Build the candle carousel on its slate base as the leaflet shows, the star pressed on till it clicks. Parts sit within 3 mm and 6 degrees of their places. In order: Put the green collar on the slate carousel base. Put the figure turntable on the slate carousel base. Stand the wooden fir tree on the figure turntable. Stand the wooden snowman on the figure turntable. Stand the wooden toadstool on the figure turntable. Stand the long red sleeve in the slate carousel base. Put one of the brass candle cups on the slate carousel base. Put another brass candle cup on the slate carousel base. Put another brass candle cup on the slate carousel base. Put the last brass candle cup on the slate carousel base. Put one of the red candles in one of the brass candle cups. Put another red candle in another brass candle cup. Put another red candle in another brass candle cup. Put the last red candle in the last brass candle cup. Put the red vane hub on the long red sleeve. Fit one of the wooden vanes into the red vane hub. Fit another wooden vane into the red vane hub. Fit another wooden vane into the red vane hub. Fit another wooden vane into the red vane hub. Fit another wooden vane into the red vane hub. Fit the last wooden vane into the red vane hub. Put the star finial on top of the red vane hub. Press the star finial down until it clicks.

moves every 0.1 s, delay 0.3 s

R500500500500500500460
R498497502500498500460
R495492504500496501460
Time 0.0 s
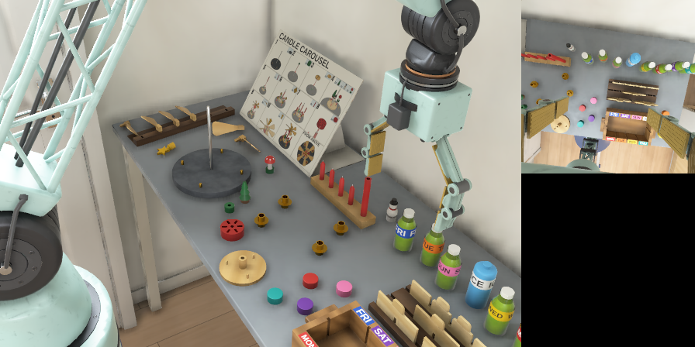C535 R567656452500600500549500413176e491485424

R488494510501490501460
R481505518501482502460
R472516526502474503460
R467521532502468504460
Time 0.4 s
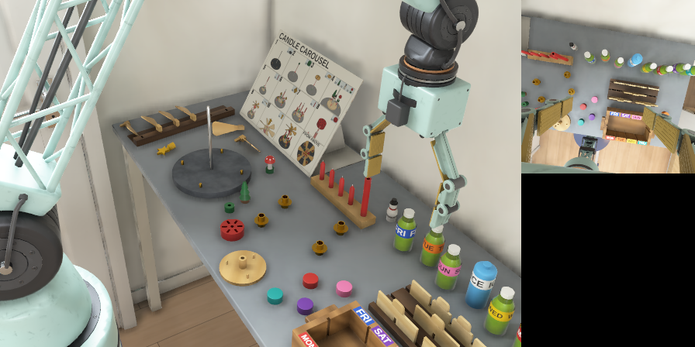C535 R564653454499600501555501416148e489484424

R462522534503465505460
R462523536504465505460
R462523535505465505460
R461523535506465505467
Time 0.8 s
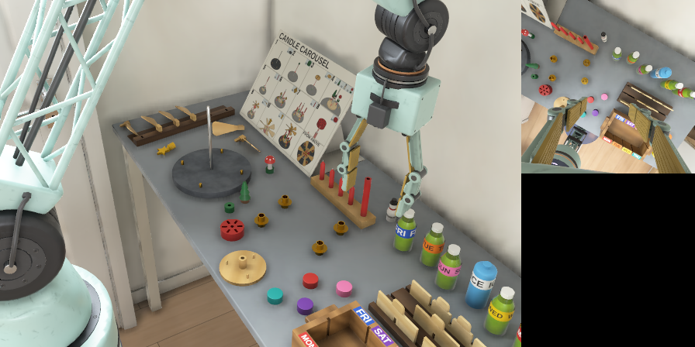C535 R551661466494600501585505447090e489486432

R462522535506465505500
R462522535506465505500
R462523535506465506500
R462523535507465506500
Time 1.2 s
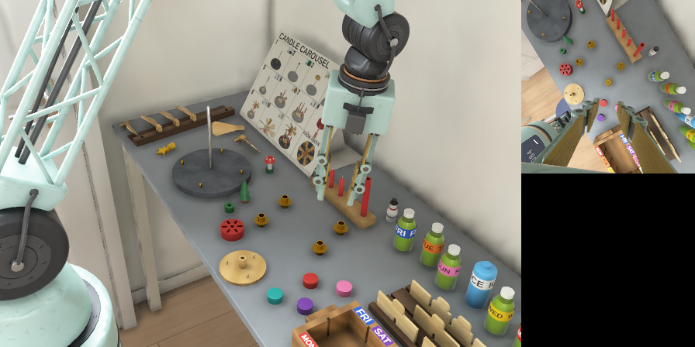C535 R536671480488599502599512495043e489490443

R462523535508465505500
R462522535508466505500
R462523536508466505500
R463523536508466506500
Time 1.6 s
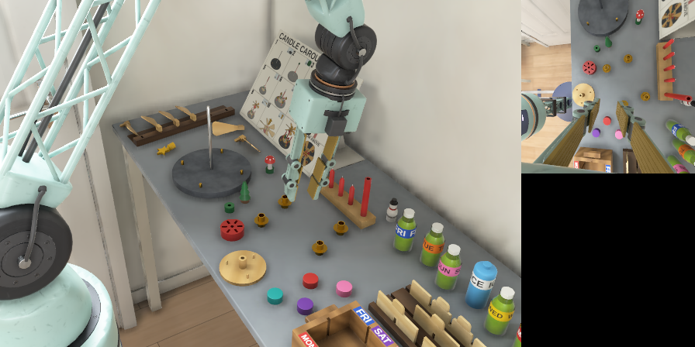C535 R520680495481598501588517545043e490495457

R462523535509466506500
R462522535510466506500
R461523535510465506500
R462522536510466506500
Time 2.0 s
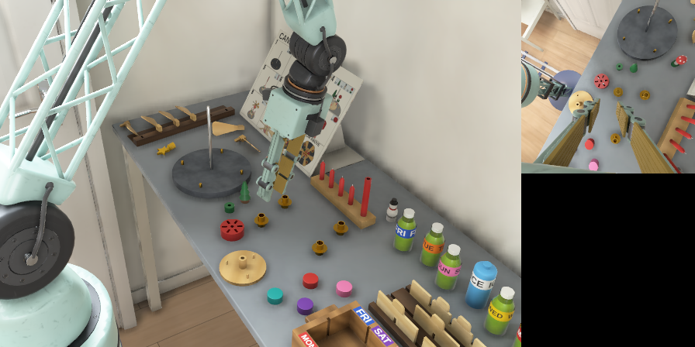C535 R504690509474597498554516583043e488503472

R464522535510468505500
R468521530509471505500
R475521523508478504500
R485524515505487503500
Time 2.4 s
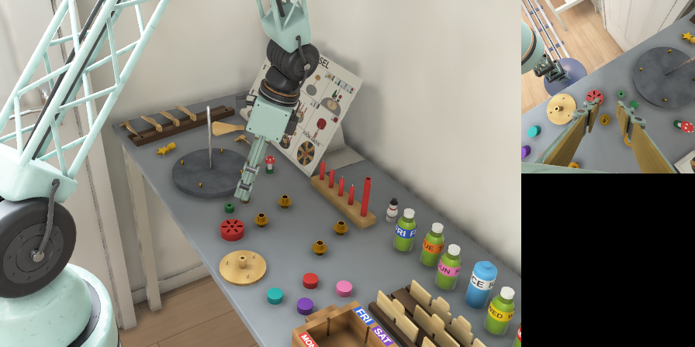C535 R489699523469595495507508599043e484512488

R494522506503495502500
R499517503
R500510501
R500504500
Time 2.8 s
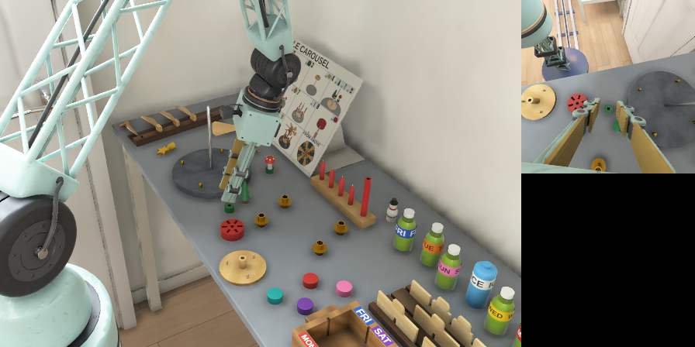C535 R481708530467594493484502599043e483520498

R500501500501500500500
hold
hold
R501503500
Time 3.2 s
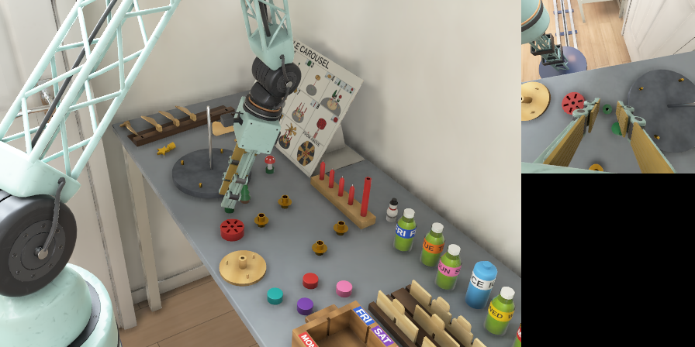C535 R481711530466594494484500599043e485522499

R501509500
R501514500
R500515500
R500511500
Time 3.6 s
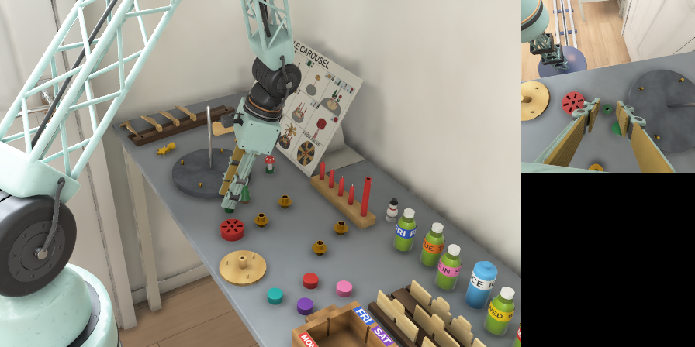C535 R482712530466594494484500599043e485523499

hold
hold
R500500500501500500479
hold
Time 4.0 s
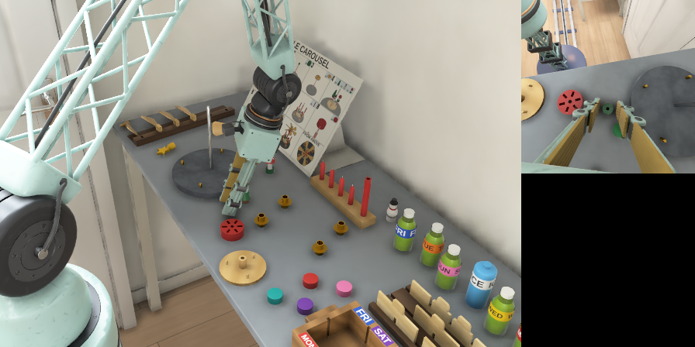C535 R482717530466594494484500599043e487527502

R500500500500500500500
hold
hold
hold
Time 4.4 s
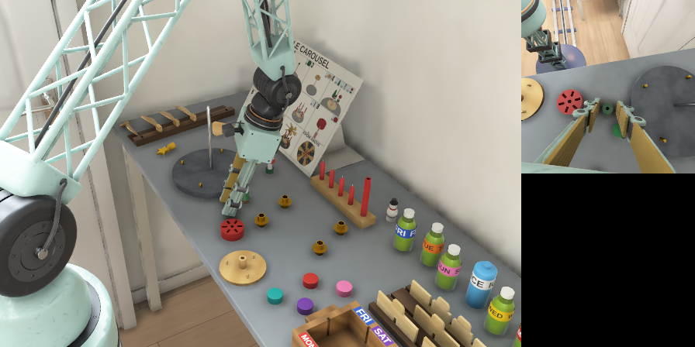C535 R482717530466594495484500599031e487527501

R500498500
R500488501
R499475503500501500500
R496462510500504499500
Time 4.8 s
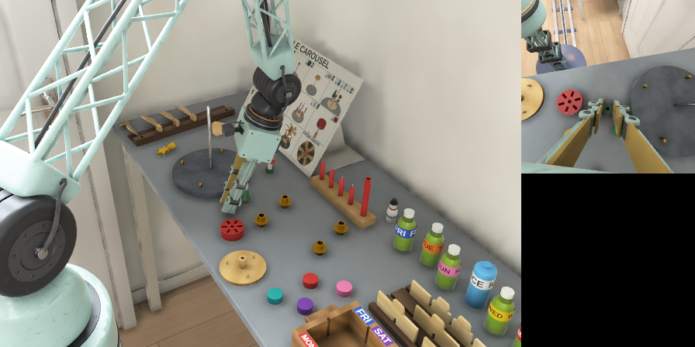C535 R482717530466594495484500599025e487527501

R493454518500507499500
R491449523499509500500
R491448525499509500500
R491449525500509501500
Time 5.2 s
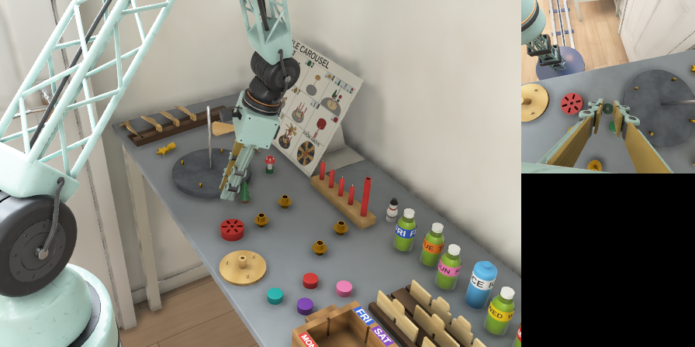C535 R480703534468595497490499599025e480516495

R490449526500510501500
R490450529501511501500
R489452533501513501500
R487457537501514502500
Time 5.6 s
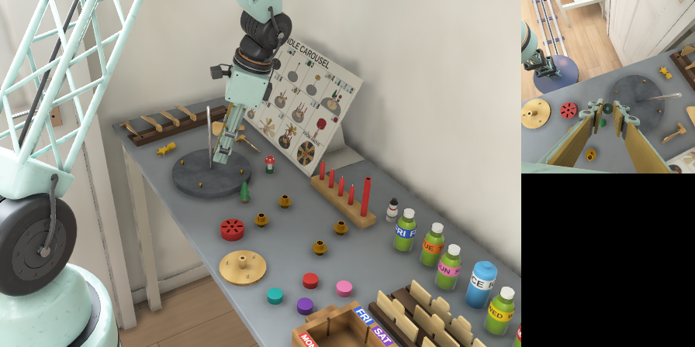C535 R477681545469595501503500600025e469503487

R486461540501515502500
R487468539501514503500
R488476533501513503500
R492491523502509502500
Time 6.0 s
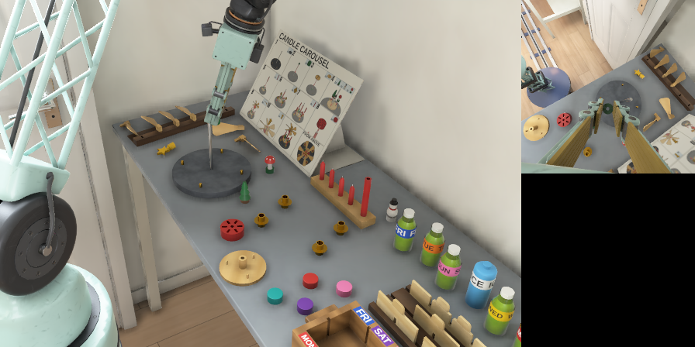C535 R472663559469595507522500597025e460496482

R495504513502505502500
R498512506
R501513502
R501508500500501500500
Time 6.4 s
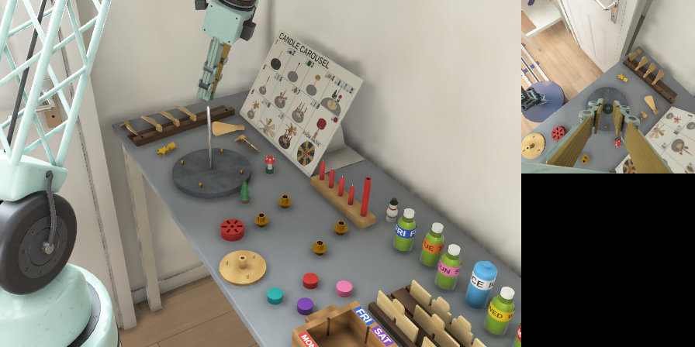C535 R468657569469594512535500594025e457496483

hold
hold
hold
hold
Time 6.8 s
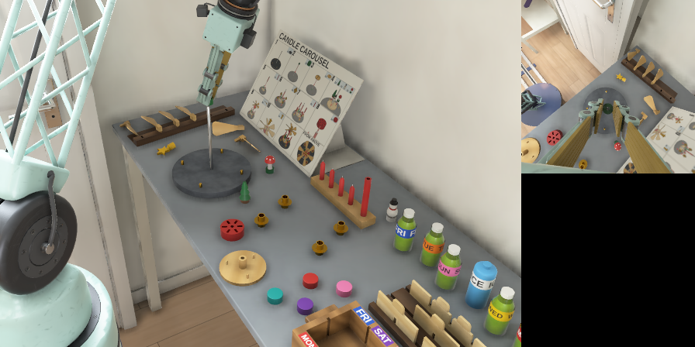C535 R468661570468594513536500593025e458497485

R499502500
R499504499
R500505499
R500505500
R500505500
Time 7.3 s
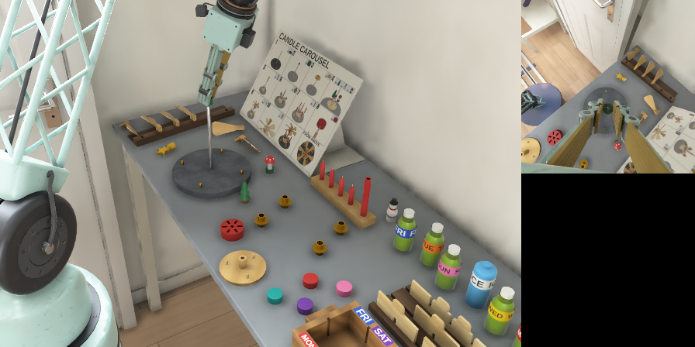C535 R468661570468594512536500593025e458497485

R500505500
hold
hold
hold
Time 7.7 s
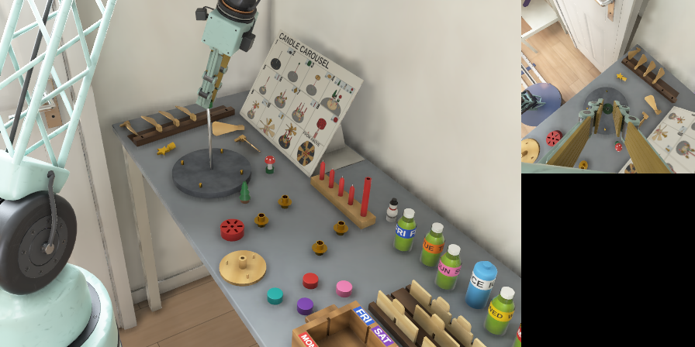C535 R468663569468594512536500593025e459498486

R500511500
R500522500
R500532500
R500533500
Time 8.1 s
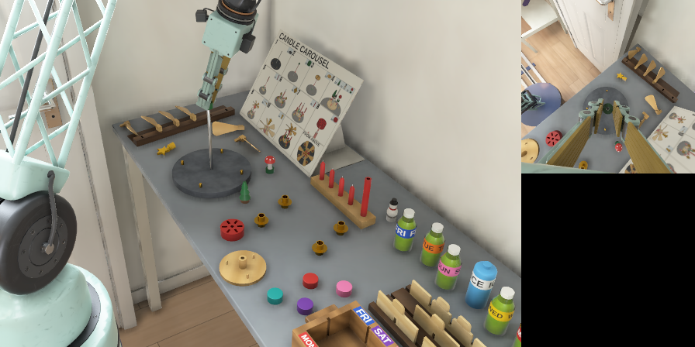C535 R468664569468594512536500593025e459499487

R500534500
R500534500
R500535500
R500535500
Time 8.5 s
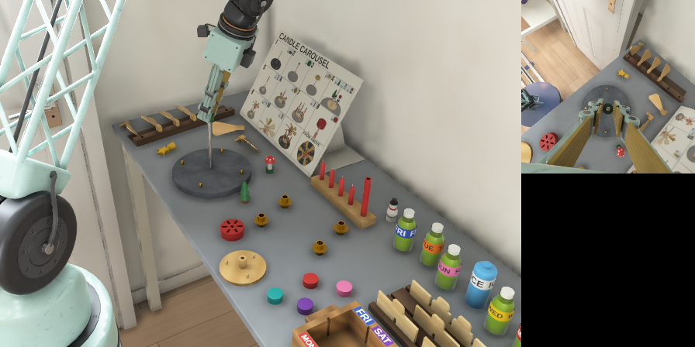C535 R468677570468594512536501593025e463506494

R500535500
R500533500
R500534500
R500534500
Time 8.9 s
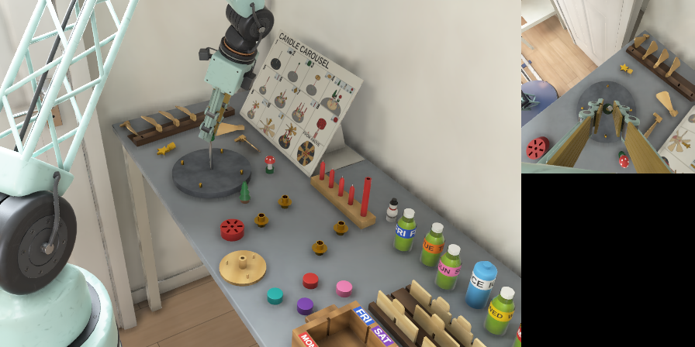C535 R468691570468594512536501593025e467515502

R500530500
R501524500
R500516500
R500511500
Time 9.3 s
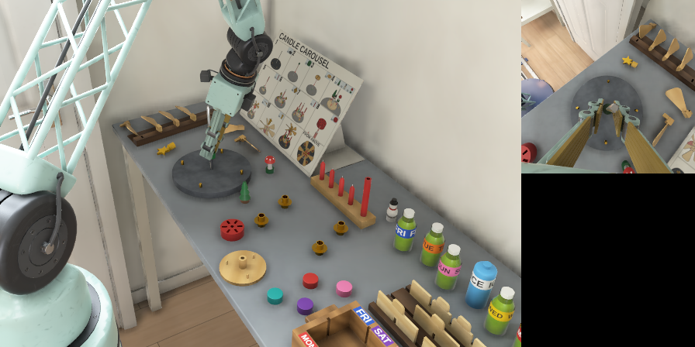C535 R468705570468594512536501593025e470524509

hold
hold
hold
R500500500
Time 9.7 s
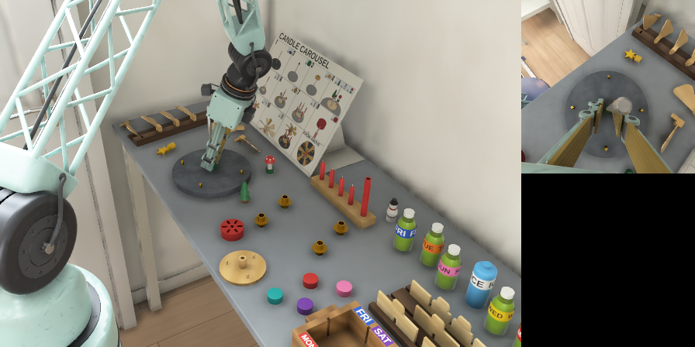C535 R468712570468594512536500593025e471527511

R500500500500500500510
R500500500500500500508
hold
hold
R500498500
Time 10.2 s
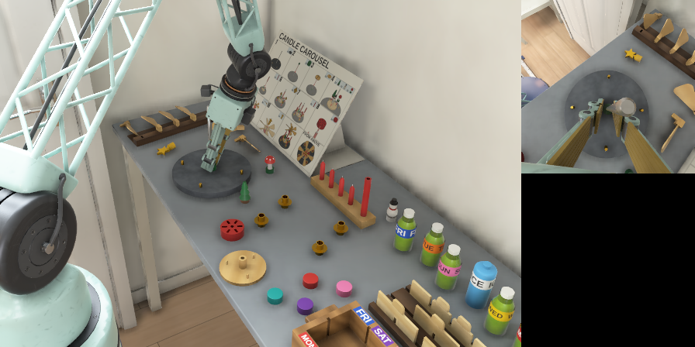C535 R468712570468594512536500593025e471527511

R500489500
R502478499500501500500
R507471494499504499500
R514473488497507499500
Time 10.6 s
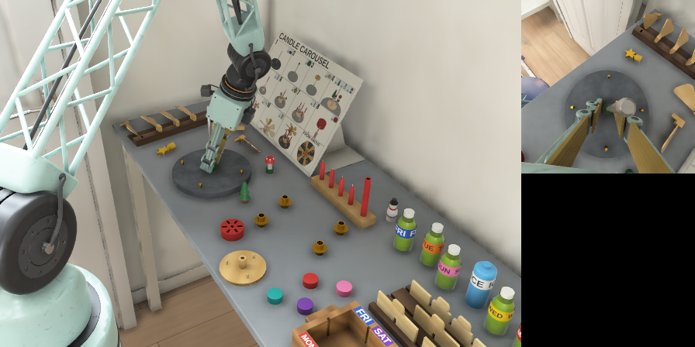C535 R468711570468594512536500593033e471526511

R525482479495513499500
R535492471493518498500
R542499466492522498500
R544500463491523497500
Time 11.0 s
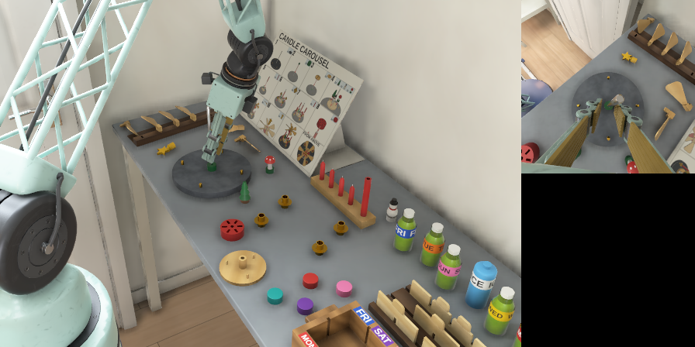C535 R472700566470595513543501590033e471517502

R546501462490524497500
R545500461489524496500
R541501458489526496500
R535500454489527496500
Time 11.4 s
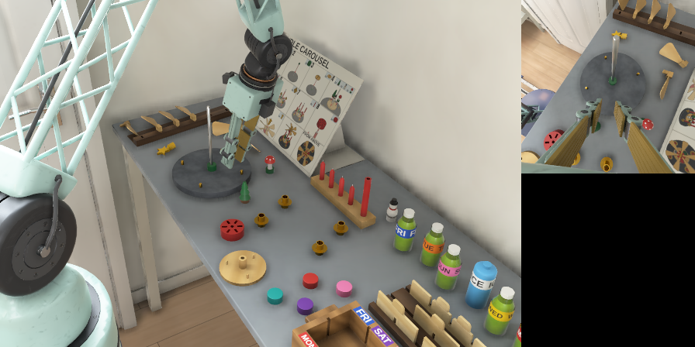C535 R489699552477597511569508572033e479514494

R525500448488528495500
R515501444487529495500
R501501443487528495500
R491500442488527495500
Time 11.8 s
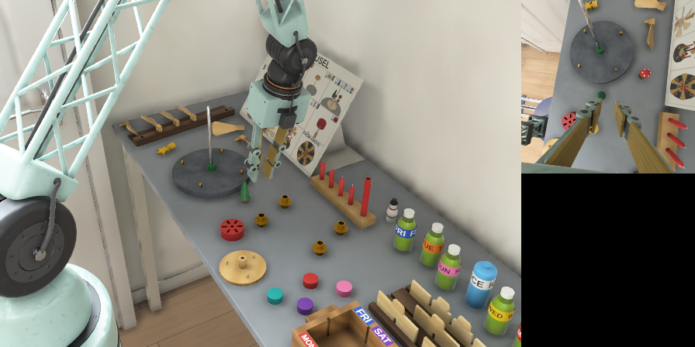C535 R505699534483598506591513539033e486511485

R482500443488525496500
R478500444489524497500
R477501445489524497500
R476501446489523497500
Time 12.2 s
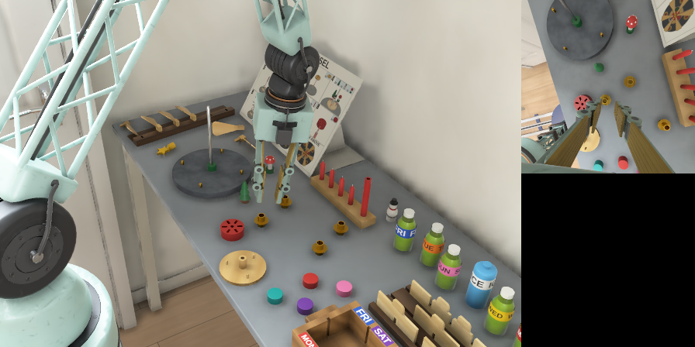C535 R505699510489599497599511498033e485505478

R478500449489522498500
R481503457490519499500
R487510471493513499500
R492517483495507500500
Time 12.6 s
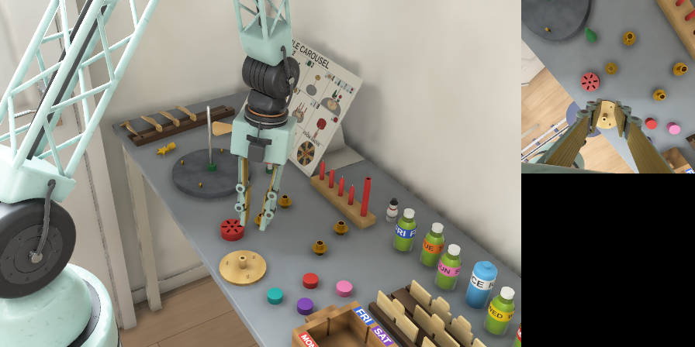C535 R495699488491599489593505464033e483501474

R497518493
R499515498
R499508500
hold
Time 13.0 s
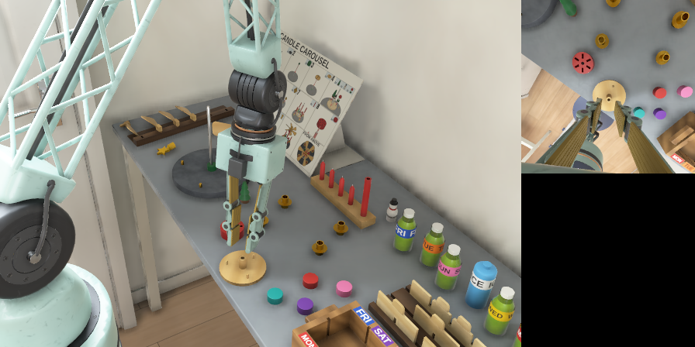C535 R491704477489598484586501448033e487505477

hold
hold
R500506500
R500513500
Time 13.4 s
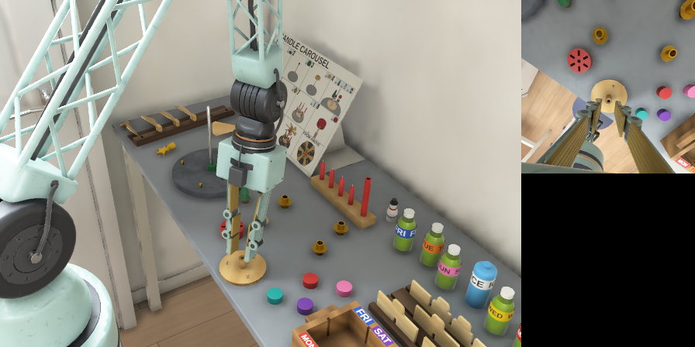C535 R491707477489598482586500449033e488507479

R500517501
R499515500
R499508500
R500503500
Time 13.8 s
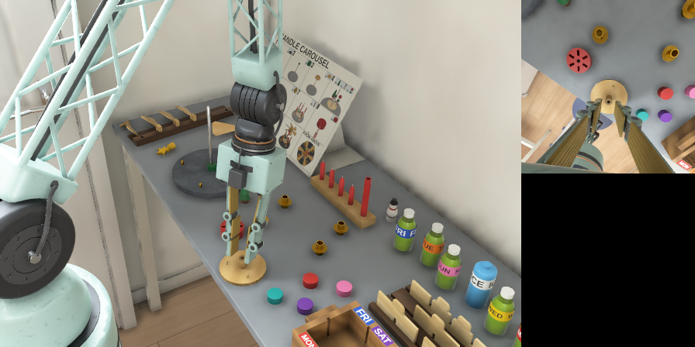C535 R491710477489598482586500449033e491511482

hold
R500500500500500500479
hold
hold
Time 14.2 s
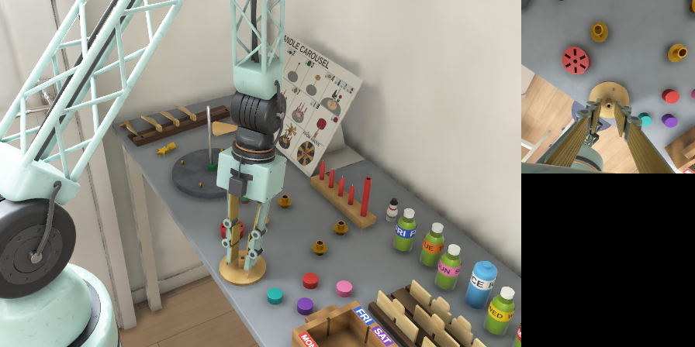C535 R491713477489598482586500449033e492513483

hold
hold
hold
R500498500500500500494
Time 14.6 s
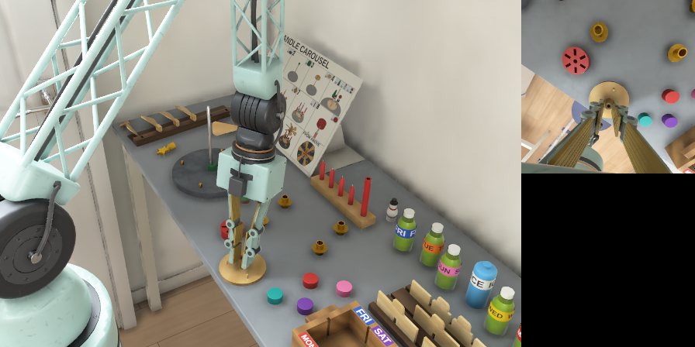C535 R491713477489598482586500449017e492513483

R500490501
R499480503500499500500
R497473511500497499500
R494470522499495499500
R492467533499493500500
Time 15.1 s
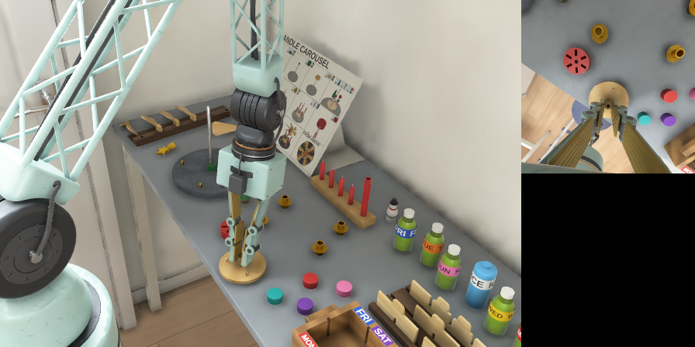C535 R490710478489598482586500449017e489510481

R491465539499492500500
R490464541500491500500
R489465542500491500500
R489464542500491501500
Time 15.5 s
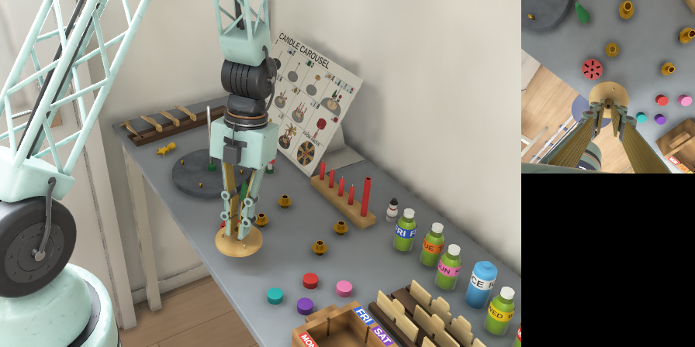C535 R488696489493598480590498457017e474500479

R490465543501491501500
R490465544501491501500
R489467545501490501500
R489470546500490501500
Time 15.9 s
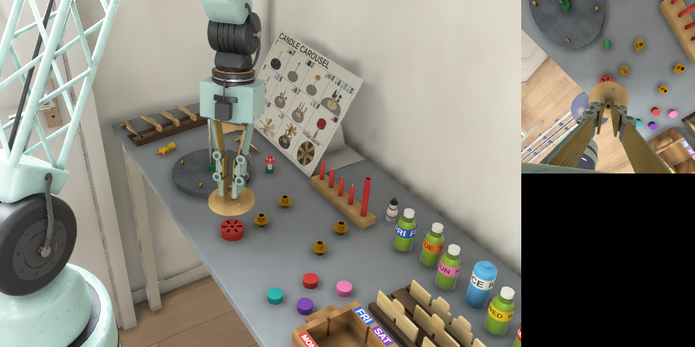C535 R483681507496598479595497470017e460493478

R489472547500490501500
R489474549501490501500
R488477550501489501500
R487480552501488501500
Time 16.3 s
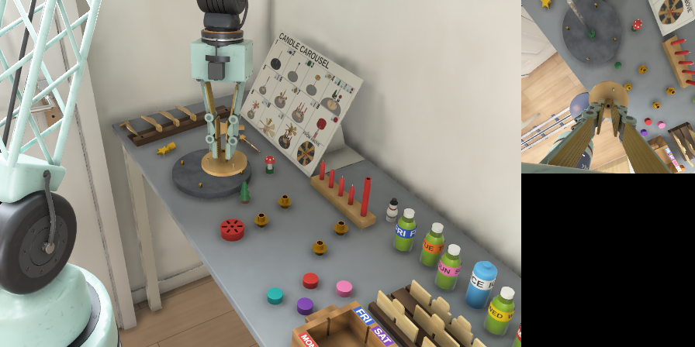C535 R479668525499598478599498484017e451491479

R487482553501489501500
R488483552501489501500
R488484552501489501500
R489486547501489501500
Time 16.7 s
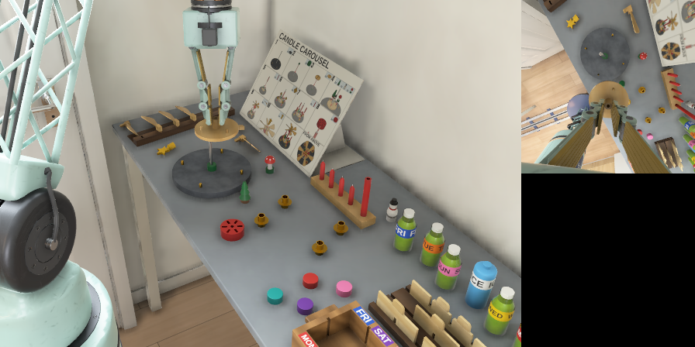C535 R473658546501598478600499499017e445493485

R490491540502491501500
R494500528502494501500
R497509516502497500500
R499515507
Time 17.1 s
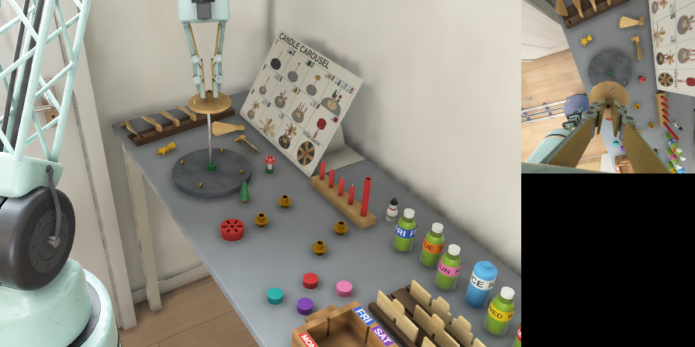C535 R469652565503597478599500514017e441498493

R500512502
R500507500
hold
hold
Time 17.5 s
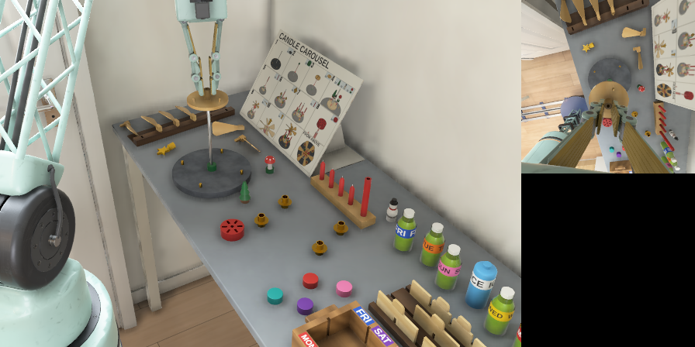C535 R468656569504598479599500517017e440501497

hold
R501501500
R501503500499499501500
R500505500
R500506500
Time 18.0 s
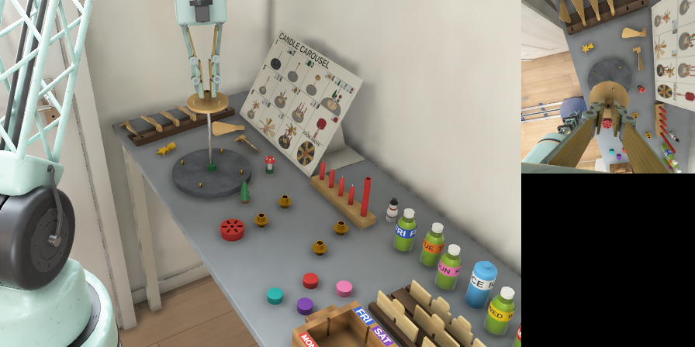C535 R468657569504598480599499517017e440501497

R500505500
R500505500
R500504500501500500500
hold
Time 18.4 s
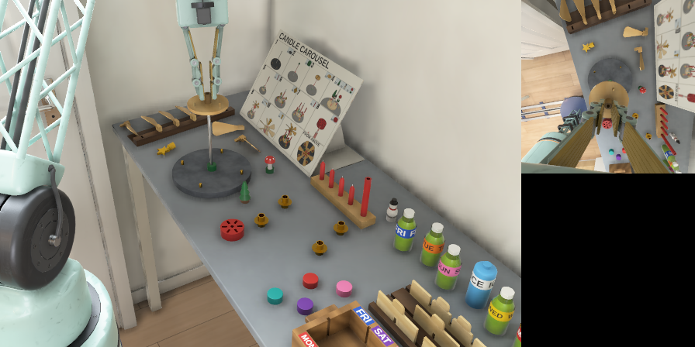C535 R468659569503598479598501518017e441503498

hold
hold
hold
R500512500
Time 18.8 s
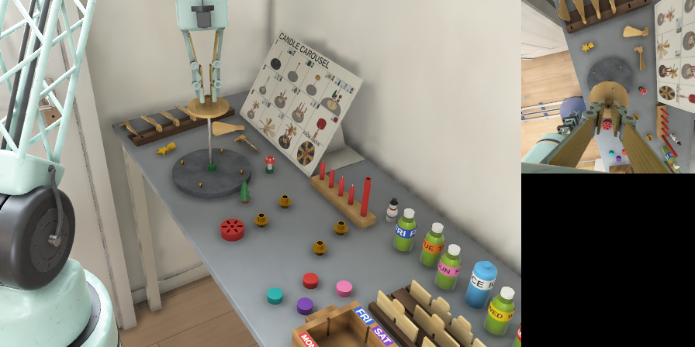C535 R468660569503598480598500518017e441503498

R500524500
R500534500
R500534500
R500536500
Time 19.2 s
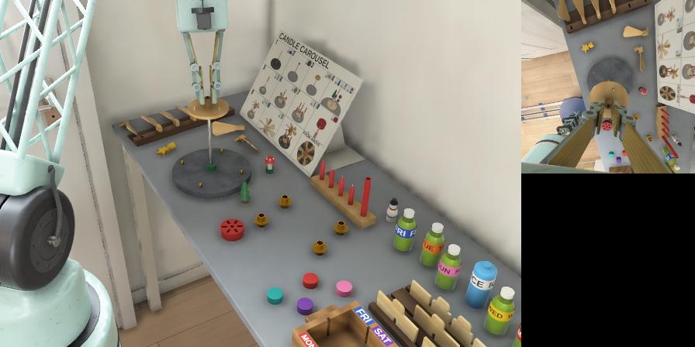C535 R468665569503598480598500518017e442505501

R500537500
R500537500
R500536500
R500536500
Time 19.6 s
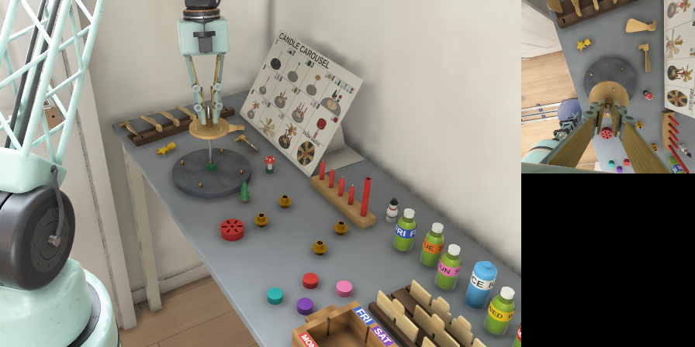C535 R468680569503598479598501518017e444512508

R500536500
R500532500
R500527499
R500519500
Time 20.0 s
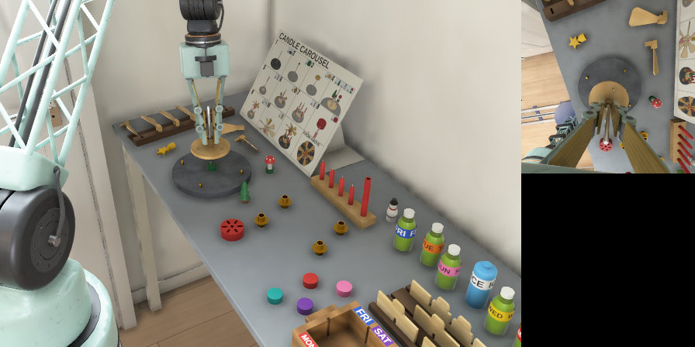C535 R468695569503598479598501518017e446521515

R500512500
R500505500
hold
hold
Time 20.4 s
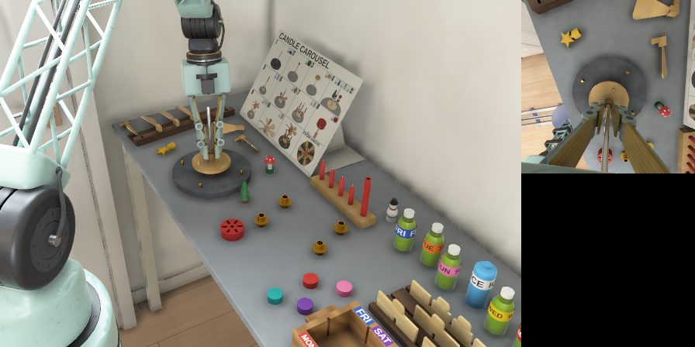C535 R468704569503598480598500518017e447526520

R500500500500500500510
R500500500500500500508
hold
hold
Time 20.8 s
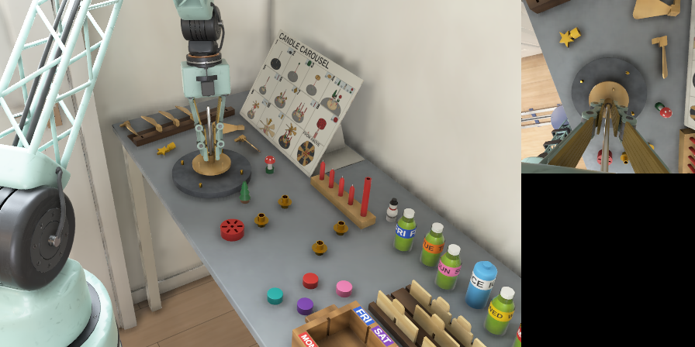C535 R468704569503598480598500518017e447526520

hold
hold
R500494500
R500484500
R500470499
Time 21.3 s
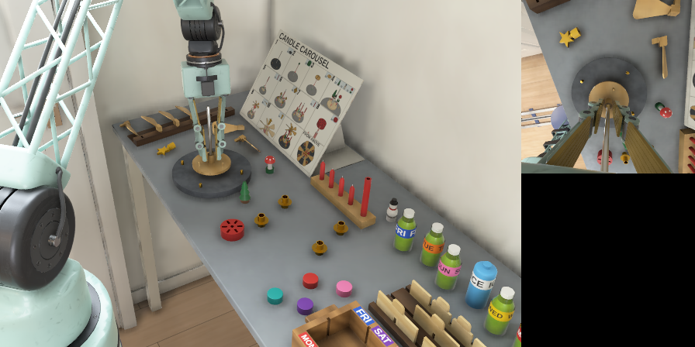C535 R468705569503598480598500518025e447526520

R500459499
R499456494500500500521
R498461486501500501500
R498476474502500502500
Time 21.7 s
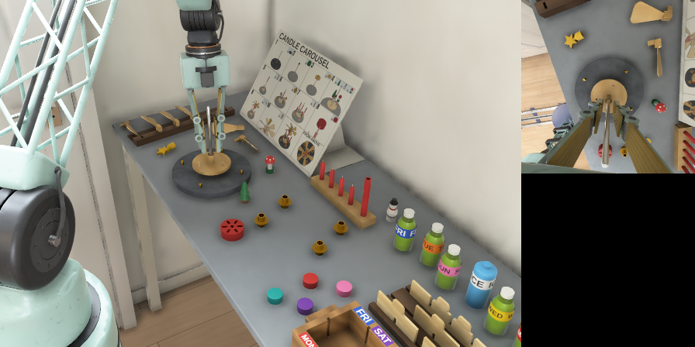C535 R468694569504598480598500518025e445519514

R498491462503501502500
R502504456504501503500
R509512454506501503500
R522515461506501502500
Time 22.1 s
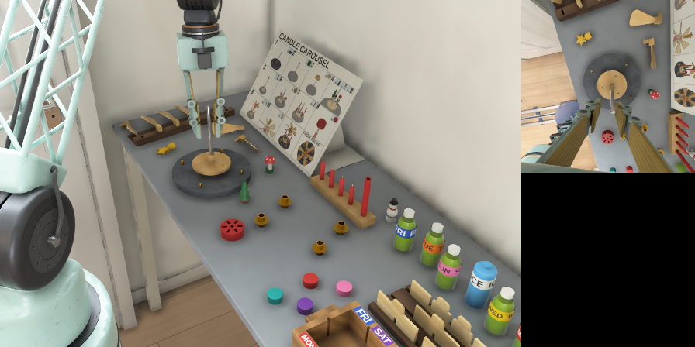C535 R467683559502599484598501518046e445507502

R535516471506501501500
R544516483505501500500
R547515490504501500500
R537516494503500499500
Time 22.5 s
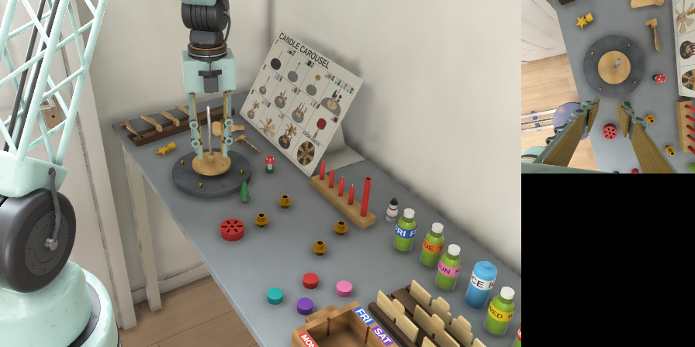C535 R475688543500600494599501517046e453502493

R523520497502500499500
R511521499501500498500
R504518500
R500510500
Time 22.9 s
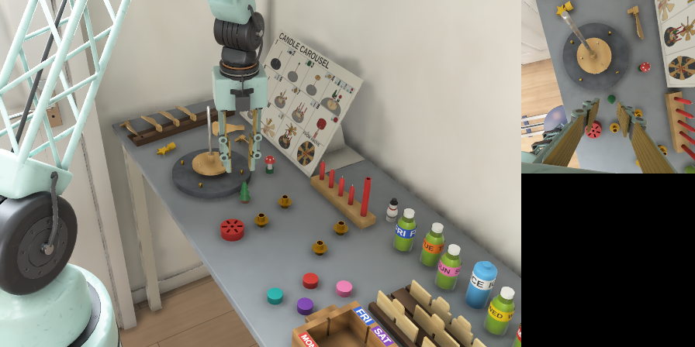C535 R490695540498600500599502516046e466506493

hold
hold
R500500500
hold
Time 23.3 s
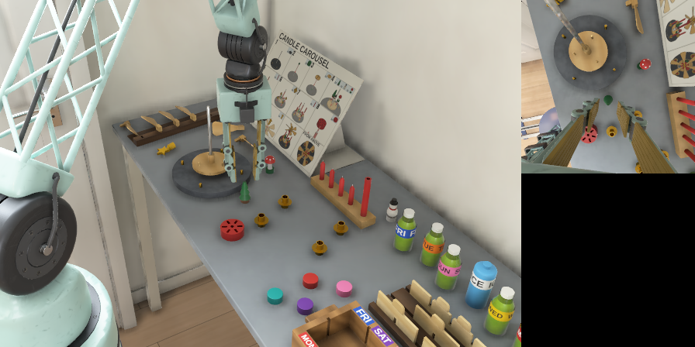C535 R491700540500600500599500516046e467509496

R500505500
R500512500
R500520500
R500523500
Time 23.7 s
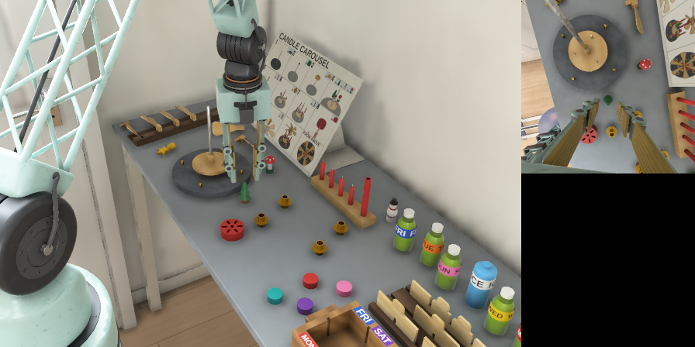C535 R491701540500600500599500516046e467509496

R500522500
R500521500
R500520500
R500520500
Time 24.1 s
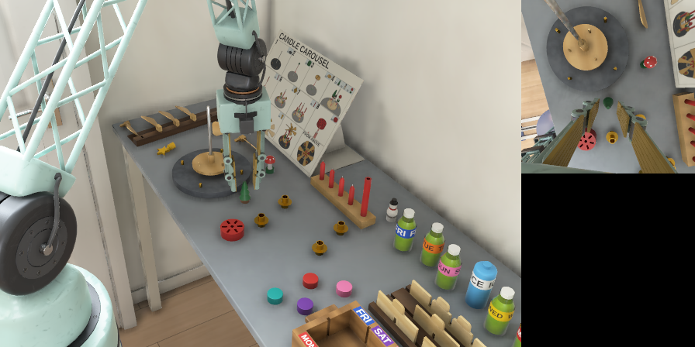C535 R491710540500600499599500516046e470516501

R500515500
R500507500
hold
hold
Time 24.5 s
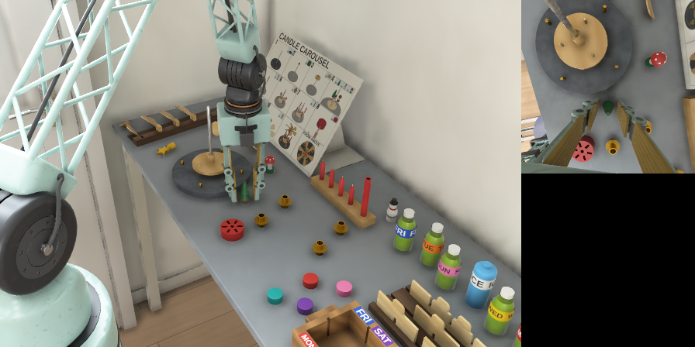C535 R491718540500600499599500516046e473522506

R500500500500500500479
hold
hold
hold
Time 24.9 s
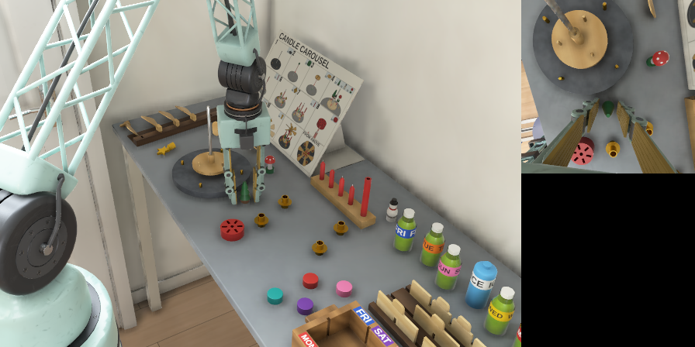C535 R491718540500600500599500516046e473522506

hold
hold
R500495500
R500485500
R499475504
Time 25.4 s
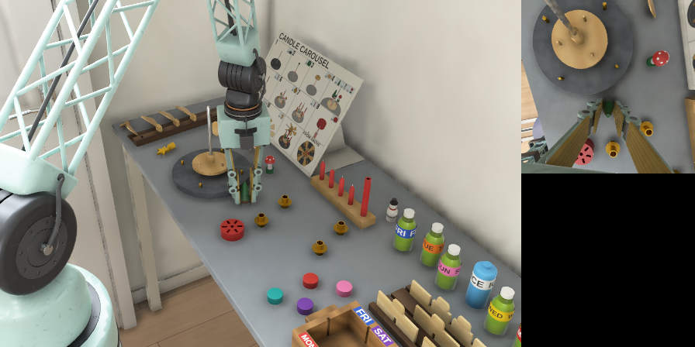C535 R491718540500600500599500516028e473522506

R498468511
R496469523
R493474534
R491479545500500500500
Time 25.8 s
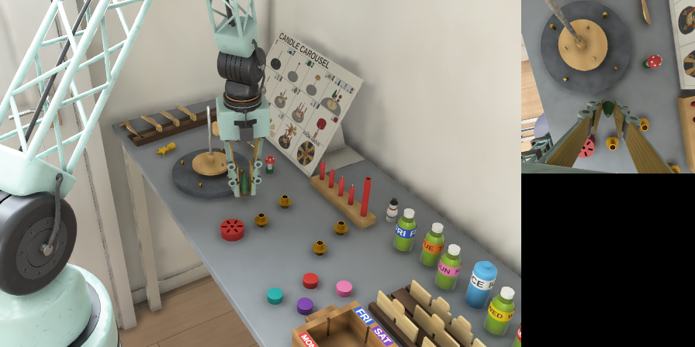C535 R491709542500600500599500516028e469515501

R490482549
R490482550
R490483550
R489484546
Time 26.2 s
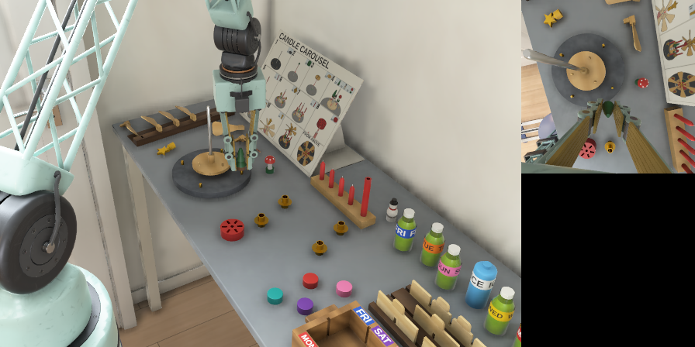C535 R488699558500600499599500516028e462514503

R487487539
R481493529
R473499518
R468506506
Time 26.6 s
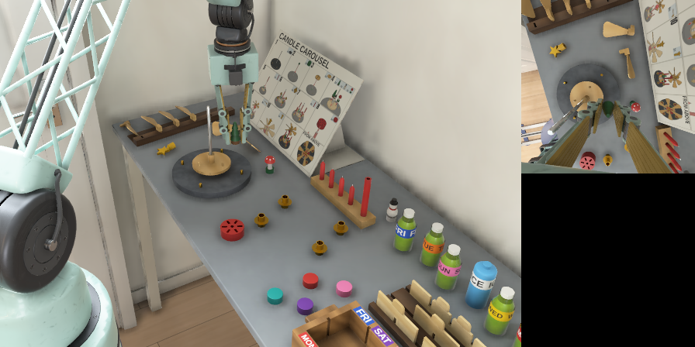C535 R483692577500600498599500516028e456516508

R470511496501499500500
R478516492501499501500
R487520493
R494520496
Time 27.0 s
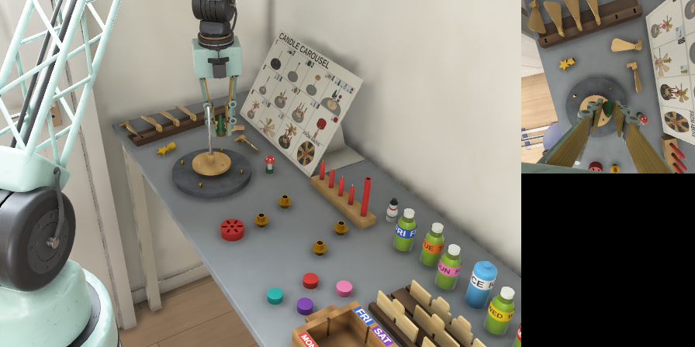C535 R471694581501600500599499516028e449517511

R498516498
R500510499
hold
hold
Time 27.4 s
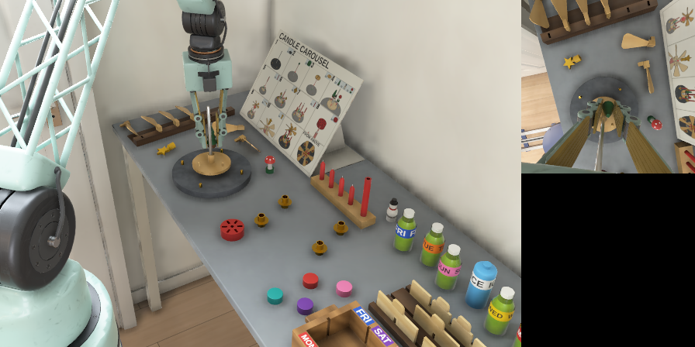C535 R468701579500600500599500517028e448520514

hold
hold
R500501500
R500503500499500500500
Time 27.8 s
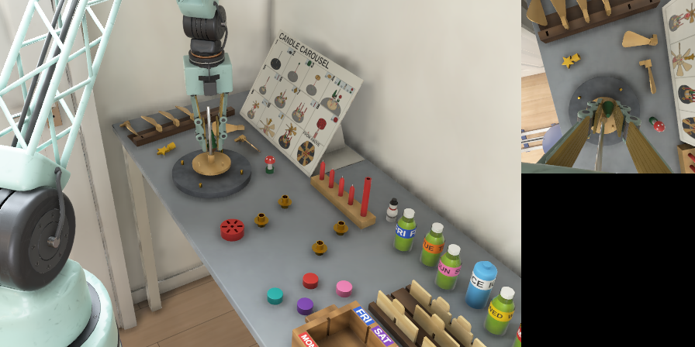C535 R468703579500600500599500517028e449521515

R501505500
R501506500
R500505500
R500505500
R500505500500500499500
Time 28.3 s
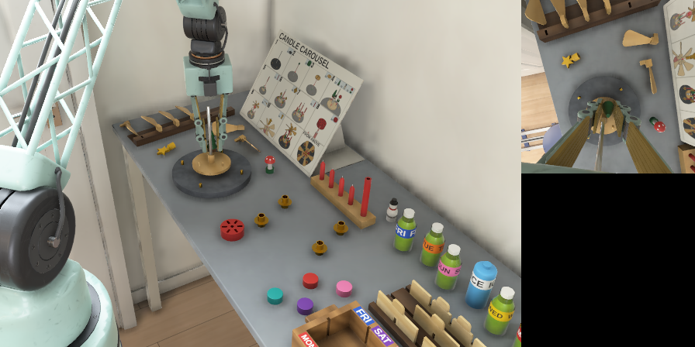C535 R468704579500600499599500517028e449522516

R500505500
R500504500
hold
hold
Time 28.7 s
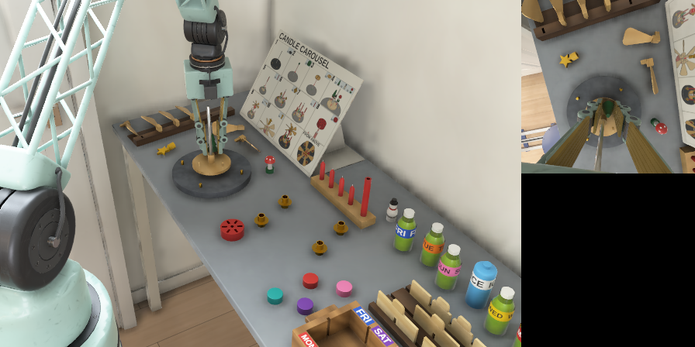C535 R468706579500600499599500516028e449523517

hold
R500500500500500500510
R499500500500500500509
hold
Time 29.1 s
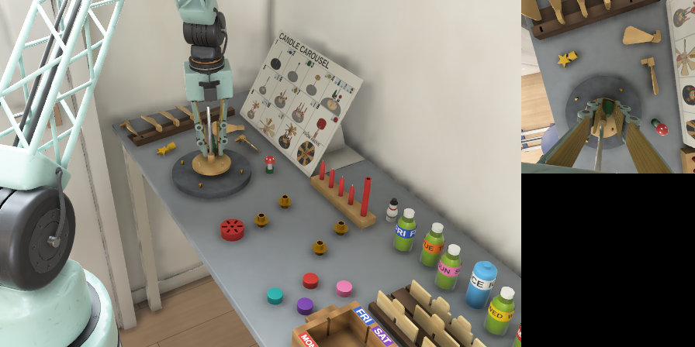C535 R468707579501600499599499516028e449524517

R500500500
R501495500
R500484500
R500474500
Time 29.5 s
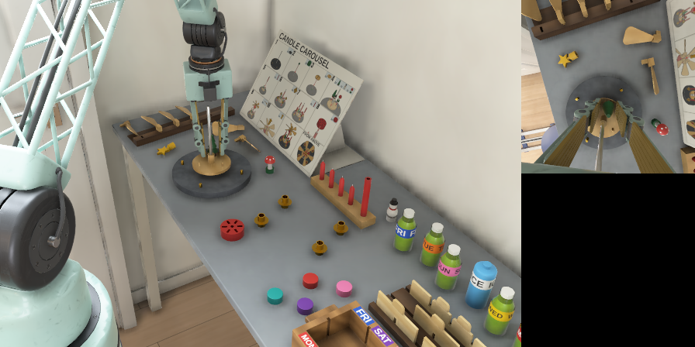C535 R468707579501600499599499516037e449524517

R500469500
R500467500
R500464500
R501462501499501500490
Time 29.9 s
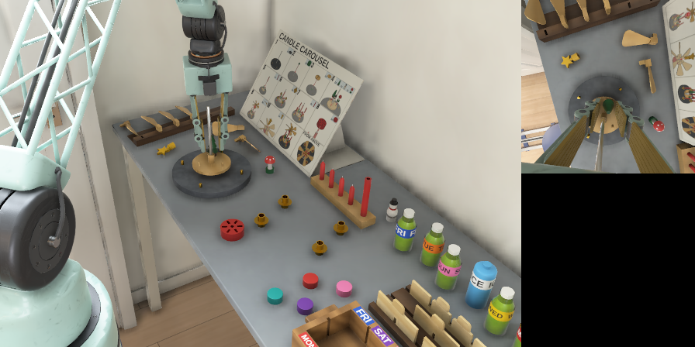C535 R468699579501600500599499516037e448518513

R505462503499502501500
R512468507499504501500
R523477511500508500500
R532491508500509500500
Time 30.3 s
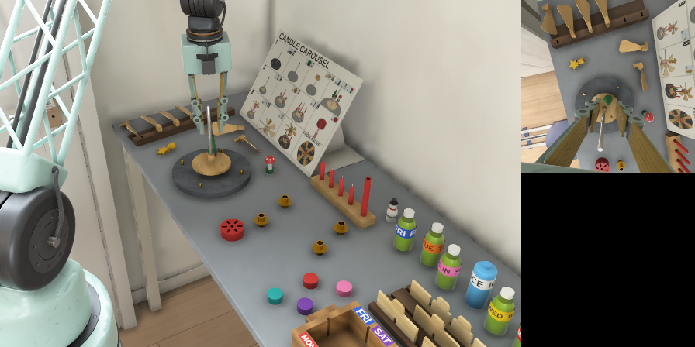C535 R468684579501600499599499516032e446509505

R538499499500508500500
R542503487500505500500
R545506478500503500500
R549507474500503500500
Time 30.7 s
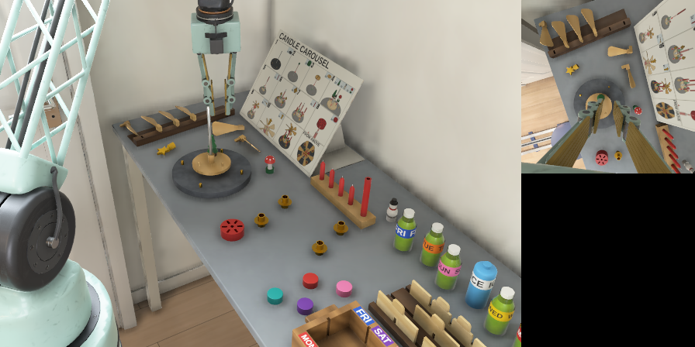C535 R476676582501600499600499507027e449509503

R550508473500503499500
R550507473500503499500
R550507473500502499500
R550507473500502499500
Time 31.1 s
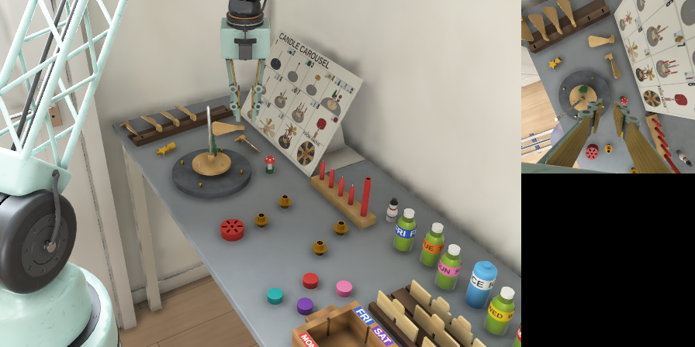C535 R497679573499600499600501500027e464510498

R550508473500503499500
R550507473500503498500
R550507473499503498500
R549507473
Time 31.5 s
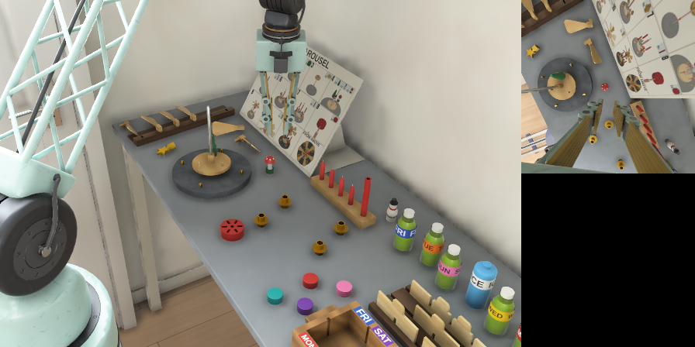C535 R518682562499600500600501497027e477512493

R549508474499502499500
R549508473500503499500
R550507473500503498500
R550507473500503498500
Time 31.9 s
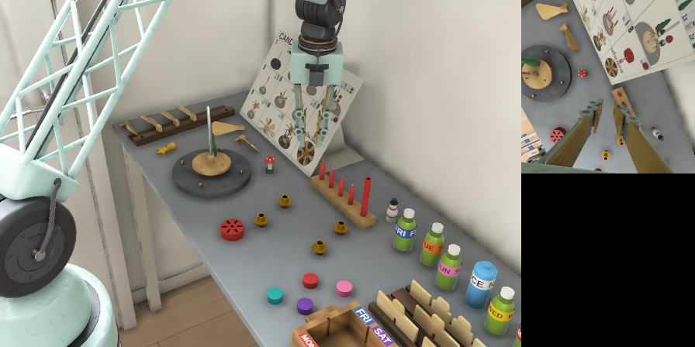C535 R536684552499600500600501494027e487514488

R550508473
R549508472500503499500
R546508469499504499500
R542508468499505498500
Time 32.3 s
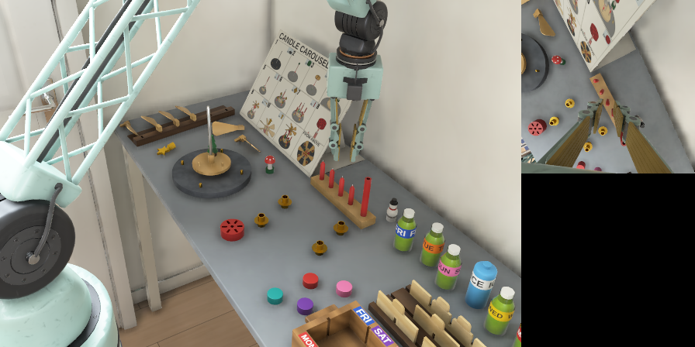C535 R559688539499600500599501489027e503519480

R536509469500504498500
R526511475500503498500
R516517484500502498500
R506519494
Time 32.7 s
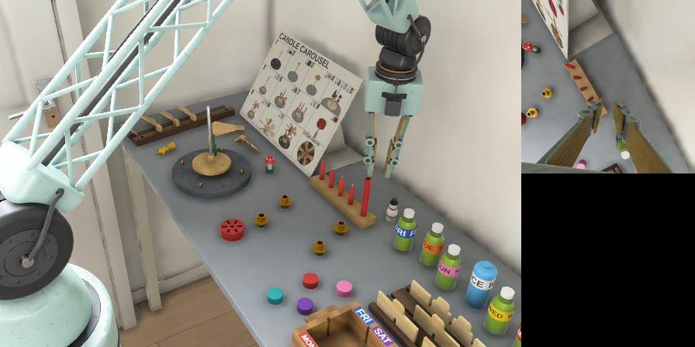C535 R577691527498600500599502484027e514524473

R501517498499501499500
R500510501
R500505501
hold
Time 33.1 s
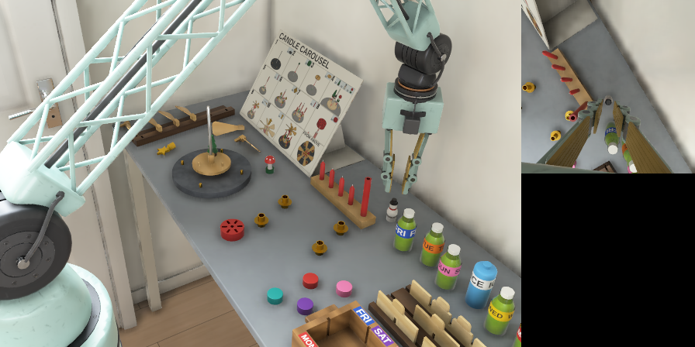C535 R583698521499600501598501481027e519528472

R499500500
hold
hold
R500506500
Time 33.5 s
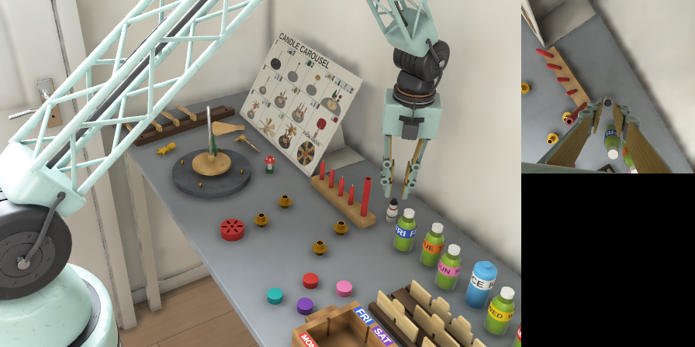C535 R583700521500600500598500481027e519529473

R500512500
R500516500
R500513500
R500508500
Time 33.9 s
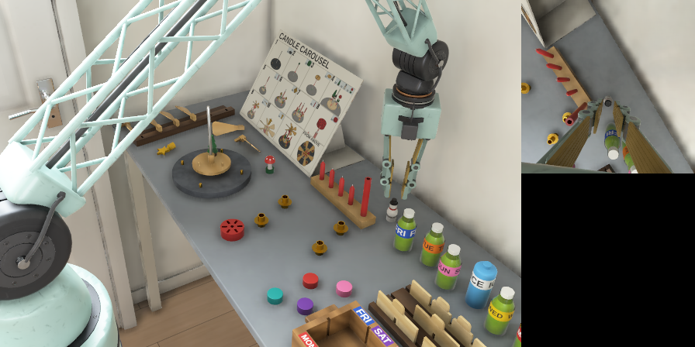C535 R583701521500600500598500481028e520530474

hold
hold
R500499500500500499481
R500500500
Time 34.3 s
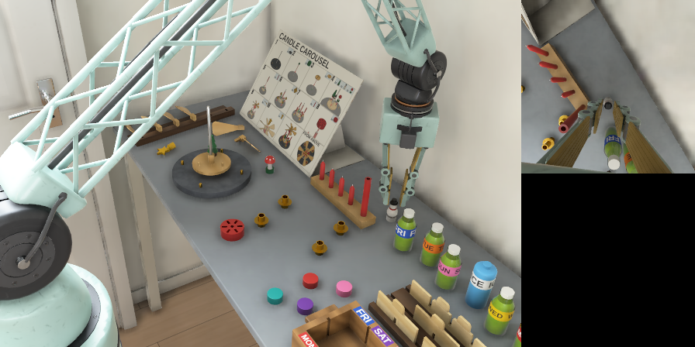C535 R583706521500600500598500481027e521533475

R500500500500500500500
hold
R500498500
R499489500
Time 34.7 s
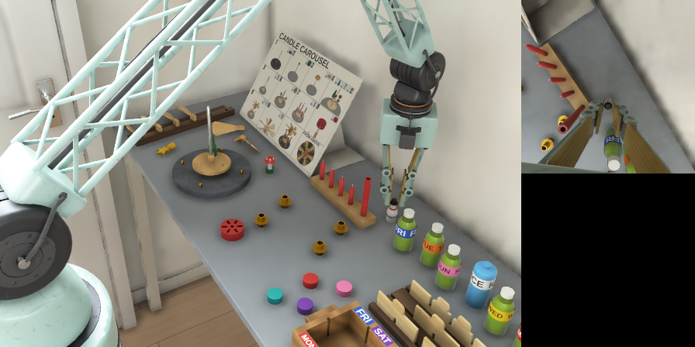C535 R583706521500600500598500481015e521532475

R498478501
R492466505500503500500
R484461511500505500500
R475465517500507500500
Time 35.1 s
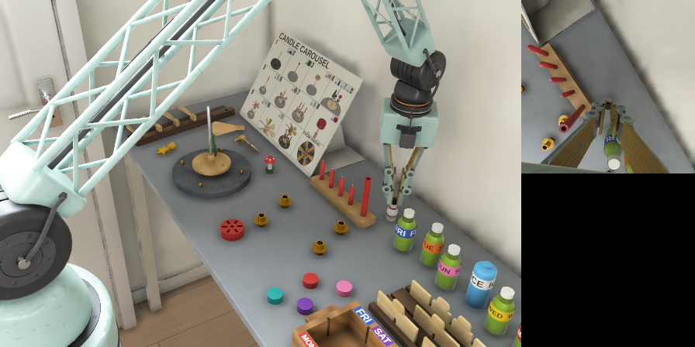C535 R583703521500600500598500481011e519530474

R469473520499509501500
R464478523499510501500
R460480523500510501500
R454483522500509501500
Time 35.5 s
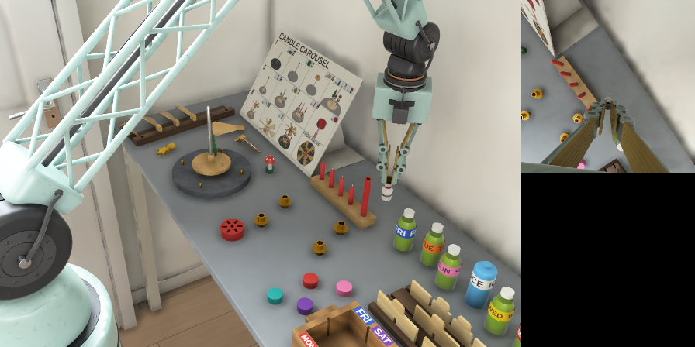C535 R576688526501600501596499473011e509519474

R449489520500507501500
R445495518500505501500
R443499515500504501500
R443502513500503502500
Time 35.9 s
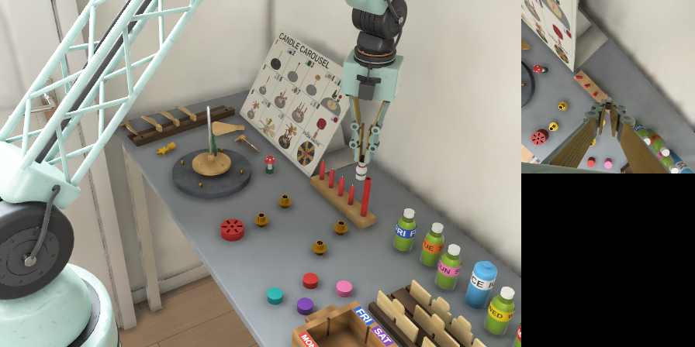C535 R558681535501600500592499460011e496512477

R443503513500502502500
R443503513500502502500
R442503513500502502500
R442503512500502502500
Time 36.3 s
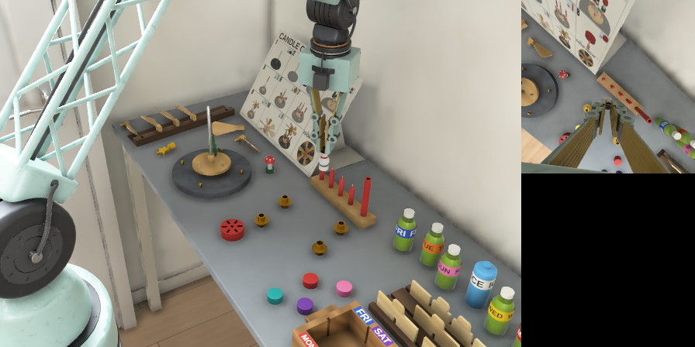C535 R535680541502600500589498455011e483506482

R443503512500502502500
R442502513500502502500
R443503514500502502500
R443503513500502502500
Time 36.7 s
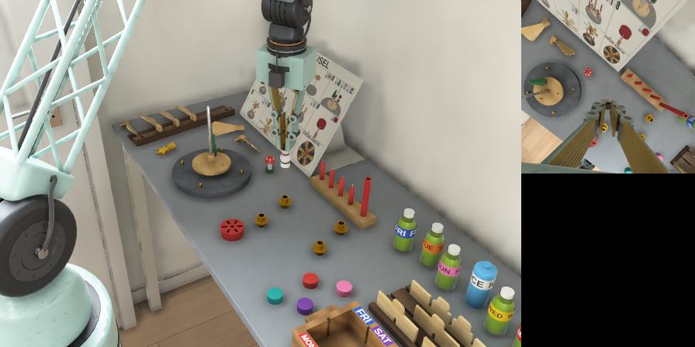C535 R514682546502600500588498452011e473504486

R443503513500502502500
R443503515500502502500
R445503519500502502500
R452503524
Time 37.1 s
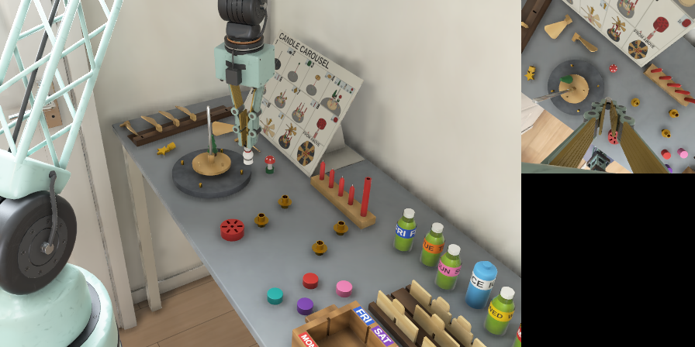C535 R487683552502600500586498449011e456501492

R459503526501501502500
R472509521
R484514513
R494516507
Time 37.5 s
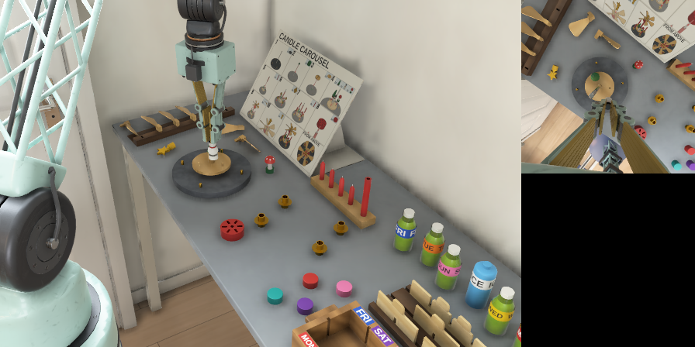C535 R466684560502600499585498447011e443502498

R499513503
R500508500
hold
hold
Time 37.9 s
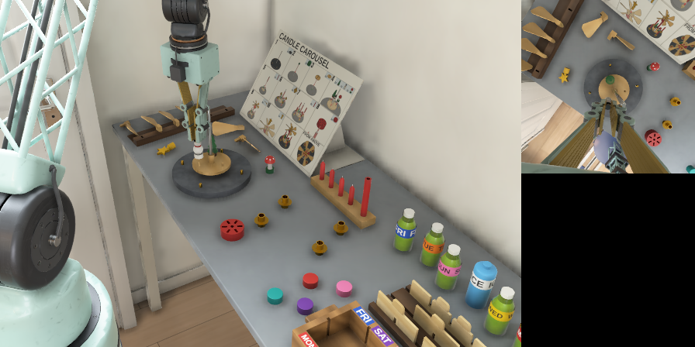C535 R459689565501600499585499447011e442506503

hold
hold
R501502500
R501504500
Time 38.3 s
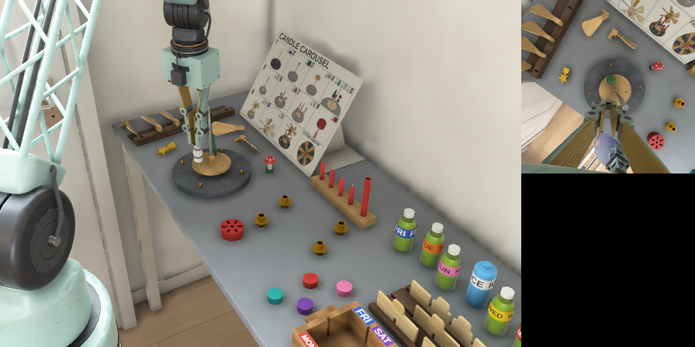C535 R459690565500600500585500447011e442507503

R501506500
R500506500
R500505500
R500505500
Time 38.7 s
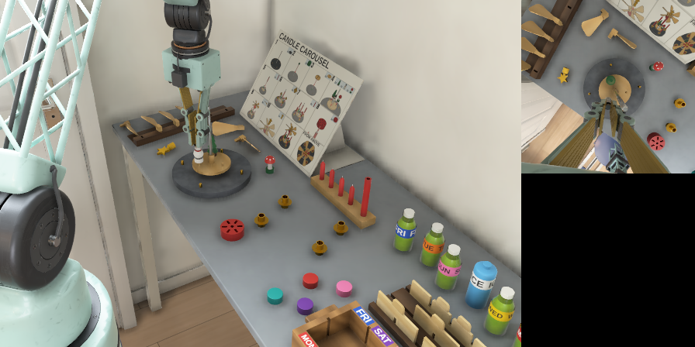C535 R460691565500600500585500447011e443507503

R500505500
R500506500
hold
hold
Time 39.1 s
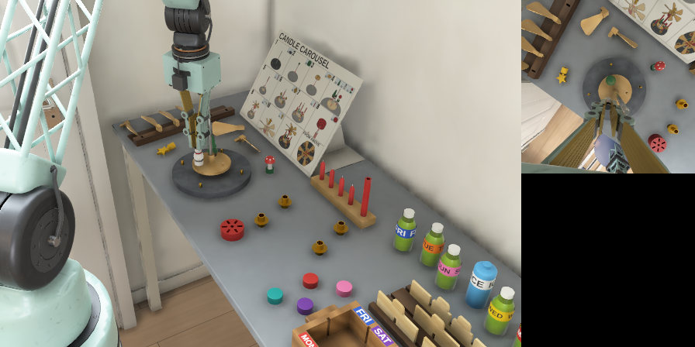C535 R460694565500600500585500447011e443509505

hold
R500500500500500500508
hold
hold
hold
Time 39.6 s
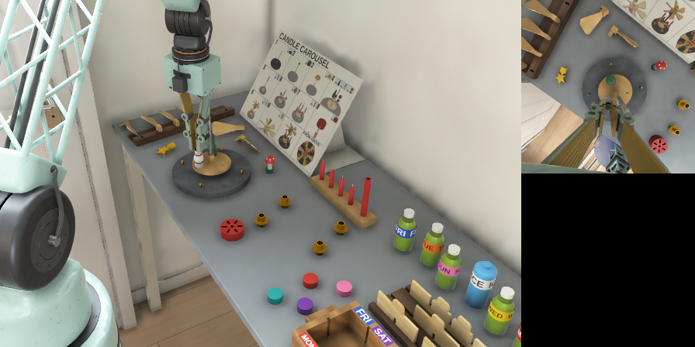C535 R460695565500600500585500447011e443509506

R500498500
R500490500
R501481499500500500527
R505475494500501500500
R511477489500503500500
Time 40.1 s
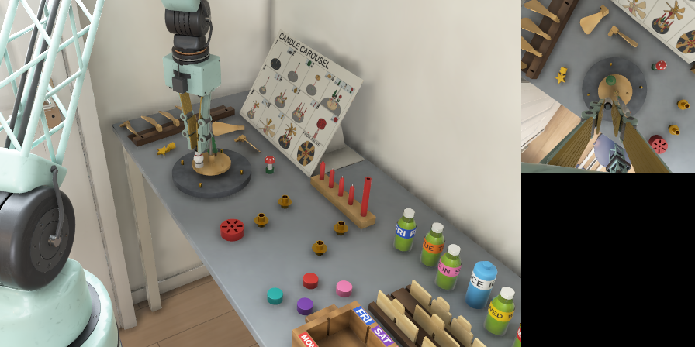C535 R460694565500600500585500447019e443509505

R519486480500505500500
R527497473499506500500
R534505467499508500500
R537507465499509500500
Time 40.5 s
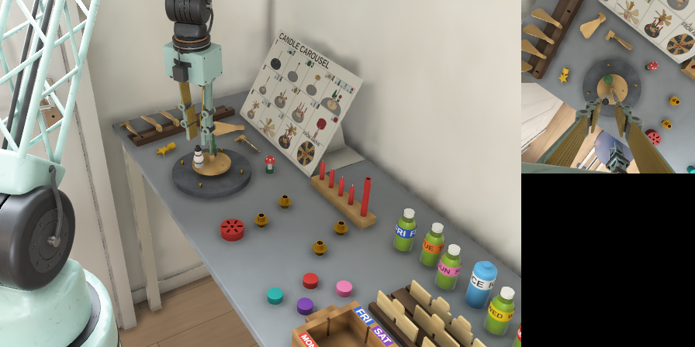C535 R463685562500600501583500445046e444502497

R540508467499510500500
R542509475499511500500
R542510491499511499500
R538510507499511499500
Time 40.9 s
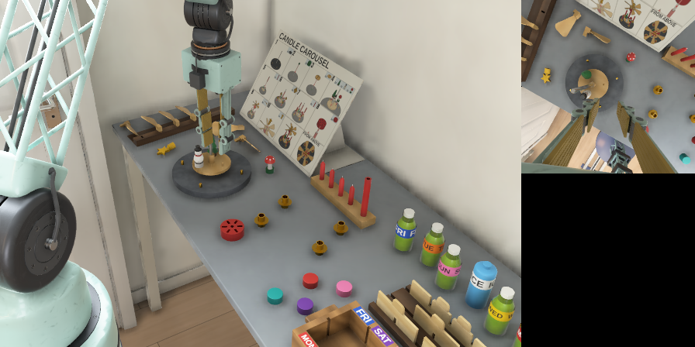C535 R477686549500600501576501435046e455501491

R534510525499511499500
R531510538499511499500
R527510546499510498500
R523509548500509498500
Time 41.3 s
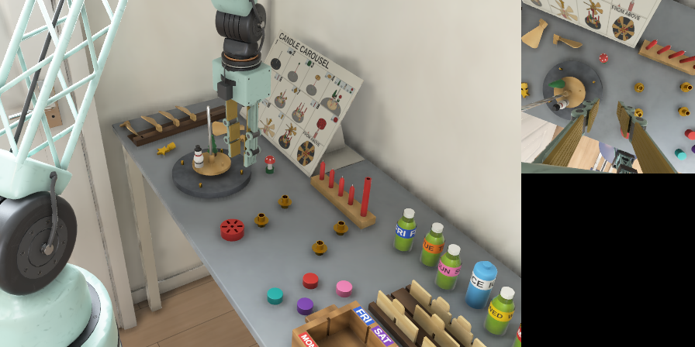C535 R493690547499600500565501424046e466506493

R520509544501508498500
R517510537502507498500
R510514525
R505518514502502499500
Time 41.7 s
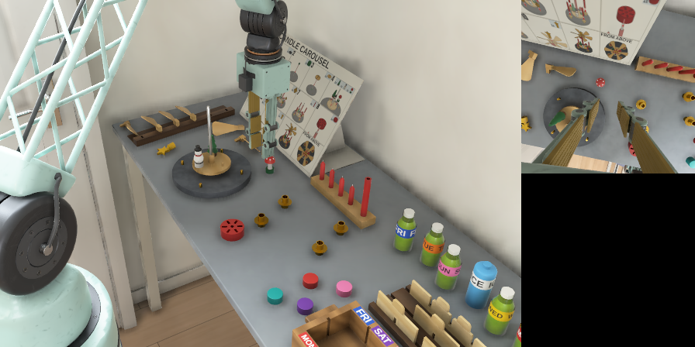C535 R504694565499600498553499415046e471518503

R501518505
R500514501
hold
hold
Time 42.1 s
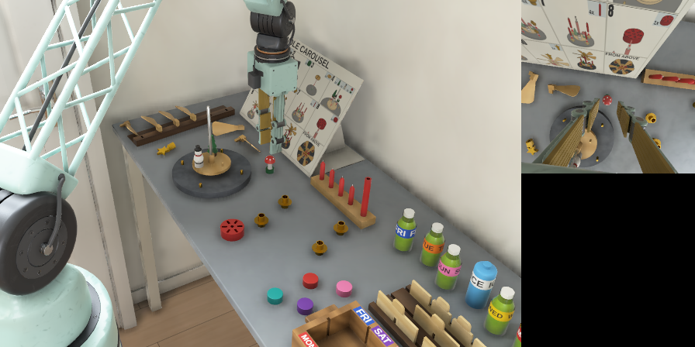C535 R508700574499600499548499413046e474525508

hold
R500500501
hold
hold
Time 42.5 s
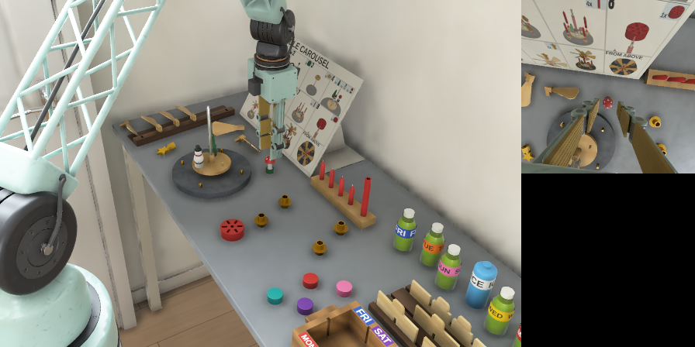C535 R508703573500600500549500413046e474526509

R500506500
R499512500
R499517500
R500517500
R500517500
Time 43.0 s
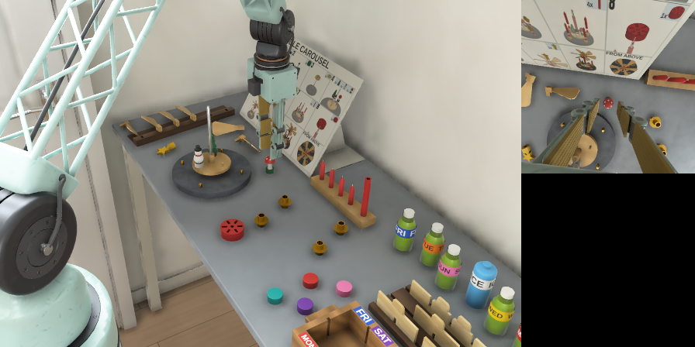C535 R508703574500600500549500413046e474526509

R500514500
R500508500
hold
hold
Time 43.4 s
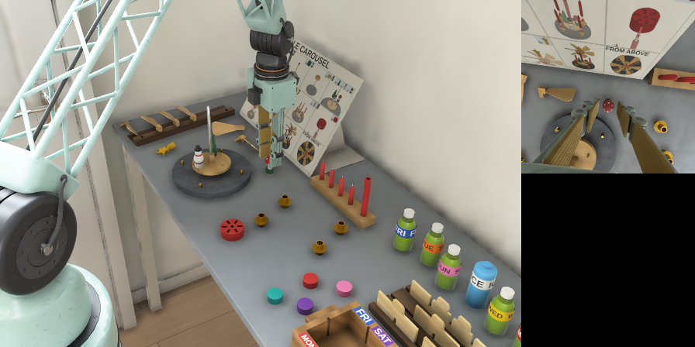C535 R508711574500600500549500413046e476532513

R500499500500500500479
R500500500
hold
hold
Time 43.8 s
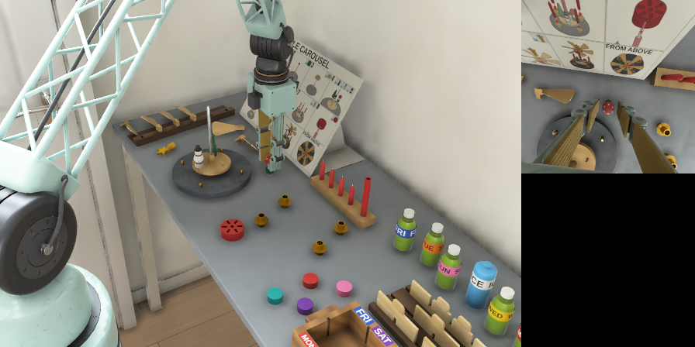C535 R508713574500600500549500413046e476532513

hold
hold
R500498500
R499490500
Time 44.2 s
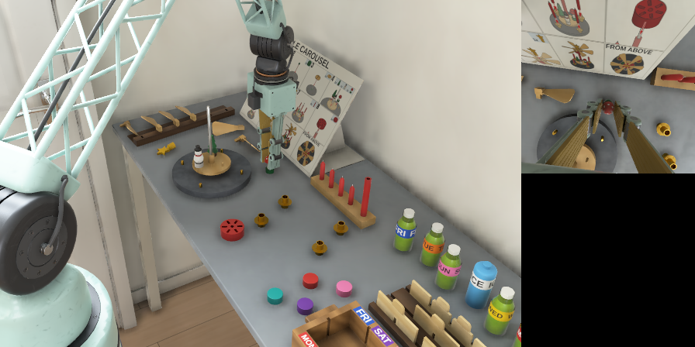C535 R508713574500600500549500413028e476532513

R497481499500502500500
R489478497500507500500
R480480495500513500500
R473483492499517500500
R470484492499518500500
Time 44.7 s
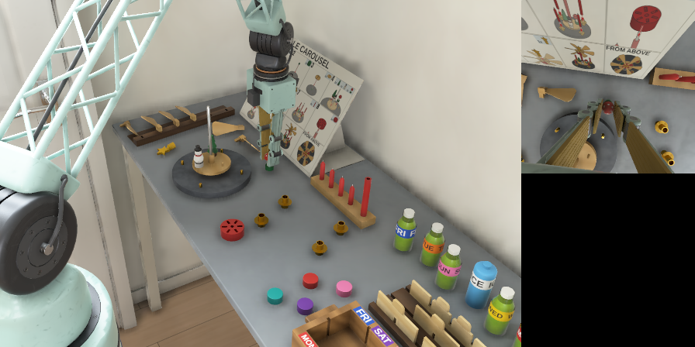C535 R507708573500600500547500412028e474527510

R470485492499518501500
R470486492499519501500
R470486491499519501500
R470486492500519501500
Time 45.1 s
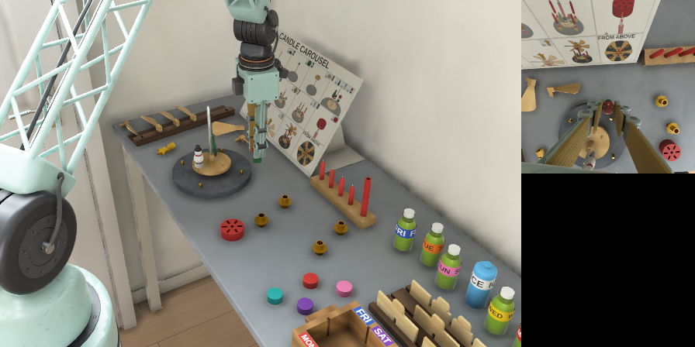C535 R498701571501600501527500404028e467521508

R470486492499518501500
R472488492499517501500
R479498494499513501500
R487507497500508502500
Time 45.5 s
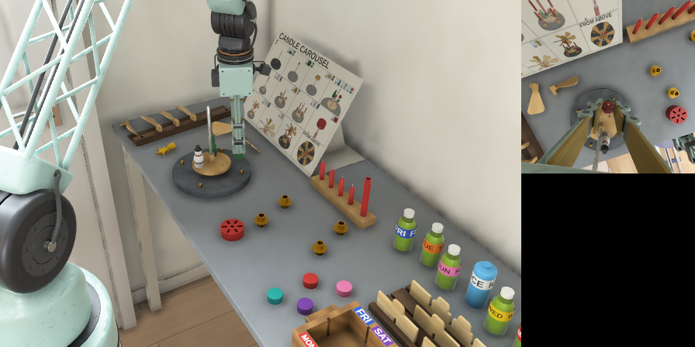C535 R484695567501600501496501400028e456512504

R494512499500504502500
R498512499
R500507500
hold
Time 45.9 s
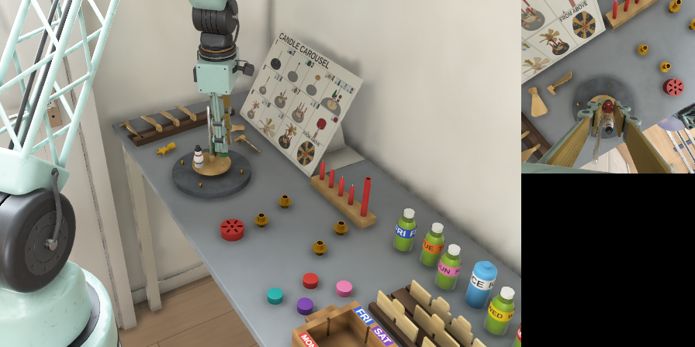C535 R476695565500600500480500402028e453512505

hold
hold
R500501500
R500502500
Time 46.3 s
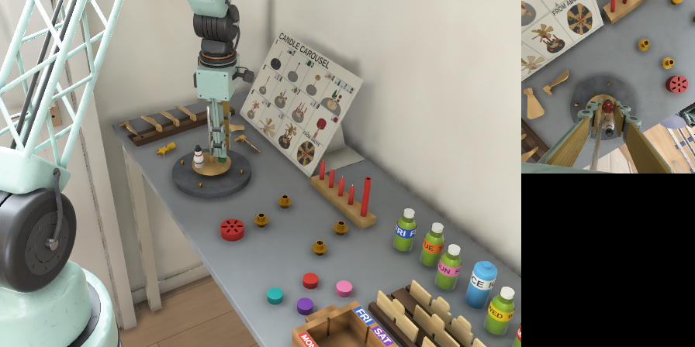C535 R476697565500600500480500402028e454513505

R500504499500500499500
R500506499
R500506500
R500505501
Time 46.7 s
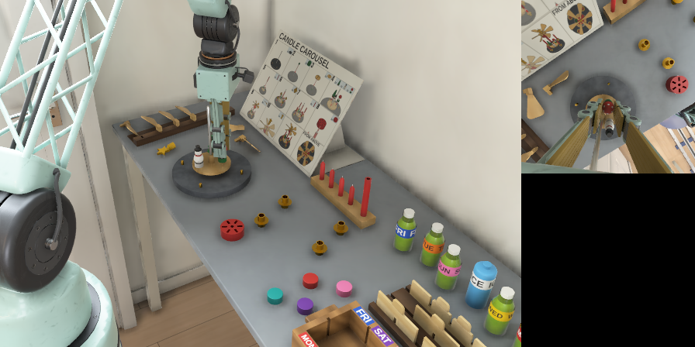C535 R476698565500600500480500402028e454513506

R500505500
R500505500
R500505500
R500503500
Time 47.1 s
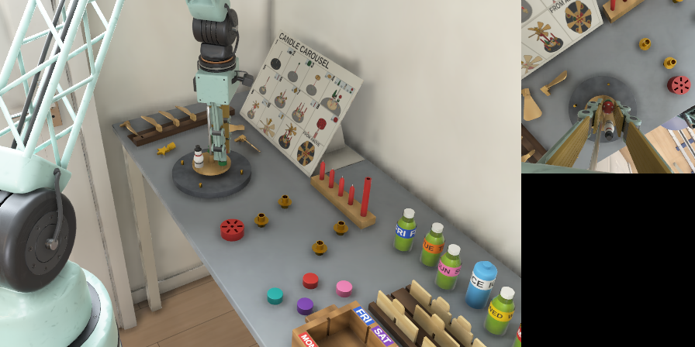C535 R476700565501600500480500402028e454515507

hold
hold
hold
R500500500500500500510
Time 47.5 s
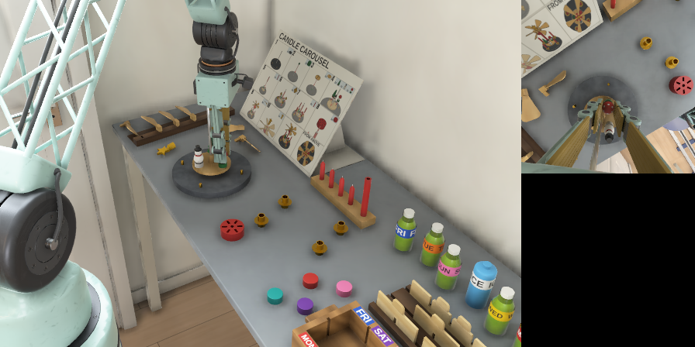C535 R476702565501600500480501402028e455516508

R500500500500500500509
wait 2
R500494500
R500484500
R501472499
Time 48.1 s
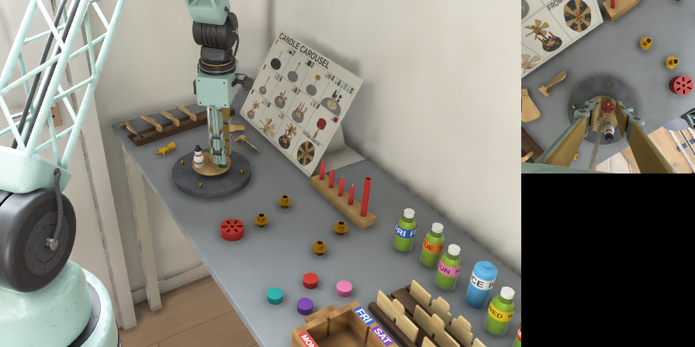C535 R476702565501600500480501402038e455515508

R502464499
R508462496499501501495
R518465492499502501500
R530474485499504502500
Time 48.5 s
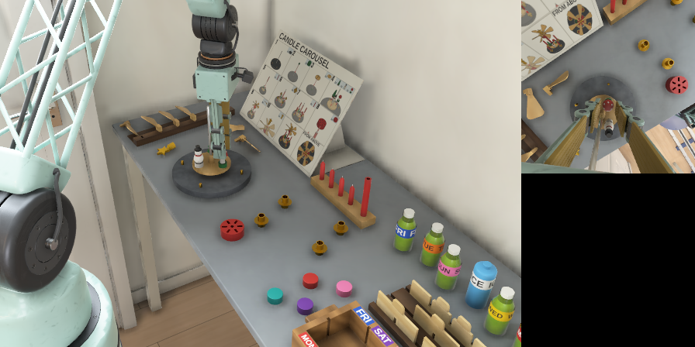C535 R476694565501600501480501402037e453509502

R540484479499505503500
R548492475499506503500
R551496474499506503500
R551497473499506503500
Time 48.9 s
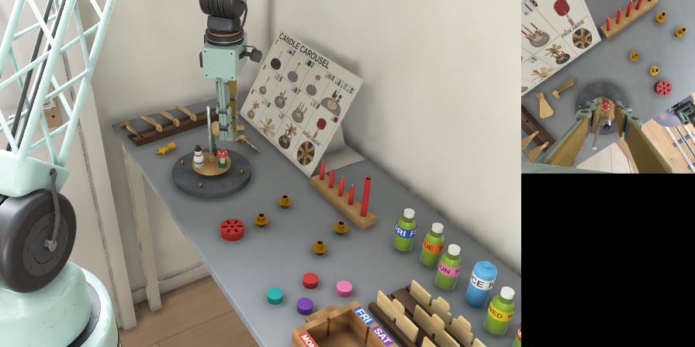C535 R484681560499600500476500403032e458503492

R551498473499506503500
R552498474500506502500
R551497474500506502500
R551496474500505502500
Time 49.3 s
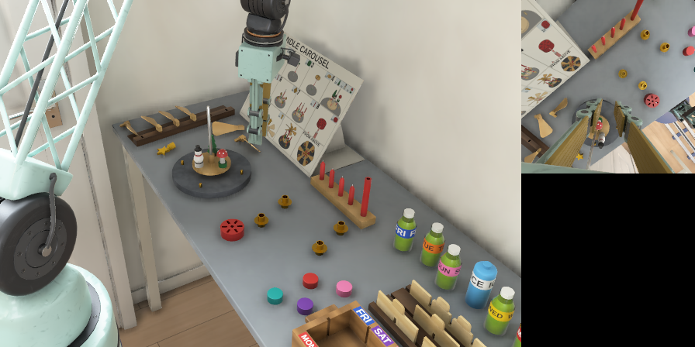C535 R505679549494600500468498405032e473503485

R551497474501505502500
R551498474501505502500
R551497474502506502500
R551497474502506502500
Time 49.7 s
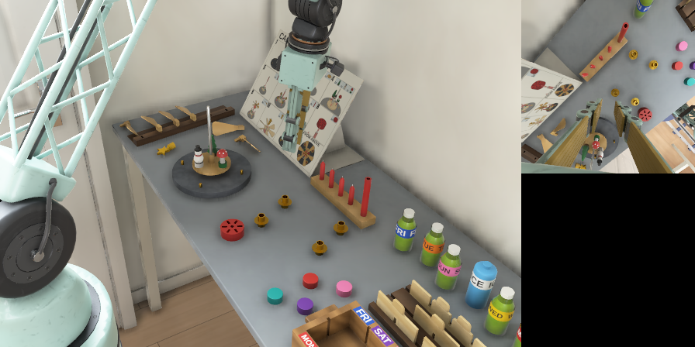C535 R526677539489599502461498408032e487505477

R551497474502505502500
R547498475502504502500
R542500478502504502500
R532505483502503501500
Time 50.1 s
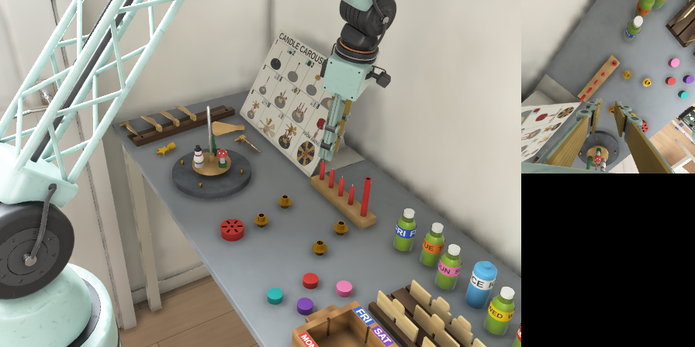C535 R548676527484599506453498412032e500508467

R520512491501502500500
R508517496
R502517499500501498500
R500511500
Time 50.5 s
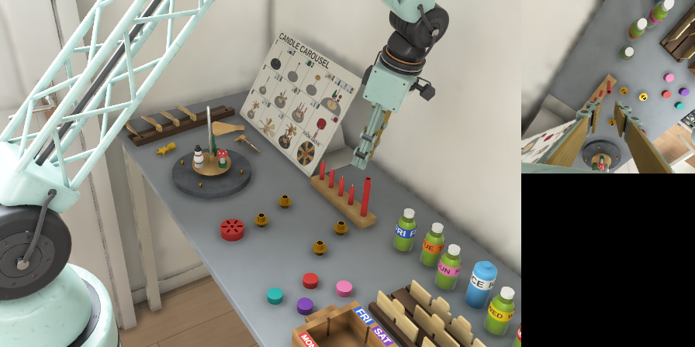C535 R563677519481598511449499414032e510513462

hold
hold
R499500500
hold
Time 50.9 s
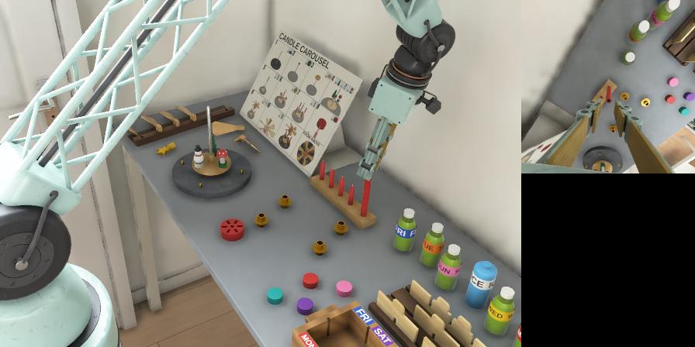C535 R565682518482598511448500414032e512515463

R500504500
R500510500
R500517500
R500520500
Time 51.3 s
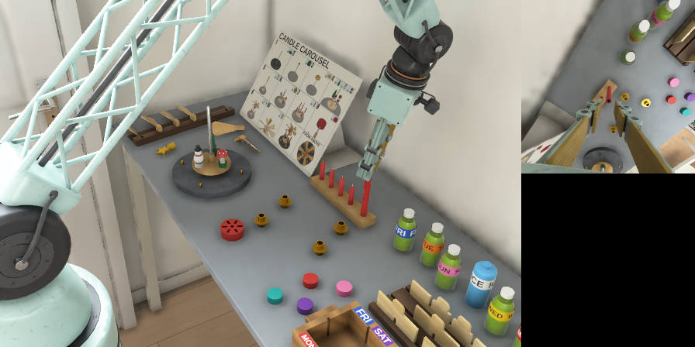C535 R564683519482598511448500414032e512515463

R500519500
R500517500
R500513500
hold
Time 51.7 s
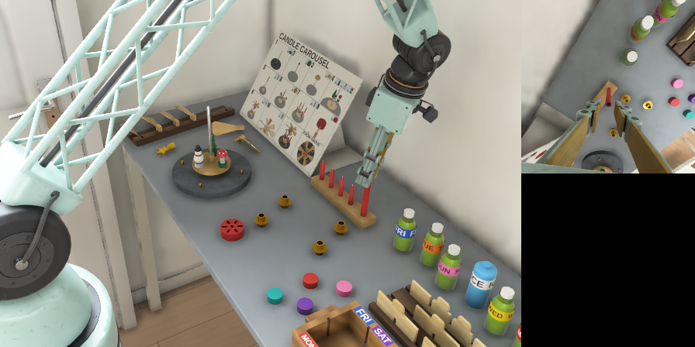C535 R564689519482598511448500414032e515519465

hold
hold
R500500500500500500479
hold
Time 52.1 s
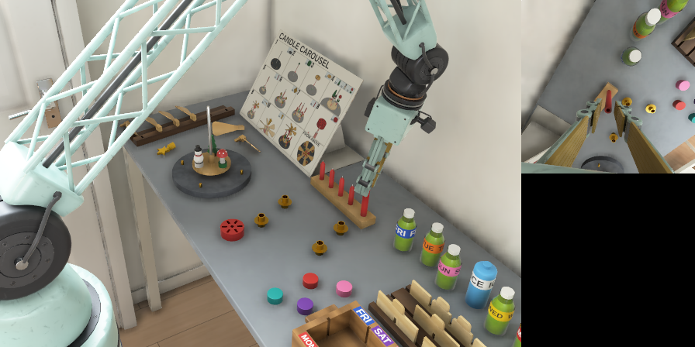C535 R564694519482598511448500414032e516521466

hold
hold
hold
hold
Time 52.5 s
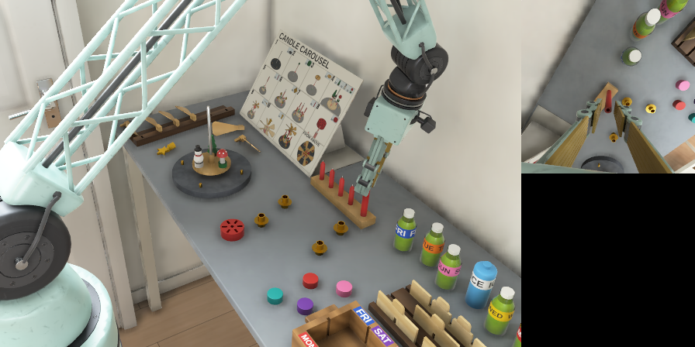C535 R564694519482598511448500414021e516521466

R500494500500500500495
R500484500
R499472500
R498463501
R492458505499499500500
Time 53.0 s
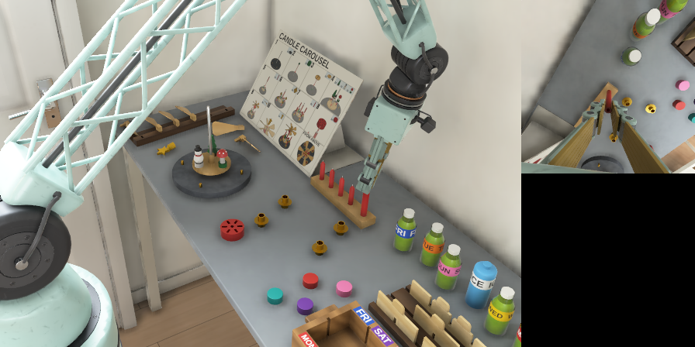C535 R564692519482598511448500414015e515519465

R481458510
R469463516499498501500
R460471521500498501500
R454479524500497501500
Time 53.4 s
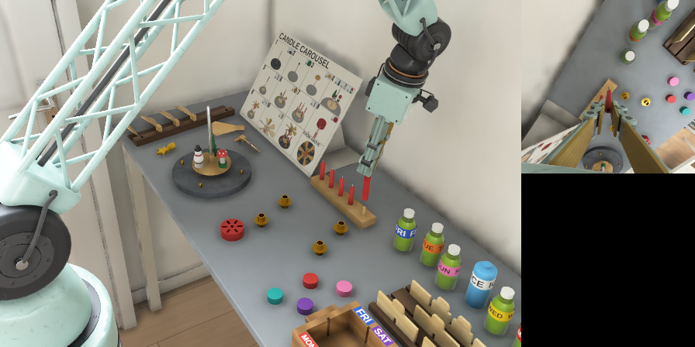C535 R562677520483598511449501414015e506510462

R450482526
R450482526500497502500
R451482526
R451482526500497502500
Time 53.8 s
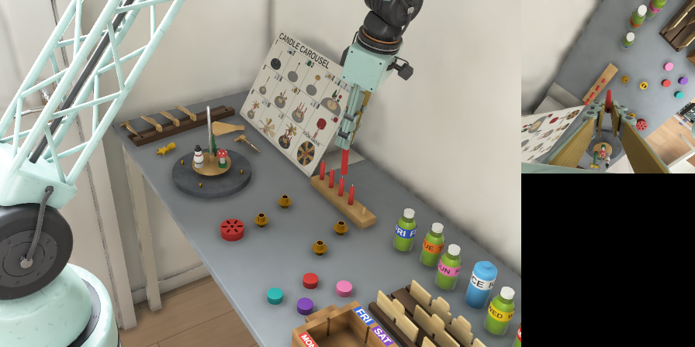C535 R545665529484598510451501413015e492501465

R451482526
R451482526501498502500
R451483525501498502500
R451483525501497502500
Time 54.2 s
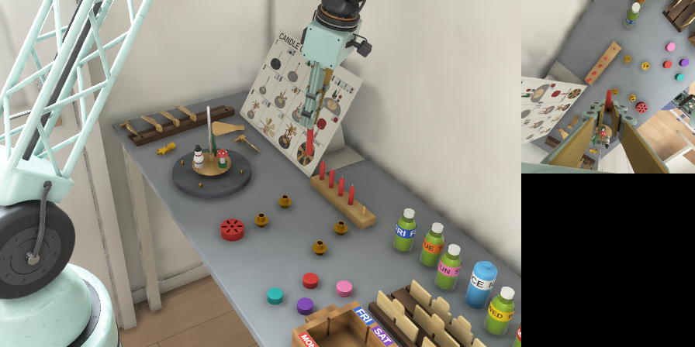C535 R525658539483598509454500411015e478495468

R451482526500497502500
R452482526500497502500
R452482526
R451482526501498502500
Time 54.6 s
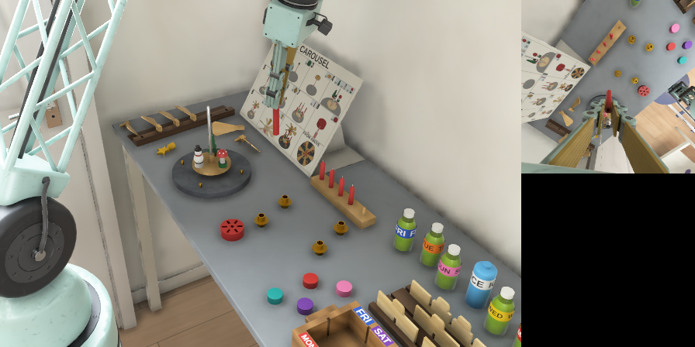C535 R505650550483598509457500410015e465490470

R451482526501498502500
R453483524501497502500
R458485522
R468493518501498502500
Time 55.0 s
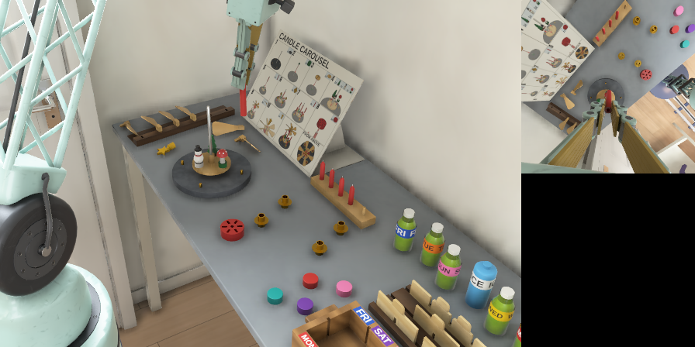C535 R485643561482598508460500408015e453488472

R480503512
R490512506
R496514502
R500510500
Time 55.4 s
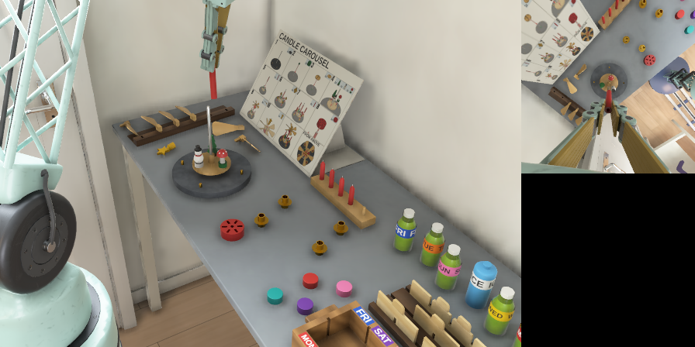C535 R469638569482598507463500407015e446487475

R501505500
hold
hold
hold
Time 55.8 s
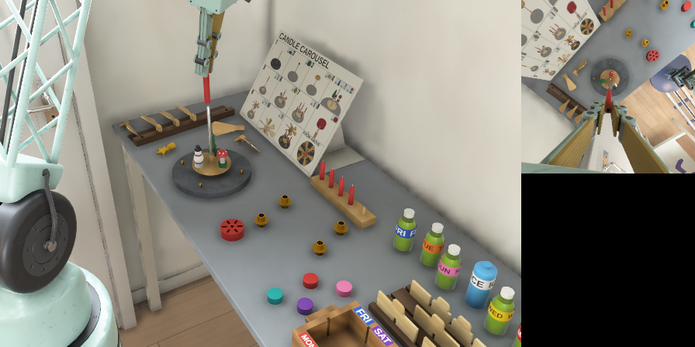C535 R467643570480598508463500407015e448489477

R500500500
R500503500
R500505500
R500506500
R500505499
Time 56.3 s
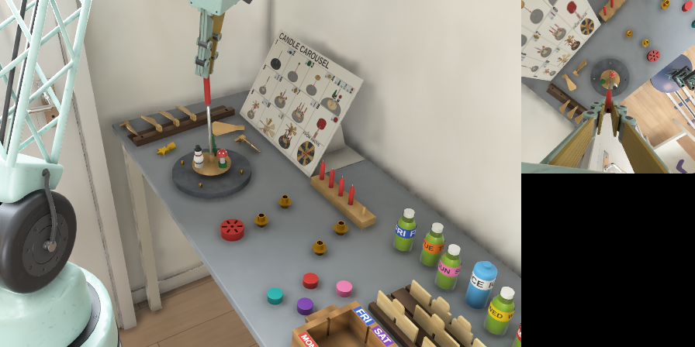C535 R467643570481598508463500407015e448489477

R500505499
R500504500
hold
hold
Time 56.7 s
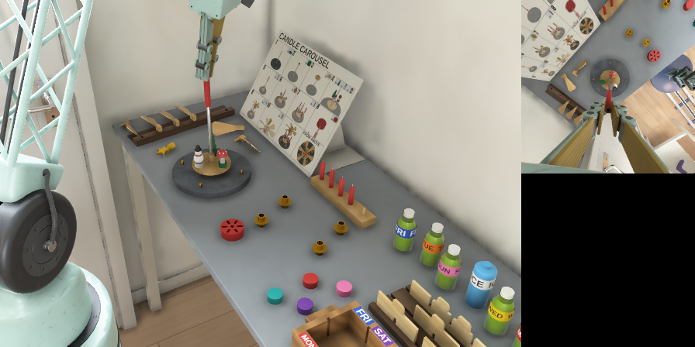C535 R467645570480598508463500407015e448489478

hold
R500511500
R500523500
R500533500
R500534500
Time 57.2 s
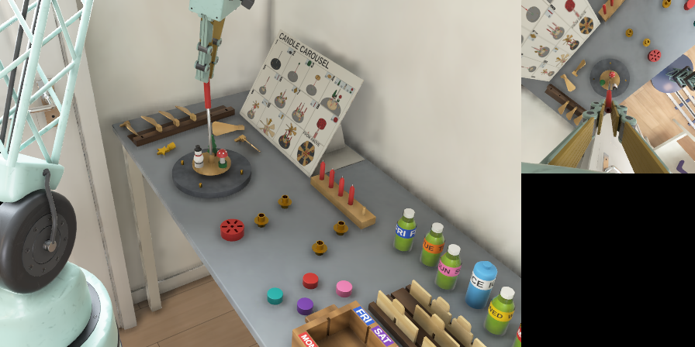C535 R467646570481598508463500407015e448490479

R500535500
R500536500
R500536499
R500535500
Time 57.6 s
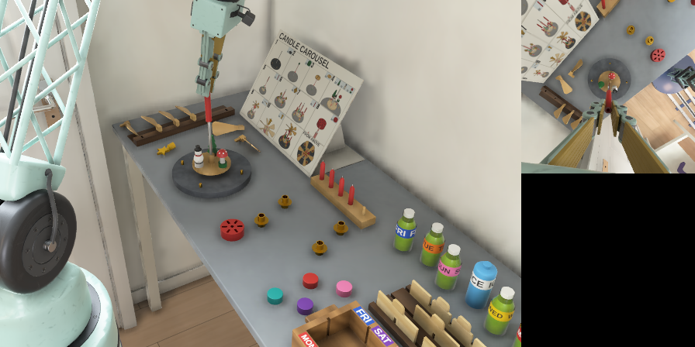C535 R467659570480598508463500407015e451496486

R500532500
R500526500
R500519499
R500511500
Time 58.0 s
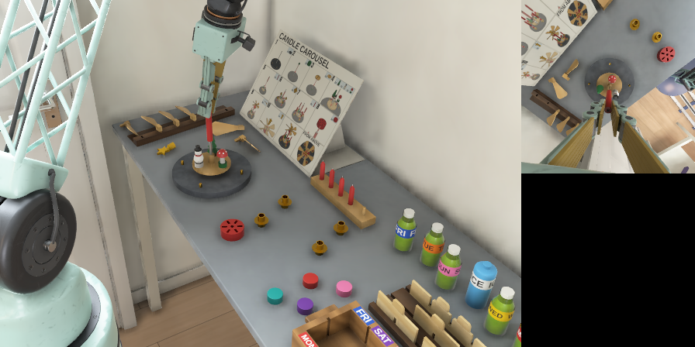C535 R467674570480598508463500407015e455502494

R500505500500500500500
hold
hold
hold
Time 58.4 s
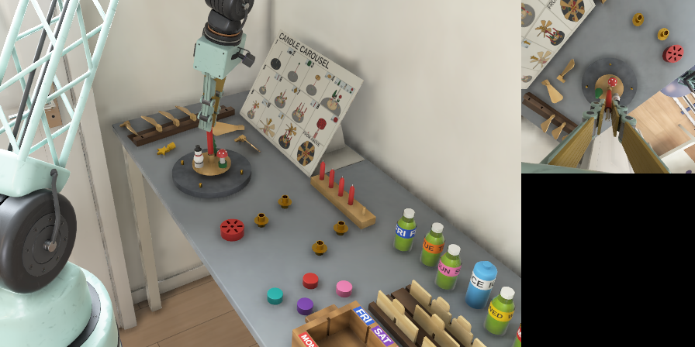C535 R467681570480598508463500407015e456505497

R500500500500500500510
R500500500500500500508
hold
hold
R500498500
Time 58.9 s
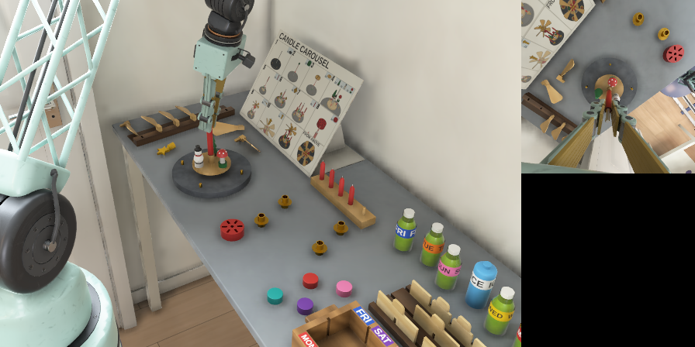C535 R467681570480598507463500407017e456505497

R500489500
R500479500
R501469500
R502464499
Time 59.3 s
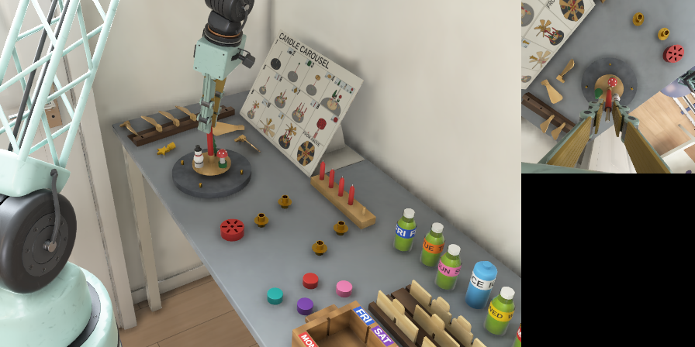C535 R467681570480598508463500407023e456505497

R506460496499499500500
R512460492499498500511
R521471487499496500500
R530486483500495499500
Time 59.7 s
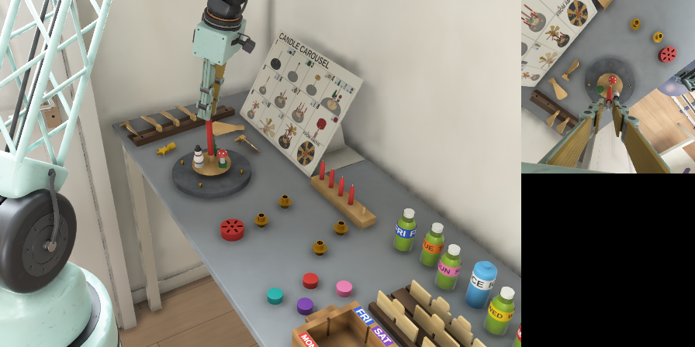C535 R468668569481598508463500407023e453497488

R538504478499494499500
R543515474499493499500
R546521473499493499500
R546523473499493499500
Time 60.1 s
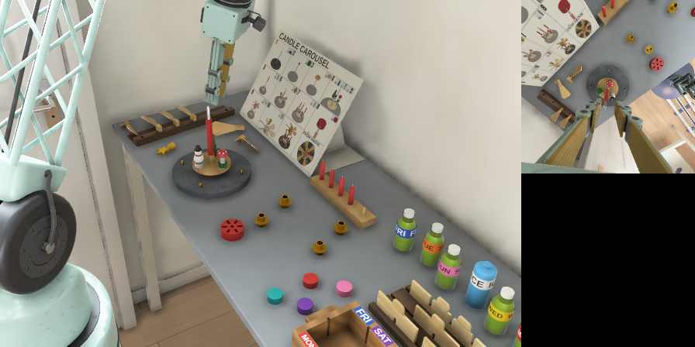C535 R477658564481598507469501405034e457494481

R544523472499493498500
R543524471499493498500
R540524467499493498500
R538525465499492498500
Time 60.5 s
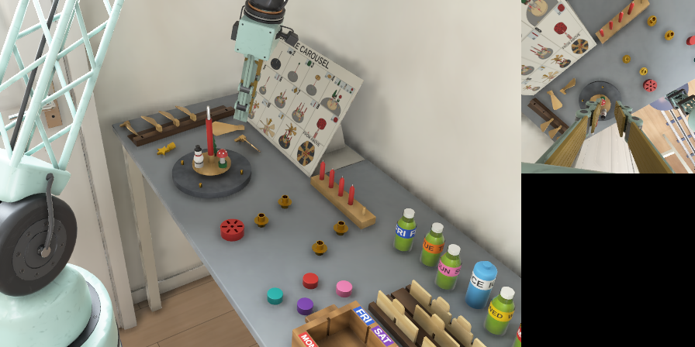C535 R494665554481598505477500403034e467497480

R534525462499492498500
R531524458499492498500
R526524455499493499500
R524523454499493499500
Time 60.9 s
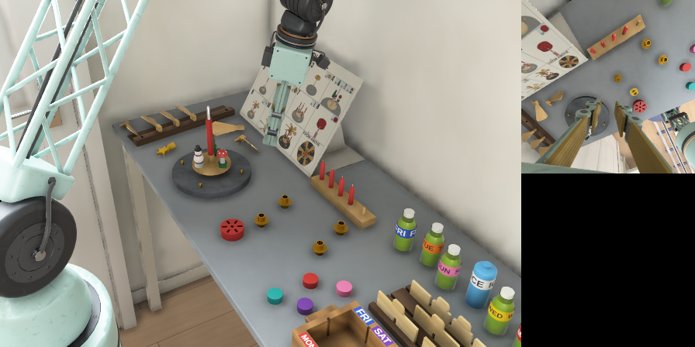C535 R512676539481598503489501401034e482503477

R521524452498493499500
R520524451498492499500
R519524451498492500500
R519523452499493500500
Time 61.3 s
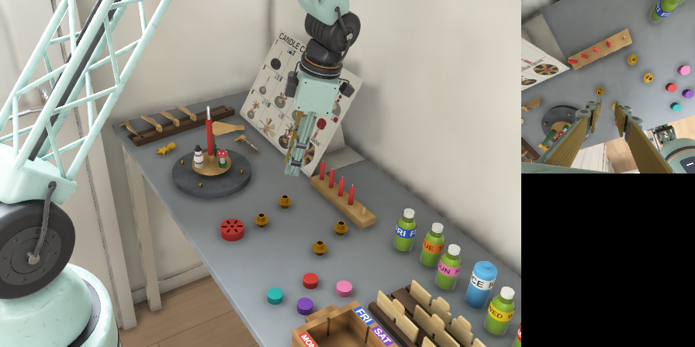C535 R523686520480598501500501400034e493506472

R518522455499493500500
R516522460499494500500
R511523473499496500500
R506523486498497499500
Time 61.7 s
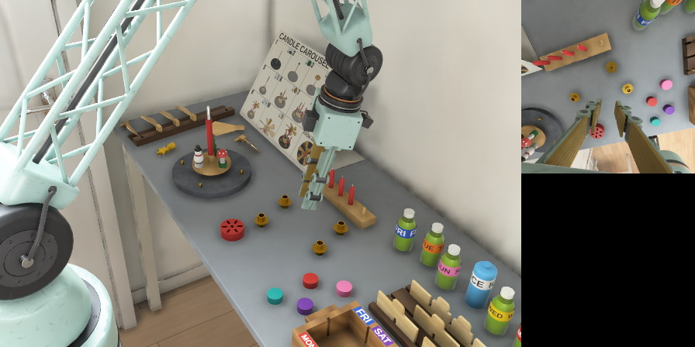C535 R531695500479598499510501401034e505510465

R501520495
R500515499
R500508500
hold
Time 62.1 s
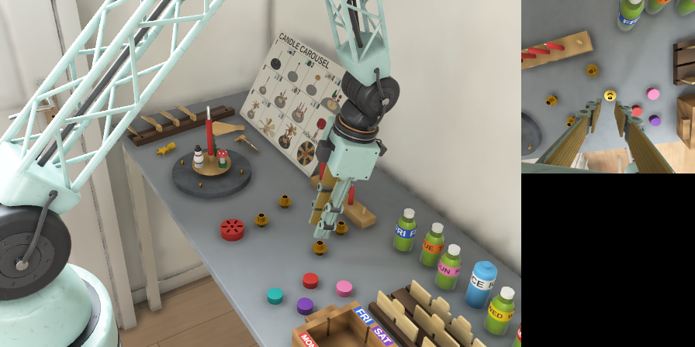C535 R535703491478598498515501401034e511515463

hold
hold
R500506500
R499513500
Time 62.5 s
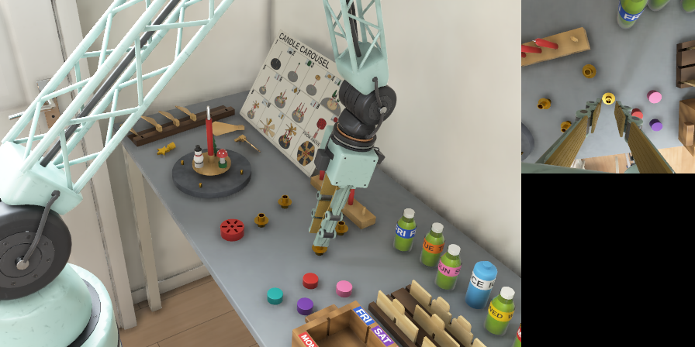C535 R535708490479598496516500401034e513517465

R500517501
R500515501
R500509500
hold
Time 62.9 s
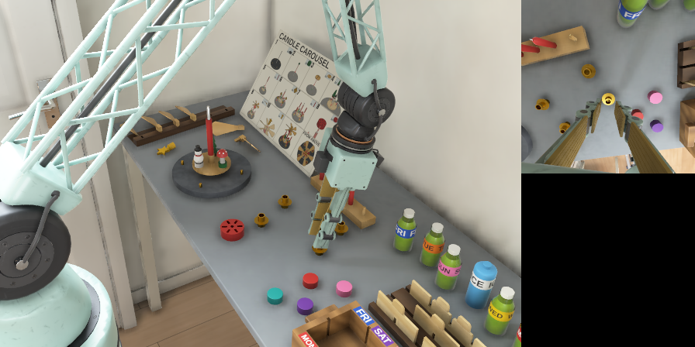C535 R535711490479598496516499401034e515520467

hold
R500499500501500500479
hold
hold
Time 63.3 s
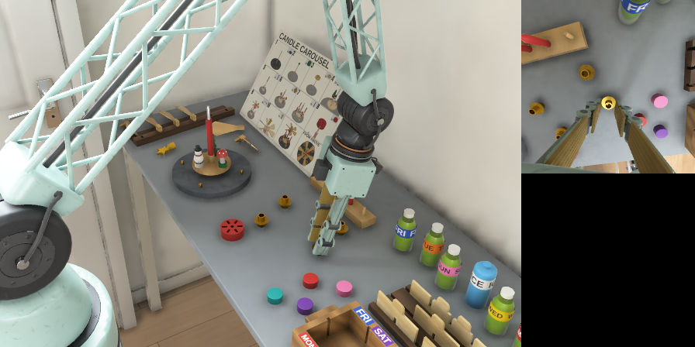C535 R535714490479598496516499401034e516522468

hold
R500499500
R500490500
R498480501
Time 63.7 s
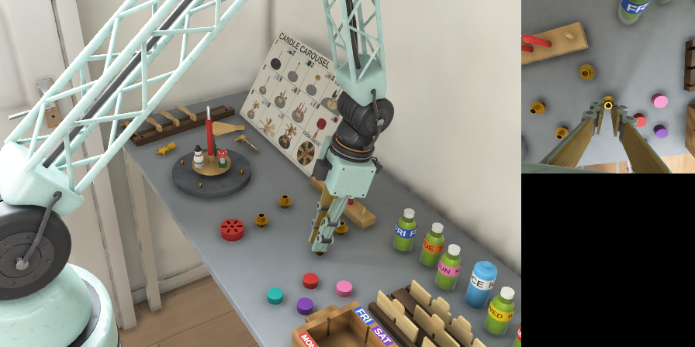C535 R535714490479598497516500401017e516522467

R493473505
R486475511
R475482520499498500500
R466490527499497501500
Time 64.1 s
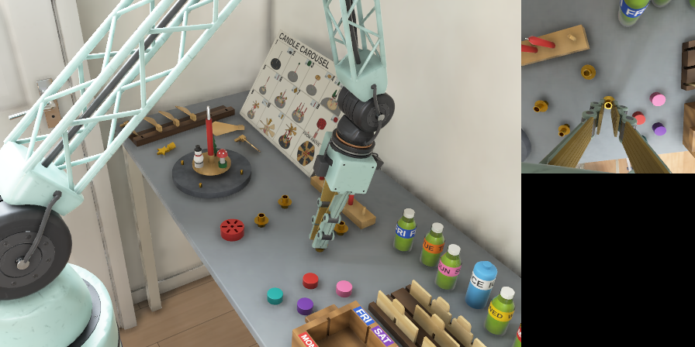C535 R535710491479598497516500401017e514519466

R460495532500497501500
R458497533500497501500
R456497534501497501500
R456497535501497501500
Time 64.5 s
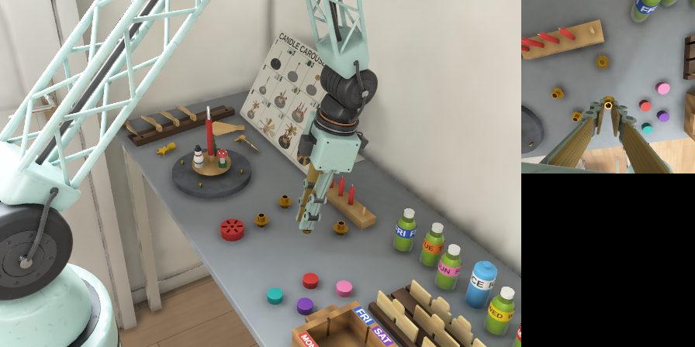C535 R523702500481598495518499402017e501512472

R457496534
R457497534501498502500
R457497534501497502500
R457497535502497502500
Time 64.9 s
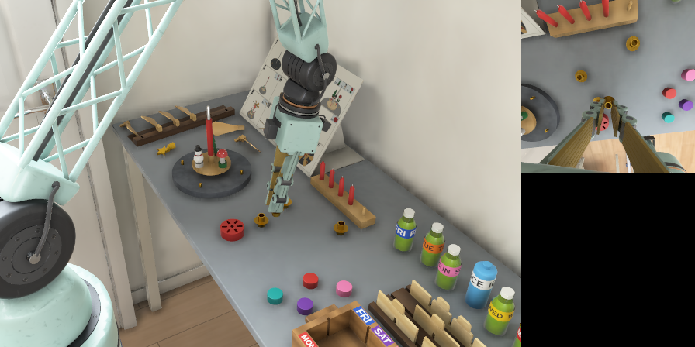C535 R508701512481598494523498403017e491510481

R457497535502497502500
R457497535501497502500
R456497535501498502500
R457497534501498501500
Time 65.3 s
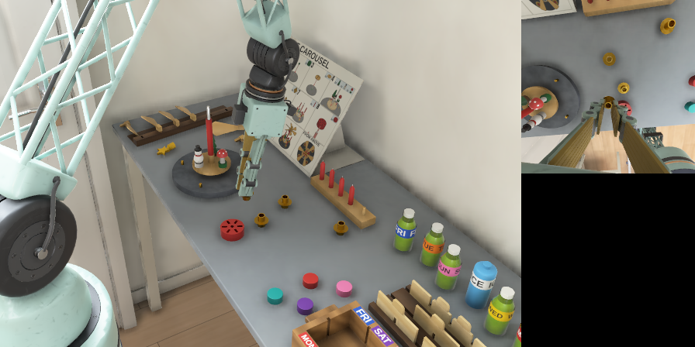C535 R488699528481598493527499404017e474510492

R461497532502498501500
R466499527502498502500
R477506519501498502500
R488512511
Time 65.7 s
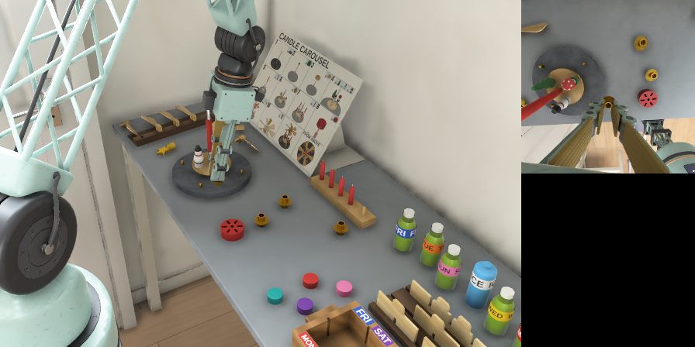C535 R470698542482598492531498405017e461510500

R496515505
R499513501
R500507500
hold
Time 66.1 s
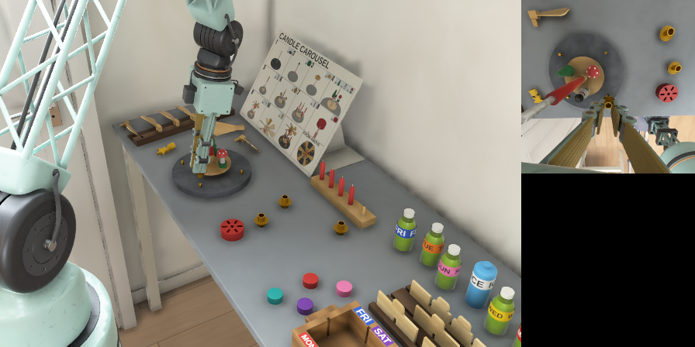C535 R461701549481598492533498406017e458514506

hold
R500500500
hold
R500502500
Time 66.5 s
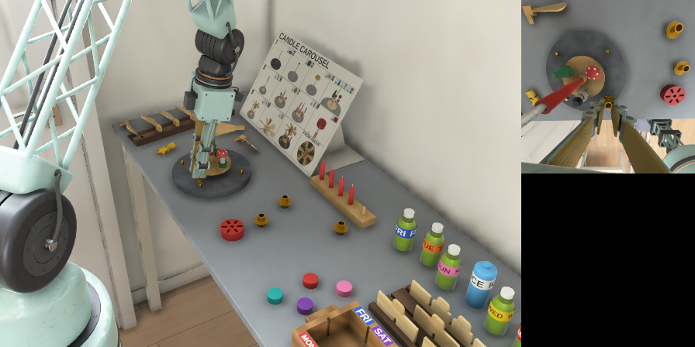C535 R461704549480598493533500405017e458515506

R500504500501500501500
R501505500
R501505499
R500505500
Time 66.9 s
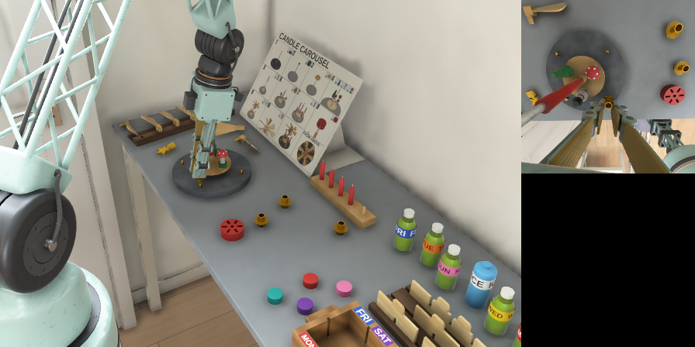C535 R461704549480598493533500406017e459516507

R500505500
R500504500
R500504500
R500505500
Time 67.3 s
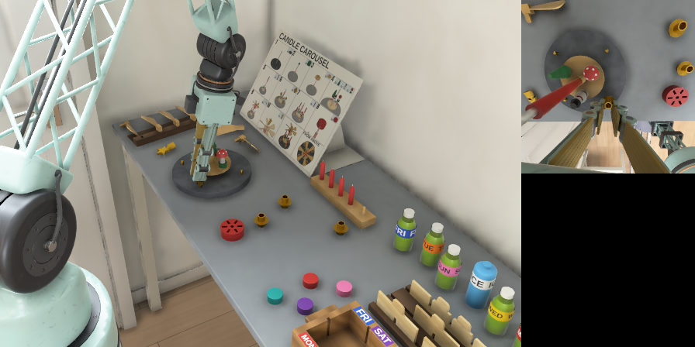C535 R461706549479598494533501406017e460517507

R500505500
hold
hold
hold
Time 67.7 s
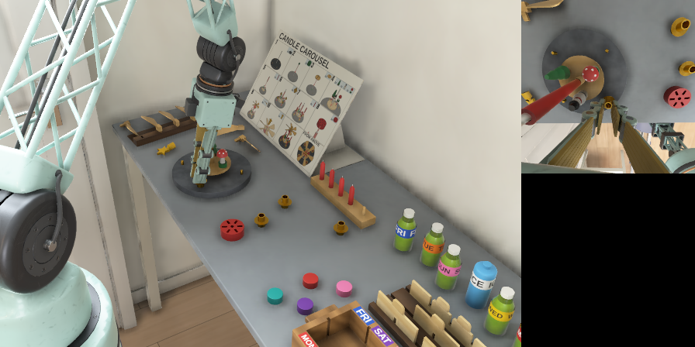C535 R461708549479598494533501406017e460518509

R500500500500500500510
R500500500500500500508
hold
hold
hold
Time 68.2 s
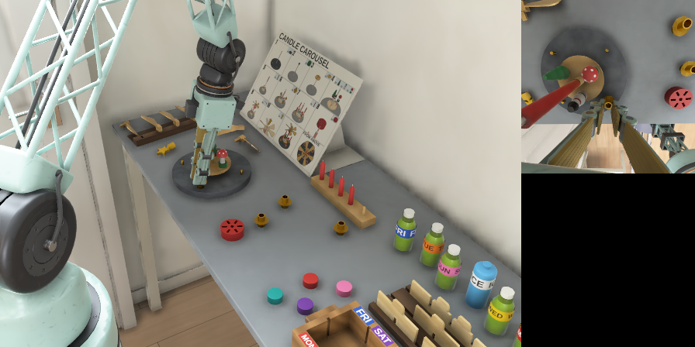C535 R461709549480598494533501405017e460519509

hold
R500495500
R500485500
R502474498
R506466496500499500500
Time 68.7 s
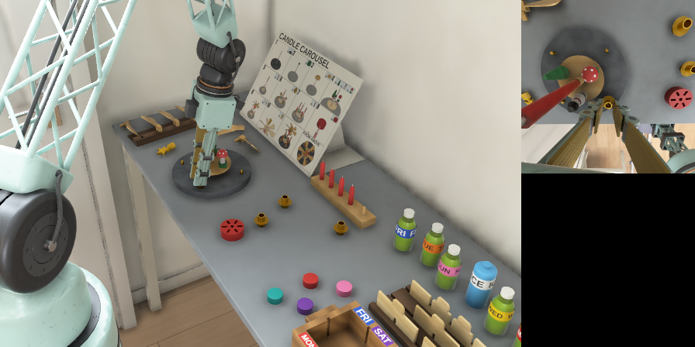C535 R461709549480598494533501405025e460518509

R512468491499498500509
R519477484499497500500
R528490477499497500500
R536501470499496500500
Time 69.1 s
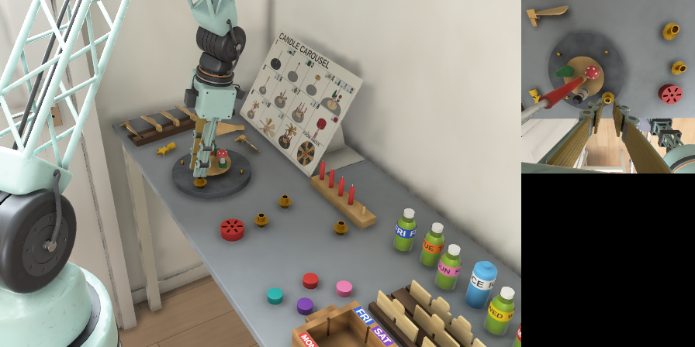C535 R463698547480598494533501406025e459510500

R540507467499495500500
R542509466499494500500
R542509466499495499500
R542510466499495499500
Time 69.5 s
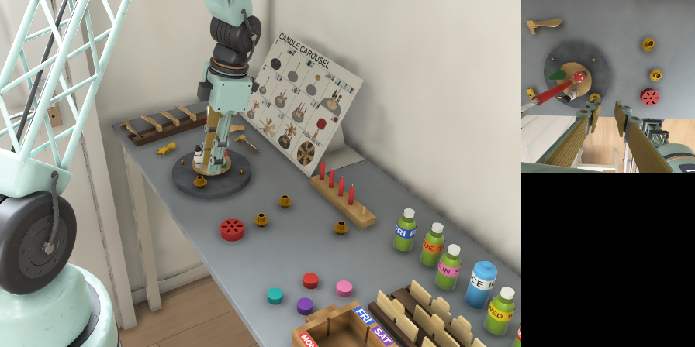C535 R475694537480598493538501408034e468507493

R538511468499495498500
R534511471499495498500
R524513479498496498500
R515517488
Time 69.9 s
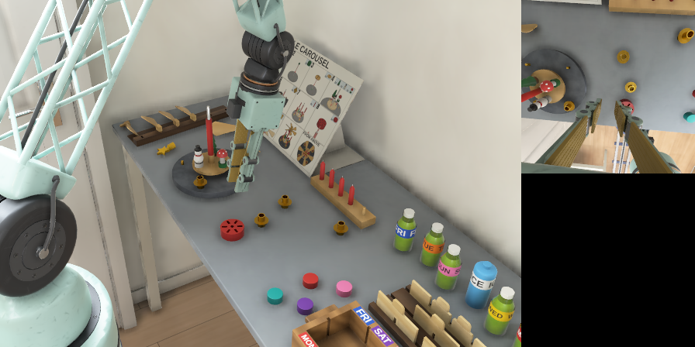C535 R492698523480598492545502411034e481509487

R506519496
R501517498
R500511499
hold
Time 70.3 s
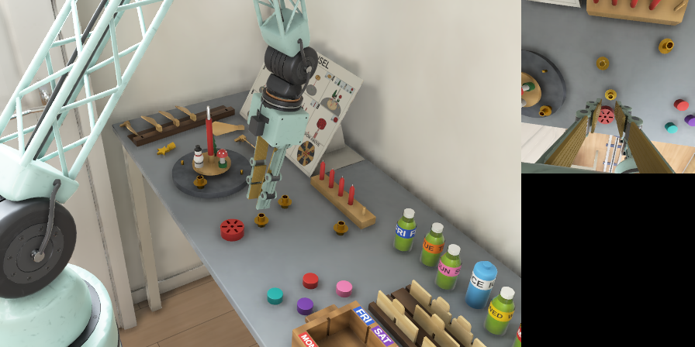C535 R501704516481598491548501412034e488514487

R500501500
hold
hold
R500506500
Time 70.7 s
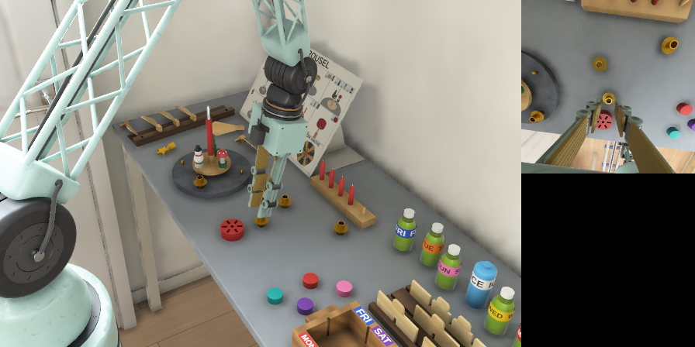C535 R501707515482598490549500413034e489516489

R500512500
R500516500
R500514500
R500509500
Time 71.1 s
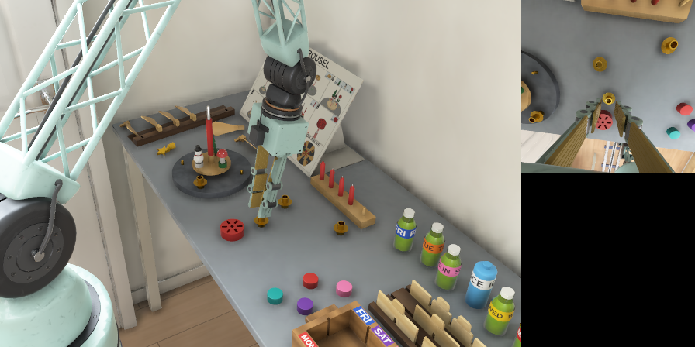C535 R501709515482598490549500413034e490517490

hold
hold
R500499500501500500479
hold
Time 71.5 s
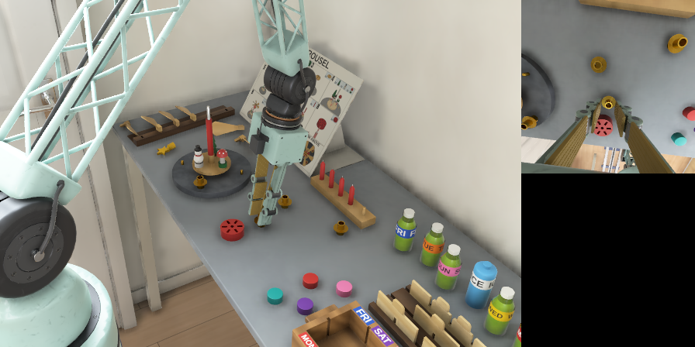C535 R501714516482598489548500413034e491521492

R500500500500500500500
hold
hold
hold
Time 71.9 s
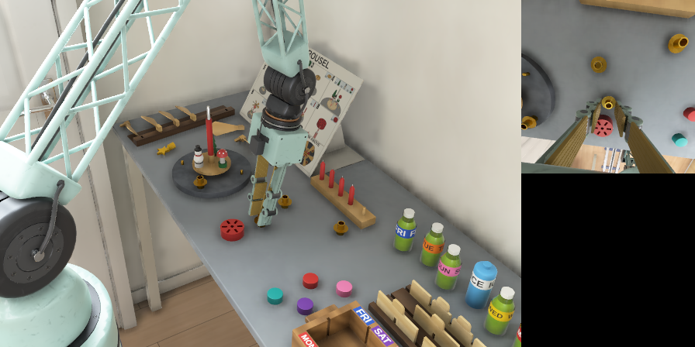C535 R501714515482598490549500413030e491520492

R500499500
R499491500
R497482501
R489479505
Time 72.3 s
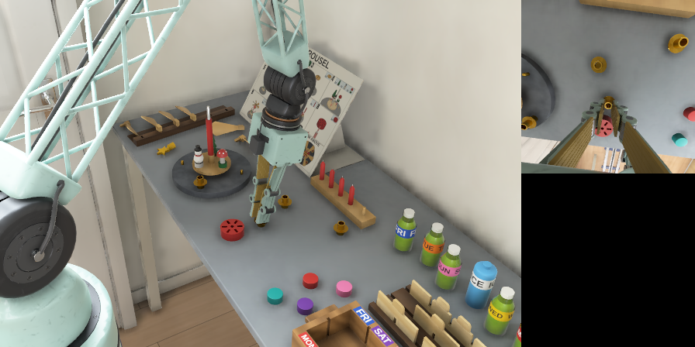C535 R501714516482598490548500413017e491520492

R480483510
R467486515
R458485519
R452484522
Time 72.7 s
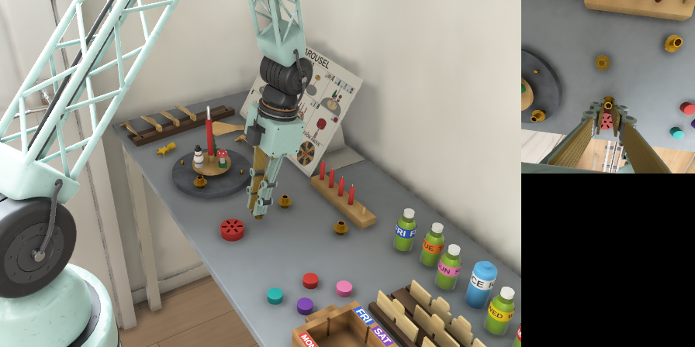C535 R497707517482598490548500412017e485514490

R451485523
R453485527
R456484530
R460484535
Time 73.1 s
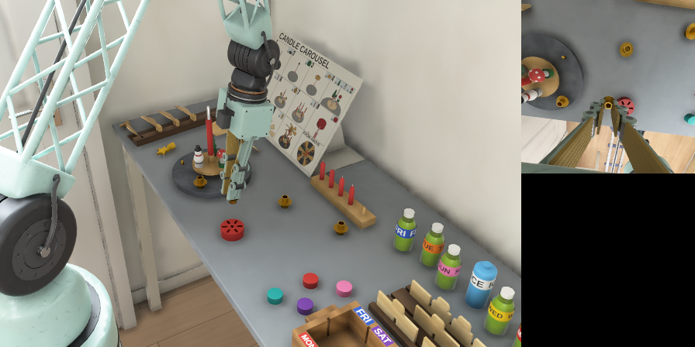C535 R478700526484598489549499413017e469509494

R464483539
R469484544
R474484547
R478485550
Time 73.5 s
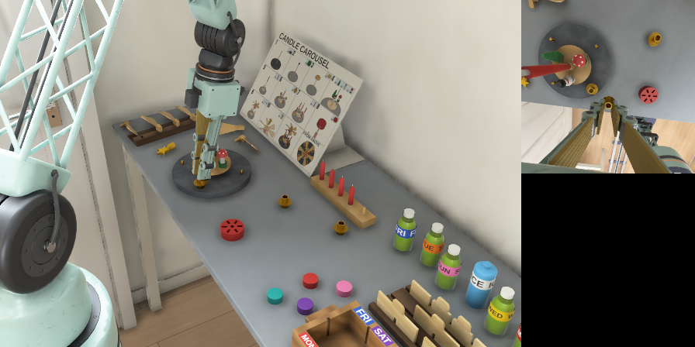C535 R462694540484598489549498413017e455506498

R481487551
R483495549
R486506544
R489520534
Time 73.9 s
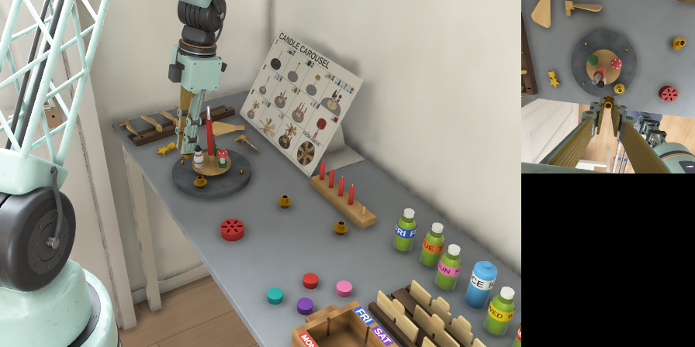C535 R452687560483598488549498413017e446509504

R493529523
R497532513
R499529505
R501522502
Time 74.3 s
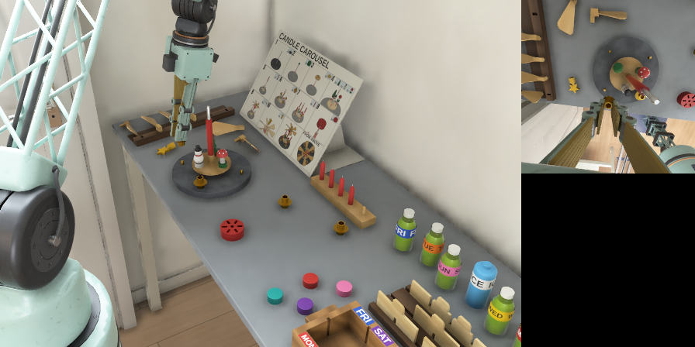C535 R447694574482598488549498413017e444518514

R501515500
R501508500
R500503499
hold
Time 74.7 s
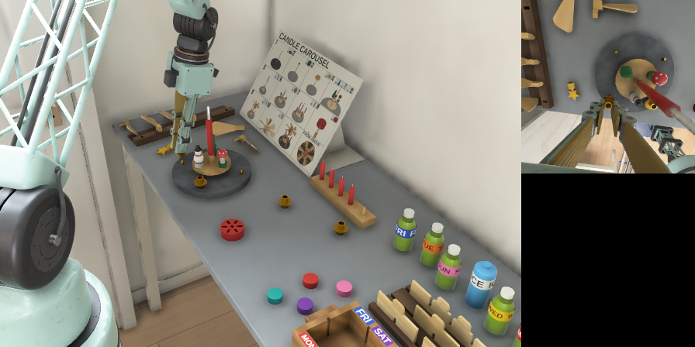C535 R446703576482598490549500413017e445524519

hold
R500501500
R500503500
R500505500501500501500
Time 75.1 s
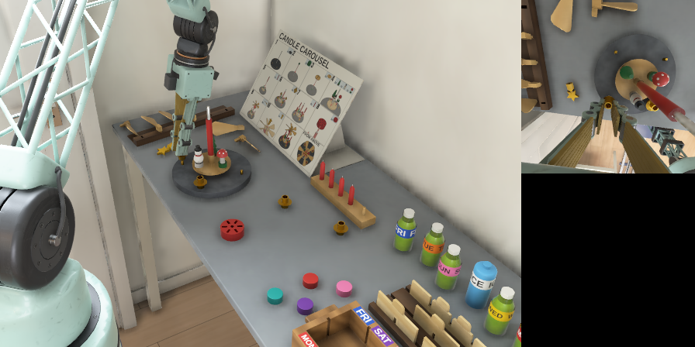C535 R446704575482598490548500413017e445524519

R500506500
R500506500
R500505500
R500505500
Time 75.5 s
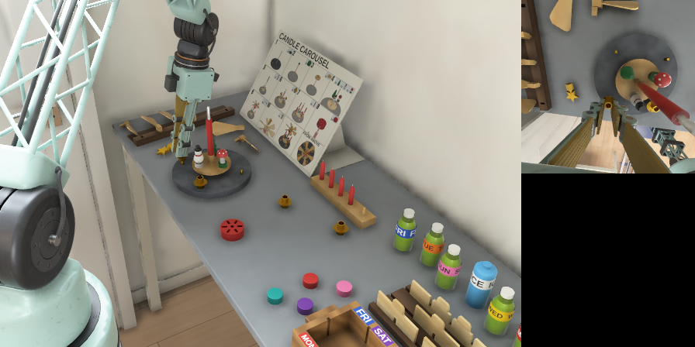C535 R446705575481598490549501413017e445525519

R500505500
R500506500
hold
hold
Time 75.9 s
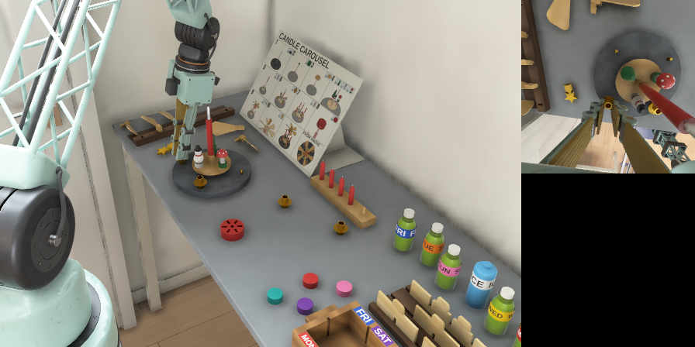C535 R446708575481598491548501413017e446527520

hold
hold
R500501500500500501510
R500501500500500501508
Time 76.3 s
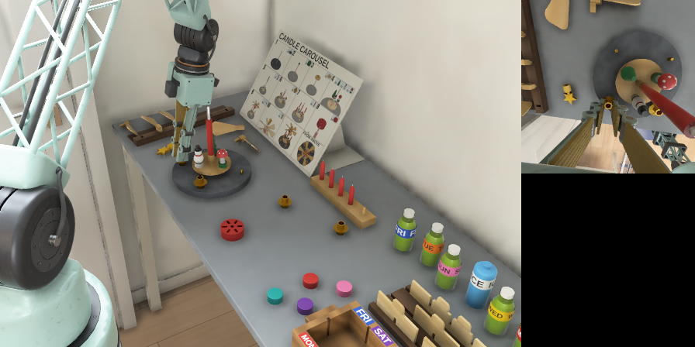C535 R446709575482598491549501413017e446527521

hold
hold
R500499500
R500490500
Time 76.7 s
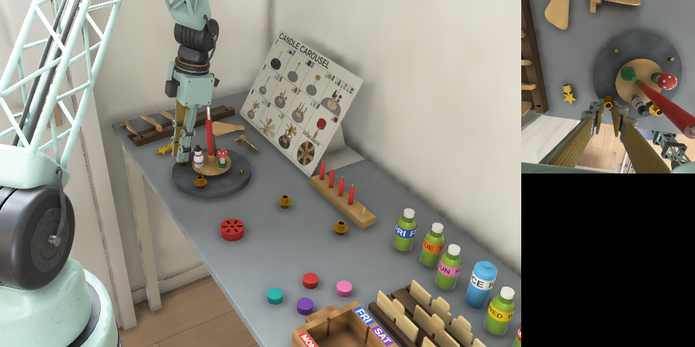C535 R446709575482598490549501413026e446527521

R501479499500500500509
R503467494
R505462487
R510465474500501500500
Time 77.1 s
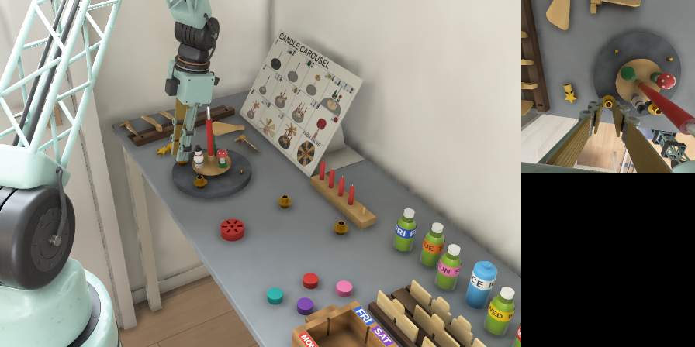C535 R447705575481598491549501413025e446525519

R515472463
R518480458500502499500
R520485460499503499500
R526494467499506496500
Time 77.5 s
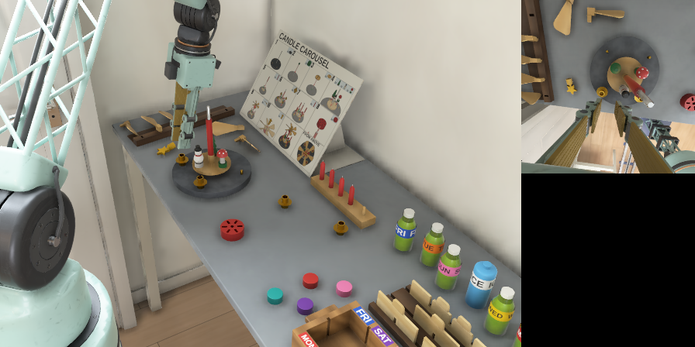C535 R450691566482598492548502412034e446512507

R535504475499509494500
R544511480500509494500
R551512483500508495500
R554513484500507495500
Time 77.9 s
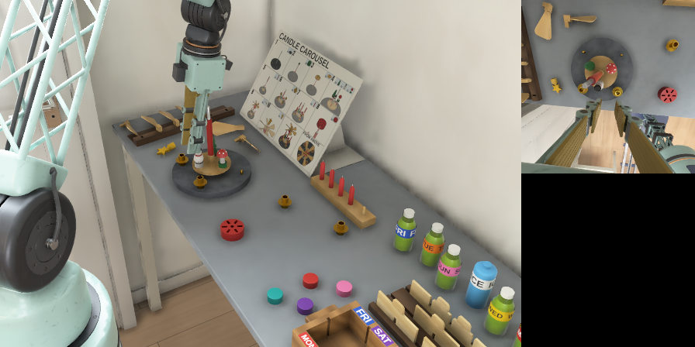C535 R461688552486599495540501408034e451504497

R553513485500507495500
R553513484500506494500
R554512484500506494500
R554513484500506494500
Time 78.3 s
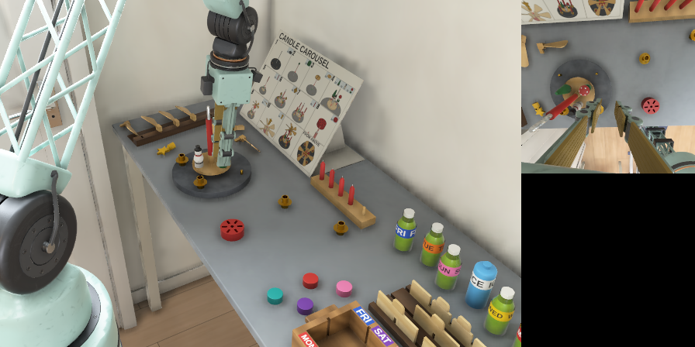C535 R482693545490599498530501405034e464506494

R554513484501507494500
R549513485501506495500
R542513487501505495500
R529517492500503496500
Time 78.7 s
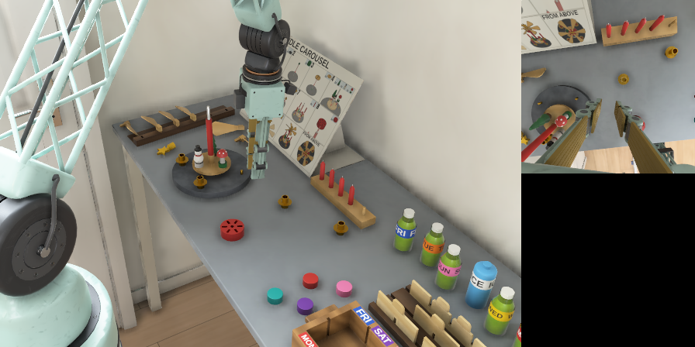C535 R504698538495600499521500402034e476510491

R516521496500502497500
R506520499
R502515500
R500507500
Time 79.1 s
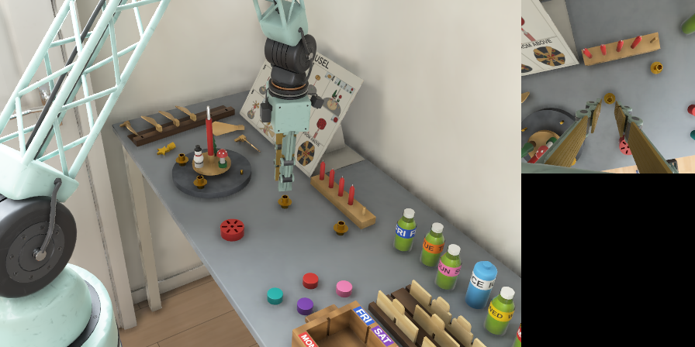C535 R516704534498600500516501401034e485515491

R500503500
hold
hold
R500507500
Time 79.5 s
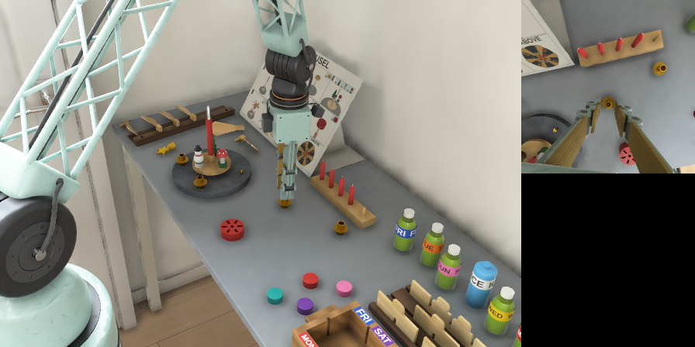C535 R517708534499600500516500401034e487517493

R500513500
R500517500
R500515500
R500509500
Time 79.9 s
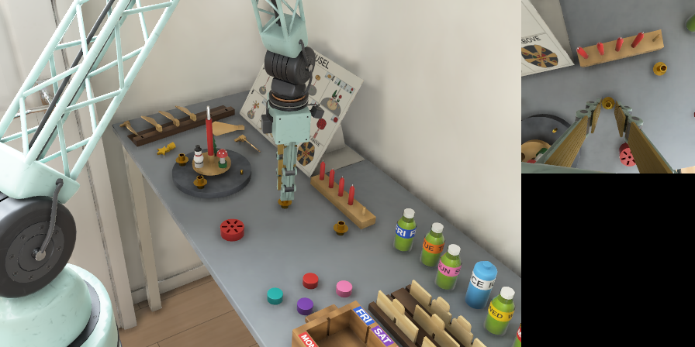C535 R517711534500600500516500401034e487519494

hold
R500500500
R500501500500500500479
hold
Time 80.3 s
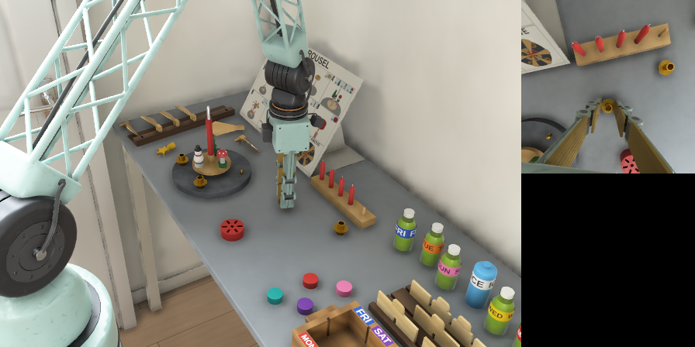C535 R517715534500600500516500401034e489522496

hold
hold
R500500500
hold
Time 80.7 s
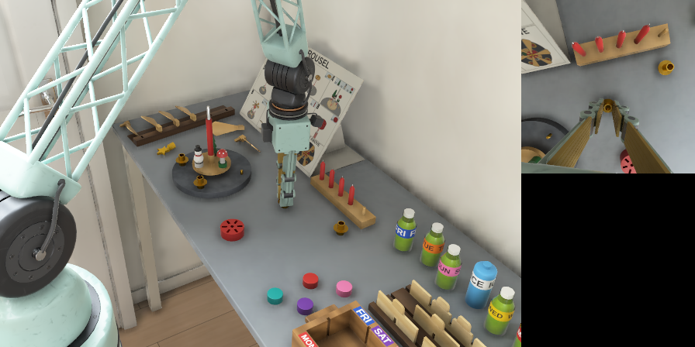C535 R517715534500600500516500401017e489522496

R500498500
R499490501
R497482503
R491480509
R483484517
R473486528
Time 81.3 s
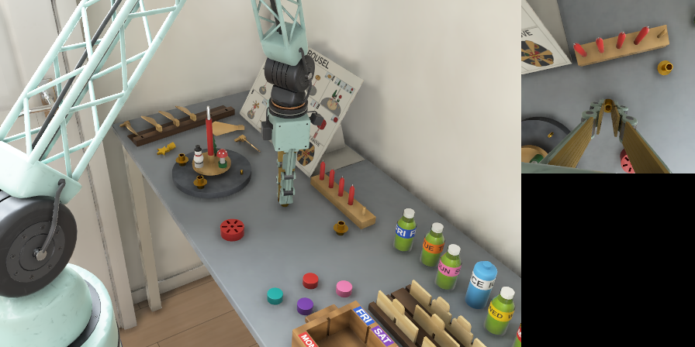C535 R517711535500600500516500401017e487520494

R466486536
R462487540
R461487540
R464487537
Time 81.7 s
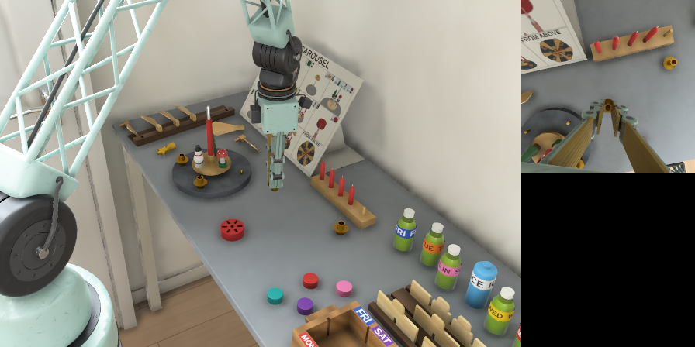C535 R507705545500600500516500401017e477516498

R469490532
R478500522
R487509513
R495514506
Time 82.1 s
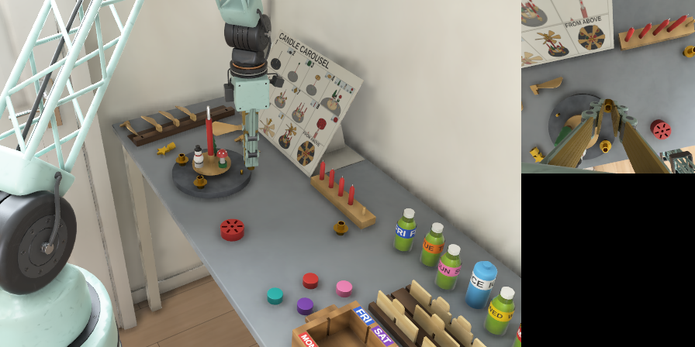C535 R492700560501600499516499401017e464515504

R499513501
R501508499
hold
hold
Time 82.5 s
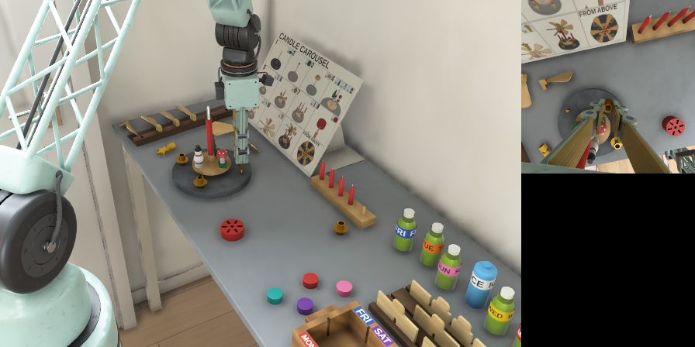C535 R488704564500600500516500401017e463519508

hold
R500501500
R500503500
R500504500
R500505500
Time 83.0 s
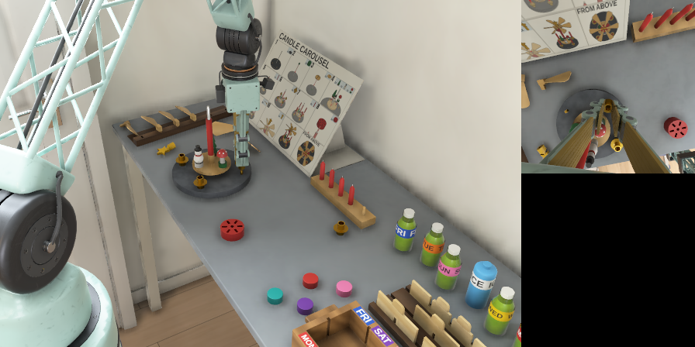C535 R489705564500600500516500401017e464519508

R500505500
R500505500
R500504500
R500504500
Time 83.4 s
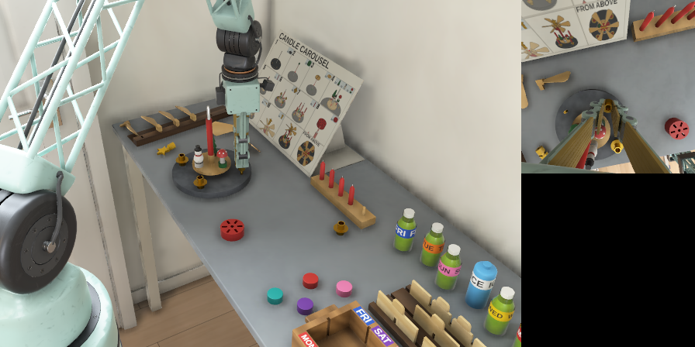C535 R489706564500600500516500401017e464521509

R500505500
R500505500
R500504501
hold
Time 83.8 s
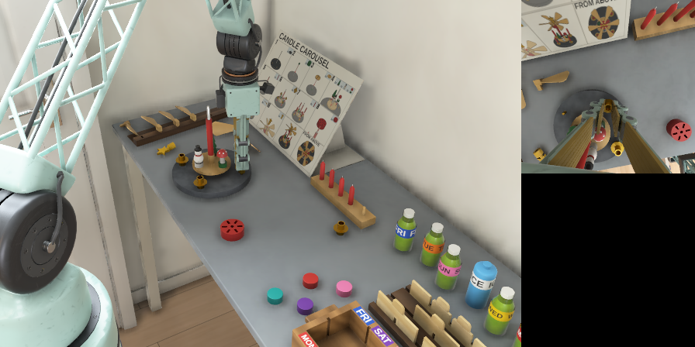C535 R489709564500600500516500401017e465522510

R500500500
hold
R500499500500500500500
hold
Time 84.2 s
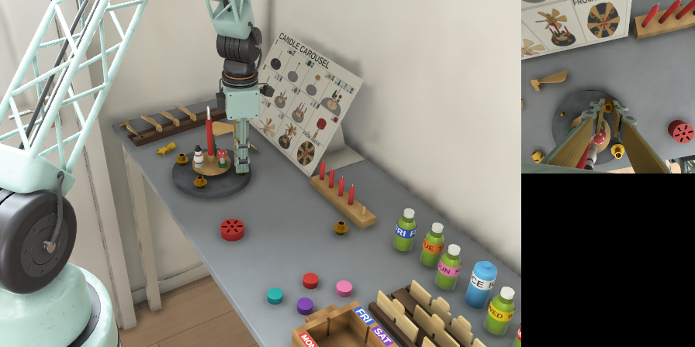C535 R489710564500600500516500401017e465523511

hold
R500501500500500500510
R500501500500500500508
hold
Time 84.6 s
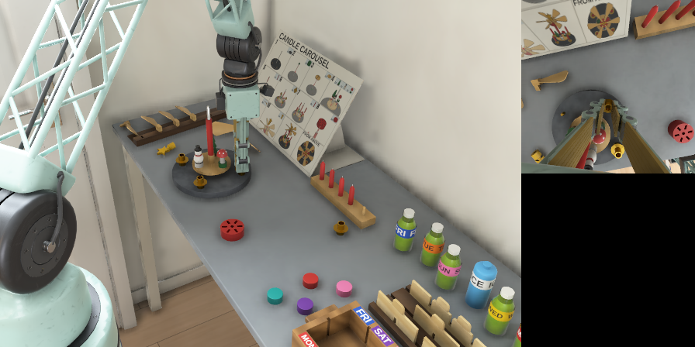C535 R489710564500600499516500401017e465523510

hold
R500494500
R500484500
R502472498500499500509
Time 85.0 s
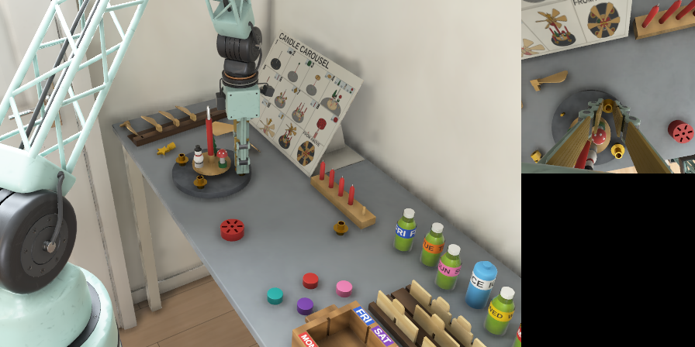C535 R489710564500600499516499401025e465523511

R506464494500498500500
R514466487500497500500
R523476479500495500500
R532490472500492500500
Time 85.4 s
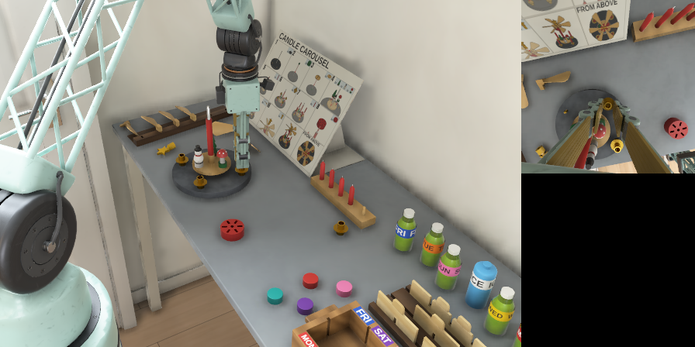C535 R489702563500600500517500401028e463516505

R539501465499491501500
R542504462499490500500
R543506461499490500500
R542506461499489499500
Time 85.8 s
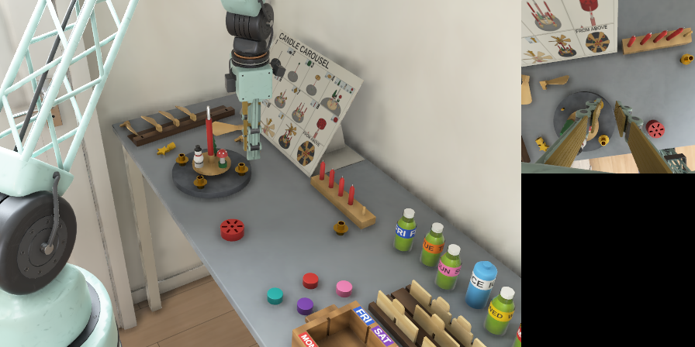C535 R499694554500600501525501403034e470510495

R543507461499490499500
R543506462499490499500
R543506461499490499500
R543506461499490499500
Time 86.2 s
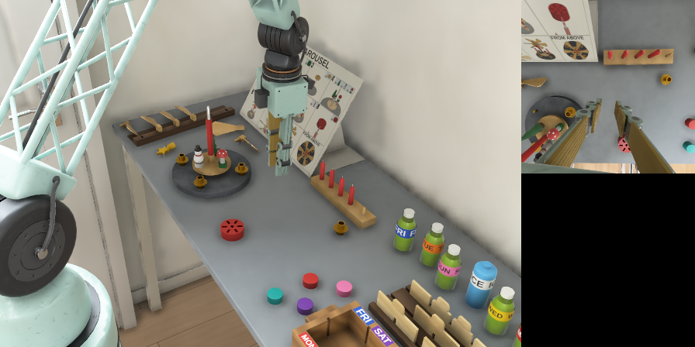C535 R517696538499600501540501408034e483510487

R543507461499490498500
R541507463499490498500
R537507466499491498500
R528510474499493499500
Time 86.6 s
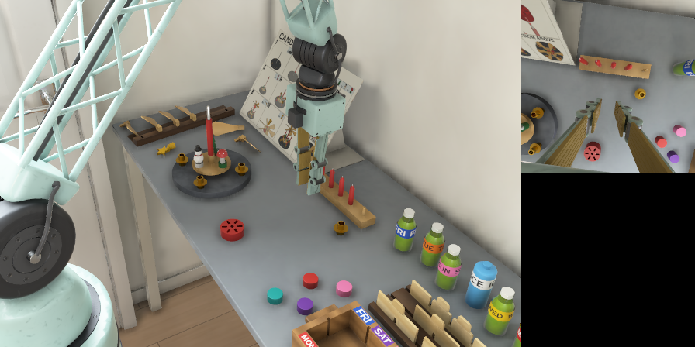C535 R535698522498600501553502415034e496512477

R517516484499496499500
R508519493498498498500
R503517499
R500512501
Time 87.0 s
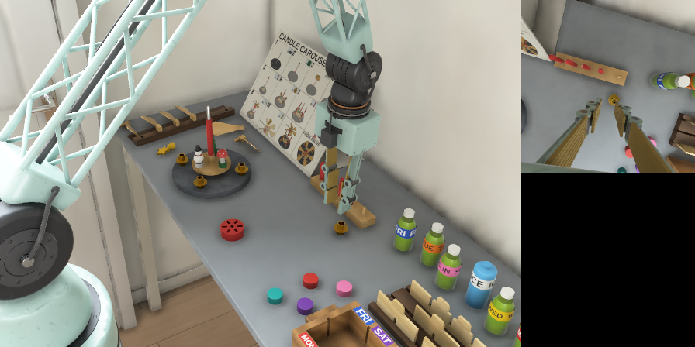C535 R548702509498600501562502422034e506515471

R500505500500500499500
hold
hold
hold
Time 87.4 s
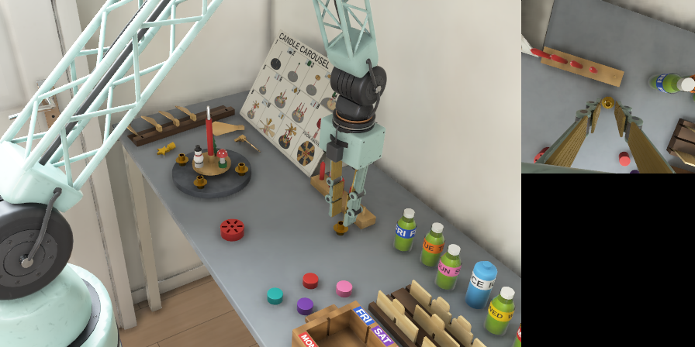C535 R550708508500600500563500422034e508519473

R499507501
R499513501
R500518501
R500515500
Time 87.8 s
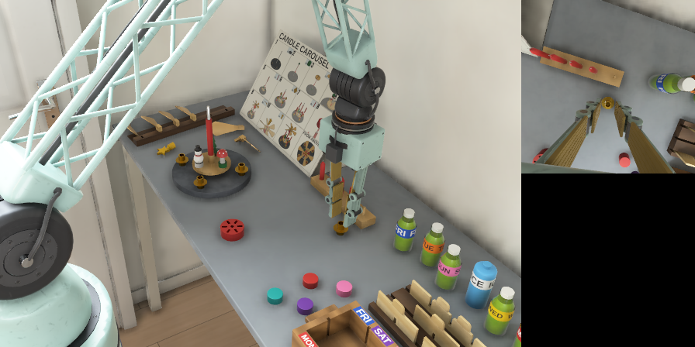C535 R550708508500600500563500422034e508519474

R500509500
hold
hold
R500500500500500500479
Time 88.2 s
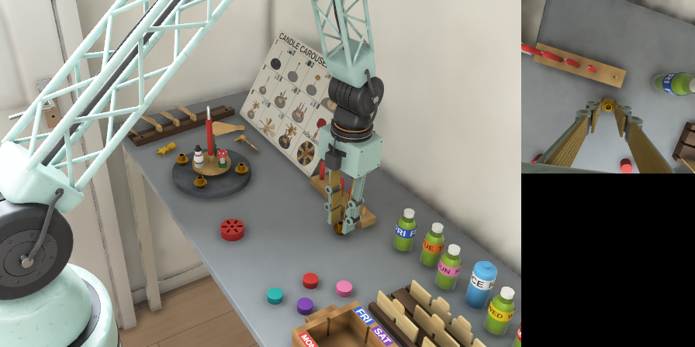C535 R550715508500600500563500422034e511523476

hold
hold
hold
hold
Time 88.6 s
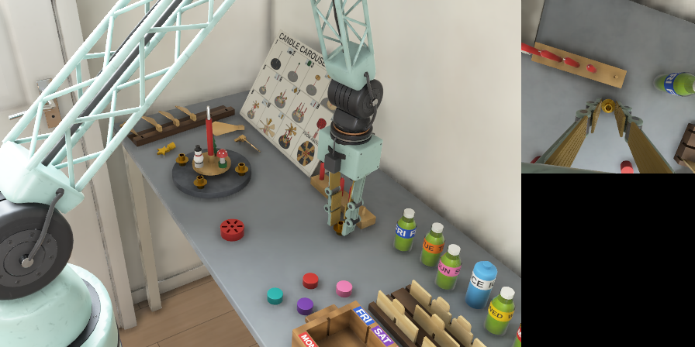C535 R550715508500600500563500422034e511523476

hold
R500499500
R499489500
R498479501
R493472507500499500500
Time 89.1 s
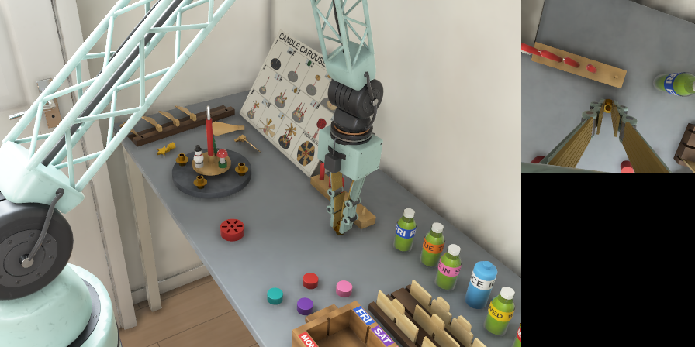C535 R550715508500600500563500422017e511523476

R487474515
R476483526499497500500
R468491534499496500500
R463497540500495501500
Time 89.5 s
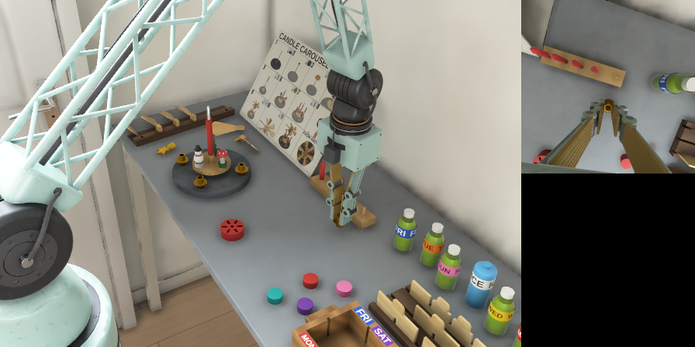C535 R548708509500600501563500423017e507518474

R461497542500495501500
R461497543501494501500
R461498544501495501500
R461498542501495501500
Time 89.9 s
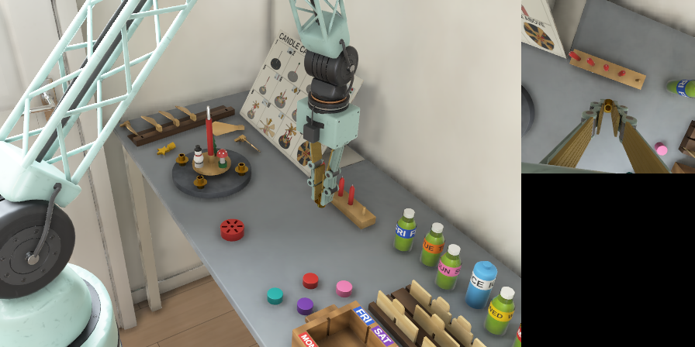C535 R535703524501600499568498427017e493515484

R460498542502495501500
R461497543502495501500
R461497543501495501500
R461498542501494502500
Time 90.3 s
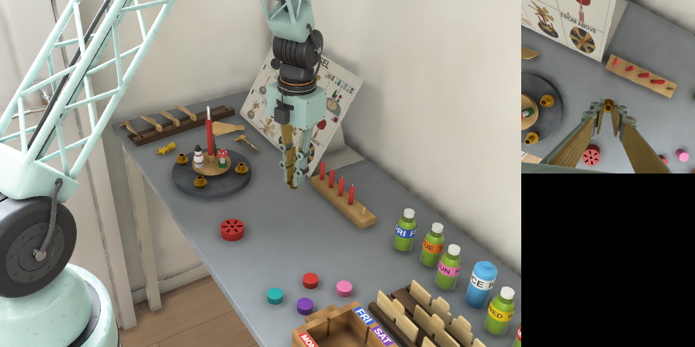C535 R518702542501600498573498432017e481516495

R461498542501494502500
R461497543502495501500
R460497543502495501500
R461498542501495501500
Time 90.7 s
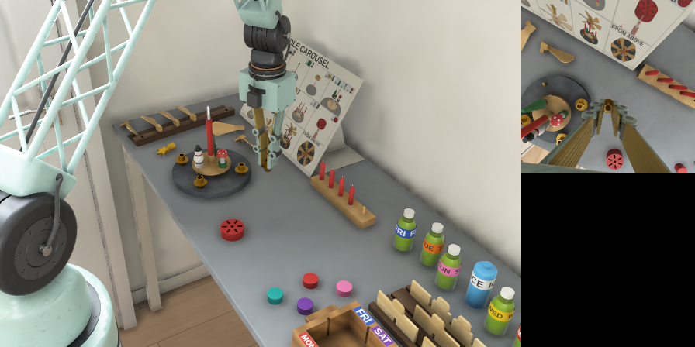C535 R504701557501600498578498437017e472517502

R462498542501495501500
R464498539501496501500
R468499535502496501500
R477505525502497501500
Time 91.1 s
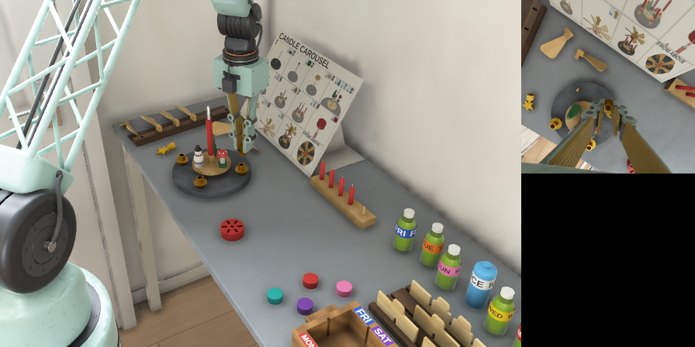C535 R488699575501600499582499443017e460520510

R487513515502498501500
R495516505
R500513501
hold
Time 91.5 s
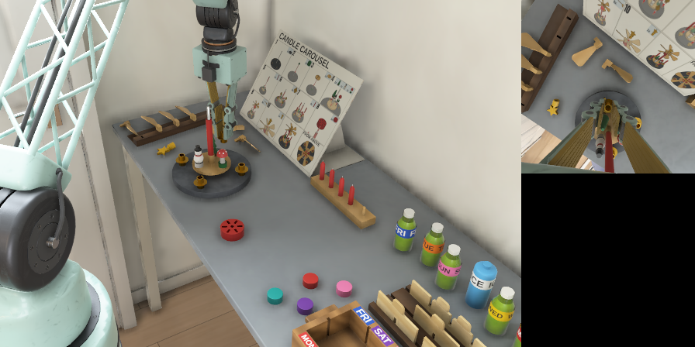C535 R474700590501600499585499448017e451526519

R501503499
hold
hold
hold
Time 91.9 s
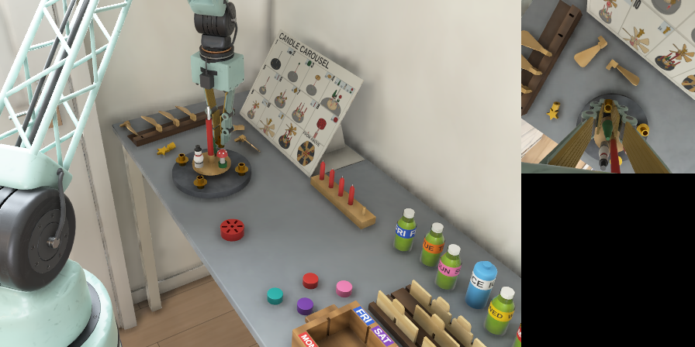C535 R473705591500600500586500448017e452528520

R500501500
R501504500
R501505500
R501505500
R500504500
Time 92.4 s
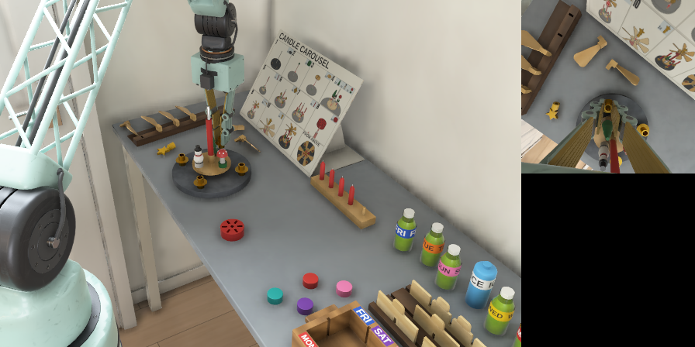C535 R473705591500600500586500448017e452529520

R500505500
R500505500
R500505500
R500504500
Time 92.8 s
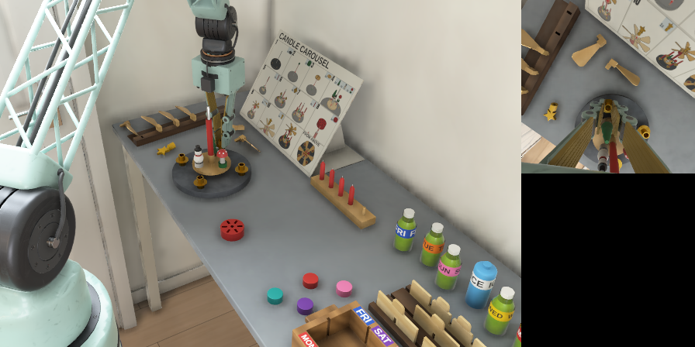C535 R474707591500600500586500448017e452530521

R500504500
hold
hold
hold
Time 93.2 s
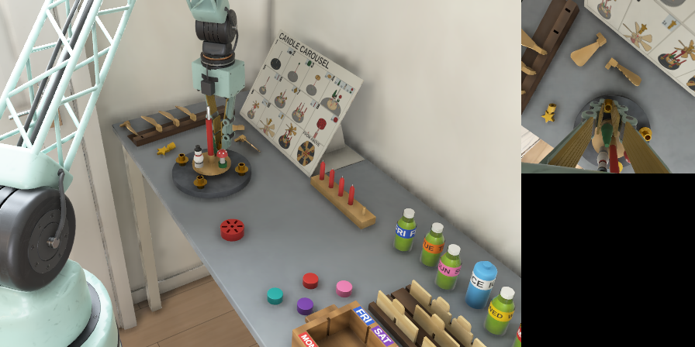C535 R474709591500600500586500448017e453531522

R500500500500500500510
R500500500500500500508
hold
hold
R500495500
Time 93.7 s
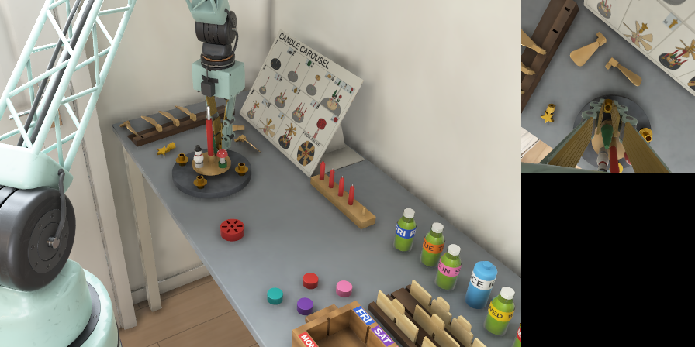C535 R474710591500600500586500448019e453531522

R500485500
R502473499500499500500
R506464497500497500500
R515464493499495500504
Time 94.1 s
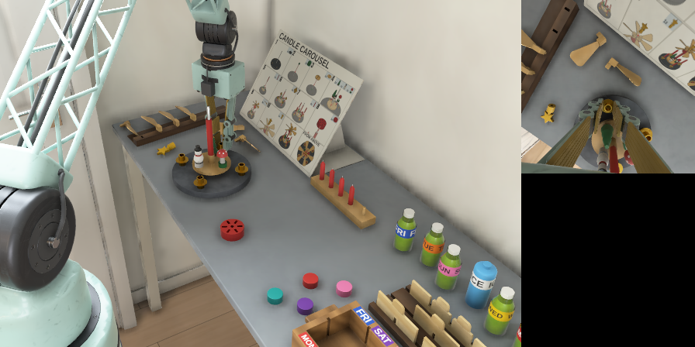C535 R474709591500600500586500448025e452530521

R526470487499491500500
R536481483499487501500
R544490479499484501500
R549496477500483500500
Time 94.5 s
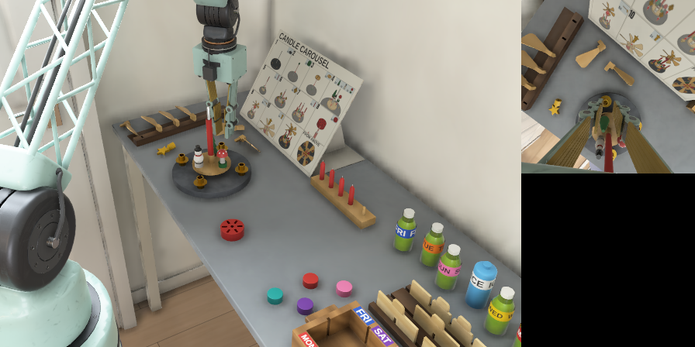C535 R478695589500600500588500453025e454521513

R550498476500482499500
R550497476499482499500
R550497477499482499500
R550497477499482499500
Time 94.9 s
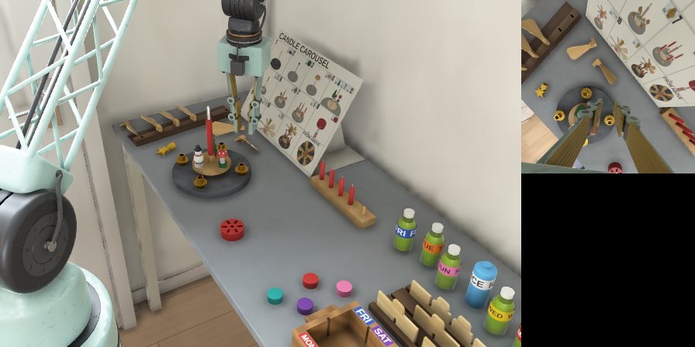C535 R494691581499600500596501471029e462519508

R550497475500482499500
R550497476500483499500
R550498476500483499500
R546498478499483498500
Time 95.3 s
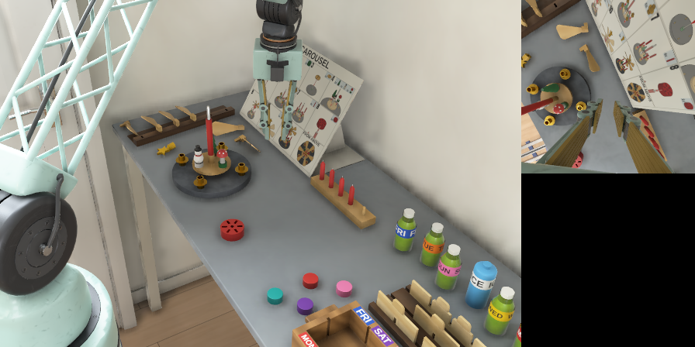C535 R517689570499600500600501501029e478518500

R540500481499486498500
R528505487499490498500
R517513492500494499500
R507517497500497499500
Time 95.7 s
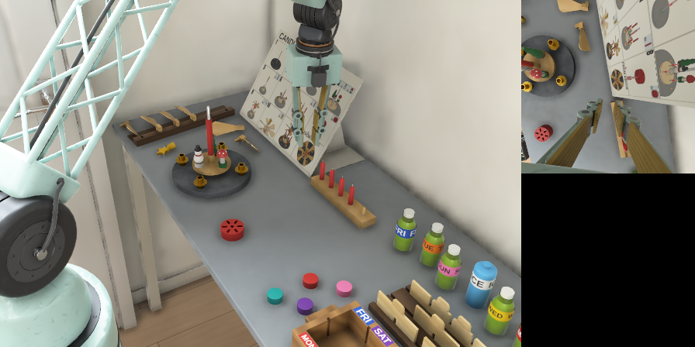C535 R536688560499600501597501525029e489520493

R502516499
R500510500
hold
R500501500
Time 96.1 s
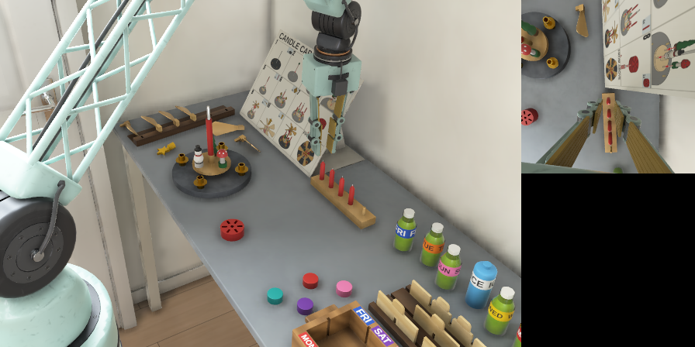C535 R543694557499600500594501533029e493524494

hold
hold
R500508499
R500516499
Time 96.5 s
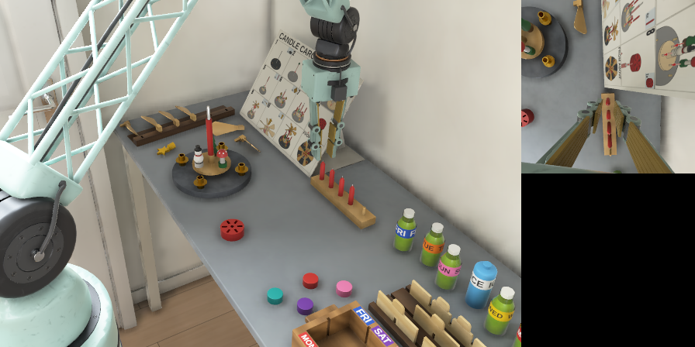C535 R543695557500600500594500533029e493524495

R500522499
R500521500
R500520499
R500518500
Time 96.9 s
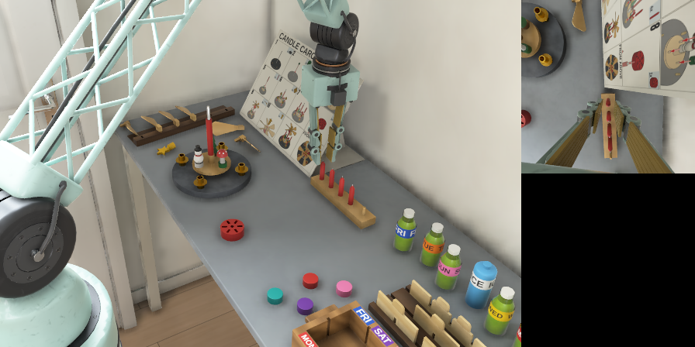C535 R543701557500600500594500533029e495527496

R500511500
hold
hold
R500500500500500500480
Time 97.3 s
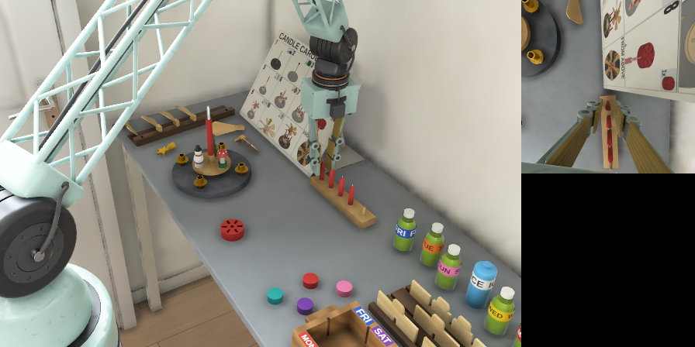C535 R543708557500600500594500533029e497532499

R500500500
hold
hold
hold
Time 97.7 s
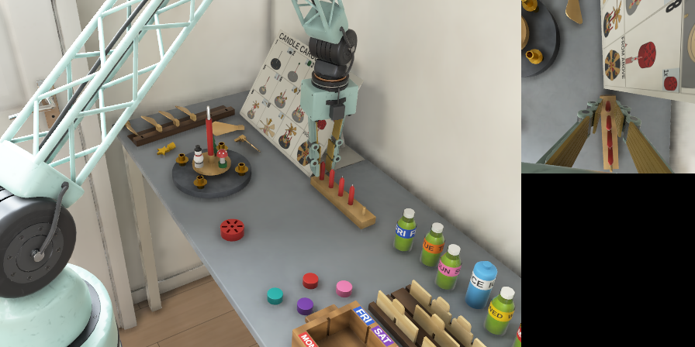C535 R543708557500600500594500533022e497532499

hold
R500498500
R500490500
R500478500
R498465501
R495457503
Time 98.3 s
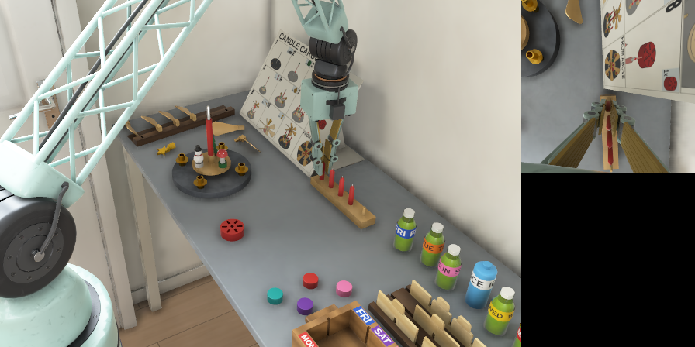C535 R543707557500600500594500533012e496531498

R486457507500501500500
R477461511500502500500
R464473517499503500500
R456485521499503500500
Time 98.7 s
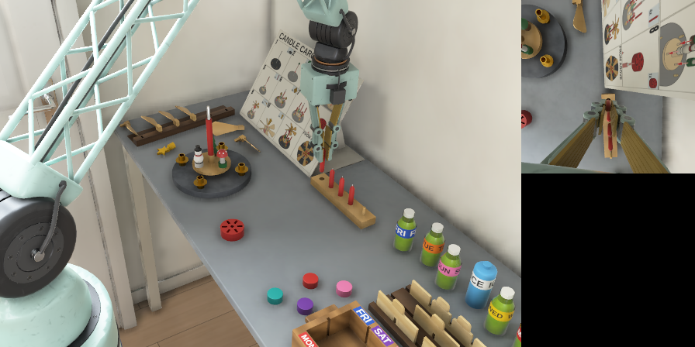C535 R542693558500600501595500533012e490521493

R451497524499504501500
R450503525499504501500
R450505525500504501500
R449506525500503501500
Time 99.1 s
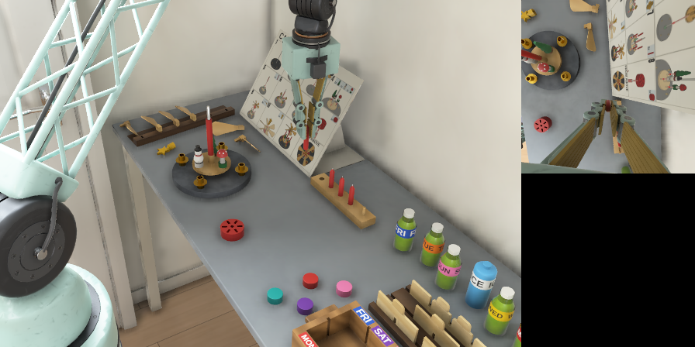C535 R526683565501600501596499528012e478515496

R449505524500504501500
R449505525500504501500
R449505524501504501500
R450505523501503501500
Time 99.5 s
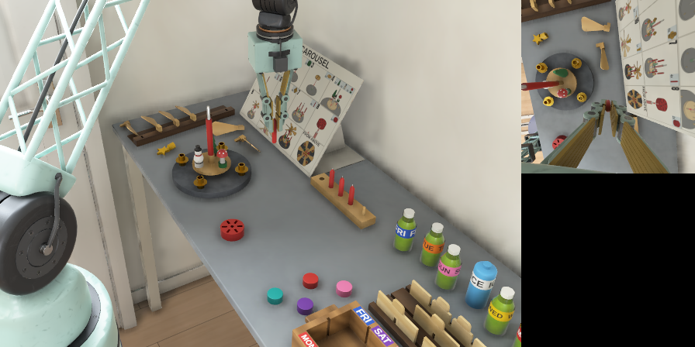C535 R505685575501600500597499523012e466515503

R453505522501503502500
R459506521501503502500
R472510514
R484515508501501501500
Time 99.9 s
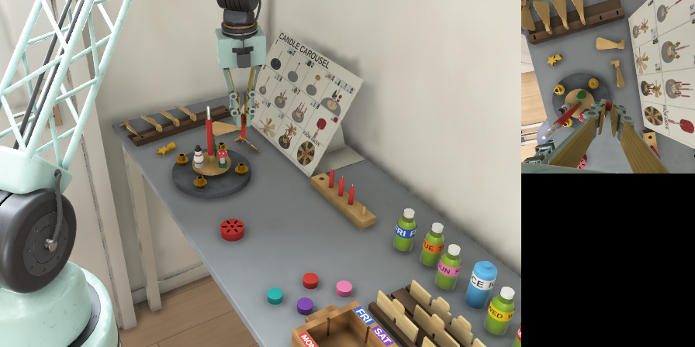C535 R484687585502600499598499518012e454517510

R494516503
R499513501
R500507500
hold
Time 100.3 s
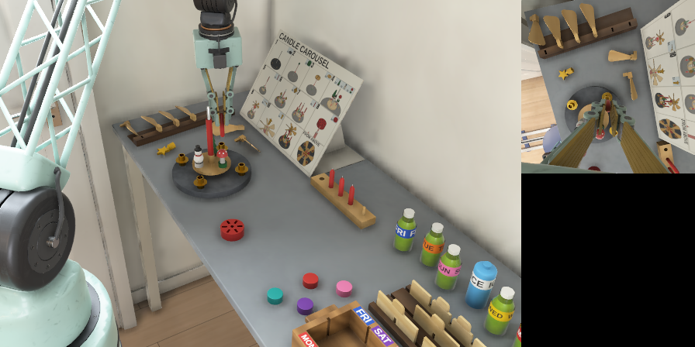C535 R474691591501600500599499515012e450521514

hold
hold
R500501500
R500502500
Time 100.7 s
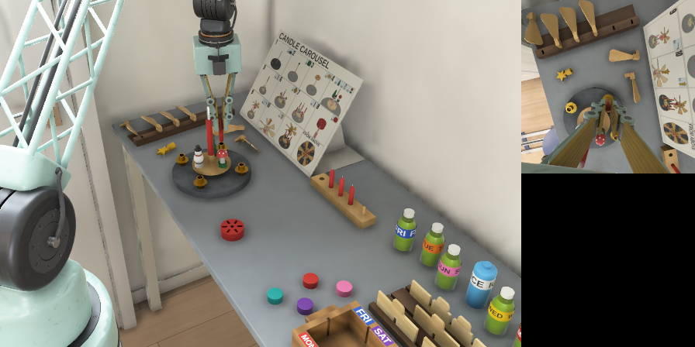C535 R474694591500600500599500515012e450522515

R501504500
R501506500
R500506500
R500506500
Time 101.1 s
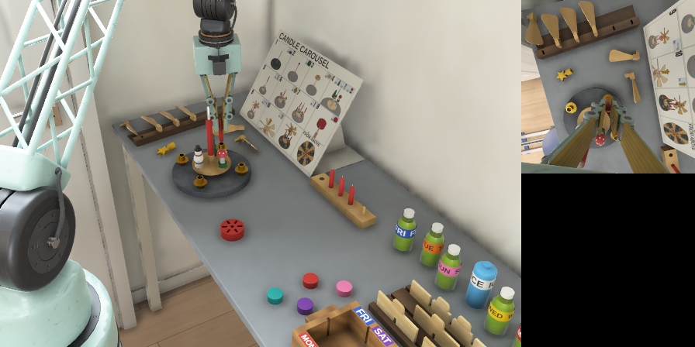C535 R474694591500600500599500515012e450522515

R500505500
R500505500
R500506500
R500506500
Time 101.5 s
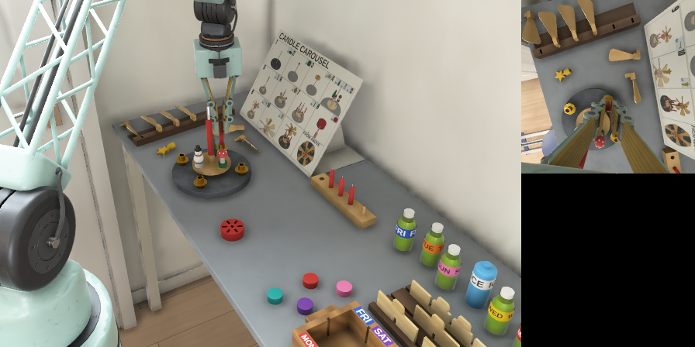C535 R474697591500600500599500515012e451523516

R500506500
hold
hold
hold
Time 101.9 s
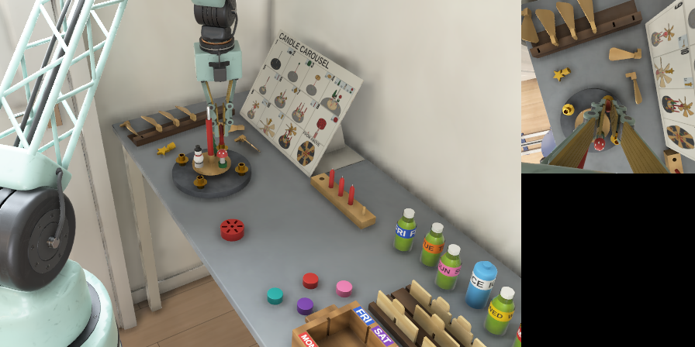C535 R474699591500600500599500515012e451525518

R500500500500500500508
hold
hold
hold
R500498500
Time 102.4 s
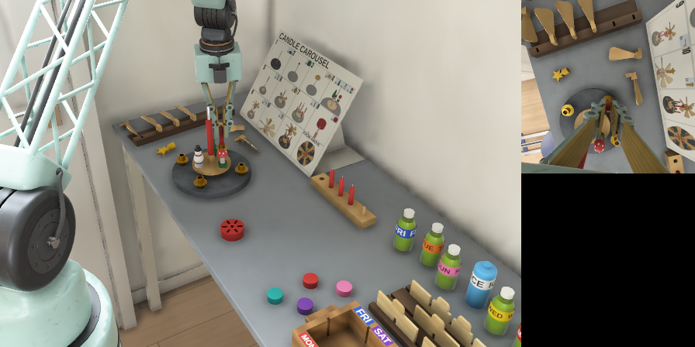C535 R474700591500600500599500515012e451525518

R500489500
R500478500
R500469499
R501465499499500500509
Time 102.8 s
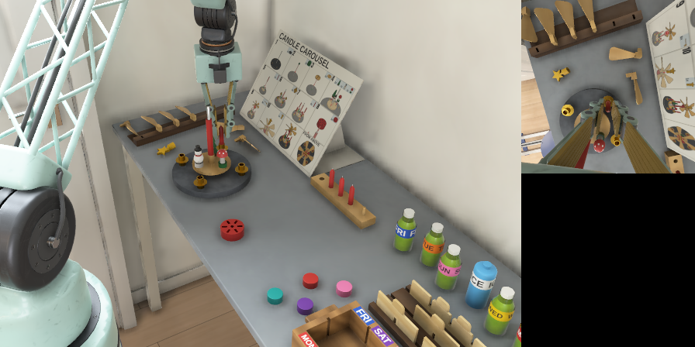C535 R474699591500600500599500515020e451524517

R507463496499499500500
R515465492499498500500
R527476485500496501500
R537489480500495501500
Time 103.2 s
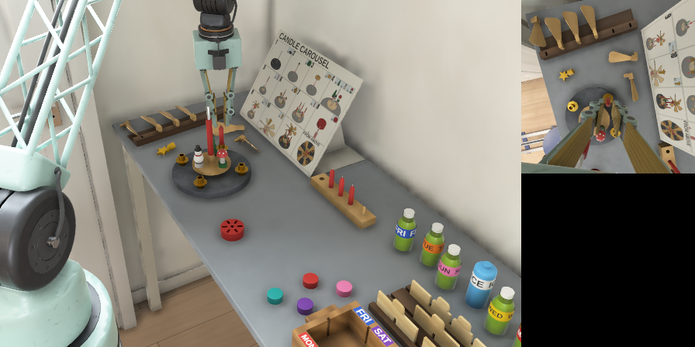C535 R474686590500600500599499515021e449516510

R546502474499494501500
R549507472499493500500
R550508472499493499500
R551508472500493499500
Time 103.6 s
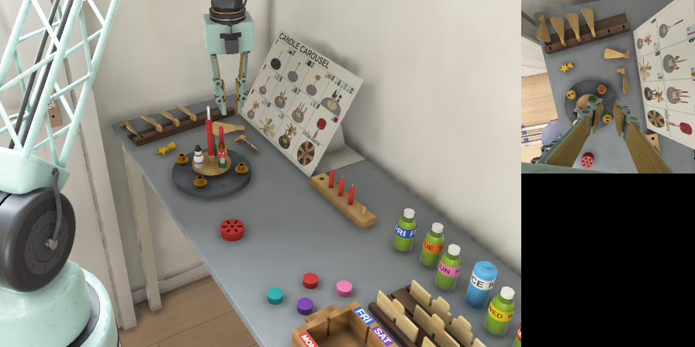C535 R486678583500600501598500521029e457512503

R551508471500493499500
R551509471499493499500
R550508471499493499500
R550509472499494499500
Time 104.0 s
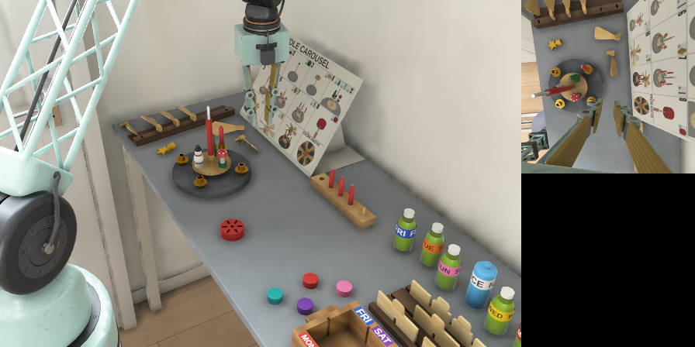C535 R507681572499600501595501531029e470512498

R551508471500494498500
R550508472500493498500
R546508475499494498500
R540509478499495499500
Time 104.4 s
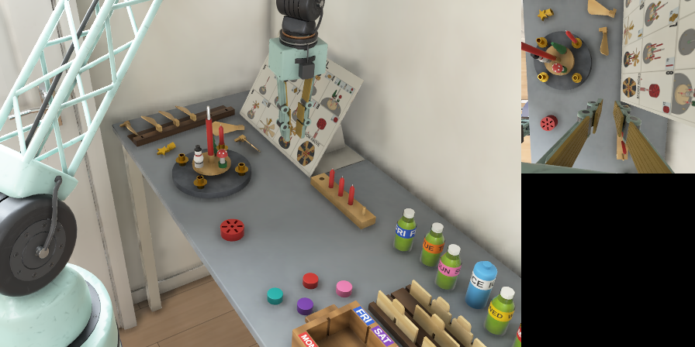C535 R528685560498600500592501540029e484515492

R527514485499496499500
R515518491500498498500
R505519498
R500515500
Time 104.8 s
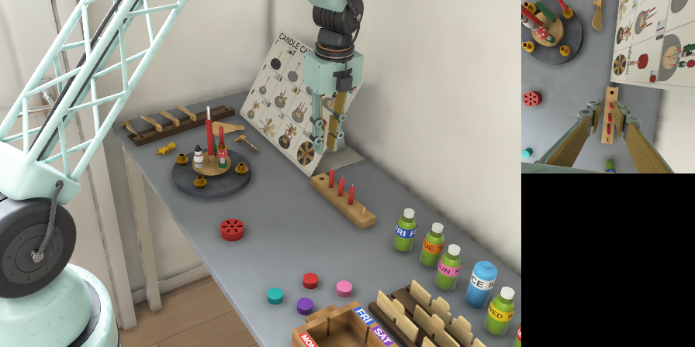C535 R546688549498600500588502548029e495519488

R499508500
hold
hold
hold
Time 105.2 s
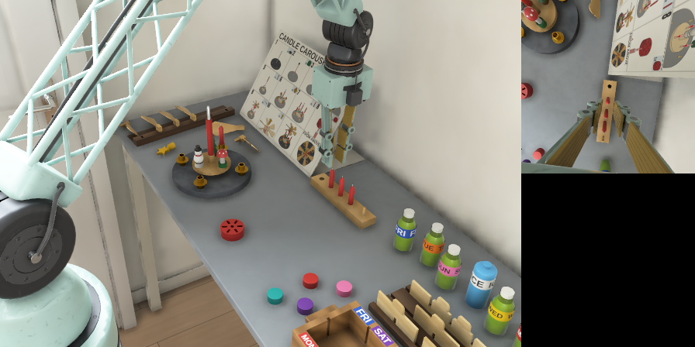C535 R548695548499600500587500548029e497522489

R500508500
R500516500
R500522500
R499522500
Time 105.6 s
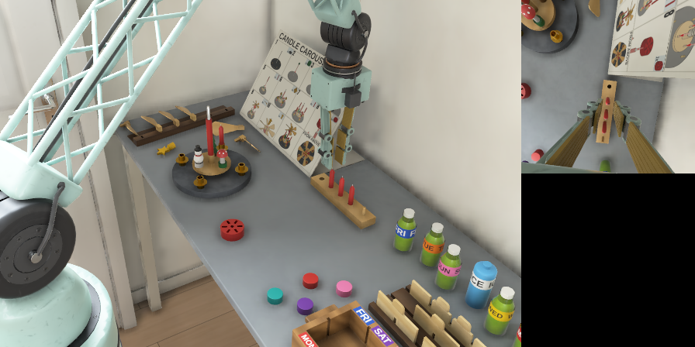C535 R548695548500600500588500548029e497523490

R499520499
R500518500
R500511500
R500504500
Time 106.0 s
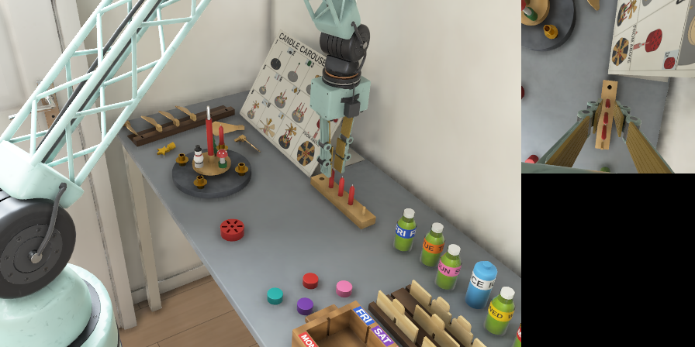C535 R548703548500600500588500548029e499527492

hold
R500499500501500500480
hold
R500500500500500500500
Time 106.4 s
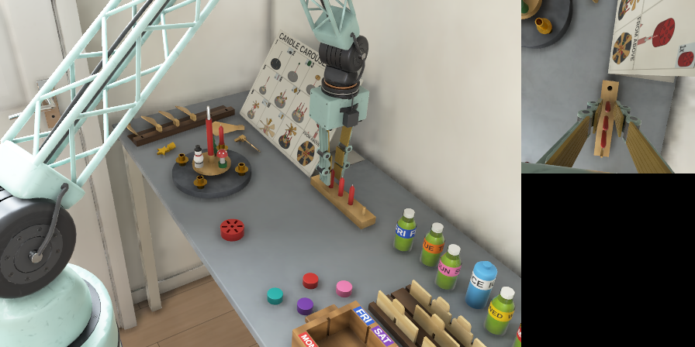C535 R548708548500600500588500548029e500530494

hold
R500498500
R500490500
R500480500
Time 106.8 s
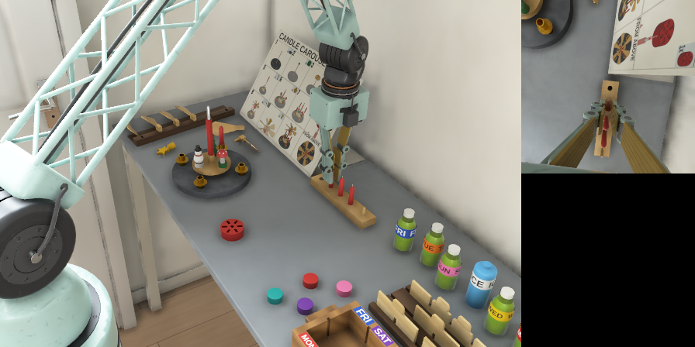C535 R548708548500600501587500548012e500529494

R498469501500499500500
R494464502
R484465504499498500500
R474473506499496500500
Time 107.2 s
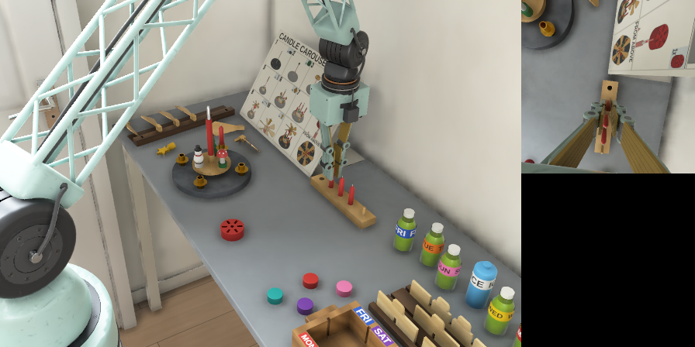C535 R548702548500600501587499548012e498525491

R462484510499494501500
R454492512499492501500
R450498514499492501500
R448499514500492501500
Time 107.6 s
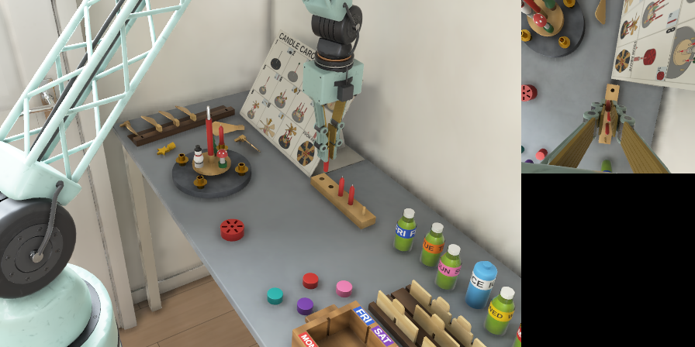C535 R540689550501600501585499552012e488516489

R448499514500491501500
R448500513500491502500
R449500514500492502500
R449499513500492502500
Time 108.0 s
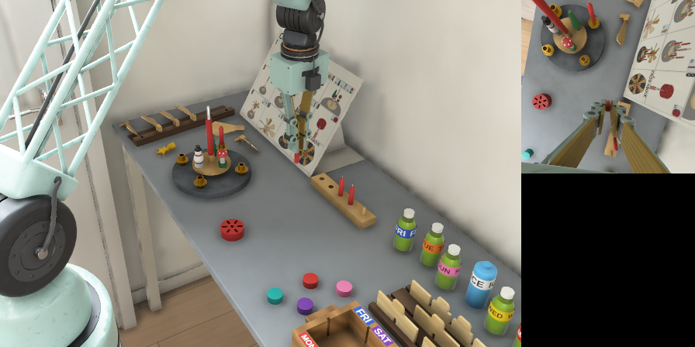C535 R522688555502600500580499561012e479512492

R454499512500492502500
R462502510500494502500
R475508507500496502500
R486514504
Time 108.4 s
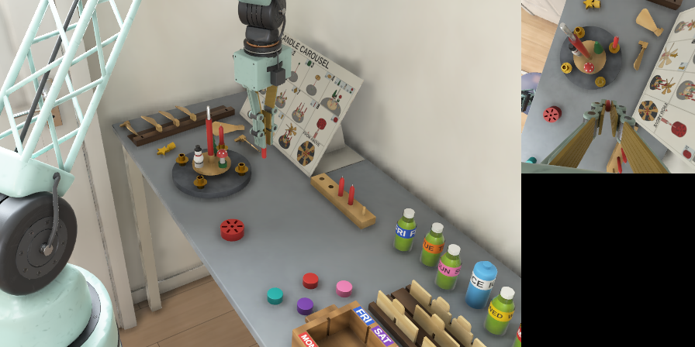C535 R498688561501600500570499571012e463509498

R495515501500499501500
R499512500
R500506500
hold
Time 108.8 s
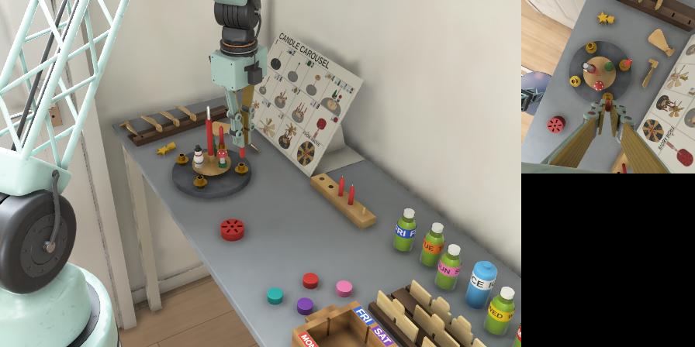C535 R489692564500600499567500575012e460512502

hold
hold
R500503500
R500505500499500500500
R500506500
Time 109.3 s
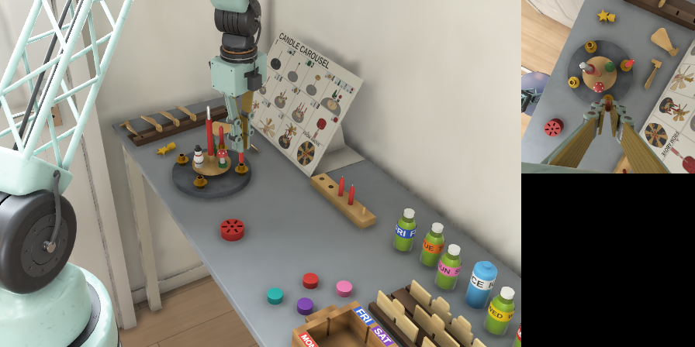C535 R488694564500600500566500575012e461512502

R500505500
R500504500
R500504500
R500505500
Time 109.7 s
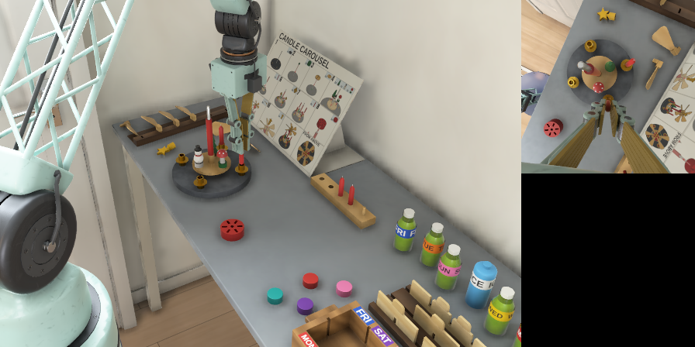C535 R488696564500600499566501575012e461514504

R500505500
R500505500
R500505500
R500505500
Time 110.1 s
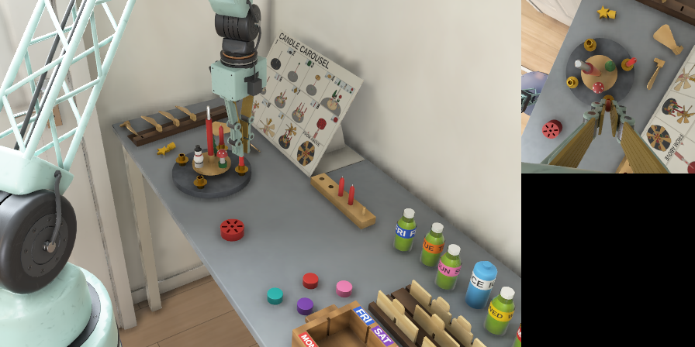C535 R488698564500600499566501575012e462515505

R500505500
hold
hold
R500500500
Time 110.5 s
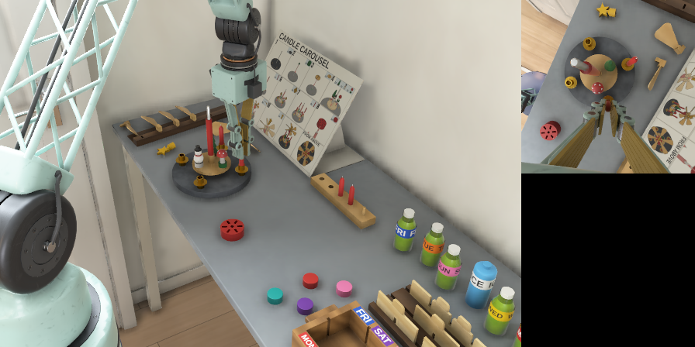C535 R489700564500600499566501575012e462517506

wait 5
R500500500500500500510
R500500500500500500508
hold
hold
hold
hold
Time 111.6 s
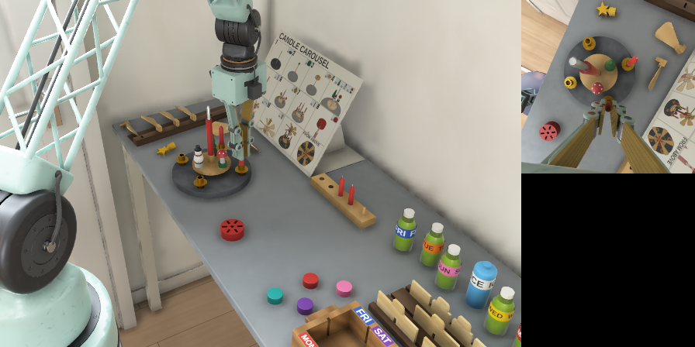C535 R489700564500600499566501575016e462516506

R500494500
R500484500
R500473500
R500467500
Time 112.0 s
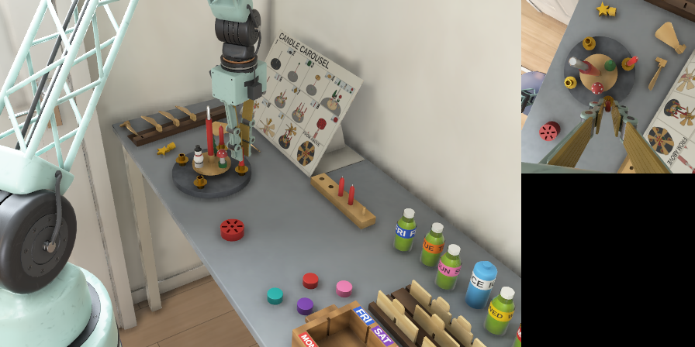C535 R489700564500600499566501575020e462516505

R503461499
R508456497
R517458494499501500509
R527469490499502500500
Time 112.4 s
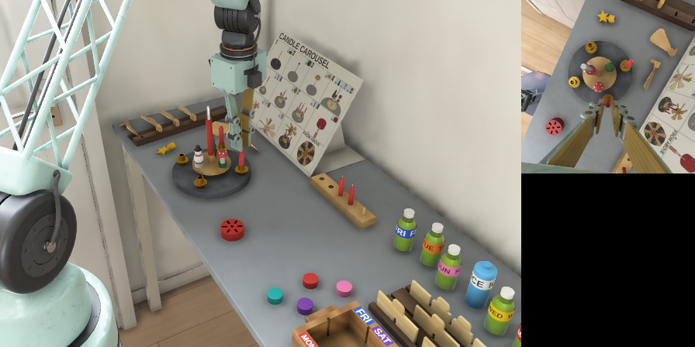C535 R489690564500600499566500575020e460511501

R538486486499503501500
R547501482499504501500
R553510481500504500500
R554515480500504499500
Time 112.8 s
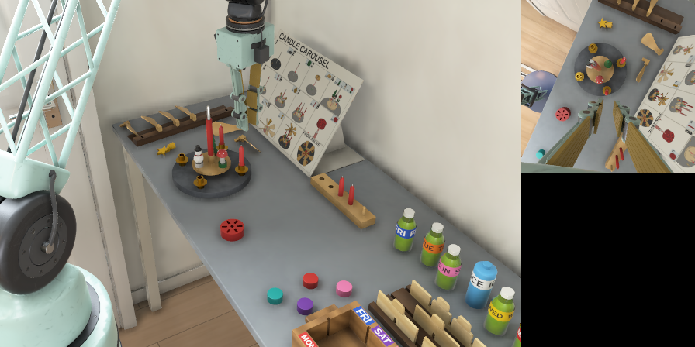C535 R497673561501600499568500574029e462502489

R553515480500504499500
R553516480500504499500
R553516480500504499500
R553516479500504498500
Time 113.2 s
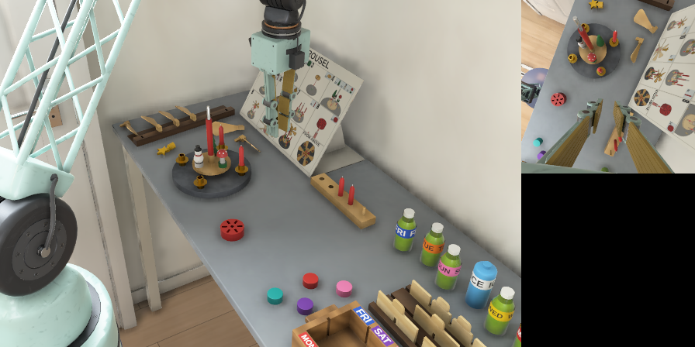C535 R518677553499600499572501570029e476506487

R551516481500504498500
R547515483500503498500
R537517486500502498500
R524521491500502498500
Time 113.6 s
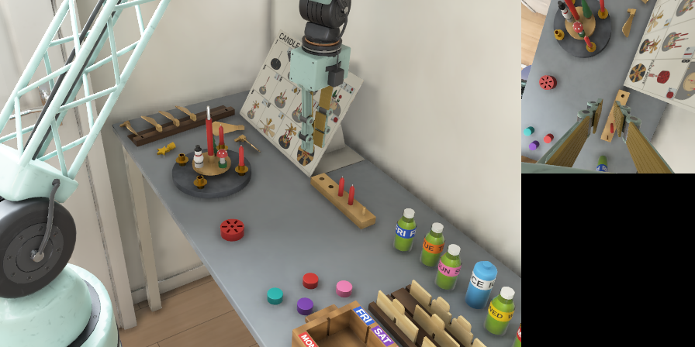C535 R540684544498600499575502566029e491513484

R511522496
R504518499
R500511500
hold
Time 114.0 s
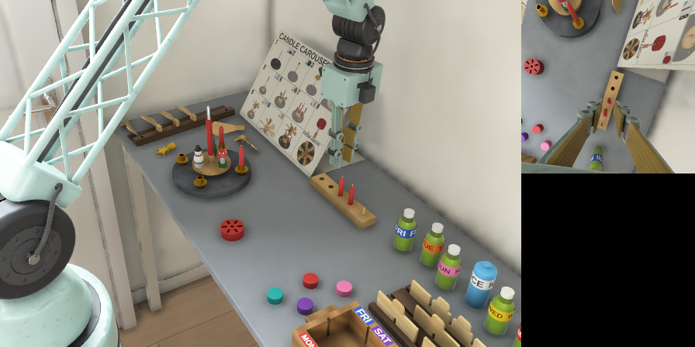C535 R553691539498600499578502563029e500519483

hold
R500500500
hold
hold
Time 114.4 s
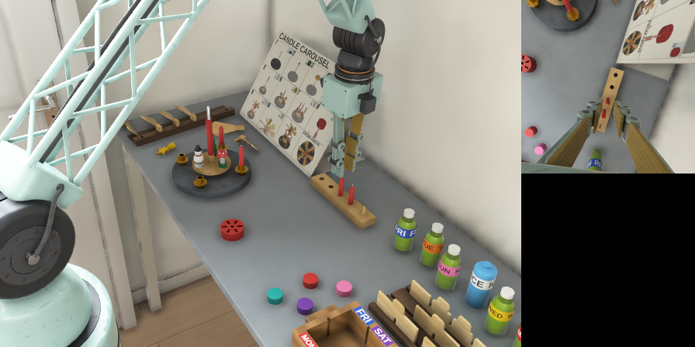C535 R553695539499600499578501563029e500521485

R500508499
R500516499501500499500
R500522500
R499521500
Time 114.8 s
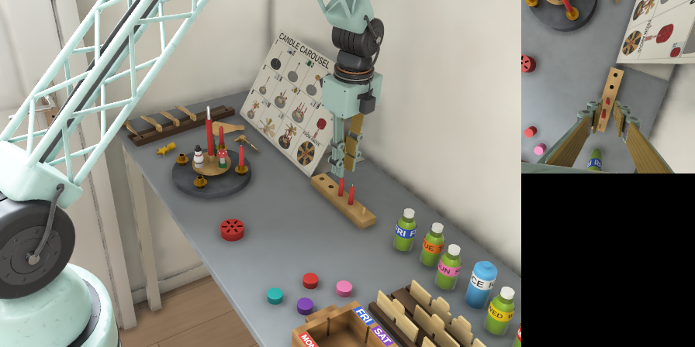C535 R553695539500600499578501563029e501521485

R500520500
R500518499
R500510500
R500504500
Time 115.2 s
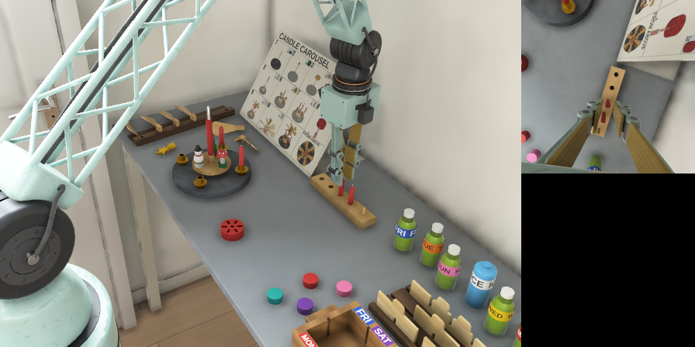C535 R553704539500600500578500563029e503526488

hold
R500500500500500500480
R500500500
hold
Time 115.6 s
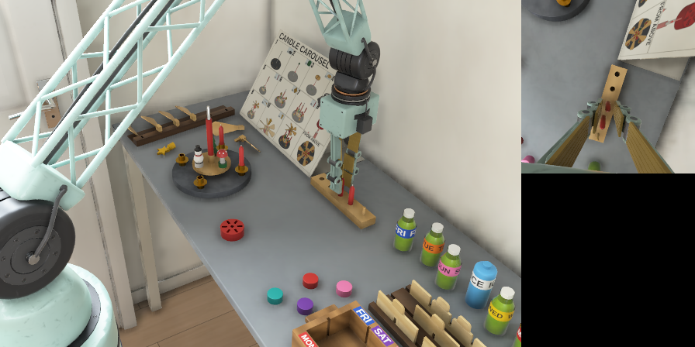C535 R553708539501600500578500563029e504528489

hold
hold
hold
R500498500
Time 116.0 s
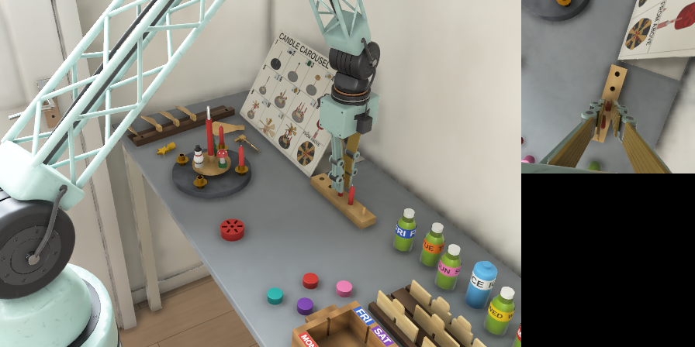C535 R553708539501600500578500563012e504528489

R500489500
R500478500
R498468501
R495464503
R485469508
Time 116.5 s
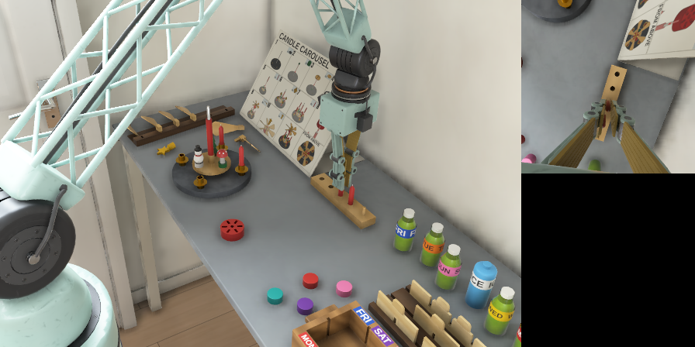C535 R553704539501600500578499563012e503525487

R475477514500499501500
R463484521499498501500
R455486525499498500500
R450488527500498500500
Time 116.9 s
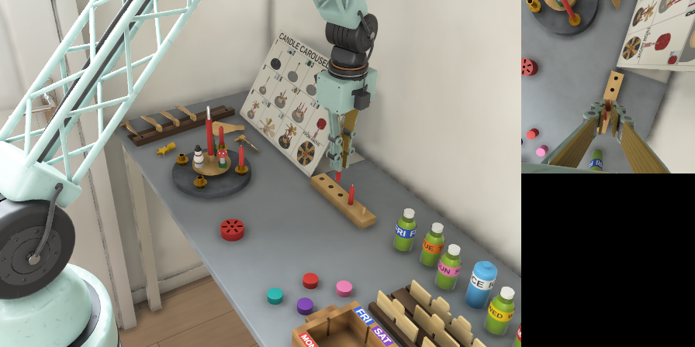C535 R548691542501600501577499563012e495517484

R449488527500498501500
R450487527500497501500
R450488527
R450488527500498502500
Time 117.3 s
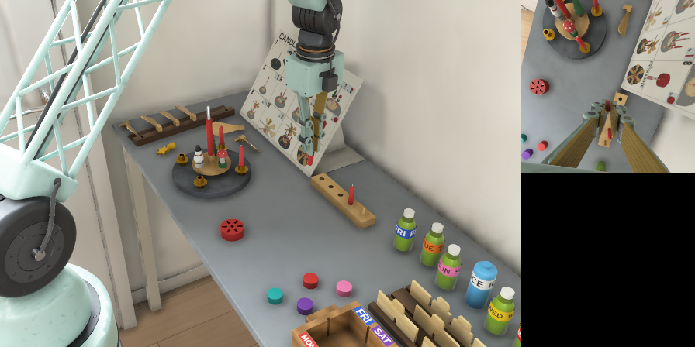C535 R528685552502600500576499566012e482512490

R450488527500498502500
R450488527500497502500
R450488526
R450487527501498502500
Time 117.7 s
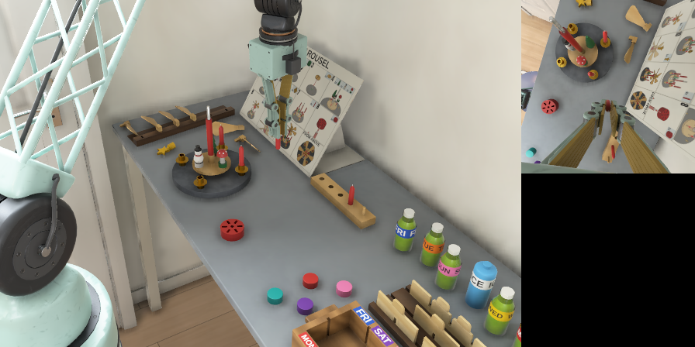C535 R510681562502600500574499568012e471509493

R450487527501498501500
R451487527500498501500
R451489526500498502500
R452494521500498502500
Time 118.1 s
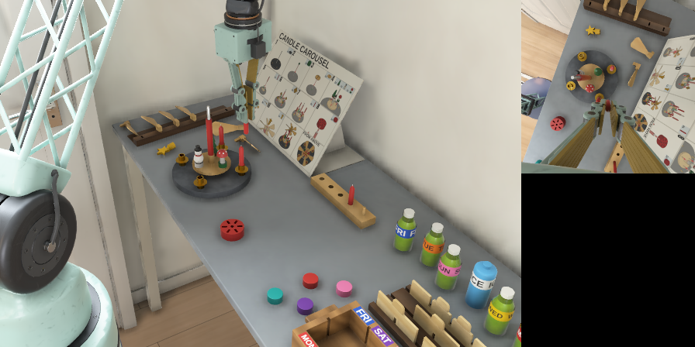C535 R487675575501600500571499570012e455506498

R453501514501498501500
R453512502501497501500
R455524491
R460532483501498502500
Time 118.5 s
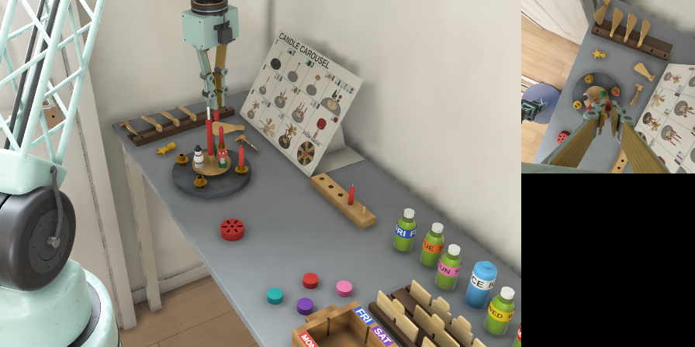C535 R467672584502600499569499572012e443506502

R467535480
R479533483500499502500
R488528490
R496521496
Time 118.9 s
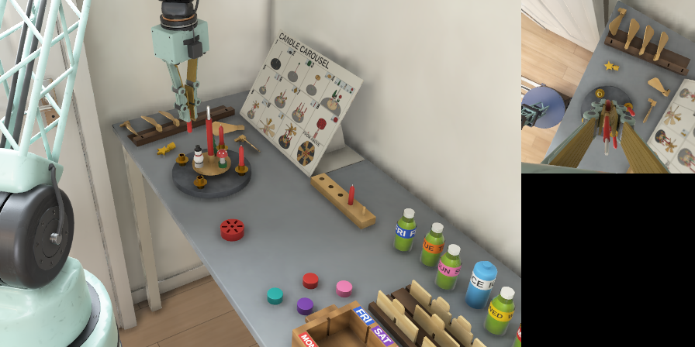C535 R450684578501600500567499574012e435507505

R499515498
R501507500
hold
hold
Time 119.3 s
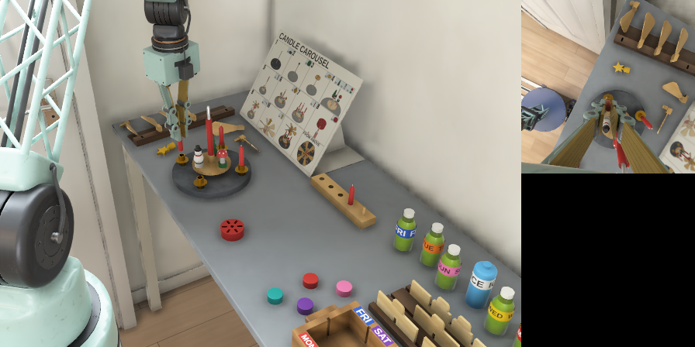C535 R447693576500600500567500575012e434512510

hold
R500501500
R500502500
R499504500500500499500
R499506500
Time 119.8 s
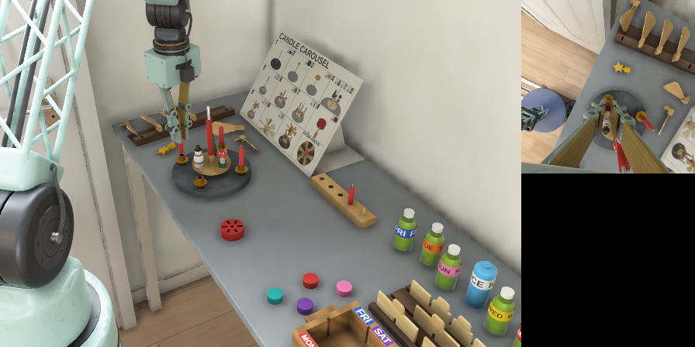C535 R447694576500600500567500575012e435512510

R499506500
R501506500
R501505500
R500505500
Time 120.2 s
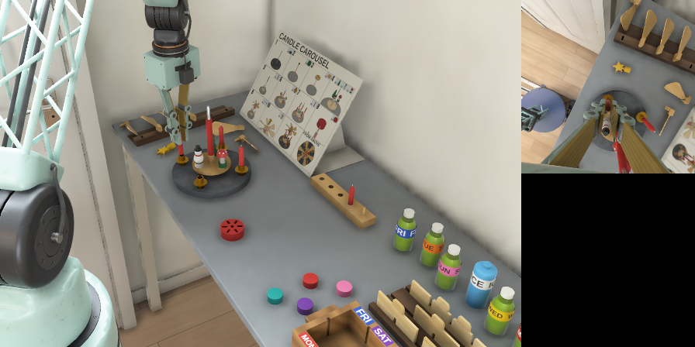C535 R446696576501600500567500575012e434513511

R500505500
R500506500
R500505501
R500503500
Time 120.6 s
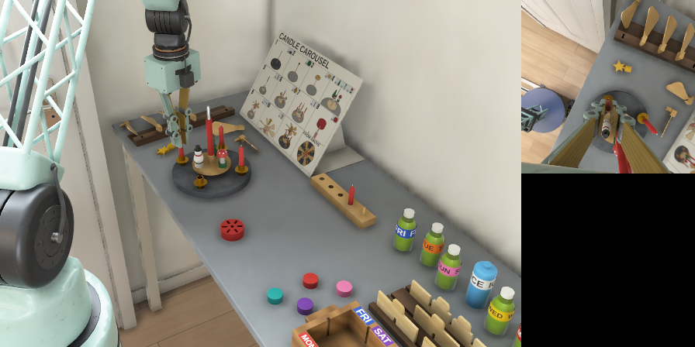C535 R447698576501600500567500575012e435515513

R500501500
R500501500501500500500
R500500500
hold
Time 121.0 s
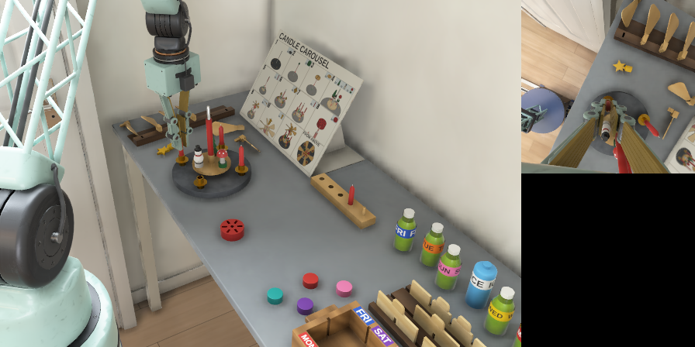C535 R447700576501600500567500575012e435516514

R500500500500500500508
hold
hold
hold
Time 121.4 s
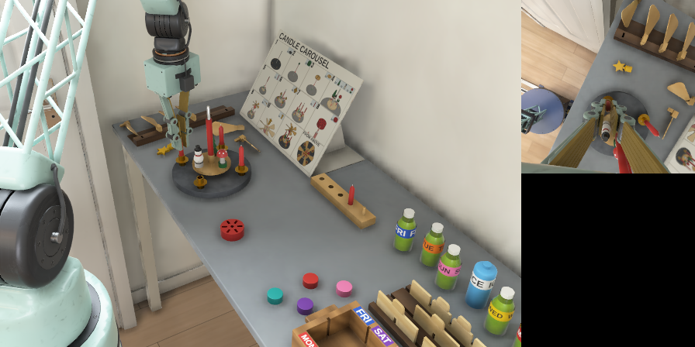C535 R447700576501600501567499575012e435515513

R500499500
R500489500
R500478500
R500468500
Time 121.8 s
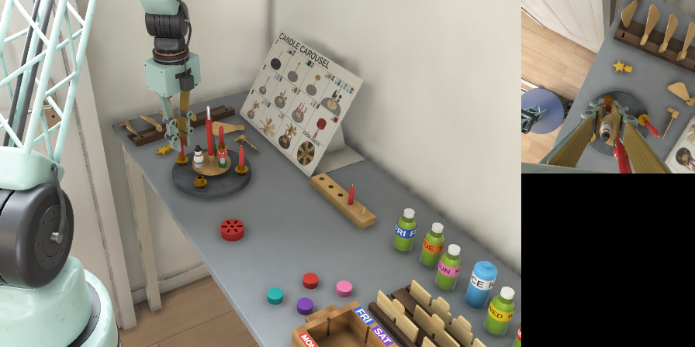C535 R447700576501600501567499575020e435515513

R500466500499500500509
R502465497499500500500
R504467491499501500500
R508477480500502500500
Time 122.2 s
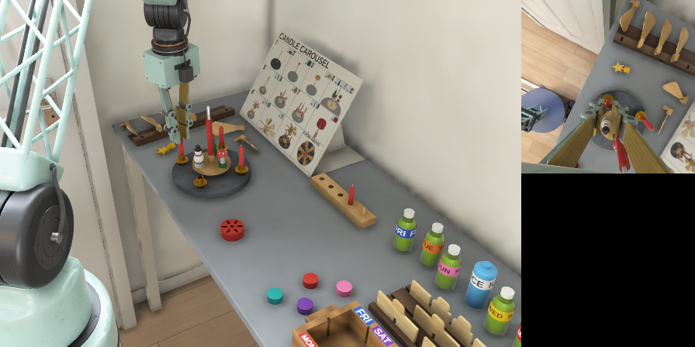C535 R447692576501600501567499575020e434510509

R513489470499503500500
R519498459499505501500
R525501455499508501500
R534502459499512500500
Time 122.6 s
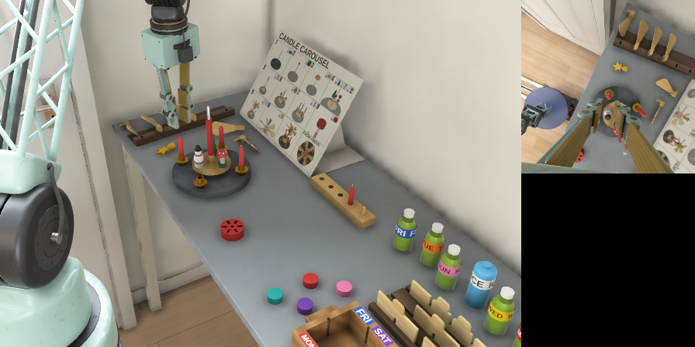C535 R449679570501600501568499573029e434500497

R543502470499514500500
R551504479498511500500
R556505484498506500500
R557506488499503499500
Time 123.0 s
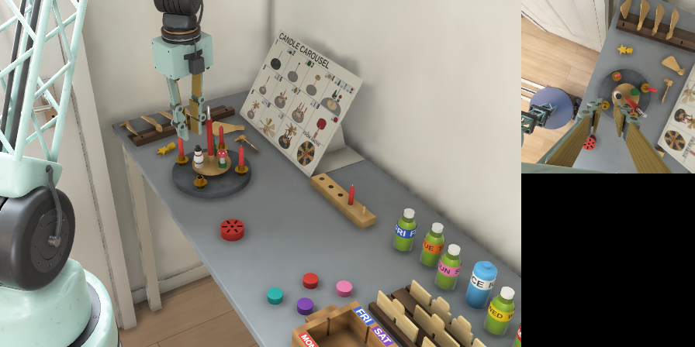C535 R460679554500600501577499564029e443496489

R558506488499502499500
R558505488499502498500
R557506488499502498500
R557506488500502498500
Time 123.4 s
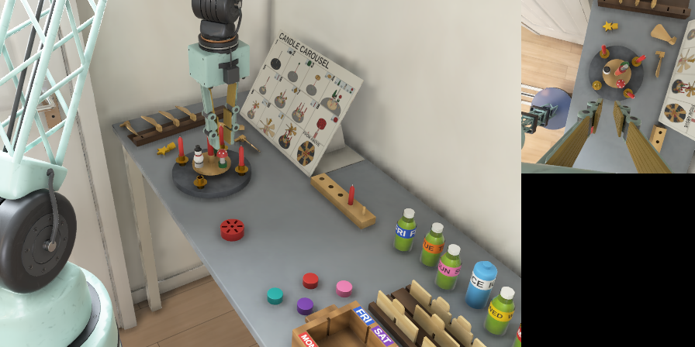C535 R483681547499600501582501557029e458498487

R558506488500502498500
R559505488500502498500
R558506487499502498500
R558506487500502498500
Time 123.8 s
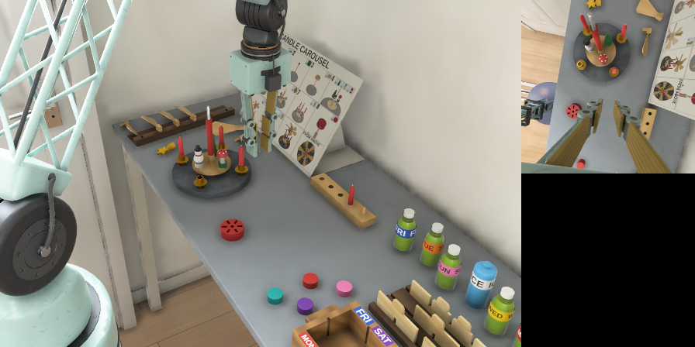C535 R507683542498600500584501554029e473502484

R558506488500502498500
R558506488500502498500
R557506488500502498500
R551507489500502498500
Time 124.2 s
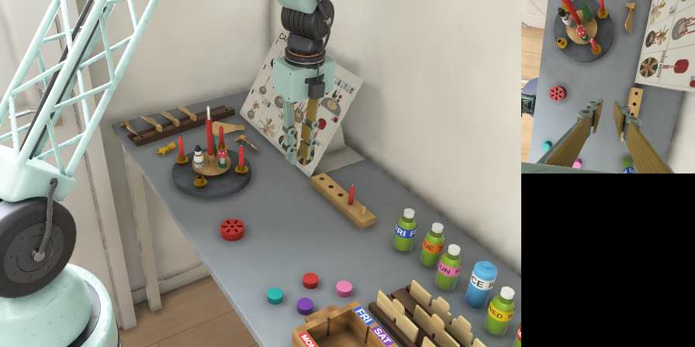C535 R530685536498600500585501552029e487508480

R544507491500502497500
R530513494
R517518497
R506519500
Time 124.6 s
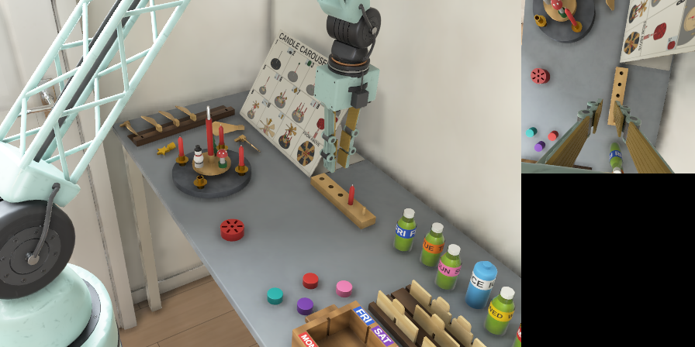C535 R552687531498600500587502549029e500514477

R501514501
R500507501500500499500
hold
hold
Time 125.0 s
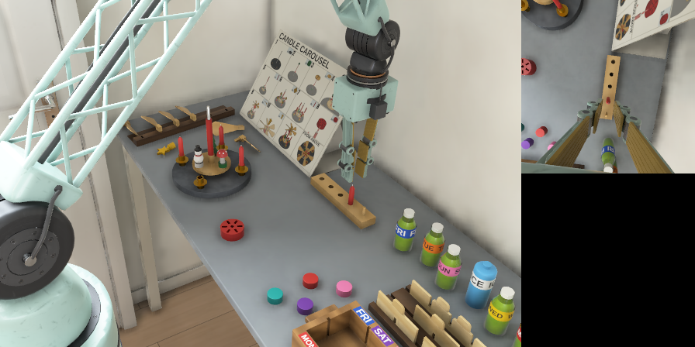C535 R559694530499600500587501549029e504519479

hold
R500508500
R499517499
R499523499
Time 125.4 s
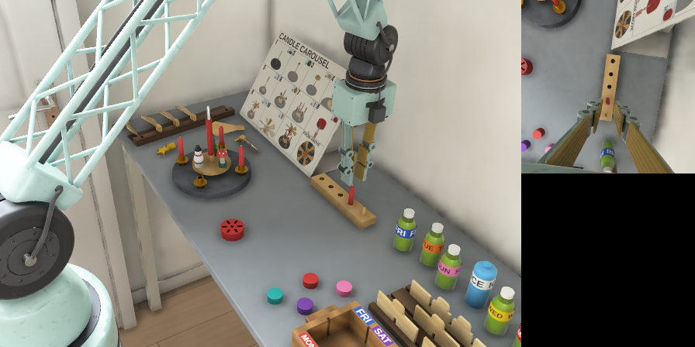C535 R559695530500600500587500549029e504519479

R500522499
R500519500
R500518500
R500511500
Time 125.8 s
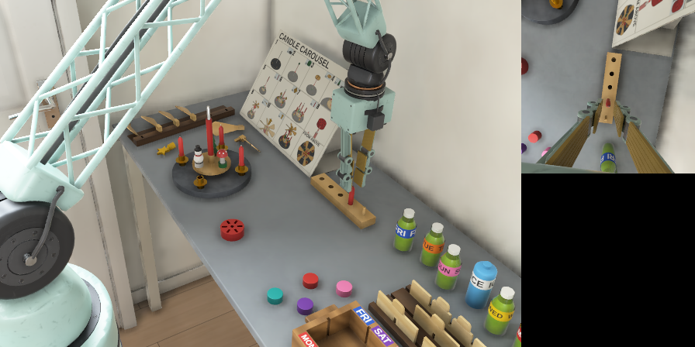C535 R558702530500600500587500549029e507524482

hold
hold
R500500500500500499481
hold
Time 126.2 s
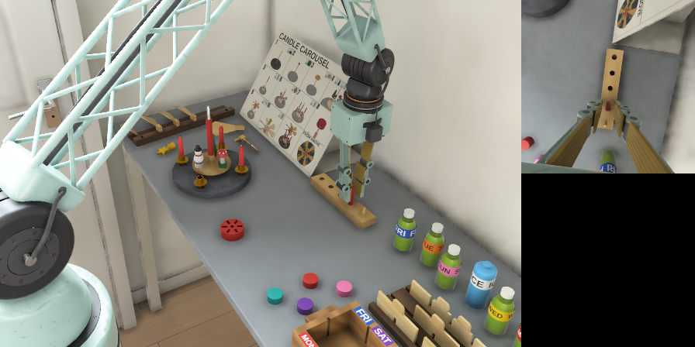C535 R558708530500600500587500549029e509527483

hold
hold
R500498500
R500490500
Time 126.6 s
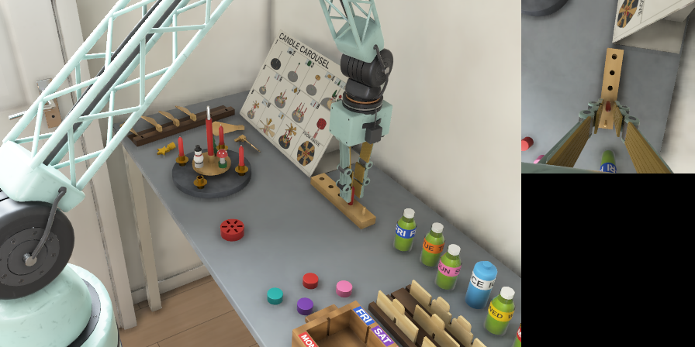C535 R558708530501600500587500549013e508527483

R499479500500500500497
R498466501
R495458501
R486456503
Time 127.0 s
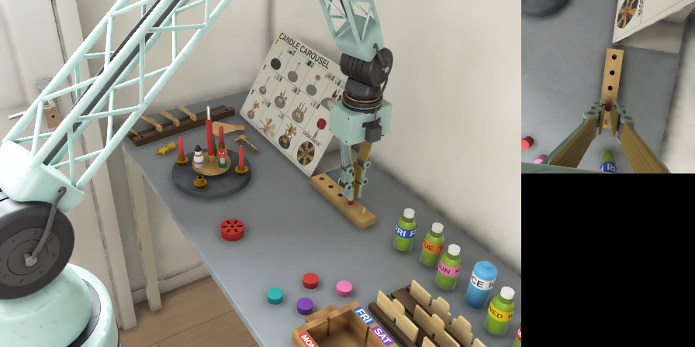C535 R558705530501600500587499549012e507524482

R475460505499499501500
R462472508499498501500
R454484509499498501500
R448495510500497501500
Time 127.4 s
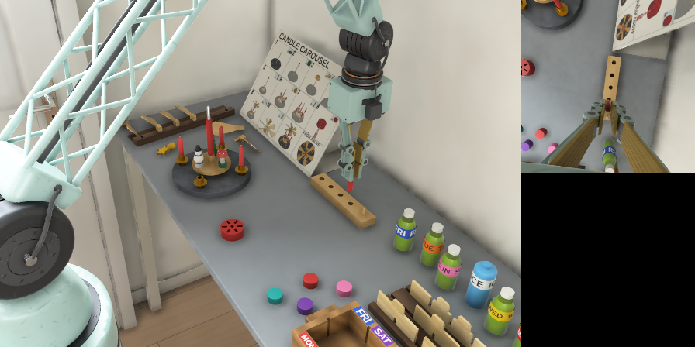C535 R554689530501600501587499549012e497512477

R445501510500497501500
R445504510499497501500
R444505511499497502500
R445504511
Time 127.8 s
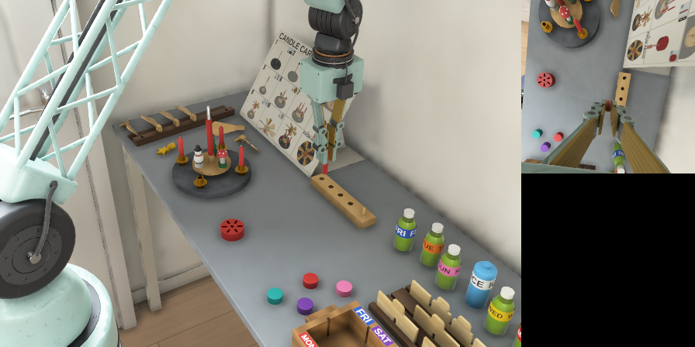C535 R535682534502600501585498552012e484505479

R445504510500498502500
R444504511500497502500
R445505511500497502500
R446504511500497502500
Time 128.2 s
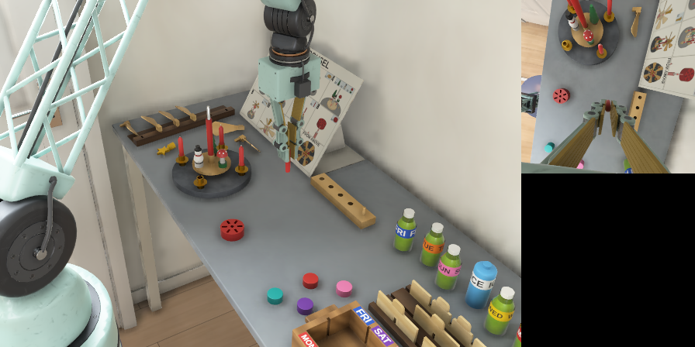C535 R515684538502600500584499555012e475503483

R445504510500497502500
R444504510500497502500
R446504511
R450503510500498502500
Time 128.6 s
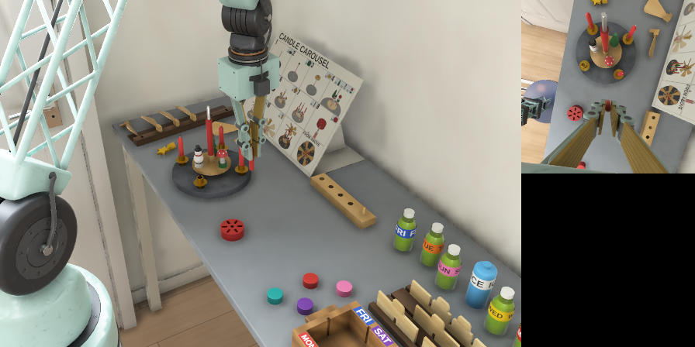C535 R490686543502600500581499558012e459500489

R456505509501498502500
R469510506501498502500
R483515504
R494516502
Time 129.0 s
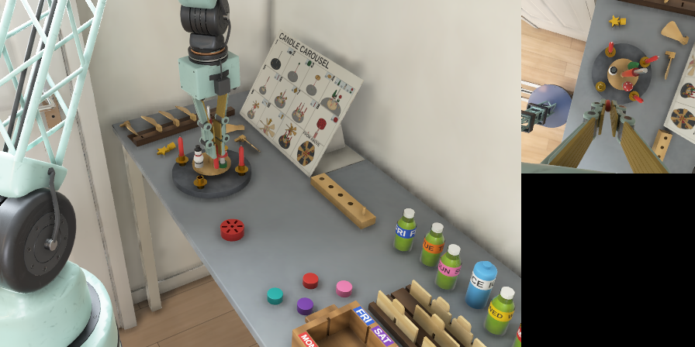C535 R468687547502600499579499561012e446500494

R499513501
R500507499
hold
hold
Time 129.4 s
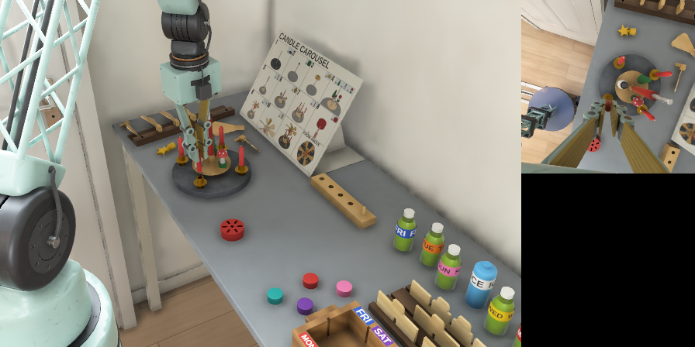C535 R461693549501600500578499562012e445503498

hold
R500501501
R501502501499500500500
R501504501
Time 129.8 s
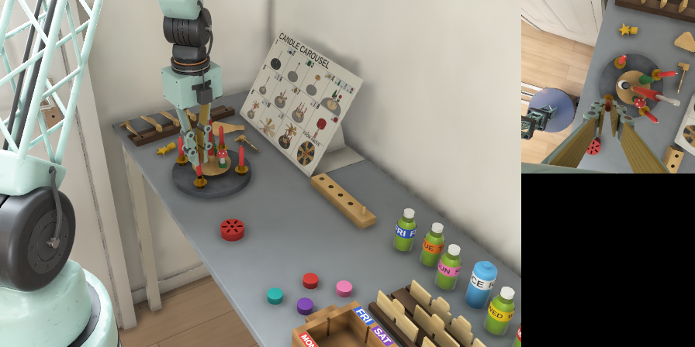C535 R461694549500600500578500562012e446504498

R501506500
R500506499
R500506500
R500506500
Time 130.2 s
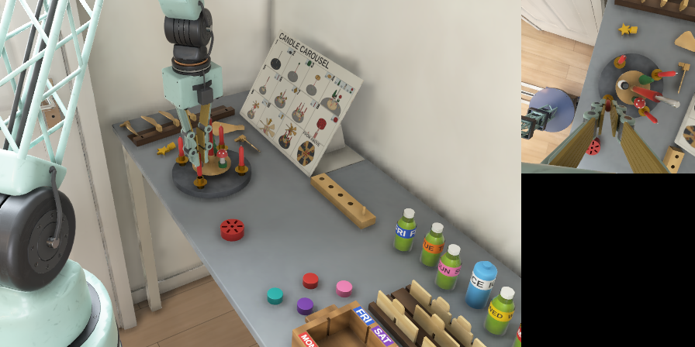C535 R462695549500600499578500562012e446505500

R500506500
R500505500
R500505500
R500505500
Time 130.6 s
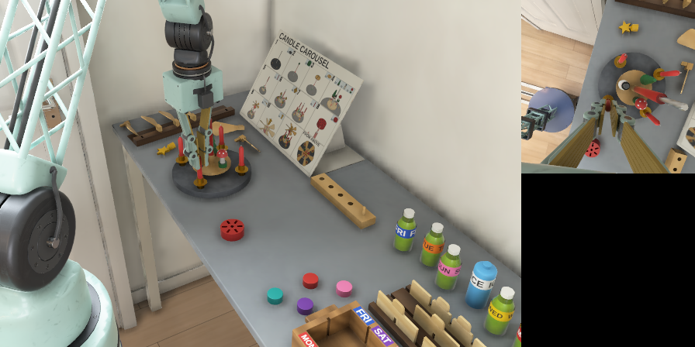C535 R462698549500600499578500562012e447507501

hold
R500501500
hold
hold
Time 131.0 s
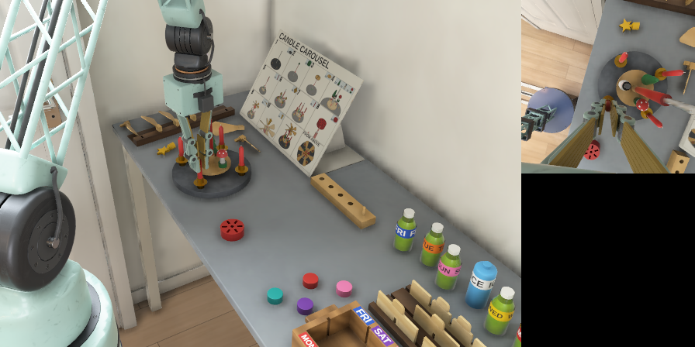C535 R462700549500600499578500562012e447508503

R500500500500500500508
hold
hold
hold
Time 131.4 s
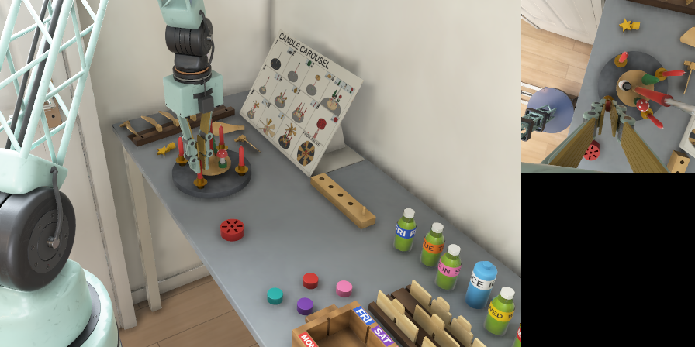C535 R462700549500600499578500562012e447508503

R500498500
R500490500
R500479500
R500470500
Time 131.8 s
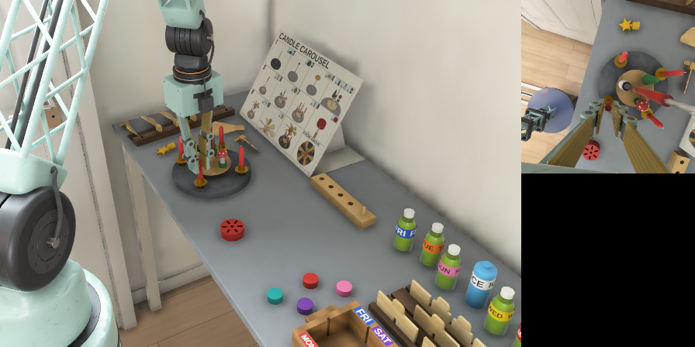C535 R462700549500600499578500562020e447508503

R500467499500500500540
R503467495499502500540
R506471489498505500540
R511484481496510500540
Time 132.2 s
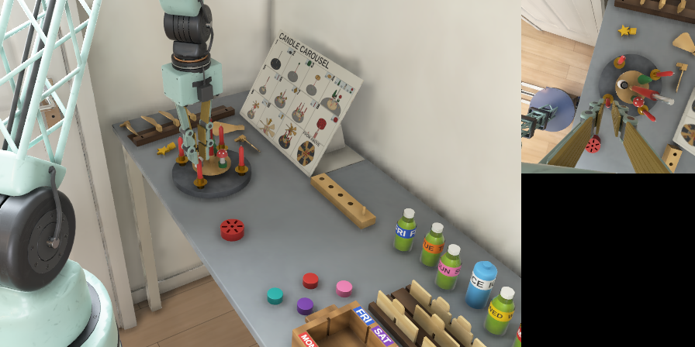C535 R462689549500600500578500562020e445501495

R515499473495513499540
R518514466494516499530
R520521463494518499500
R521525462494518498500
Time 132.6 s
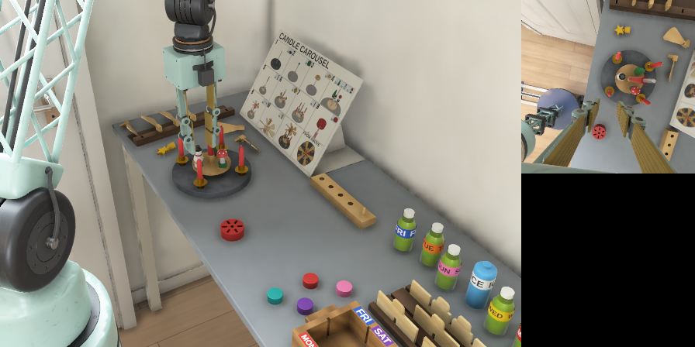C535 R466681542501600496585502552059e445495488

R521525462494518497500
R521525461494518497500
R520525462494518497500
R520524464494517497500
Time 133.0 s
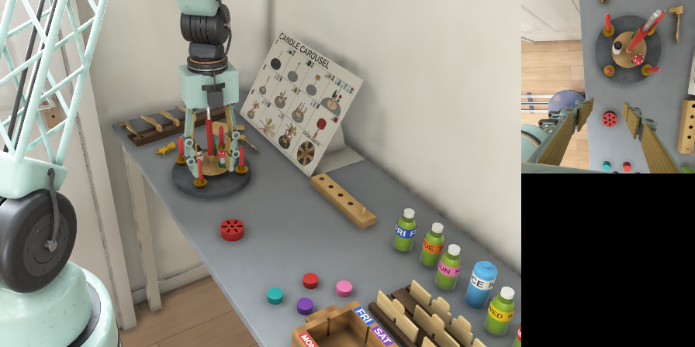C535 R474691526500599489596503528074e454499490

R518524467494515497500
R513525477495511497500
R507525487497506498500
R502521495
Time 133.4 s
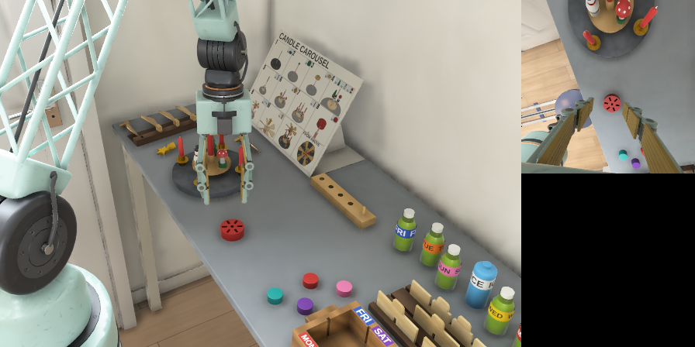C535 R482701511499598482600502504074e465506493

R500515499
R499507500
hold
hold
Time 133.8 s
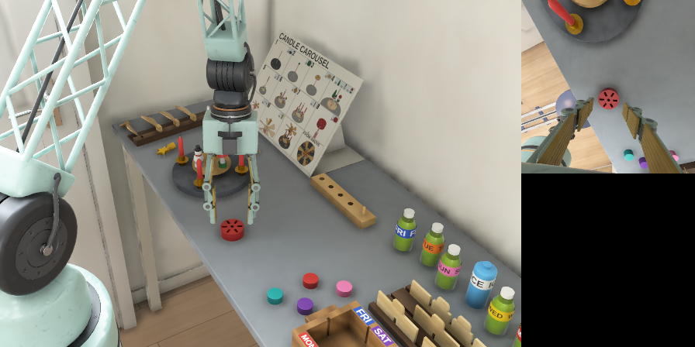C535 R484709507499598479600501498074e470513498

hold
R500507501
R500514500
R501519501
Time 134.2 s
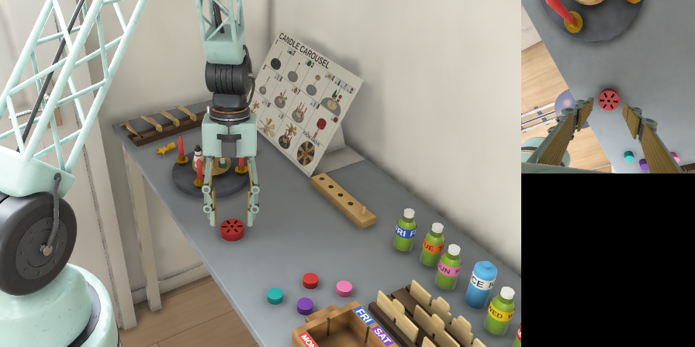C535 R484710508500598479600500499074e470513498

R500516500
R500509500
R500503500
hold
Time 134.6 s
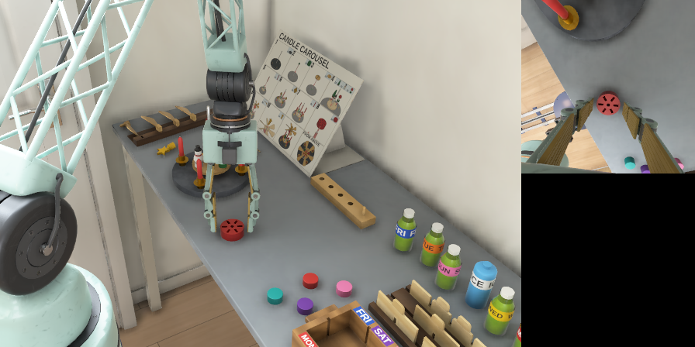C535 R484716508499598479600500499074e472518503

R500500500500500500479
hold
hold
hold
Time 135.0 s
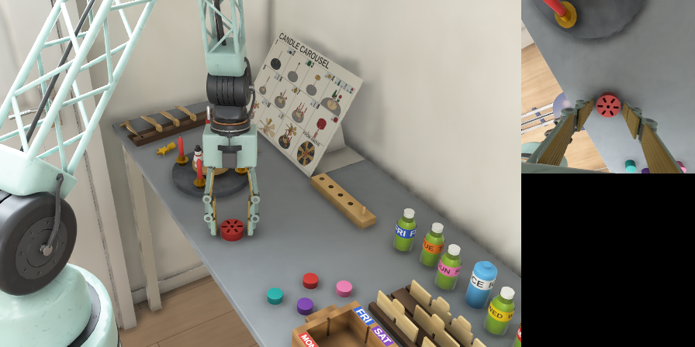C535 R484717508500598479600500499074e472519503

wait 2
R500499500500500500495
R500490501
R499480503
R497469510500499499500
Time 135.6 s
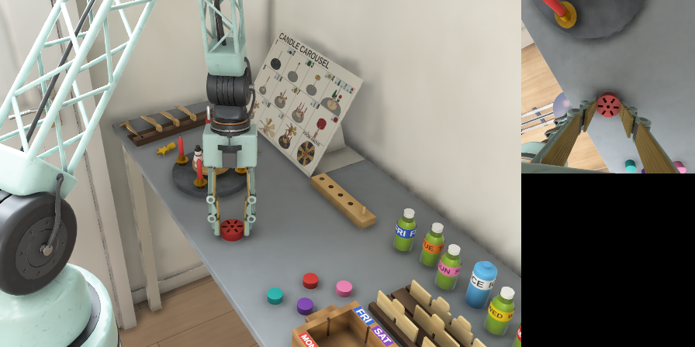C535 R484717508500598479600500499057e472519503

R495465518499498499500
R493460527499496499500
R492458532499496499500
R491457533499496499500
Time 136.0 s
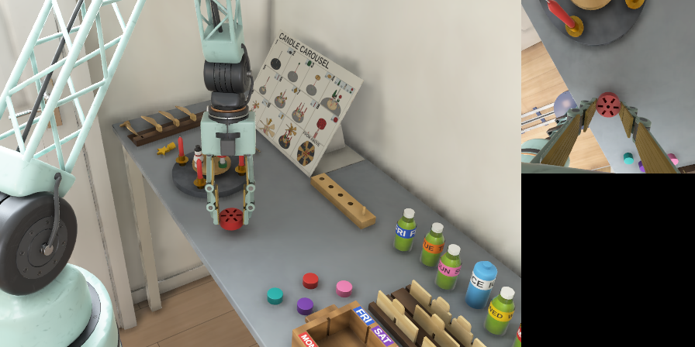C535 R483706511501598480600499500057e466510498

R491457534499496499500
R491458535499496500500
R491459536500496500500
R491461538500495500500
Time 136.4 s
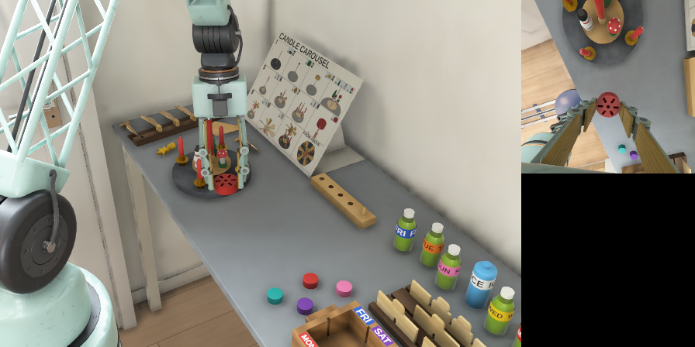C535 R479688525504598479600497506057e454501492

R490463540500495500500
R489467543500495501500
R488470545500494501500
R488474546500494501500
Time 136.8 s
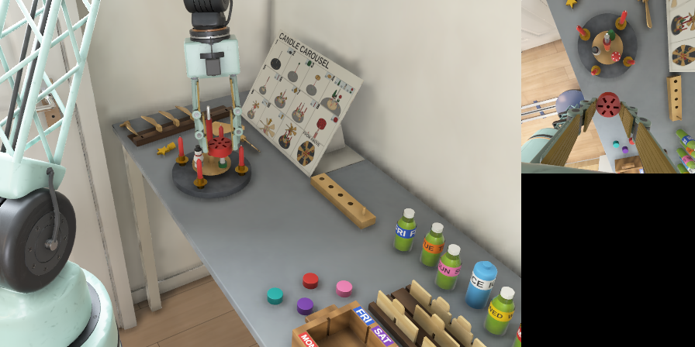C535 R476671540506597479599496513057e446496489

R488477547501494502500
R489481543501494502500
R491486535501495502500
R494497523501497501500
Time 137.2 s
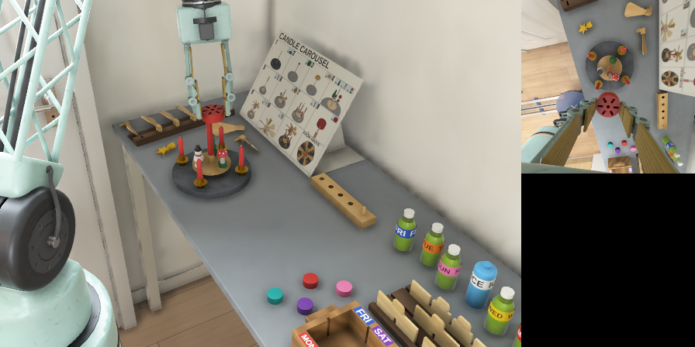C535 R471660558507597478598498521057e441498493

R497508513
R499513506502499501500
R500512502
R500507500
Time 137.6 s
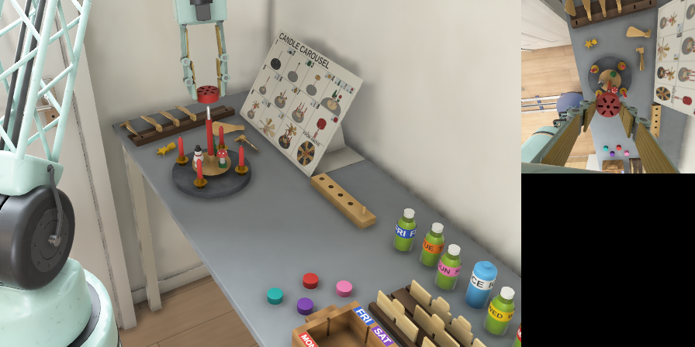C535 R468658569506598479597500526057e440502498

hold
R500500500
hold
hold
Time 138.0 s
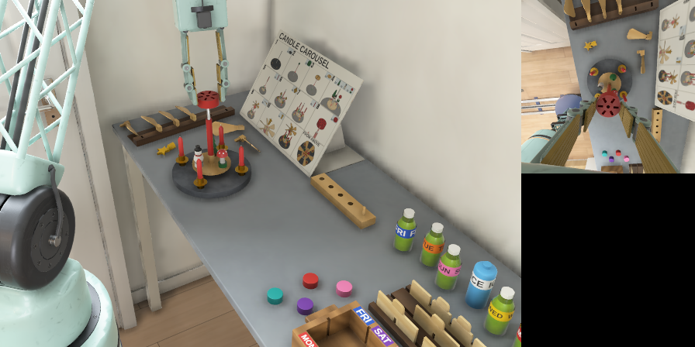C535 R468661570505598480596500526057e440503499

R500502501
R500504501
R500505501
R500505500
R500505500
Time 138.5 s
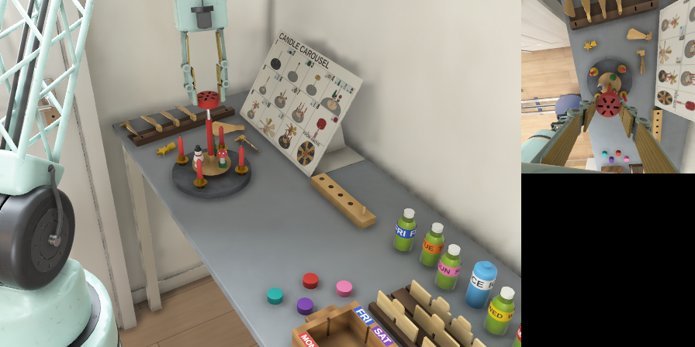C535 R468662570505598480597500526057e440503499

R500505500
hold
hold
hold
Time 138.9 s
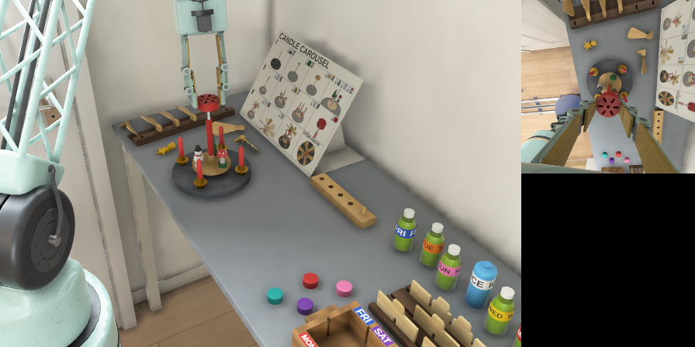C535 R468664570505598480596500526057e441504500

R500507501
R500514501
R500518501
R500515501
R500511501
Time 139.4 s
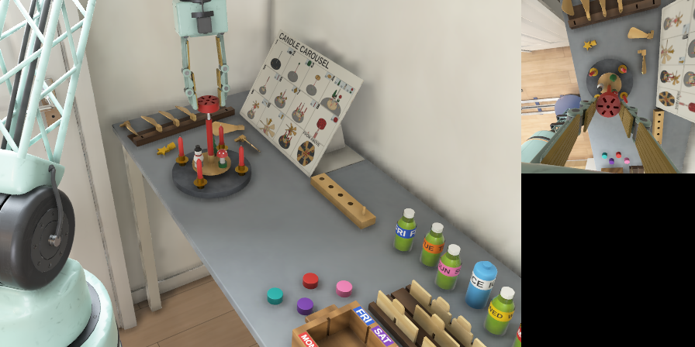C535 R468666570505598480596500526057e441505501

R500508501
hold
hold
hold
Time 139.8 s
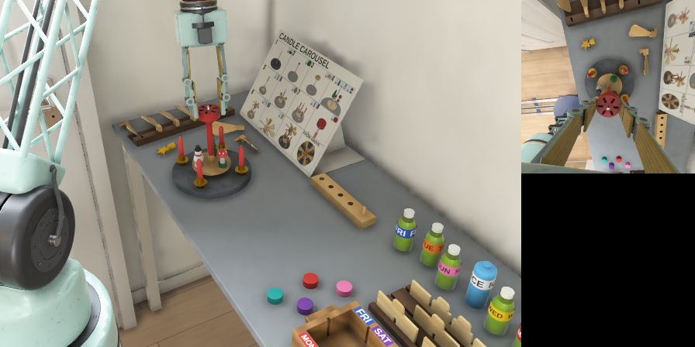C535 R468671570505598480596500526057e442507504

R500500501500500500510
R500500501500500500508
hold
hold
R500498499
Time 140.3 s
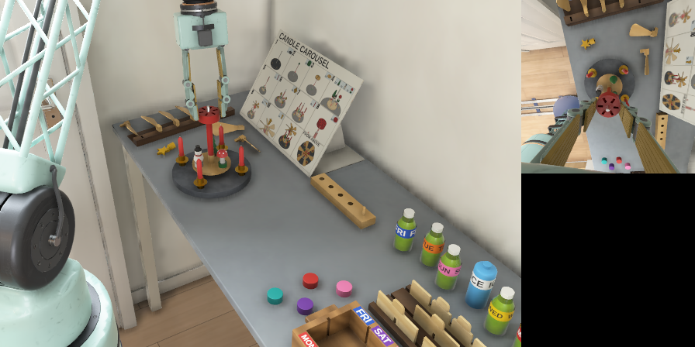C535 R468672570505598480597500526057e442508504

R500490499
R499479500
R497467501499500497500
R495464504499499493460
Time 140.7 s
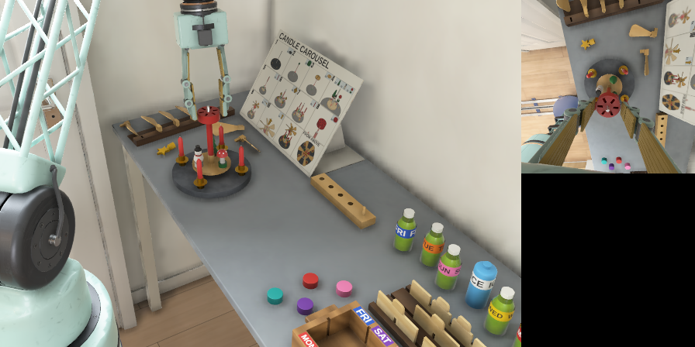C535 R468671570505598480596500526065e441507503

R489473509498499486460
R483487513499498478460
R477504518503495473460
R474512520507493470468
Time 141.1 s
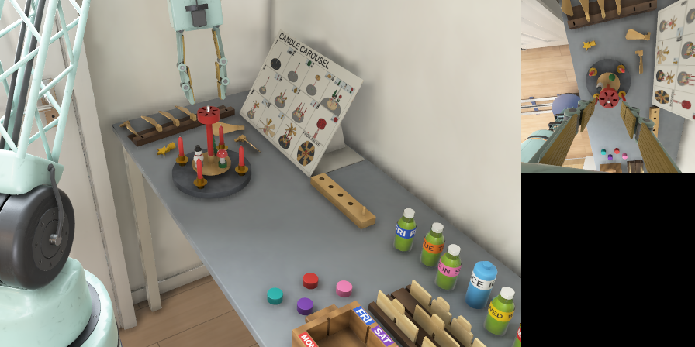C535 R466657571514597480596491527060e435502499

R471517521512490473500
R466521523515488479500
R463523522516487484500
R459527523516487489500
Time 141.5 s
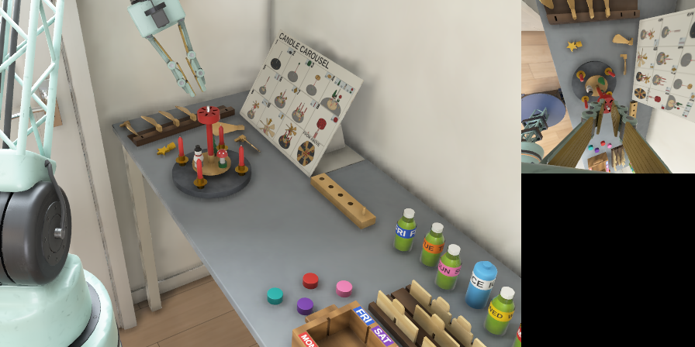C535 R458660578546588487586459531014e419503503

R455531523514487494500
R455531521513487498500
R455532521512488500500
R455532521510488502500
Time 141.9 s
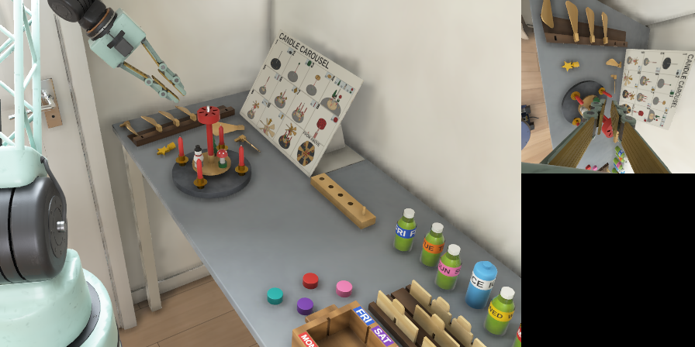C535 R440671588564575516568435533015e396510509

R454532520509488504500
R455532520509488505500
R455533520509487506500
R455533520507487507500
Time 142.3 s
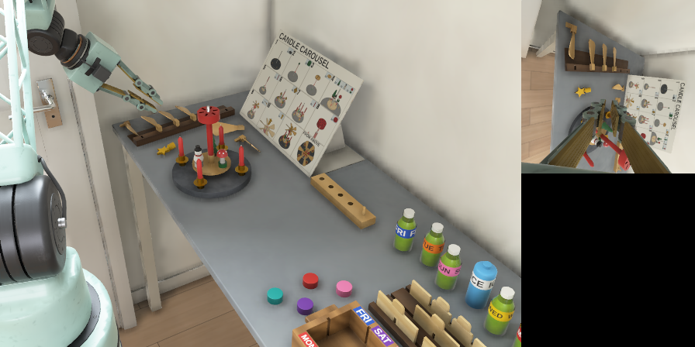C535 R422684597560571537563430534015e384518514

R457531520506487508500
R460530519504488509500
R469527517503490508500
R484523516502493506500
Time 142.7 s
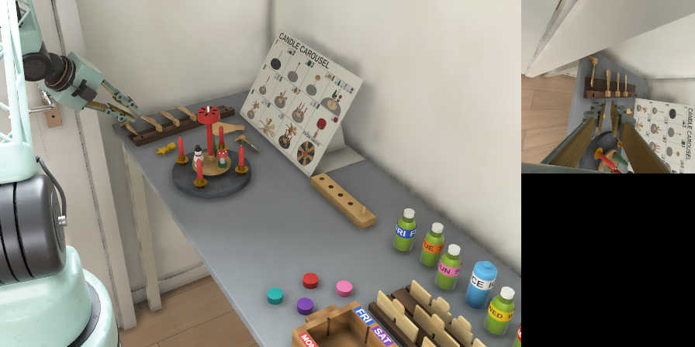C535 R406695604549571551562431536015e378525518

R496520515
R503515511
R504510507
hold
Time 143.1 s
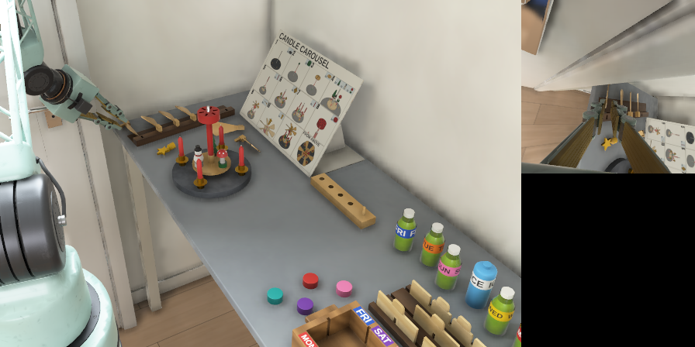C535 R396706612538572558563434540015e375534525

hold
R500500500
hold
R502503503
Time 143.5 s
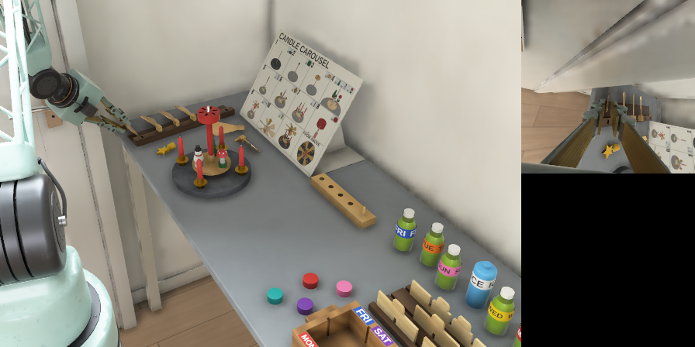C535 R397708614537572558564435540014e376536526

R504509507500500501500
R507514511
R508516512
R506511509500500500485
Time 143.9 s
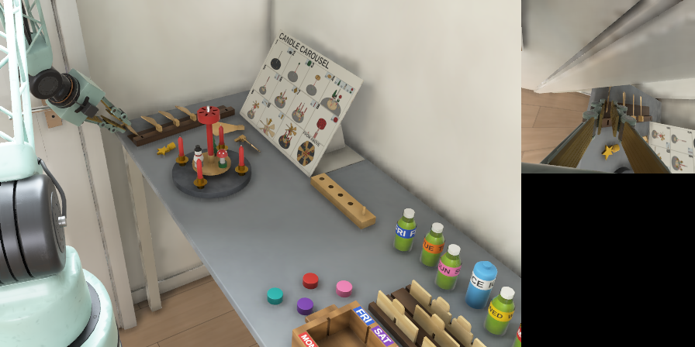C535 R397710615537572559564435541015e377538527

R502506505
hold
hold
hold
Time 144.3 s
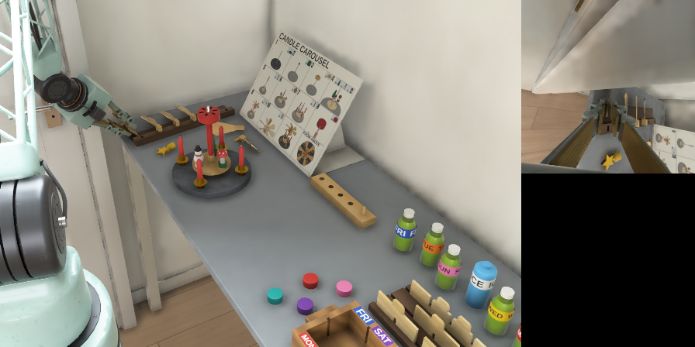C535 R400715619537573558564435541014e379542531

hold
R500495500
R501486500
R505475498501502500500
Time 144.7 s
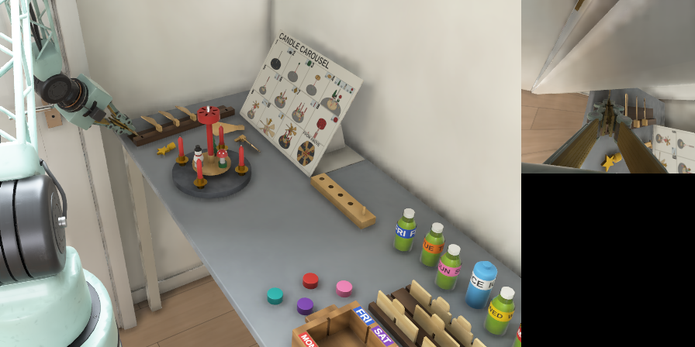C535 R400715619537573558564435541001e379542531

R513469494502506501500
R524468491503512501500
R537473486504519500500
R546479482505524500500
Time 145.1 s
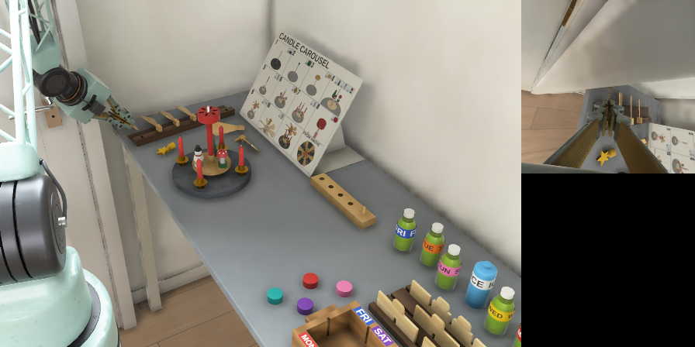C535 R402706618538572558566435537001e381535527

R551482480505527499500
R551482479505527499500
R551482479505528498500
R552483479505528498500
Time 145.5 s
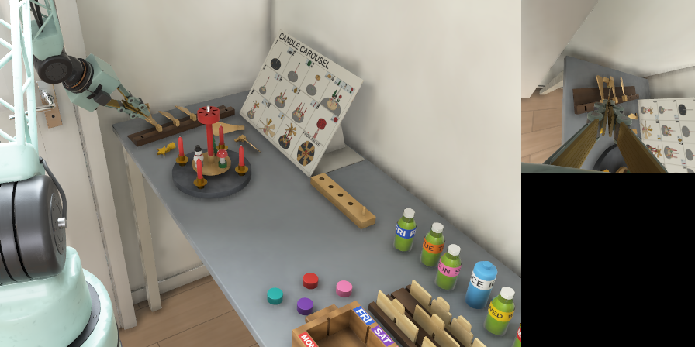C535 R419696611552569550575435512001e385529523

R551483480504528498500
R551482479503528498500
R551482479503528499500
R551482479503527499500
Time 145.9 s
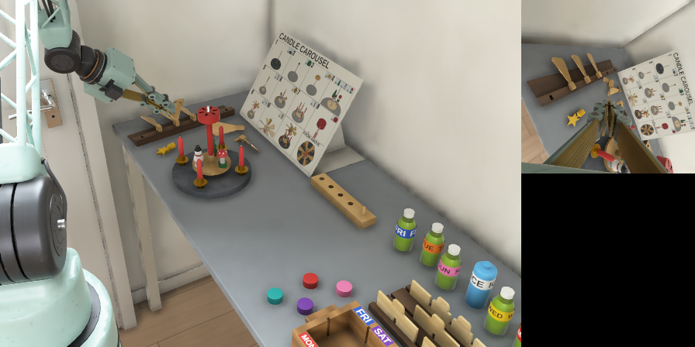C535 R440689603567566533574436479001e392527523

R551482479503527499500
R551482479502528498500
R551483478502528499500
R550486476501529499500
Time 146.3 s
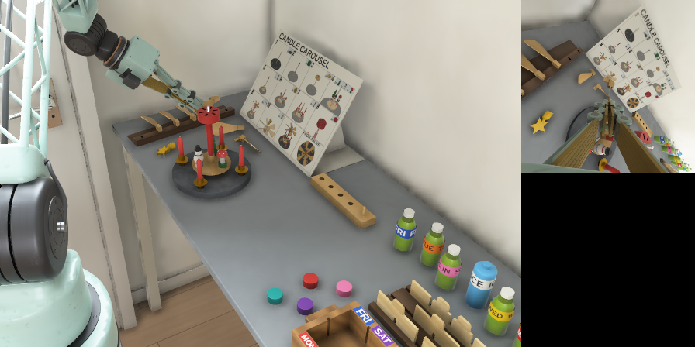C535 R461681594575566508561438451001e403526524

R548491471501531499500
R543500467501534500500
R536509462500535501500
R528518459500535502500
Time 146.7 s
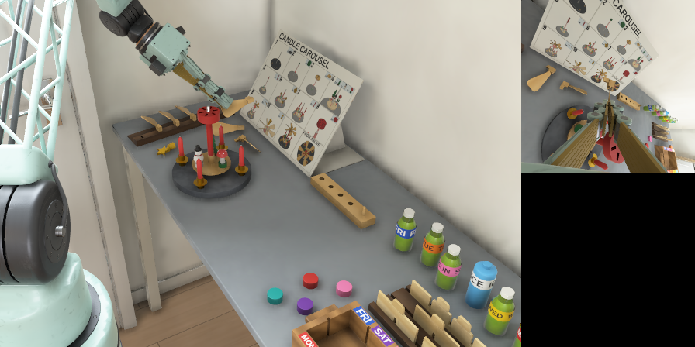C535 R479675586573566484539439431001e414527525

R519526457499534502500
R513533455499534503500
R508536455498533505500
R506536456499533506500
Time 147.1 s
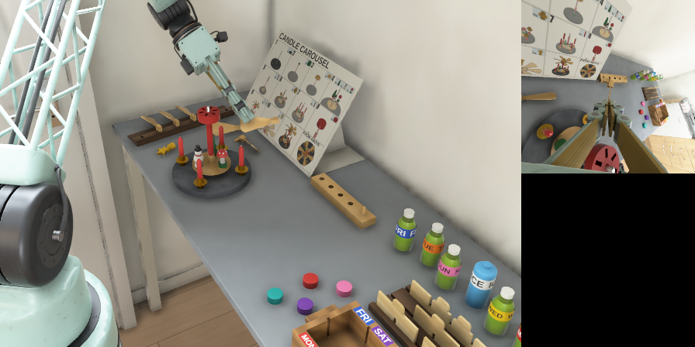C535 R493681568552569449499441419001e436537530

R506536456499533507500
R506536457500531508500
R506536460500529509500
R504534468500523508500
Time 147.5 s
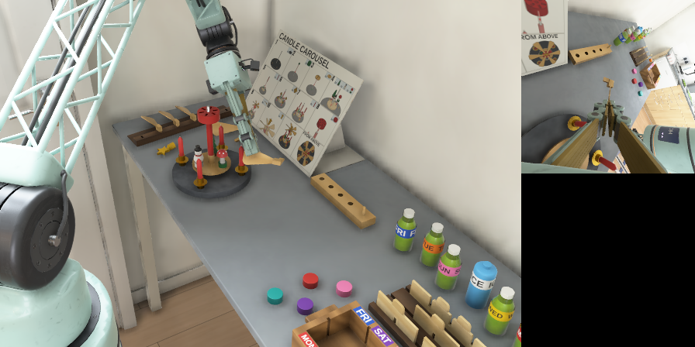C535 R496695549520570431467439429001e456549532

R503532481500514505500
R501527492501506502500
R500520498
R500512499501500499500
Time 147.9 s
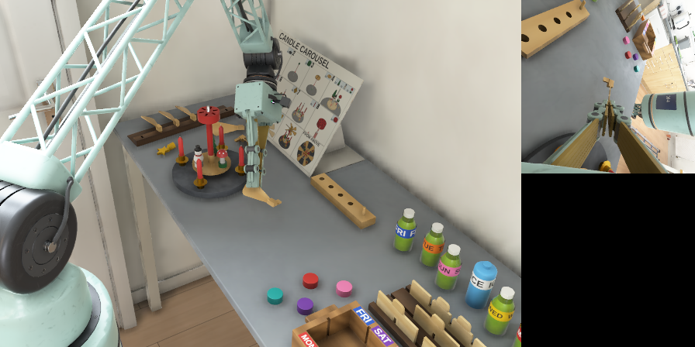C535 R497709536489569429452434442001e476558530

R500505500
hold
hold
R500500500500500500510
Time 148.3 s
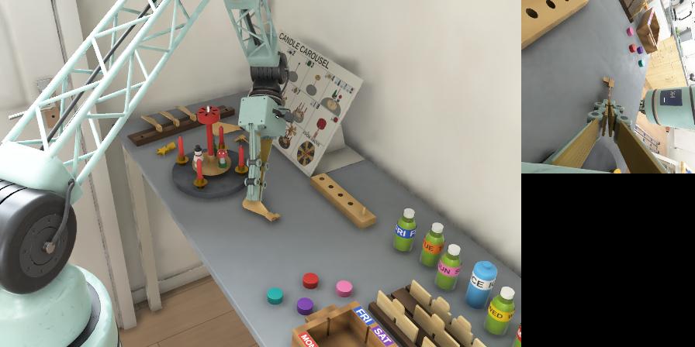C535 R497715536488570429451434443001e477562531

hold
hold
hold
R500499501
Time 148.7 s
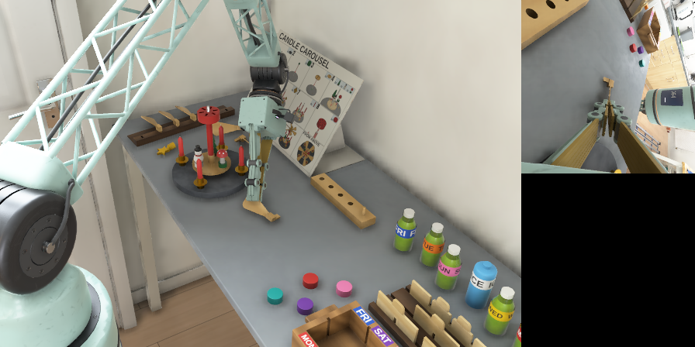C535 R498715536489570430451434443012e477562531

R501493507
R502486514
R503481518
R503481518500500500509
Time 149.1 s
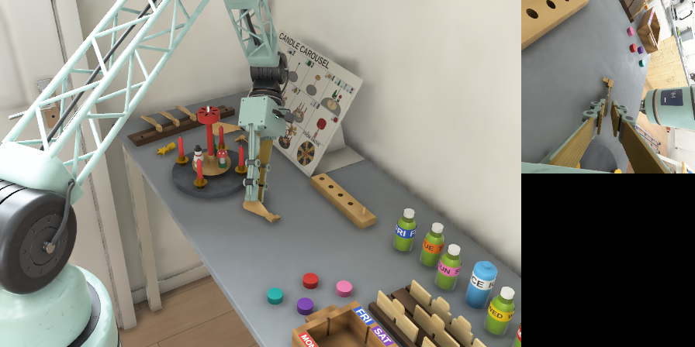C535 R498715536488570429451434443016e477562531

R503481510502501501500
R504483500505502503500
R507488487512506505500
R510495480520509507500
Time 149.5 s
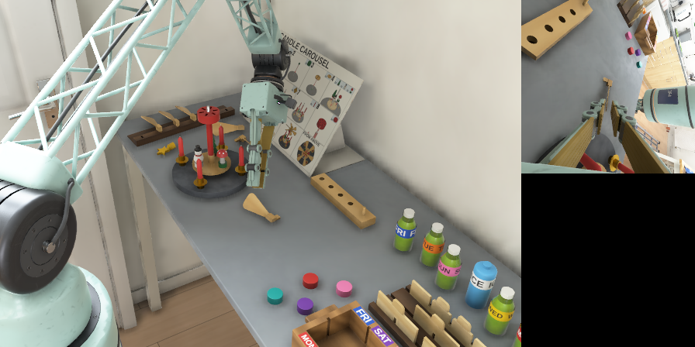C535 R499707543488571430451435442017e476559530

R513498475525512506500
R514499474528514504500
R514499475528514500500
R514498476526514496500
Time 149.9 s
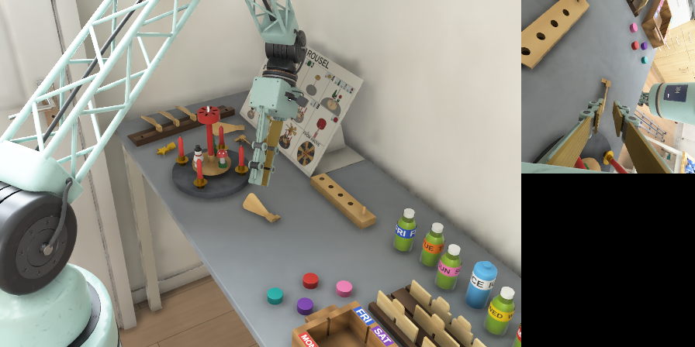C535 R502704536476584450449446433025e485541515

R510503480519512494500
R504512486511508495500
R499517493505503497500
R497516498
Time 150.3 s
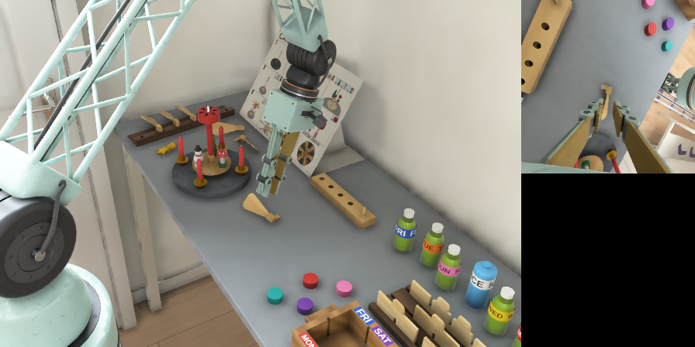C535 R507704527474596487435472430025e492521492

R498510499
R499505500
hold
hold
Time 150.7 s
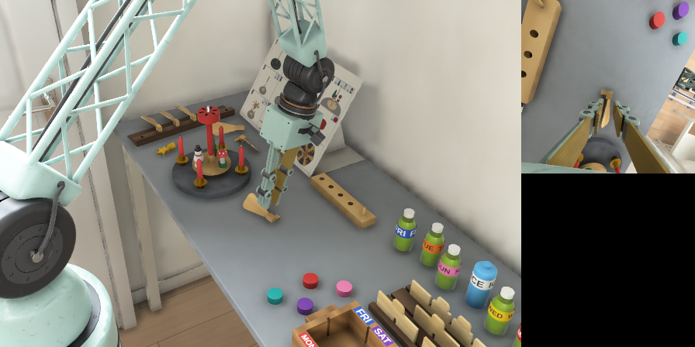C535 R507711525476597492432477430025e494522492

R500501500
R498506500500501500500
R497512500
R496515499500501500500
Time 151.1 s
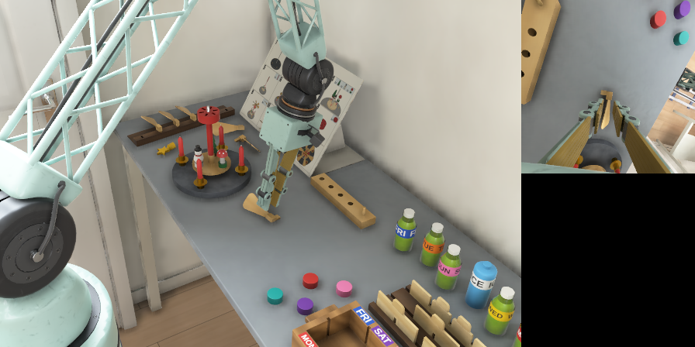C535 R507711525476597491432477430025e494523492

R497514499500501500485
R498508499
R499503500
hold
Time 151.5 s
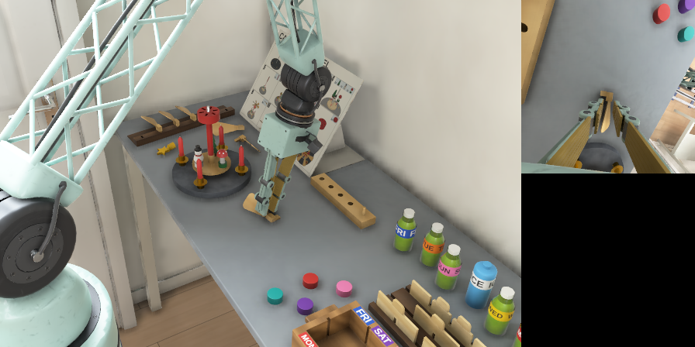C535 R505716524476597492431477431025e496526495

hold
hold
R500498500500500500494
R500489501500500501500
R499479502499502503500
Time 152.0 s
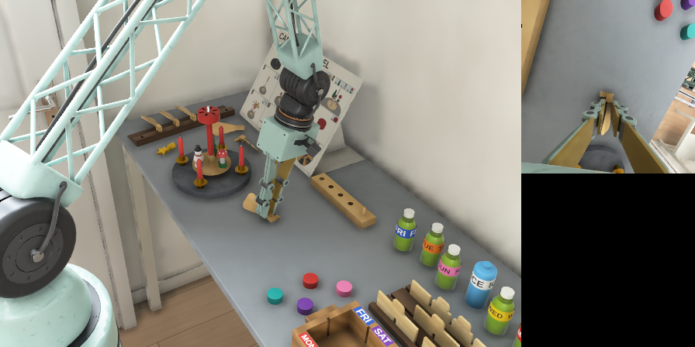C535 R505717524476597492431477431015e496527495

R495469508497509509500
R490466515494516516500
R487463520492521523500
R486461523493524527500
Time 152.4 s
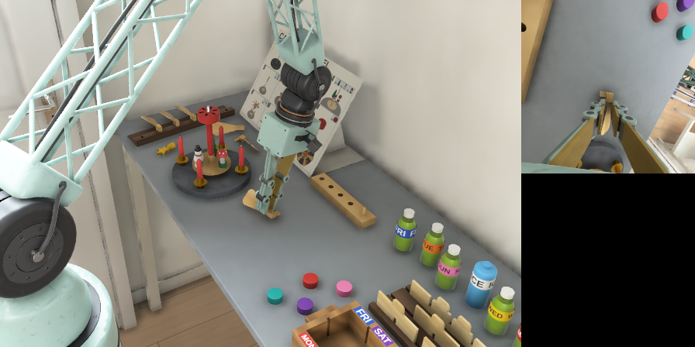C535 R505711525474596492430475433015e494523492

R486459524495525529500
R486459524497526529500
R486461524498527529500
R486464524499528529500
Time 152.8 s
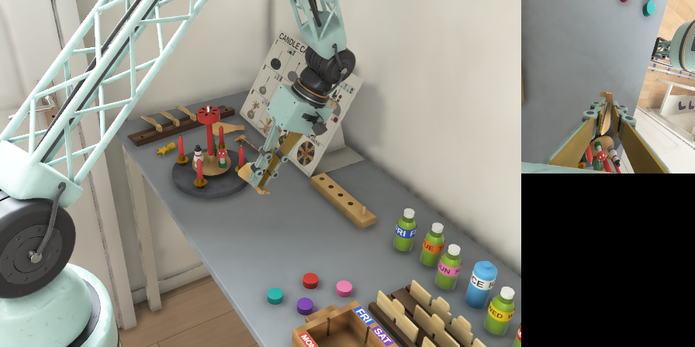C535 R499695533446584494424449460015e502527490

R486468524501528528500
R487470524503529527500
R487474524504530525500
R487478525504531524500
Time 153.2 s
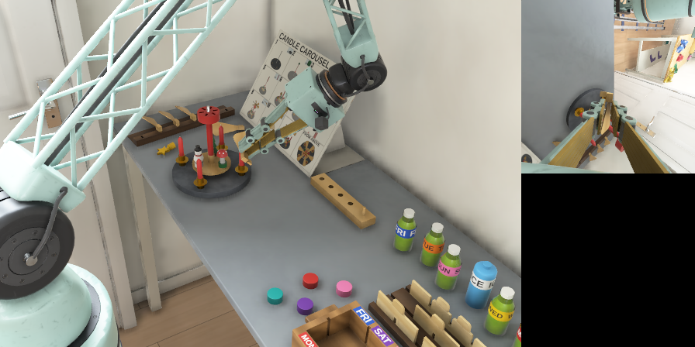C535 R493680543422560516438422488015e512532484

R487482525505531523500
R488484524506531521500
R489486523507532518500
R489487522507532515500
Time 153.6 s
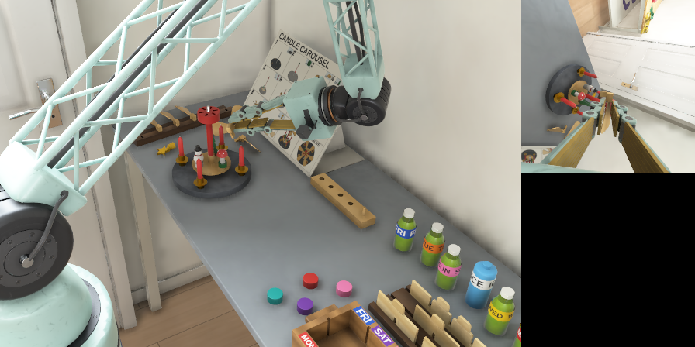C535 R488669554420532551465406505015e518535480

R489489521507530513500
R490491520507528511500
R494500514506522507500
R497508509504514504500
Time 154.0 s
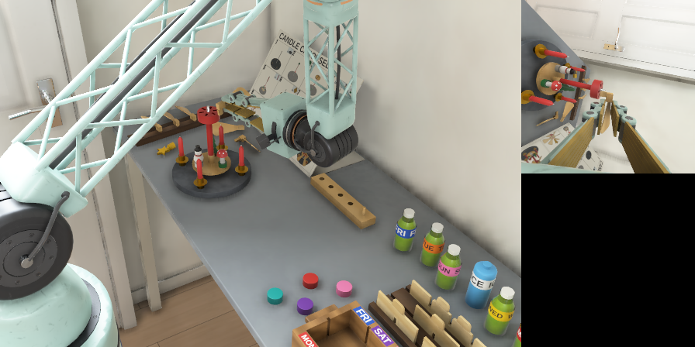C535 R483663563445510583490401506015e517538485

R499514504502506502500
R499514502501502501500
R499509500
R500503500
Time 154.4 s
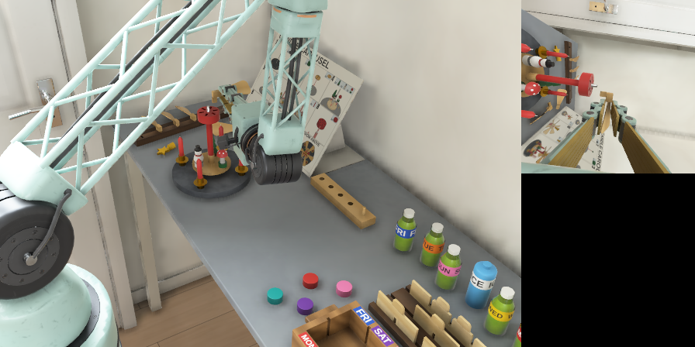C535 R481664568469501595500400501015e514546495

hold
hold
hold
R500502499501500500500
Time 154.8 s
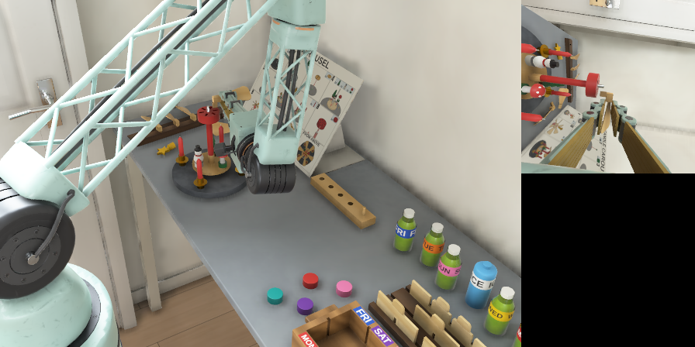C535 R480667569470500595500400500015e515549497

R501504499502501501500
R501506499
R500506500
R500506500501500500500
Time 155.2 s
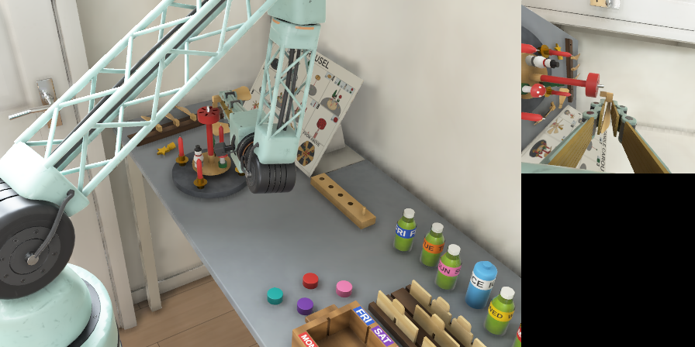C535 R480667568470500595500400500015e516551497

R500506500
R500506500
R500506500
R500506500
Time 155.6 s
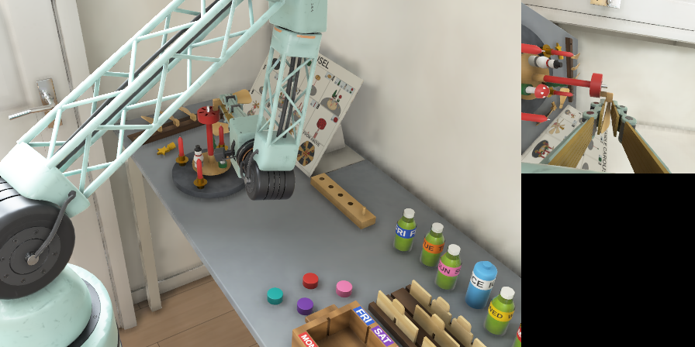C535 R481670568470498595501400498015e517555499

R500506500
hold
hold
hold
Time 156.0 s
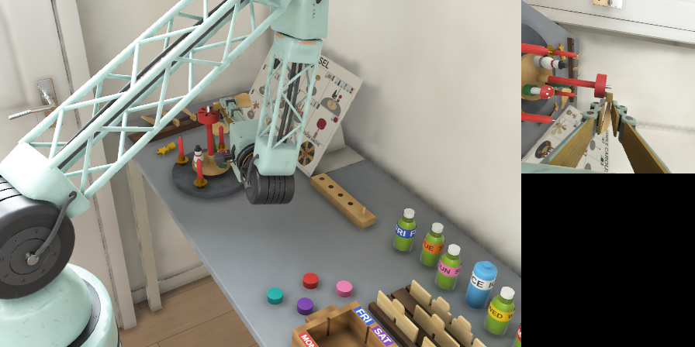C535 R481672568470498595501400498015e518557500

R500500500500500500510
R500500500500500500509
hold
hold
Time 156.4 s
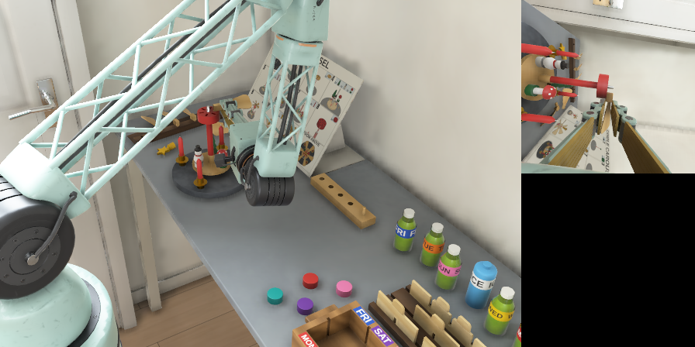C535 R481673568470498595501400498015e518558500

R500500499
R503500491
R506500482
R507497478
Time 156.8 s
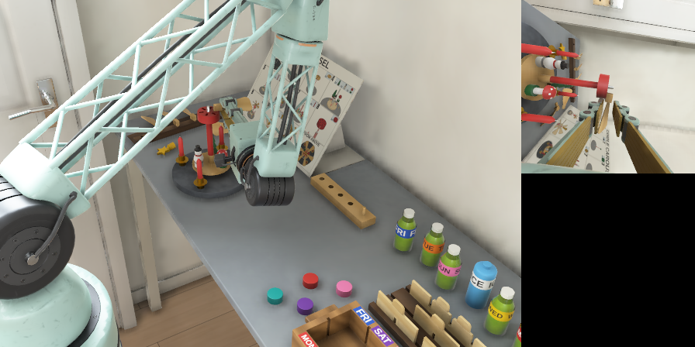C535 R481673568470498595501400498024e518558500

R506492481
R503480490500498499500
R500469499501496496500
R495467509503490489500
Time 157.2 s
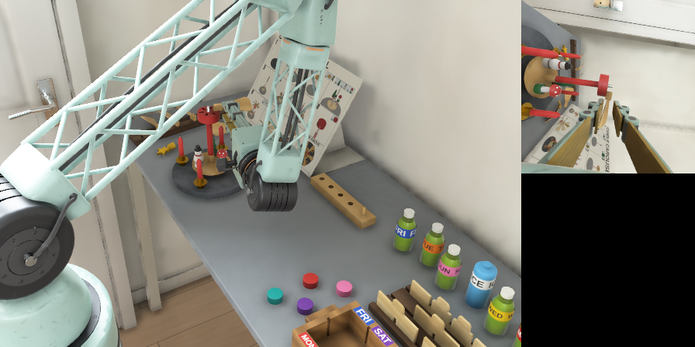C535 R483672561471498596501400498024e523557494

R492474515506484482500
R492484520509480476500
R490491522510478474500
R490495522511478474500
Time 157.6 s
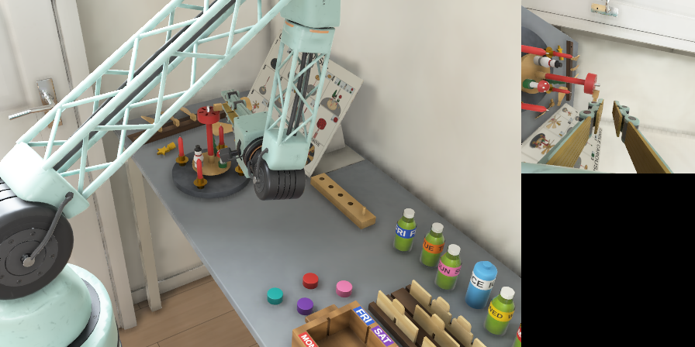C535 R482662561465499594494400496024e520545489

R490495521513479474500
R490495521514480475500
R489496521515480476500
R490496521515480477500
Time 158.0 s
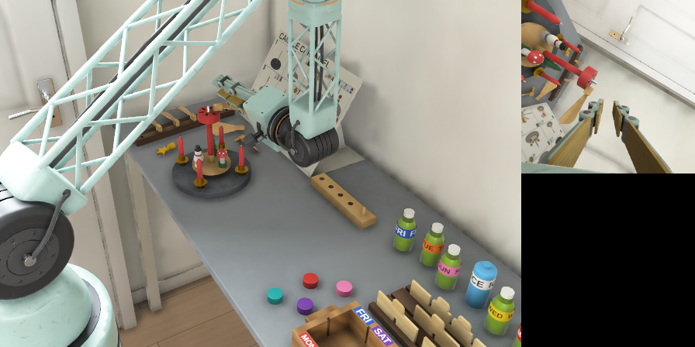C535 R478657570438503579464410476024e514538488

R490496521516481477500
R490495522517481478500
R490495522518480479500
R490496522519479479500
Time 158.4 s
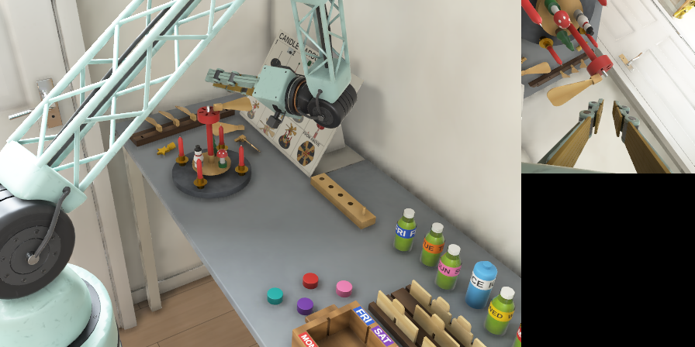C535 R474655579418515556448438441024e506536495

R489496521519479480500
R489496521520479481500
R490498522520479481500
R490501521520479482500
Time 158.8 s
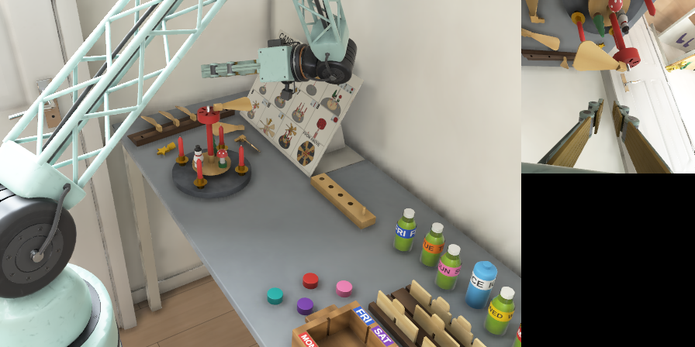C535 R470653588411530534457473414024e497536502

R490504522520479483500
R490509521520478484500
R490513522520477484500
R490517522521477484500
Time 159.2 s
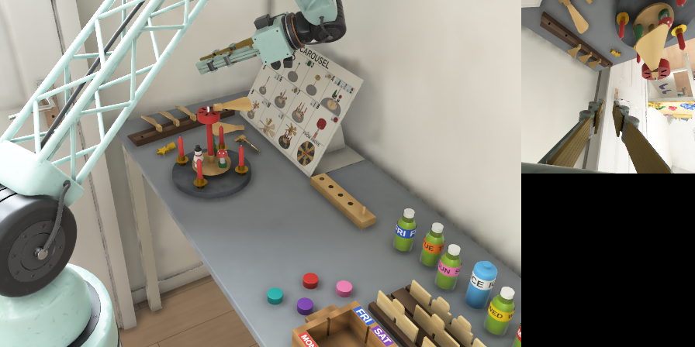C535 R466653597413547516486507401024e488537510

R490521522521477484500
R491523521520476484500
R490525521520476484500
R490526522520475485500
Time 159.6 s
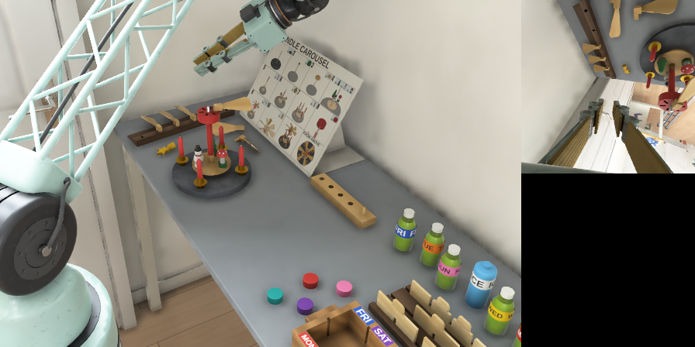C535 R462658606422563503524535409024e479541518

R490525521520475485500
R490526522519475485500
R490525521519475485500
R491525521519474484500
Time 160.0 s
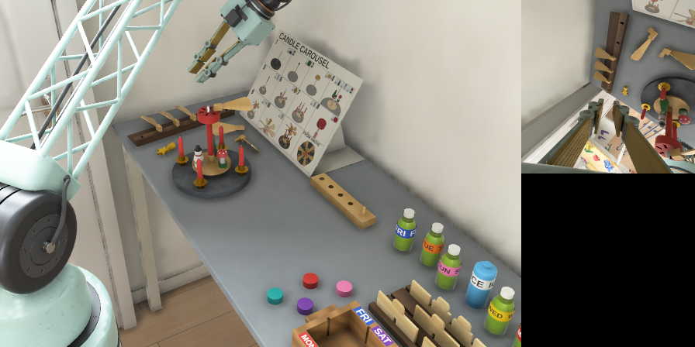C535 R458668615437577497562548438024e469544525

R491525522519474484500
R490525521518474484500
R491526521518473484500
R490526521517473484500
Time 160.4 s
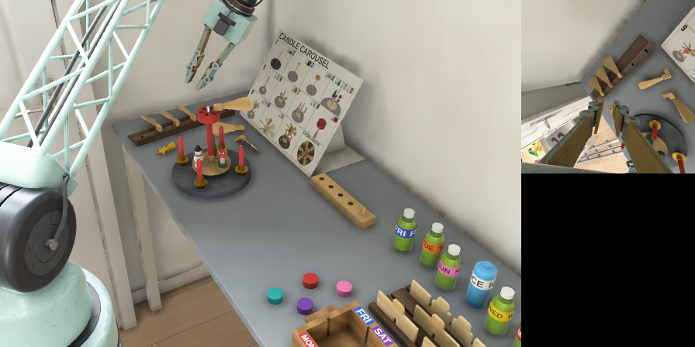C535 R455678623452588498585546474024e461545528

R491524521517473484500
R491525520516474484500
R491524519515476485500
R494525513511483489500
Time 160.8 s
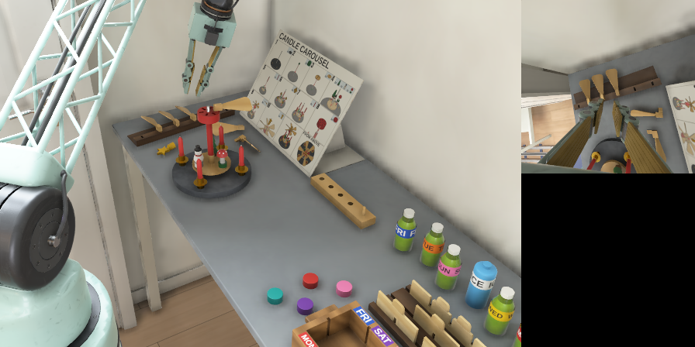C535 R451689634473596506593525525024e448545532

R497526507507490493500
R500524502
R499518500502500499500
R500508499
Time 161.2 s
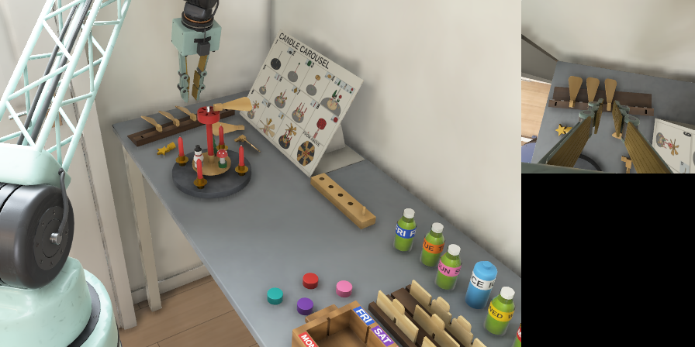C535 R448699641486598516583503555024e441546535

R500502499
hold
hold
R500506500
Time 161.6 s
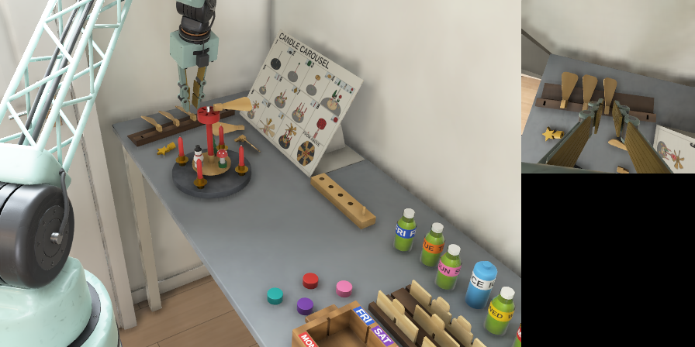C535 R448705641487598518582500557024e441548536

R500512499
R500516499
R500514499
R500508500
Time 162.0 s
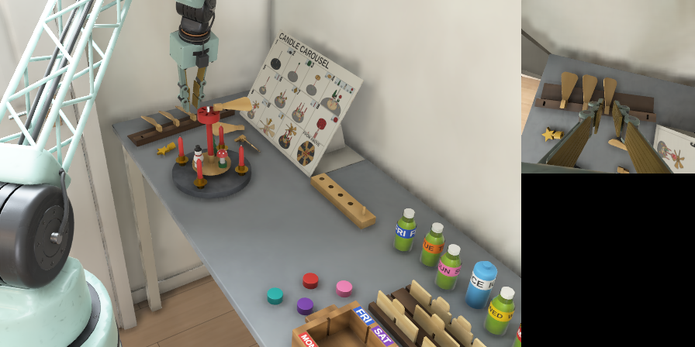C535 R448706641487598518583500556025e441549536

hold
R500499500
R500500500500500499484
hold
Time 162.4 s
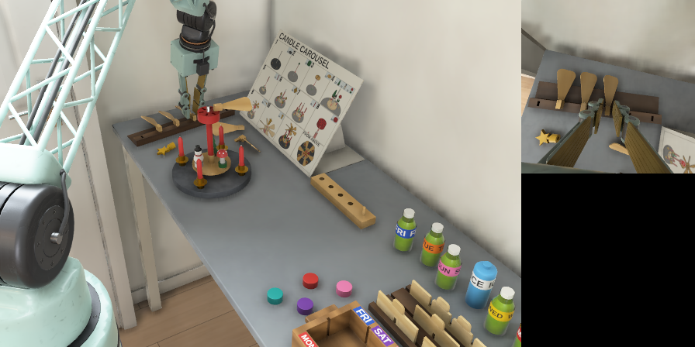C535 R448711641487598518583500556024e441552538

hold
hold
hold
hold
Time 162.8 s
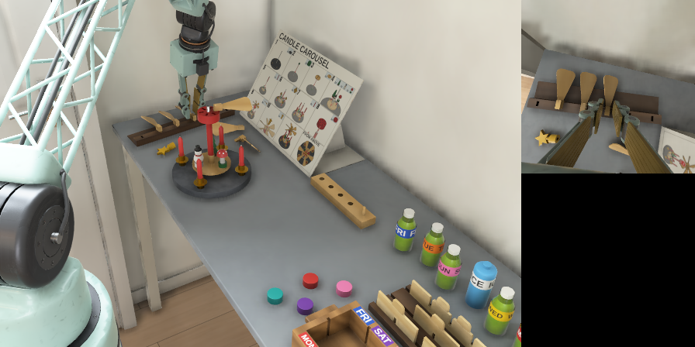C535 R447711641488598518583500556017e441551538

R500498500500500500496
R500490500
R500479499
R501467495500499500500
R503462488499498501500
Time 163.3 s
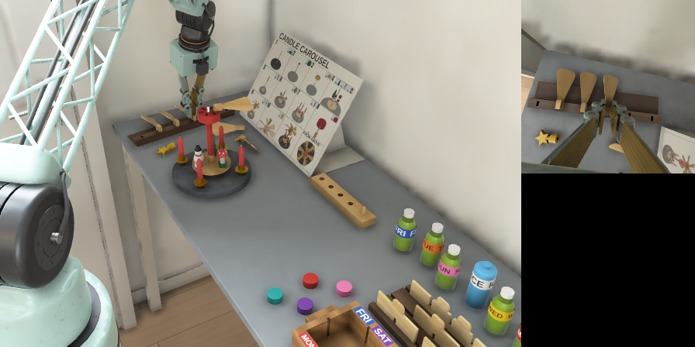C535 R448710641488598518583499556011e441550537

R506461476499497501500
R508465466499496502500
R510468458499495502500
R511469456498495502500
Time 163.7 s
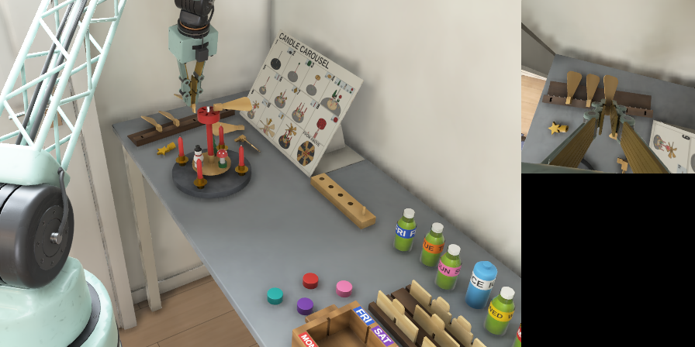C535 R449695636488597519581499558011e441538530

R511470454497495502500
R511470454497494502500
R510470454498494502500
R510470454498494502500
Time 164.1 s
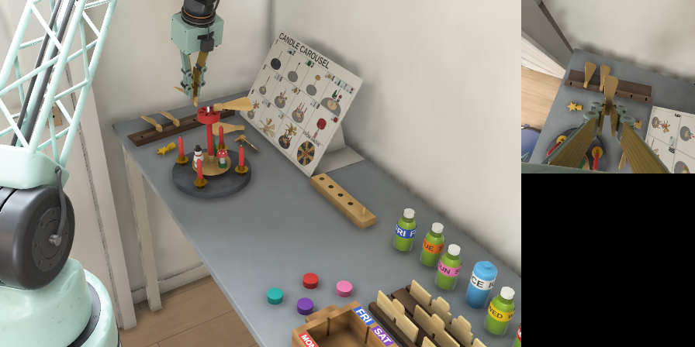C535 R453682618485597519577500563011e444521517

R511470454498494502500
R511470454498494502500
R511470455498495503500
R510471456498495502500
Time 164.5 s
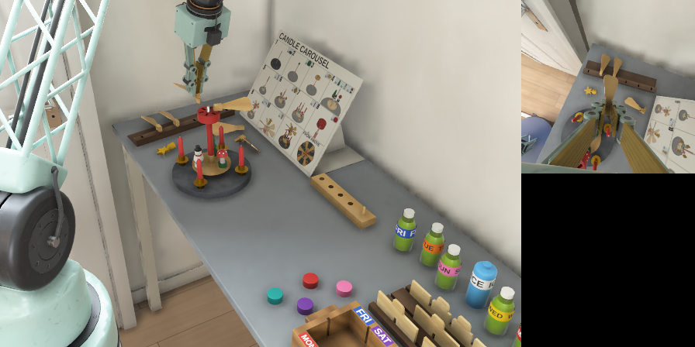C535 R457670599481596518572501569011e447507502

R509474460499495502500
R507481468499496502500
R506494479498497501500
R504506489498498501500
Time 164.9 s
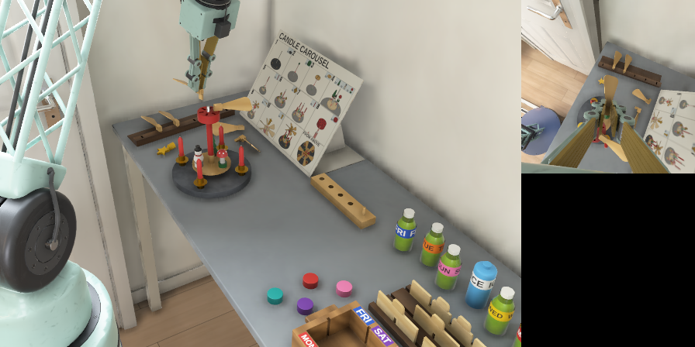C535 R461657581478596518567501574011e449495486

R501513496
R501513498
R500507499
hold
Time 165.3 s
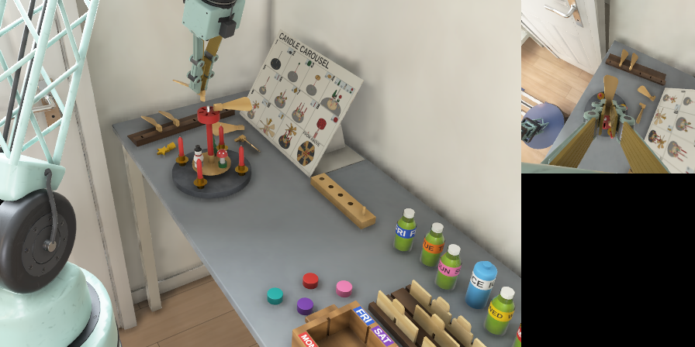C535 R462658575476596516565504576011e450494484

hold
hold
R500502500
R500504500500499499500
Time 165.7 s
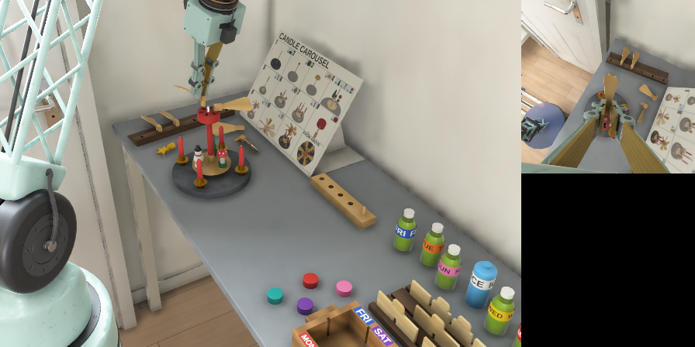C535 R462660575476596516565503576011e451495485

R500506500
R500506500
R500506500
R500506500
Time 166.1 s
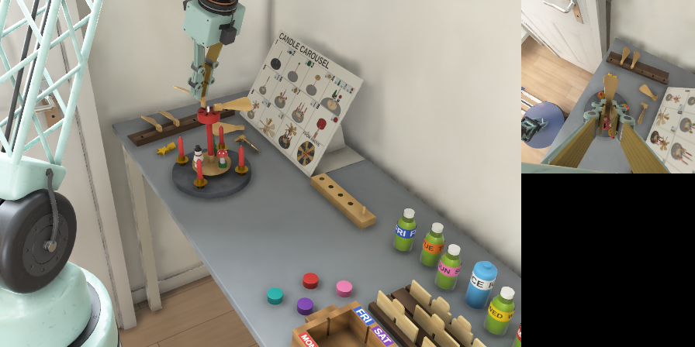C535 R462661575477596516564503576011e451495486

R500506499
R500506499
R500505500
R500505501
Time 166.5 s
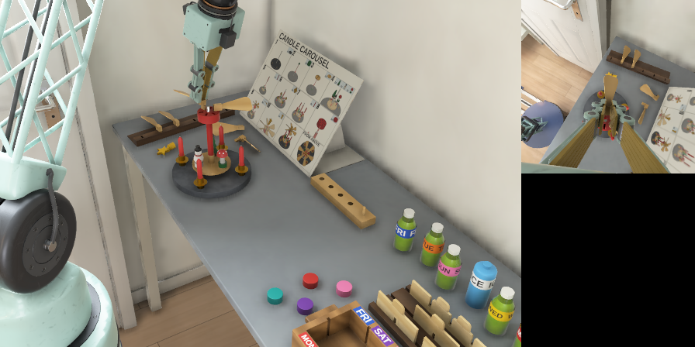C535 R462664575477596516564503576011e451496487

hold
R500501500
hold
hold
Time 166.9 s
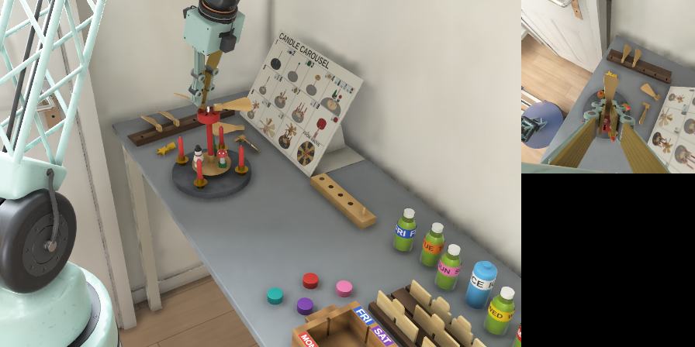C535 R462666575477596516565503576011e452497488

R500500500500500500510
R500500500500500500505
hold
hold
hold
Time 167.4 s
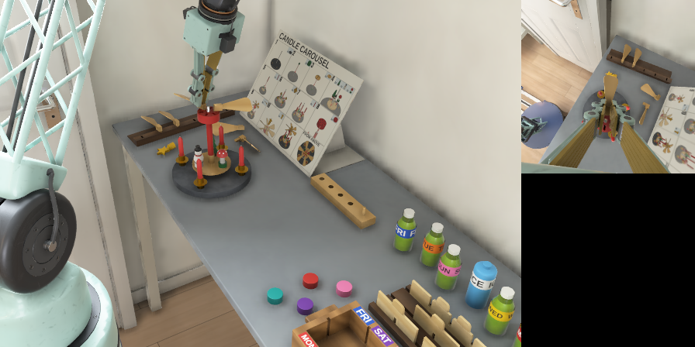C535 R462666575477596516565503576012e452497488

hold
R500498500
R500490500
R500480501500500500510
R498474504500501500500
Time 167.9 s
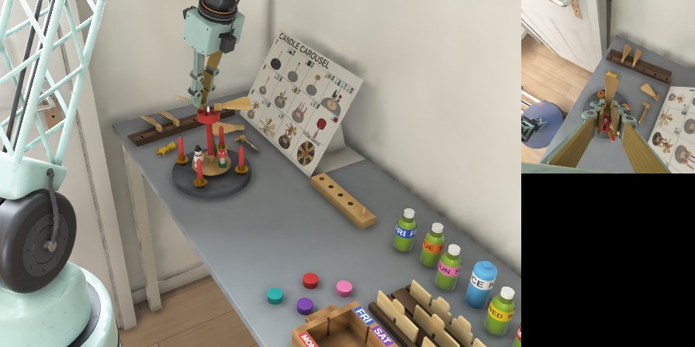C535 R462666575477596516565503576016e452497488

R495475510499502500500
R490486520499503499500
R485499530499503499500
R481511539499504499500
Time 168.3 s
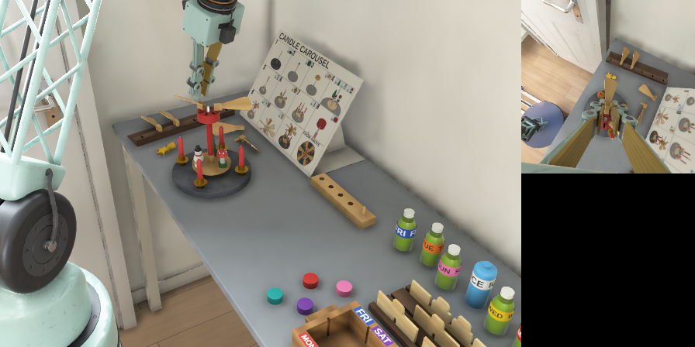C535 R462657576477596517565503576026e449493484

R479517545499506499500
R478521546500506498500
R477525546500506498500
R479529543501506498500
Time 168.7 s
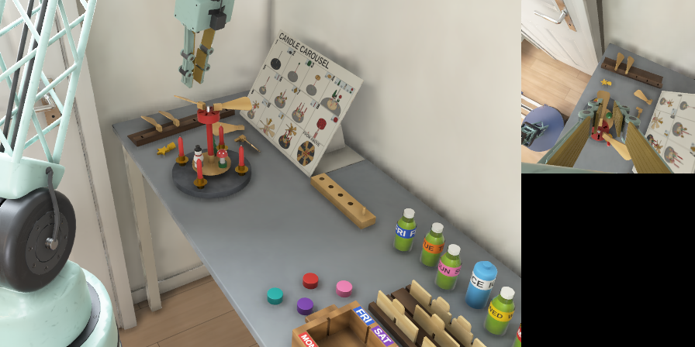C535 R456657589479597515569503572026e445499493

R481534540502506499500
R482538537502505499500
R483540536502505499500
R483542535503505499500
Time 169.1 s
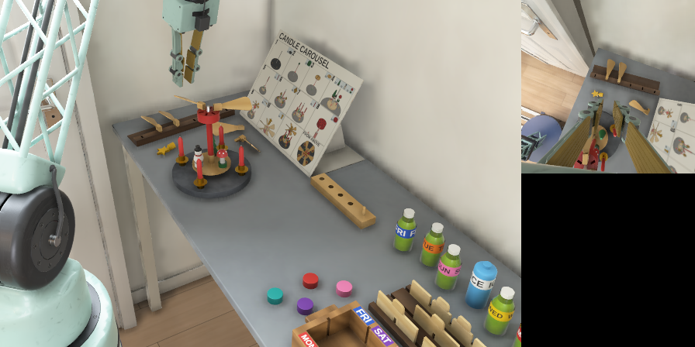C535 R448666605483598514574503567026e441508505

R484542534503505499500
R484541533503504499500
R485540529503504499500
R491535519
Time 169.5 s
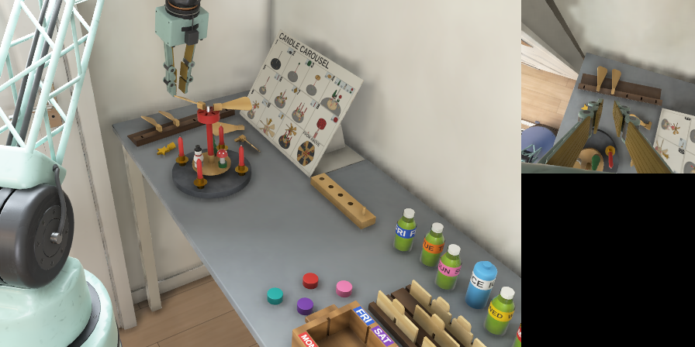C535 R440684622486598515580502561026e436527523

R495529510
R499521503
R500515501
R501508499
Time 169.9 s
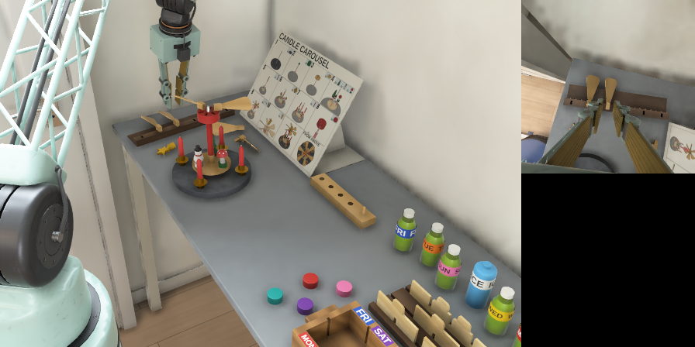C535 R435700632488598517582501557026e433539532

R500503500
hold
hold
R500506499
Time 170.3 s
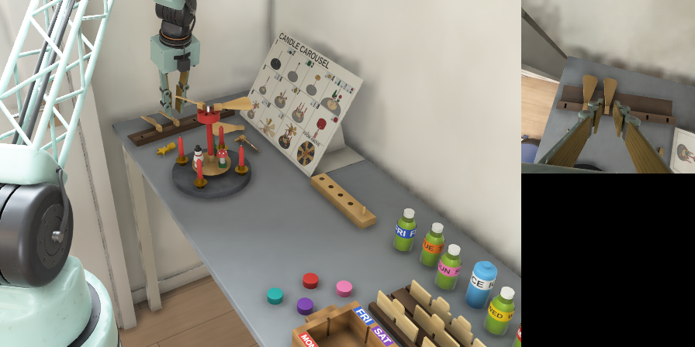C535 R435705633487598518582500557026e433541533

R500512499
R500515499
R500513500500501500500
R501507500
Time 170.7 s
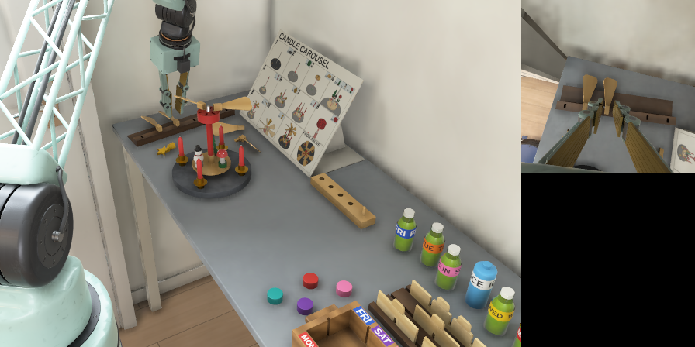C535 R435706632487597518582500557026e433542533

R500503500500500500500
hold
R500500500500500500482
hold
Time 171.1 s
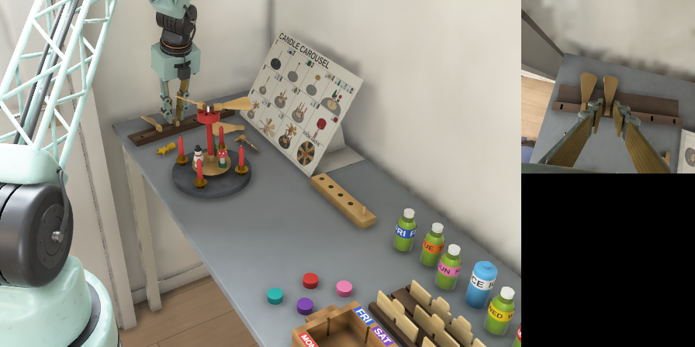C535 R435711632488597518583500556026e434544535

hold
hold
R500498500
R500490500500500500496
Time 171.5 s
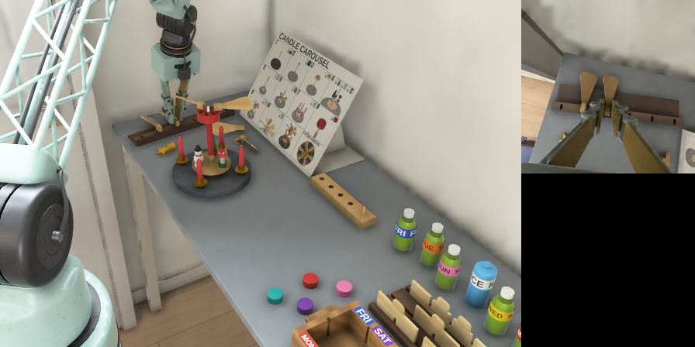C535 R435711632487597518582500557011e434544535

R500480499
R502466496500501500500
R505458492499503500500
R511455483499507500500
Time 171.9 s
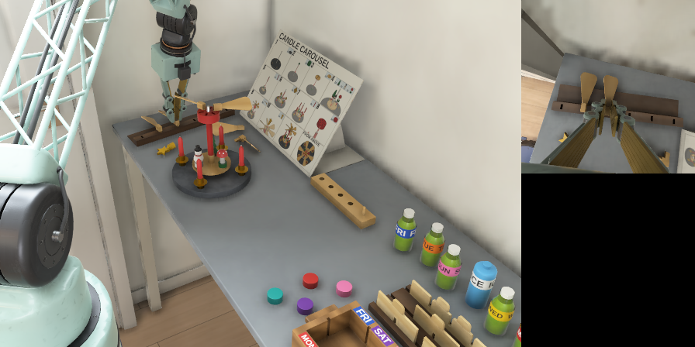C535 R435708632487597519583500556011e434542533

R516457476498511500500
R519459470498513500500
R519460469498513499500
R520461468498513499500
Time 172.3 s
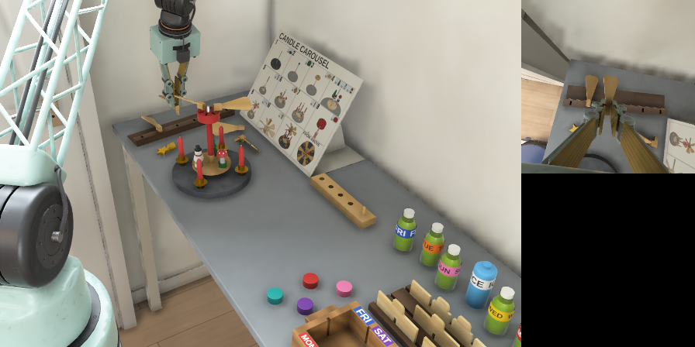C535 R437694629489597520585499552011e434531526

R521461467498514499500
R522464465498515500500
R523468463498515500500
R525472461498516500500
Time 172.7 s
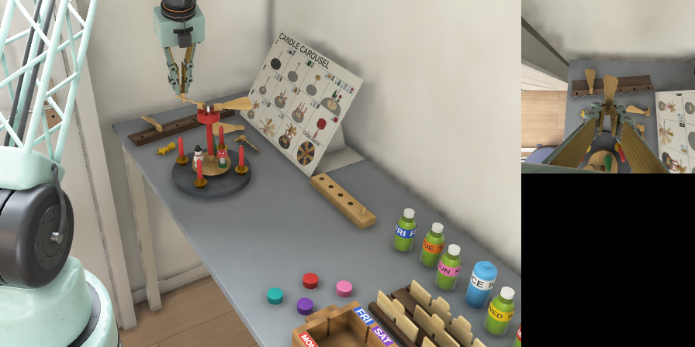C535 R446675615494597522594499533011e436511509

R526476459498517500500
R527480458499518500500
R527484458499518500500
R524487462499517500500
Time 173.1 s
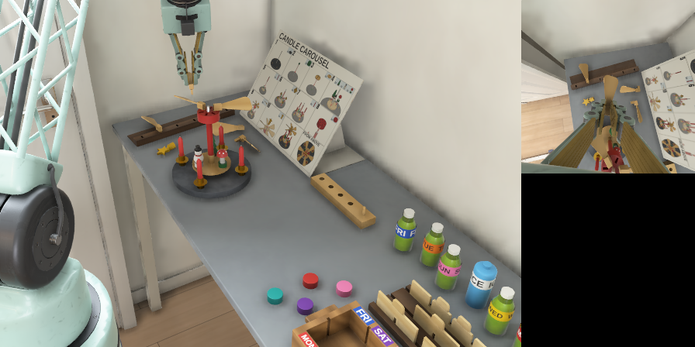C535 R456662599498597523599499511011e438498493

R520492468499514500500
R514501479499509499500
R509510488499505499500
R503515496
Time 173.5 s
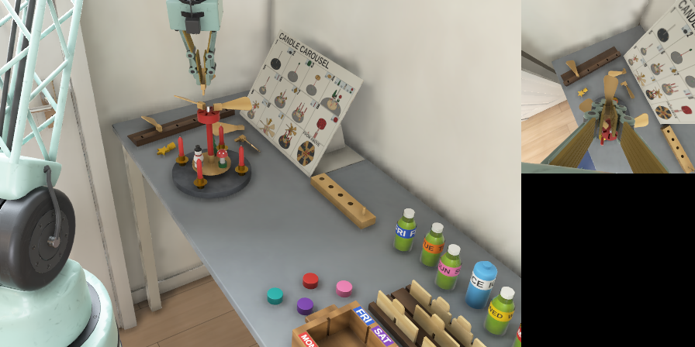C535 R466655583503597525599501487011e440489481

R501513499499501500500
R500507500
hold
hold
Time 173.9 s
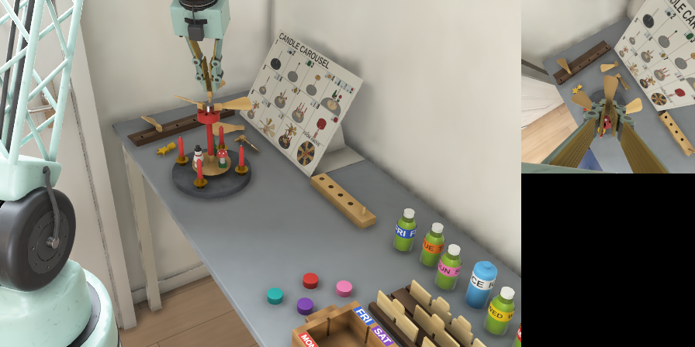C535 R469659578505597524598500480011e441490482

hold
hold
R500501500
R499503499
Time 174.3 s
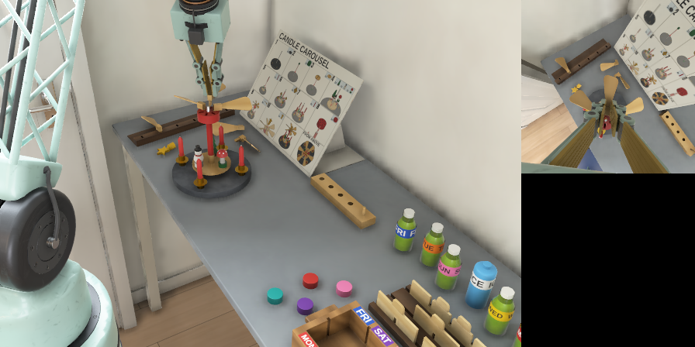C535 R469660578505597523598500480011e441491482

R499505499
R500505500
R500505500
R500506500
R500506500
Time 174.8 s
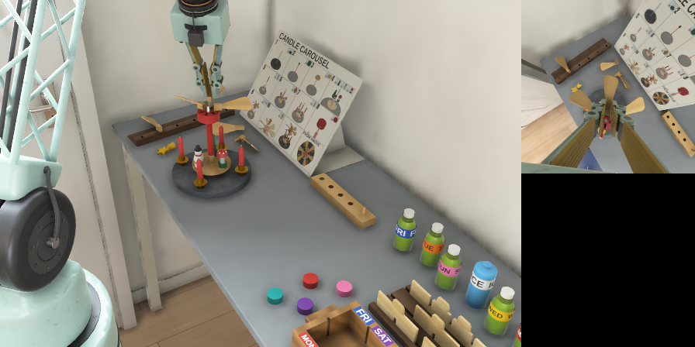C535 R469662578505597523598500480011e441491483

R500506500
R500505500
R500506500
R500505500
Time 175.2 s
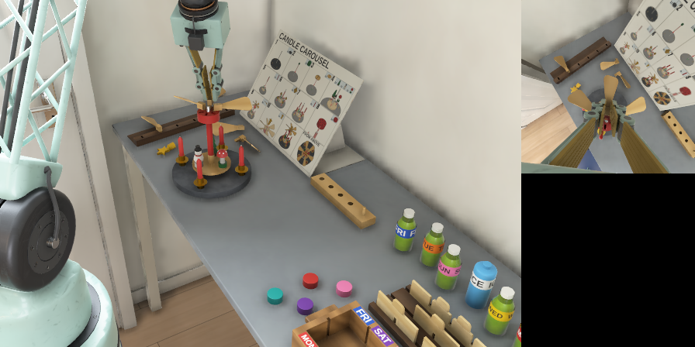C535 R469664578505597523598500480011e442492485

hold
hold
hold
R500500500500500500510
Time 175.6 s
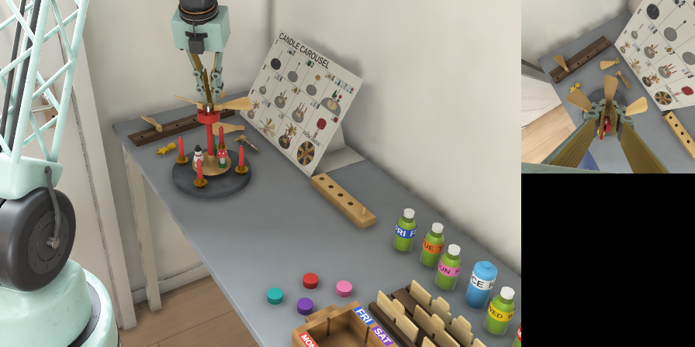C535 R469666578505597523598500480011e442493486

R500500500500500500505
hold
hold
R500495500
R500485501
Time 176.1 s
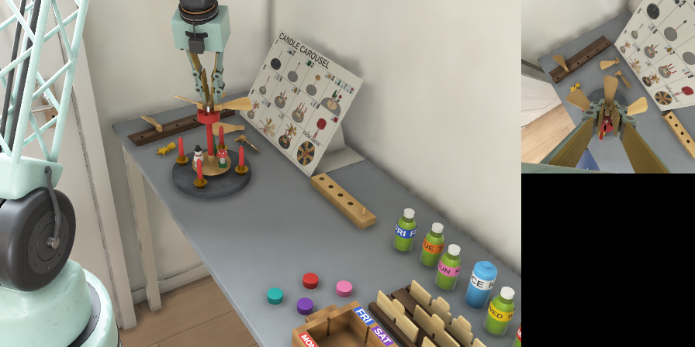C535 R469666578505597523598500480021e442493486

R499477506497496499509
R499476514493491497500
R499478526488485495500
R500479535484480493500
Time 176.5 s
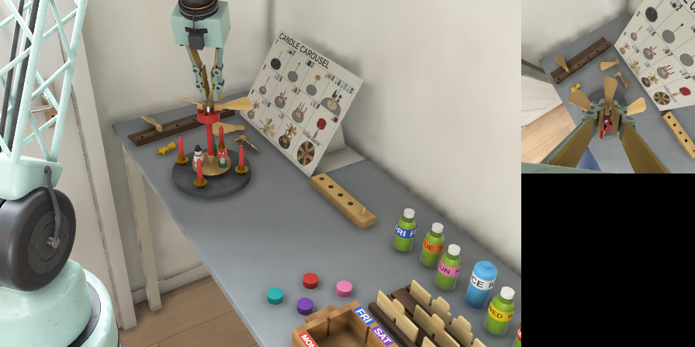C535 R469660578505597522598500482018e441491483

R504486541481477491500
R511499543480478489500
R517513541482480488500
R521524538485483488500
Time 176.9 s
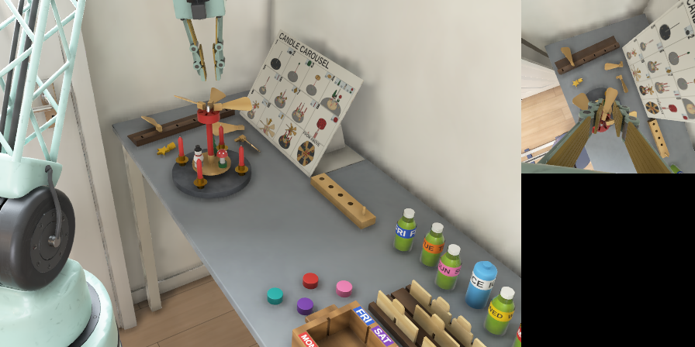C535 R469652591509599504599490509025e438499495

R523532533487486489500
R523538529489489489500
R520542524491491490500
R514542517494493491500
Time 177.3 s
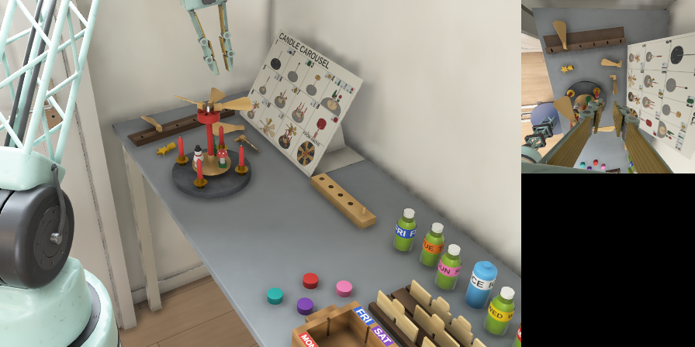C535 R477659606524596484592483536025e437521518

R509542510497495493500
R506542504
R504542502501498498500
R503542500
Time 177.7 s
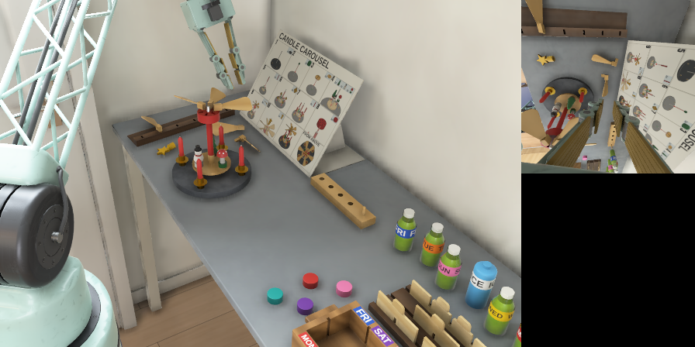C535 R483676613535590476586479547025e436541533

R502542499
R502542499
R501540499
R501534499
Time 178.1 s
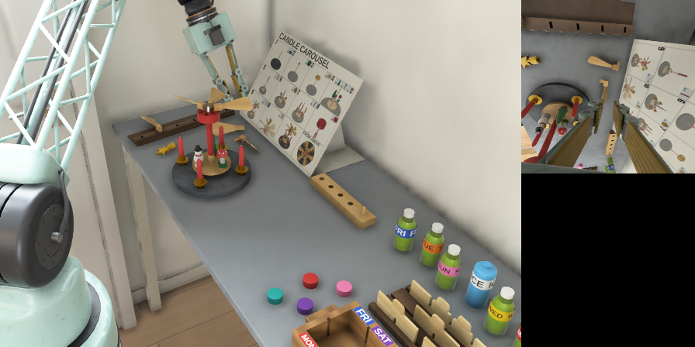C535 R485693614537590476585478548025e437551538

R502527499
R504518499
R504512498
hold
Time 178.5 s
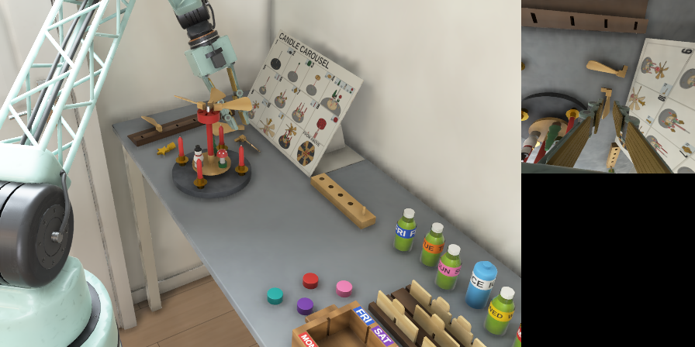C535 R485707613537590476585478548025e438558541

R501501499
hold
hold
R502505498
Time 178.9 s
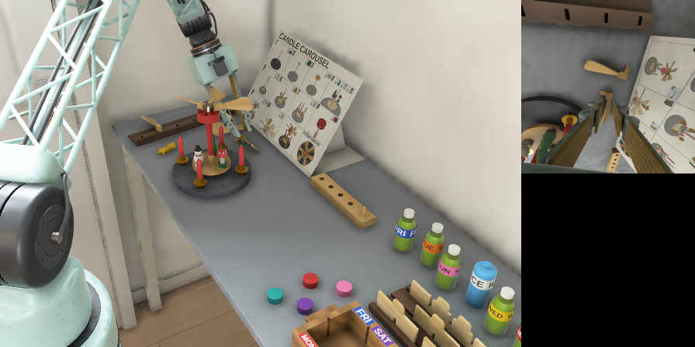C535 R486711613537590477585477548025e439560542

R504510497
R506514496
R505513497500500500485
R503508498
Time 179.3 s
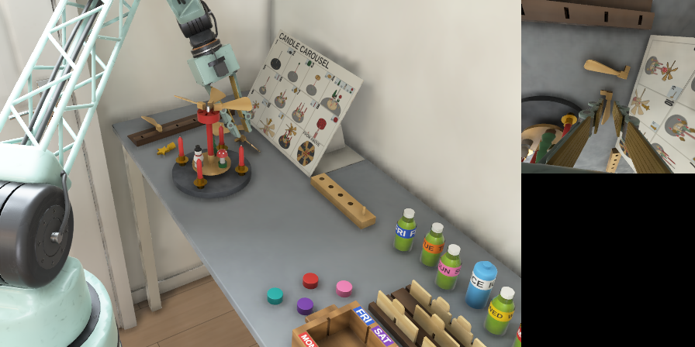C535 R487713612537590477585477548025e440561542

hold
hold
hold
hold
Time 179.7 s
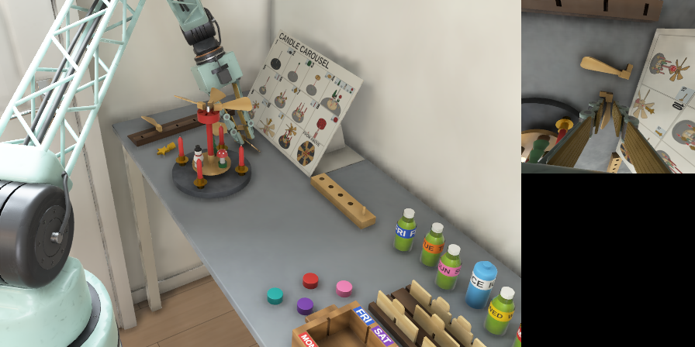C535 R489716611537590477585477548016e441563543

R500498500500500500494
R500490500
R500479500
R500463499501499499500
R501452497502499498500
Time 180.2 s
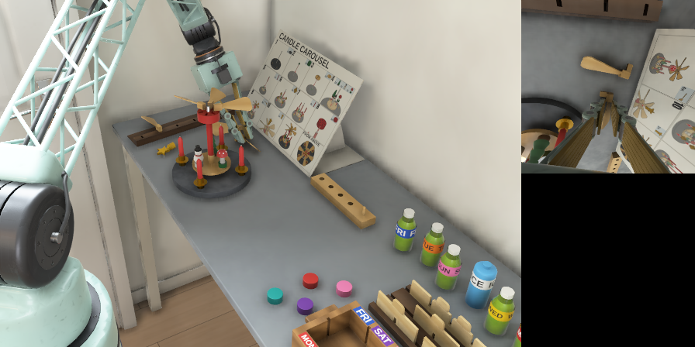C535 R489715611537590477585477548015e441562542

R502446493504498496500
R503446491505498494500
R504446488507497491500
R506446485509497488500
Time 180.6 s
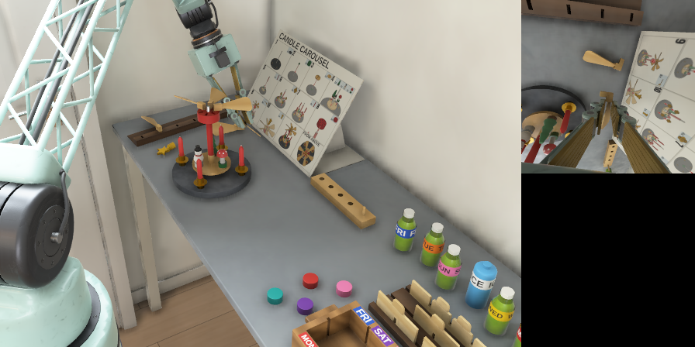C535 R489697610540590482583473549015e439547535

R507447482511496485500
R506449481512495484500
R504453479512494483500
R503457477512495484500
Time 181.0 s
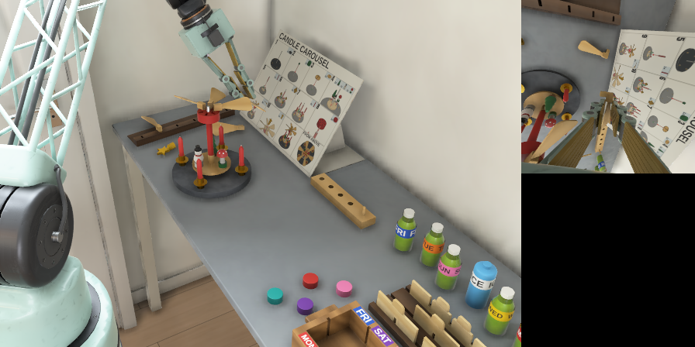C535 R492675604554584497575454548015e433524521

R500466476513495484500
R495476475512496484500
R492483475512496484500
R489489474511496484500
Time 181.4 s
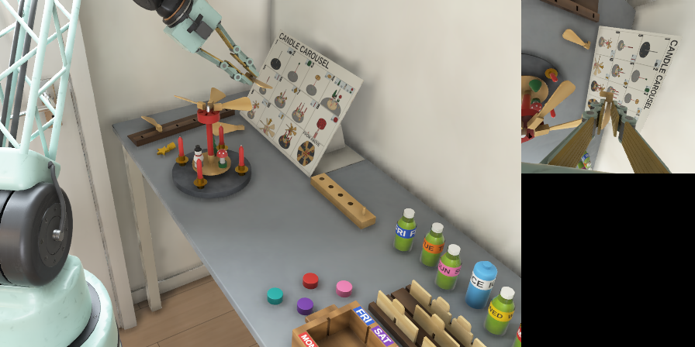C535 R492657594570569517558430543015e425507506

R486496470512496484500
R482503467513496484500
R479508466514496483500
R477512465514496483500
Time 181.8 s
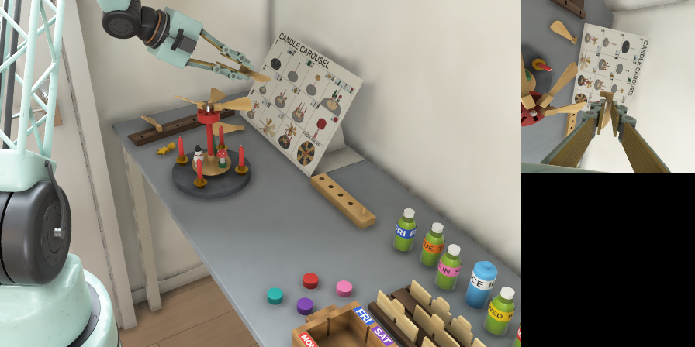C535 R488652583580549534539414532015e418504504

R476514467513496483500
R478514470512497484500
R481513473511498486500
R485515479509499489500
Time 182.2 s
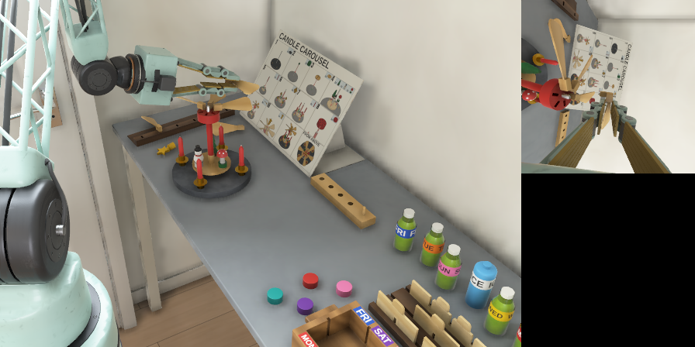C535 R480655570584527547520404518015e411513513

R491519485506500492500
R496519493503500494500
R499516498
R500510500
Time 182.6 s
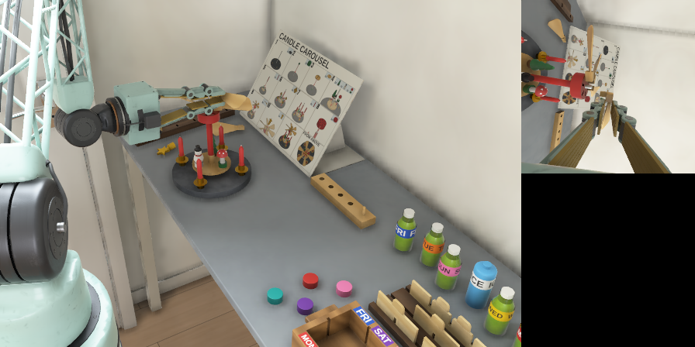C535 R472662559584506554504400505015e399540533

hold
hold
R500500499499500501500
hold
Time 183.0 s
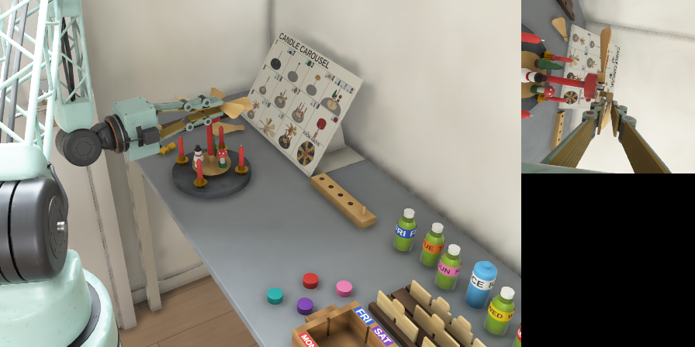C535 R471666559584502554500400503015e397549538

hold
hold
R501502500501500500500
R501504500502500499500
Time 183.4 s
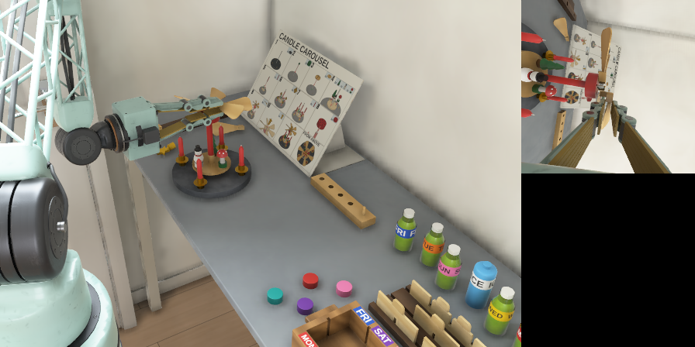C535 R471666559584503554501400504015e397548537

R501505501
R500506500
R500506499
R500506500
R500506500
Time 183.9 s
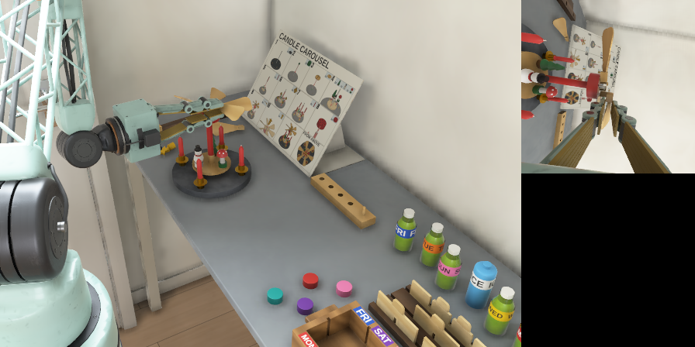C535 R472668559584501554500400503015e398552539

R500507500
R500506500
R500506500
R500504500
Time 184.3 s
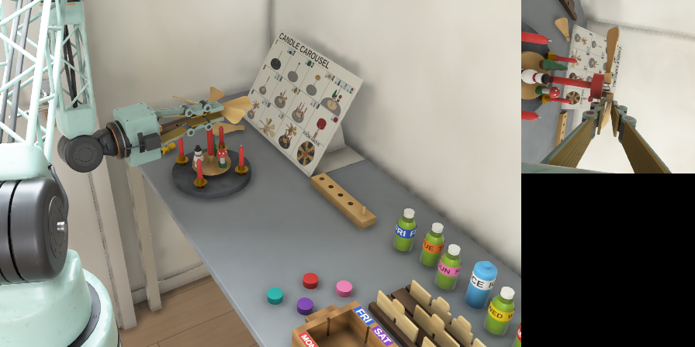C535 R472670559584501554500400503015e397555541

R500502500
hold
hold
R500500500500500500510
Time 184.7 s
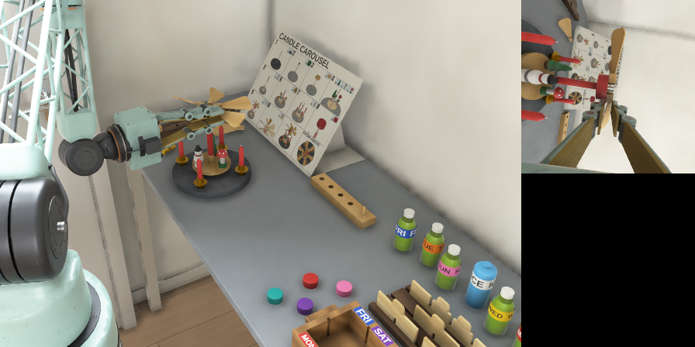C535 R472672559584501554500400503015e397557542

R500500500500500500509
hold
hold
R497500498
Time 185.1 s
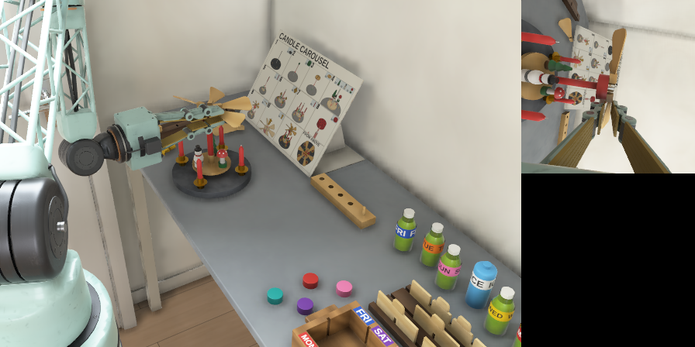C535 R472672559584501554500400502016e397556542

R490500493
R483498489
R483493490
R488486493500502500500
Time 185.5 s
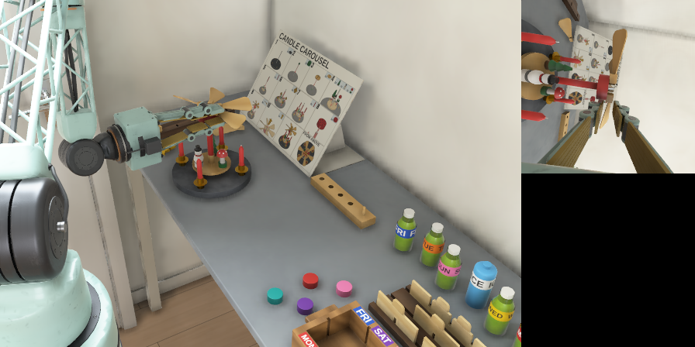C535 R471672558584502554500400503024e395557542

R497474500501504502500
R505466506502507505500
R514468514504512510500
R519477520506516515500
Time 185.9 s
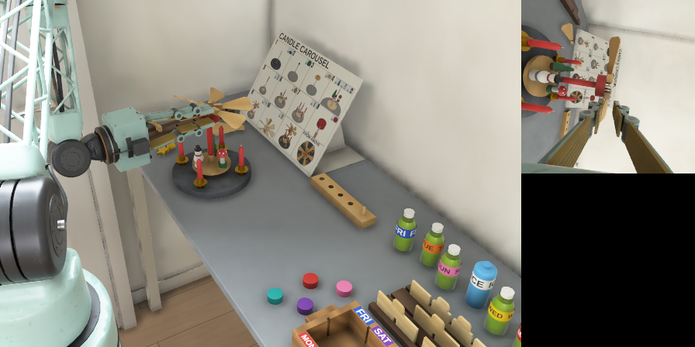C535 R465668554585502553500400503024e389550537

R524485527507521519500
R527489529508524522500
R528492533509524524500
R526494534509524525500
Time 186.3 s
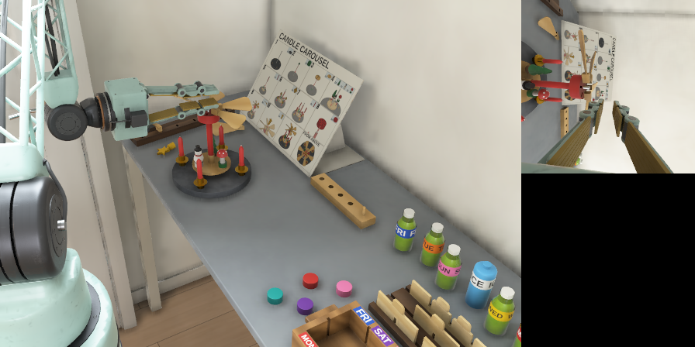C535 R471657561592512537515401494024e395526523

R524498535510524525500
R520505539510523525500
R515516542510522523500
R509525544510522522500
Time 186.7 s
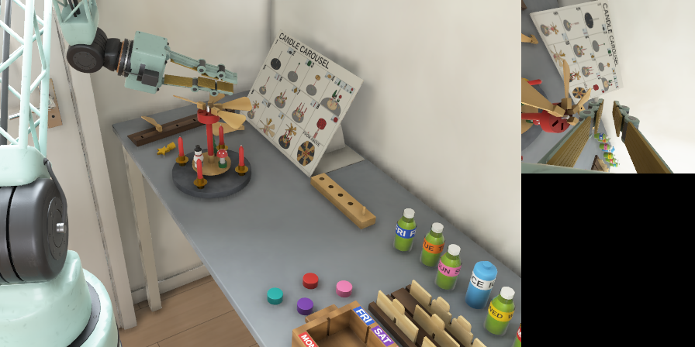C535 R482654574592540504539413471024e409515515

R502534545509520520500
R498538543509518518500
R495542541508516517500
R494544539508515516500
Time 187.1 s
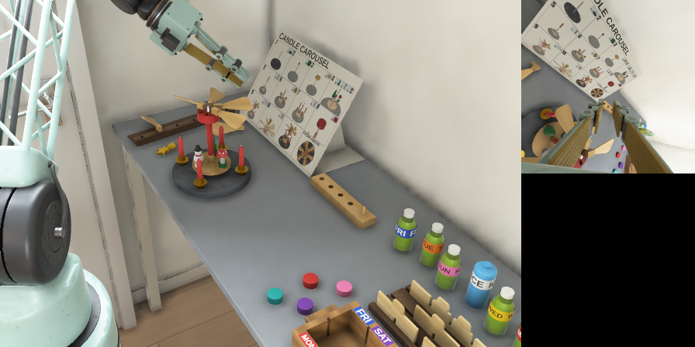C535 R487659589575565484549430448024e420521520

R493543538508515515500
R493543538508516515500
R493544539508516516500
R493544538508516516500
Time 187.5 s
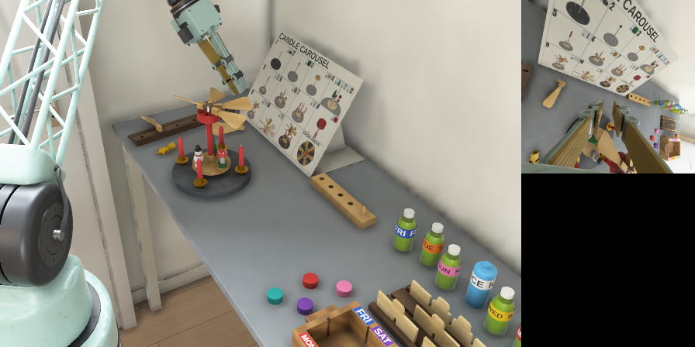C535 R485677609548584474546450427024e433544535

R493542536508516515500
R494541532507514514500
R497538519505510510500
R499533507504505506500
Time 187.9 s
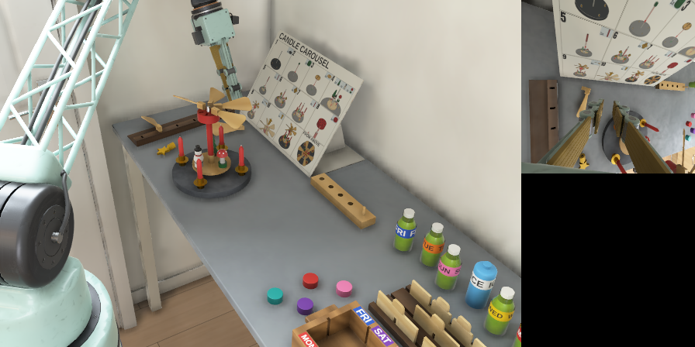C535 R481693626522594473536467413024e443567544

R499526499
R500518495
R501510496501500500500
hold
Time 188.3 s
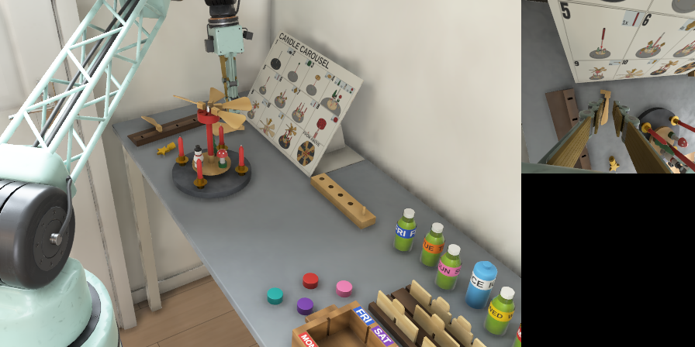C535 R480705634508597476528475407024e449580547

hold
hold
R500508497501501500500
R500515495
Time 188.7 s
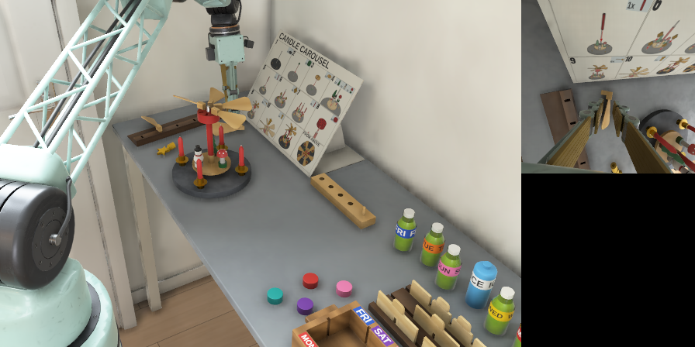C535 R480710633507597477528476407024e449579547

R501520494501500500500
R501518496501500500486
R501511497
hold
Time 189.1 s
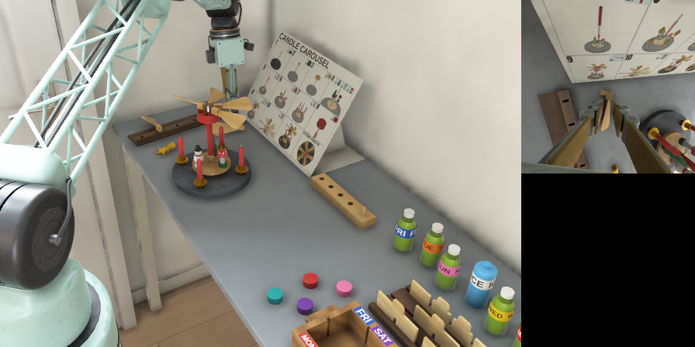C535 R480714631507597478527477407024e450579547

hold
hold
hold
R500498500500500500494
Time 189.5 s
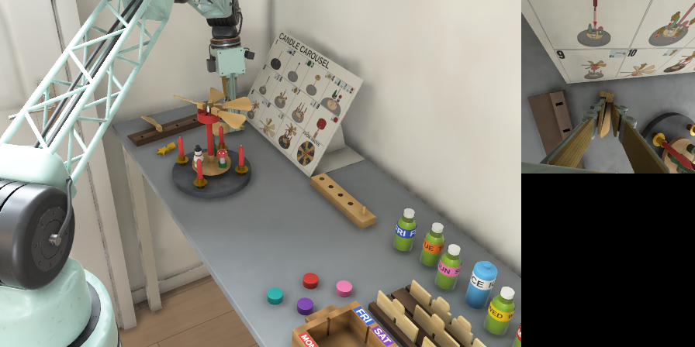C535 R481718631507597479527478406015e450580547

R500489500
R501477499500499500500
R505462493498498498500
R512455485496496496500
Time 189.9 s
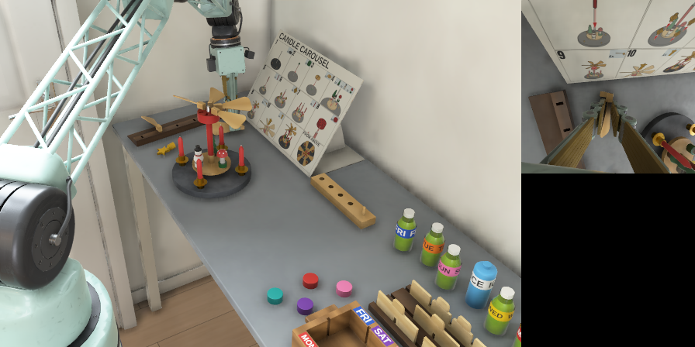C535 R481717631507597479527478406015e450580547

R521456475493493492500
R528462467491491489500
R532469462489489487500
R534470459488488486500
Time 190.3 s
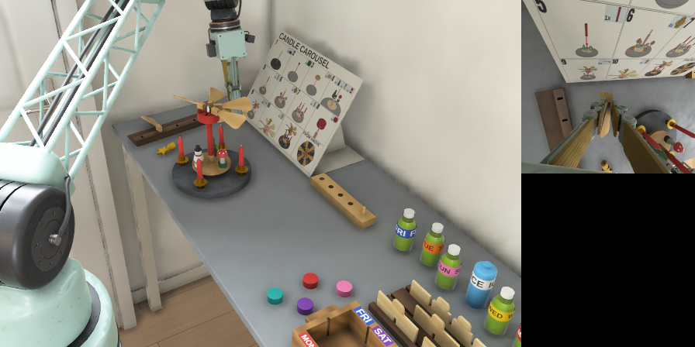C535 R485700625514596477532474409015e449565542

R535472459488488485500
R535472459488487485500
R535472459488487486500
R534472459489487486500
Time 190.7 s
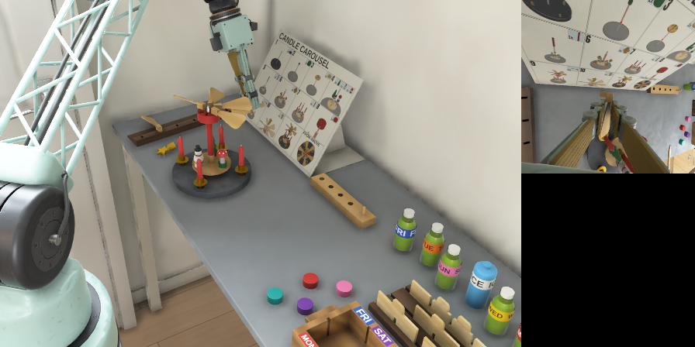C535 R499687609534589469540457419015e447552536

R530471458488486485500
R523470457487484484500
R507471459486483483500
R490473462486482483500
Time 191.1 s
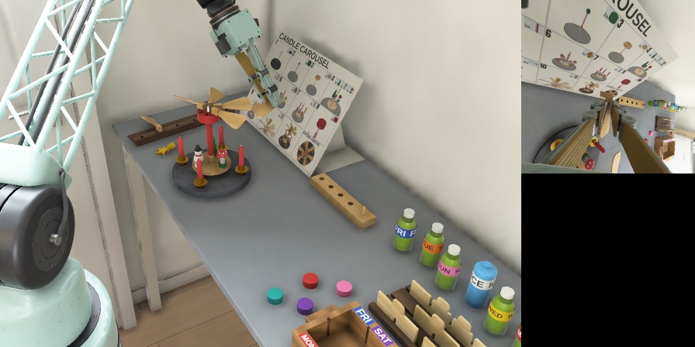C535 R513676592555576467545439435015e445539529

R470477468485483482500
R456480473485485483500
R448484479485487483500
R445486481486489484500
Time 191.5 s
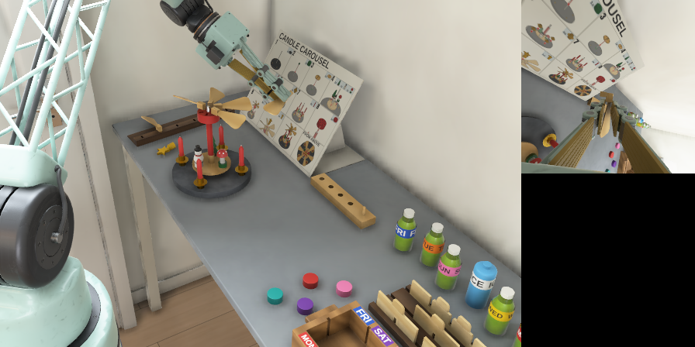C535 R510665576579556474543420459015e432527524

R445487482487490484500
R444488482487491484500
R445488482487492483500
R446490483488493483500
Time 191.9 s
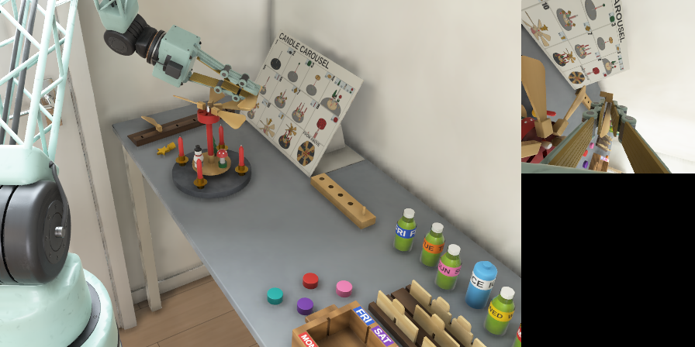C535 R488659567593533483530406482015e411527525

R454499486491494485500
R465510489493495488500
R479522494496498492500
R489527497498500495500
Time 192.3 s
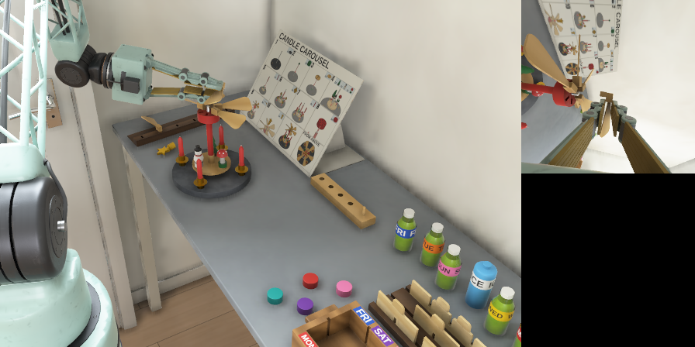C535 R467655560599511493511401499015e390535528

R496524499
R499517500
R500508500500499501500
hold
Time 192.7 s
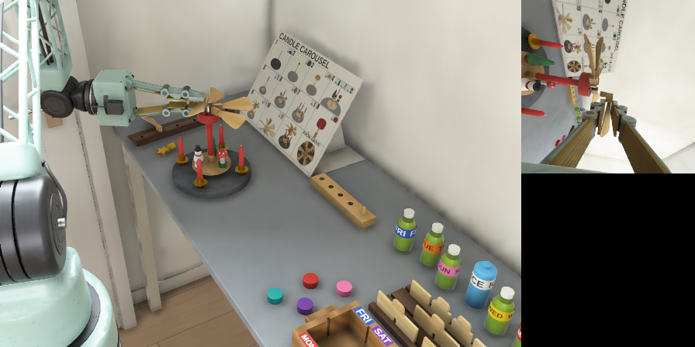C535 R461664559600501494501400503015e383548535

hold
hold
hold
R501502499
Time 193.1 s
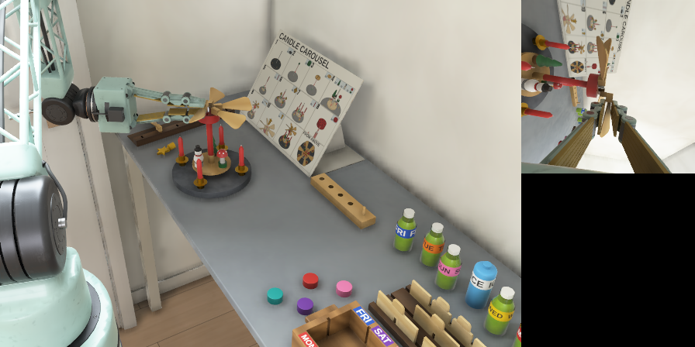C535 R461666559600502495502400503015e383550536

R501504499
R501505499499499500500
R500506500
R500506500
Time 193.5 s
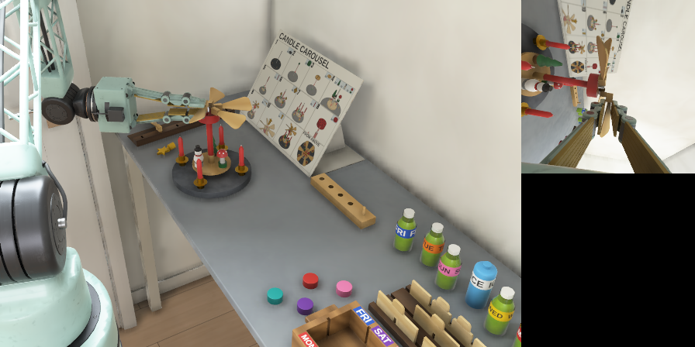C535 R461667559600502495502400503015e383550536

R500506500
R500505499
R500505499
R500506500
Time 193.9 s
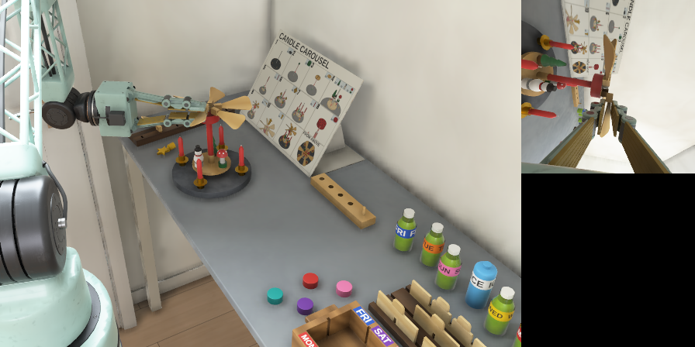C535 R461669559600502496502400504015e383552537

R500506500
hold
hold
hold
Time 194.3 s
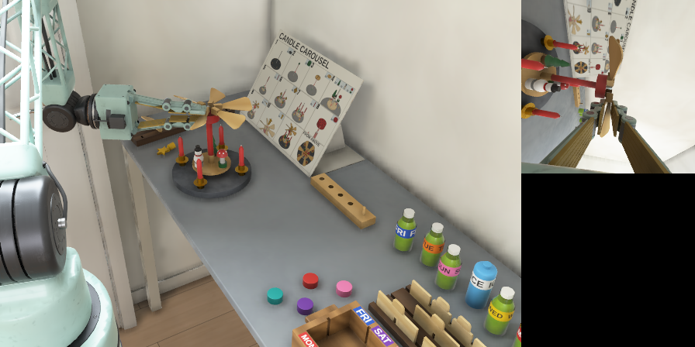C535 R461672558600502496502400504015e382554538

R500500500500500500510
R500500500500500500509
hold
hold
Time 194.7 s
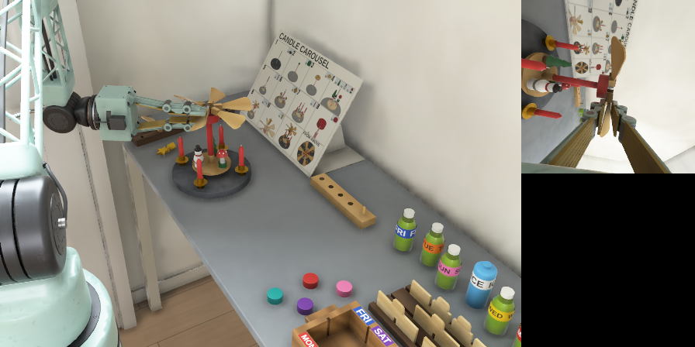C535 R461672558600502496502400504015e382554538

R494500500
R485500501
R477499501
R473499502
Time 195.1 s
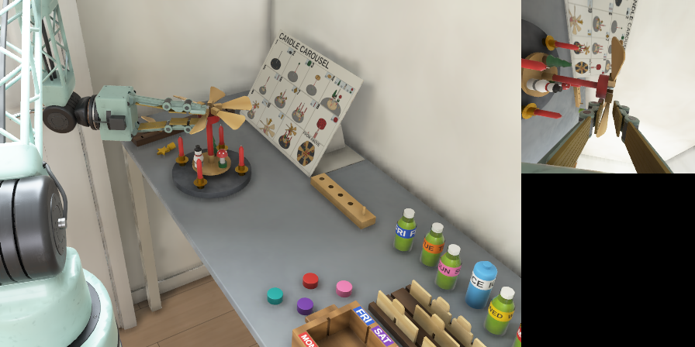C535 R461672558600502496502400504024e382554538

R478497501
R485493502500500501500
R491492504500499504500
R488497509499497509500
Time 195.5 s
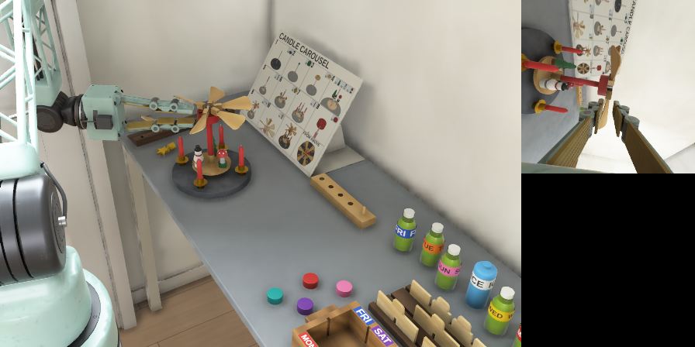C535 R451671559600502496502400504024e374554536

R480506517498494516500
R472513524497491523500
R468517528496489528500
R465519532495487531500
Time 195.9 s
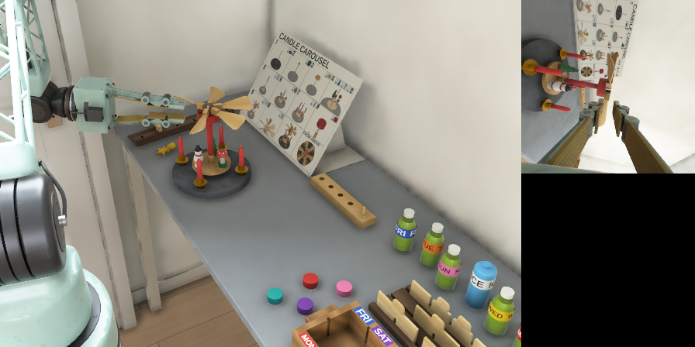C535 R445671563599514500514401506024e371546531

R465520535495486533500
R469520538496486534500
R475520541496486535500
R481520545496486535500
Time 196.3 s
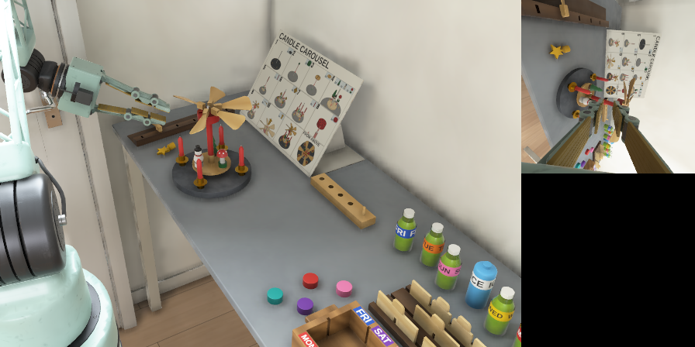C535 R431678575586550513548414517024e374528519

R487517543496487533500
R494513537497489527500
R498510531499491522500
R499510528499492520500
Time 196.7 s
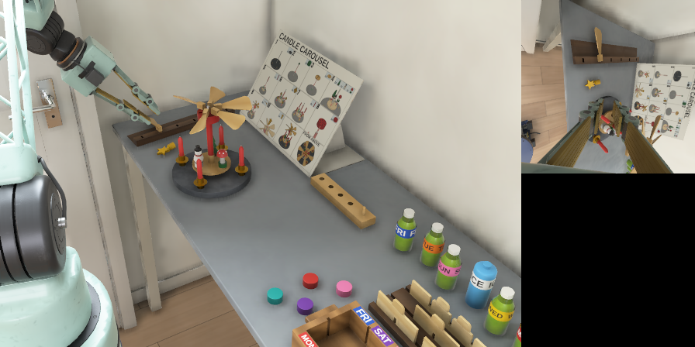C535 R423687592554582520575443533024e389517515

R501509527499493518500
R502508524499494515500
R502508521500495514500
R502508521500495513500
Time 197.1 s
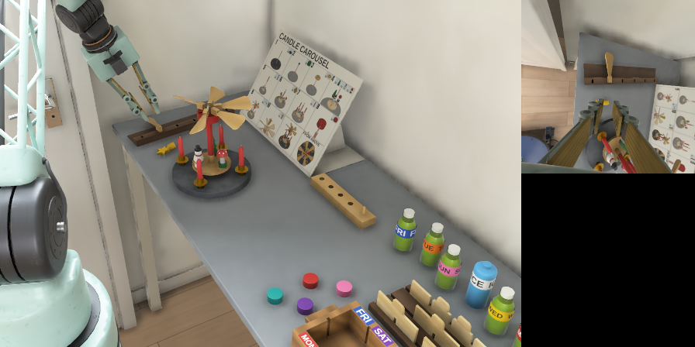C535 R422691604529593521583465543024e403517516

R503507521500495513500
R502508521499495513500
R502510522499495514500
R502511523499494514500
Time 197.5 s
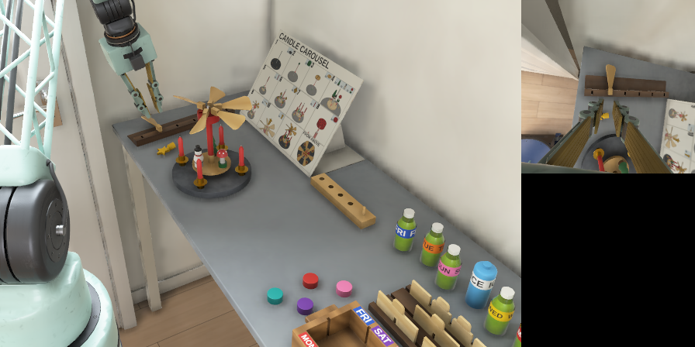C535 R422693613511597521585480549024e413521520

R501513520499495513500
R501518514500497510500
R500520508501498506500
R500518503
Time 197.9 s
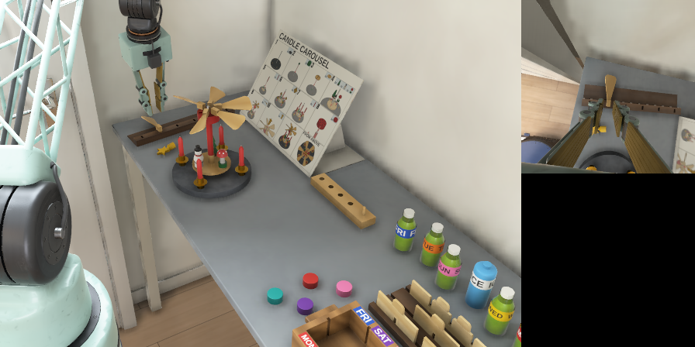C535 R423698622493598518583496555024e423529526

R500512500
hold
hold
hold
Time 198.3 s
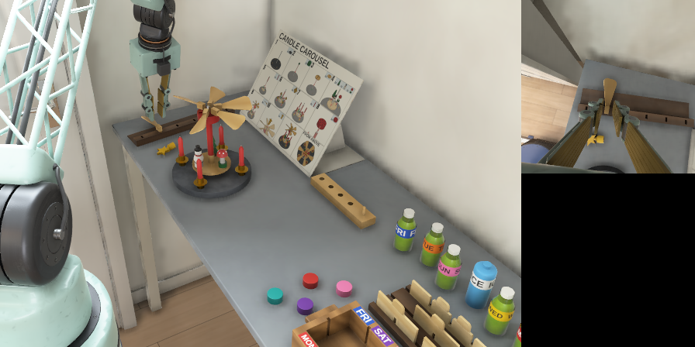C535 R423705624488598518582500557024e426535530

R501506500
R501512499
R501515499
R500513499
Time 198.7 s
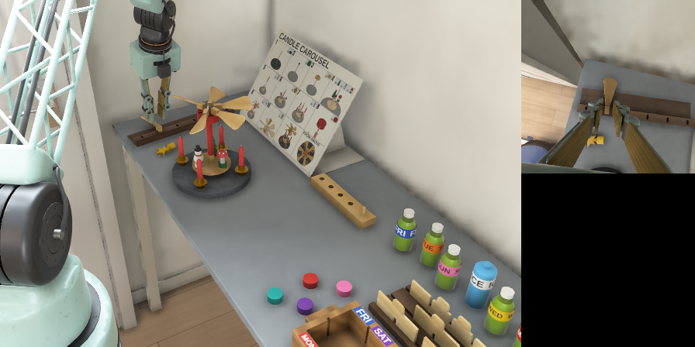C535 R423705624488597519582499557024e426535530

R500509500
hold
hold
R500499500500500500484
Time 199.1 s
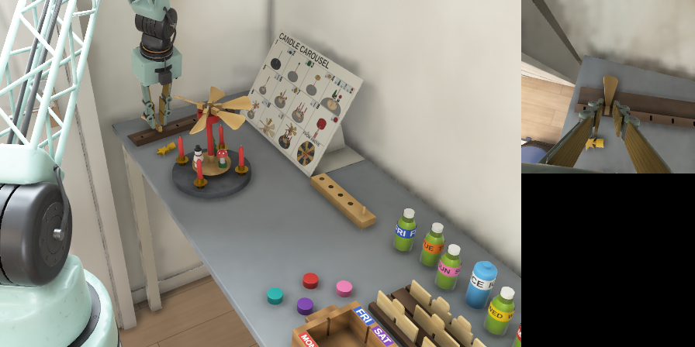C535 R423711624488598518582500557024e426538532

hold
hold
hold
hold
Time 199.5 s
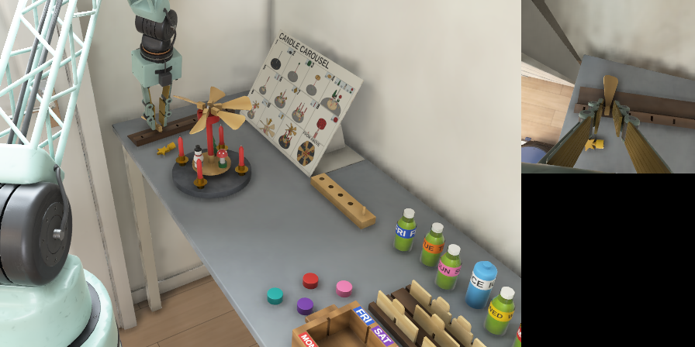C535 R423711624488598518582500557023e426538532

hold
R500498500500500500496
R500489500
R500477499
R501462497499499500500
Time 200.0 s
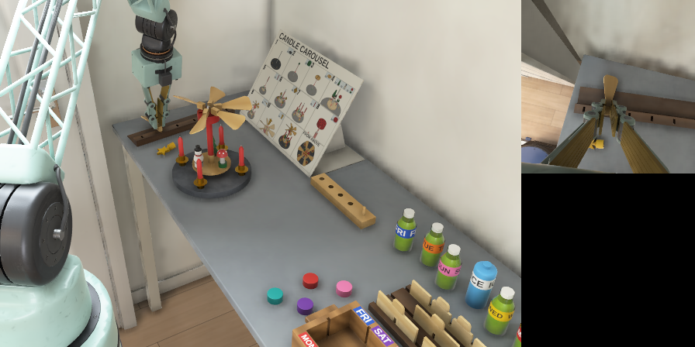C535 R423711624488598518582500557011e426538532

R503452494499496500500
R508446488498492499500
R513447482498488499500
R516450476497485499500
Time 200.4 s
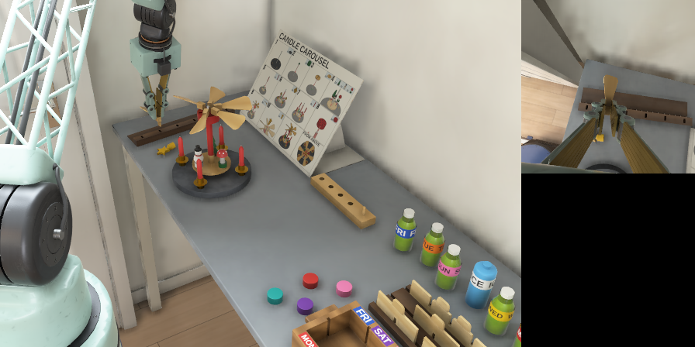C535 R424697623488597519581499558011e426529526

R519452473497482499500
R519452471497480500500
R520453471496480500500
R520455471496481500500
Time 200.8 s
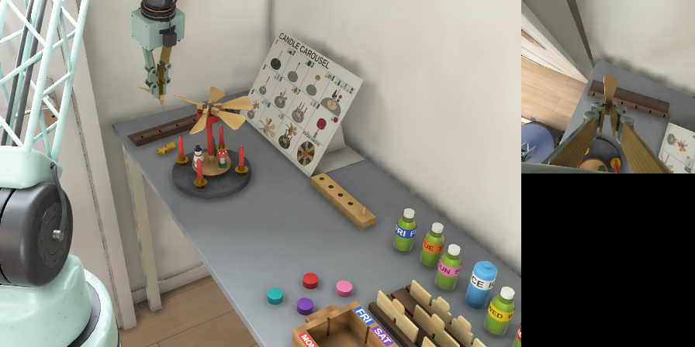C535 R430675614486598515568498574011e429514513

R520458471497480500500
R520466470497480500500
R520475470497480501500
R520485471497480502500
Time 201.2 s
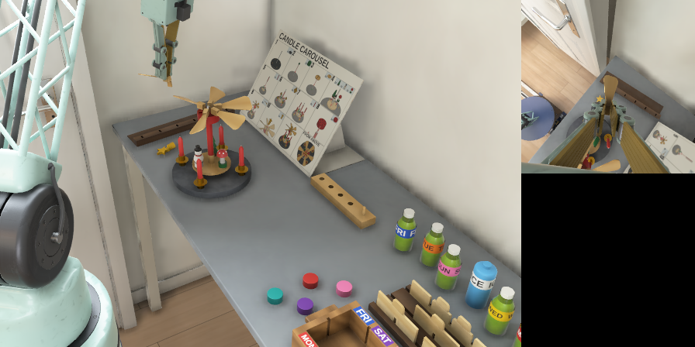C535 R437657602483598509545499589011e434503501

R521492471498480502500
R520498470498480502500
R520503470498480502500
R520506471499480502500
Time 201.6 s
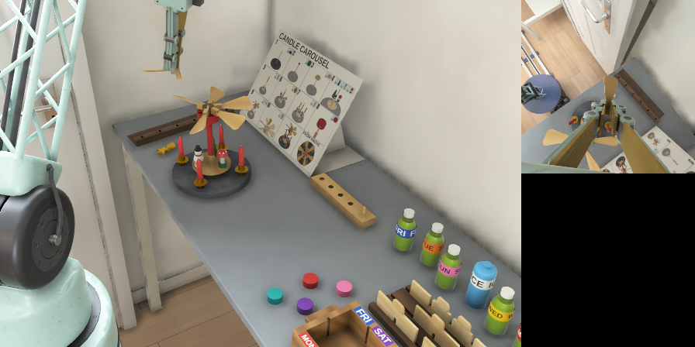C535 R446649590480598503518501598011e438498494

R520508470499480503500
R520509470499481503500
R519510472500482503500
R515513478500485503500
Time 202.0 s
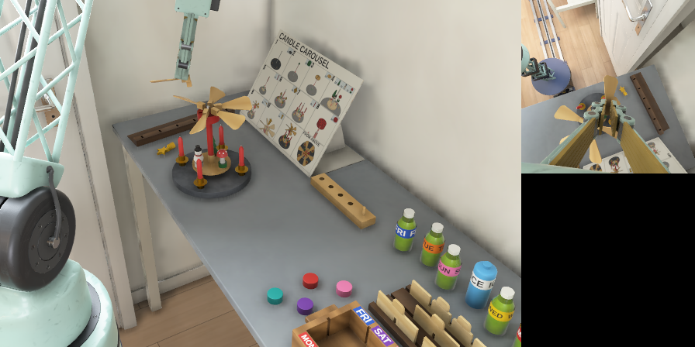C535 R454651577477597496489501599011e444497491

R510517485499490502500
R505517493499495500500
R502515498
R500508500
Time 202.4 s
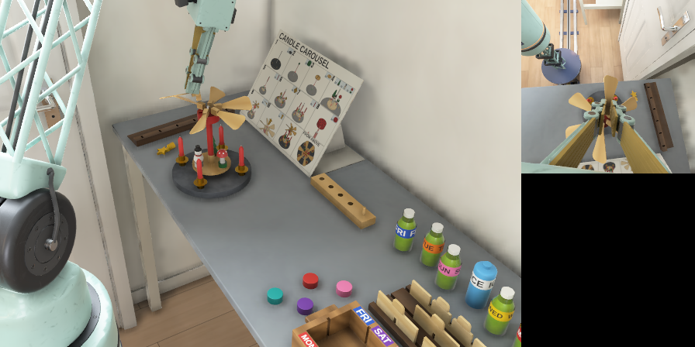C535 R460656568473596492469499595011e450498490

hold
hold
R500499500500500500500
R500500500
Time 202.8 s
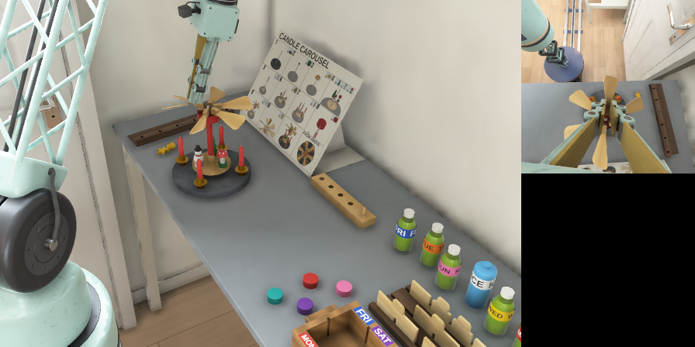C535 R460660567474596491467500594011e451500493

hold
R501502500500501502500
R502504500500501504500
R502506499
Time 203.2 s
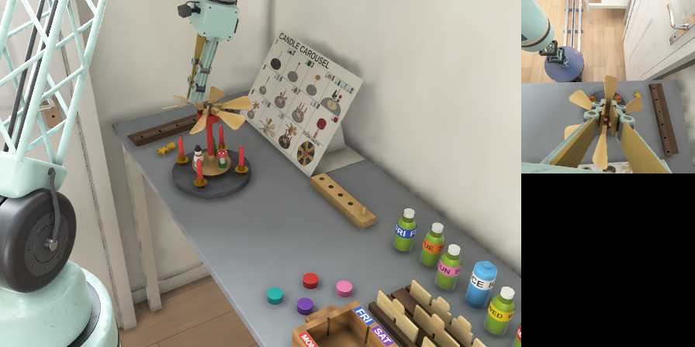C535 R460660567474596491467500594011e451500493

R500506499500500502500
R499506500
R500506500
R501506500
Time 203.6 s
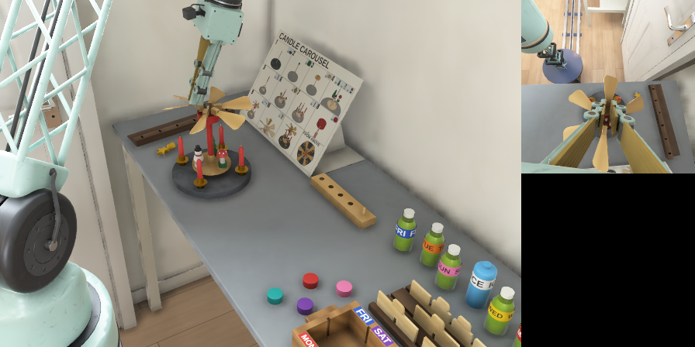C535 R461662567470595491468499595011e453502494

R500505500
R500505500
R500505500
hold
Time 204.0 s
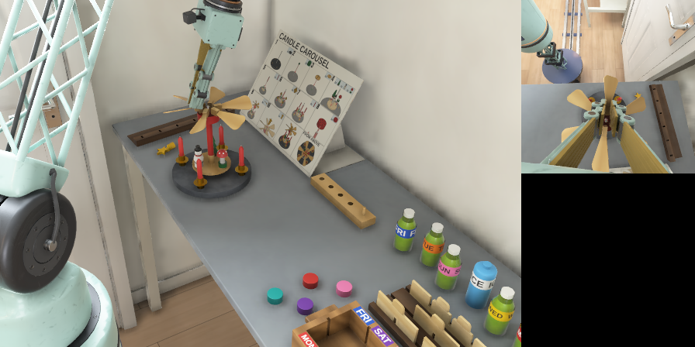C535 R461664567470595491467499595011e454503495

R500501500
hold
hold
R500500500500502500500
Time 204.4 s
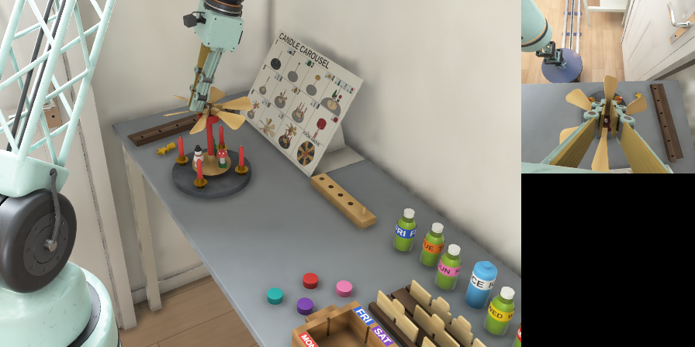C535 R461665567470595491468499595011e454504496

R500500501500505500500
R499500502500509500500
R499500503500511500500
R499500503501513500500
R500500504501514500500
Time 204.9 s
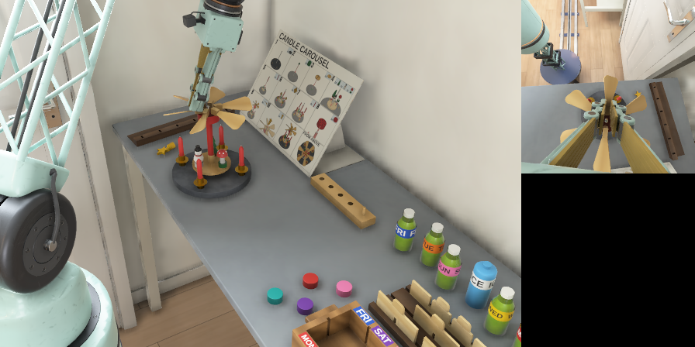C535 R461666567470595493474499597011e454503495

R500500503501514500500
R500500503500512500500
R500500503500509500500
R500500502500506500500
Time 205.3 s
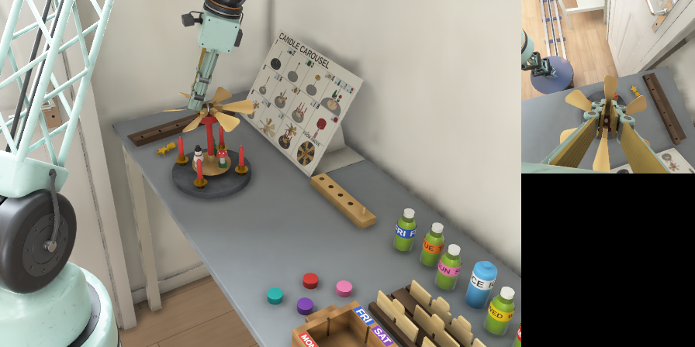C535 R461666569469595499493499600011e454502493

R500500501500504500500
hold
hold
R500500500500500500510
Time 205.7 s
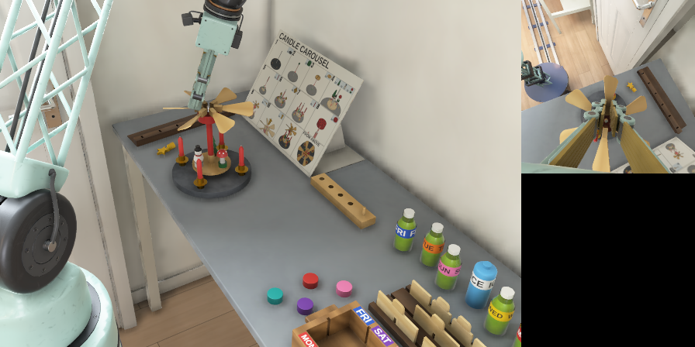C535 R461666570469595502503499600011e454501492

R500500500500500500505
hold
hold
R500498500
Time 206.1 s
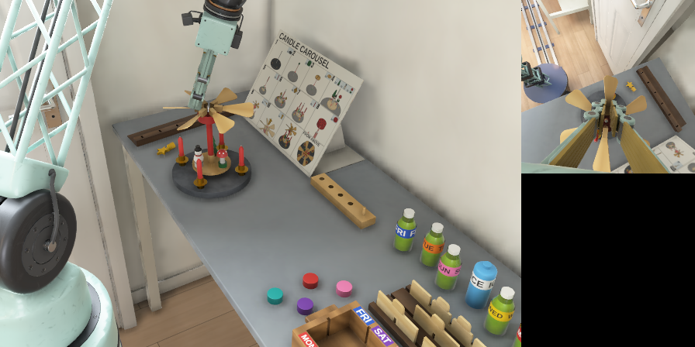C535 R461666570469595503504499600011e454501492

R499489500
R498479500499502500535
R495478503496509499500
R491484507493517497500
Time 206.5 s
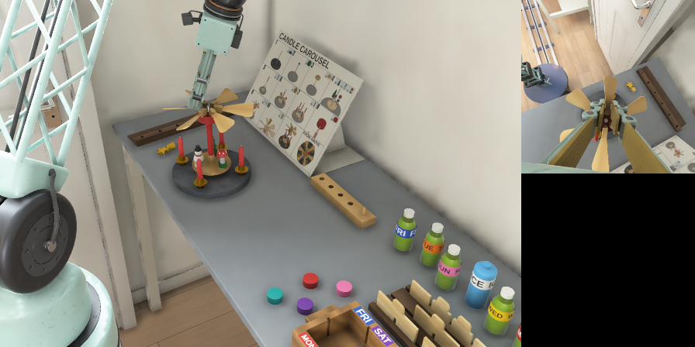C535 R461665570469595502504499600016e454501491

R487490511491524496500
R485491511490528495500
R485493511490530494500
R484493512491530494500
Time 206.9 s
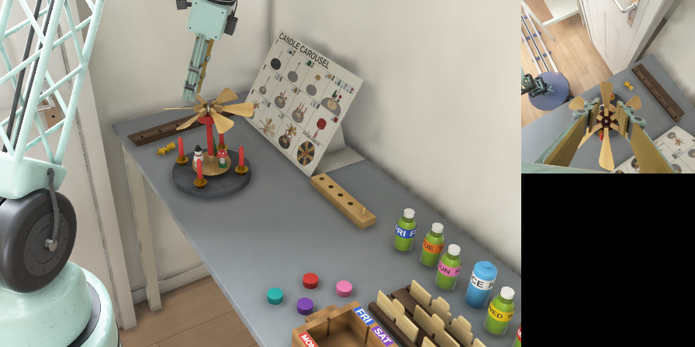C535 R457657572473596501526506596051e449497489

R484493513492530494500
R484494512494531494500
R484496512494532494500
R484498512495533494500
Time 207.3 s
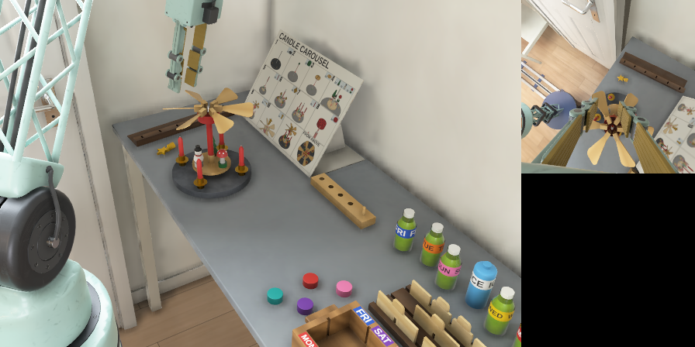C535 R452654576480598498560514579051e443496490

R483501513496533494500
R483505513497533494500
R483507512498533494500
R484511513499533494500
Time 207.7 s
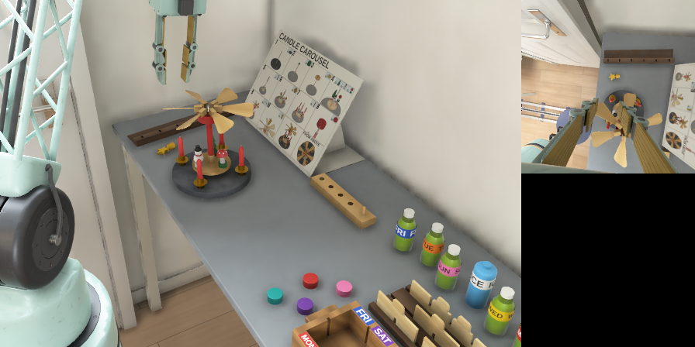C535 R444653582489599497593511536051e434497493

R484514513501533495500
R484516513502534496500
R484518512502534496500
R483522513502534496500
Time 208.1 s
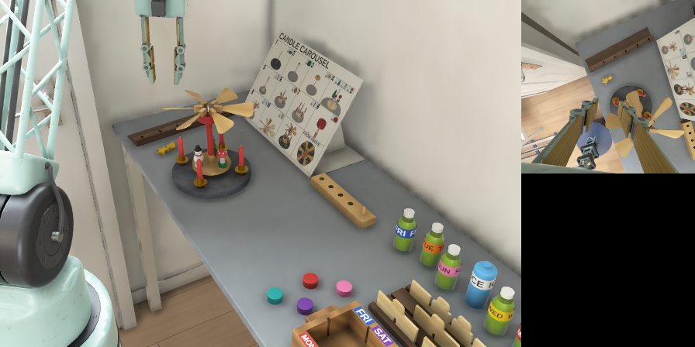C535 R437657588496600498599504489051e428499497

R483527513503533497500
R486534511504528498500
R490540508504522498500
R493543505503515499500
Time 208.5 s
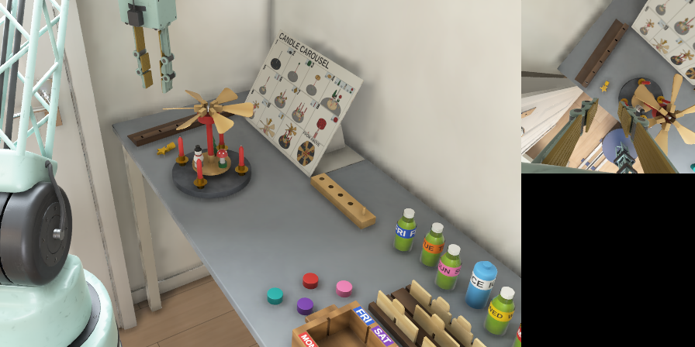C535 R430666593502600501582499443051e422504503

R495543503502509500500
R498543501
R500543501
R501542500501500500500
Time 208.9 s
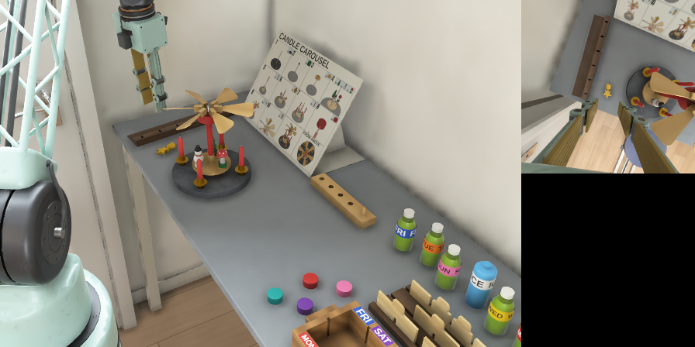C535 R427683596504600503566499425051e419512512

R501542499
R500538500
R500533500
R500523500
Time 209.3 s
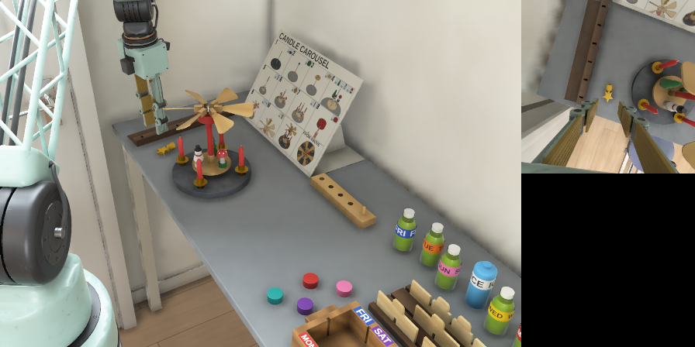C535 R427701596504600503566500424051e420523521

R501516500
R501508500
hold
hold
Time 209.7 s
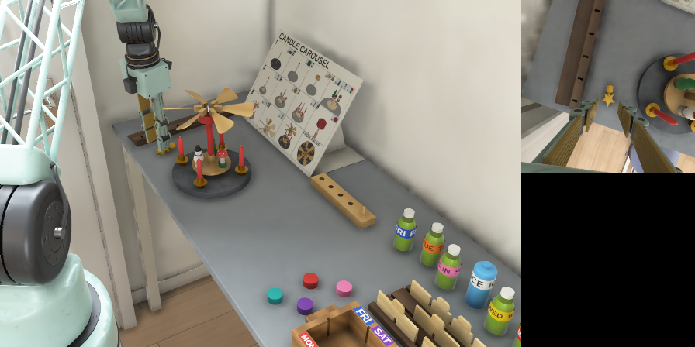C535 R427712596504600504566500425051e420530527

hold
hold
R498505501497500498500
R498510502494500495500
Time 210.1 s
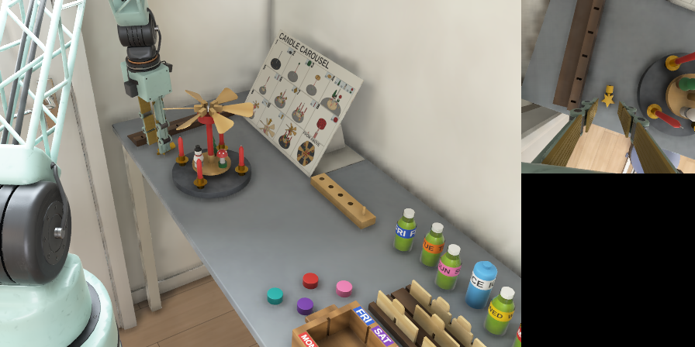C535 R427712596504600504566500425051e420530527

R498515502494500495500
R500514501497500497478
R501509500
R500504500
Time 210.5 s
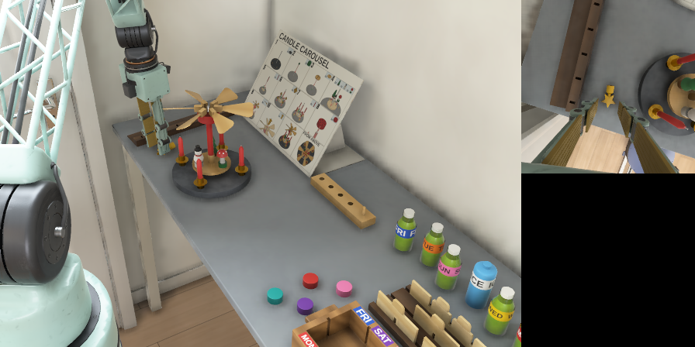C535 R427716596509600498566493425051e417535530

hold
hold
hold
R500499500
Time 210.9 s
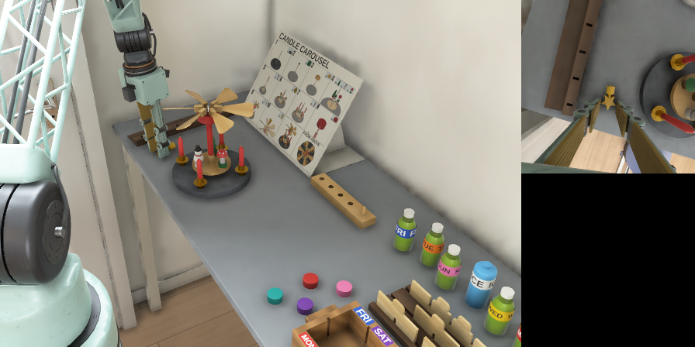C535 R427718597509600497565492425039e417537532

R500491499
R499480498499499499500
R498468490497496498500
R497463481493493497500
R496465467489488495500
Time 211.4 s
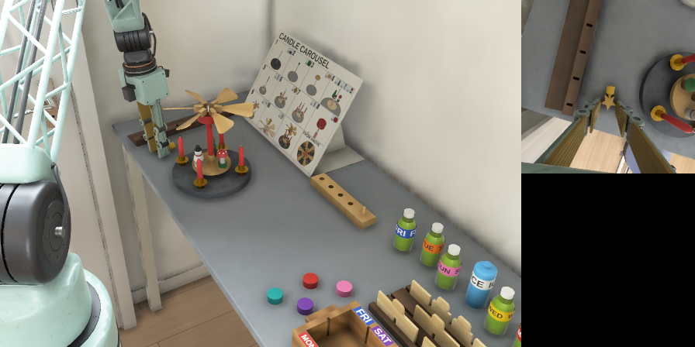C535 R427716596510600497566492425038e417534530

R495471457485483493500
R494474451483481491500
R495472450481480490500
R499469452479479489500
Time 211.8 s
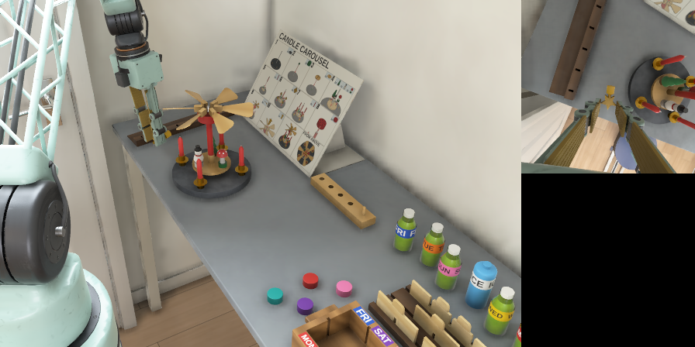C535 R425702587515598490574483435038e412524522

R504467454477478489500
R511463459476477488500
R516460464476476487500
R521460470476475487500
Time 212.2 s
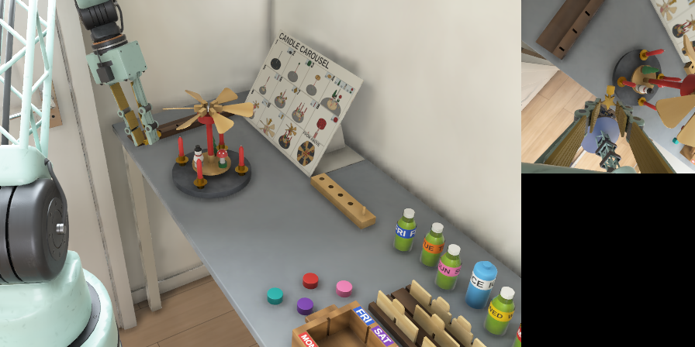C535 R424690567532591475586461467038e402517517

R524461476476475486500
R526464484476475485500
R524469490477476485500
R523475497477476484500
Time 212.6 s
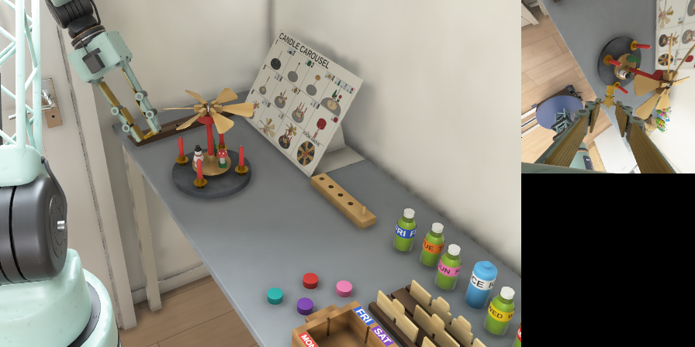C535 R431674552556576465583445512038e394514513

R522480504478475484500
R521485511478474483500
R520489515479474483500
R519491517480474483500
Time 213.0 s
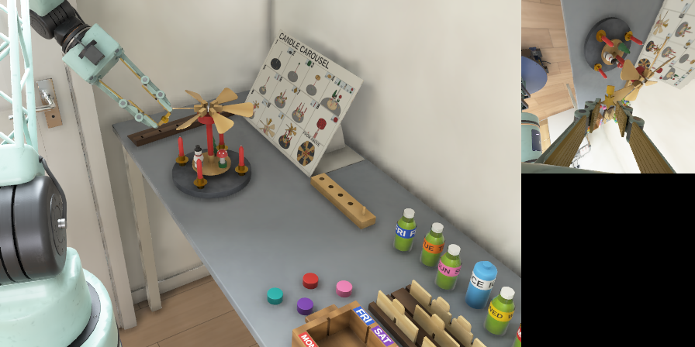C535 R441662549579553469561443555038e387518514

R519491517480474483500
R519490517481474483500
R519491517482474483500
R519491517483473483500
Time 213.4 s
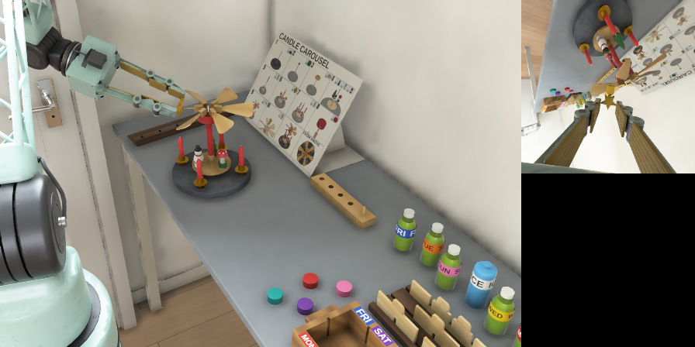C535 R449657555595528488524455586038e380526520

R518492517484473482500
R517492517485475483500
R515495515488478485500
R511503510492484489500
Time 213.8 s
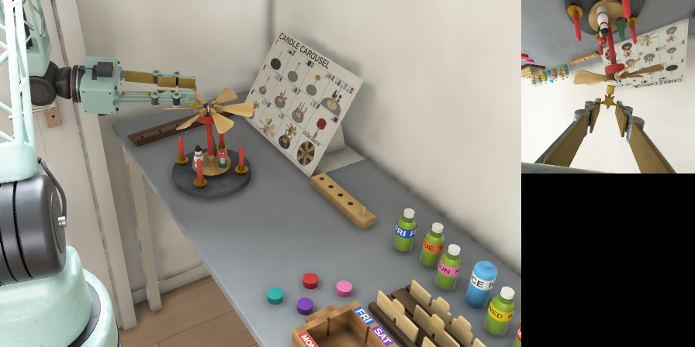C535 R457653562598506520482478596038e381532525

R505511506496490493500
R502515503498495496500
R501513501
hold
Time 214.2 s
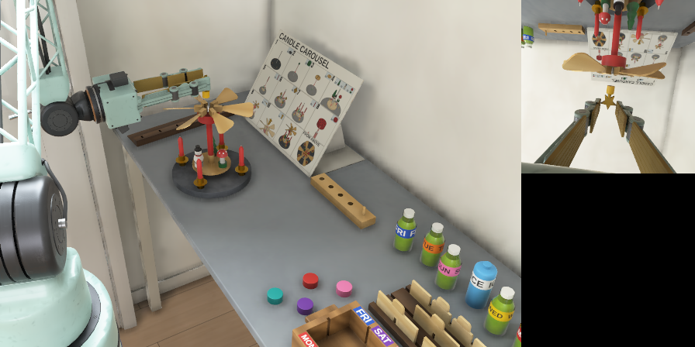C535 R463652567589495546454498589038e388540531

R500502500
hold
hold
R500501500
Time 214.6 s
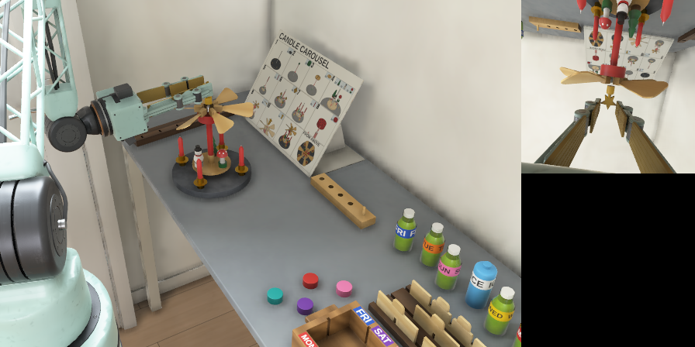C535 R463656567587493548451500587038e388545534

R499502500
R499504500
R499505499
R500506500
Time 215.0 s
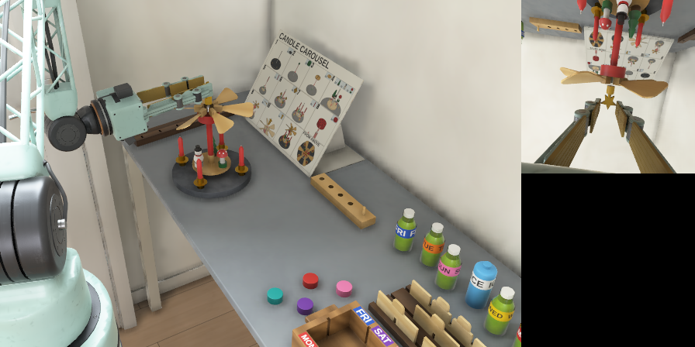C535 R463656567587493548452500587038e388545534

R500506500
R500506500
R499506500
R500505500
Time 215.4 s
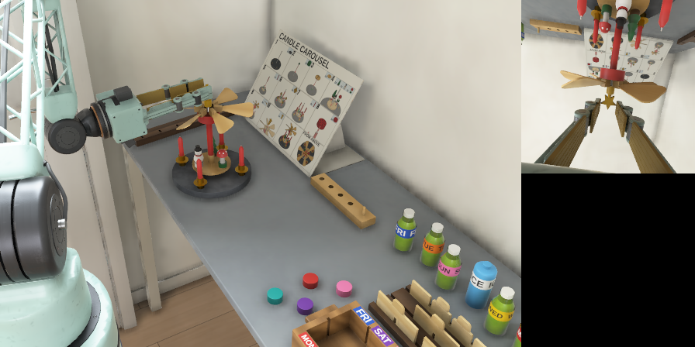C535 R463659567587493548452500588038e387547536

R500504501
hold
hold
R500500500500500500511
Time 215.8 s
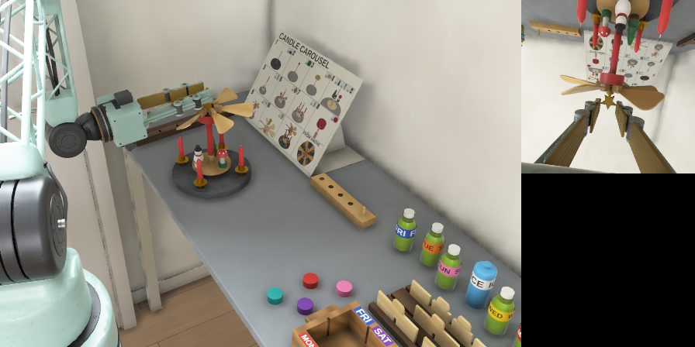C535 R463661567587493548452500588038e387549537

hold
hold
hold
hold
hold
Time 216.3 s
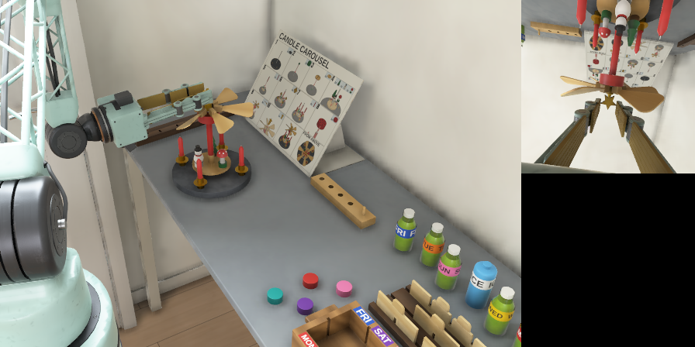C535 R463661567587493548452500588042e387549537

hold
R501495501
R502489501
R505486502
R506488503
R505493503
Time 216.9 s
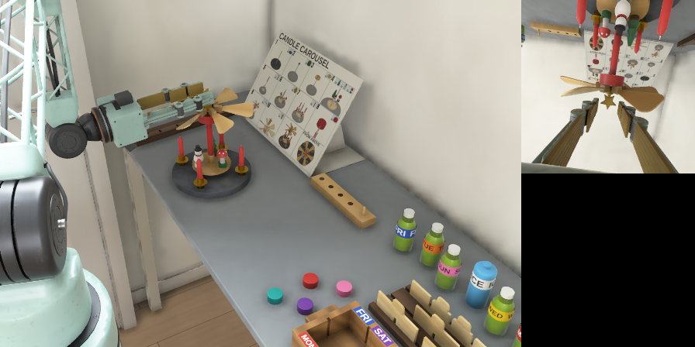C535 R463660567587493548452500588049e388547536

hold
hold
R500500500500499500466
hold
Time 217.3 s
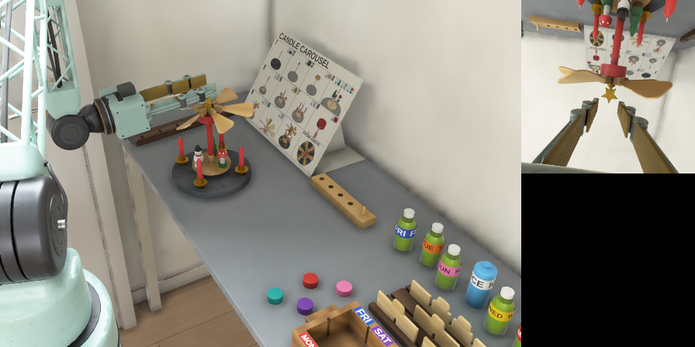C535 R465656568588493548452500588049e390544534

R500500500500500500500
hold
hold
hold
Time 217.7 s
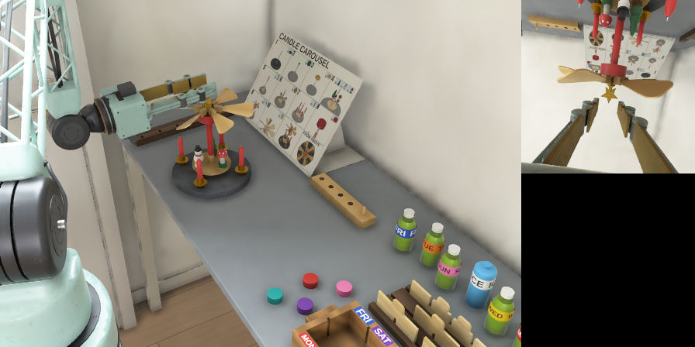C535 R465656568587493549451500587036e390544534

hold
R500502500
R500505500
R500506500
R500506500
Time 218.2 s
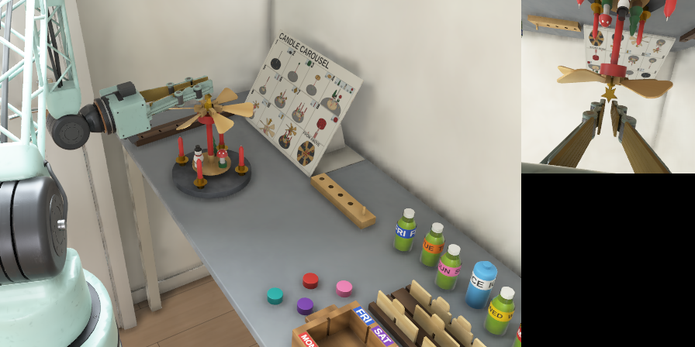C535 R465656568587493548452500588015e390544534

R500506500
R500507500
R501509500
R501510500
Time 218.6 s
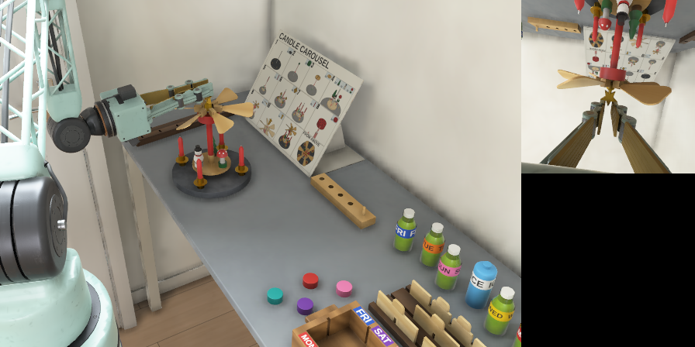C535 R465658568587493548452500588016e390546536

hold
hold
R500501501
R500491500498500502540
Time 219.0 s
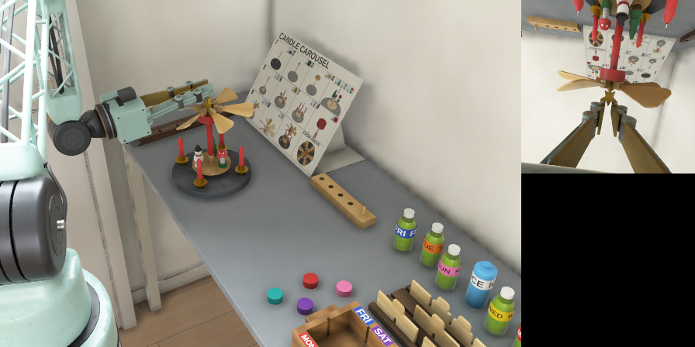C535 R465658568587491548452500588015e390548537

R496482498499500502540
R491476494500500501540
R481475490500500500540
R474474485
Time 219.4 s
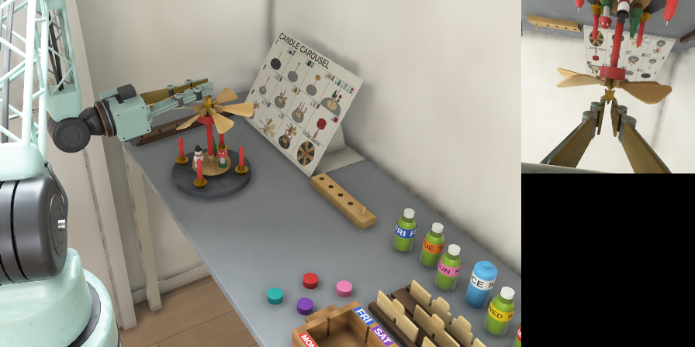C535 R464655568587493548452500588019e389543533

R468473482
R469474482
R473477485
R479482489
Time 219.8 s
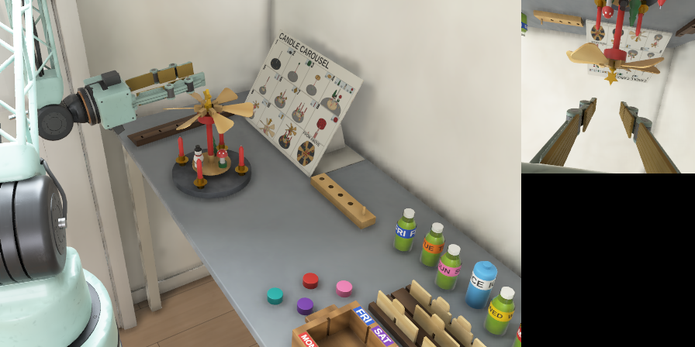C535 R454644562587493549451501587059e380532524

R488490494
hold
hold
hold
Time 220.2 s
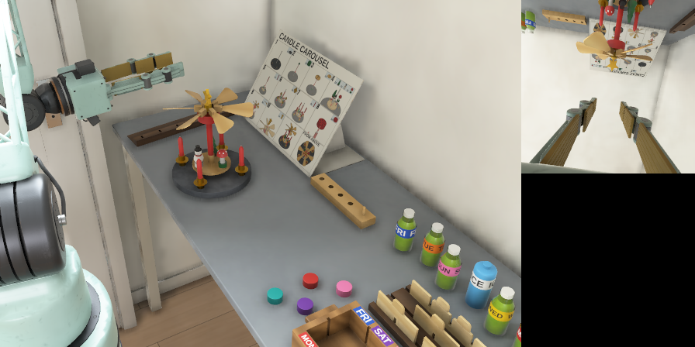C535 R445636557587494549451500587059e372524516

hold
R500500500500500500500
hold
hold
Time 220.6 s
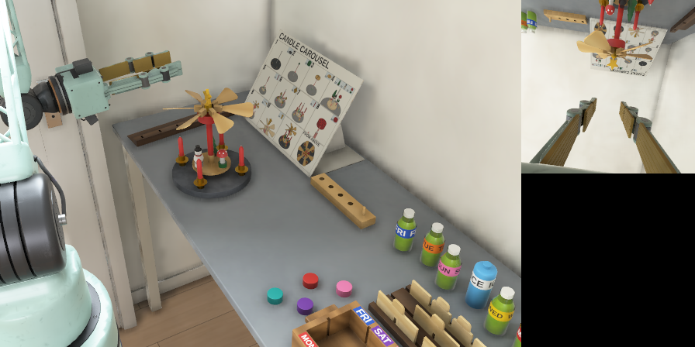C535 R445637558587493548452500588059e372524516

hold
hold
hold
hold
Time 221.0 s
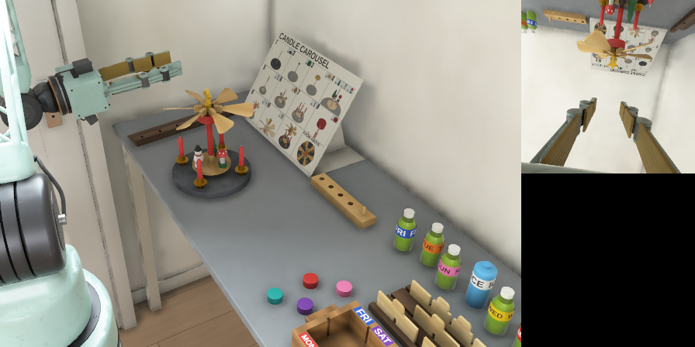C535 R445636558587493548452500587059e372524516

hold
hold
hold
hold
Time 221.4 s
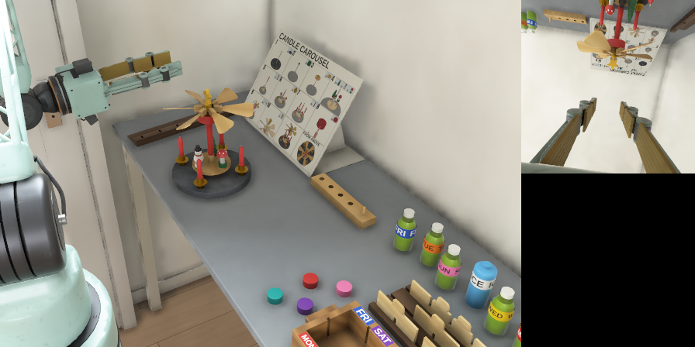C535 R445636558587493548452500587059e372524516

done
